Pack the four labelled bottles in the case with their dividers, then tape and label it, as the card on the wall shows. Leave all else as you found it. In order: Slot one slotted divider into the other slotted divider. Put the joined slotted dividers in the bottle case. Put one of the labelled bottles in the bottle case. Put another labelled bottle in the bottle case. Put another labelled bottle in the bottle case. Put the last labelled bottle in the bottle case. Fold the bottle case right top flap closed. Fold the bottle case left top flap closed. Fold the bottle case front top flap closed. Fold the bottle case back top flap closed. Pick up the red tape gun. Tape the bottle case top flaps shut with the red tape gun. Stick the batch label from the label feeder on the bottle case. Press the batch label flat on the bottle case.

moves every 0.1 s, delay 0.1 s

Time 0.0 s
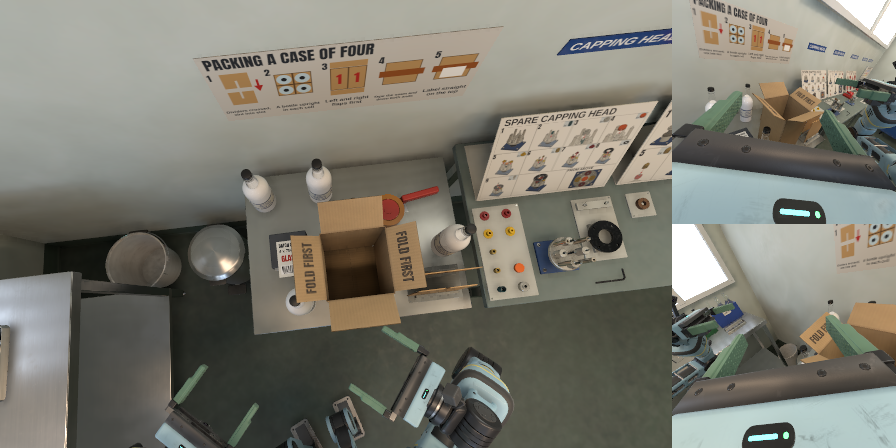C578 R514685228416510553554513584110e589750210 L450683216556507583583499444110e377743157

hold
R500498500 L500498500
R500492499e506491495 L500492499e501493500
R501485498e509484492 L501485499e502486499
R501480498501500500500e508479492 L501479498501500500500e502481498
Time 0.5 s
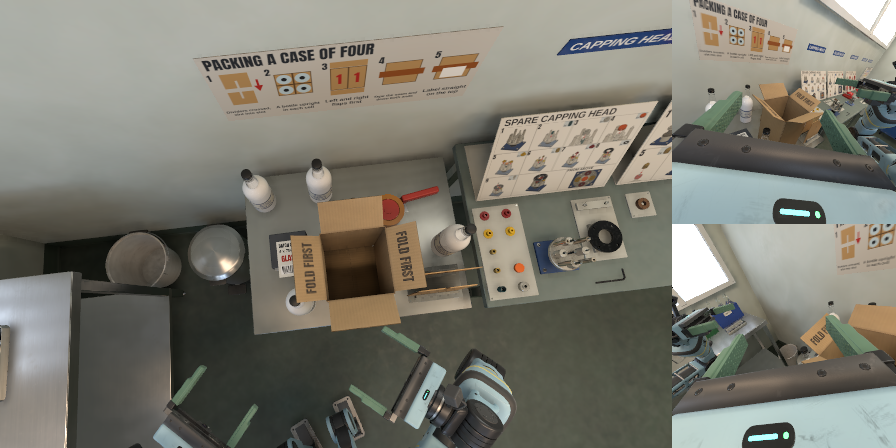C578 R514681228416510553554513584110e591745209 L451679216556507583583499444110e377739157

R500475499e509473493 L501475499e502476498
R500472500e510469493 L500471499e502473499
R501475499e506474495 L500475499500500501500e502475497
R501478499e502479495 L500479499e501478495
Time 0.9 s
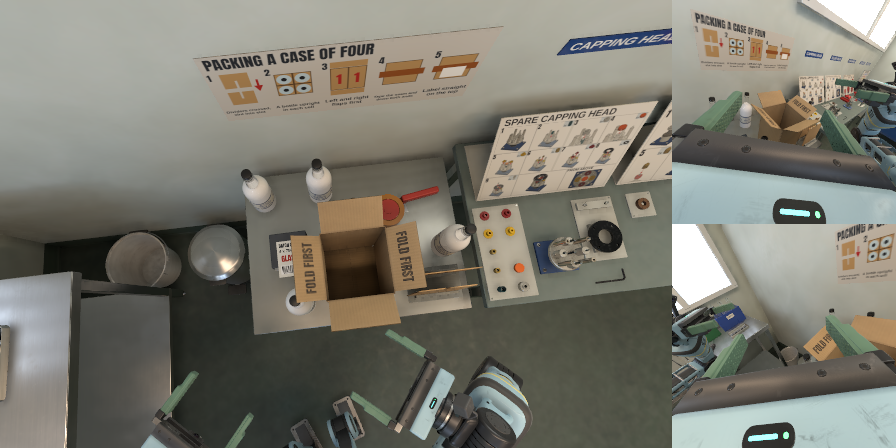C578 R514669227415510552553512584110e595733206 L451667215556506583583500444110e378728156

R500478500501500501500e502479495 L500478500e501478494
R500479500e502480495 L500479500e501478493
R501481499e501480495 L501481500501500500500e501480492
R501480499e501480495 L501480499e502480492
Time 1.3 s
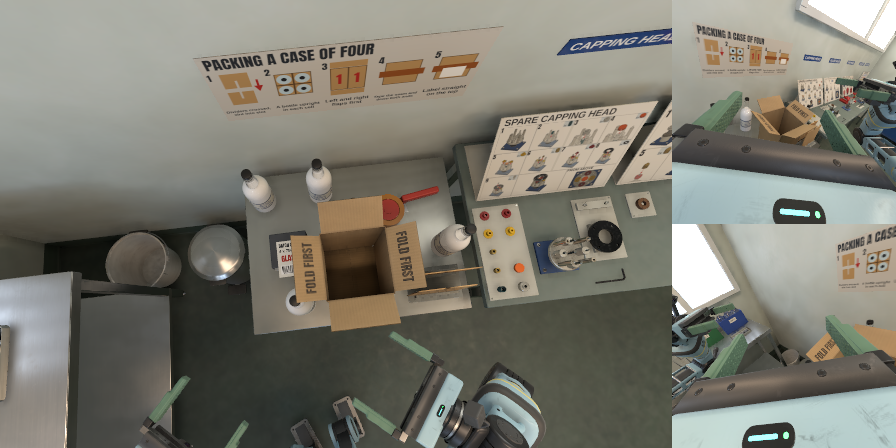C578 R515660227415509552553512584110e595724204 L451658215556506583583501444110e379718153

R500479499e502479494 L500479499e502478491
R500480500e502479493 L500480499e502479490
R500482501e502481492 L500482500e503480489
R500484501e502481491 L499484502e504481487
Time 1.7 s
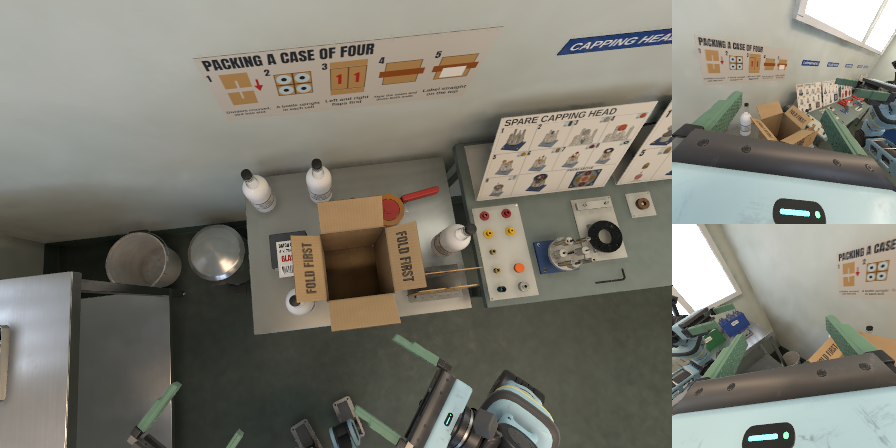C578 R515651227415509552553512584110e596715201 L451649214556506583583501444110e380709149

R499488502499500499500e502484489 L498488503499500500500e504483484
R498495503e501490489 L498496504498500499500e503490484
R497502504499500499500e502496493 L498503504498500499500e502498491
L498506503
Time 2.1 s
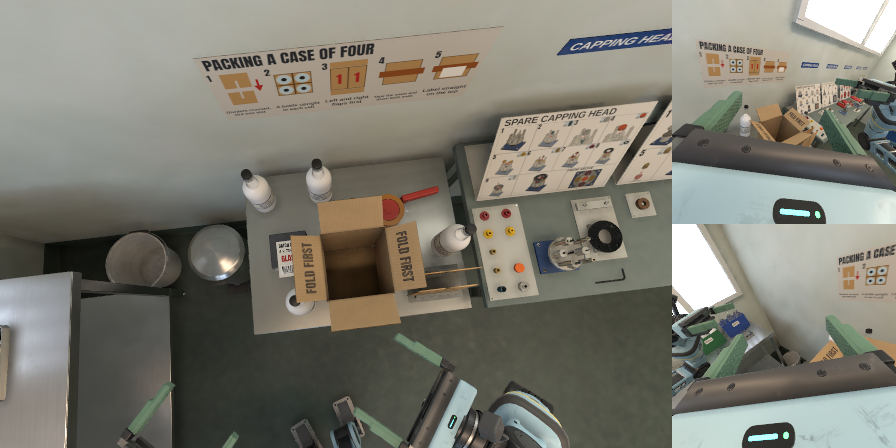C578 R514648228415510552553512584110e597710196 L450646216556507582583499444110e381704143

R500500501
hold
hold
L501498499 B501500499
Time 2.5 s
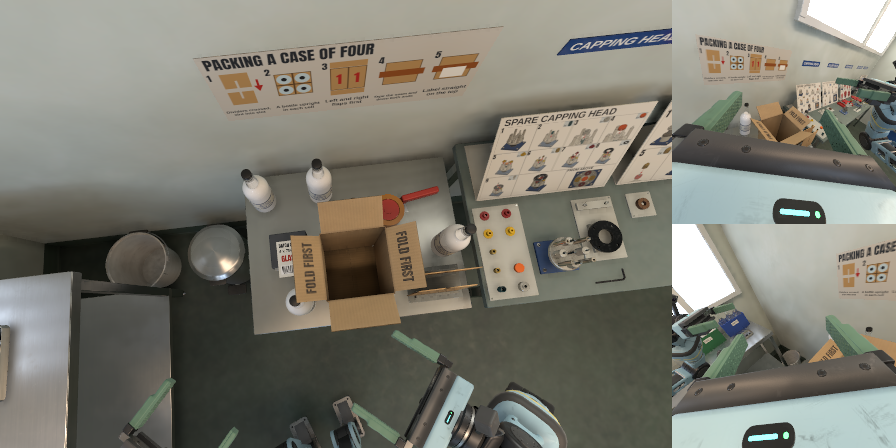C578 R514648228415510552553512584110e597710196 L450647216556507583583499444110e381705143

B505498493
B512495481
B521492468
B529489456
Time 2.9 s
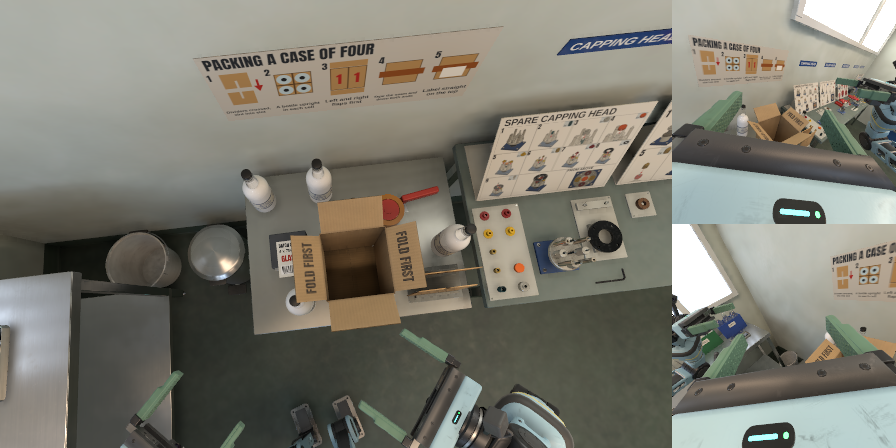C578 R520648231418510557558512581110e602710196 L456647222560507579580500439110e383704155

R500501504499500500500 B535486447
B540484438
B544482431
B547480427
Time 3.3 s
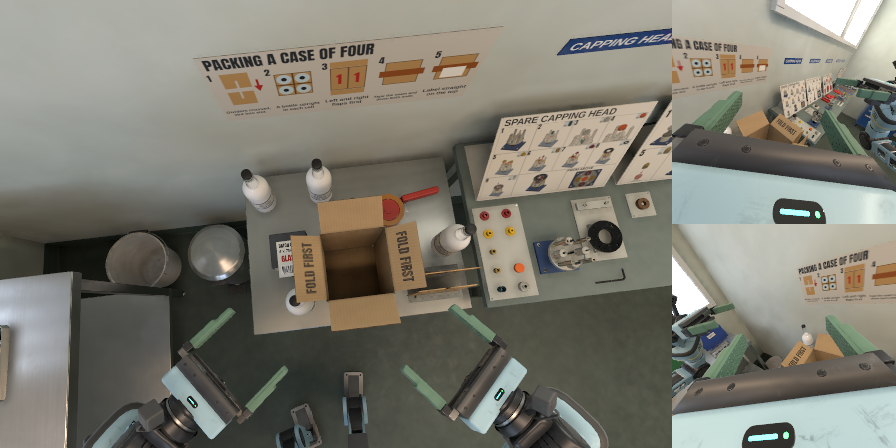C578 R542648243430511571572513568110e615710192 L477647246574507567567499426110e393704192

B548479426
B548479425
B546481428
B544482432
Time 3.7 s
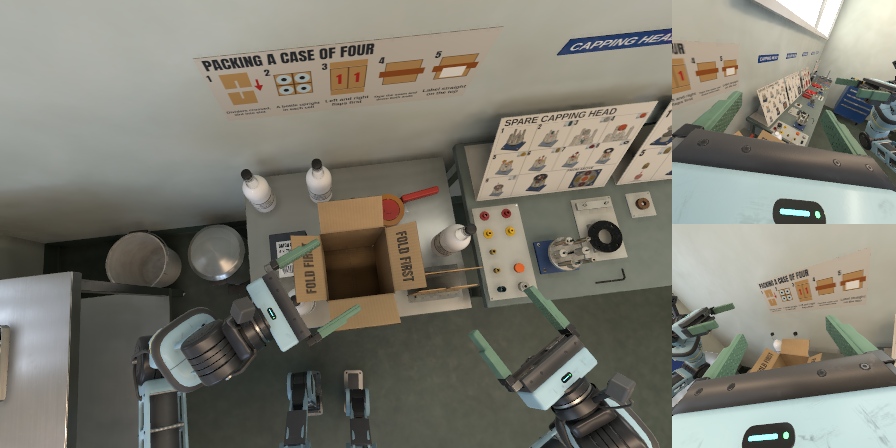C578 R571648251448511585585513550110e631710185 L509647269587507548548499412110e414704235

B540484439
B534486448
R500499498 B527489457
B520492469
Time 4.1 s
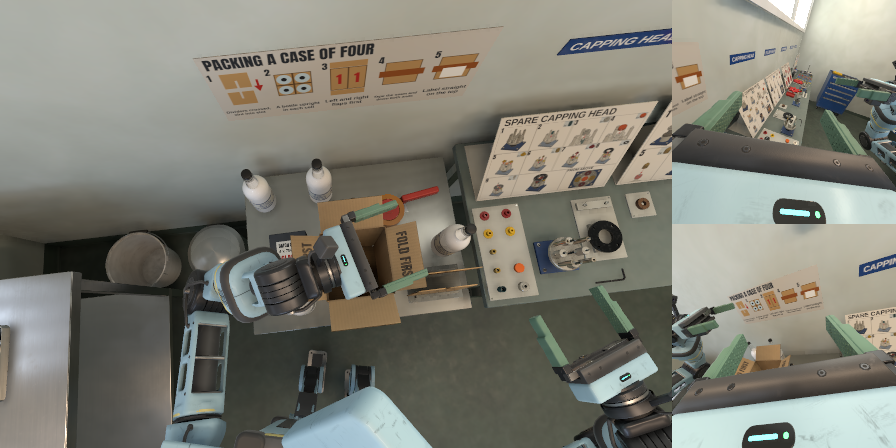C578 R594649253463511592592513536110e641710177 L535647281594507533533499406110e436704263

B512495481
B505499493
hold
hold
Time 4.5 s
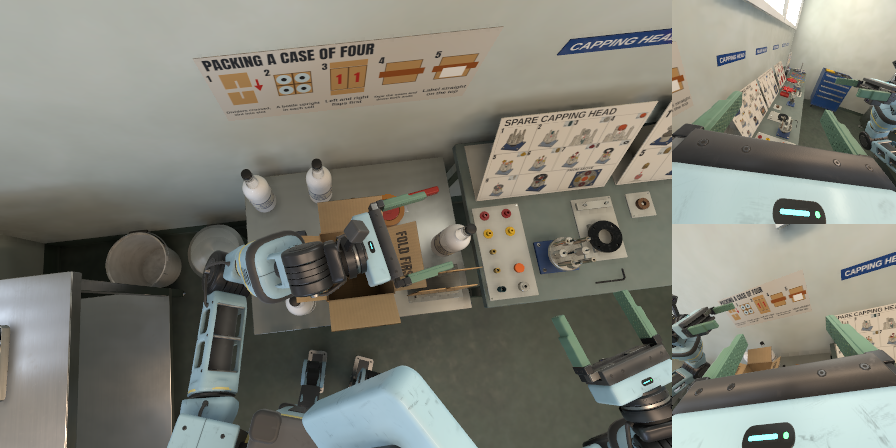C578 R598648252466511593594513533110e643710175 L540647282595507530530499405110e441704268

hold
hold
hold
hold
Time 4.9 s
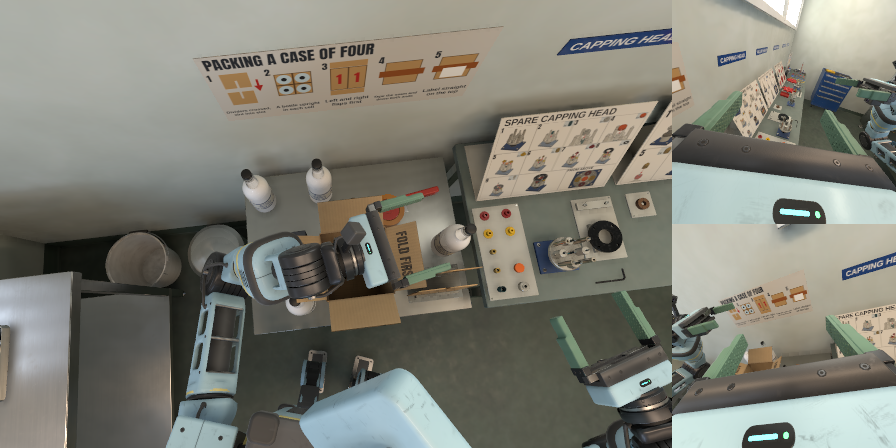C578 R598648252466511593594513533110e643710175 L540647282595507530530499405110e441704268

hold
R492509509497497494493
R484520519494493487486
R482526522493492485500
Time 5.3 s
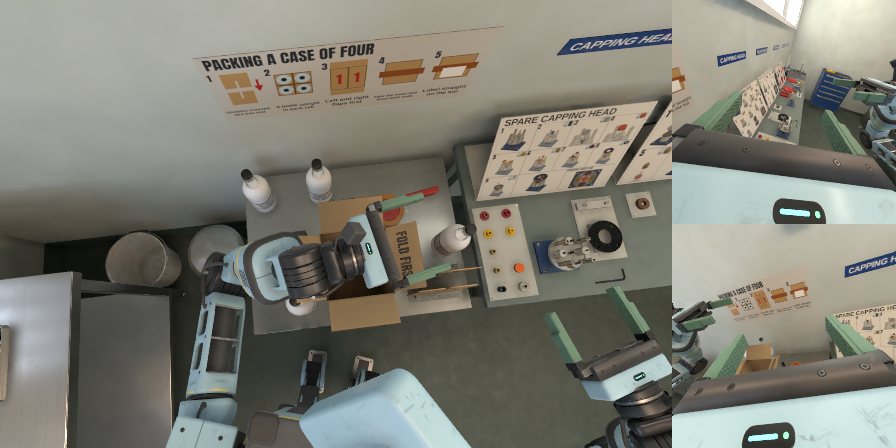C578 R594653256463518591593505537096e644706175 L540647282595507530530499405110e441704268

R484528521493491486493
R485531520494490486500
R486533519494489486493 L500500500
R487535518494489487500
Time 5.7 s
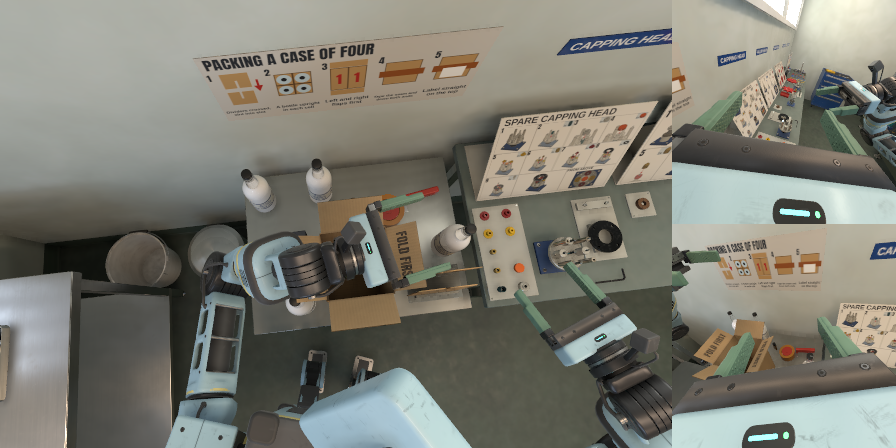C578 R587666265455536582586490551082e645703180 L540647282595507530530499405110e441704268

R489535518494489488494
R492536517494488488500
R494536516494487488493
R495537514493487489500
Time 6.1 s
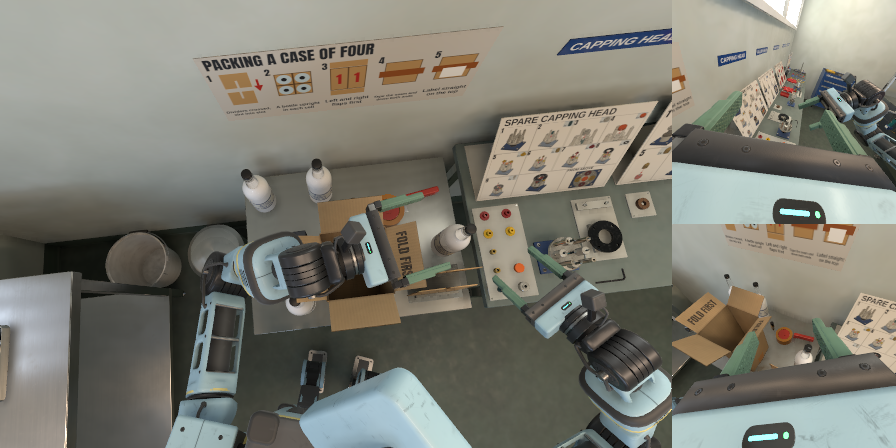C578 R583682273449552569572481567069e642706187 L540647282595507530530499405110e441704268

R496539513493487489493
R498540511493486490500
R500541509493486491500
R501542507493486491500
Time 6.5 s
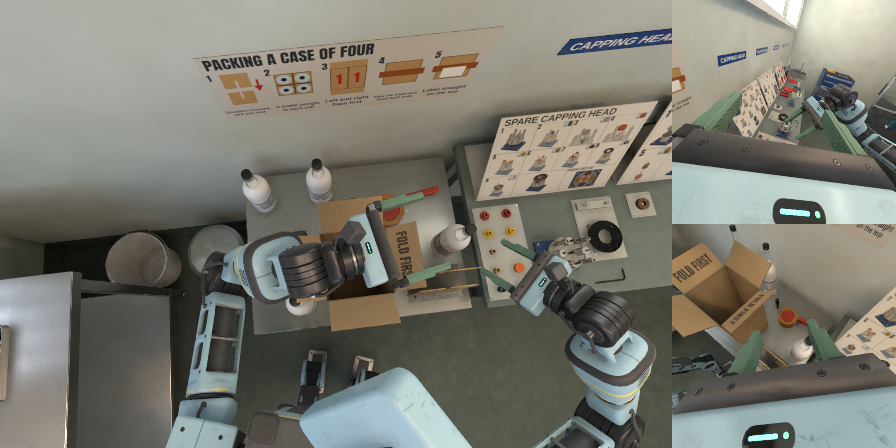C578 R582700278445566551552480583062e638709193 L540647282595507530530499405110e441704268

R503542506494486492500
R505544504494485493500
R507545502493484493500
R509545500493484494500
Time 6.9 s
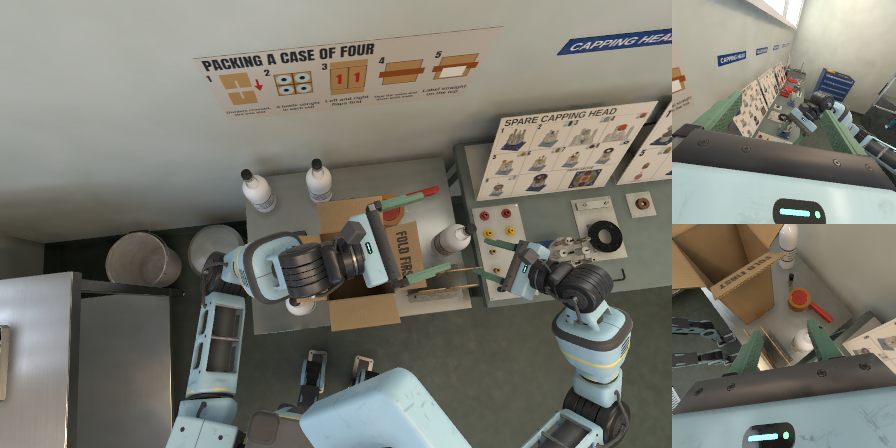C578 R584719280443576531529484594062e635712197 L540647282595507530530499405110e441704268

R510545499494484496500
R511544498493483497500
R512541497493483497500
R513538496493483498500
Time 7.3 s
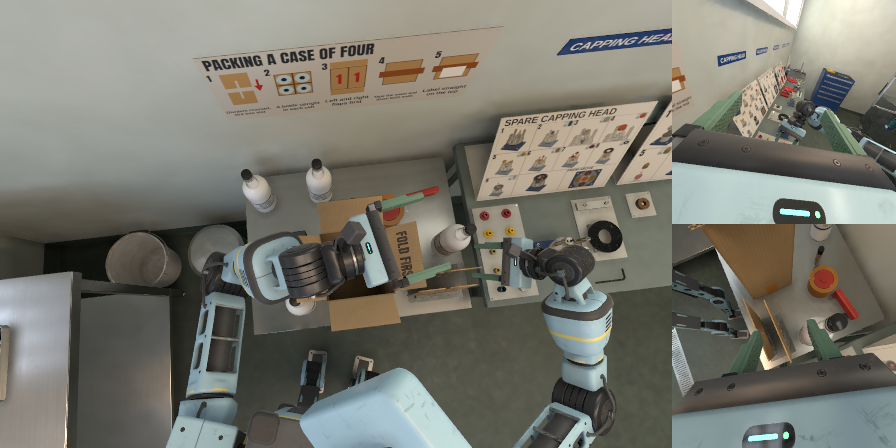C578 R589739279442581508504493600062e632716201 L540647282595507530530499405110e441704268

R513533495492485498500
R509519497495491499500
hold
hold
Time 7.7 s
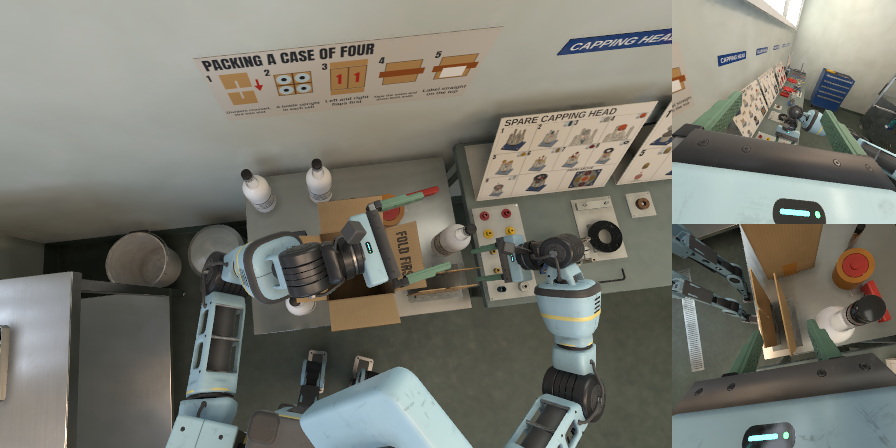C578 R593748278443582493489500599062e629716205 L540647282595507530530499405110e441704268

hold
R484511498500500502495
R469522495500499504500e491520496
R464527493499499505495
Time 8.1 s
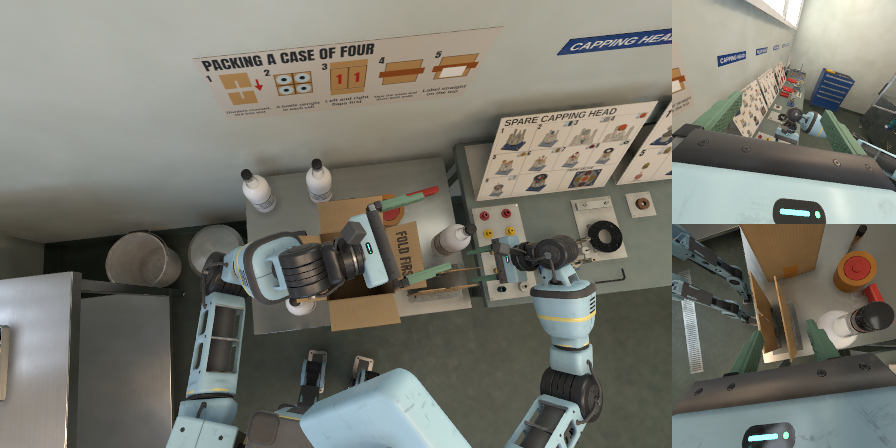C578 R586753276440580493488500599057e627720205 L540647282595507530530499405110e441705268

R467524494499500504495
R471523495500499503495
R477522496500499502495
R480522497500500501495
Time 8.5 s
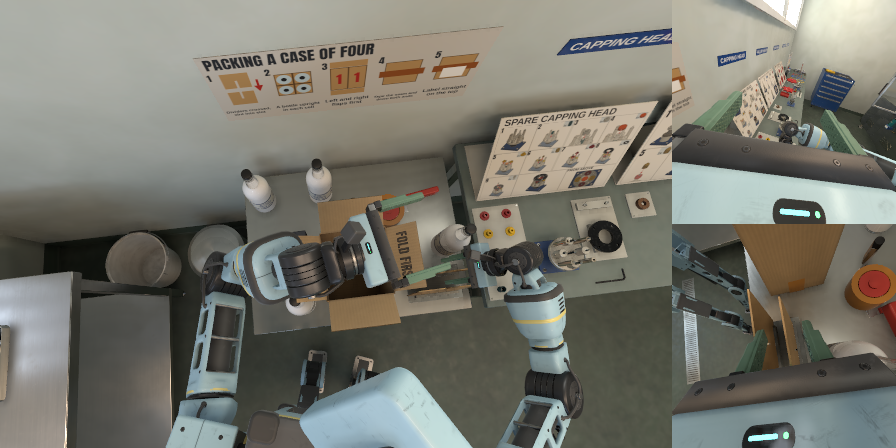C578 R573763274437577491487500599047e622727203 L540647282595507530530499405110e441704268

R484519498500500500495
R491512499500500500495
R497504500500500500495
R500500500500500500495
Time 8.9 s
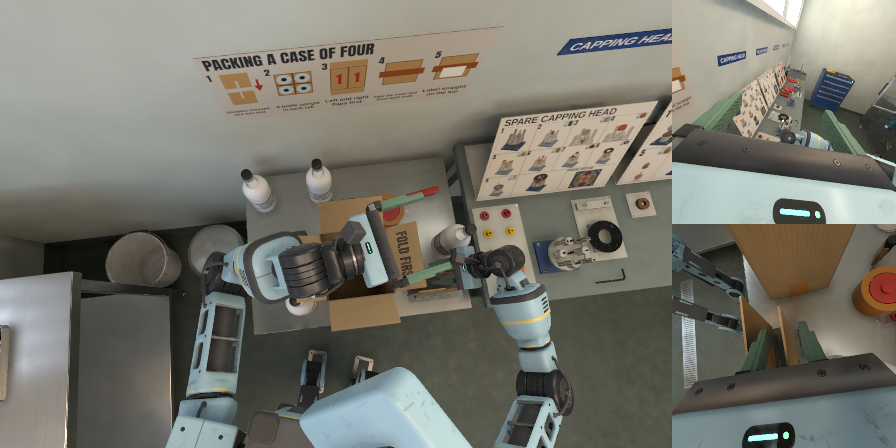C578 R568768274436577492487500599037e620730203 L540647282595507530530499405110e441704268

R500499500500500500495
R500500500500500500495
R501500500500500500495
R501500500500500500495
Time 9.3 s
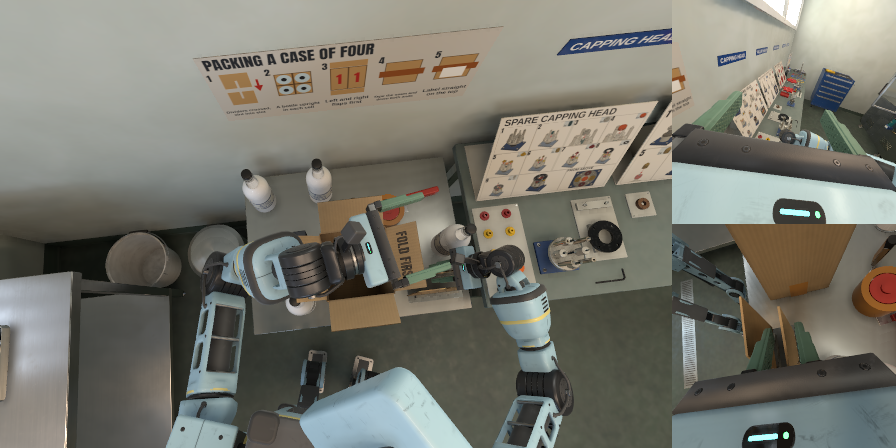C578 R568768274436577491487500599027e620730203 L540647282595507530530499405110e441704268

R500500500500500500495
R500500500500500500495
R500500500500500500495
R500500500500500500495
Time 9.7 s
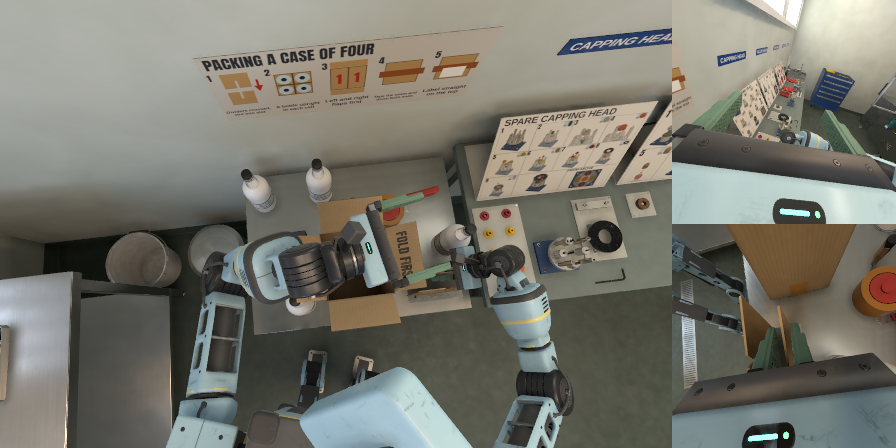C578 R569768274436577491487500599017e620730203 L540647282595507530530499405110e441704268

R500500500500500500495
R500500500500500500495
R500500500500500500497
R500500500500500500497
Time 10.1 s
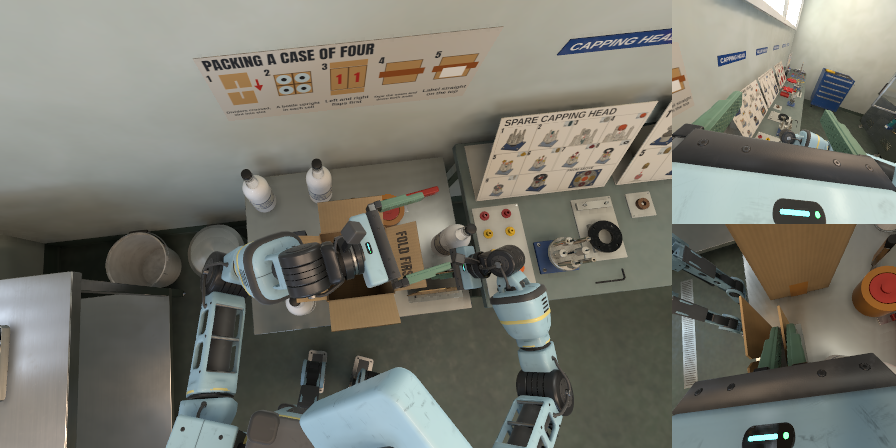C578 R569768274436577491487500599008e620730203 L540647282595507530530499405110e441704268

hold
R500500499500500500497
hold
R500500498
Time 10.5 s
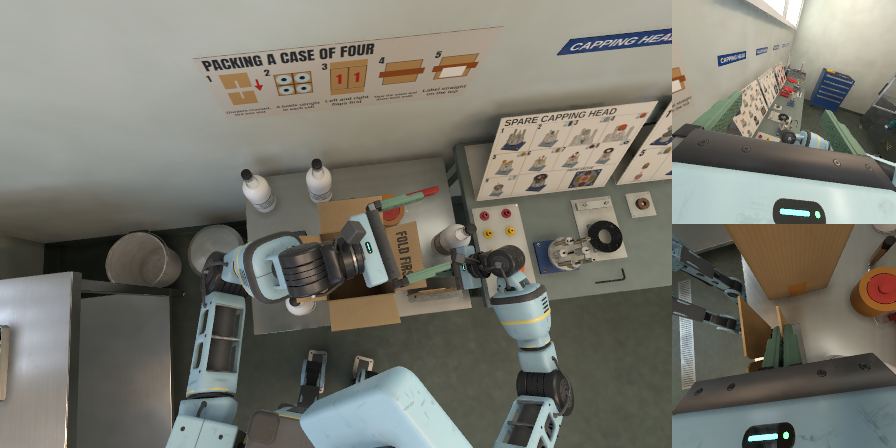C578 R568768274436577493488499599002e621730203 L540647282595507530530499405110e441704268

hold
hold
R500479499498502500504
R500460500498506500500
R500462502499511500500
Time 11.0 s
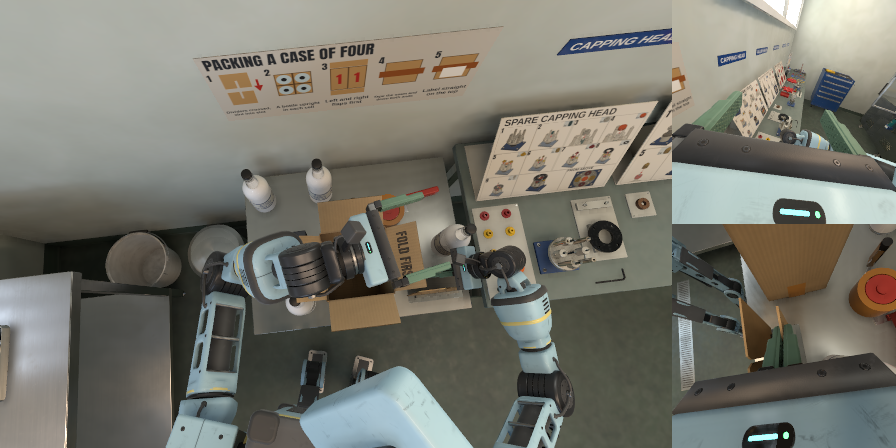C578 R568762274436577494490499600002e623728203 L540647282595507530530499405110e441704268

R500475505499516500500
R500476509500518501500
R502471513501519500500
R507462515501518500500
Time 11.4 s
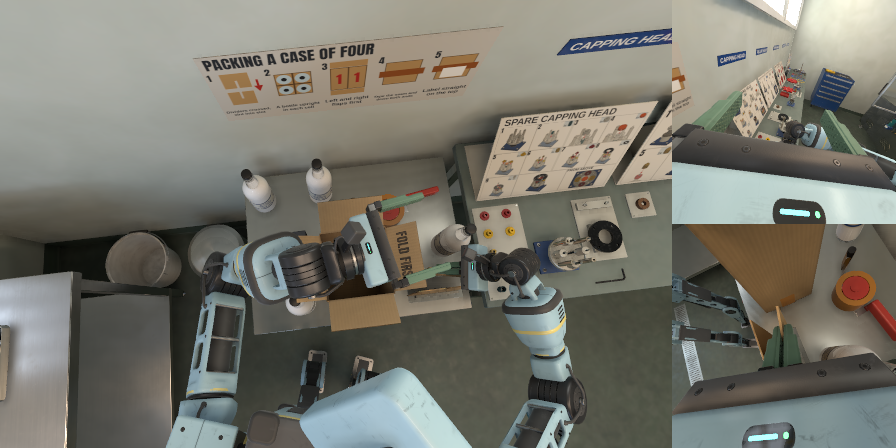C578 R569749277437577509514500599002e626725200 L540647282595507530530499405110e441704268

R514455515500518501500
R521455512500518501500
R525458508500518500500
R526463504500518500500e511486494
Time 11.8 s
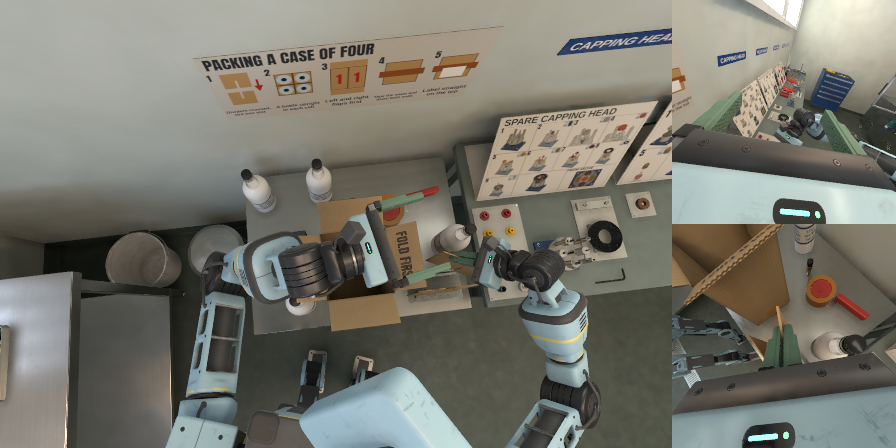C578 R576731283441577527541500591002e631717200 L540647282595507530530499405110e441704268

R523468500500518500500
R515476497500518500500
R508481495501518500500
R500488493501518500500
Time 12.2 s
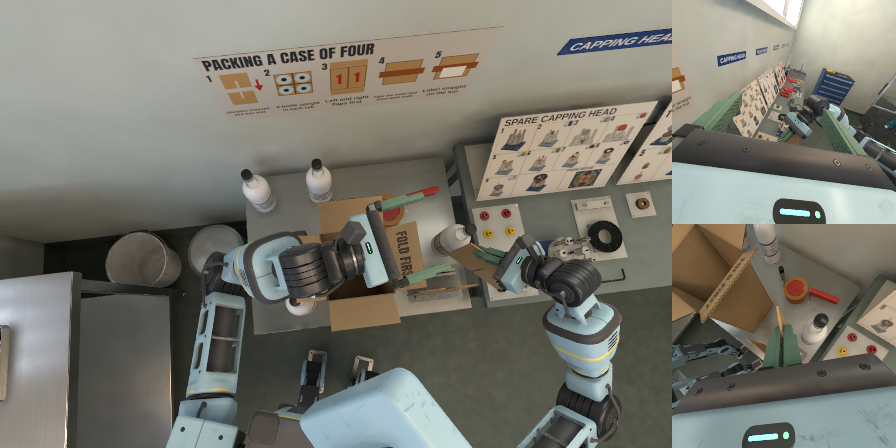C578 R584718282451577542565500576002e636713196 L540647282595507530530499405110e441704268

R493493491500518500500
R489497490500518501500
R489499490500518501500
R490498491500518500500
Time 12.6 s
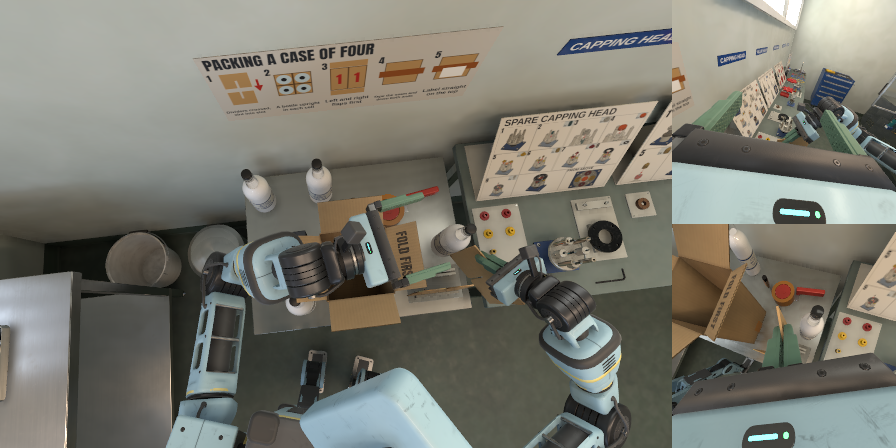C578 R581715278464576554583500555002e637713193 L540647282595507530530499405110e441704268

R492497491500518500500
R493498492500519500500
R494499492500519500500
R494502492500518501500
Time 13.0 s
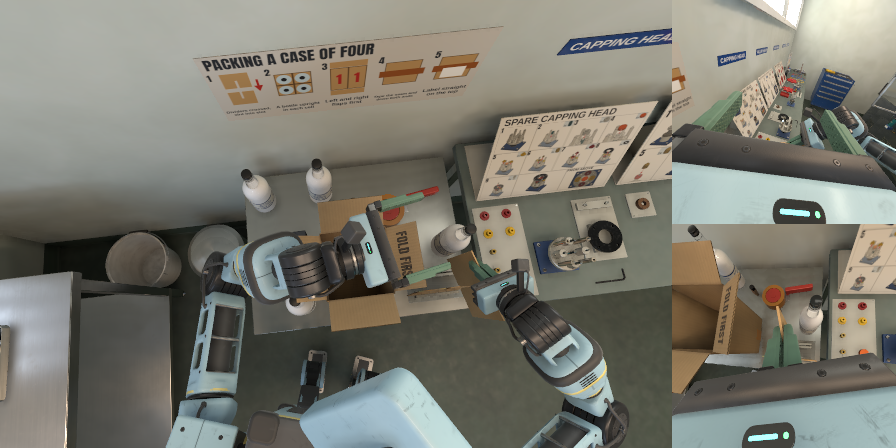C578 R578714275481576562596499529002e635713196 L540647282595507530530499405110e441704268

R496504493500517501500
R498504495499511500500
hold
hold
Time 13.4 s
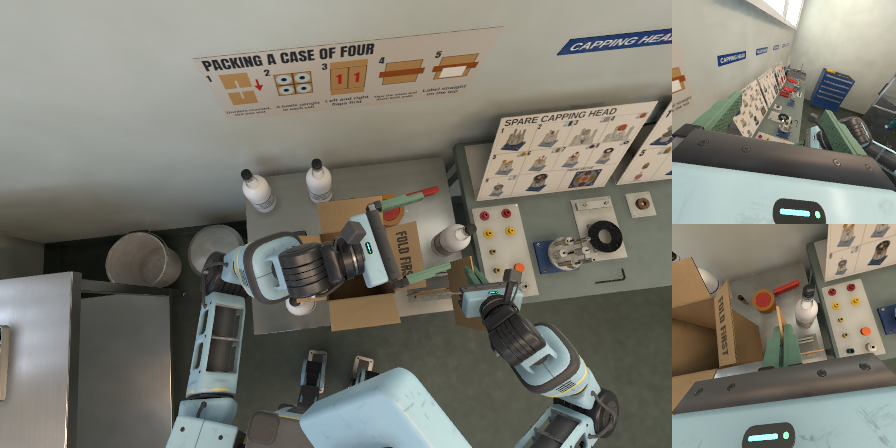C578 R577715272494577564600500510002e633715199 L540647282595507530530499405110e441704268

hold
R499504507
R499509514
R499514513
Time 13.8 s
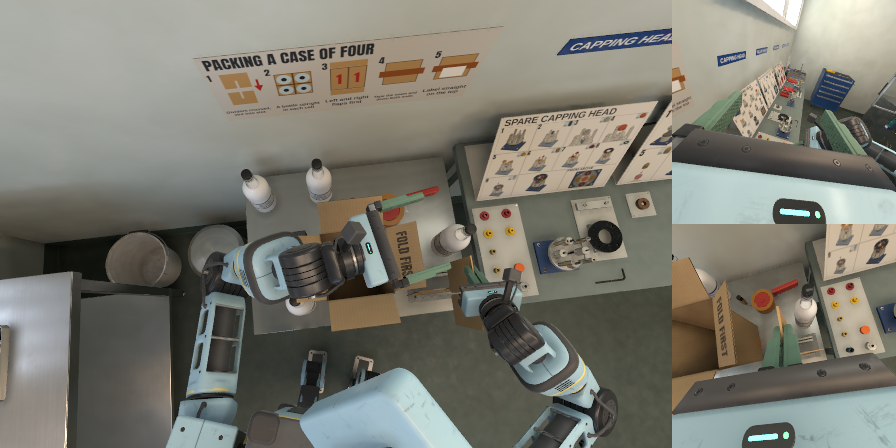C578 R576716274494577564599500510002e632716200 L540647282595507530530499405110e441704268

R499518508
R500523503
R500526500
R500531499
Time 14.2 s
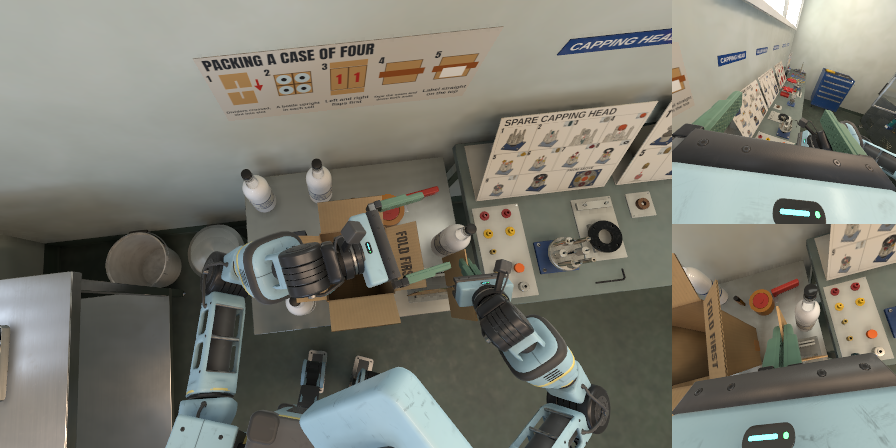C578 R576725277494577564600500510002e632720197 L540647282595507530530499405110e441704268

R501536499
R501535499
R500533499
R500529499
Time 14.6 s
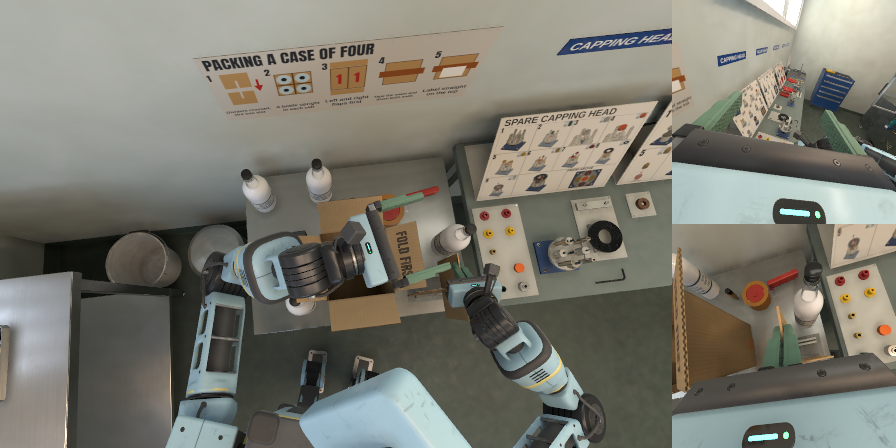C578 R576741277494577564600500510002e631725190 L540647282595507530530499405110e441704268

R500524499
R500514499
R500504500
hold
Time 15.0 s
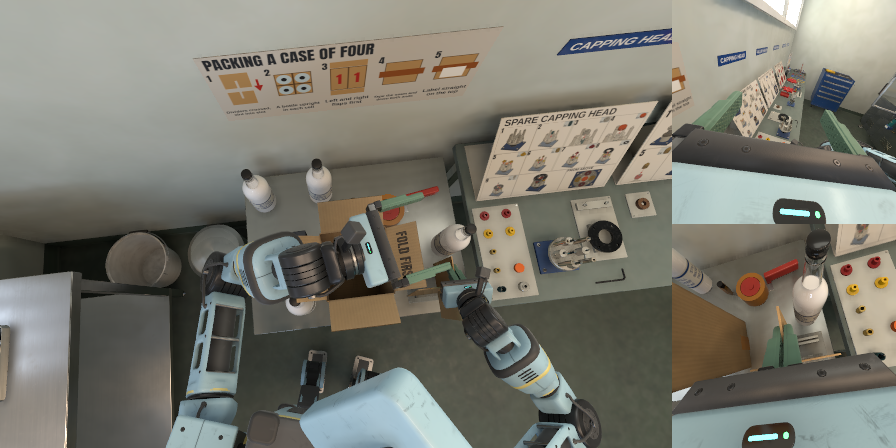C578 R576749276494577564600500510002e631727187 L540647282595507530530499405110e441704268

hold
R500515500
R500529499
R500528499
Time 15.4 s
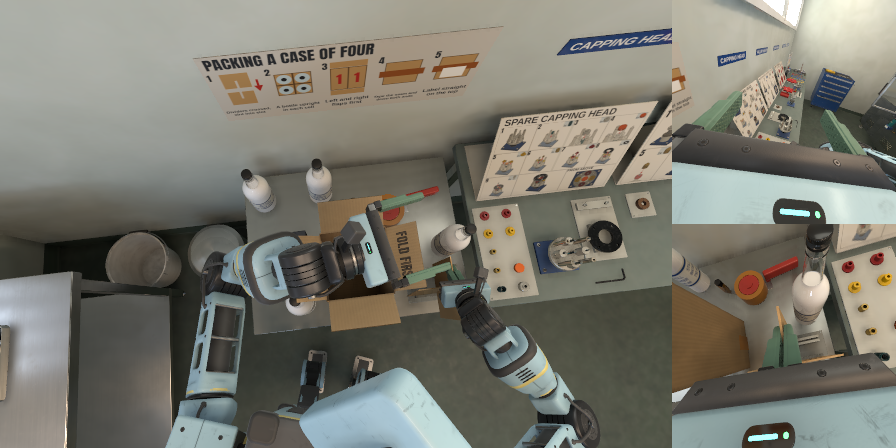C578 R576755276494577564600500510002e630729185 L540647282595507530530499405110e441704268

R500519499501500500522
R500510500
hold
hold
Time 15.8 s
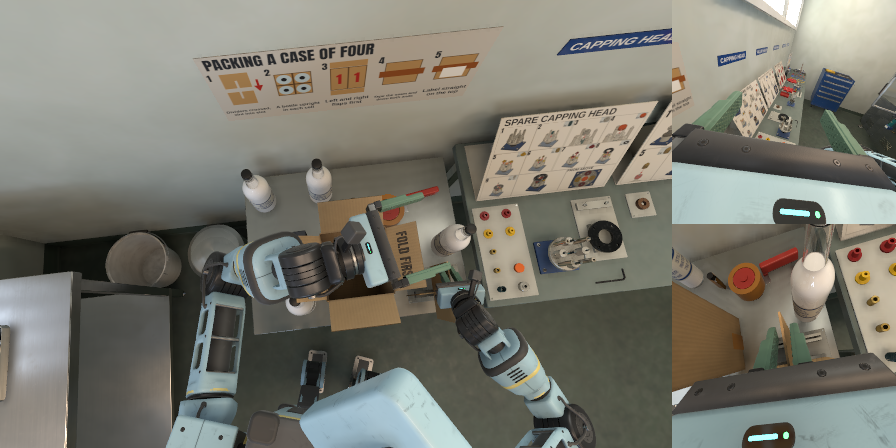C578 R576760276494576564600500510024e629731183 L540647282595507530530499405110e441704268

hold
hold
hold
R501479495499498499509
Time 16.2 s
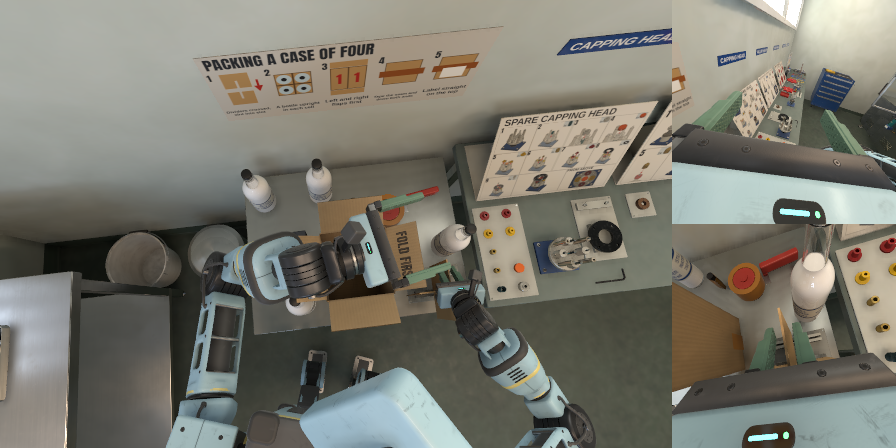C578 R576760276494576564600500510024e629731183 L540647282595507530530499405110e441704268

R501462491498496498500
R501470491497492496500
R500487494496487495500
R501496496495484494500
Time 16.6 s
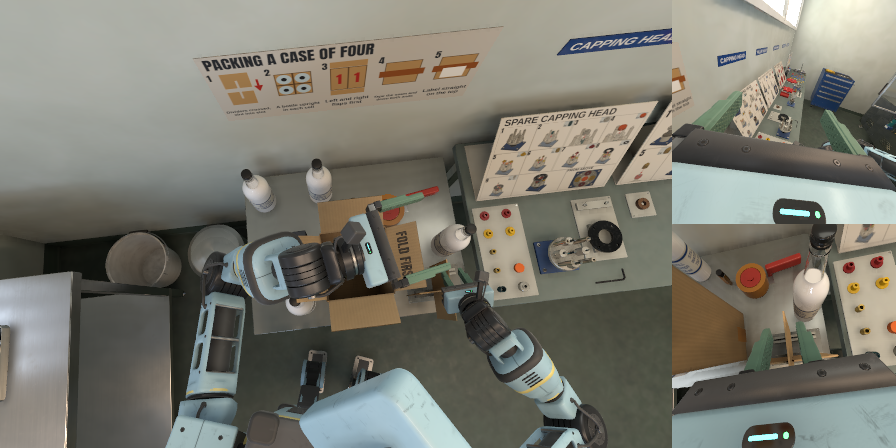C578 R576749273490579560597495522033e633724186 L540647282595507530530499405110e441704268

R502500497494484494500
R502503497494484494500
R502503496495484493500
R502503496495484493500
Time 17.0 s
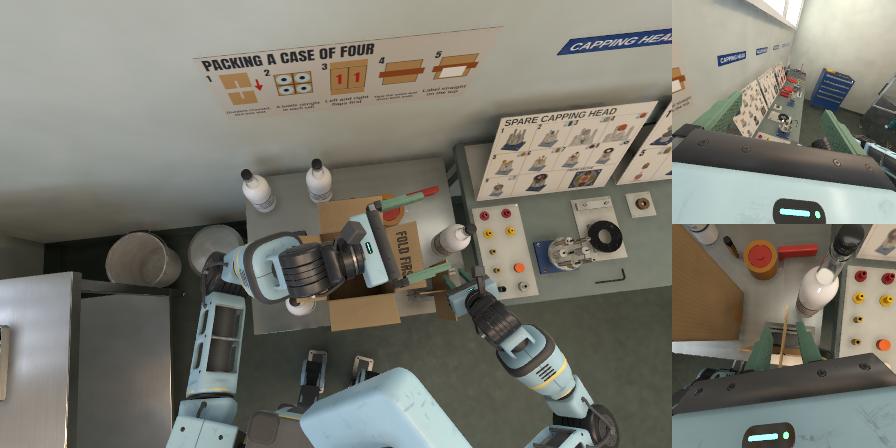C578 R577749271484585550588489546033e636720187 L540647282595507530530499405110e441704268

R502502497495484494503
R502502496494484494500
R502501496494485493500
R502500496495485493500
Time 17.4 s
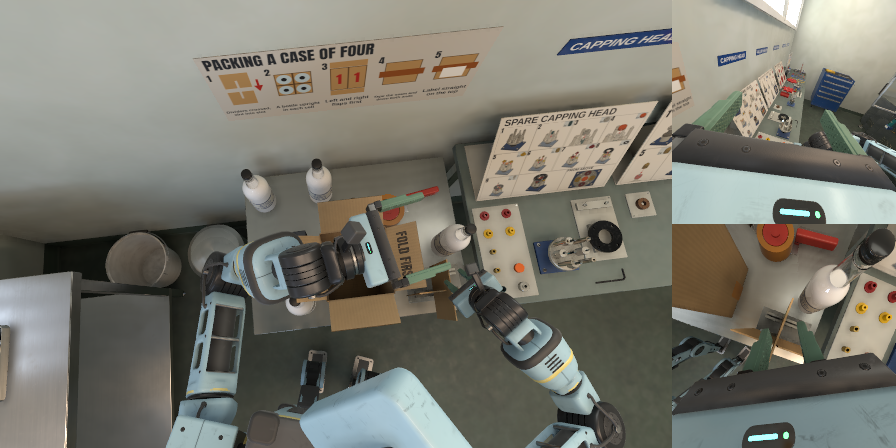C578 R578750269482591538573486567036e636717190 L540647282595507530530499405110e441704268

R502501496495484494500
R503501496495484494500
R503501496494484494500
R503501496494485493500
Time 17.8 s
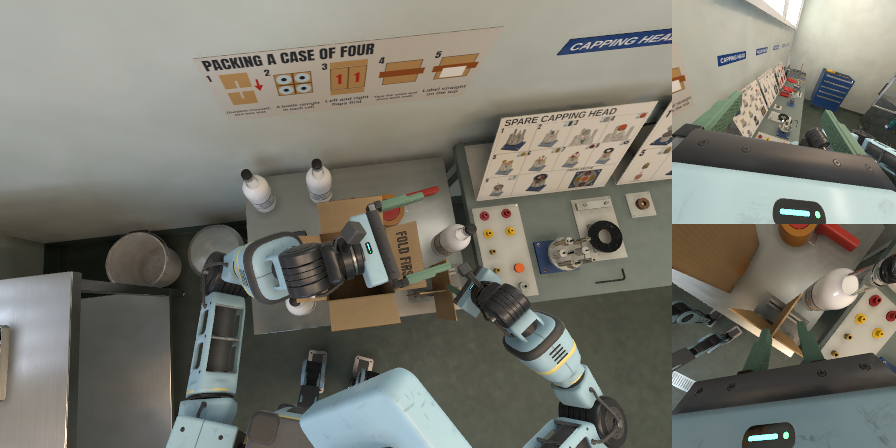C578 R579750267483595526552486584036e636715194 L540647282595507530530499405110e441704268

R503500497495485493500
R503500496495484494500
R503501496495484494500
R503501496495485493500
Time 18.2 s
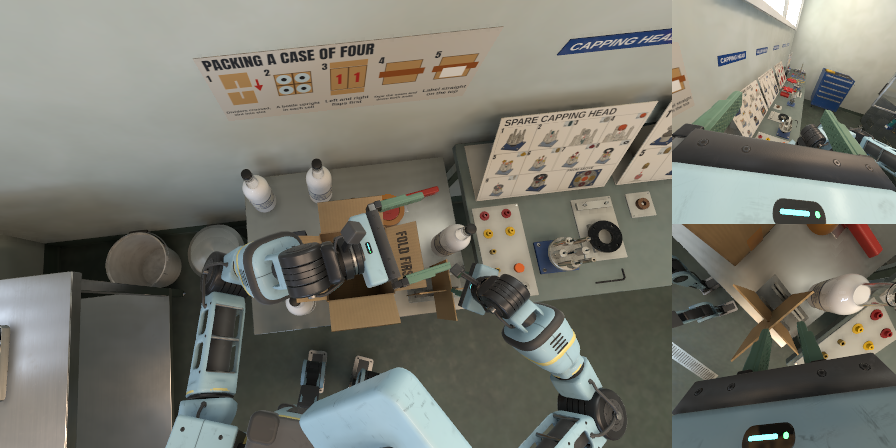C578 R581751266487598516529489595036e635713198 L540647282595507530530499405110e441704268

R504500496494485493500
R504500496494484494500
R503500497495484494500
R504500497495484493500
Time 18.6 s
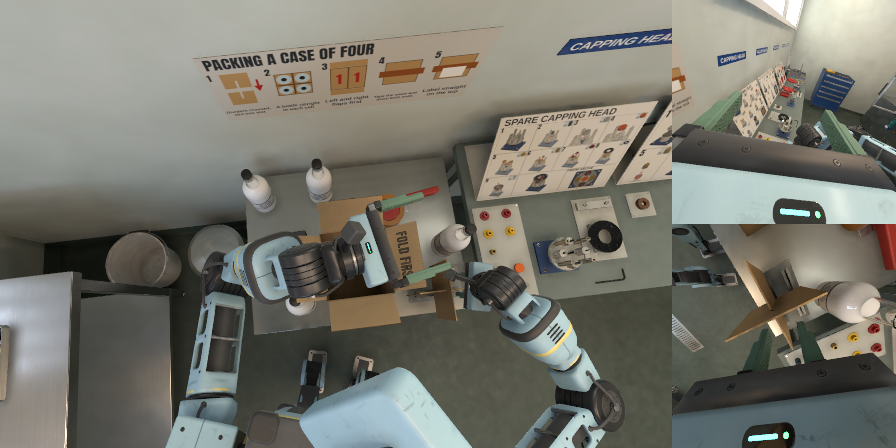C578 R582751264494600505504495600036e633711202 L540647282595507530530499405110e441704268

R504500497495485493500
R502500498497491496500
hold
hold
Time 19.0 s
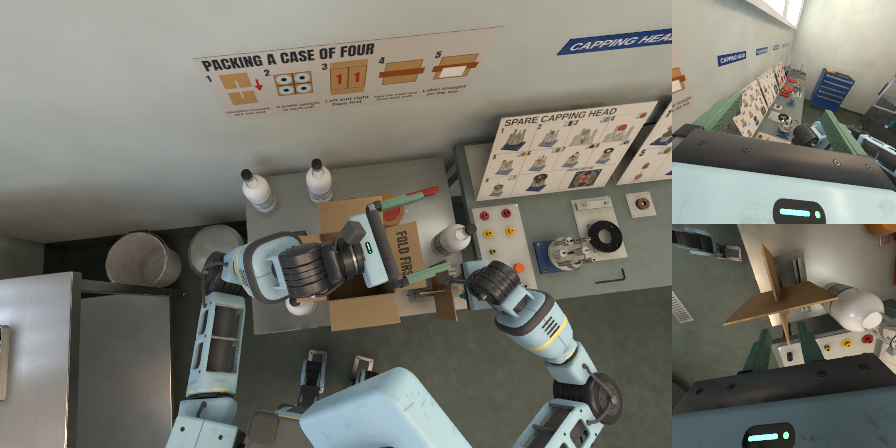C578 R583751263500600500489500599036e632710205 L540647282595507530530499405110e441704268

hold
R500511499500500500496
R500521499
R501525499500500500496
R501524499500499500500
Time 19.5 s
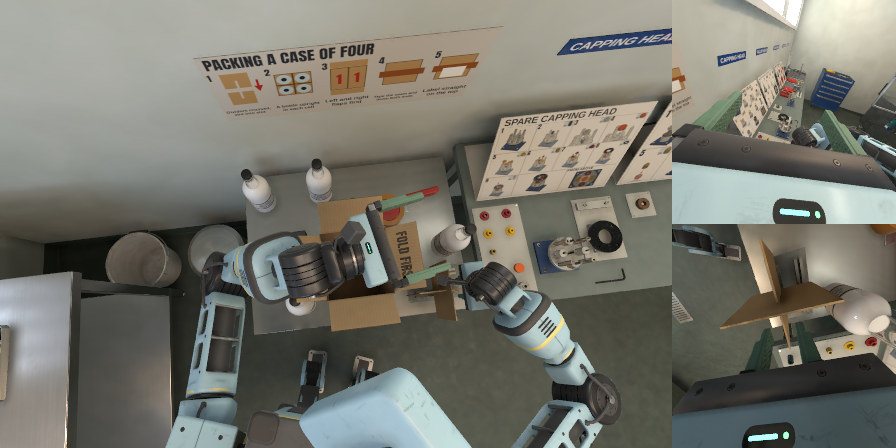C578 R583757263500600500489500599028e632713204 L540647282595507530530499405110e441704268

R501524498500499500496
R500522498
R497516499
R493511499
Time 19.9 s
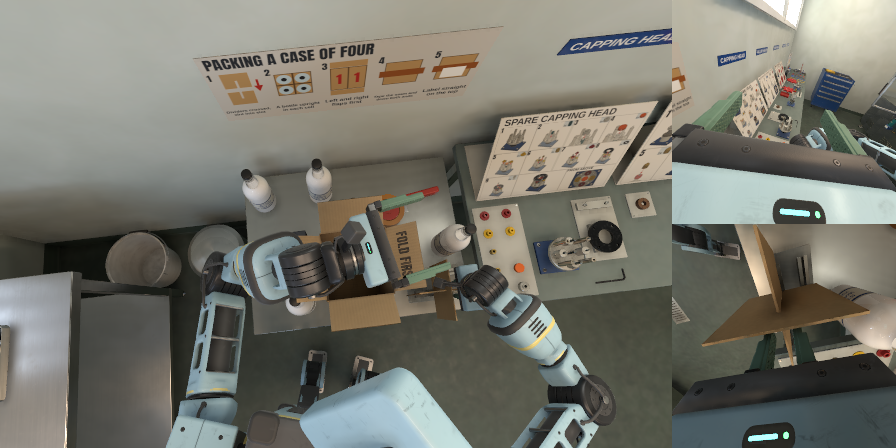C578 R583767262500600500489500599024e631716202 L540647282595507530530499405110e441704268

R492508499
R493507499
R495505500
hold
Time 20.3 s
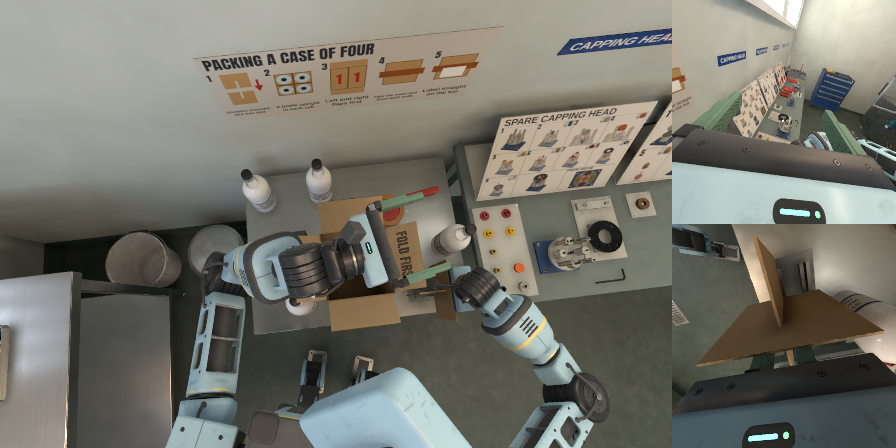C578 R580770262500600500489500599024e629718203 L540647282595507530530499405110e441704268

hold
R500499500500499500495
hold
R501500500500500500495
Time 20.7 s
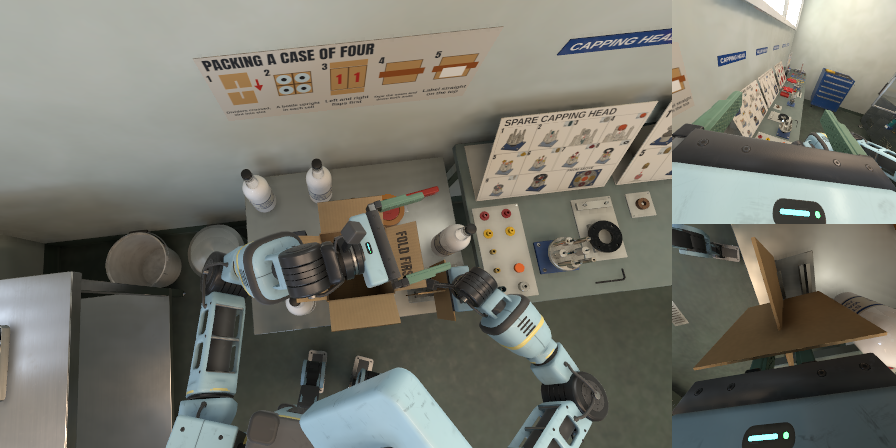C578 R580770262500600500488500599019e629718203 L540647282595507530530499405110e441704268

hold
R500500500500500500495
hold
R500500500500500500497
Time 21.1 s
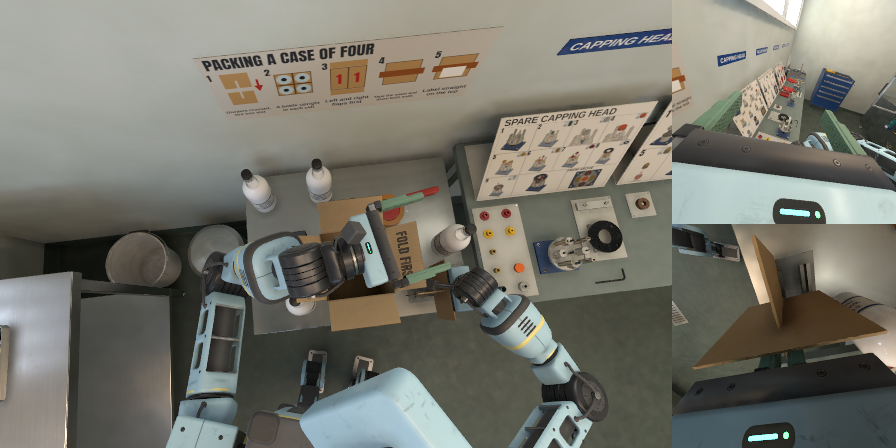C578 R580770262500600500488500599008e629718203 L540647282595507530530499405110e441704268

R500500500
R500500500500500500497
hold
hold
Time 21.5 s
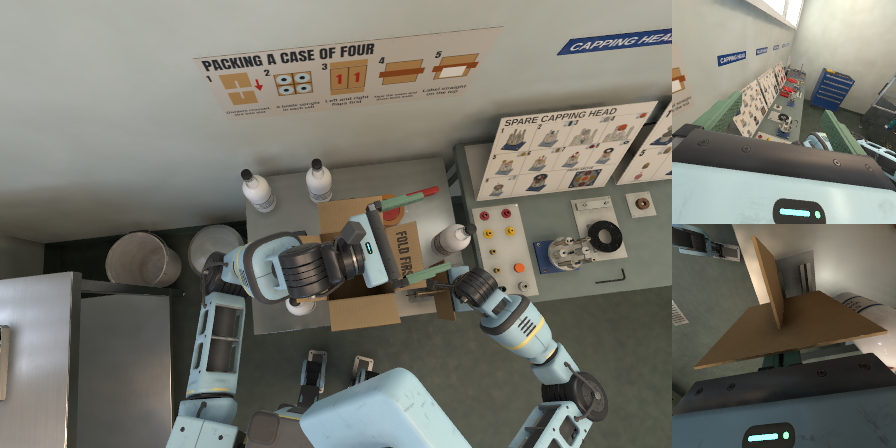C578 R580770262500600500488500599002e629718203 L540647282595507530530499405110e441704268

R500477500500500500504 L484516495500502504492
R500454500500501500500 L468532490499505508484
R499445496500505500500 L460537488499505509500
R500447491500508500500e511469504 L461538488499505509492
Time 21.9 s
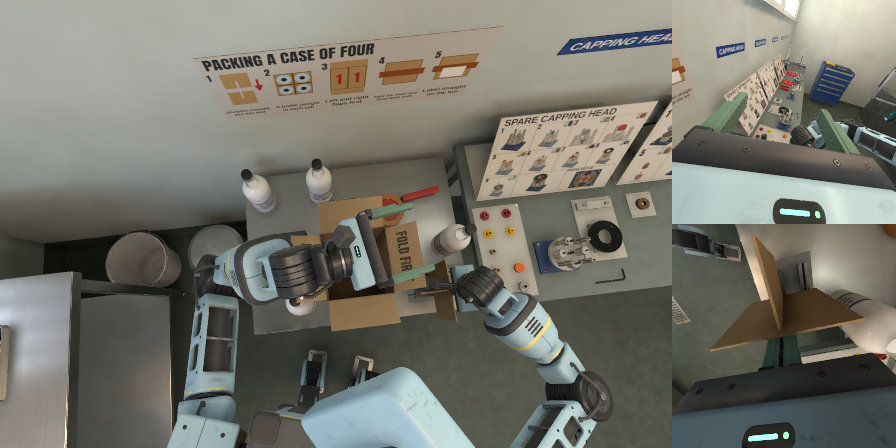C578 R580757262500600500490500599002e631712205 L531656279596515526526501403094e428709265

R505452484500511500500e517460498 L463538488499506509500
R510457478500514501500e517465490 L464537488500506509492
R511462474500515501500e517469483 L463538488500506510500
R511462473500514500500e516472481 L462538488499506510492
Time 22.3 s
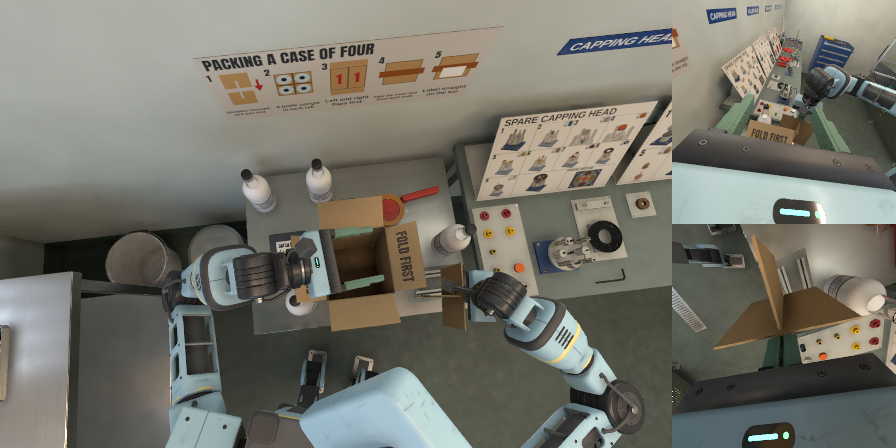C578 R583737254500600501508499600002e639696201 L514672274594527518518504402078e409716256

R507458475499511500500e511471486 L462537489499505509500
R502453480499508500500e507465493 L463537489499505509492
R496449486500507500500e503459499 L462536488499506509500
R489450490499506501500e498457505 L461537488499506509500
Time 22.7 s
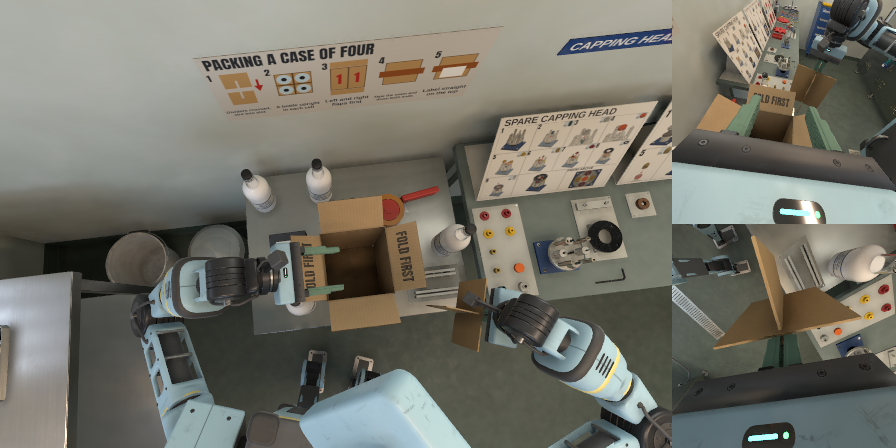C578 R585717244501600501523499597002e642681197 L498689269591541510509505401062e391719242

R482450496499505501500e492455511 L460536488499506509500
R476452502500504500500e486455516 L461537489499506510500
R470457508500504500500e480456521 L462538489499506509500e473495463
R465461512500504500500e474460524 L463540489499505509500e476495463
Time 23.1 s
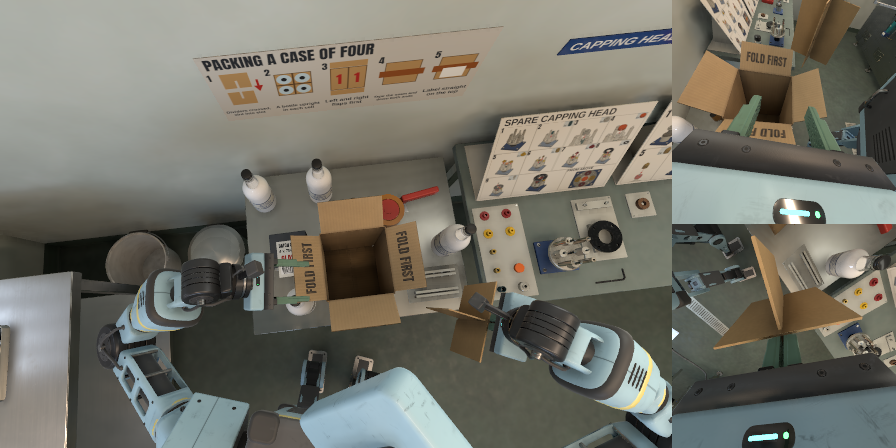C578 R576696243500600500530500595002e636662203 L480705264585553502500504400062e377717226

R462467516500503500500e470464526 L466541490499505509500
R459470519500502500500e466465525 L469542490499506509500
R457476522500502501500e463470525 L476546489499507511500
R457480523501502500500 L485545489499507512500
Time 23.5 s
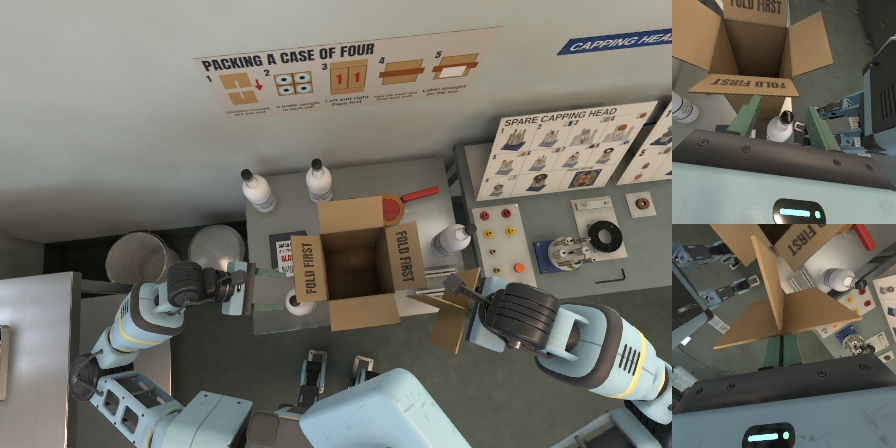C578 R559682251500600499535500594002e621647215 L466724259577564494491502400062e370715213

R456483524501502500500 L493528494499505508500
R455487526500502501500
R455492527500502501500
R454497526501502500500
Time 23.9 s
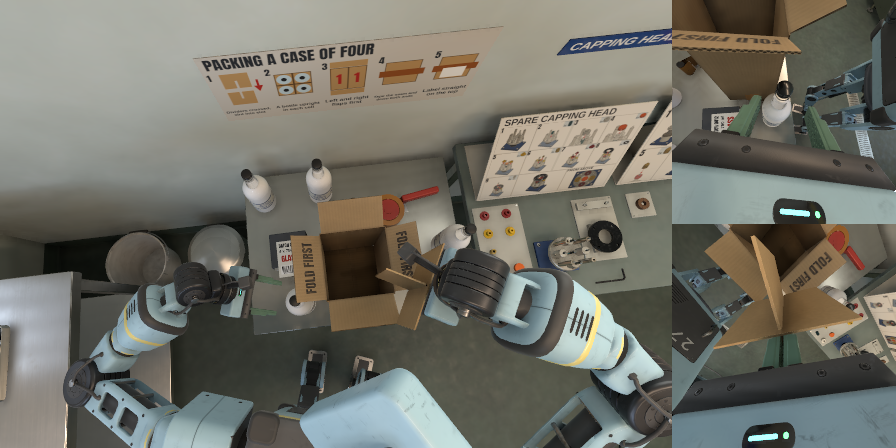C578 R540675262500600499538501593002e602641227 L463734257570571489484500401062e370715213

R455504526501502500500
R458513526501502500500
R464527523501503500500e465508515
R473534517
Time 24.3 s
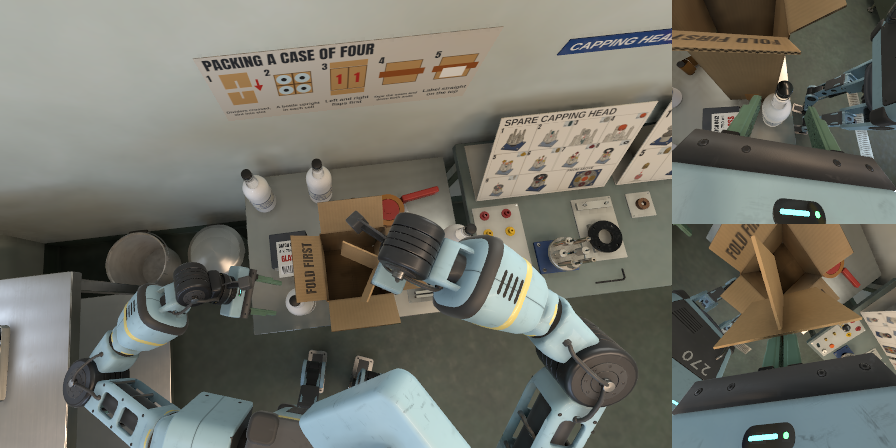C578 R520678273501600500541500591002e583642235 L463734257570571489484500401062e370715213

R485525510500501501500
hold
hold
hold
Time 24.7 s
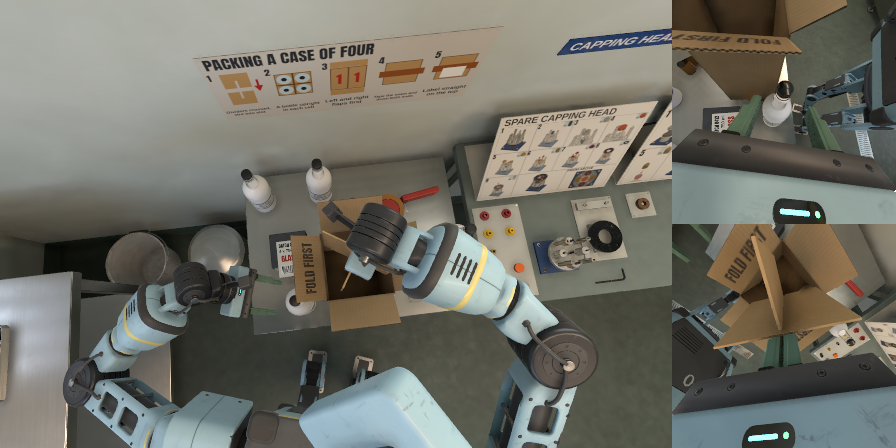C578 R515687277500600500542500591002e580645237 L463733257570571489485500401062e370715213

R500515498 L509508498500500500494
R501531498 L517516497500500500491
R502540499500498500500 L520518497
R501543500500495500500 L520517497500500500495
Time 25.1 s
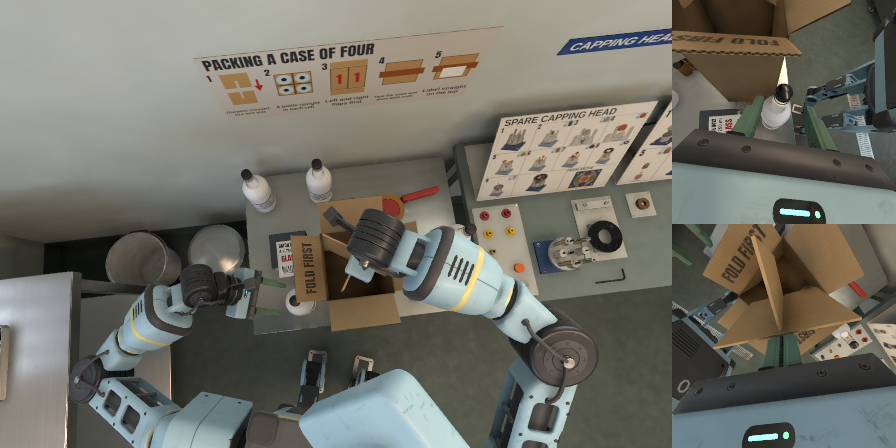C578 R515696276500600500542500591002e583650239 L468738256570571489484500401053e373720214

R500548501500490500500 L520518497
R500553502500485500500 L518517497500499500460
R500554502500482500500 L511510498500499500460
R501555502500482500500e501526506 L504503499500500500466
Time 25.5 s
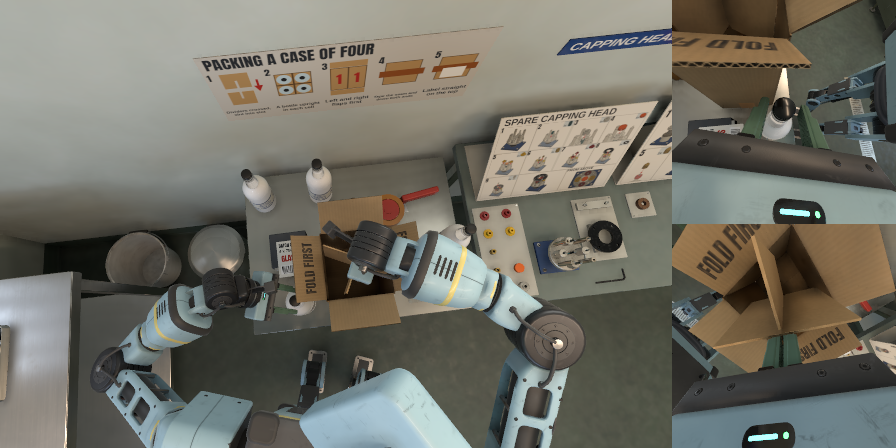C578 R515718277500600500525500597002e584662243 L476745255570571489485500401029e378727216

R501554502500483500500
R500554501500483500500
R500554502500483500500
R501554502501485500500
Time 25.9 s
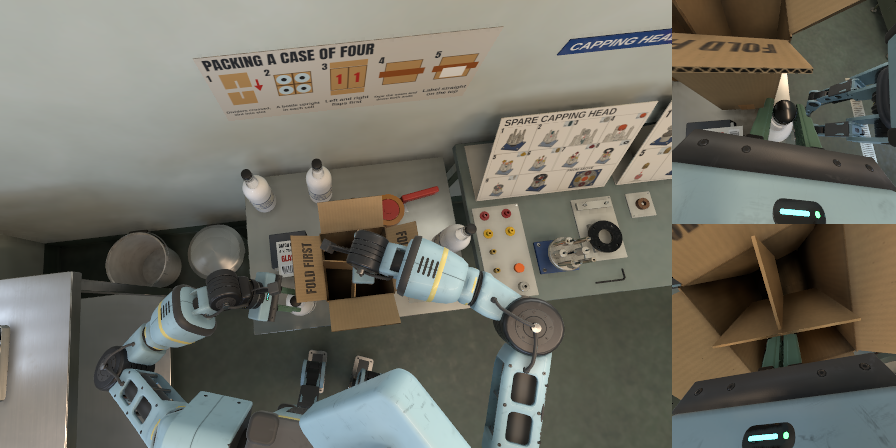C578 R515742277500600499499501600002e584675245 L476745255570571489485500401029e378727216

R501554501501491500500
R500551500
R500539500
R500524500500500500522
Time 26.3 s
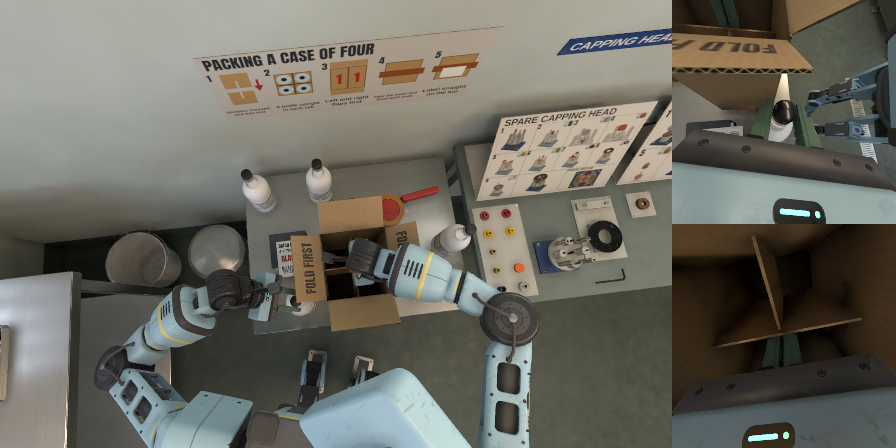C578 R515765277500600500487500599002e582688245 L476745255570571489485500401029e378727216

R500511500
hold
R501500501
hold
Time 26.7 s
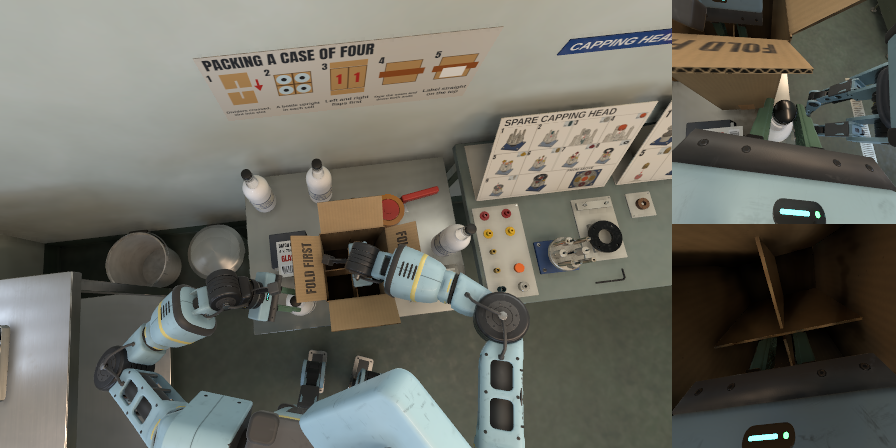C578 R515769277500600500487500599024e581689245 L476745255570571489485500401029e378727216

hold
hold
R505476501 L493483502
R509453501500501500500 L485463503
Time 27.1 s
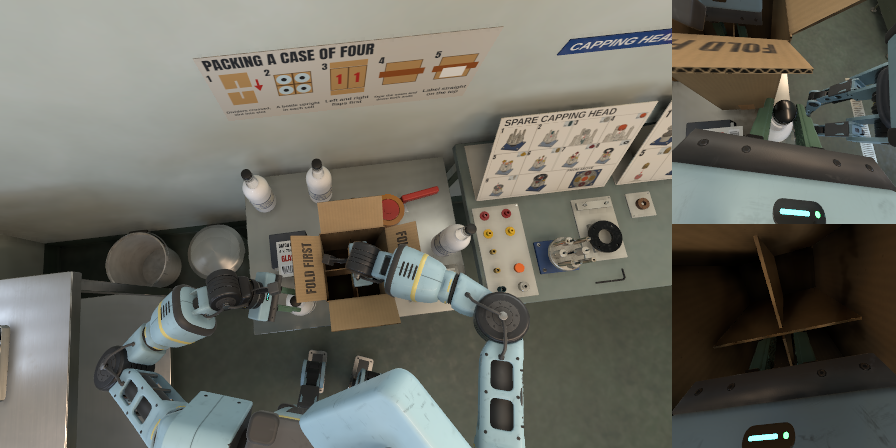C578 R516766278500600500487500599024e582687245 L475744255570571489485499401029e377726217

R508442501501502501500 L481448505501501500500
R506447499501504502507 L479444505
R510452501503508505500e522472492 L480442505
R518456504504513508507 L483442505
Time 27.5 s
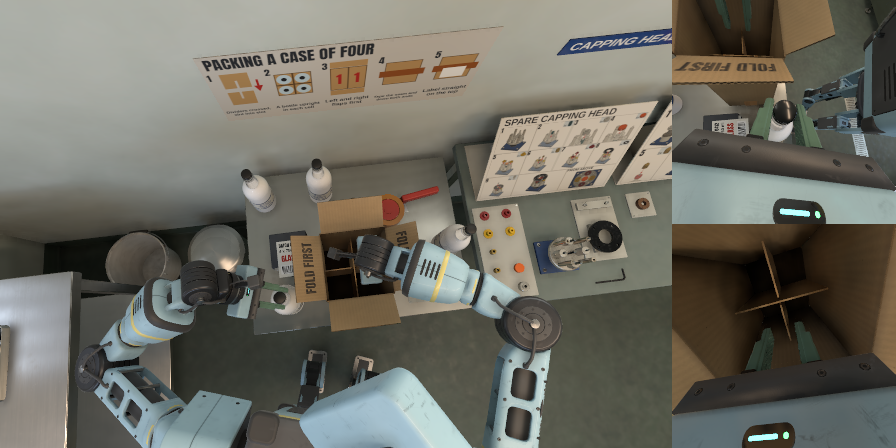C578 R520742279496600503494496600031e591674243 L466721257569572488484499401029e373713221

R528460505505515510500 L488443504
R535463506505515510506 L491442503501499499500
R540466507505516510500 L492441502501497499500
R542470507505516510505 L493440501501496498500
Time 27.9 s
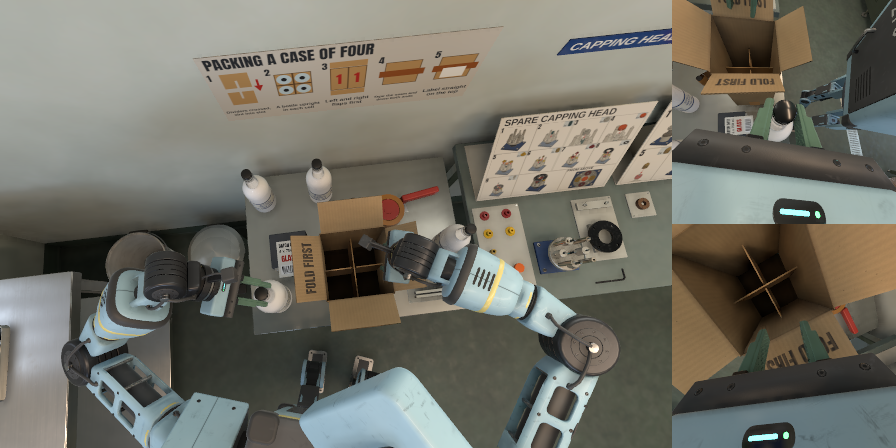C578 R534725281483598514519490598044e610667233 L461697258568572489486498401029e373704229

R542476507506515509500 L495441499501494498500
R541483507506515509506 L498442498502492498500
R540490507505516510500e533503470 L500441497502490498500
R539497507505516510505 L504441497501488498500
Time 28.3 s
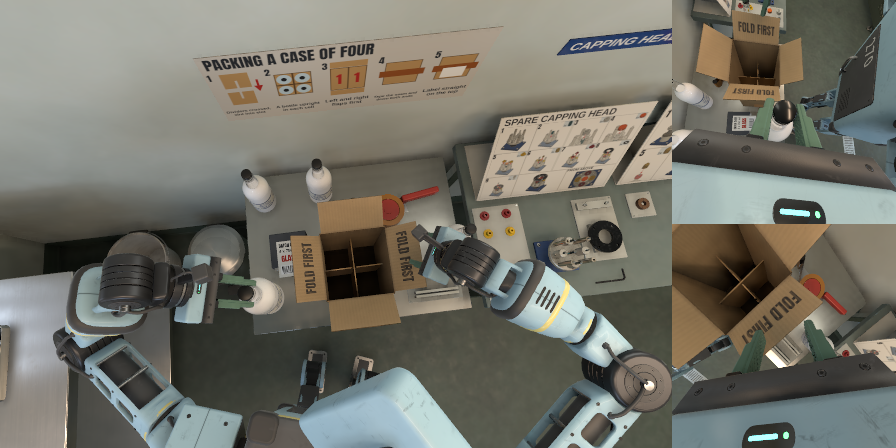C578 R552717285474593527544486589055e626668220 L460673257570572498497500400029e376693238

R537504507505516509500 L511445499501485498500
R535510507505516509500 L519449503501482498500
R534516506505515509500 L530459510501481498500
R535518506506515509500 L540469516501482498500
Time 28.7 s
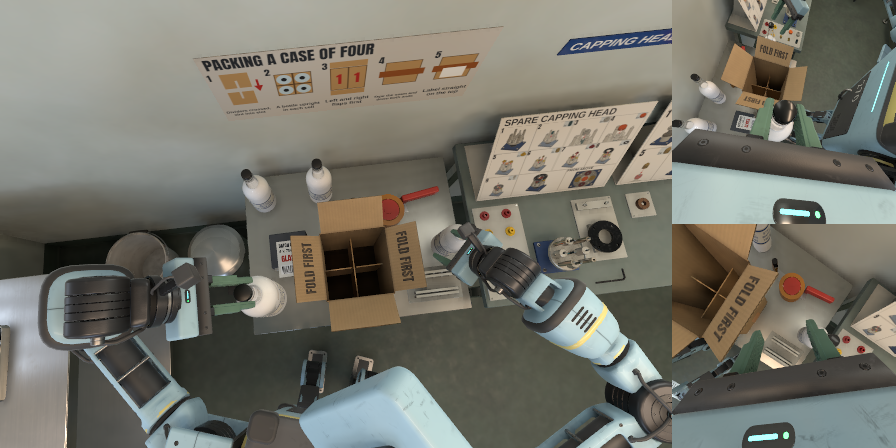C578 R568721288470586541566487574060e636674207 L468652259568571516523499403028e387676250

R537519506505516509500 L546480521501482499500
R539518505505516509500 L548487523500483500500
R537517505505516509500e512510474 L547493525500484500500
R534515505505516509500 L546497526500483500500
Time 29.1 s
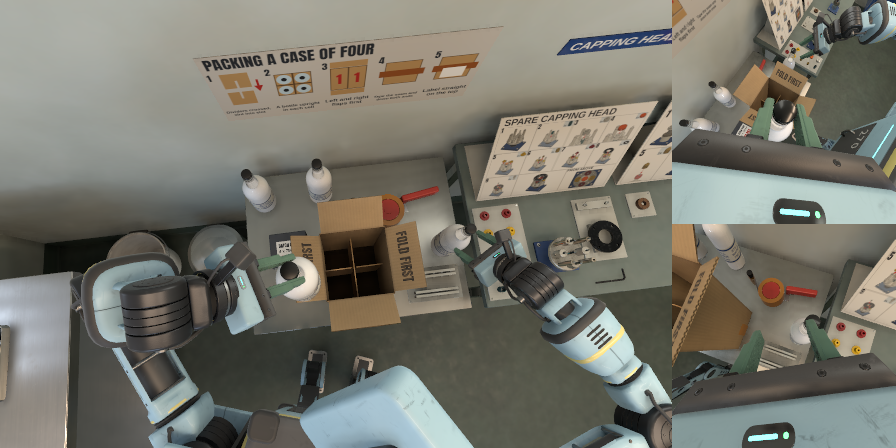C578 R585729290471578555583493555060e643680195 L489647269562571533547500412028e403665260

R526513507506516509500 L545502527500483500500
R517512508505515509500 L545506528499482499500
R508507505503509505500 L540509527500482499500
R503502502 L534511524500481500500
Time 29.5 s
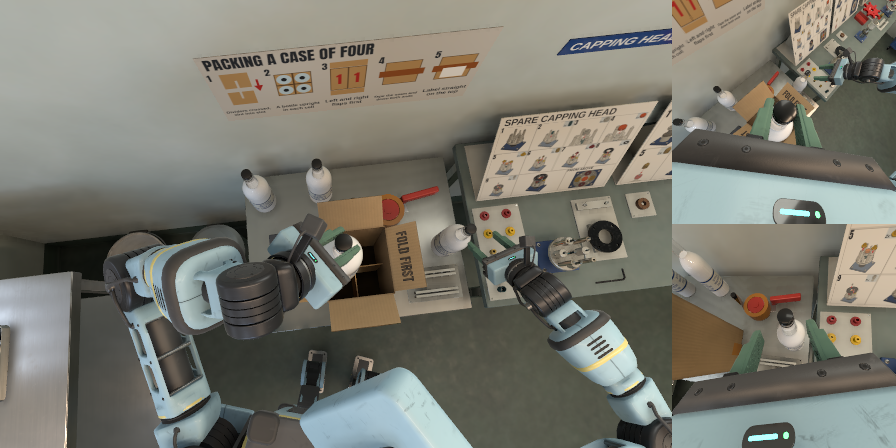C578 R593733293474571566593500537060e645684190 L509650281552571548569499428029e421659265

L526514520500481500500
L519515515500481500500
L511517511501481501500
L505516507501482501500e515494500
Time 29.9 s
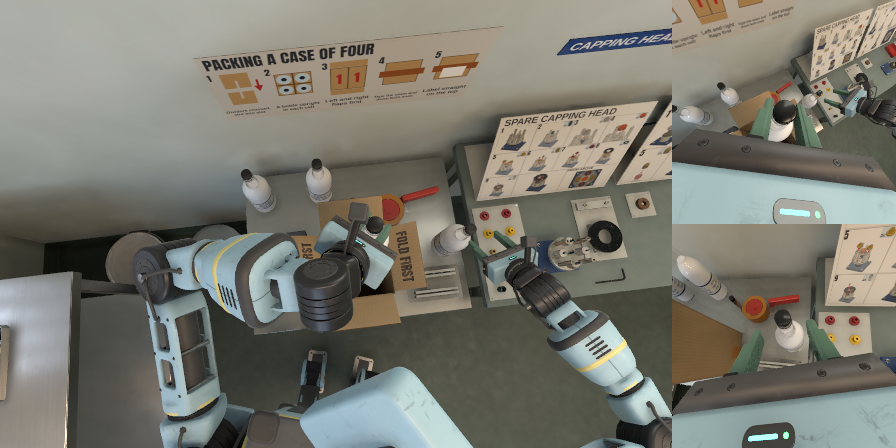C578 R593733293475571566593500536060e645684190 L519658288535571562587500451028e433657267

L501509503500489500500e507495499
Le501497499
hold
hold
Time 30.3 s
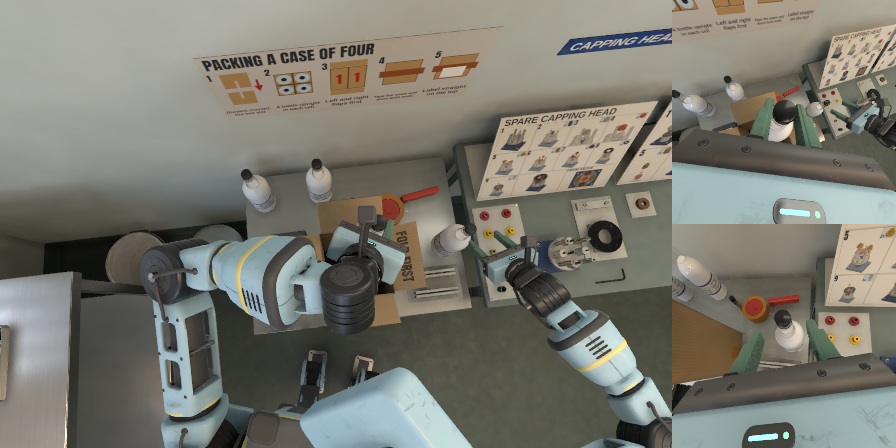C578 R593733293475571566593500536060e645684190 L519661290529571564592499460028e435655267

hold
hold
hold
L499497498
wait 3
L502518500
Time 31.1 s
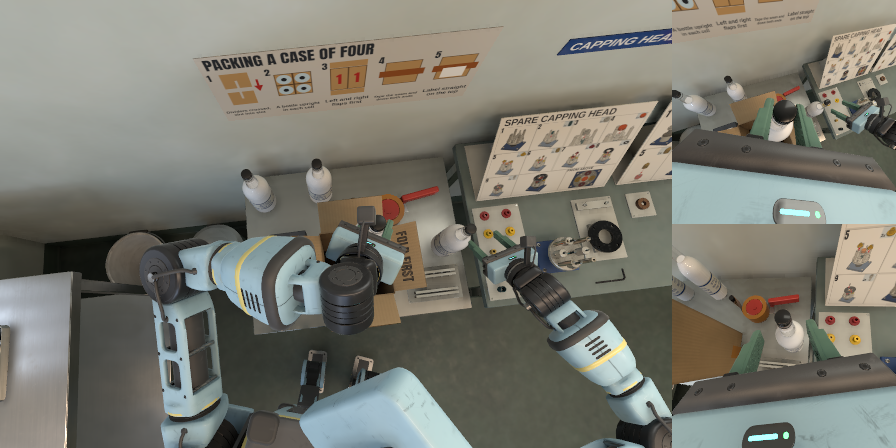C578 R593734293475571566593500536060e645684190 L519661289529571564591500460028e435655267

L503539502
L503545504501500499500
L503536504503499499500
L504532502503500498500
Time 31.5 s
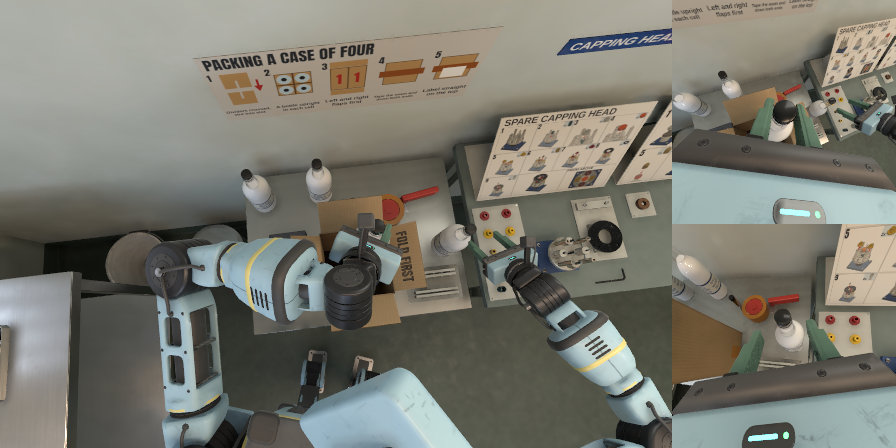C578 R593734293475571566593500536060e645684190 L521677291530569566592499460029e433666269

L504530501503500498500
L502526501502500498500
L500524501
L500523500
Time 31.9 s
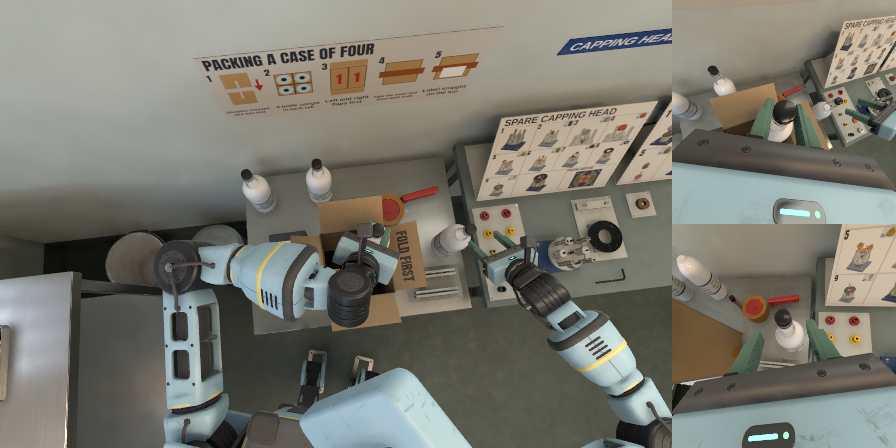C578 R593733293475571566593500536060e645684190 L522691293531566568592498460029e431675270

L500519498
L500510498
hold
hold
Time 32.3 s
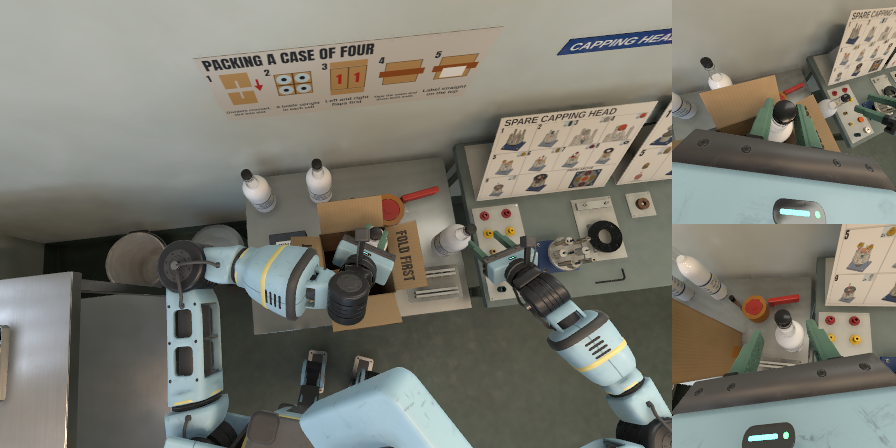C578 R593734293475571566593500536060e645684190 L522699293531566568592498460028e431679270

hold
R496509507500500500497 L501518500500499501500e500507501
R493517514 L502540502499499501500e502518501
R492522517500500500496 L502551502497499502500e502525500
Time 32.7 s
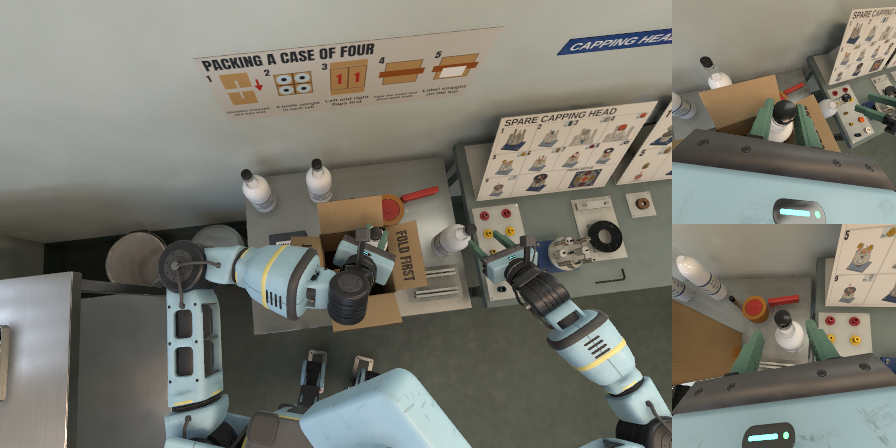C578 R592736295474571566593500537057e643685194 L523705293530566568592499461028e431683271

R493518517501500500492 L501545502e502523499
R493518516 L501544499499500501500e501523497
R493519514500500500460 L499547497e500526497
R495510510500500500460 L499543498e500523496
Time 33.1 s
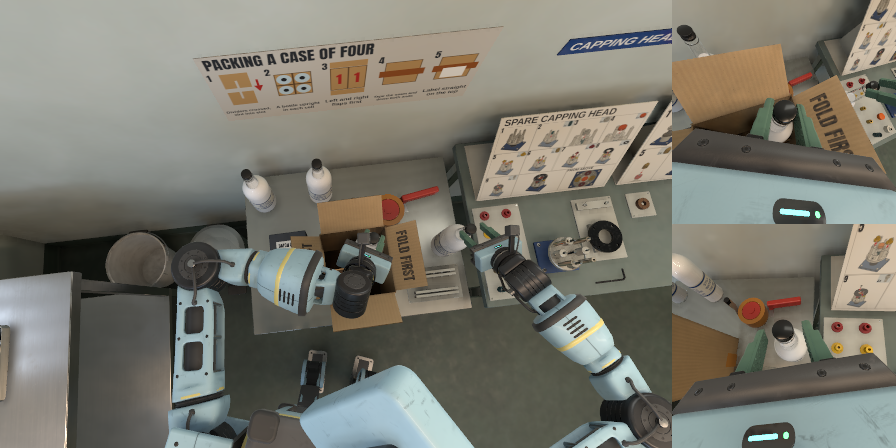C578 R589745303474571566593500537042e639689202 L524727294529568567592499461028e432694270

R498504503500500500465 L499539498e500521496
L500525498e501514497
L500517498499500501513e501508498
L500507499
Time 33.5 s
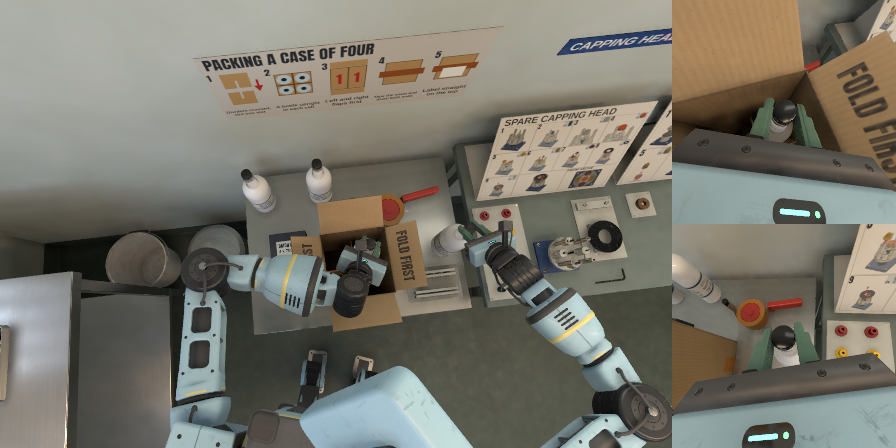C578 R588747304474571566593500537028e639690202 L524742294529568567592499461028e432701268

hold
R500501500
hold
hold
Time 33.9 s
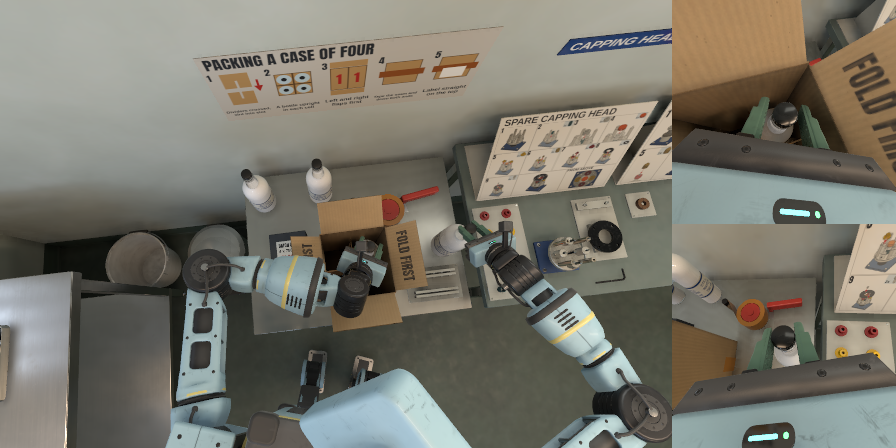C578 R588747304474570566593500537028e639690202 L524744294528569567592499461041e432702268

hold
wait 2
L500499502
hold
hold
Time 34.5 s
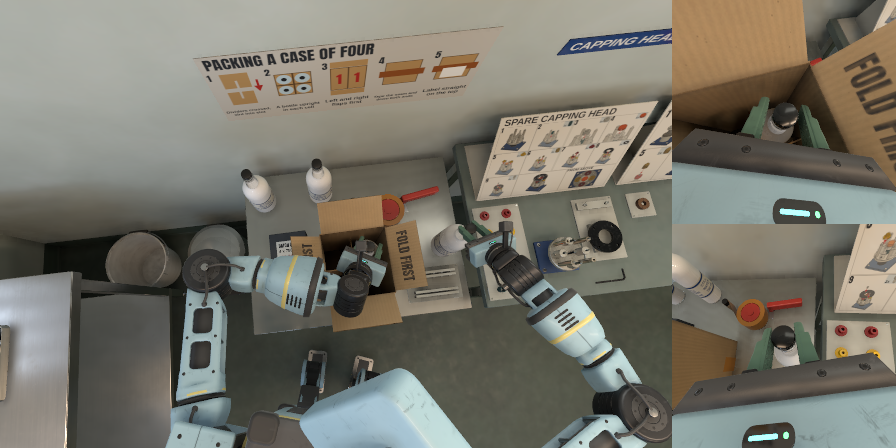C578 R588747304474570566593500537028e639690202 L523744294528569566592499461041e432702268

hold
R498481500 L496477497
R496460499499499500500 L492455497500500500504
R492439500e503474497 L484450506499500500500e483470502
R489436497502498500500e502473497 L474460516498500500500e473472498
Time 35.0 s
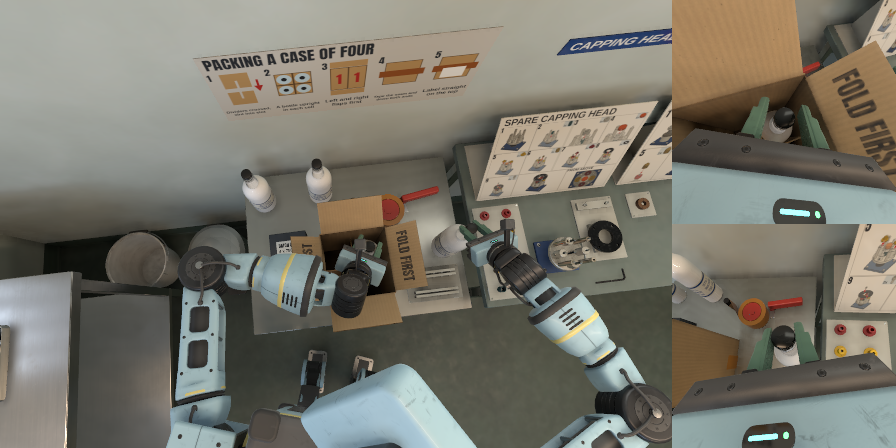C578 R587737304474572564593501537028e640684202 L521732294528569566592499461045e428694269

R486437495502498500500e501477498 L468468526498500500500
R484439495502498501500e499479500 L466474532498500500505
R483441495502498500500e497479503 L464479535498500501500
R484442495502498500500e496479504 L462484534498500501500
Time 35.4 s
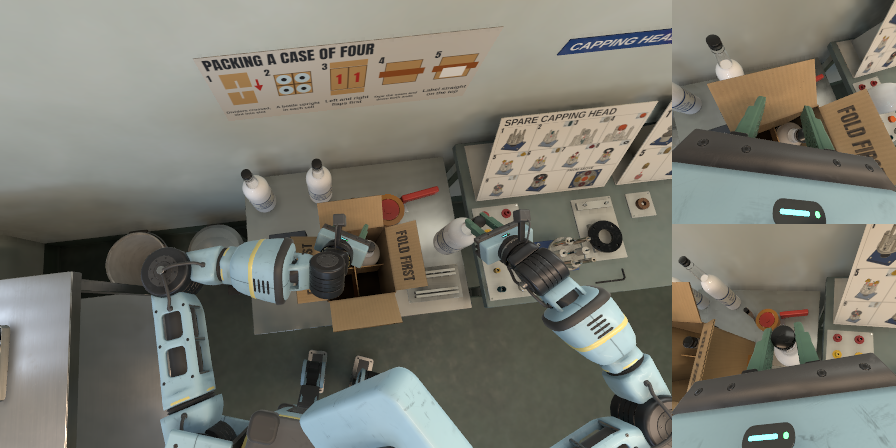C578 R581712302472572564592501540028e639674203 L507718306528571564592499461050e413685266

R484443495502498500500e495479505 L459491534496500501500
R485442495502498501500e493478505 L458494534495501501506
R486443496502498500500e492477505 L457501531494501502500
R487444496502498500500e490475506 L455507528493500503504
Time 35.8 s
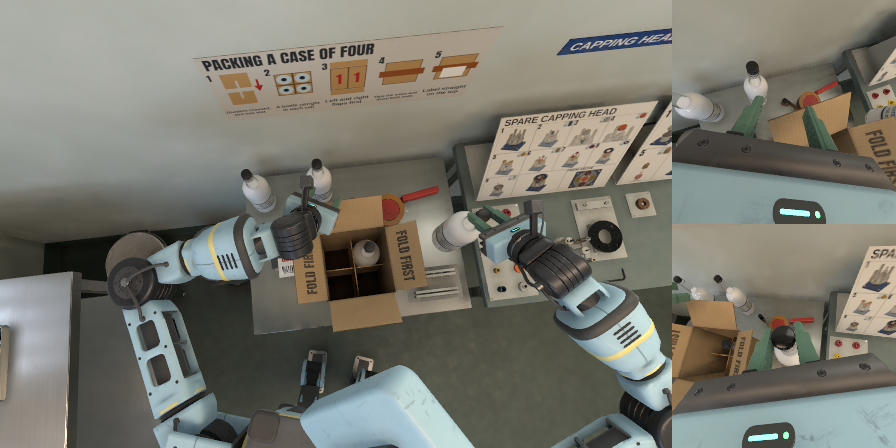C578 R574688300470572563590500543028e636664205 L489714322527576559592498461056e402682261

R486446495501498500500 L453513523491500504500
R483444494501498501500 L451513518491500505500
R478447493501498500500 L449515513490500505500
R471452492502497500500 L447515510489500505500
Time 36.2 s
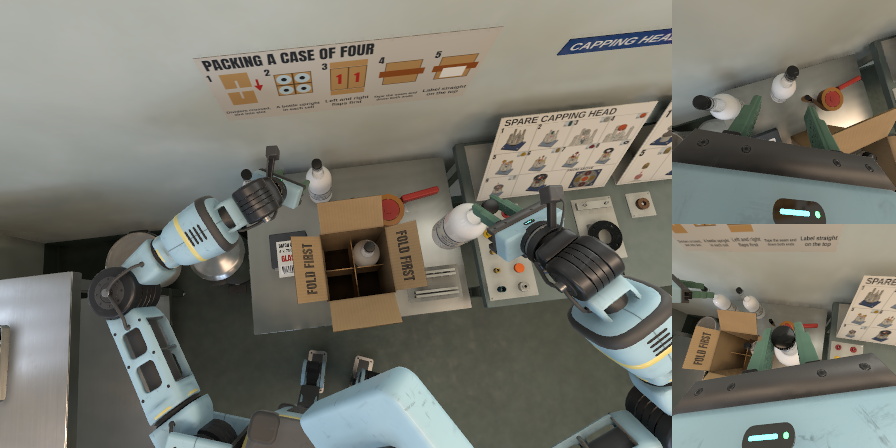C578 R567665298467572562589501546028e629654210 L468719331522585548592499461060e395683257

R461463491502496501500 L446513510489501505500
R453476489501496501500e479480512 L448513510490501506500
R449491489501496500500e478483513 L451517511489500506500
R447499488501496500500e478486513 L457518511488500506500
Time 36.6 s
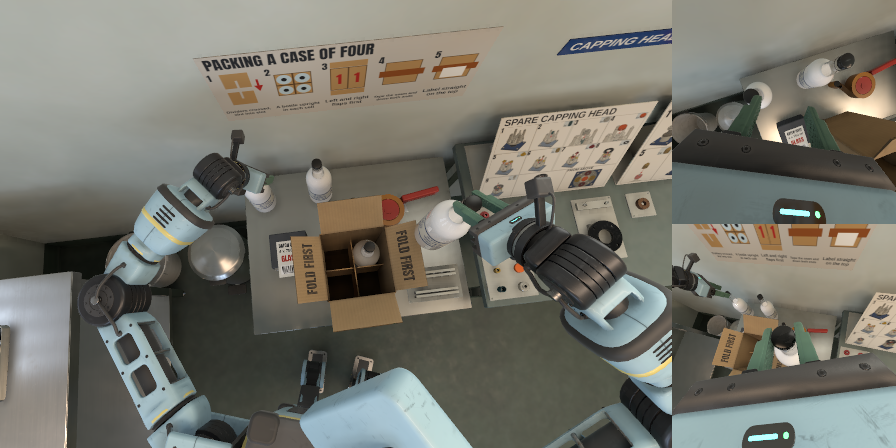C578 R549652294464571560586500551028e620645216 L445726336515593533592499460060e393684256

R446505488501497500500 L474512507492500504500
R447507488500497500500
R447508488500496500500
R447508487500496500500
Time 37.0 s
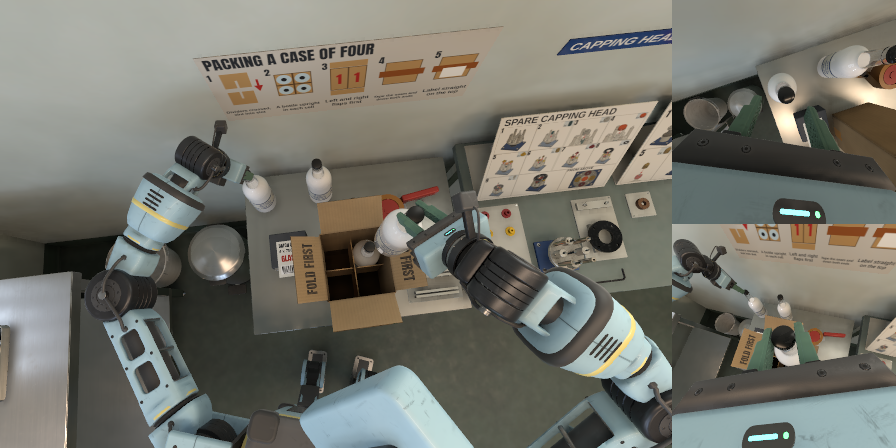C578 R525656290461571559583500556028e609642223 L436730339511597523592499460060e396684257

R449513488500495500500
R454515489500495500500
R473509493500497500500
R492500497e493496501
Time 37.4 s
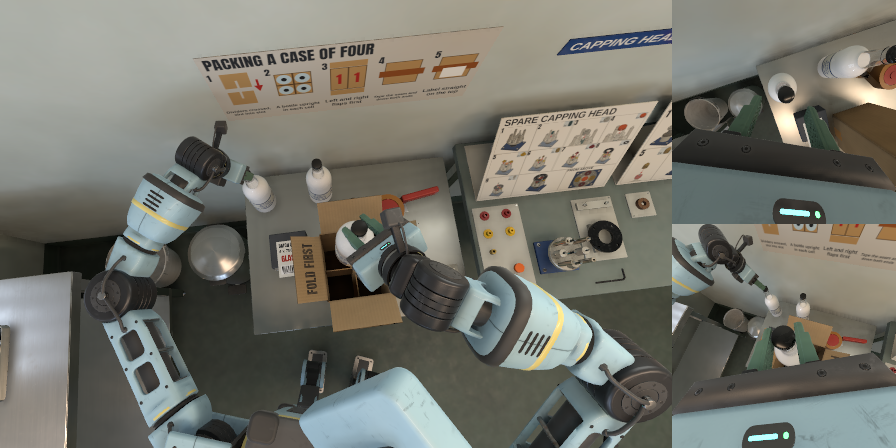C578 R503663285456571556579501561028e598641229 L436730339511597523592499460060e396684257

R503496499e501496497
Re501499499
hold
hold
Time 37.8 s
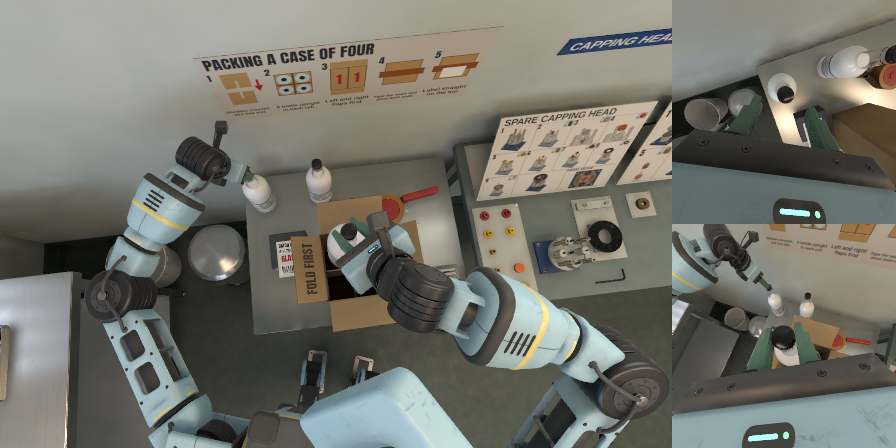C578 R503663285457571555579500561028e598641229 L436730339511597524592500460060e396684257

hold
L500500499
hold
R501497498 L500501499
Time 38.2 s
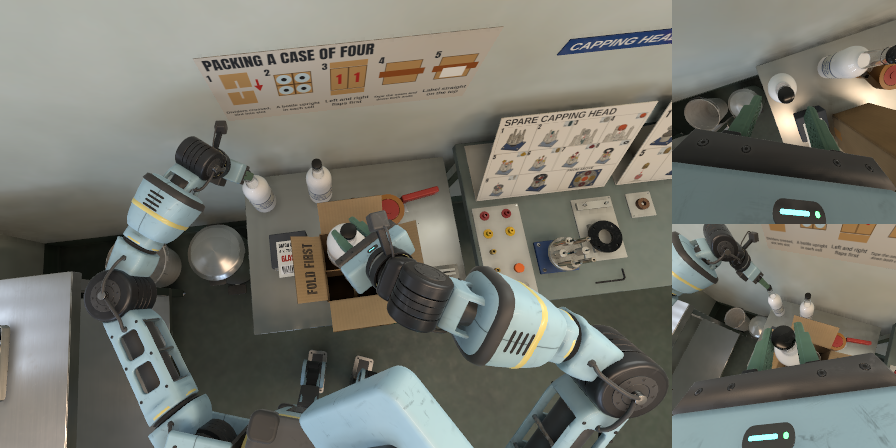C578 R503663285457571556579500561028e598641229 L436730339511597524592499460060e395684257

R501496498
L500500499
hold
hold
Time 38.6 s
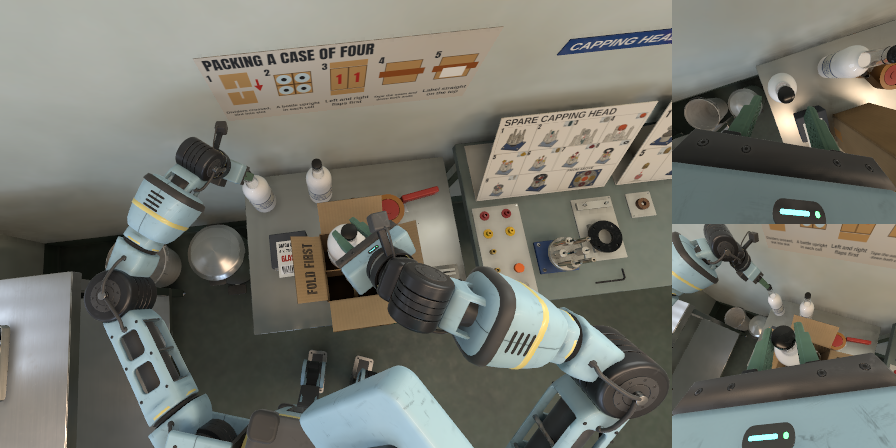C578 R503662285457571556579500561028e598640229 L436730339511597524592499460060e395684257

R499519501
R497539503e503515507
R496545503501499501500e504518508
R495535503503499503500e504516506
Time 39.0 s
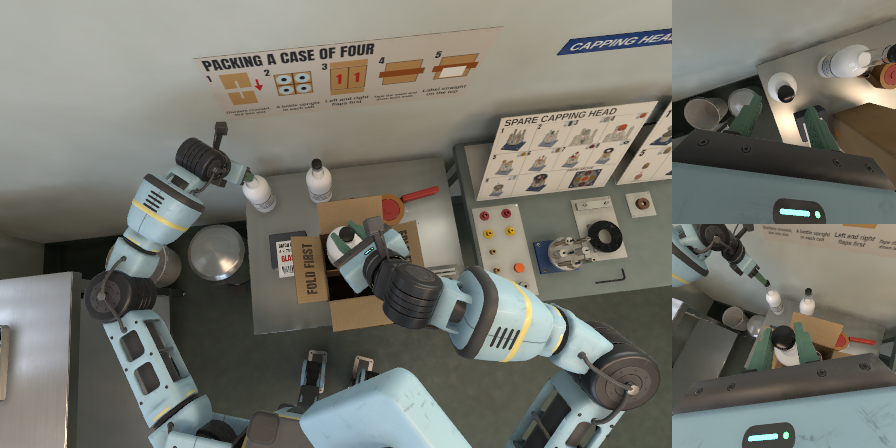C578 R502676287456570556579500562028e599646231 L436730339511597524592499460060e395684257

R495533502502500503500e502517507
R495529501502500503500e501516506
R497527500501500502500e503515505
R499524500501500502500e501515505
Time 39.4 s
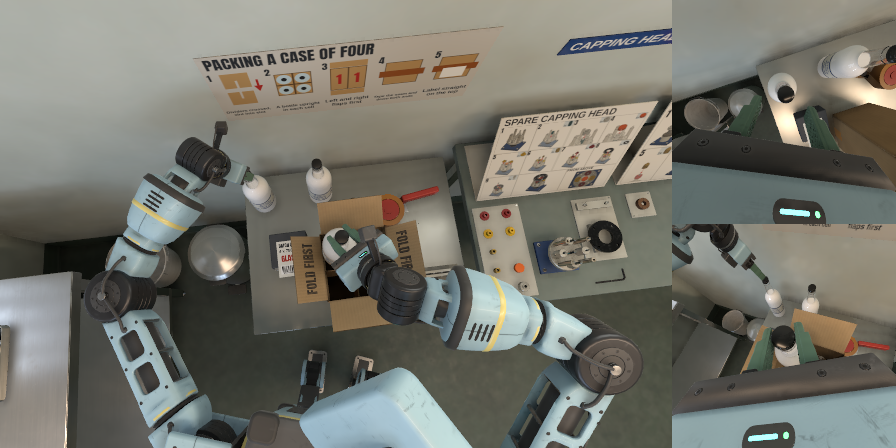C578 R500691288454566559579501561028e600654234 L436730339511597524592499460060e395684257

R500522499e502514504
R500519499e502512503
R500510498e501507502
R500502498e501502500
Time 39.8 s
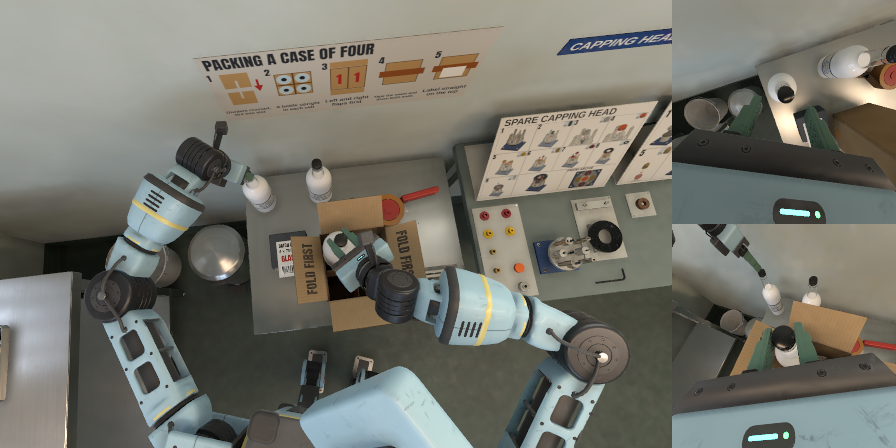C578 R500701288453566559579501561028e601659236 L436730339511597524592499460060e395684257

Re501499499
L500499499
R500501499 L500503499500500501496
R499518500500500500500 L502510502
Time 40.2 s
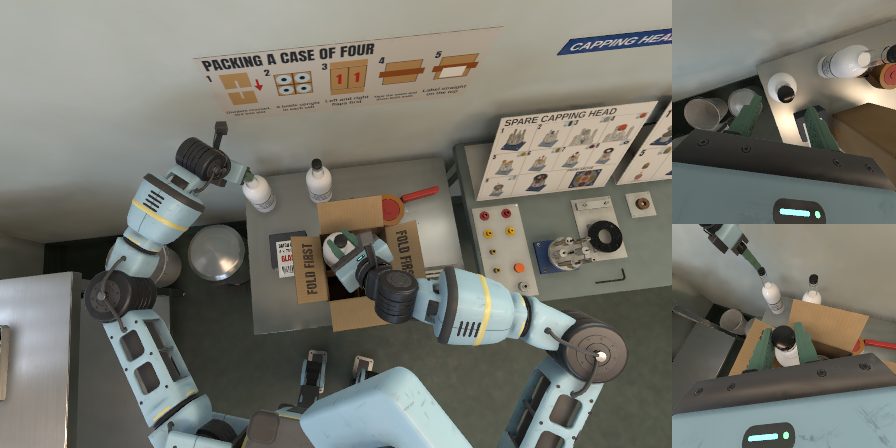C578 R500701288453566559579501561028e600659236 L436731339510597524592500460057e395684257

R498537501499500499500e494520507 L503520504500500500495
R498548502497499498500e494524508 L503526504
R498546501498499498500e494524507 L504524505500500500496
R499546499e495528506 L504525504
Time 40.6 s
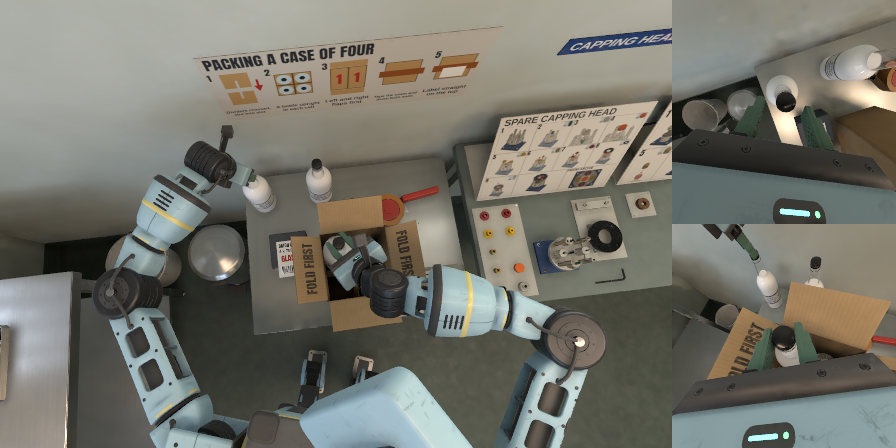C578 R499721289454568557579501562028e598670240 L438741341510597523592500460048e398688258

R501545498e496530504 L504522504501500500460
R501543498e496529503 L502514502501500500460
R500538498e496526502 L501504500500500500466
R500527498
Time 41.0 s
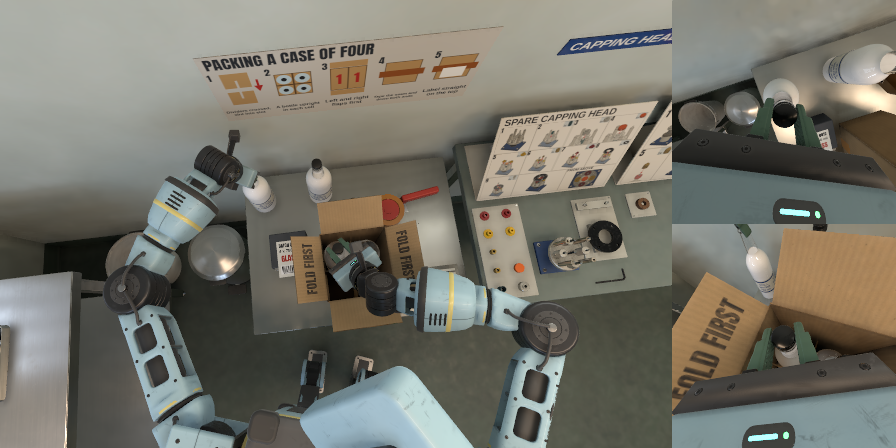C578 R498741289454568557579501562028e597684241 L438747342510597524592500460029e400691259

R501517499499500499513
R501506499
R501504499
hold
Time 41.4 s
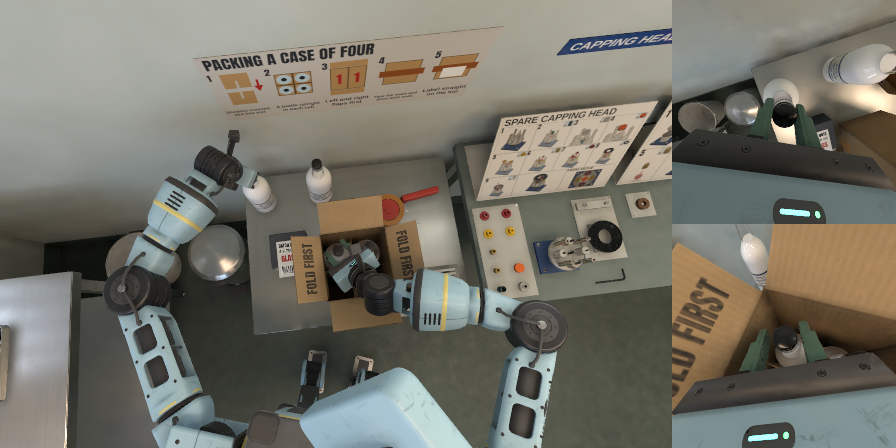C578 R498745289455569557579501562041e596687241 L438747342510597524592500460029e400691259

hold
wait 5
R500499501
hold
hold
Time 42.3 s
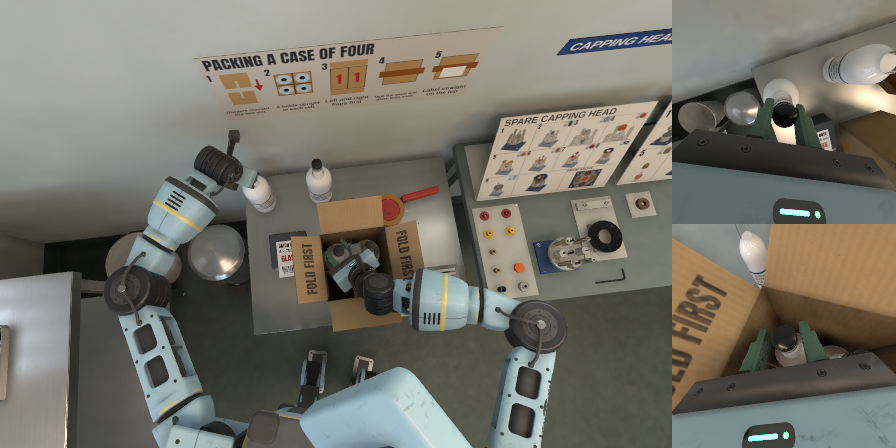C578 R498746289455569557579501562041e596687241 L439747342510597524592500460029e400691259

R500500501
hold
R501496500 L501497500500501500500
R504479497500499500500 L503481498500504500500
R508461493500498500489e513470495 L506460496500507499500
R520460490501493500500e525464487 L512442493501509499500
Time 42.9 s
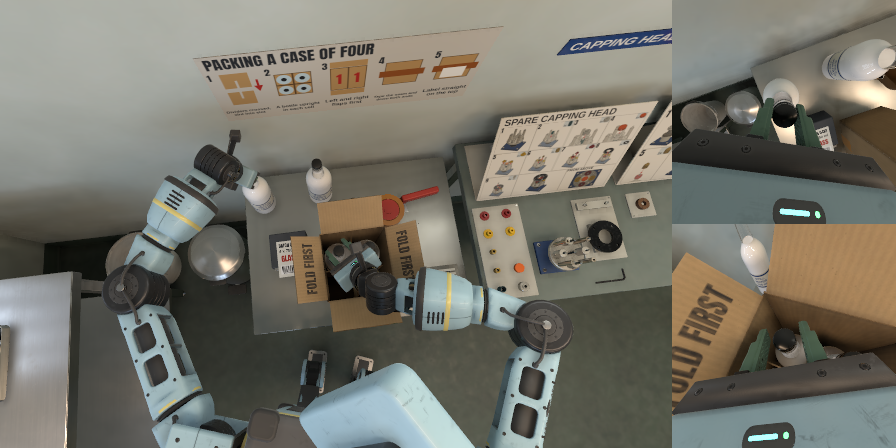C578 R500737288454569556578501563040e599681240 L439741341511597521589500455029e399688259

R532470490501487500481 L517437486502511499500
R541480492500486500500 L521444481501512499500
R544485493500487500490 L523448480501512499500
R541489493500488500500e533477471 L522455480501511499500
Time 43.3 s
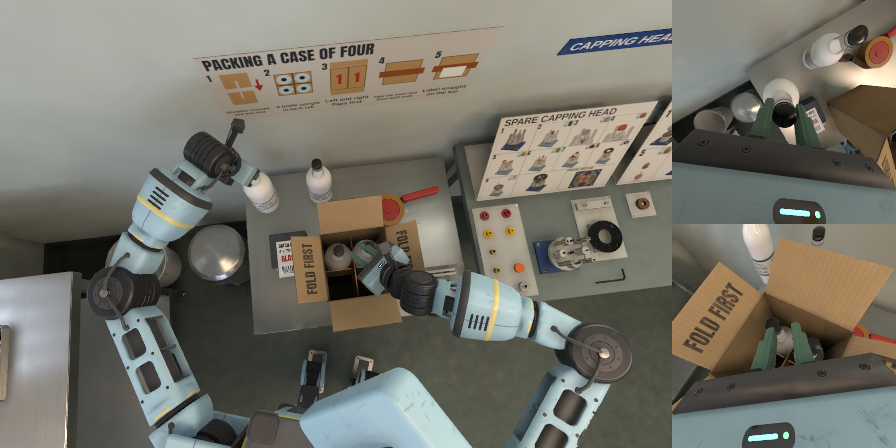C578 R517726285444568547564500577011e616669229 L448718333515597520580500440029e398679259

R538491494500489500500 L519459480501510499500e499483498
R536492494500489500488 L517461482501509499500e501483499
R534490494501489501500e527511474 L515460486501509500500e504483500
R533492494500489501500e528528476 L515462488501509500500e506485502
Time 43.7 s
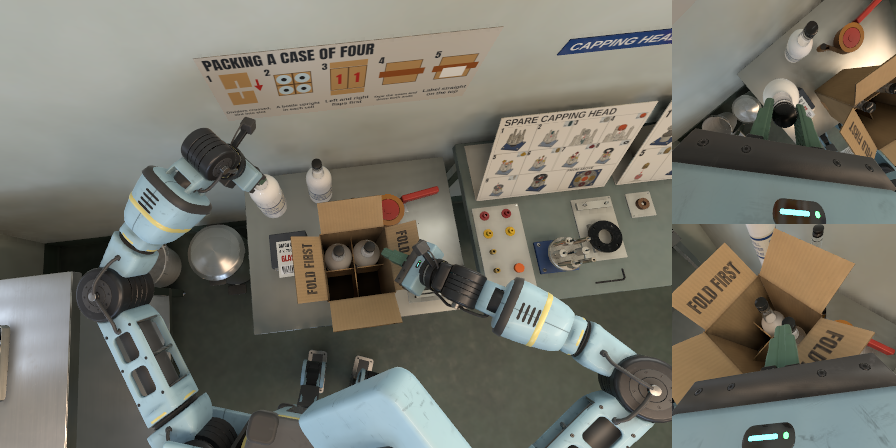C578 R532722282436567538551500586000e628665217 L455702326518597517570500429029e399672259

R537490493500488500500 L514456490501508499500e509482503
R541487491500486500500 L513448492501508499500e513477503
R544485489501485501500 L514443492501508499500e518473503
R546489489500484502500 L516445490501508499500e519473502
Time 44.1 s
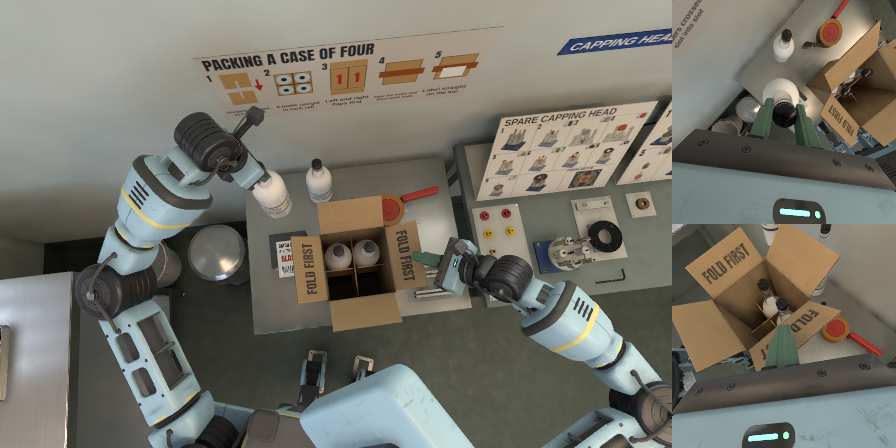C578 R550716279429566525533500594000e638674205 L461681322520597514561499421029e406663261

R548491491500485502500 L520447486501508499500e518473499
R547494492500486501500 L524453482501508500500e517468495
R535495493500489501500 L528458475501508500500e514465491
R515498496 L531465468501508500500e511473491
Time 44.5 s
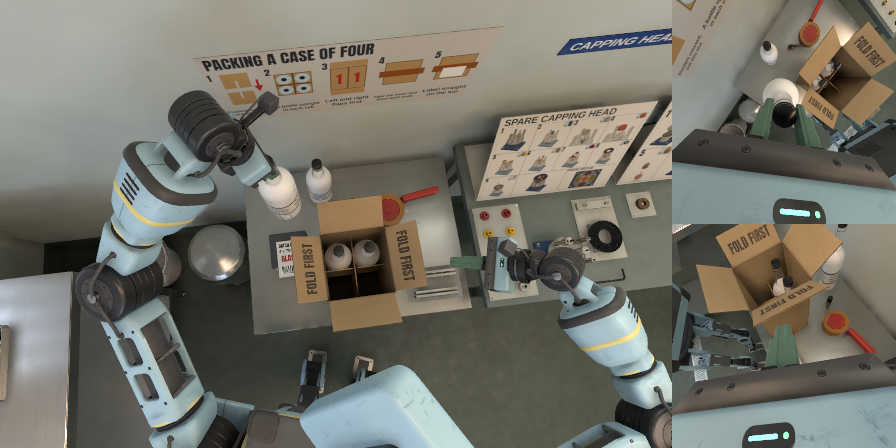C578 R569713275424564510513500599000e641678198 L471661313522597512550499414029e414649259

L534474463501509499500e509476492
L535482462501509499500e508480493
L536489461501508500500e509487496
L537491459501508501500e512488497
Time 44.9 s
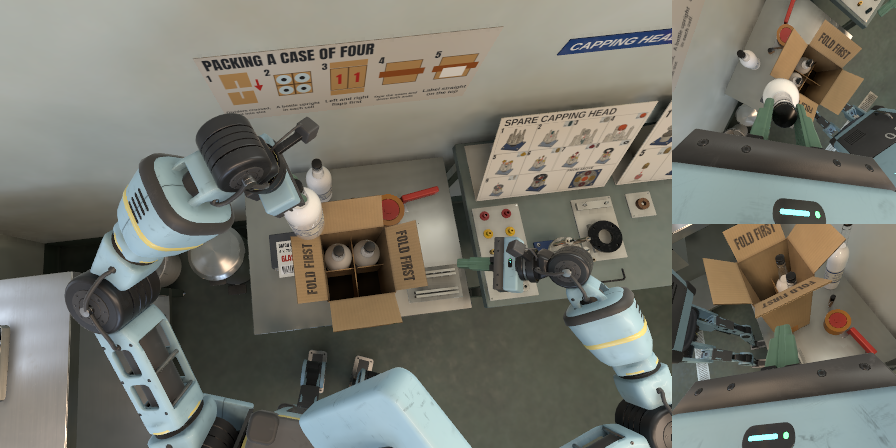C578 R570713275424564509512500599000e641678198 L487654297524597510538500408029e417641257

L537497458500509500500
L536503458500510500500
L533511461500512500500
L530519464500515500500
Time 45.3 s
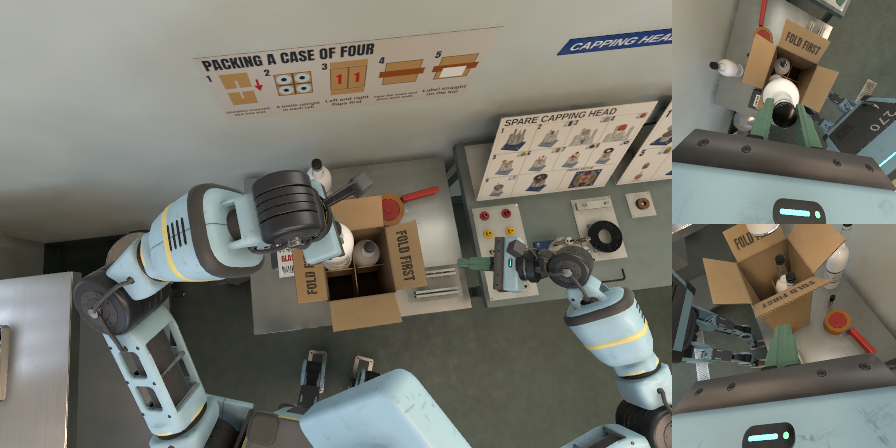C578 R570713275424564509512500599000e641678198 L503657278525597506523500403029e423640258

L521518475500512500500
L509507489
hold
hold
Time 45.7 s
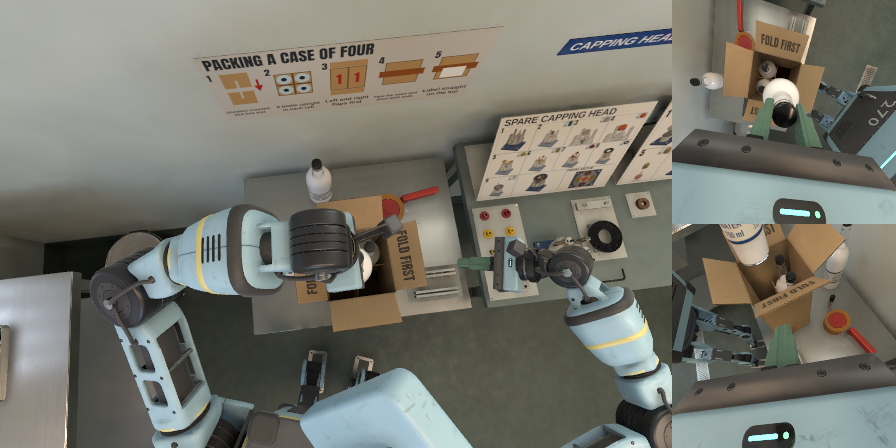C578 R570713275424564509512500599000e641678198 L509662272525597503513500401029e425642259

hold
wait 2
R500501499 L499496500
L499496500
hold
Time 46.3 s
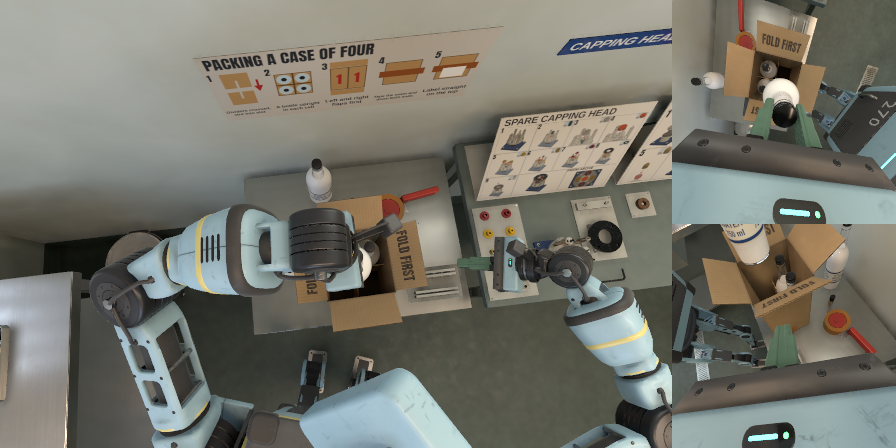C578 R570713275424564509513500599000e641678198 L508662272525597504513500401029e425642259

hold
L499518497
L498538495
L496543495497501501500e489518506
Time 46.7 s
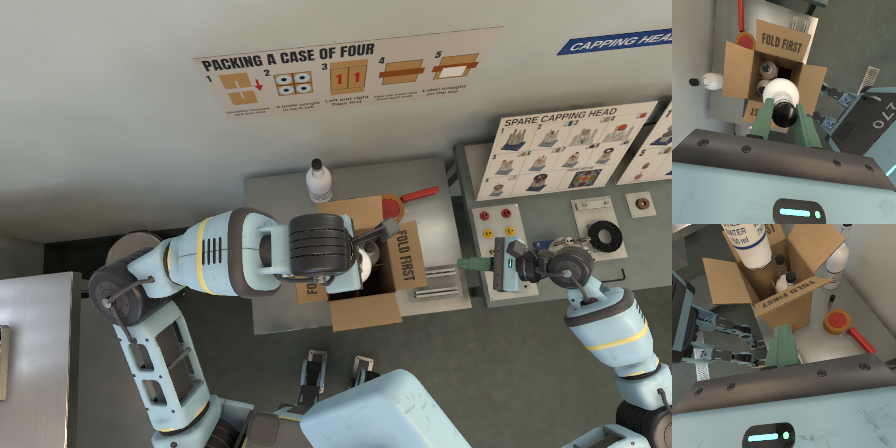C578 R570713275424564509513500599000e641678198 L508672271526596504513501401029e422646261

R500499500 L495536494496501503500
L495532493496500503500
L496529493497500503500
L497526495497500502500
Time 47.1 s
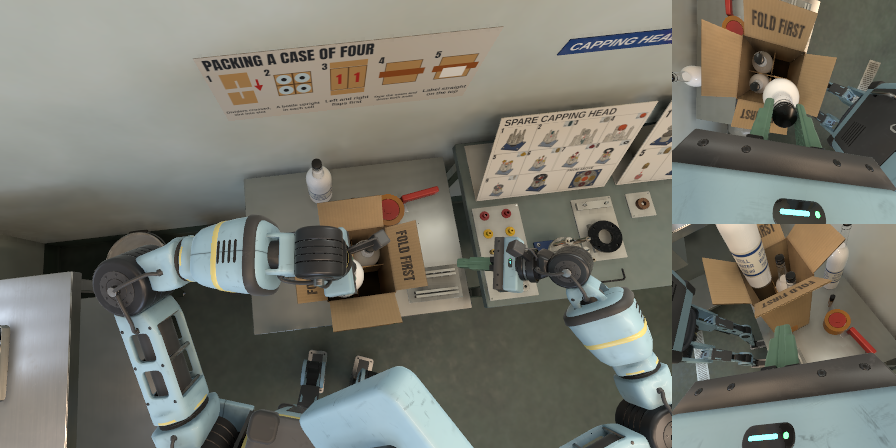C578 R570713275424564509513500599000e641678198 L507688269523597499512496401029e419653263

L498524498
L499521498
L499519498
L499510498
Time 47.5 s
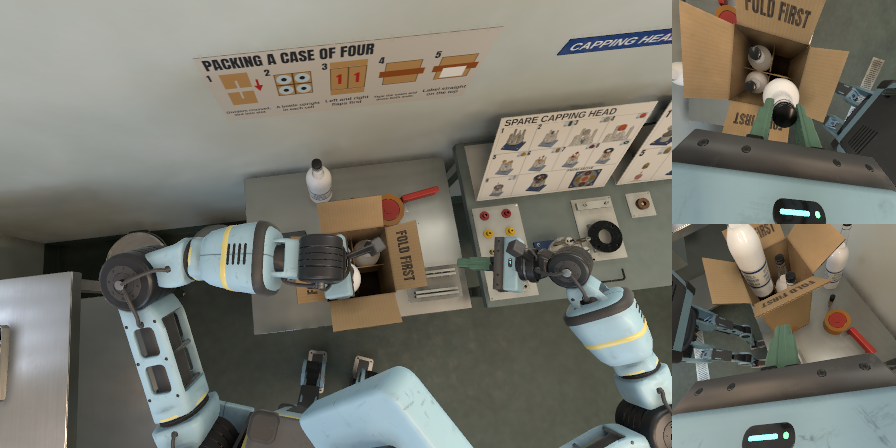C578 R570713275424564509513500599000e641678198 L506700269522597499513496401029e418659264

hold
hold
L499517497499500500500
L498538495500500499500e494518502
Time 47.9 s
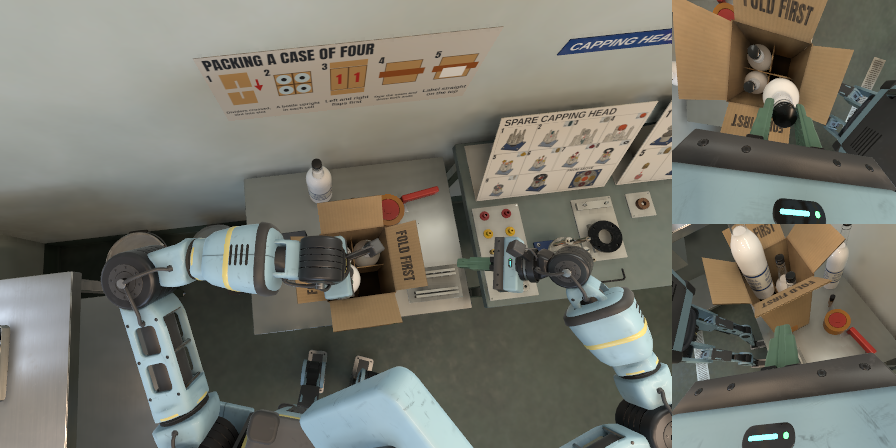C578 R570713275424564509512500599000e641678198 L506704269523597500513497401029e417661265

L496547495501500499500e493522502
L497544496500500499500e494522502
R500500499 L498545497e498523503
L499545498499500500500e500522503
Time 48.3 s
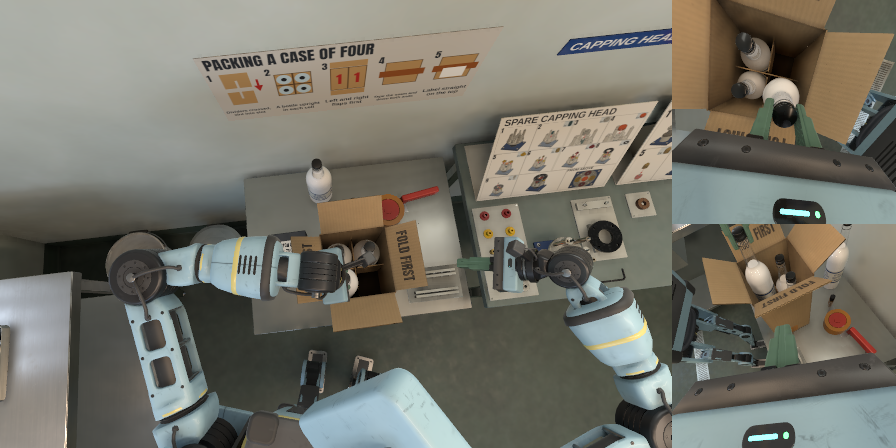C578 R570713275424564509512500599000e641678198 L505726268525597502513499401029e415672266

L499541498e501521502
L499537499e503520502
L499525499e503514501
L500518498499500501513e502508501
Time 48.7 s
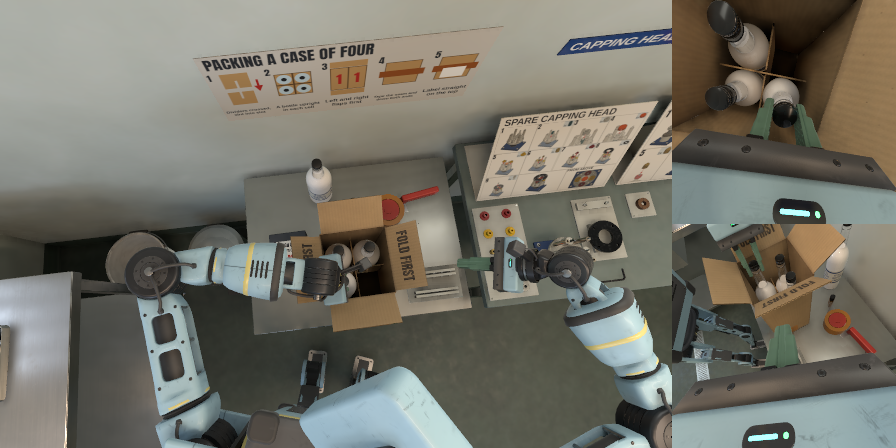C578 R570713275424564509513500599000e641678198 L505744268525597502513499401029e415681267

L500506498
L499501499
hold
L499501500499500500500
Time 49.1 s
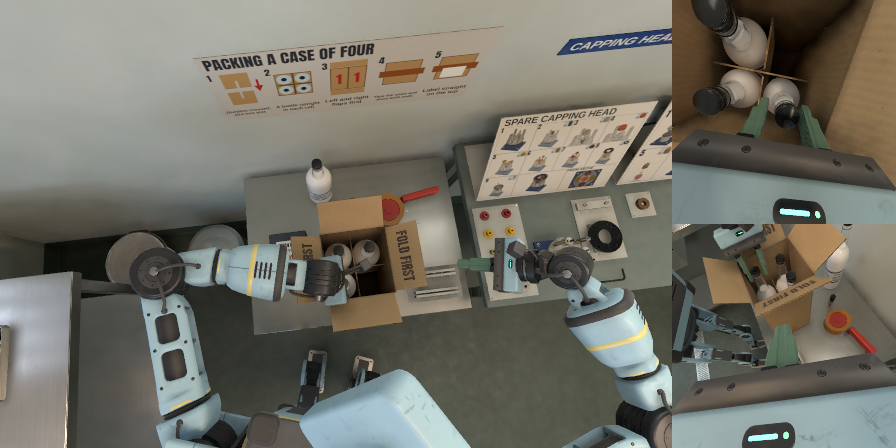C578 R570713275424564509513500599000e641678198 L505746267524597502513499401042e416681267

hold
hold
hold
L498476501500499499500
L495455506501498498506
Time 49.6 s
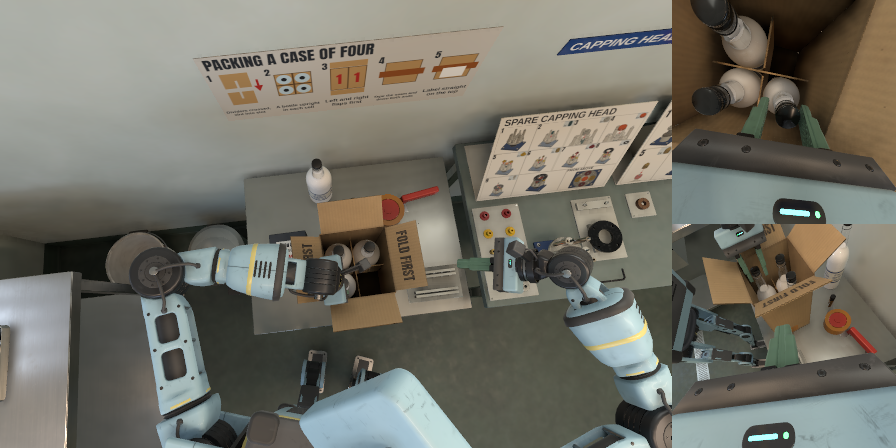C578 R570713275424564509513500599000e641678198 L505745267524597501513498401042e415679267

L486458521502496496500
L478472536502494494504
L473481545502493494500
L472485547503494495503e475497487
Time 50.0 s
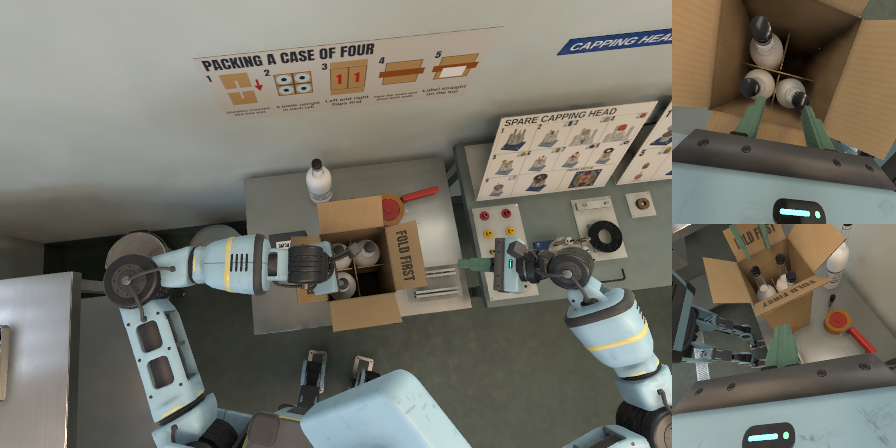C578 R570713275424564509513500599000e641678198 L498728278531595506520499402051e404675262

L471487547503494495500
L471489547502494495505
L472494548502493495500
L473500549503492495500
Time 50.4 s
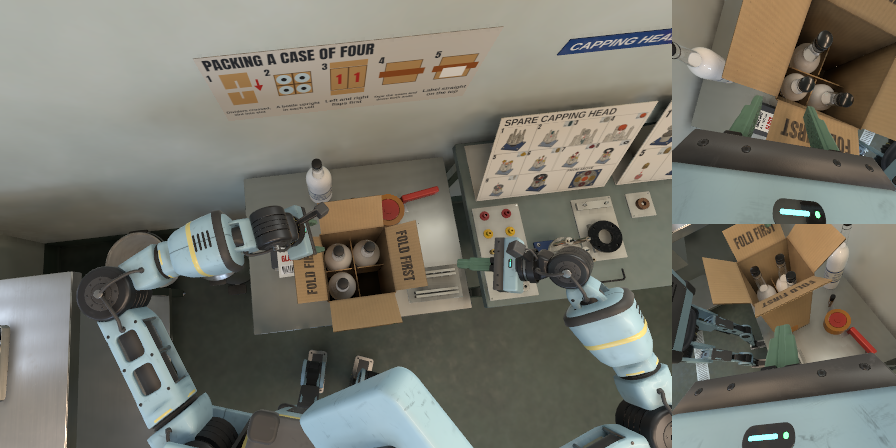C578 R570713275424564509513500599000e642678198 L485723299538592512529500404059e396676257

L478507551503491494500
L484513552503490494500
L492514554503489494500e513508509
L499512555504488494500
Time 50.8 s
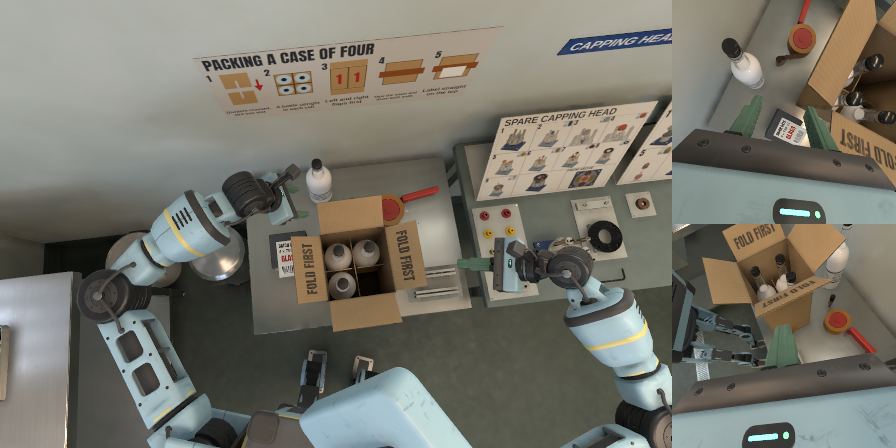C578 R570713275424564509513500599000e642678198 L477727322543588521542501409059e398681259

L507513553504487494500
L512513547504486494500
L510508528502491496500
L505502509
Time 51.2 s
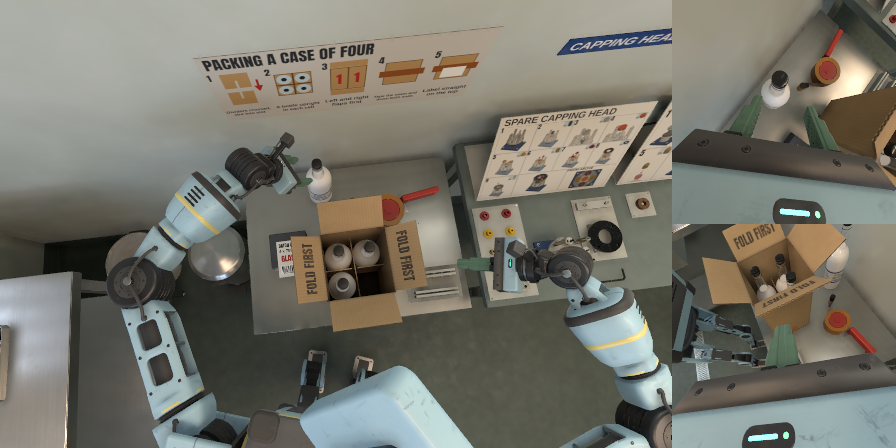C578 R570713275424564509513500599000e642678198 L479732344546583533558500419059e408685264

hold
hold
hold
L500501500
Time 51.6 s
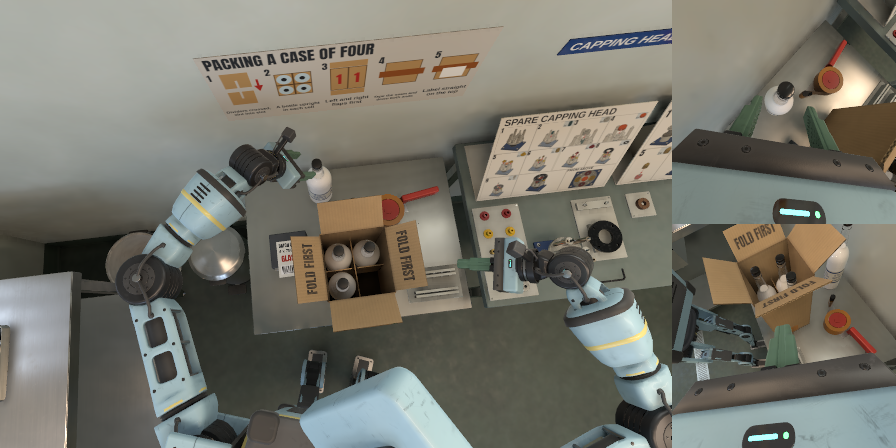C578 R570713275424564509513500599000e642678198 L480732344546582533559500419059e408685264

L500501500
hold
hold
L506510504501500500497
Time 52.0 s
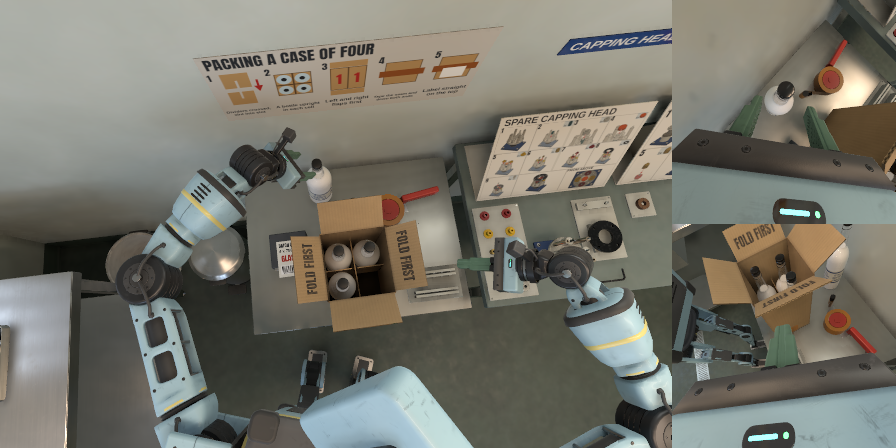C578 R570713275424564509513500599000e642678198 L480732344546582533559500419059e408685264

L512519507501500500494
L515522509
L514520510500499500496
L513521509
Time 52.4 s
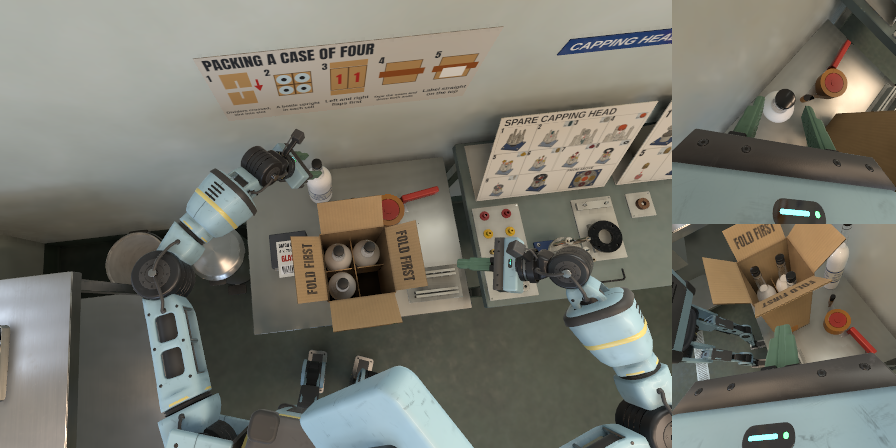C578 R570713275424564509513500599000e642678198 L486741348546582534559500419049e416689267

L512520508500500500500
L508513505
hold
hold
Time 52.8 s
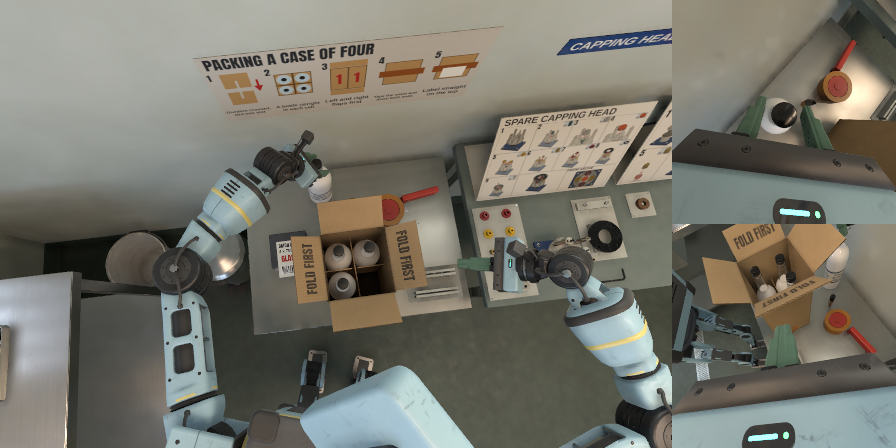C578 R570713275424564509513500599000e642678198 L489747350546582534559500419049e421693268

L499499499500500500460
L500500500500500500460
L500500500500500500460
L500500500500500500468
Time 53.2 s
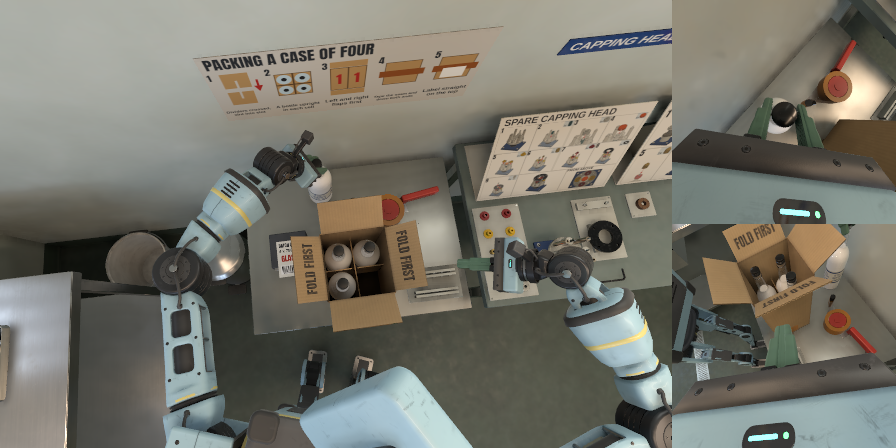C578 R570713275424564509513500599000e642678198 L489747350546582534559500419029e421693268

hold
hold
hold
L500480498500502500500
L499461495500504500500
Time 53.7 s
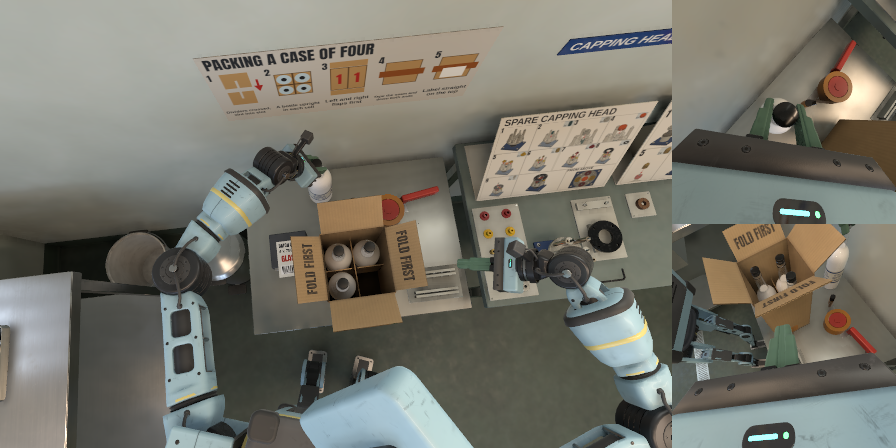C578 R570713275424564509513501599000e642678198 L489746349546583532558500419029e420692268

L498442492501506499500
L495437485501507499500
L492442480501507499500e479474493
L490447478501507499500e478476491
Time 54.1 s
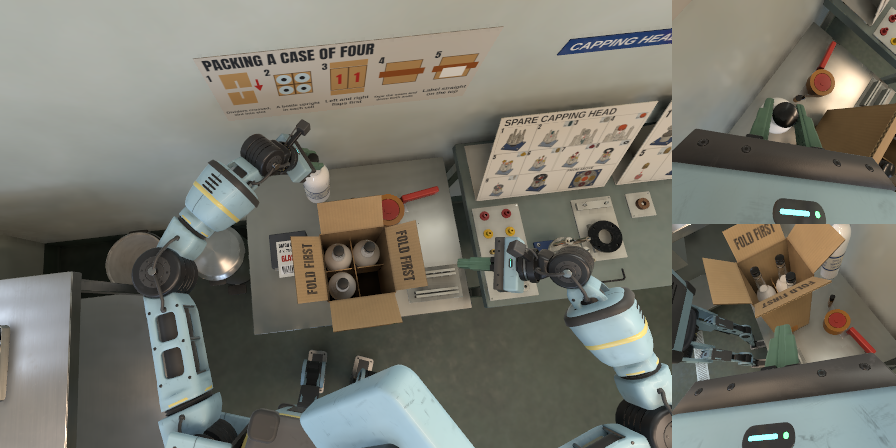C578 R570713275424564509513500599000e642678198 L487722344549583528550499413029e414681266

L488449477501507499500e478479490
L487450477501507499500e479481489
L486450477501506499500e481482489
L486448477501506499500e483481489
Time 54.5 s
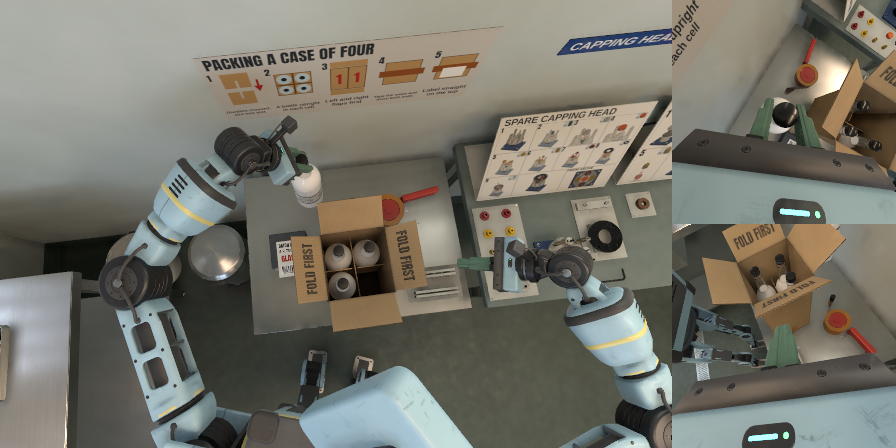C578 R570713275424564509512500599000e641678198 L481702333552583523541500409029e405673262

L486448479501507499500e487481490
L486448480501507499500e490482491
L487447480501506499500e492481491
L489447479501506499500e495480492
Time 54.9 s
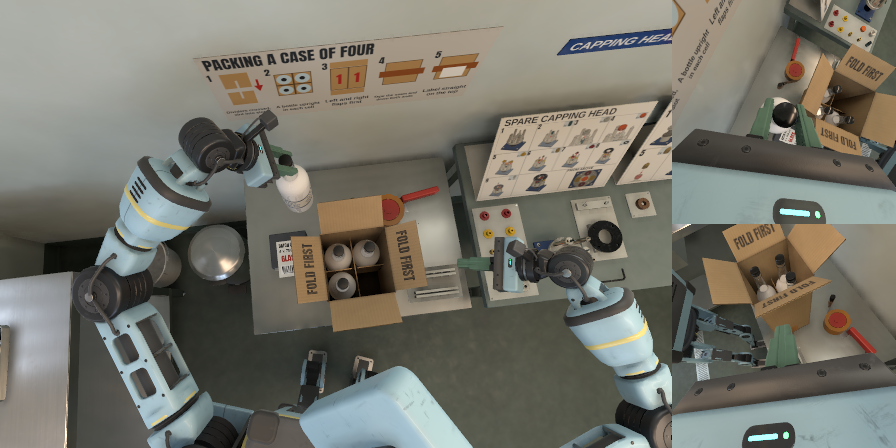C578 R570713275424564509512500599000e641678198 L475681324554583517531499405029e401665258

L494448477501507499500e499480494
L499448475501508499500e502479494
L509453472501509499500
L520459469501509499500
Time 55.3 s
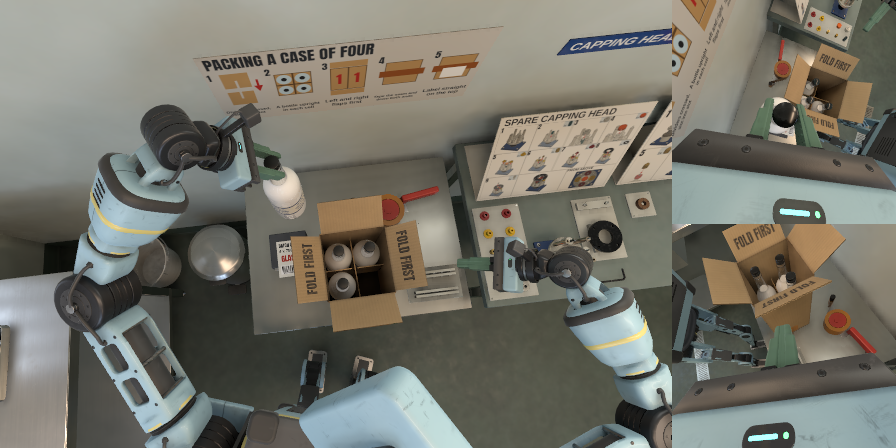C578 R570713275424564509513500599000e641678198 L474660313556582511520500402029e402656256

L531472467500509499500
L538481467500509499500
L542490468500508499500
L542495468501507500500
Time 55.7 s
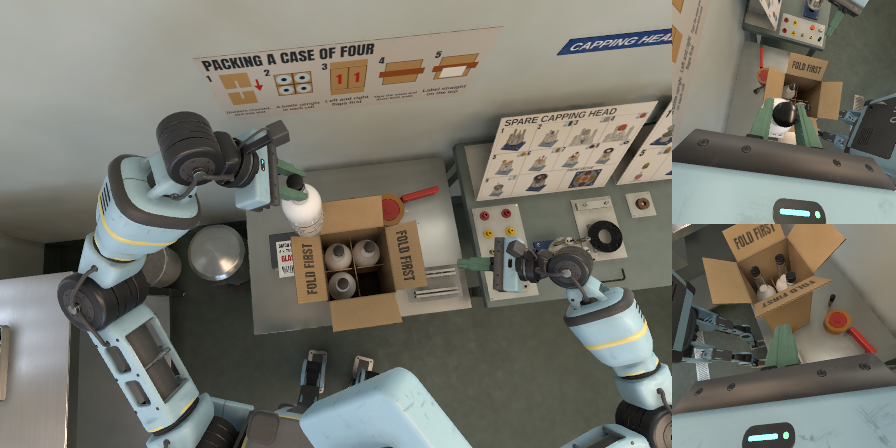C578 R570713275424564509513500599000e641678198 L490653299557582503507499400029e408651258

L542500467501506500500e515494504
L542503467500506500500e516494504
L541505468500506500500e518495505
L540509469500506500500e519498506
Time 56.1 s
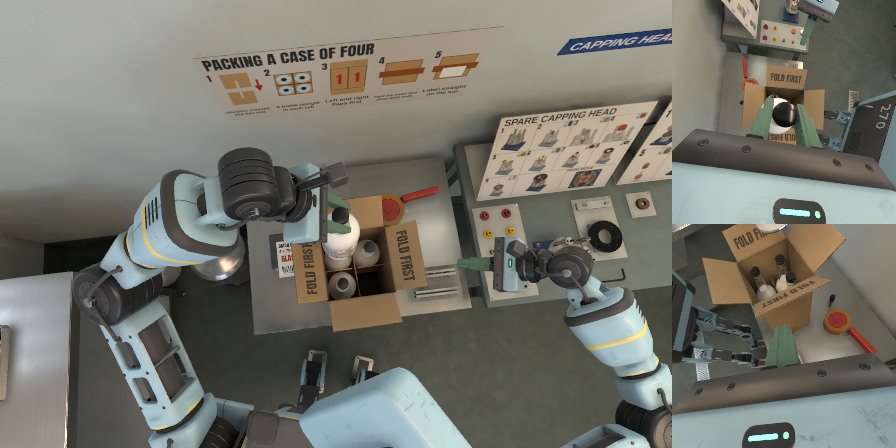C578 R570713275424564509512501599000e641678198 L509655285557582498497500400029e416649260

L539513469500508499500e520501507
L534517471500509500500e519504507
L519511483500505500500e512504505
L506501495e504500501
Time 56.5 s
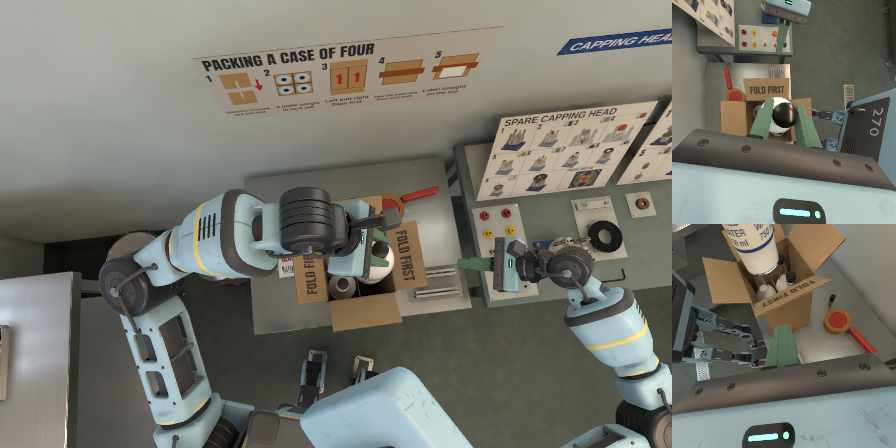C578 R570713275424564509513500599000e641678198 L523662273557582492487500401029e424651263

Le499499499
hold
L499500500
L501518498
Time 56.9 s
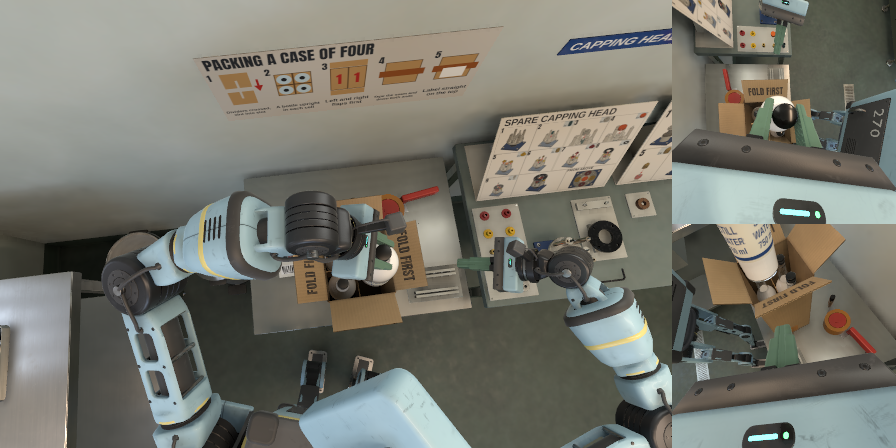C578 R570713275424564509512500599000e641678198 L523663273557582493487500401029e424651263

L503536497499501499500
L503541497498501498500
L504537496497500497500e493520504
L504532495497500497500e493518503
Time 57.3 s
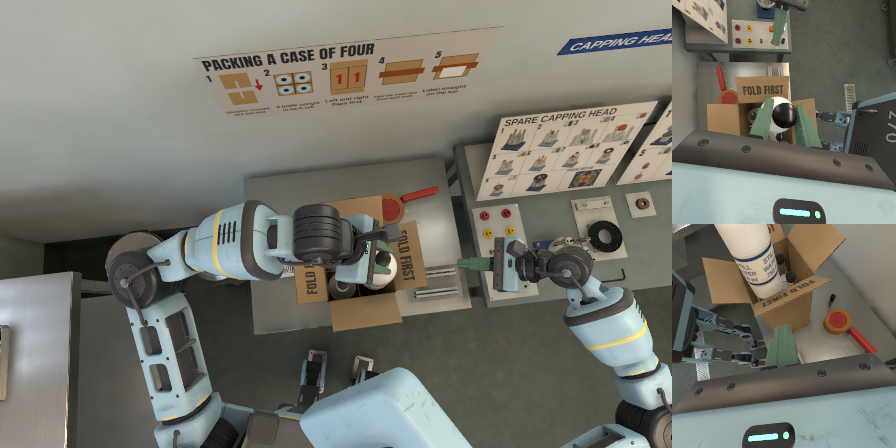C578 R570713275424564509513500599000e641678198 L525680272559580491486499401029e420660265

L504530494497500497500e494519503
L503526496498500497500e495517502
L501523498e495514501
L499522499e496513501
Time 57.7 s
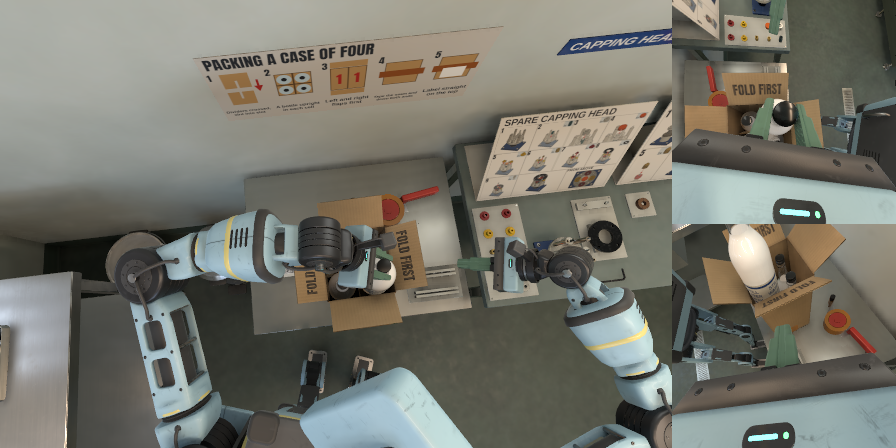C578 R570713275424564510513500599000e641678198 L527694271561578490486497401029e418667267

L499520499499500499500e497511501
L499510499e498505500
hold
hold
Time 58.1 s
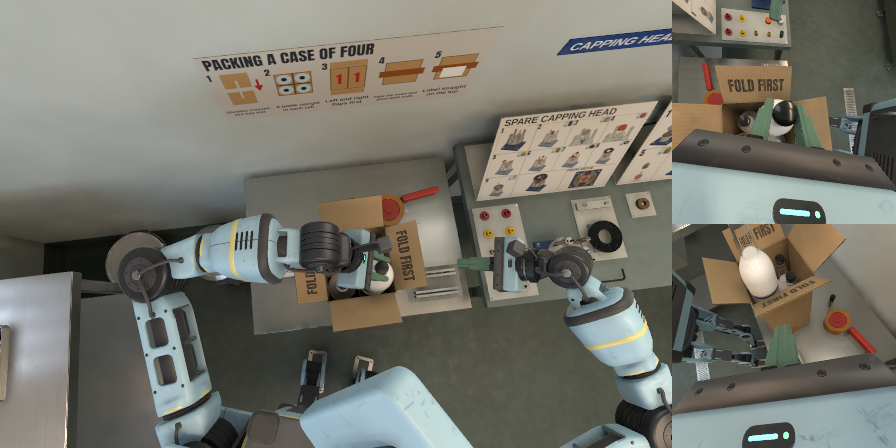C578 R570713275424564509512500599000e641678198 L527700271561578489486497401029e417670267

hold
hold
L499497499498500500500
L500508498499500500500
L502528497500500501500
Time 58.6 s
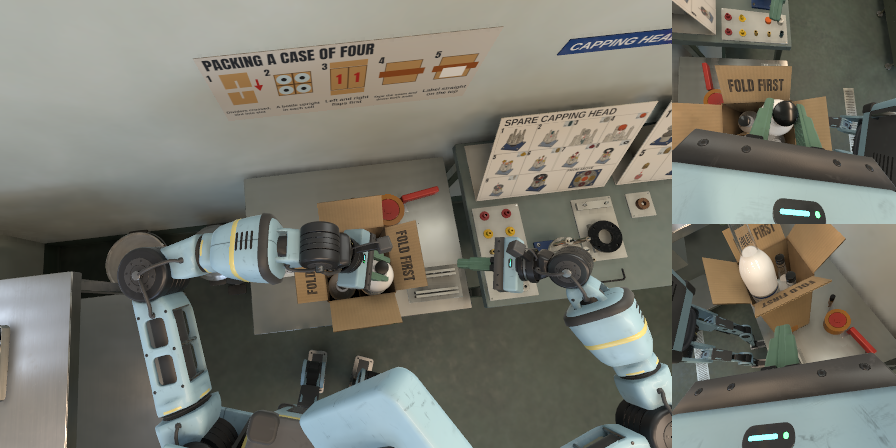C578 R570713275424564509513500599000e641678198 L527700271561578489487497401029e418671267

L502543496500500502500
L501547496500500503500
L501546497500500502500e504518502
L500545498e503519501
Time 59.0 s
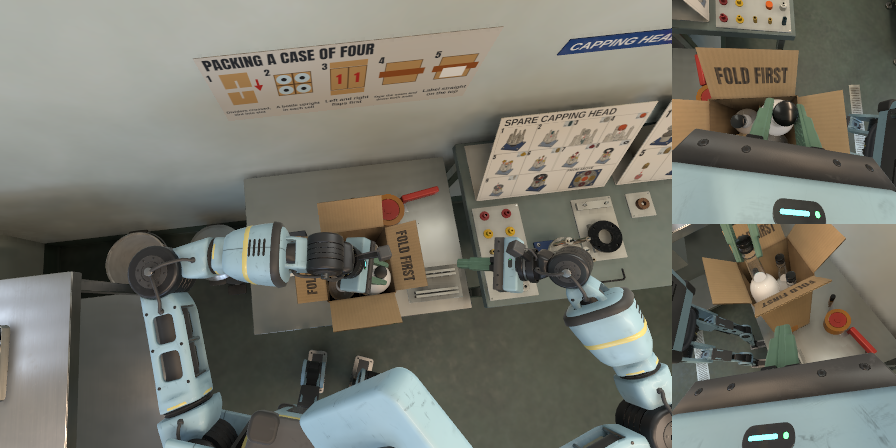C578 R570713275424564509513500599000e641678198 L528721270559580491487499401029e419680268

L499543498e502522500
L498540499e502521499
L498533499e503517499
L499521499
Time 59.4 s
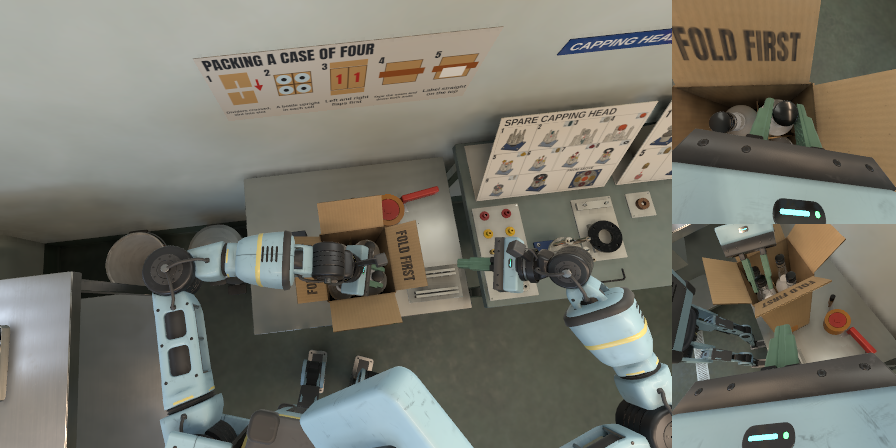C578 R570713275424564509513500599000e642678198 L528741270559580491487499401029e419689268

L500511499500500501513
hold
L498501499
hold
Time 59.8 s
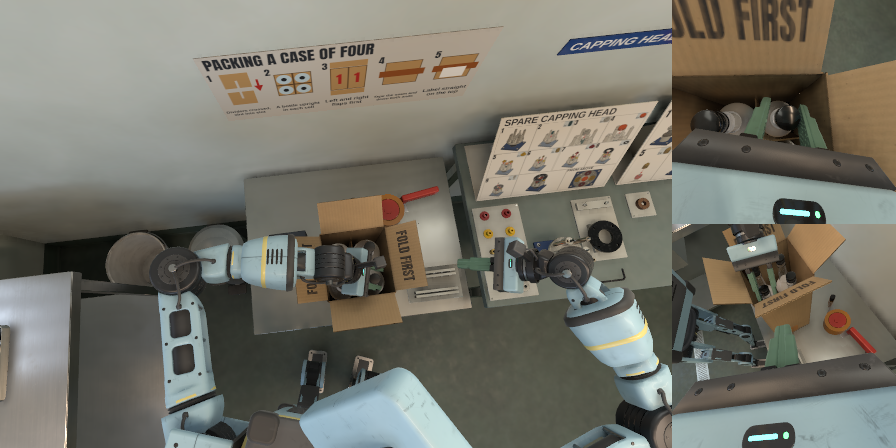C578 R570713275424564509513500599000e641678198 L528745270559581492487499401042e420691268

hold
hold
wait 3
L500499500
L500498501
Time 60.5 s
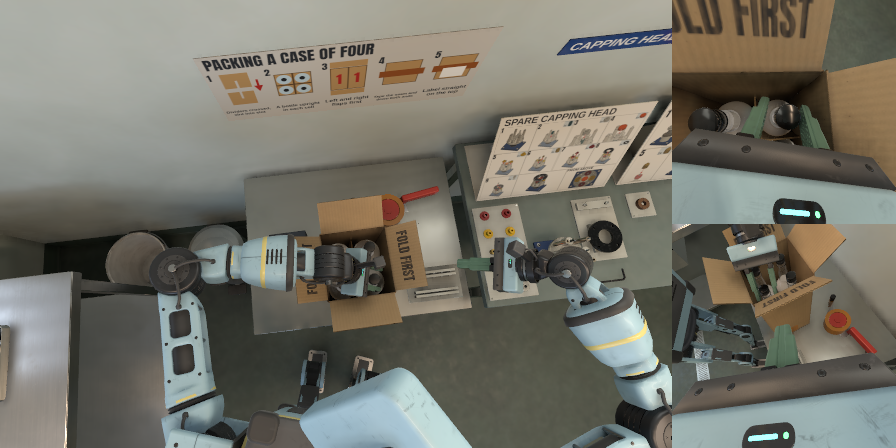C578 R570713275424564509512500599000e641678198 L528745270558581491487499401042e420691268

hold
hold
hold
R490513501 L495477501500500500497
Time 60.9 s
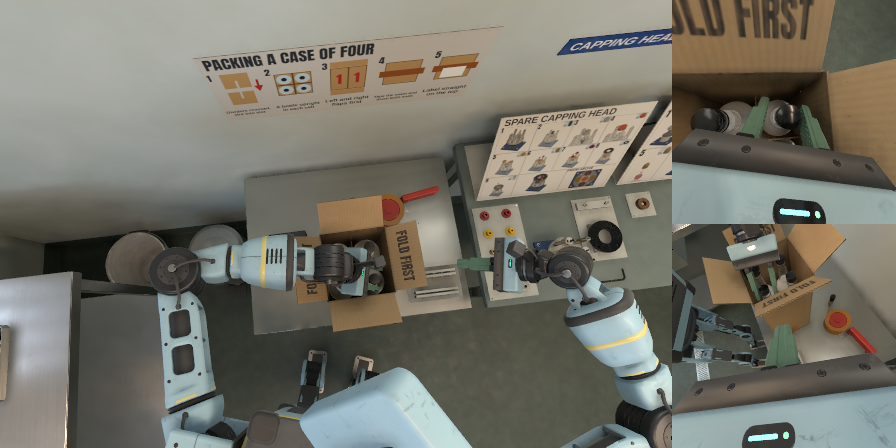C578 R570713275424564509513500599000e641678198 L528745270558581491487499401042e420691268

R480526503 L488455502500498500500
R475531503 L473456505499495501490
R476530503 L460470507499492502480
R474528503 L452476507499491502500e457483480
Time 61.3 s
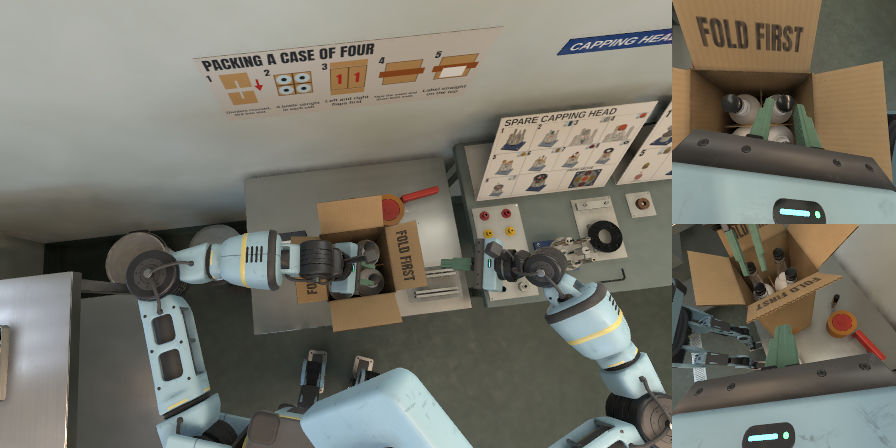C578 R560726276424564509512501599000e639683203 L517728272558581495494498400019e409682264

R474524503 L449478506499491502491e456485476
R484513501501500500500 L448479506498491501500e456490472
R495505499 L449481506498491501490e458494469
L449484509499491502500e461495467
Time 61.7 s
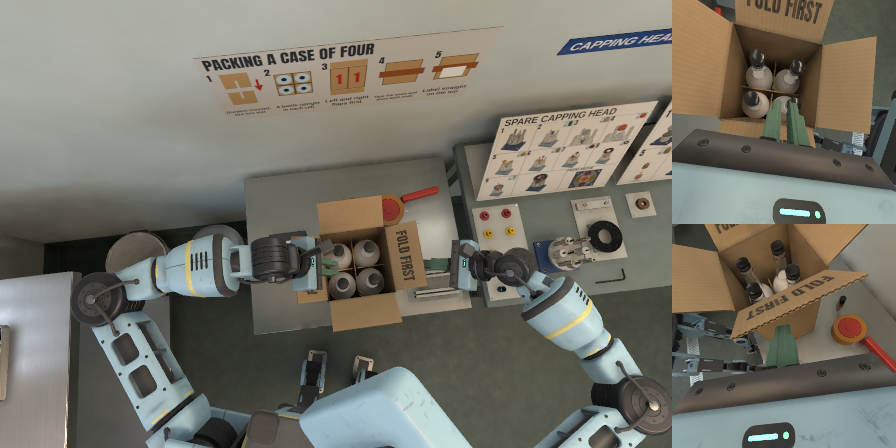C578 R553732277424564510512500599000e637685207 L494719275557582501509496400000e389677252

L447491511499491502500e465498466
L447503509497491503500
L452512504497492503500
L472526494499492500500
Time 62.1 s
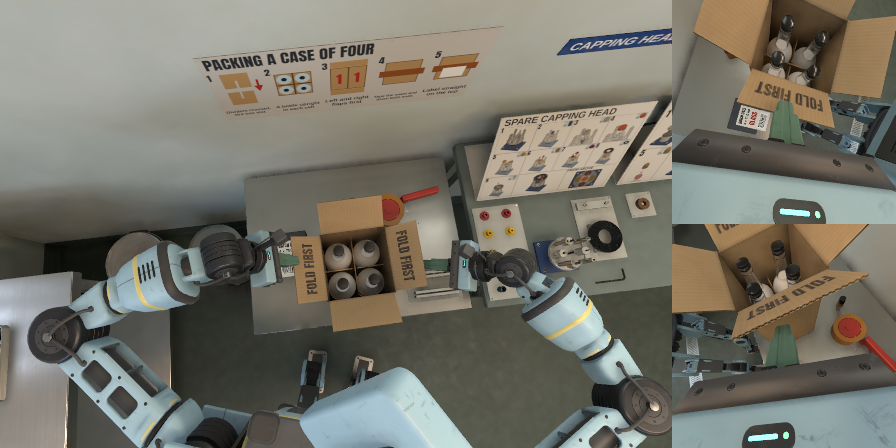C578 R553732277424564510513500599000e637685207 L471719278553584506522493403000e375678237

L494536488502492495500
L506529492505492490500
L510515499508493487500
L509506502510493485500
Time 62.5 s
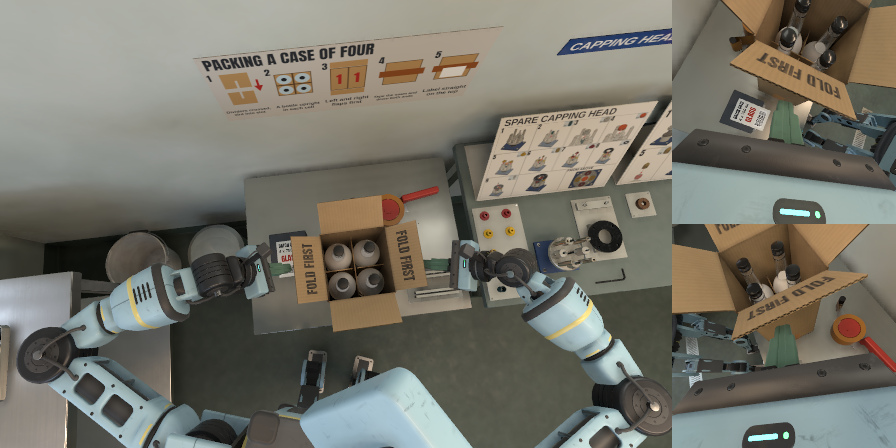C578 R553732277424564510512500599000e637685207 L472731275563576519533496406000e369683229

L507501503510494486500
R500500500 L504499502506497491500
hold
hold
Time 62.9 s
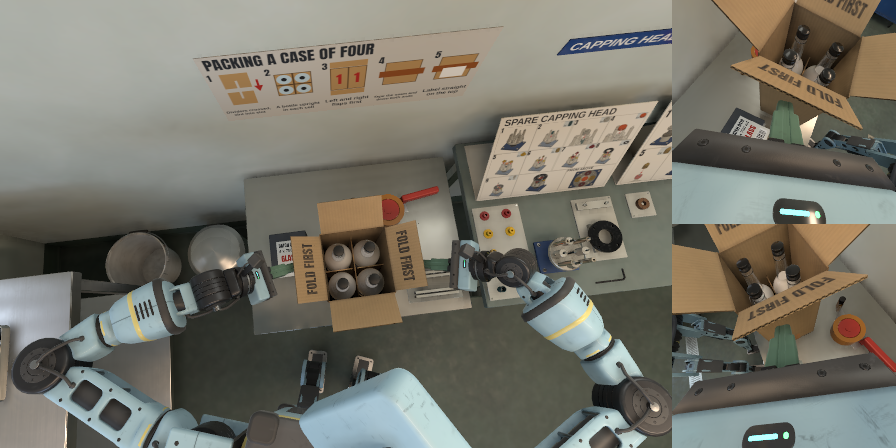C578 R553732277424564510512500599000e637685207 L473731276571564529537500407000e367685224

hold
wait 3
R500500501
hold
hold
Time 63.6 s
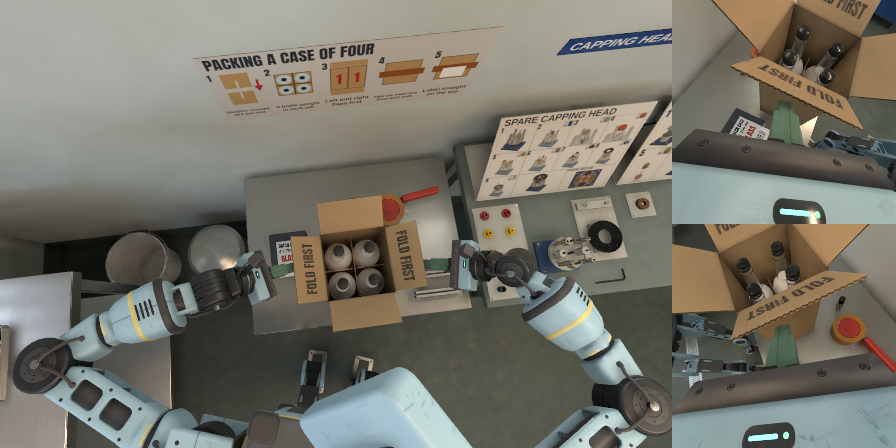C578 R553732277424564510512500599000e637685207 L473731276571564529537500407000e367685224

hold
R484499500 L514500504
R468497499 L529499507
R464489498 L532491508e520499533
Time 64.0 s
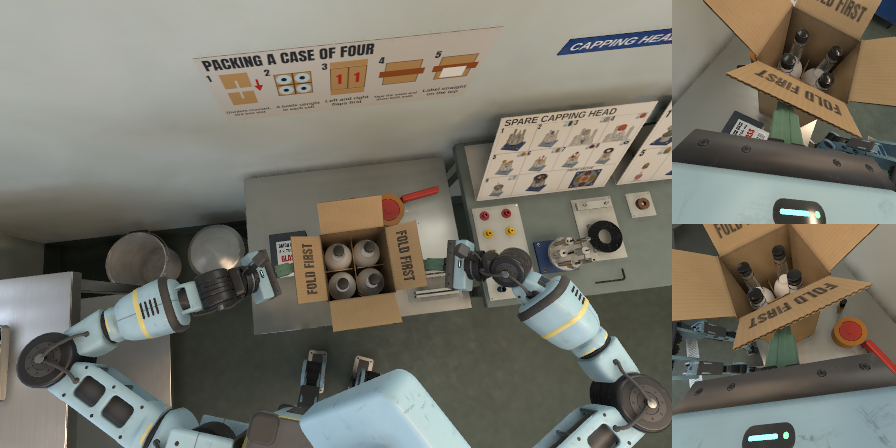C578 R546732277424564510512500599000e634685211 L480731277571564528537500407000e371686231

R465482496 L531482506e519496529
R463485494 L533484504e523497530
R461495494 L536492505
R463510495 L535504505
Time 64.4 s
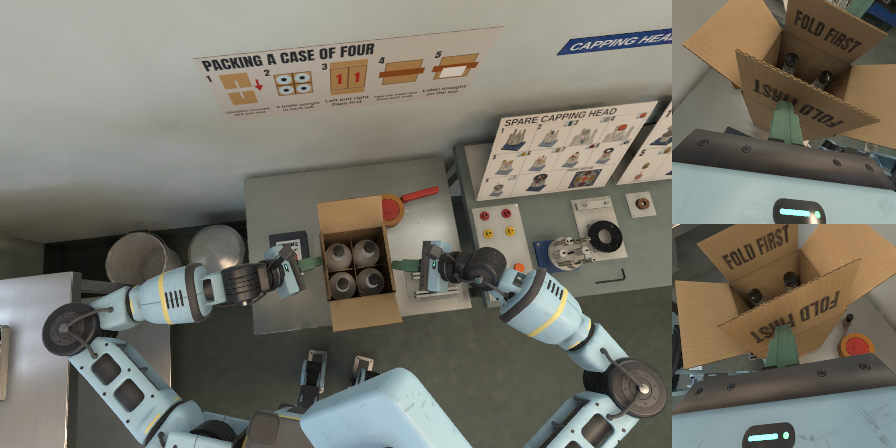C578 R531727275424565510513500599000e629680218 L494726280571565529537500407000e381685244

R467519496500501500510e483500519 L532515504
R474518496499506499507e485490515 L525522503
R480514495499510498500 L518525502
R487506496499512497500 L510517500
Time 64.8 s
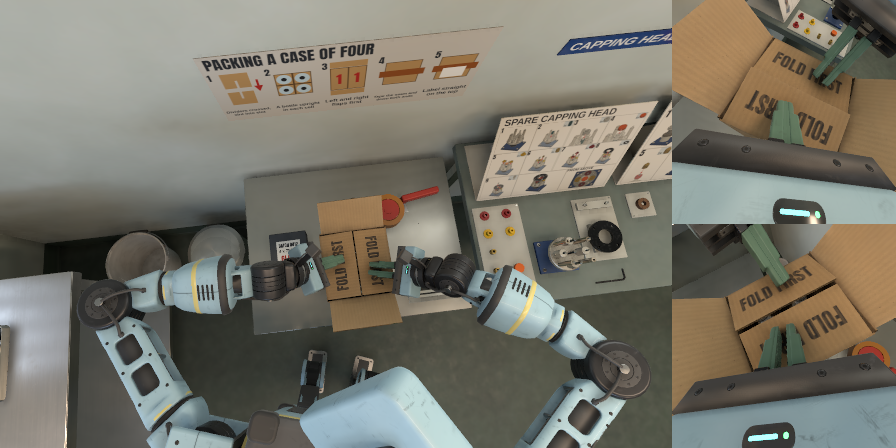C578 R519733273427566516521500598004e622676224 L505733281571564529537500407000e390691253

R491503497499513497506e481457509 L503509499
R493501498499512497511e476448508 L499503500
R494500498498511497500e476461507
R494501497498510497500e488487505
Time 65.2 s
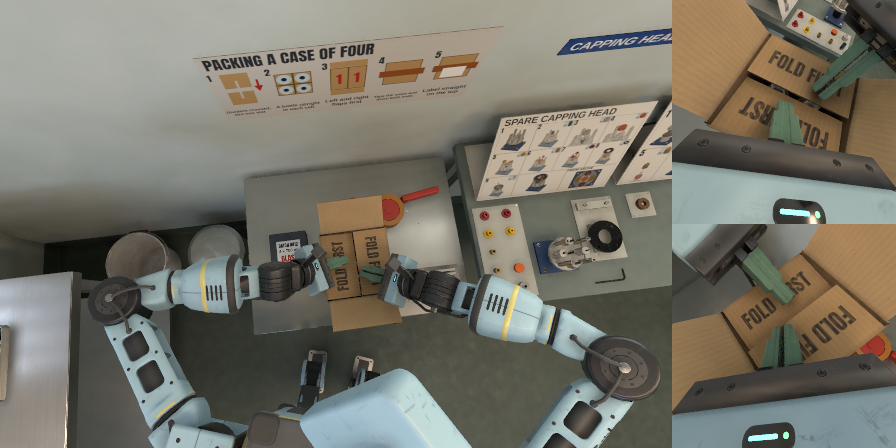C578 R516734272434570527538500593004e613658228 L506735281572564529537500407000e391692253

R494501498499510498500e497505504
R494501499499511498515 L496500502500501501500
R494501498499512498500 L484492507500506501500
R494503498499514497500 L474484513500510501500
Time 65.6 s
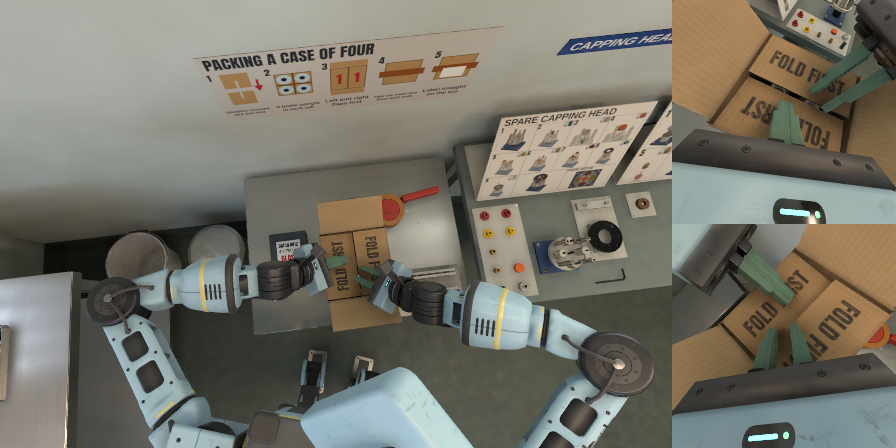C578 R514735271442573536552500585019e613663230 L504733282572564526534500406000e389690252

R494503499499511498500 L470485515500512500500e481487484
L470491513500512499500e483500483
L469497512500513500500e486509485
L469502517500515500500e493512491
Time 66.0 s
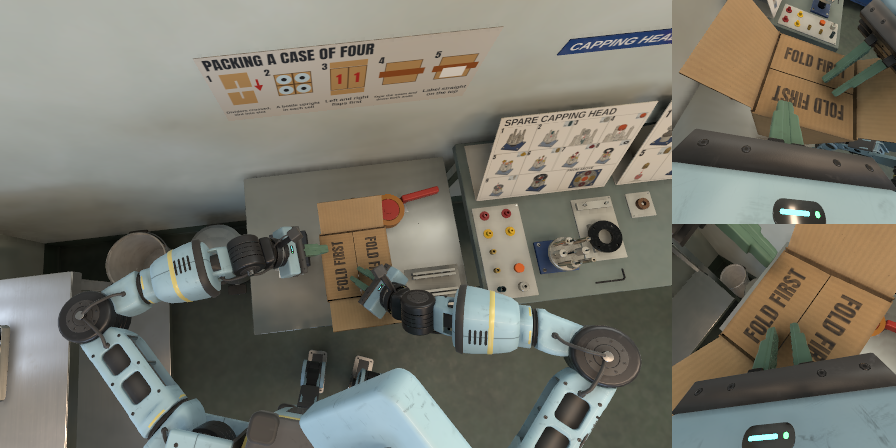C578 R512735271447574541560499580019e612666231 L490729289575565512516500401000e381688245

L469507525500516500500
R500501500 L477511533500515499500
L488516538500514499500
L506514539500512500500
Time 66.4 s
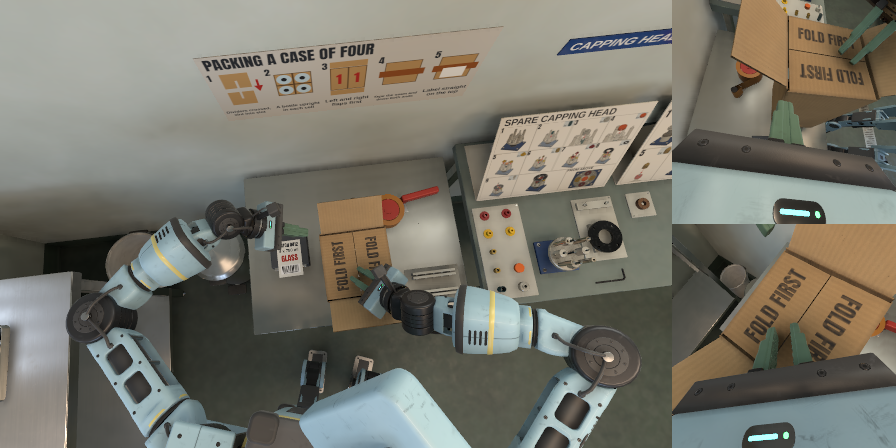C578 R512735271447574541560499580019e612666231 L480734302577564494493499400000e386694248

L522508536501509501500
L535501529501507501500
L540496522501505501500
L528496513
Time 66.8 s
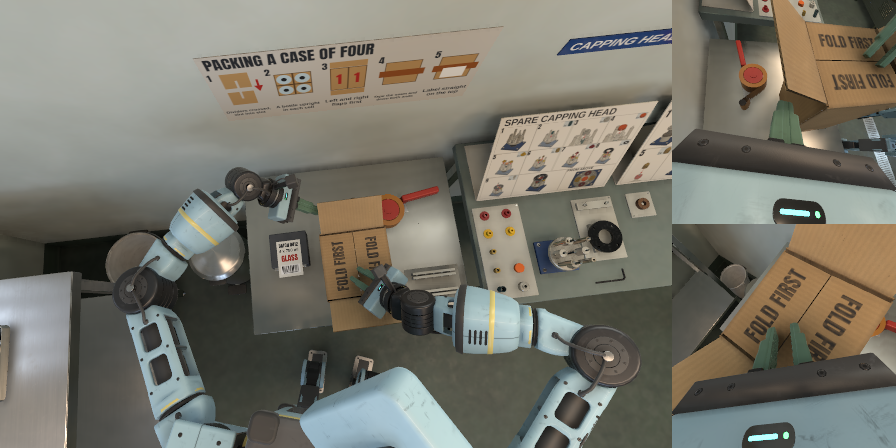C578 R512735271446574541560499580019e612666231 L493735315575564485481500402000e406697261

hold
L500500501
hold
L500499499
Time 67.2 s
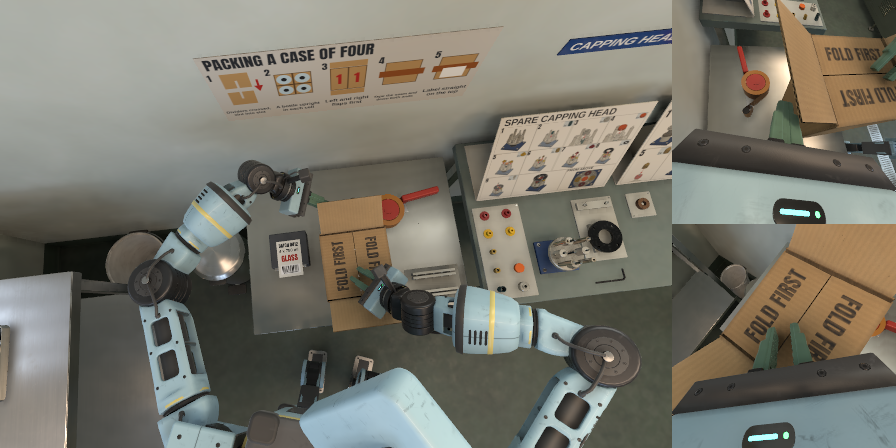C578 R512735271446574541560499580019e612666231 L496734316575565486481500402000e408696263

L501490490
L503480479
L503477472500502499500e483487493
L504479469499505499500
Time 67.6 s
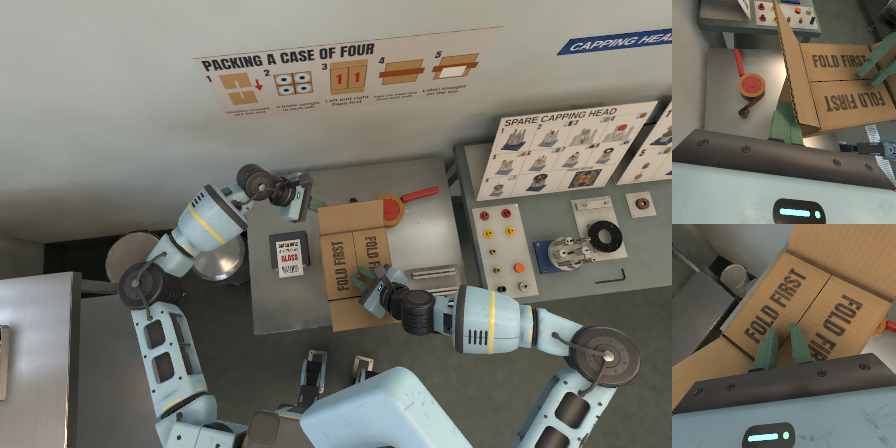C578 R512735271446574541560500580019e612666231 L497728308575564485480500402000e403693260

L505486466499506500500
L505495464500507500500
L505505464500507500500
R503501500500499500491 L504514466499507500500
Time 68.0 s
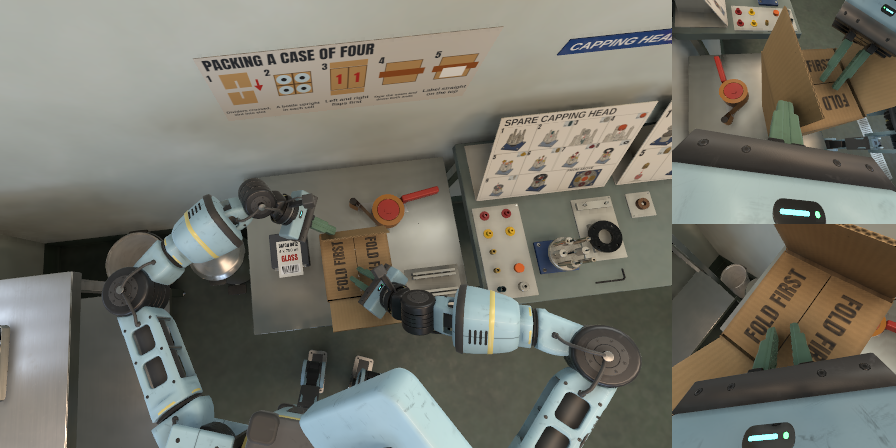C578 R512735271446574541560500580019e612666231 L499725294573565479471501404000e398692258

R518493498500494501500 L503521473499506500500
R536484495501488503495e527469470 L503524481499505500500
R538485496502488504500 L502517489499504500500
R529492498502490503500e515480478 L501508495
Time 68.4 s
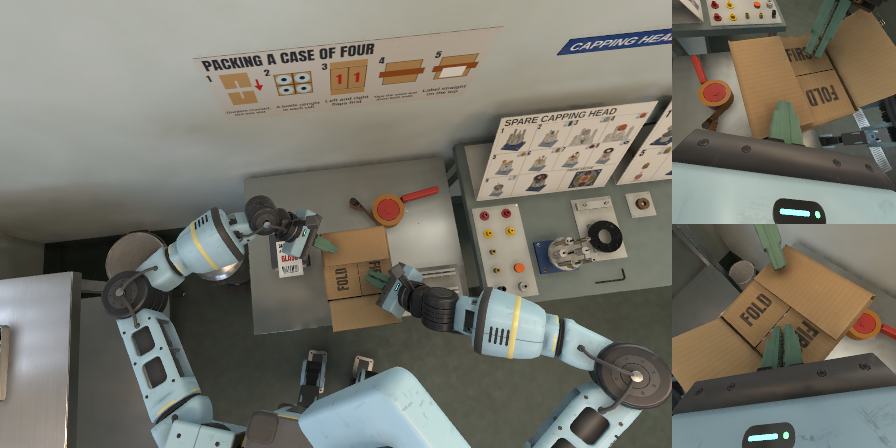C578 R523730269439571534549500587004e620657222 L500732285572564473465501407000e397695256

R524498501501492502500e518499482 L499506500
R522499502501493501500e525520482
R525501497501490502495e533541477
R531503488501486504500e537556467
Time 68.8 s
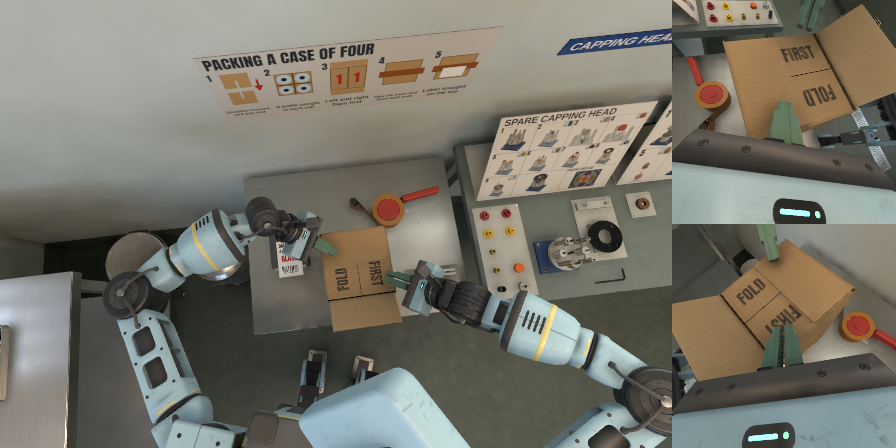C578 R534730268432569527537500593000e631664213 L500732285572563472464500407000e397696256

R533507480501484505500e533556462
R526512469502483506500
R514516461502483507500
R496512459501483506500
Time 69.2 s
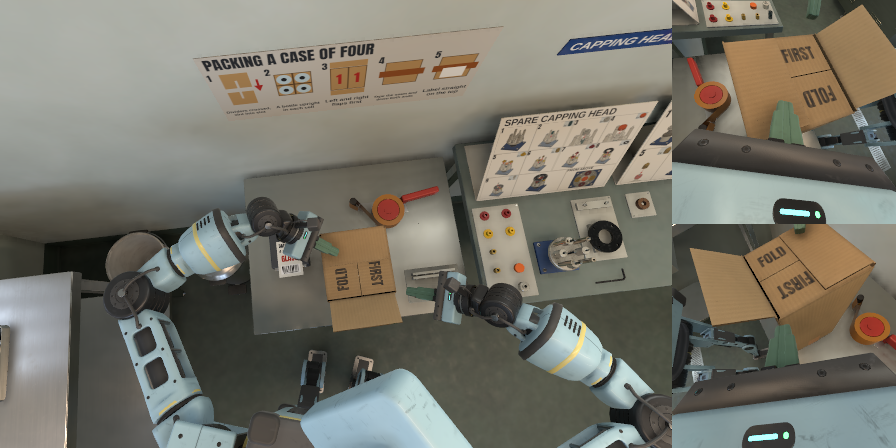C578 R545734255422561510513500599000e642684197 L500732285572563472464500407000e397696256

R480507461501485505500
R465499471501489503500
R461491486500493500500e486494529
R474481510e485487529
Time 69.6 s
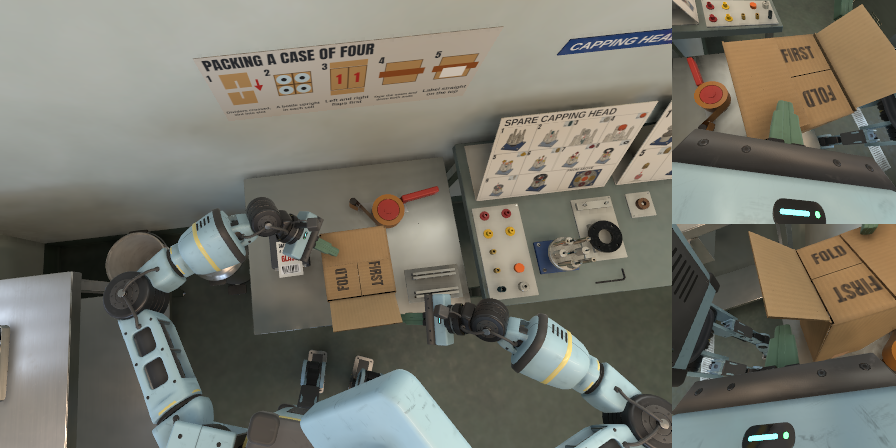C578 R532734243418558497496500600000e640686202 L500732285572564472464500407000e397696256

R488475528500502499500e487486522
R494477538500507498500e488484519
R494485541500510497500e487484520
R494500543500512496500e485488520
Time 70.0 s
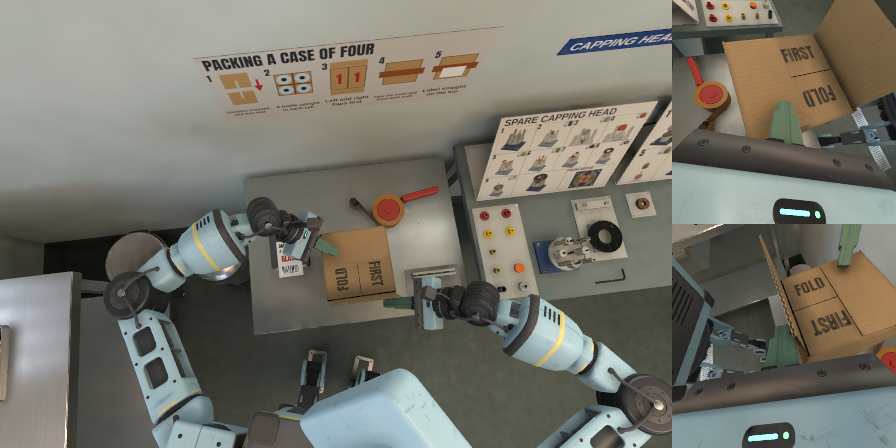C578 R528725257420560503504500600000e634679211 L500732285572564472464500407000e397696256

R495513541500513496500e484493520
R497521534501511497500e487498516
R498526523500508498500e490502512
R500516512
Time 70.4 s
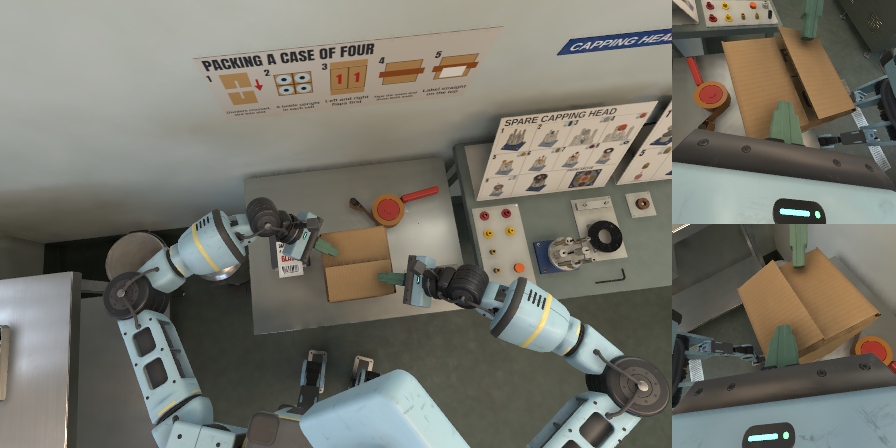C578 R526733271425564514519500598000e628678219 L500732285572564472464500407000e397696256

hold
R501505500500501499500
hold
hold
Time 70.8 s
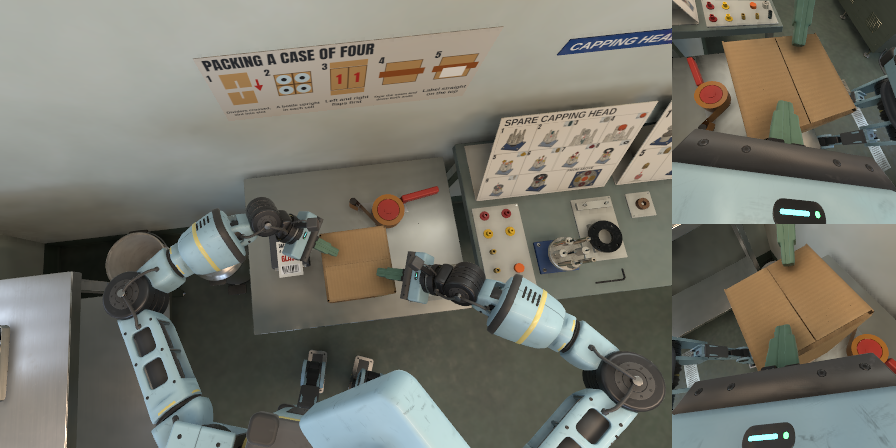C578 R526733272425564516521500598000e628677219 L500732285572564472464500407000e397696256

R510486497 L491487505
R521468495 L482468509500499501500
R529460494 L476458511501498500500e486478494
R533471493 L474466511500495501500
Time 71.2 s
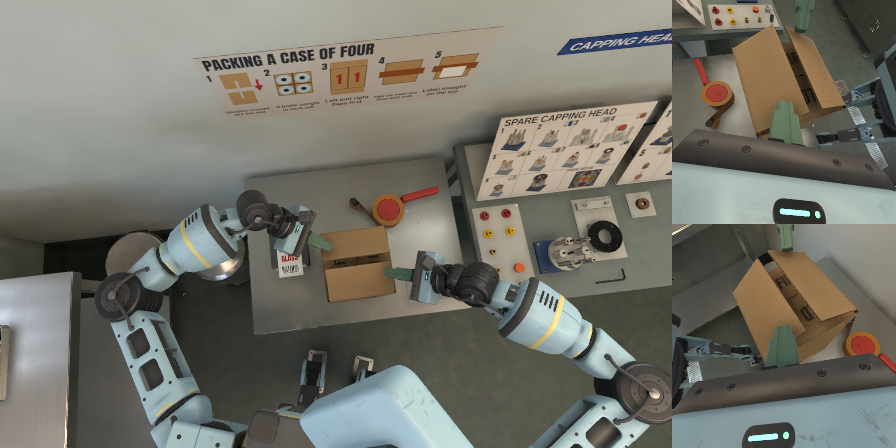C578 R534722270425564516521500598000e633674212 L493721288572564474465500406000e393690255

R537495495 L479478515500490501500
R540518498 L485489518500486500500
R541531499e513517477 L487497520499483500500
R540532500 L487498520500482500500
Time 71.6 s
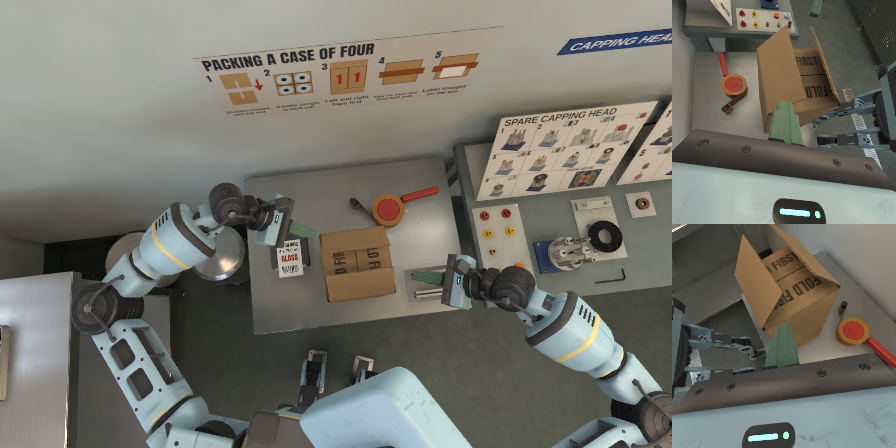C578 R551726269425564516521500598000e640679200 L485714295576564488485500401000e387686250

R540531499 L486497520501483500500
R541532499 L485499520500483500500
R542530499 L486497520500483500500
R541530499 L485497520500483500500
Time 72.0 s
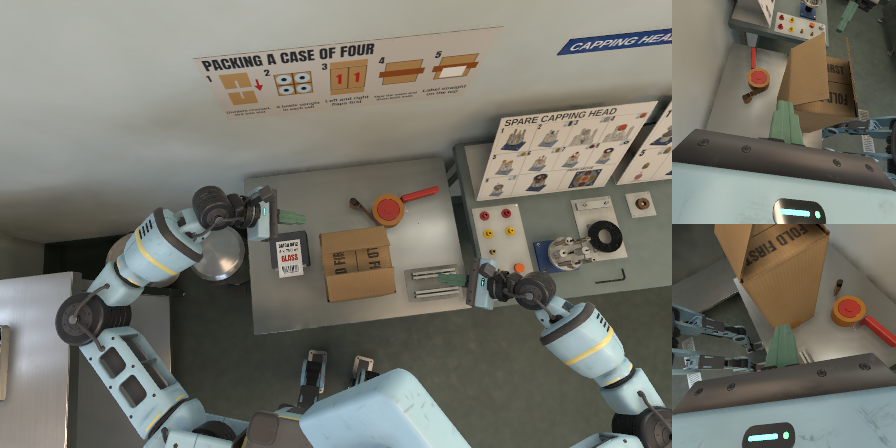C578 R569739268425564516521500598000e644686192 L479713304576564509511500401000e382685246

R541530499 L485497519500483500500
R541530499 L485498519500483500500
R541530499e501507496 L485497520500483500500
R541529499 L484497520500483500500
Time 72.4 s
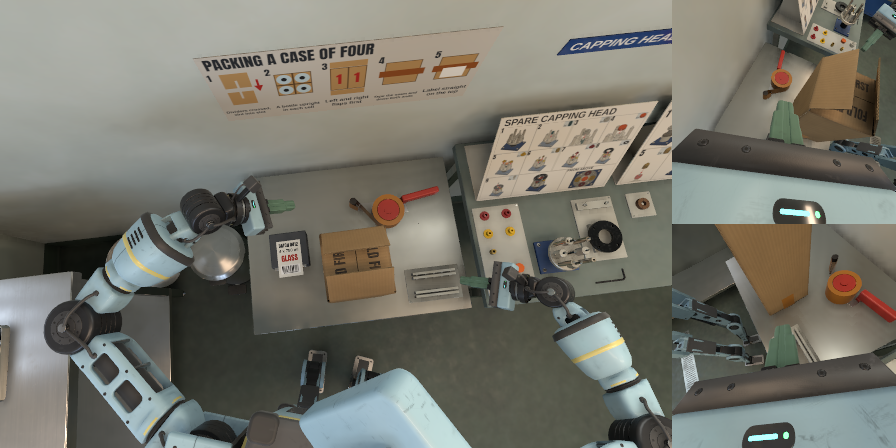C578 R587752268425564516521500598000e645690188 L472711313571564528537500407000e379683243

R541529499 L484497520500483500500
R538528499 L485497518500484500500
R523517499 L491499511500490500500
hold
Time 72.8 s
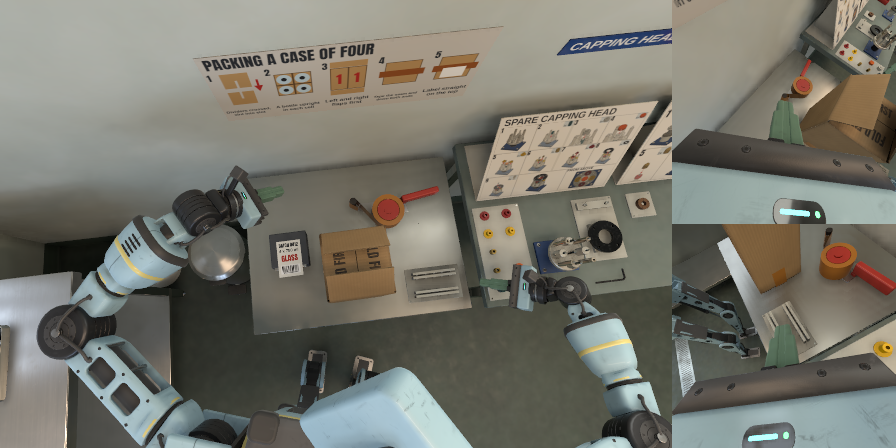C578 R602763267425564516521500598000e644694188 L467710320564564543556500417000e378682241

R500500500 L499500500
hold
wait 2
L501501500
hold
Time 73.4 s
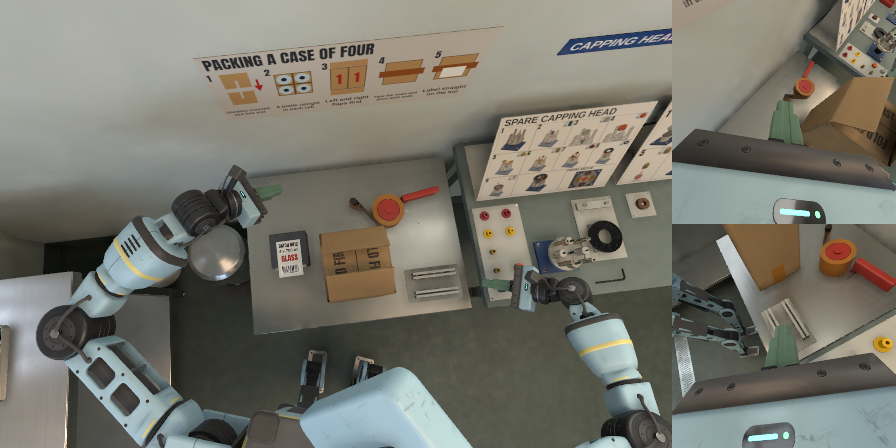C578 R602763267425564516521499598000e644694188 L467710320564564543556500417000e378682241

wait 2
B500499502
L500501500 B499496509
B498491518
L501500499 B498486528
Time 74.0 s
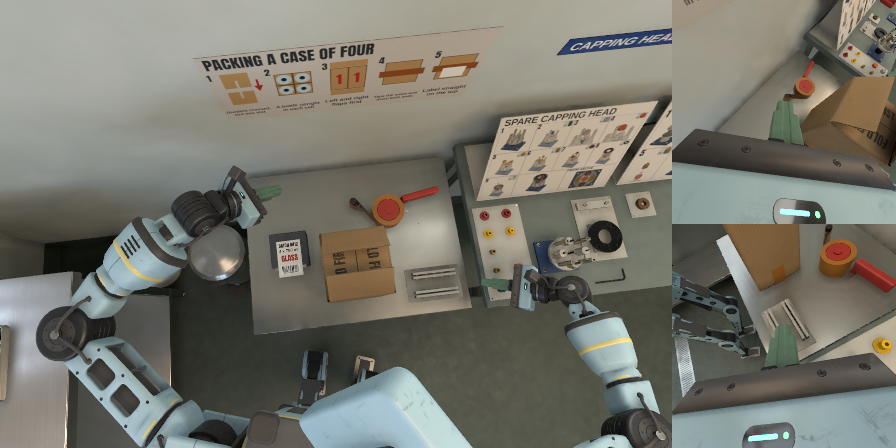C578 R601763269425564515519499598000e645694191 L465711319563564544557500418000e378682237

R501501500 B498482537
B498478545
B497474552
B497471560
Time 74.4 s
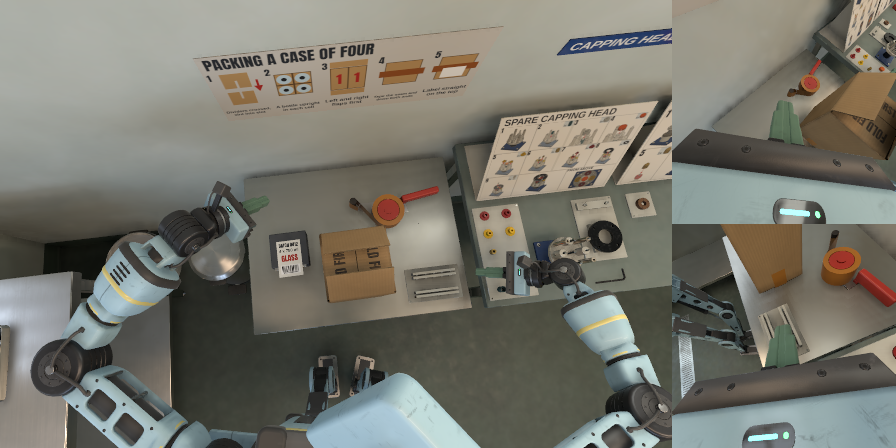C578 R597763278424564506507499600000e650694208 L456711311557564551567500426000e379682217

B497469565
B497467569
B496464573
B496463576
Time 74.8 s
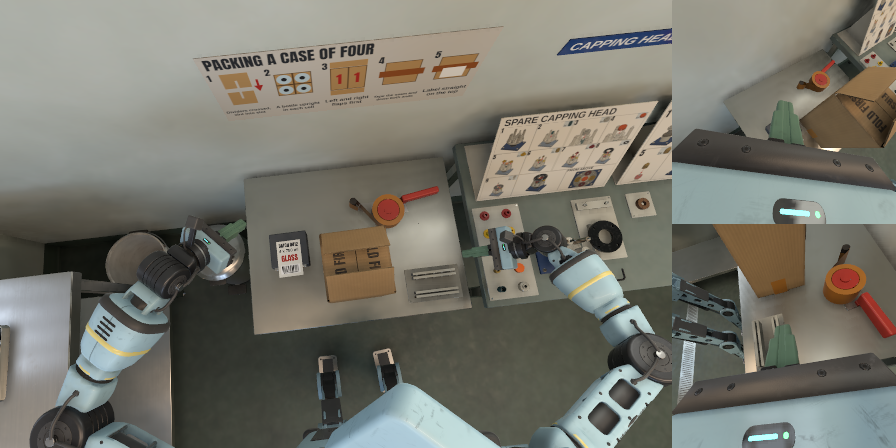C578 R587763291424564490487500599000e653694235 L442710295546564562581500441000e386682186

B497463576
B497463576
B497464575
B497466572
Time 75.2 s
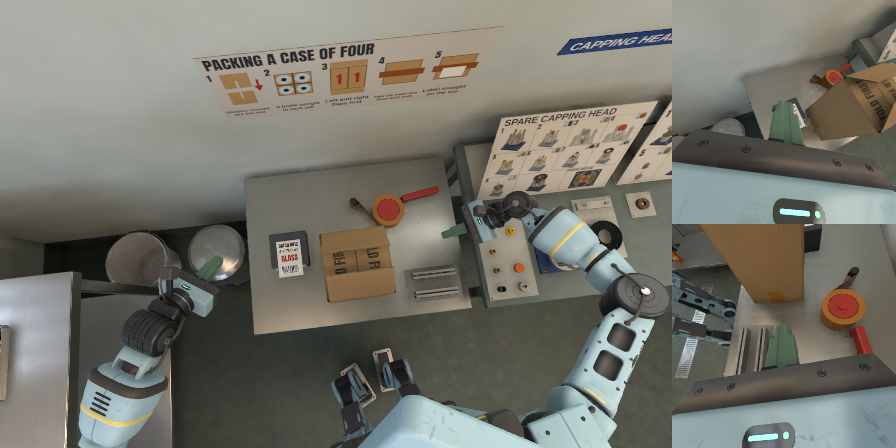C578 R573763303428564472464500593000e650694264 L431710273530564571592500461000e402682155

B497467568
B497469563
B497472557
B497476550
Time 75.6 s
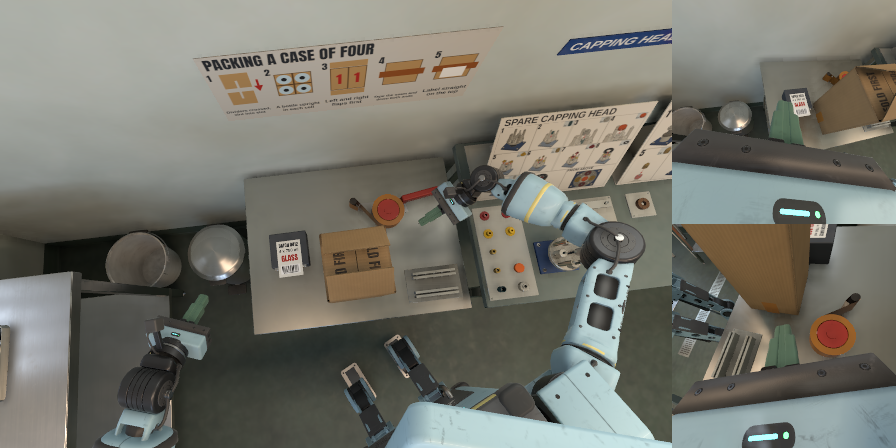C578 R558763311436564458445499584000e642694288 L425710252514564576598500481000e420682132

R499500500500500499500 B497479543
B498483535
B498488526
R500500500 B499493516
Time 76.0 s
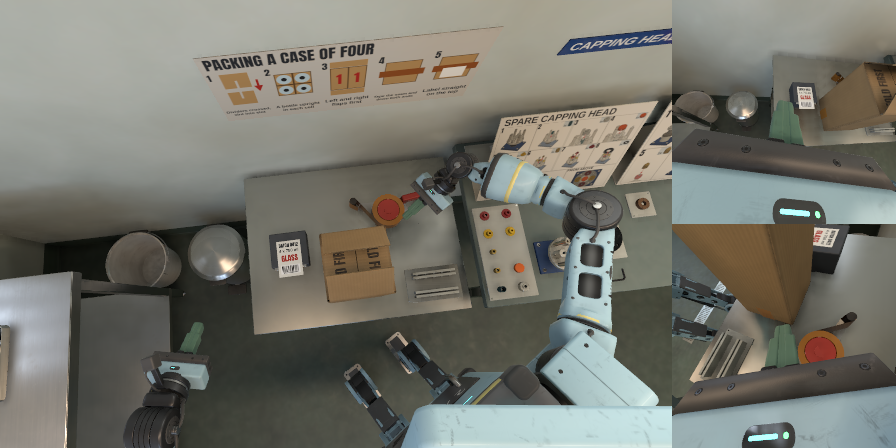C578 R549763315442565451435500576000e636694301 L424710240505564577600500493000e433682121

hold
hold
hold
hold
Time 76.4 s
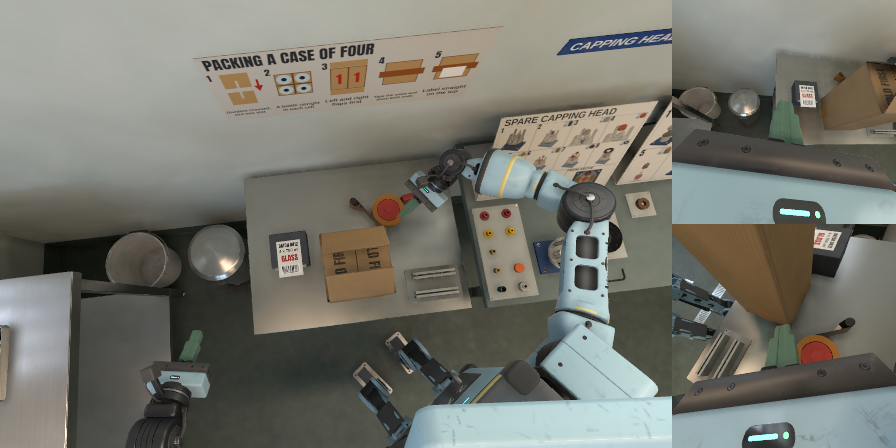C578 R547763315443565450434500575000e635694302 L423711238504564577600500495000e434682120

hold
R508512514503506496522
R516525528505512491540
R521529534506514490537
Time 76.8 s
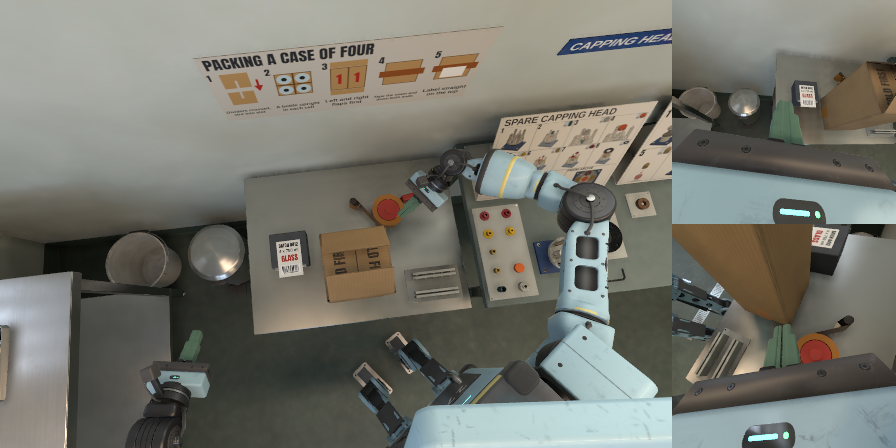C578 R549767319443569455439501579015e635695301 L424710238504564577600500495000e434682120

R521528534506514490533
R520527532505515490500
R518527531505515491500
R520529532505515491500
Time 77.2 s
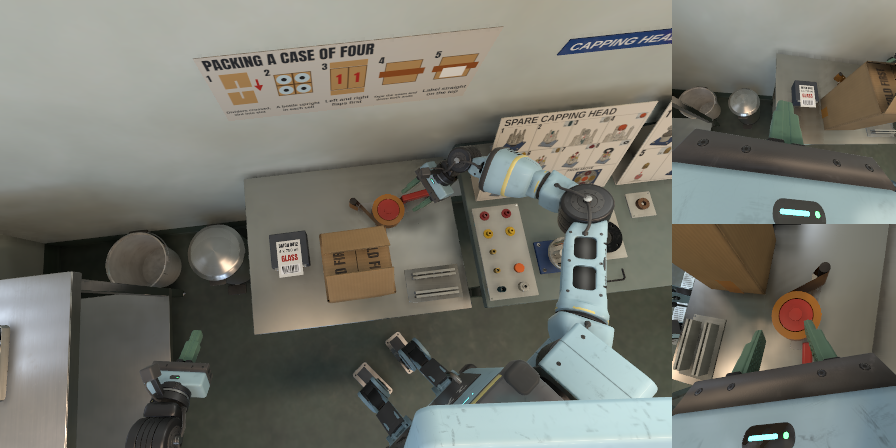C578 R558779334446580473458502591055e635697301 L424710238504564577600500495000e434682120

R522529531505514492500
R515518520503509496500
R505506507
hold
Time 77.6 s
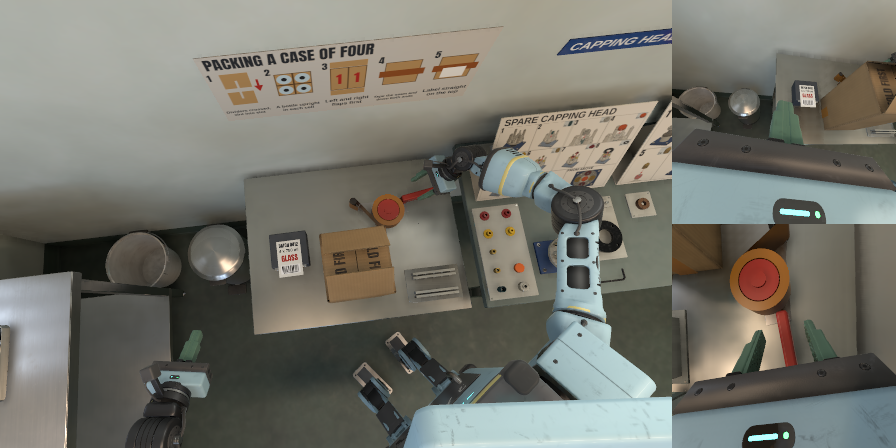C578 R565789344450585486473500596055e633699301 L424710238504564577600500495000e434682120

hold
hold
hold
R497516497500500499496e492505501
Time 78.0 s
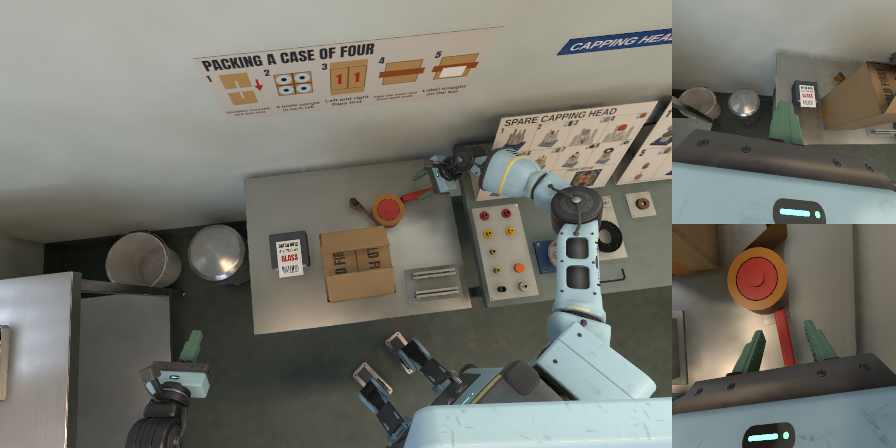C578 R565789344450585486473500596055e633699301 L424710238504564577600500495000e434682120

R495530493500500499492e485514501
R494533493e485518499
R496526497501500501497
R497525497
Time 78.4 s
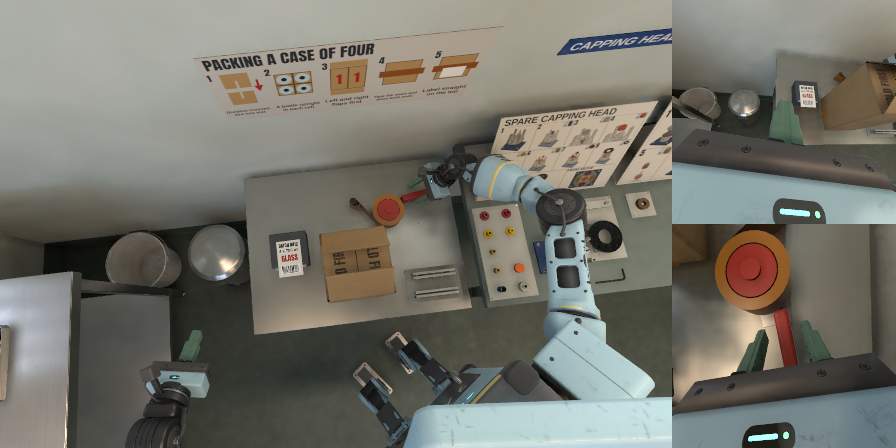C578 R563802341450586486473500596044e627706301 L424711238504564577600500495000e434682120

R497520499500500500500
R498512500
hold
hold
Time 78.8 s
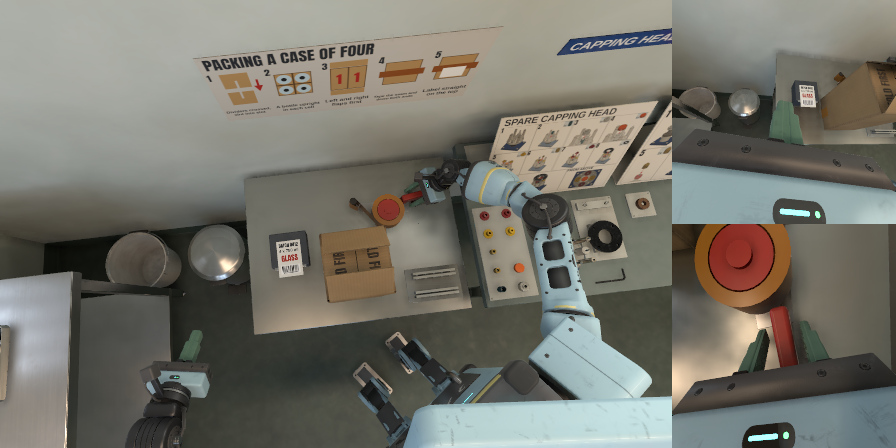C578 R562807341450586486473500596044e624711300 L424710238504564577600500495000e434682120

R500499500500500500460
R500500500500500500460
R500500500500500500462
hold
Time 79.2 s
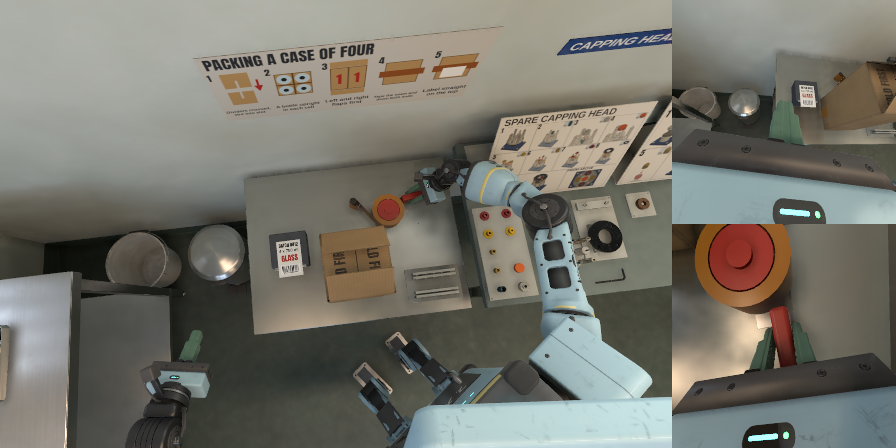C578 R562807341450586486473500596022e624711300 L424710238504564577600500495000e434682120

hold
hold
R498483499497502498500 L523498505501503500519
R494467497493505496500 L547496510501507500539
R487460496489507496500 L555494512501508500500
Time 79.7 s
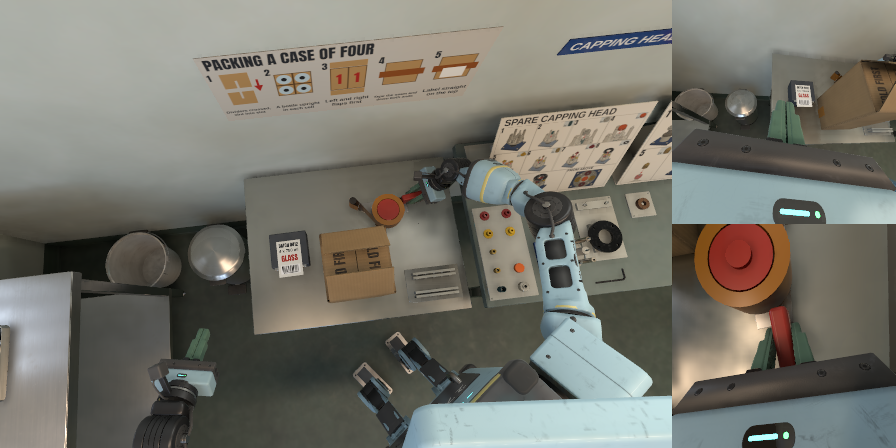C578 R561801341453587484477506597022e625705302 L434710240508563577600500490015e433682121

R482464493486509494500 L554496512501507499540
R472465490485510493500 L554496512502508499529
R465466488486510493500 L554495511502508499533e497495518
R462467486486510493500e471484506 L554496510501507499500
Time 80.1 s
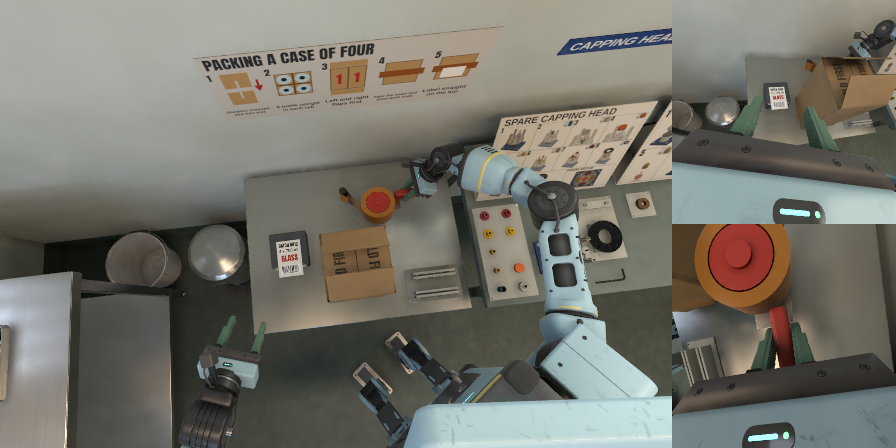C578 R550786337460587472493527596022e618697305 L458708245517561577598499479072e432681127

R460466486487510493500 L554495510501508500525
R459464487487510492500 L554495511501508500500
R460467485487510491500 L554497512501508499519
R460465485488511492500 L553497514501508499500
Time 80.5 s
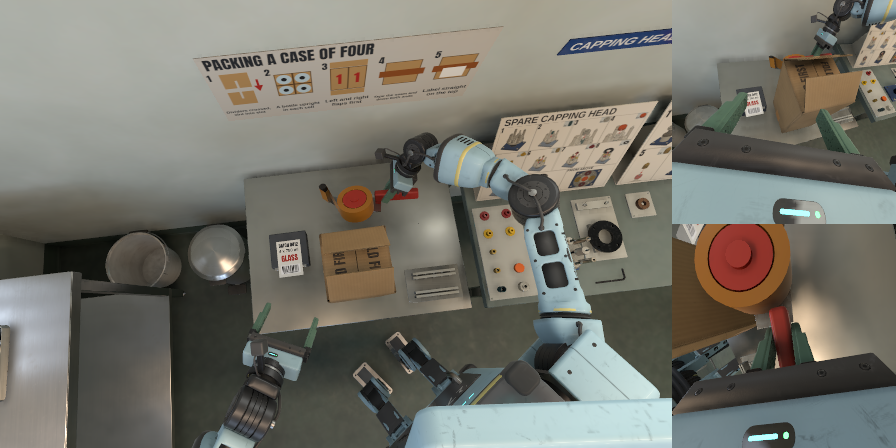C578 R532771331468586460513545588022e603691306 L482706250526560575595500468109e431680140

R461463485489511492500 L552497516502509499500e503498541
R462463483488511492500 L550499523502509499500
R463463482488511492500 L545502529501508500500
R464464482489511492500 L539504535501508500500
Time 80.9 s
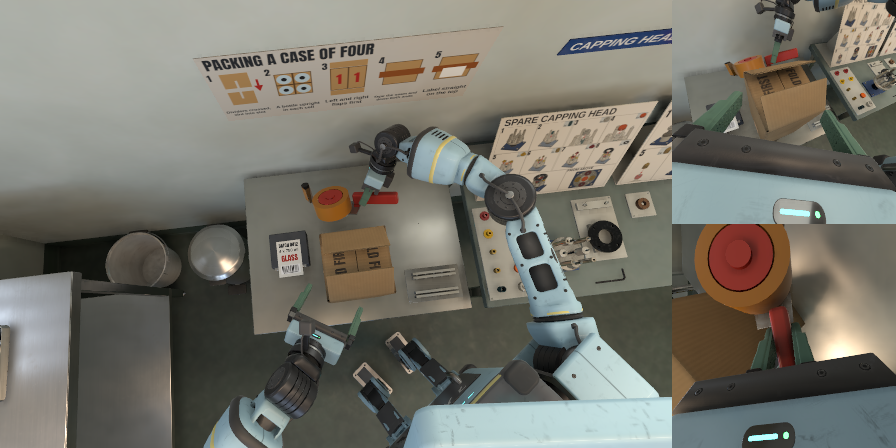C578 R516755324473583451534556575022e588686305 L504706260536559573590500456109e434680161

R465464480489511491500 L536506539502508499500e517504549
R467465479489511491500 L532510542502508499500e520505546
R468465478489511491500 L527513541502507499500e521508541
R470466476489511491500 L519522529502506499500
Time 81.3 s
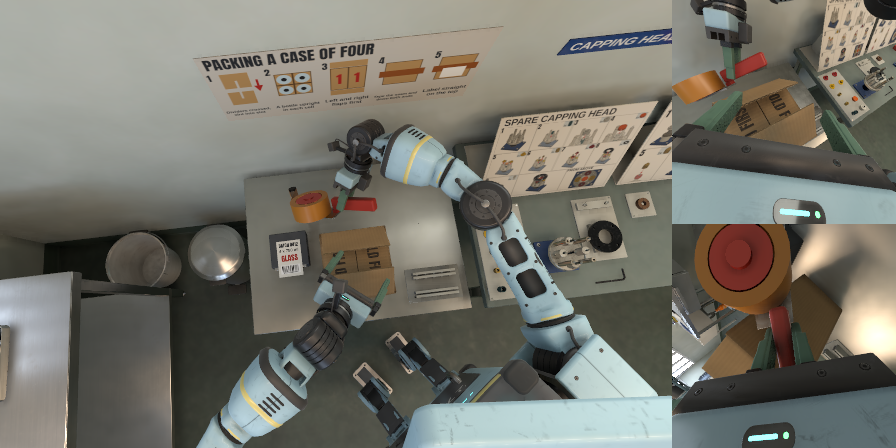C578 R501740315477578442555560558022e573682299 L518710278545557569584500445109e443682182

R471468473490511490500 L510531515501505500488
R472467470490511490500 L504533505
R473466466490511490500 L505532501501499500460
R476467463490510490500 L509530501500496500500
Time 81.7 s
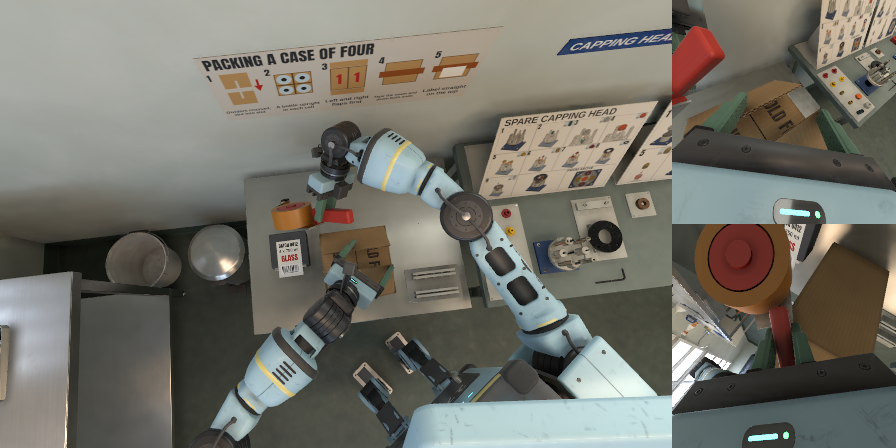C578 R488726301480572434574556538022e563678294 L522723282548556568581500442084e446692186

R478468461490509490500e488483490 L513528501500494500460
R481469459490508489500 L513522501500495500470
R484471458491507487500 L509517501499496500500
R488475461491506486500 L504510500
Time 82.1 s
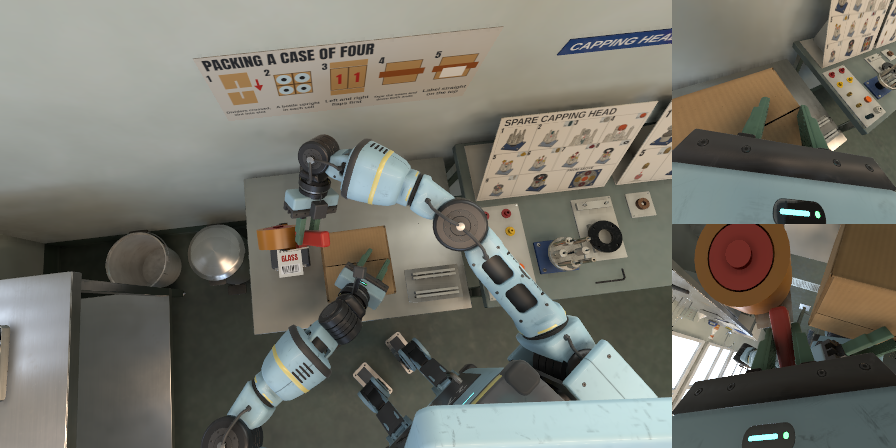C578 R480712283485565426588544520022e557671289 L527732283544555571585500448039e450701188

R492479467492505486500
R497485476492503485500
R500489483492500485500
R502493491493499487500
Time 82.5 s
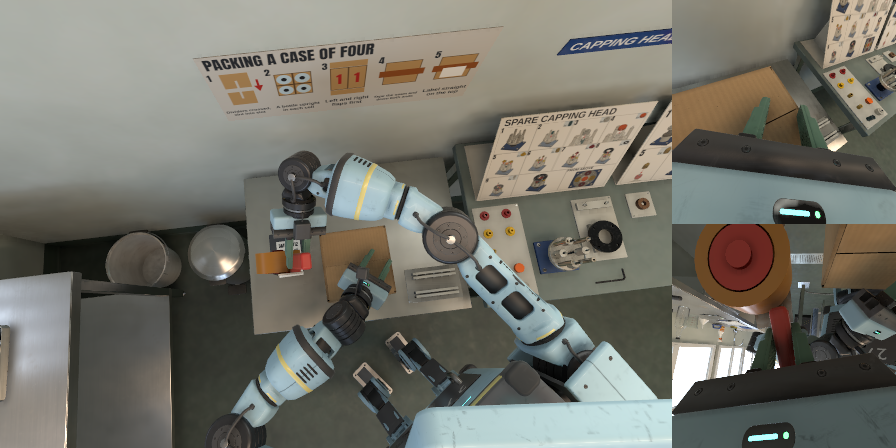C578 R478705271496558419596523512022e549671282 L528732283543555572585500448039e450702188

R504496496494498489500
R505497498496498493500
Re496501495
hold
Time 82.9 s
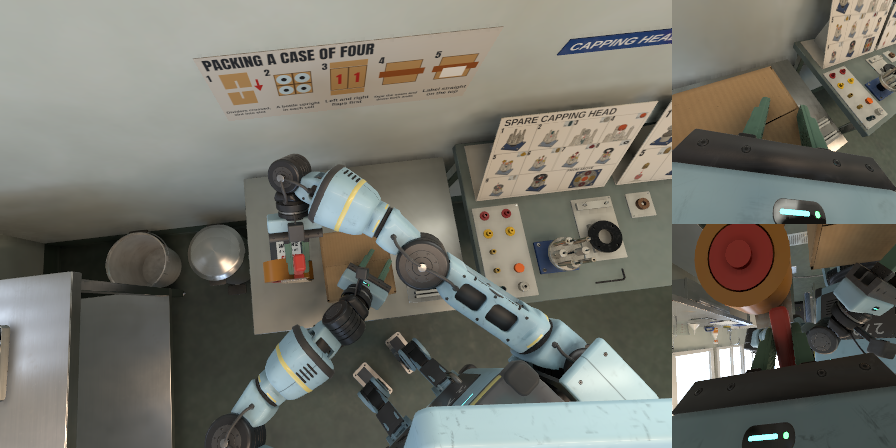C578 R480704269505553415598513514022e541676274 L528732283543555572585500448039e450702188

hold
hold
hold
R500498500499500501500
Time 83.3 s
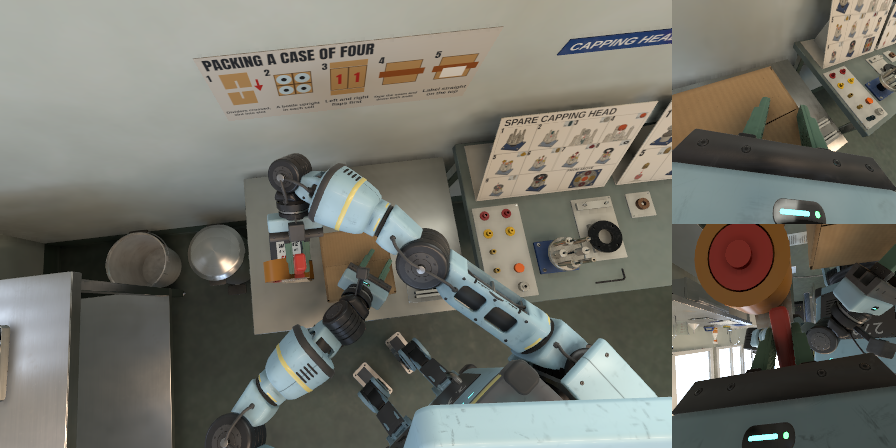C578 R480704270505553416598513514022e542676274 L528732283543555572585500448039e450702188

R503499502
R509499503499500500500
R514499503499500499500
R517498503499500499500
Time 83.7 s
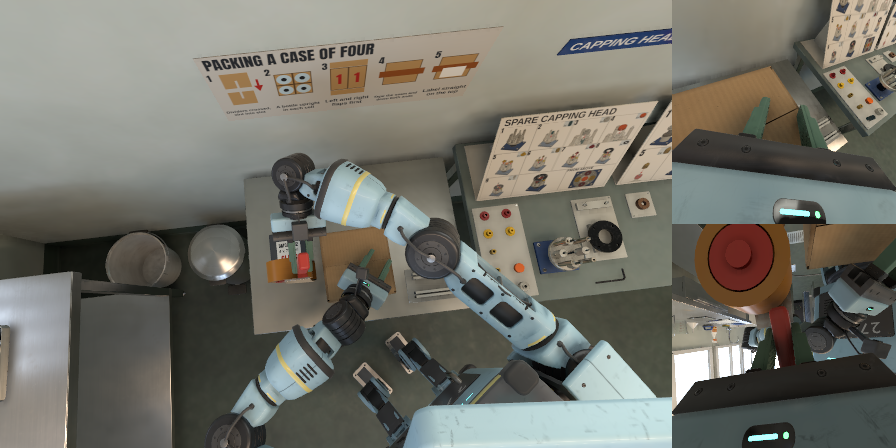C578 R483704270505552415598512513022e549670281 L528732283543555572585500448039e450702188

R517498503499499499500
R511498502
hold
R503500501500500497500
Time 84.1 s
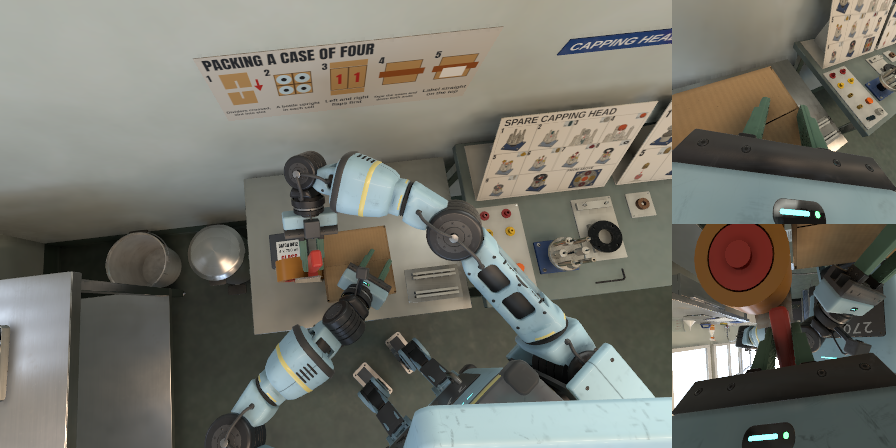C578 R487704271505551414598514514022e555667286 L528732283543555572585500448039e450702188

hold
R503499501
R503490501
R503478501
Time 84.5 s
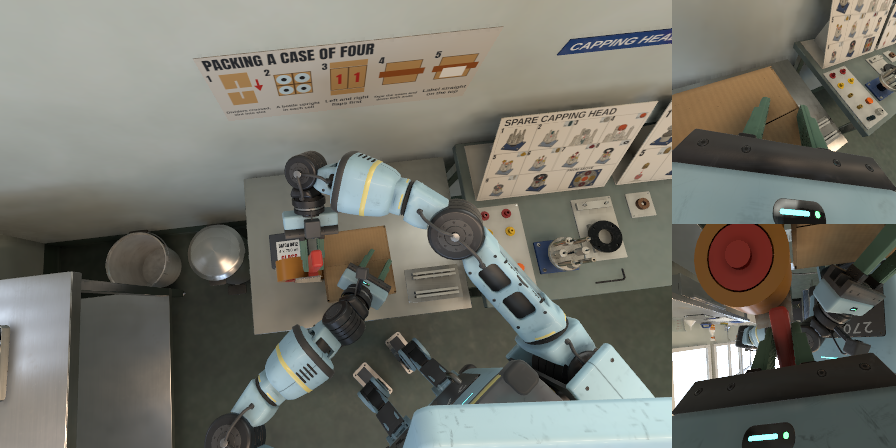C578 R488702271505551414598514513022e555666286 L528732283543555572585500448039e450702188

R504472501
R505473501
R507476502500500498500
R508479502
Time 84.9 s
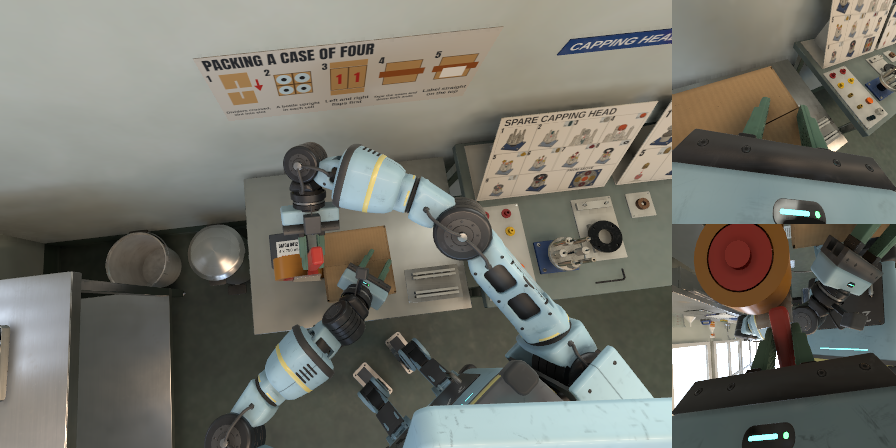C578 R488691271504551414598515513022e557660286 L527732283543555572585500448039e450702188

R511484502499500499500
R514489502499500499500
R516493503500499499500
R518496504500499498500
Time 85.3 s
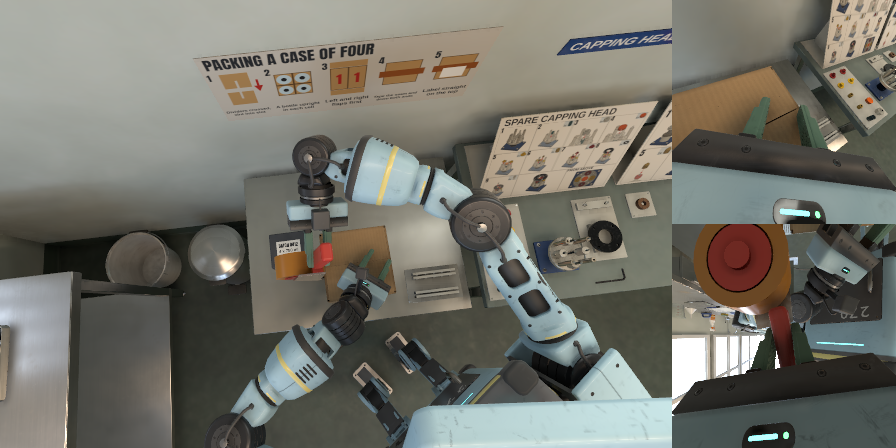C578 R493685271501550413597521513022e564656290 L528732283543555572585500448039e450702188

R519499504500500498500
R518502504
R514502503501499496500
hold
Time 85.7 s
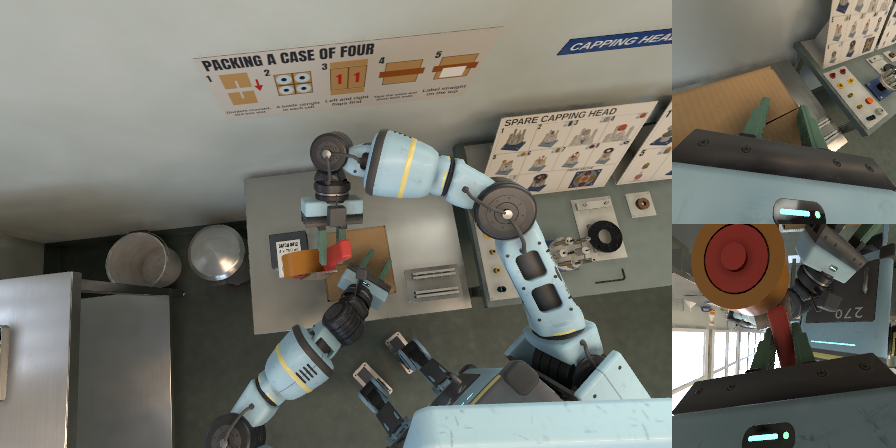C578 R498684272499549413596525512023e572654294 L528732283543555572585500448039e450702188

hold
R503504502
hold
R503502502
R502500502
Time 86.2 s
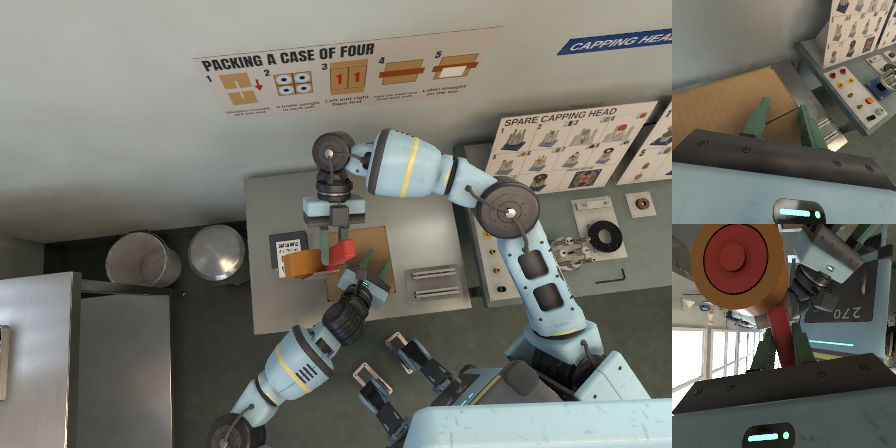C578 R499684272499549413596525513023e572654294 L528732283543555572585500448039e450702188

hold
R501502501
hold
hold
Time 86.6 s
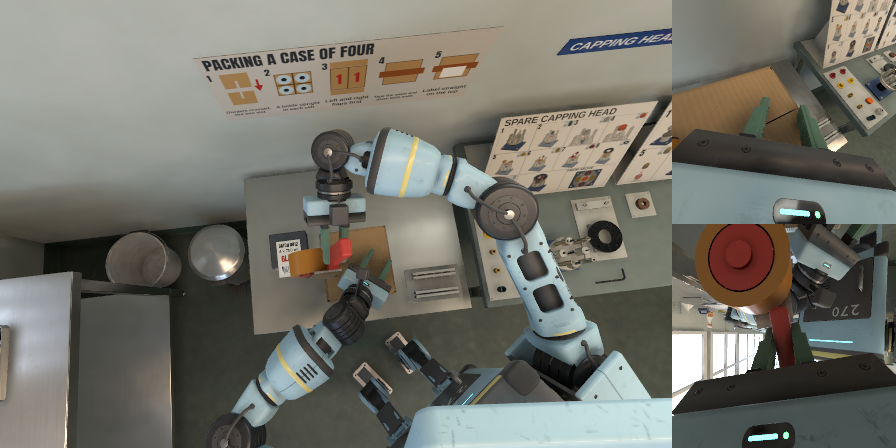C578 R499683272501550413597521513022e571653293 L528732283543555572585500448039e450702188

L490488487498498499500e489488489
L482470474498498498500
L478458468499497495500
R501504500501500500500 L476462466498496492500
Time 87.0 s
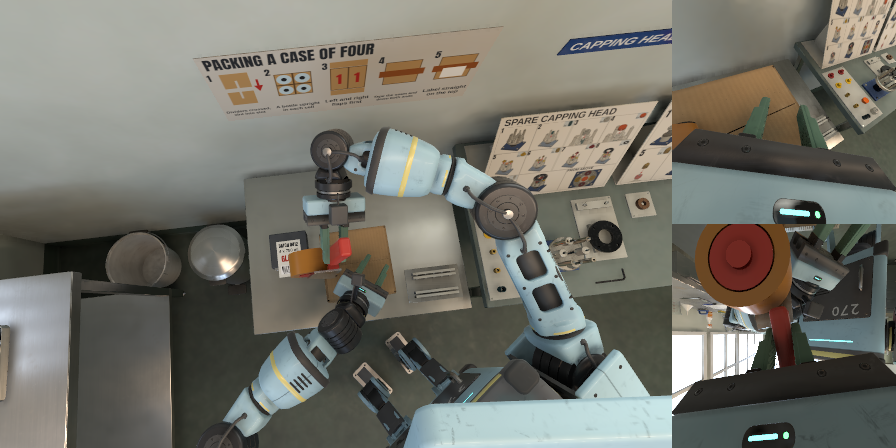C578 R499683273501550413597521513022e571653293 L523723275543555572587498450039e443696179

R510505502500500504500 L474466465498495490500e478486457
R519507504499500508500 L471472464498493488497e480489451
R524508505499500509500 L470486467497492485500e484499447
R525509505499500509500 L468501470497492483500e488509445
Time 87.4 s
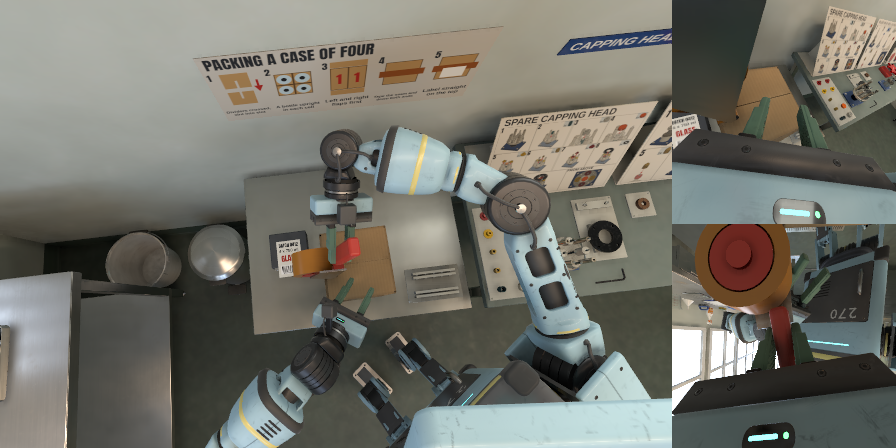C578 R504684273496548412594530513022e582652297 L511710260545550574589482459036e435692159

R524510504499500508500 L468517476497492483500e494516449
R524510504500499508500 L470529481497491483500e499519454
R526510505500499507500 L473535486497491484500
R528511506499500507500 L474540490497491484497
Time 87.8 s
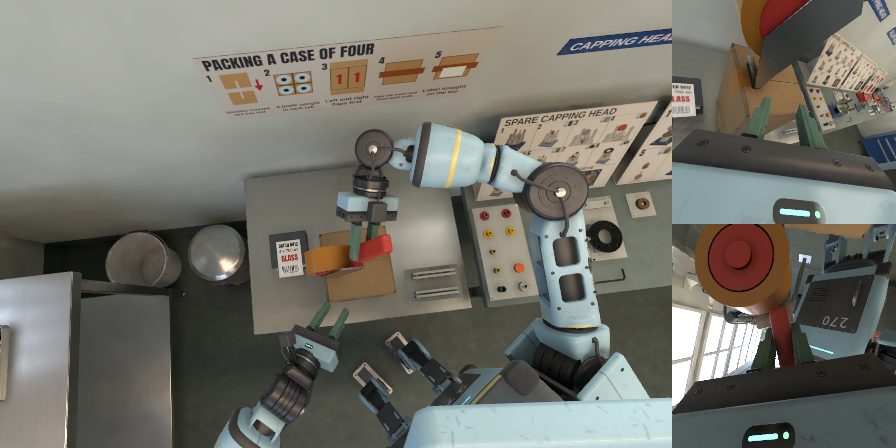C578 R515686274488545411588546512022e598655302 L497719250547541578586457472036e433700138

R530512506499500506500 L476541494497491484500
R531513505500500506500e533506503 L477540496498491484500
R530513505500500505500 L479536497499491485500
R528513505500500503500 L481532498499491486500e506516490
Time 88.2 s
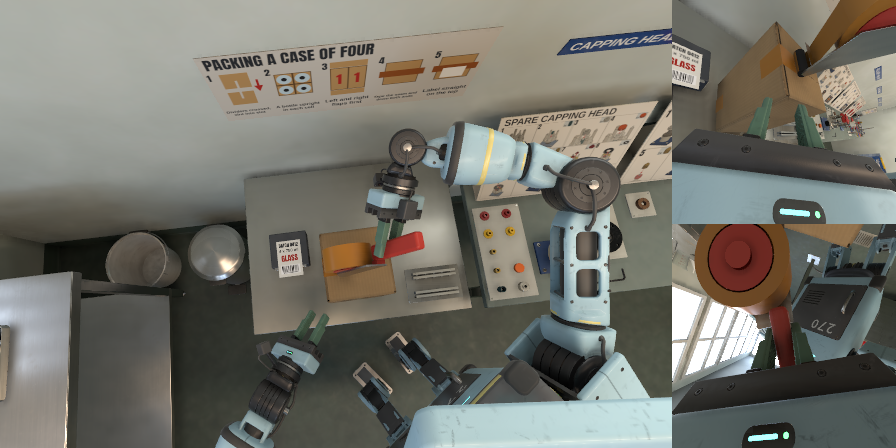C578 R528689276481541411580560510022e614658304 L487736247545533583575436484033e436706130

R529514506500499504500 L483531500498491486500e512530488
R531514506500499504500 L482531501499490486497e519540486
R532514506500500503500 L483528502500489485500e523541486
R533514506499500504500 L485529502500489485500e527542488
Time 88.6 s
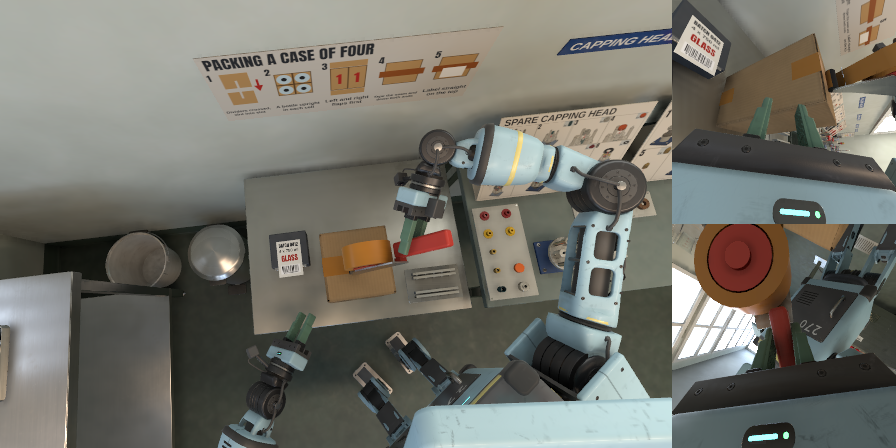C578 R540692278476537410571570510022e628664303 L479750247539525589561421496030e443721124

R534514506499500504500 L486526503500488485500e529540490
R533514505500499504500 L488524504500487485500e530537493
R533514505500499505500 L489524506501487486500e531535497
R533513506499500505500 L489523509502487487500
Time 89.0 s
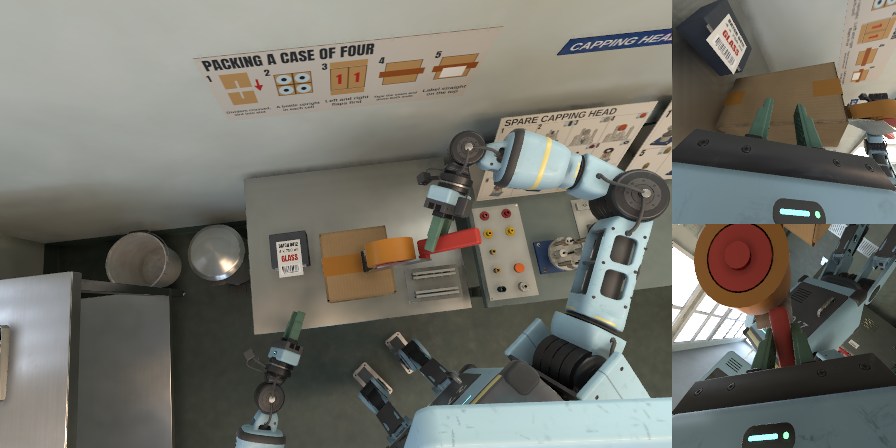C578 R554696280472531409561579508022e642671299 L473761249527517595541409505030e456738121

R533512506499500505500 L490523514502486487500
R533512506500500505500 L491524518502486487500
R527509505500500504500 L491523521502485488500
R519507503500499502500 L492524523502485488500
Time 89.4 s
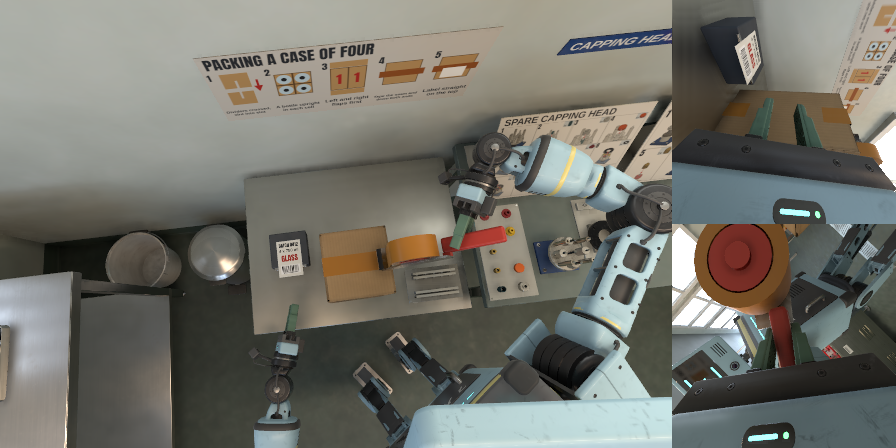C578 R569700282468526409551586507022e654677293 L468771255510510599520402508030e473752127

R513504502500499500500 L493523525502485489500
R511503502500500500500 L493522525502485488500
R505507501 L496516518502489491500
R497511500 L499507508
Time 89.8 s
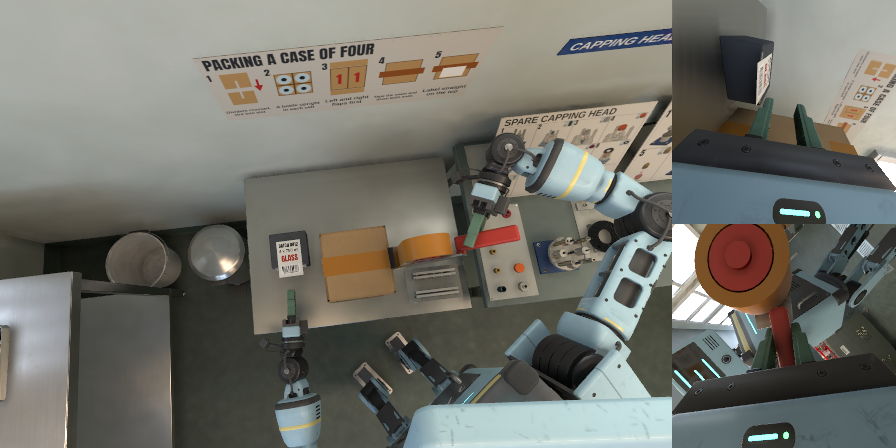C578 R575703283468526409550586507022e657678292 L465781266490507599500400507030e492762139

R492511499
R491506498
hold
hold
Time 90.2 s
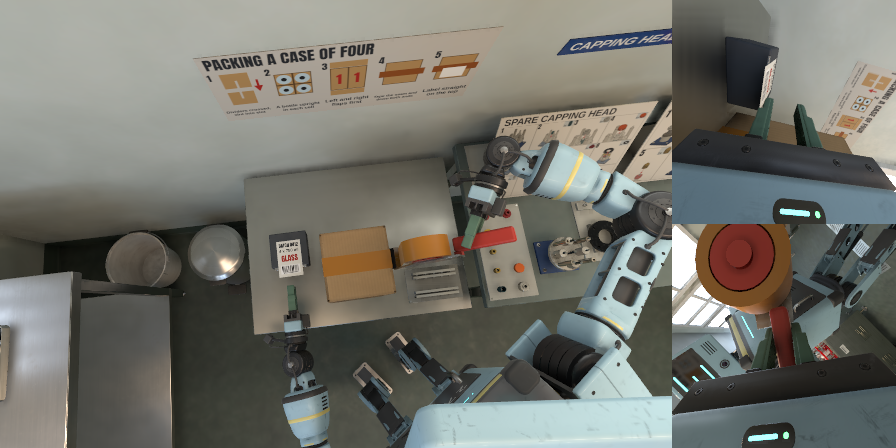C578 R574707283469527409553585507022e655678293 L465782267488507599499400507030e493762140

hold
hold
hold
L499500499
L498500499
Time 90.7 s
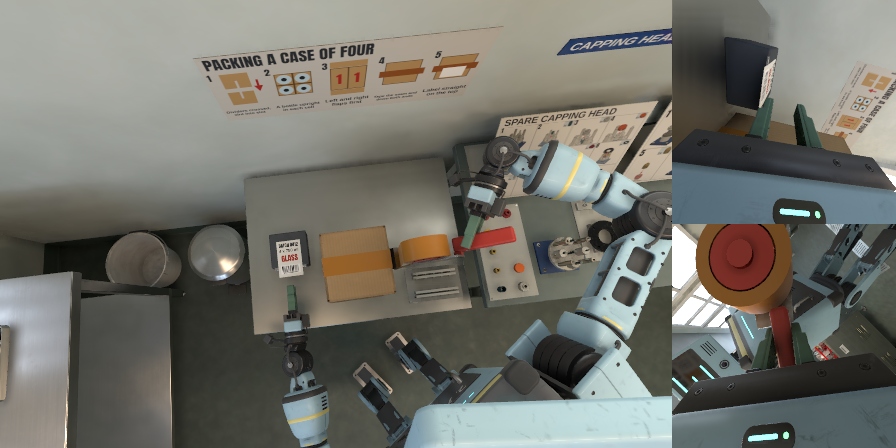C578 R574707283469527409553585507022e655678293 L465782267488507599500400507030e493762139

hold
hold
R496498499
R496504499
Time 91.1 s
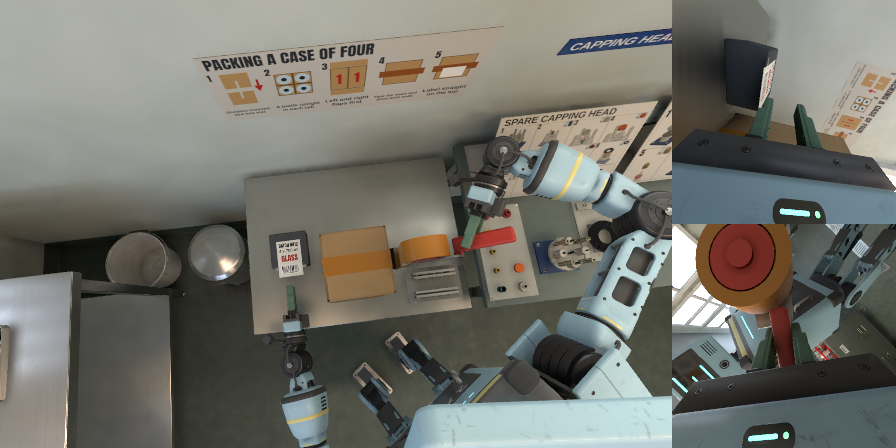C578 R574707283469527409553585507022e655678293 L465782267488507599500400507030e492762139

R496511499
R496515500
R496518500
R496519499
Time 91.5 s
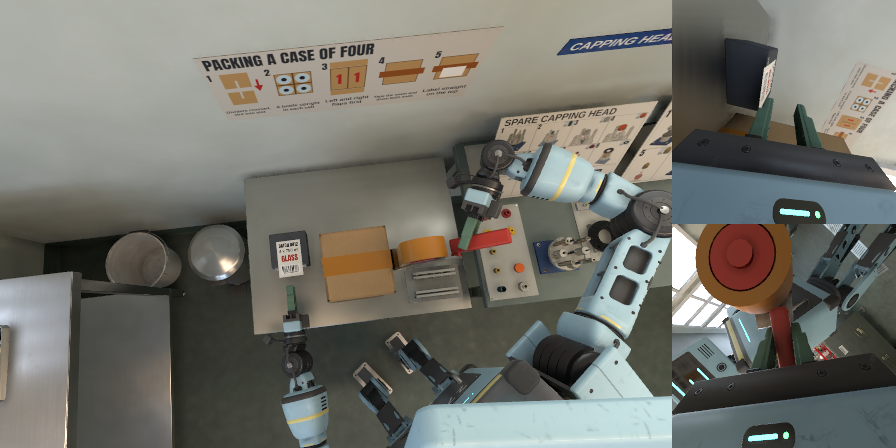C578 R574714283469527409553585507022e654679293 L465782267488507599500400507030e492762139

R495516499499500504500
R488501498500500498500e490494506
R481484497501500492500
R478476497502500490500
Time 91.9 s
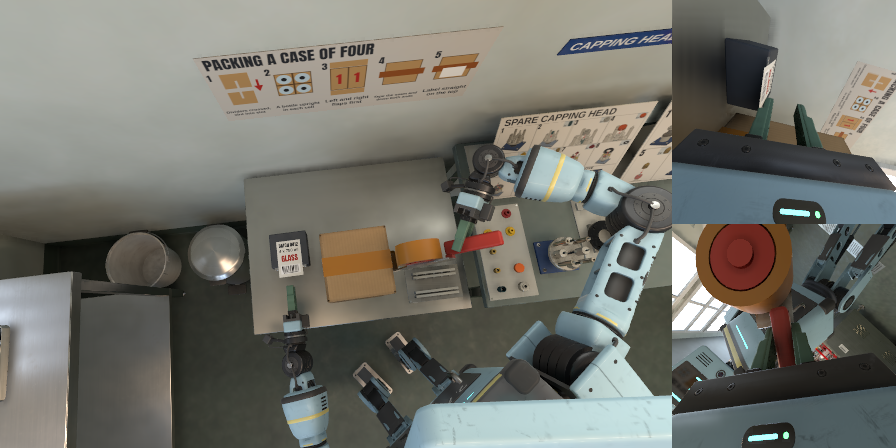C578 R570715283472531409561579508022e650677296 L465782267488507599500400507030e492762139

R479476497502501490500
R478478497502501490500
R479482497501500490500
R485488498500500495500
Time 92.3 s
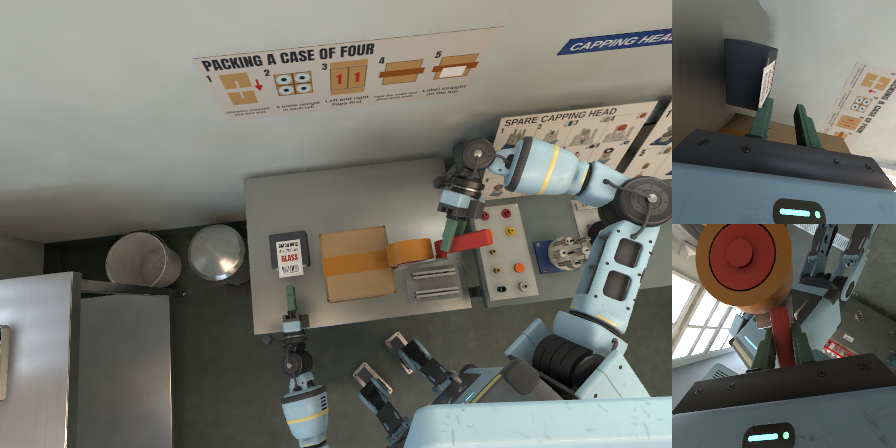C578 R562707281480540411576563511022e642671299 L465782267488507599500400507030e492762139

hold
hold
hold
R509497501499500505500 L499514507
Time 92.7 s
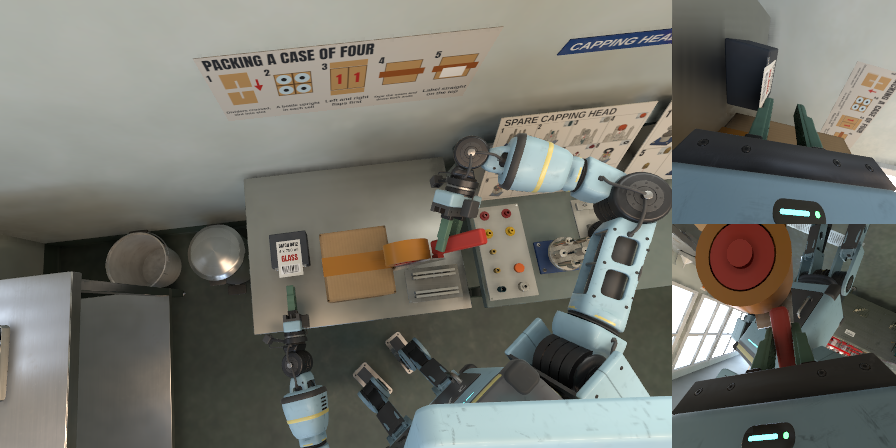C578 R561706281481540411578561511022e641670300 L465782267488507599500400507030e492762139

R520498503500500507500 L498526514
R526504508504497508500 L499523519
R525511513508494508500 L499514521
R518521519511491508500 L498506520
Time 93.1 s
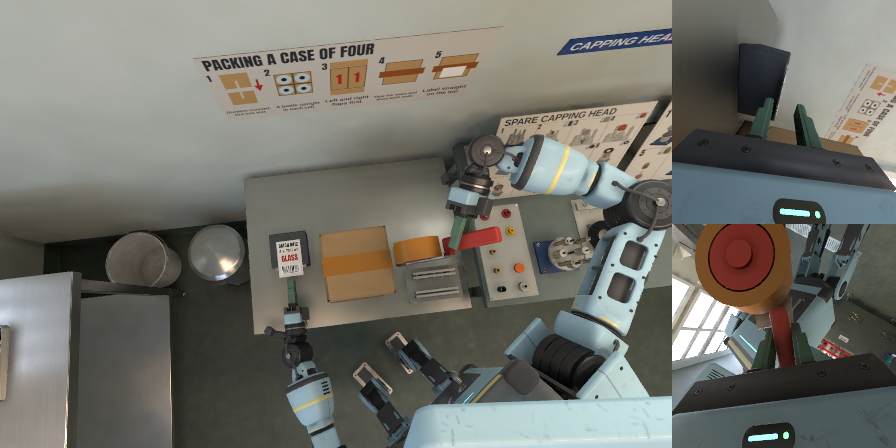C578 R571708285481544412571568518022e649674296 L464791275488506599500400506030e500762153

R512530525512490509500e496500502 L497503517499500499470
R508537528513490510500e490499505 L498501510
R507540530513491509500
R506541529513491509500
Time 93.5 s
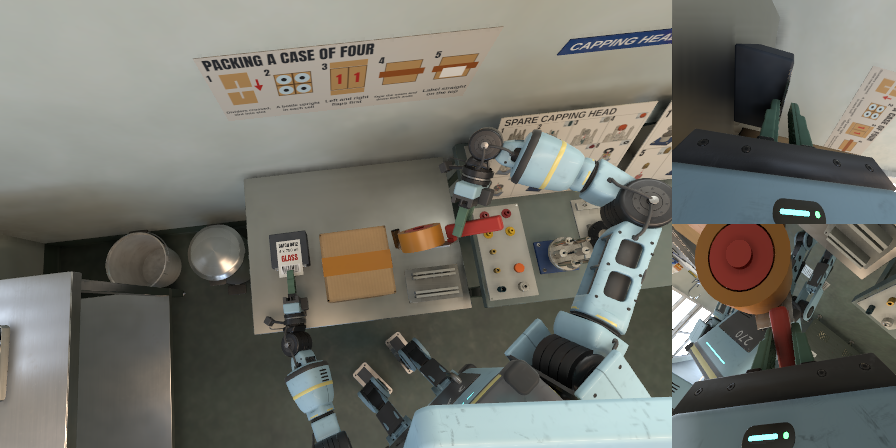C578 R575724297486558420558570541022e645674298 L464791279488507599499400507001e500761158

R503539527513491510500 L500500500
R500536524513491510500
R498534522514491511500 L500501500500500500500
R496533519514491511500
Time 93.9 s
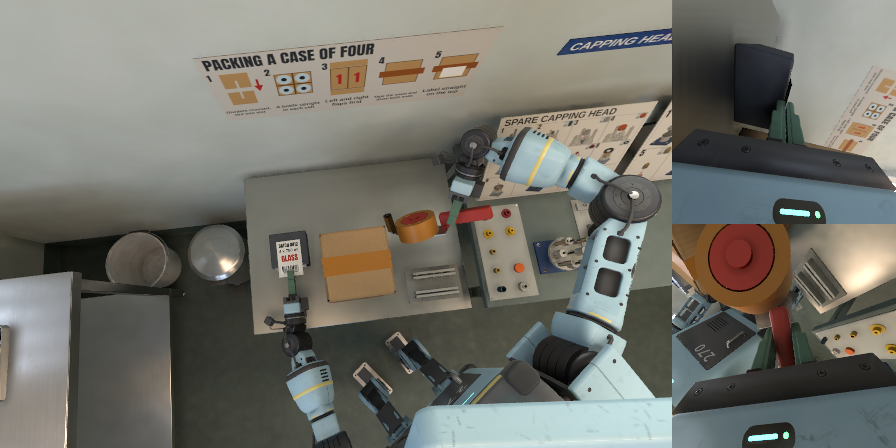C578 R576741307487572432541567562022e641677300 L464791279488507599499400507000e500761158

R494532518513492511500
R493532518512492511500e493504503
R492533519513492511500
R491532519513492511500
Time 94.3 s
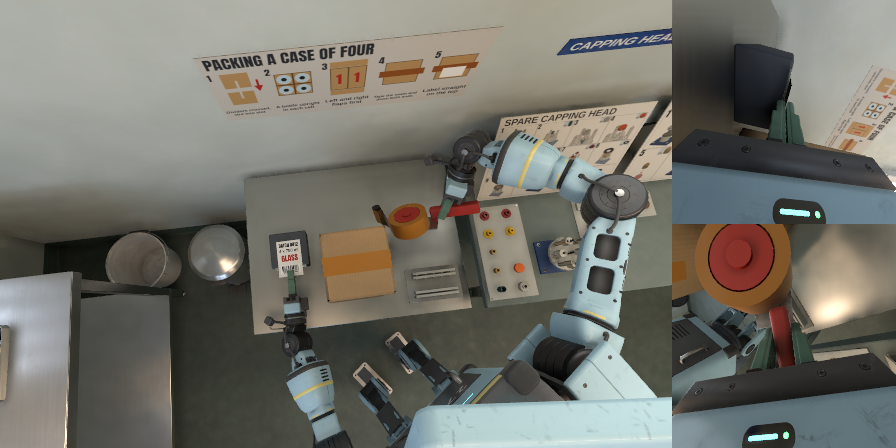C578 R573757316483582445523557579022e637680302 L464791279488507599499400507000e500761158

R491532519513492511500
R491533520513492512500
R490533520512492512500
R490533521512492512500
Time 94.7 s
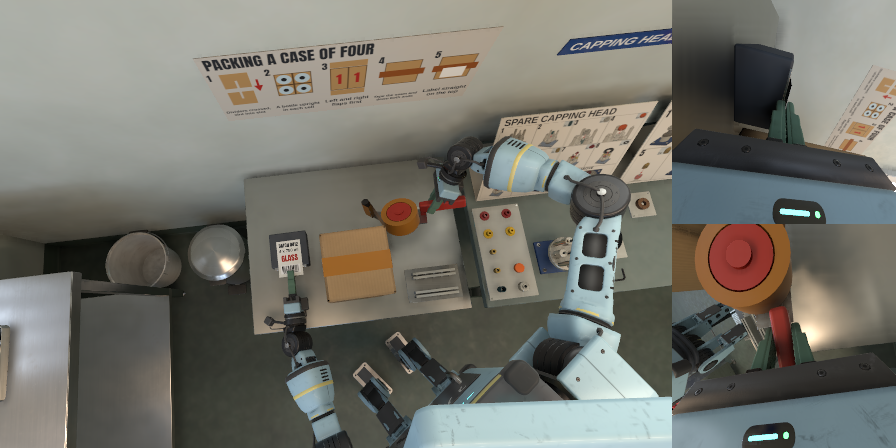C578 R569772324475588460504543590022e634685303 L464791279488507599499400507000e500761158

R490533522512493512500
R490532523512493512500
R490531522512493512500
R491531520512493513500
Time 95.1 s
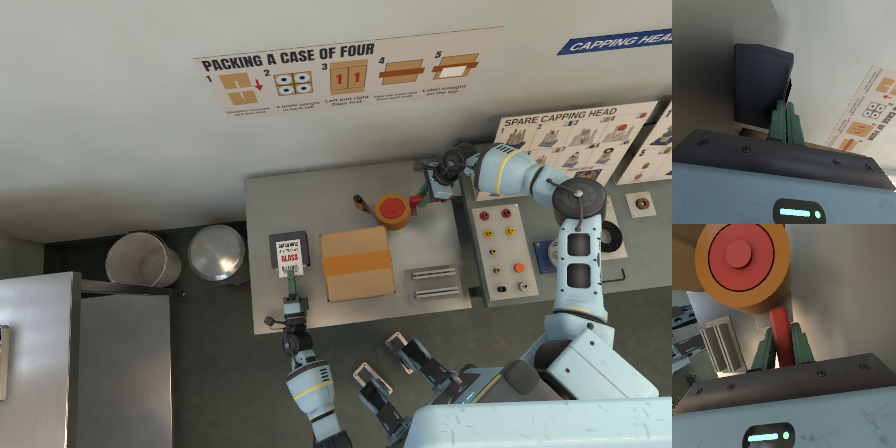C578 R565787334464589473487524596022e629694303 L464791279488507599500400507000e500761158

R493531518512493513500
R495531514512493512500
R495531509511493511500
R497527505506496507500
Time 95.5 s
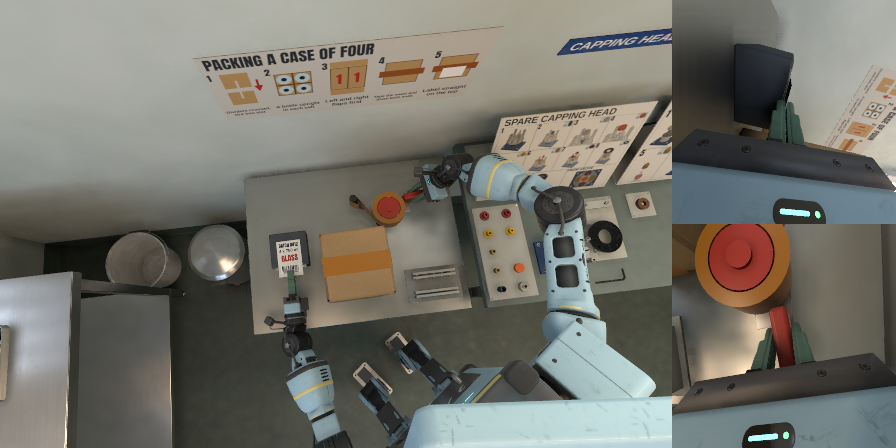C578 R562802340452586485474503597022e626706301 L464791279488507599499400507000e500761158

R499522501502499503528
R499512499
hold
hold
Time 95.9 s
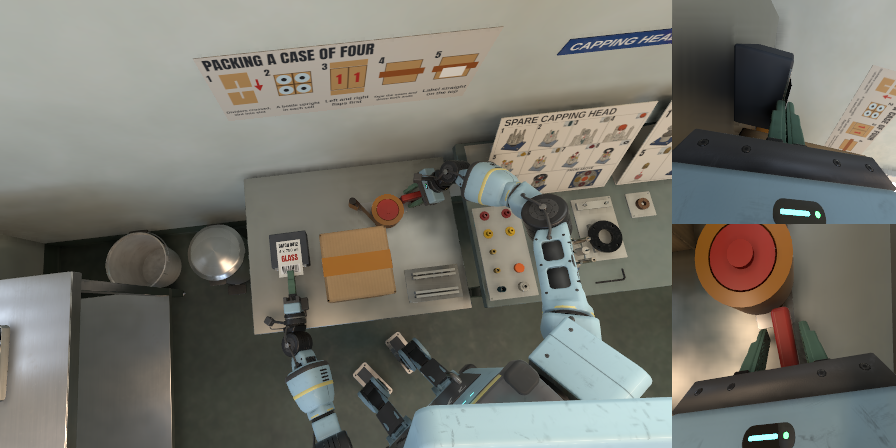C578 R562808341450585486473500596050e623711300 L464791279488507599499400507000e500761158

R500500500
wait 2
R502477501e511479505 L500486498
R503454500500500500495 L500470495500501499500
R500445492500499502500 L501457493502506499500
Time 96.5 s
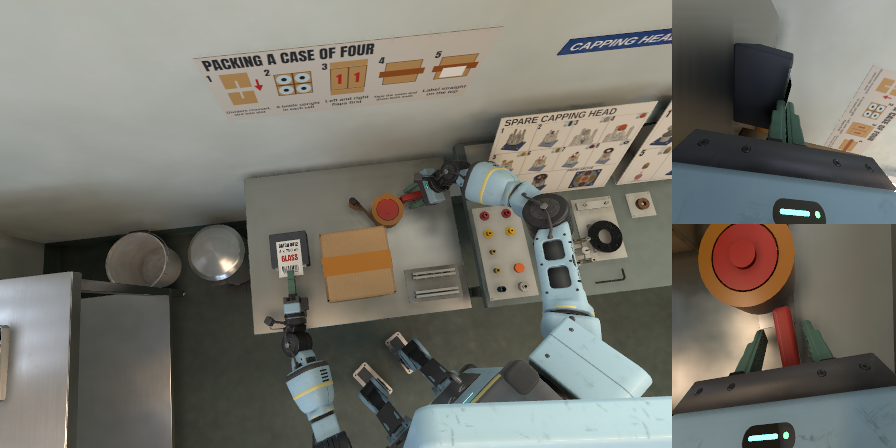C578 R562801341450585486473500596048e629703302 L463787279488507599499400507000e495761153

R495451480498498504496 L503454494504512498500
R489456473498498505500 L502451496505516497500
R485460468498498504497 L500451496506518497500
R483462464498498504500 L498448496506519497500
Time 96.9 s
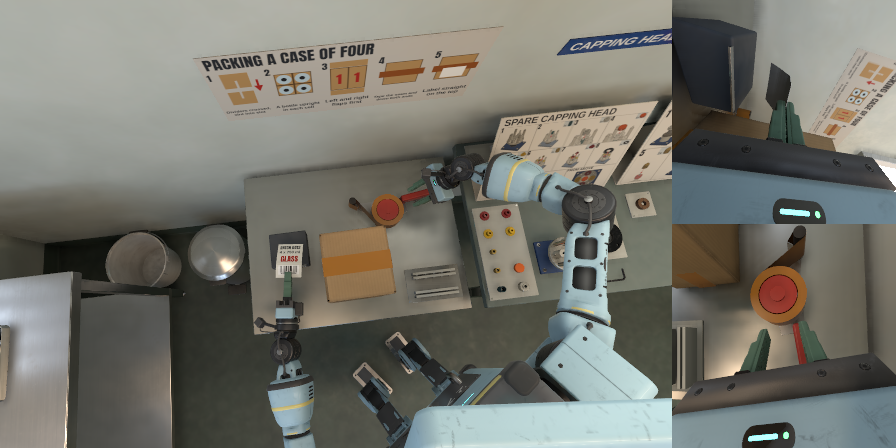C578 R559780332446582483471500596038e641692300 L464767276507502600497400502000e474754146

R483462463498498505496 L496446496506519497500
R484461464498498505500 L495445495505519498500
R484461465498498505496e513487494 L497446495504519499500
R484460465498498505500 L501450496503519499500
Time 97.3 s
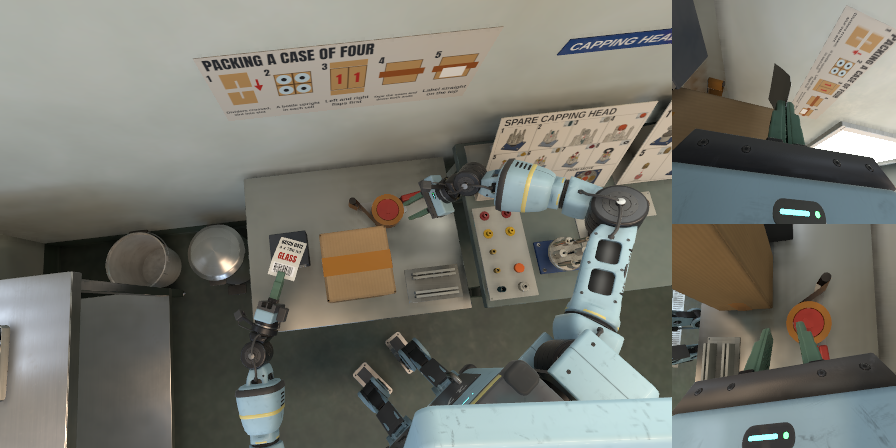C578 R552763316441578480469500595030e648686297 L463743274535493594493400496000e459742147

R484460465498498505500 L506458496503519499500
R486462465498498504500 L513469496502519500500
R485460465498498504500 L520475497502519501500
R484461464498498505500 L527483498501519501500
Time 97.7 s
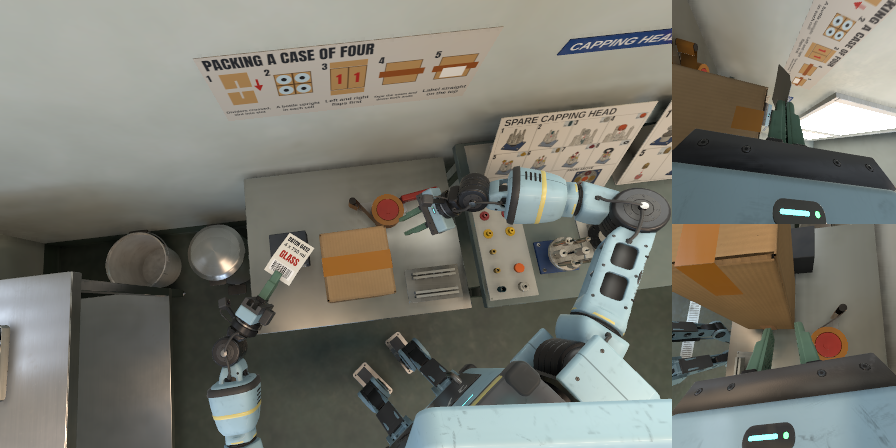C578 R545745300436573477466500594030e652682295 L467726272560490579491401495000e452734155

R484464463498498505497 L532490499500519502500
R482465462498498505500 L535493499500519502500
R480466462498497505500e490490506 L536494499500519502500
R477468460498497505500 L538496498500519503500
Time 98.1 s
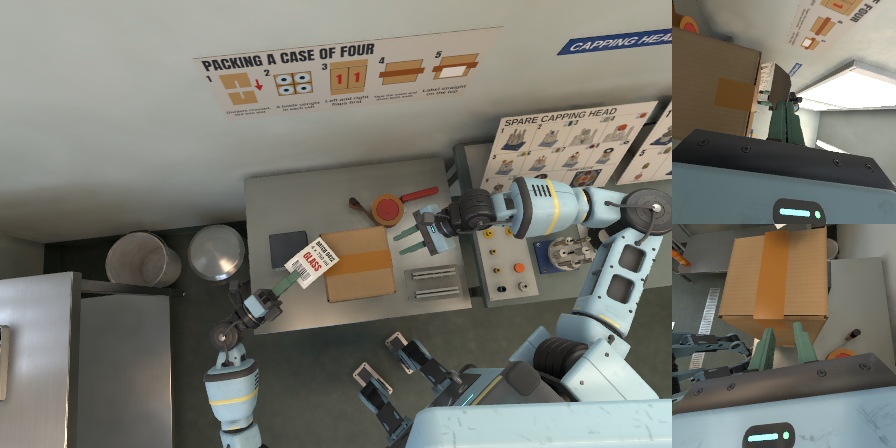C578 R537729284432568473463500593027e650679296 L481722271581492558492400497000e453730165

R476473463498498505500 L538498498500519504500
R485484477 L535499498500519504500
R495495493 L532501498499519503500
R500499500 L525504497499519503500
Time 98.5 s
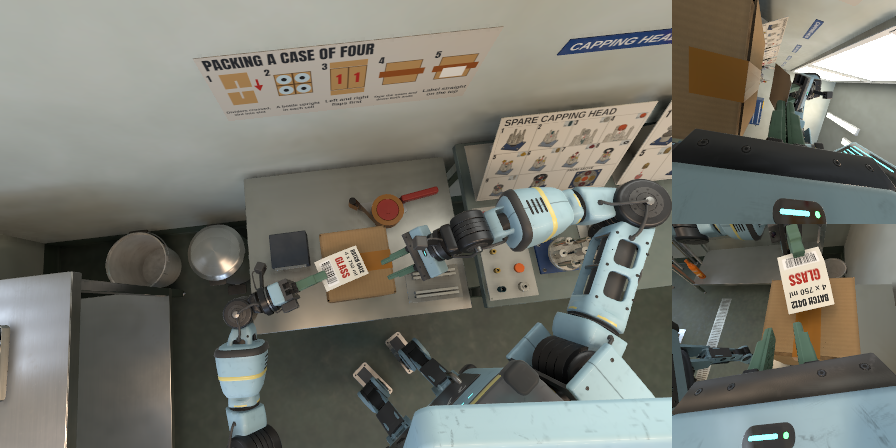C578 R529720271429564470461500592027e645676299 L497721270594496533497400499000e456726177

L517506496500518503500
L508505497500511502500
hold
hold
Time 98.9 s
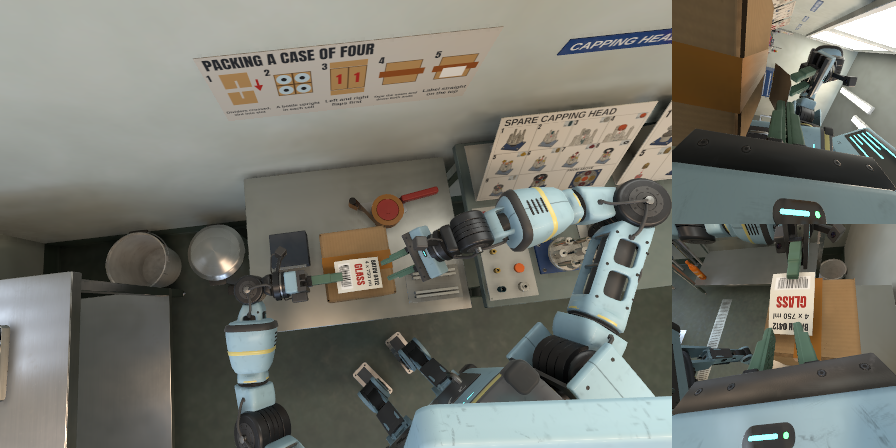C578 R530720271429564470461500592027e645676299 L504723269599500512500400500000e459723185

hold
hold
hold
R500501501 L501500501
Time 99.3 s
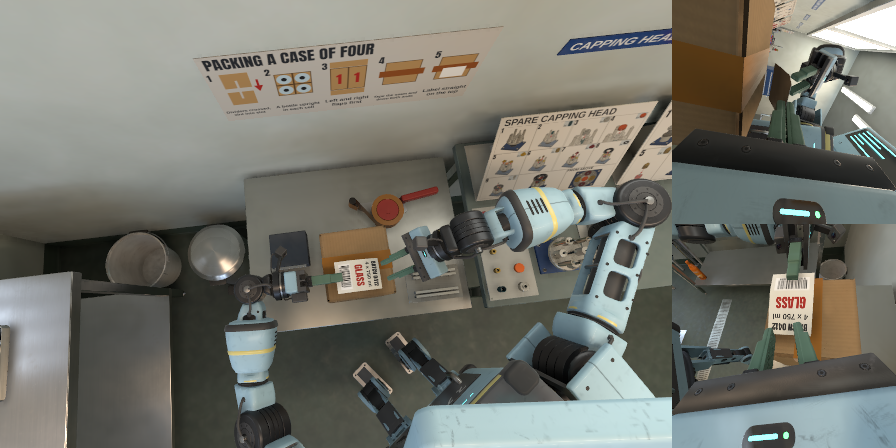C578 R530720271429564470461500592027e645676299 L503723269599500512500400500000e459723185

hold
R500500501
hold
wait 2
R494508498 L500505500
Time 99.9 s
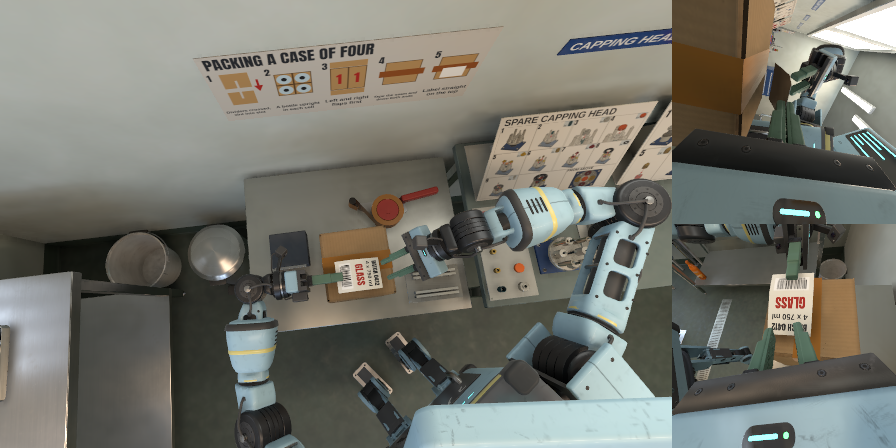C578 R530720272429564470461500592027e645676299 L504723269599500513500400500000e460723185

R488515496 L501511500
R486518496 L501514499500501500500
R487518496 L500512499
R490517496 L500508499
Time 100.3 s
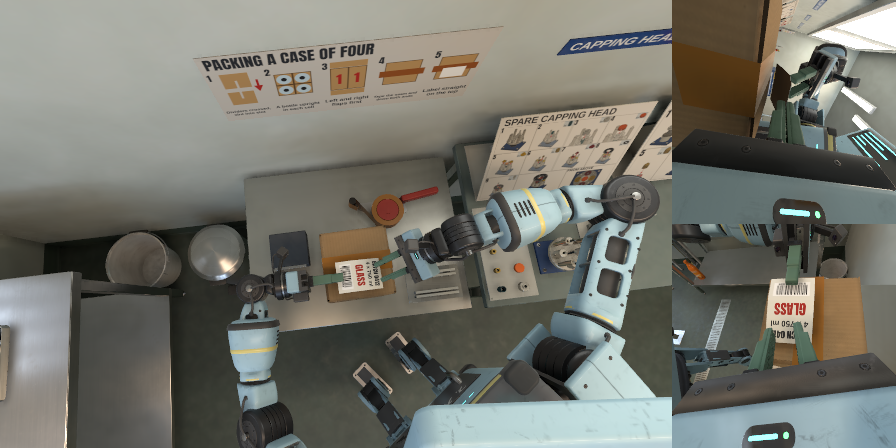C578 R525726270429564470461500592027e638678302 L504728269599500512500400500000e461724186

R493516497e488501504
R495515499
R497513500
R499508500
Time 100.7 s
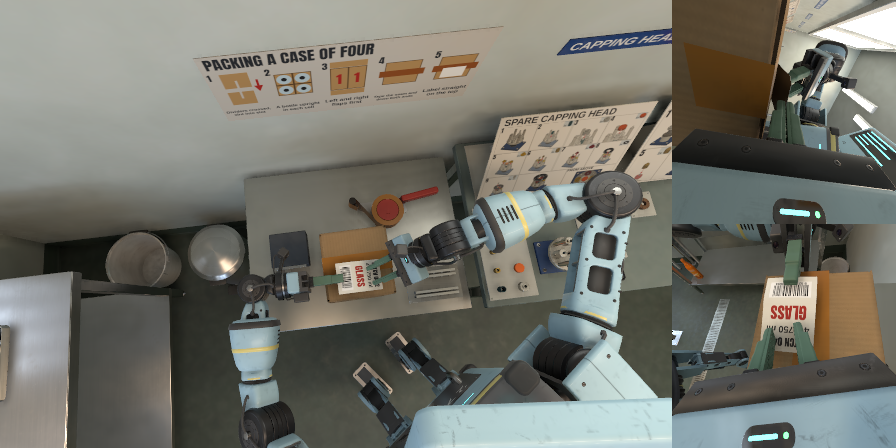C578 R522733269429564470461500592027e634679303 L504729269599500512500400500000e461724186

R501506500
hold
hold
L500500501500500500512
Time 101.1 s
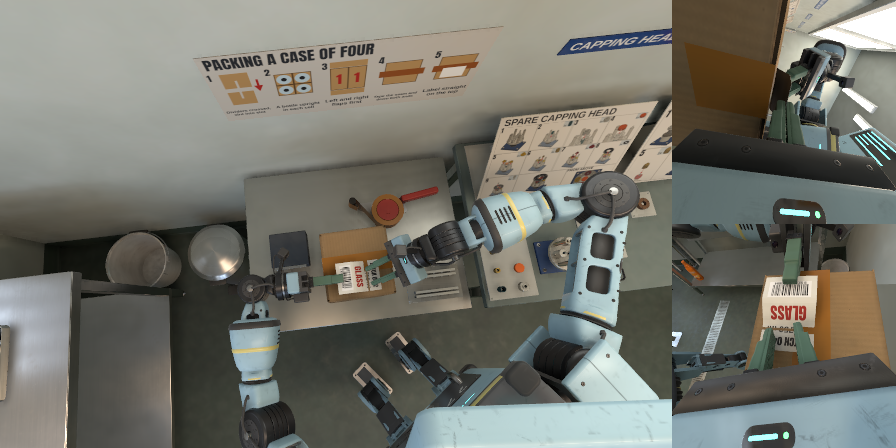C578 R521733269428563470461500592027e634679303 L504729269599500512500400500000e461724186

hold
L500499501
hold
L491498500499500500504
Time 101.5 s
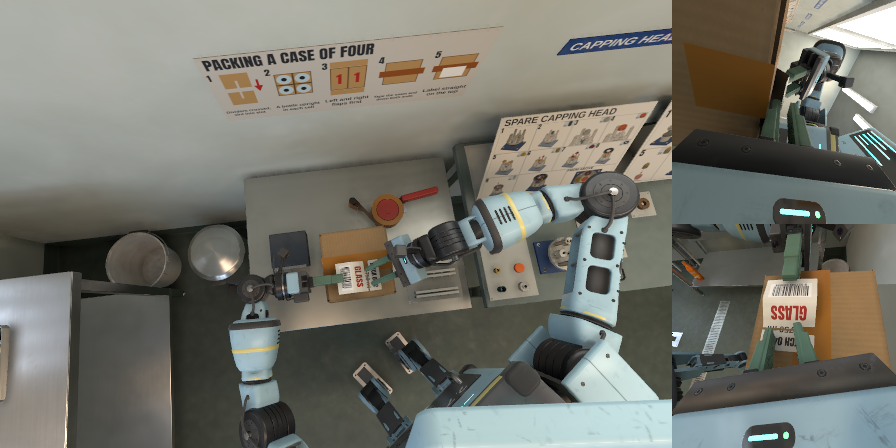C578 R521733269428563470461500592027e634679303 L504729269599500512500400500012e461724186

L476495498
L462491496500500500520
L455484495
R495505500 L457477496500500500537
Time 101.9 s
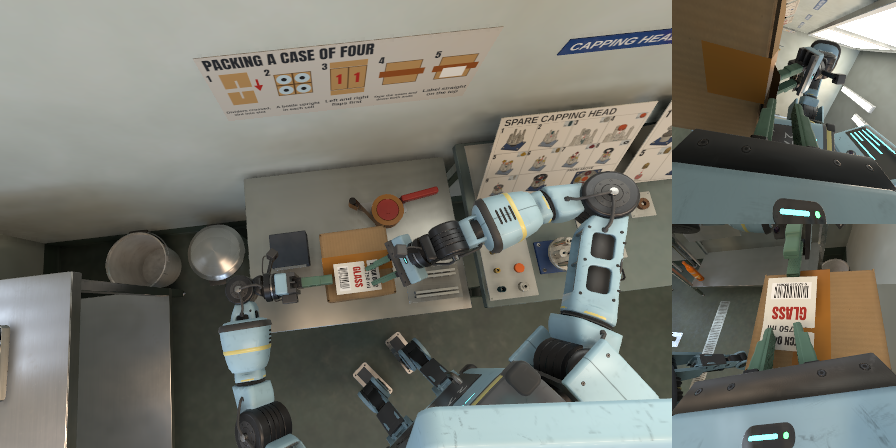C578 R521733269428563470461500592027e634679303 L492726267599500512500400500035e458719187

R486504499 L461469496
R479503498 L464465496500500500540
R476503497 L463464496500500500535
R476503496 L472472497
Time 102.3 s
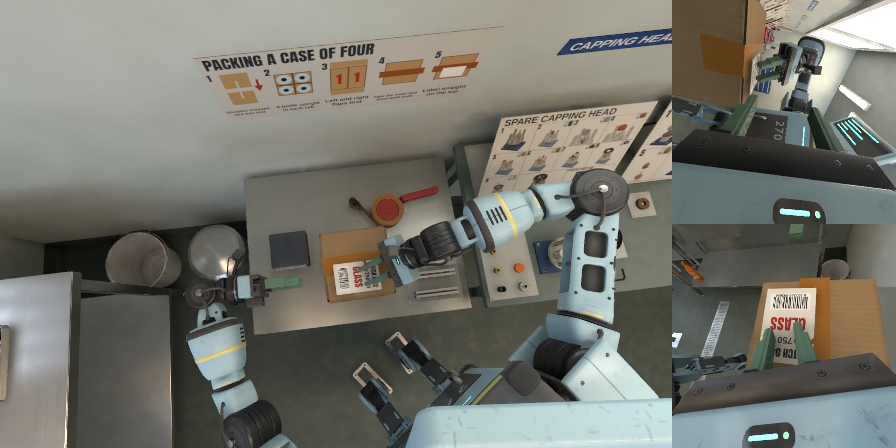C578 R515733269429563470461500592027e625679305 L475712265599500512500400500086e454707190

R476504496e471497504 L488486499
R476503497 L498498500
R476503498
R481503498
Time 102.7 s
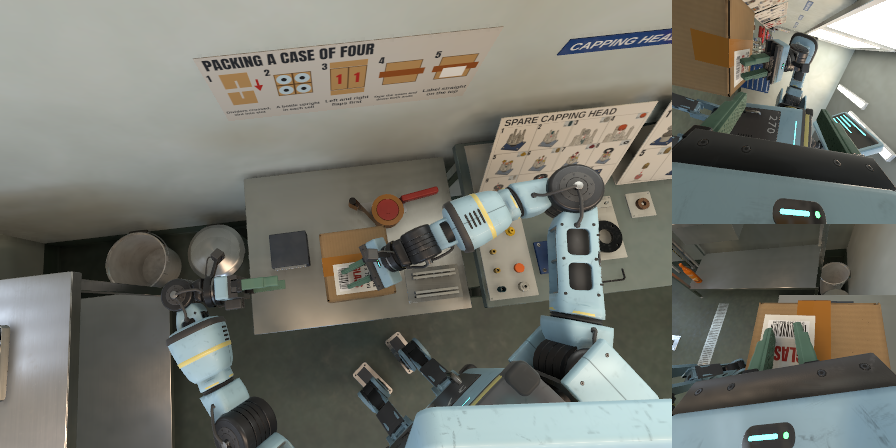C578 R504733267429563470461500592027e613678307 L470707265599500512500400500099e454704192

hold
hold
hold
R507483504500500499505
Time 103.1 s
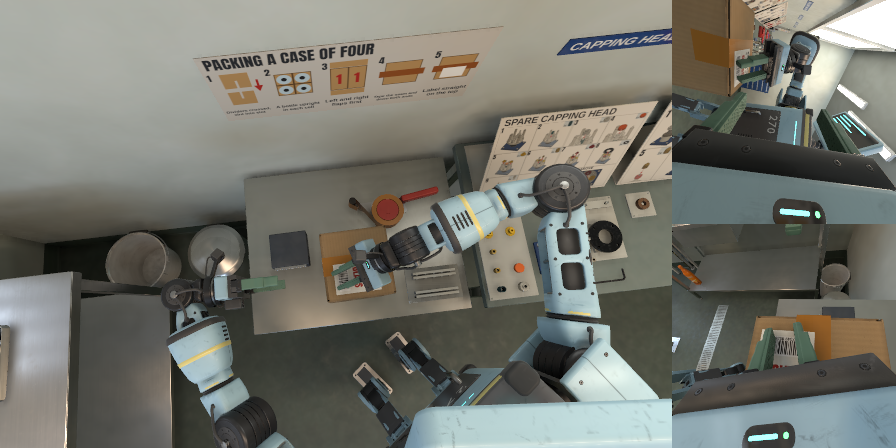C578 R501733266429563470461500592027e611678307 L470707265599500512500400500099e454704192

R515465507500500499527
R525458511
R533465513500500500531
R535468515
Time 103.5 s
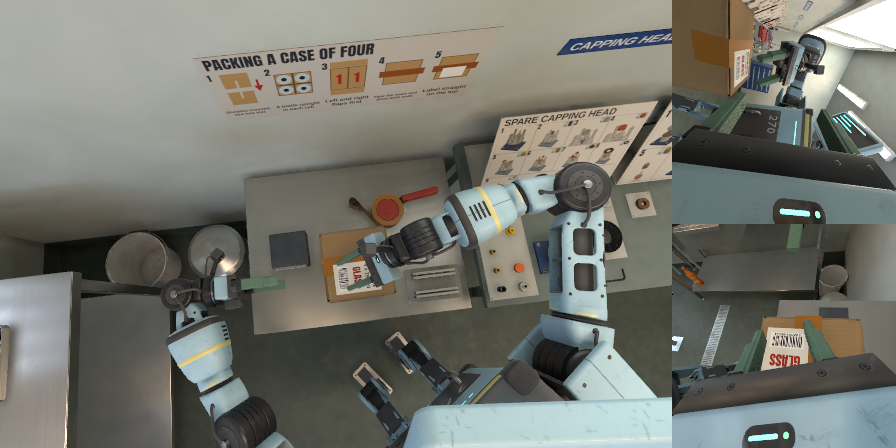C578 R509719270429564470461500592060e625673305 L470706265599500512500400500099e454704192

R535469515500500500531
R534470515
R532471514
R520482508
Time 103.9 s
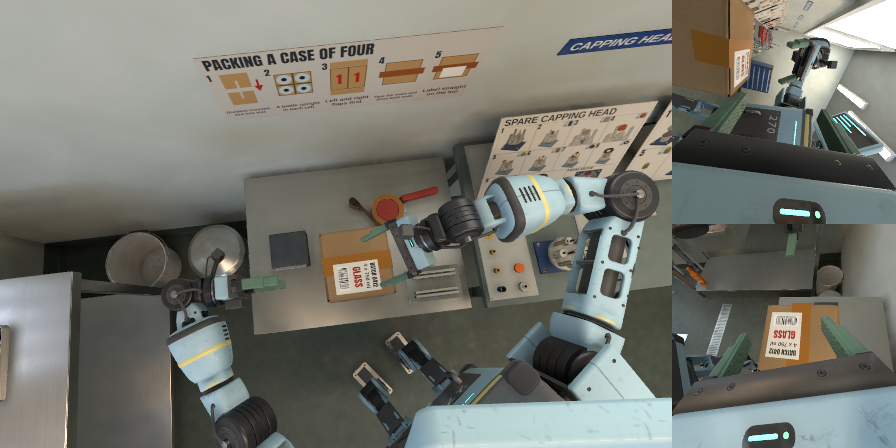C578 R524705277429564470462500592099e642673299 L470707265599500512500400500099e454704192

hold
hold
R499501500
hold
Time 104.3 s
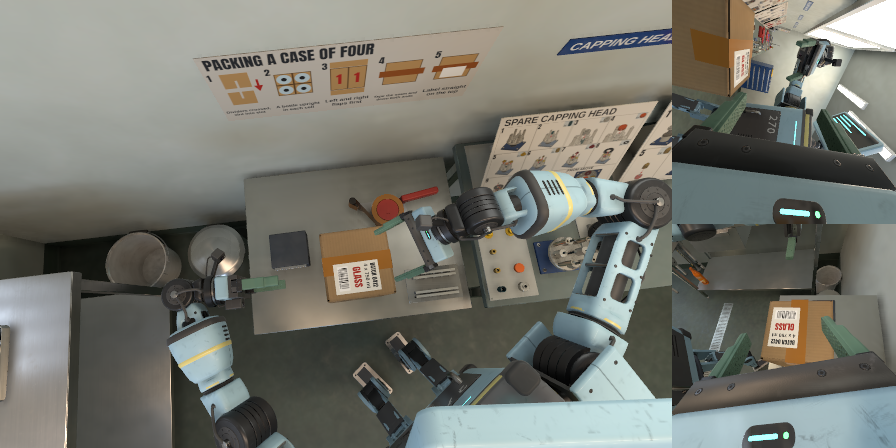C578 R527702278429564470461500592099e644673299 L470707265599500512500400500099e454704192

hold
hold
hold
hold
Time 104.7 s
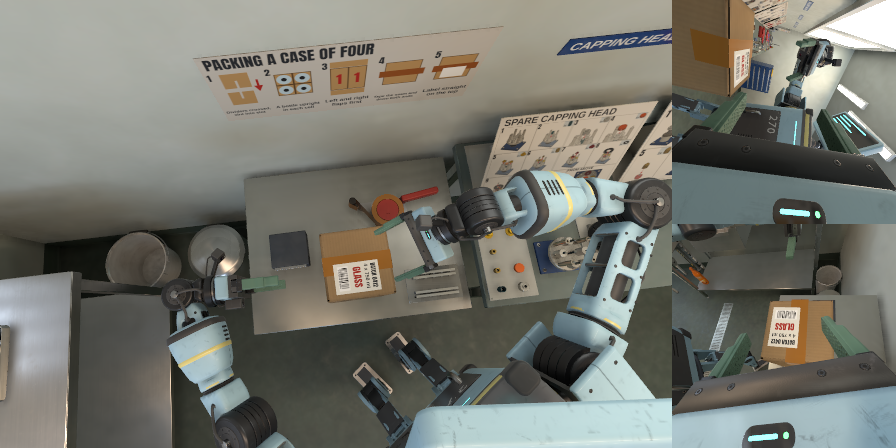C578 R528702278429564470461500592099e644673299 L470707265599500512500400500099e454704192

hold
hold
hold
hold
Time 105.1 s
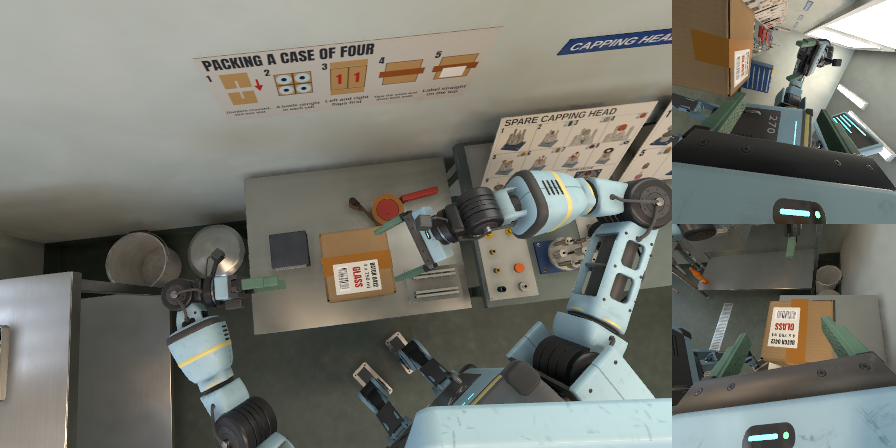C578 R528703278429564470461500592099e644673299 L470707265599500512500400500099e454704192

hold
hold
hold
hold
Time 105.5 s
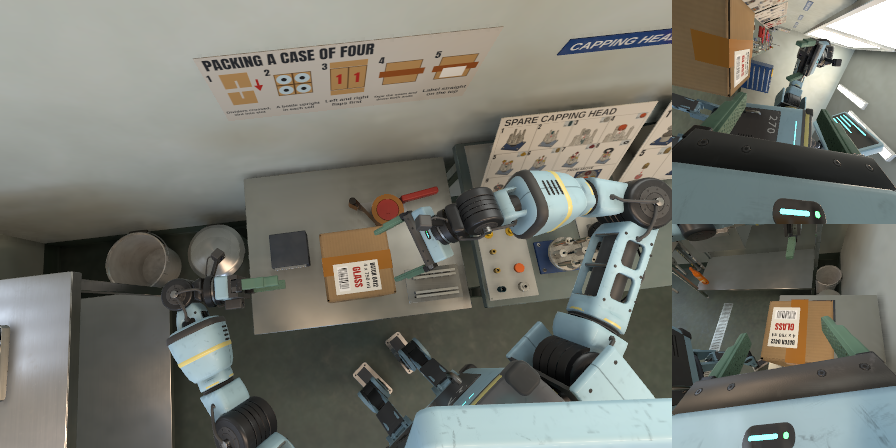C578 R528703278429564470461500592099e644673299 L470707265599500512500400500099e454704192

done
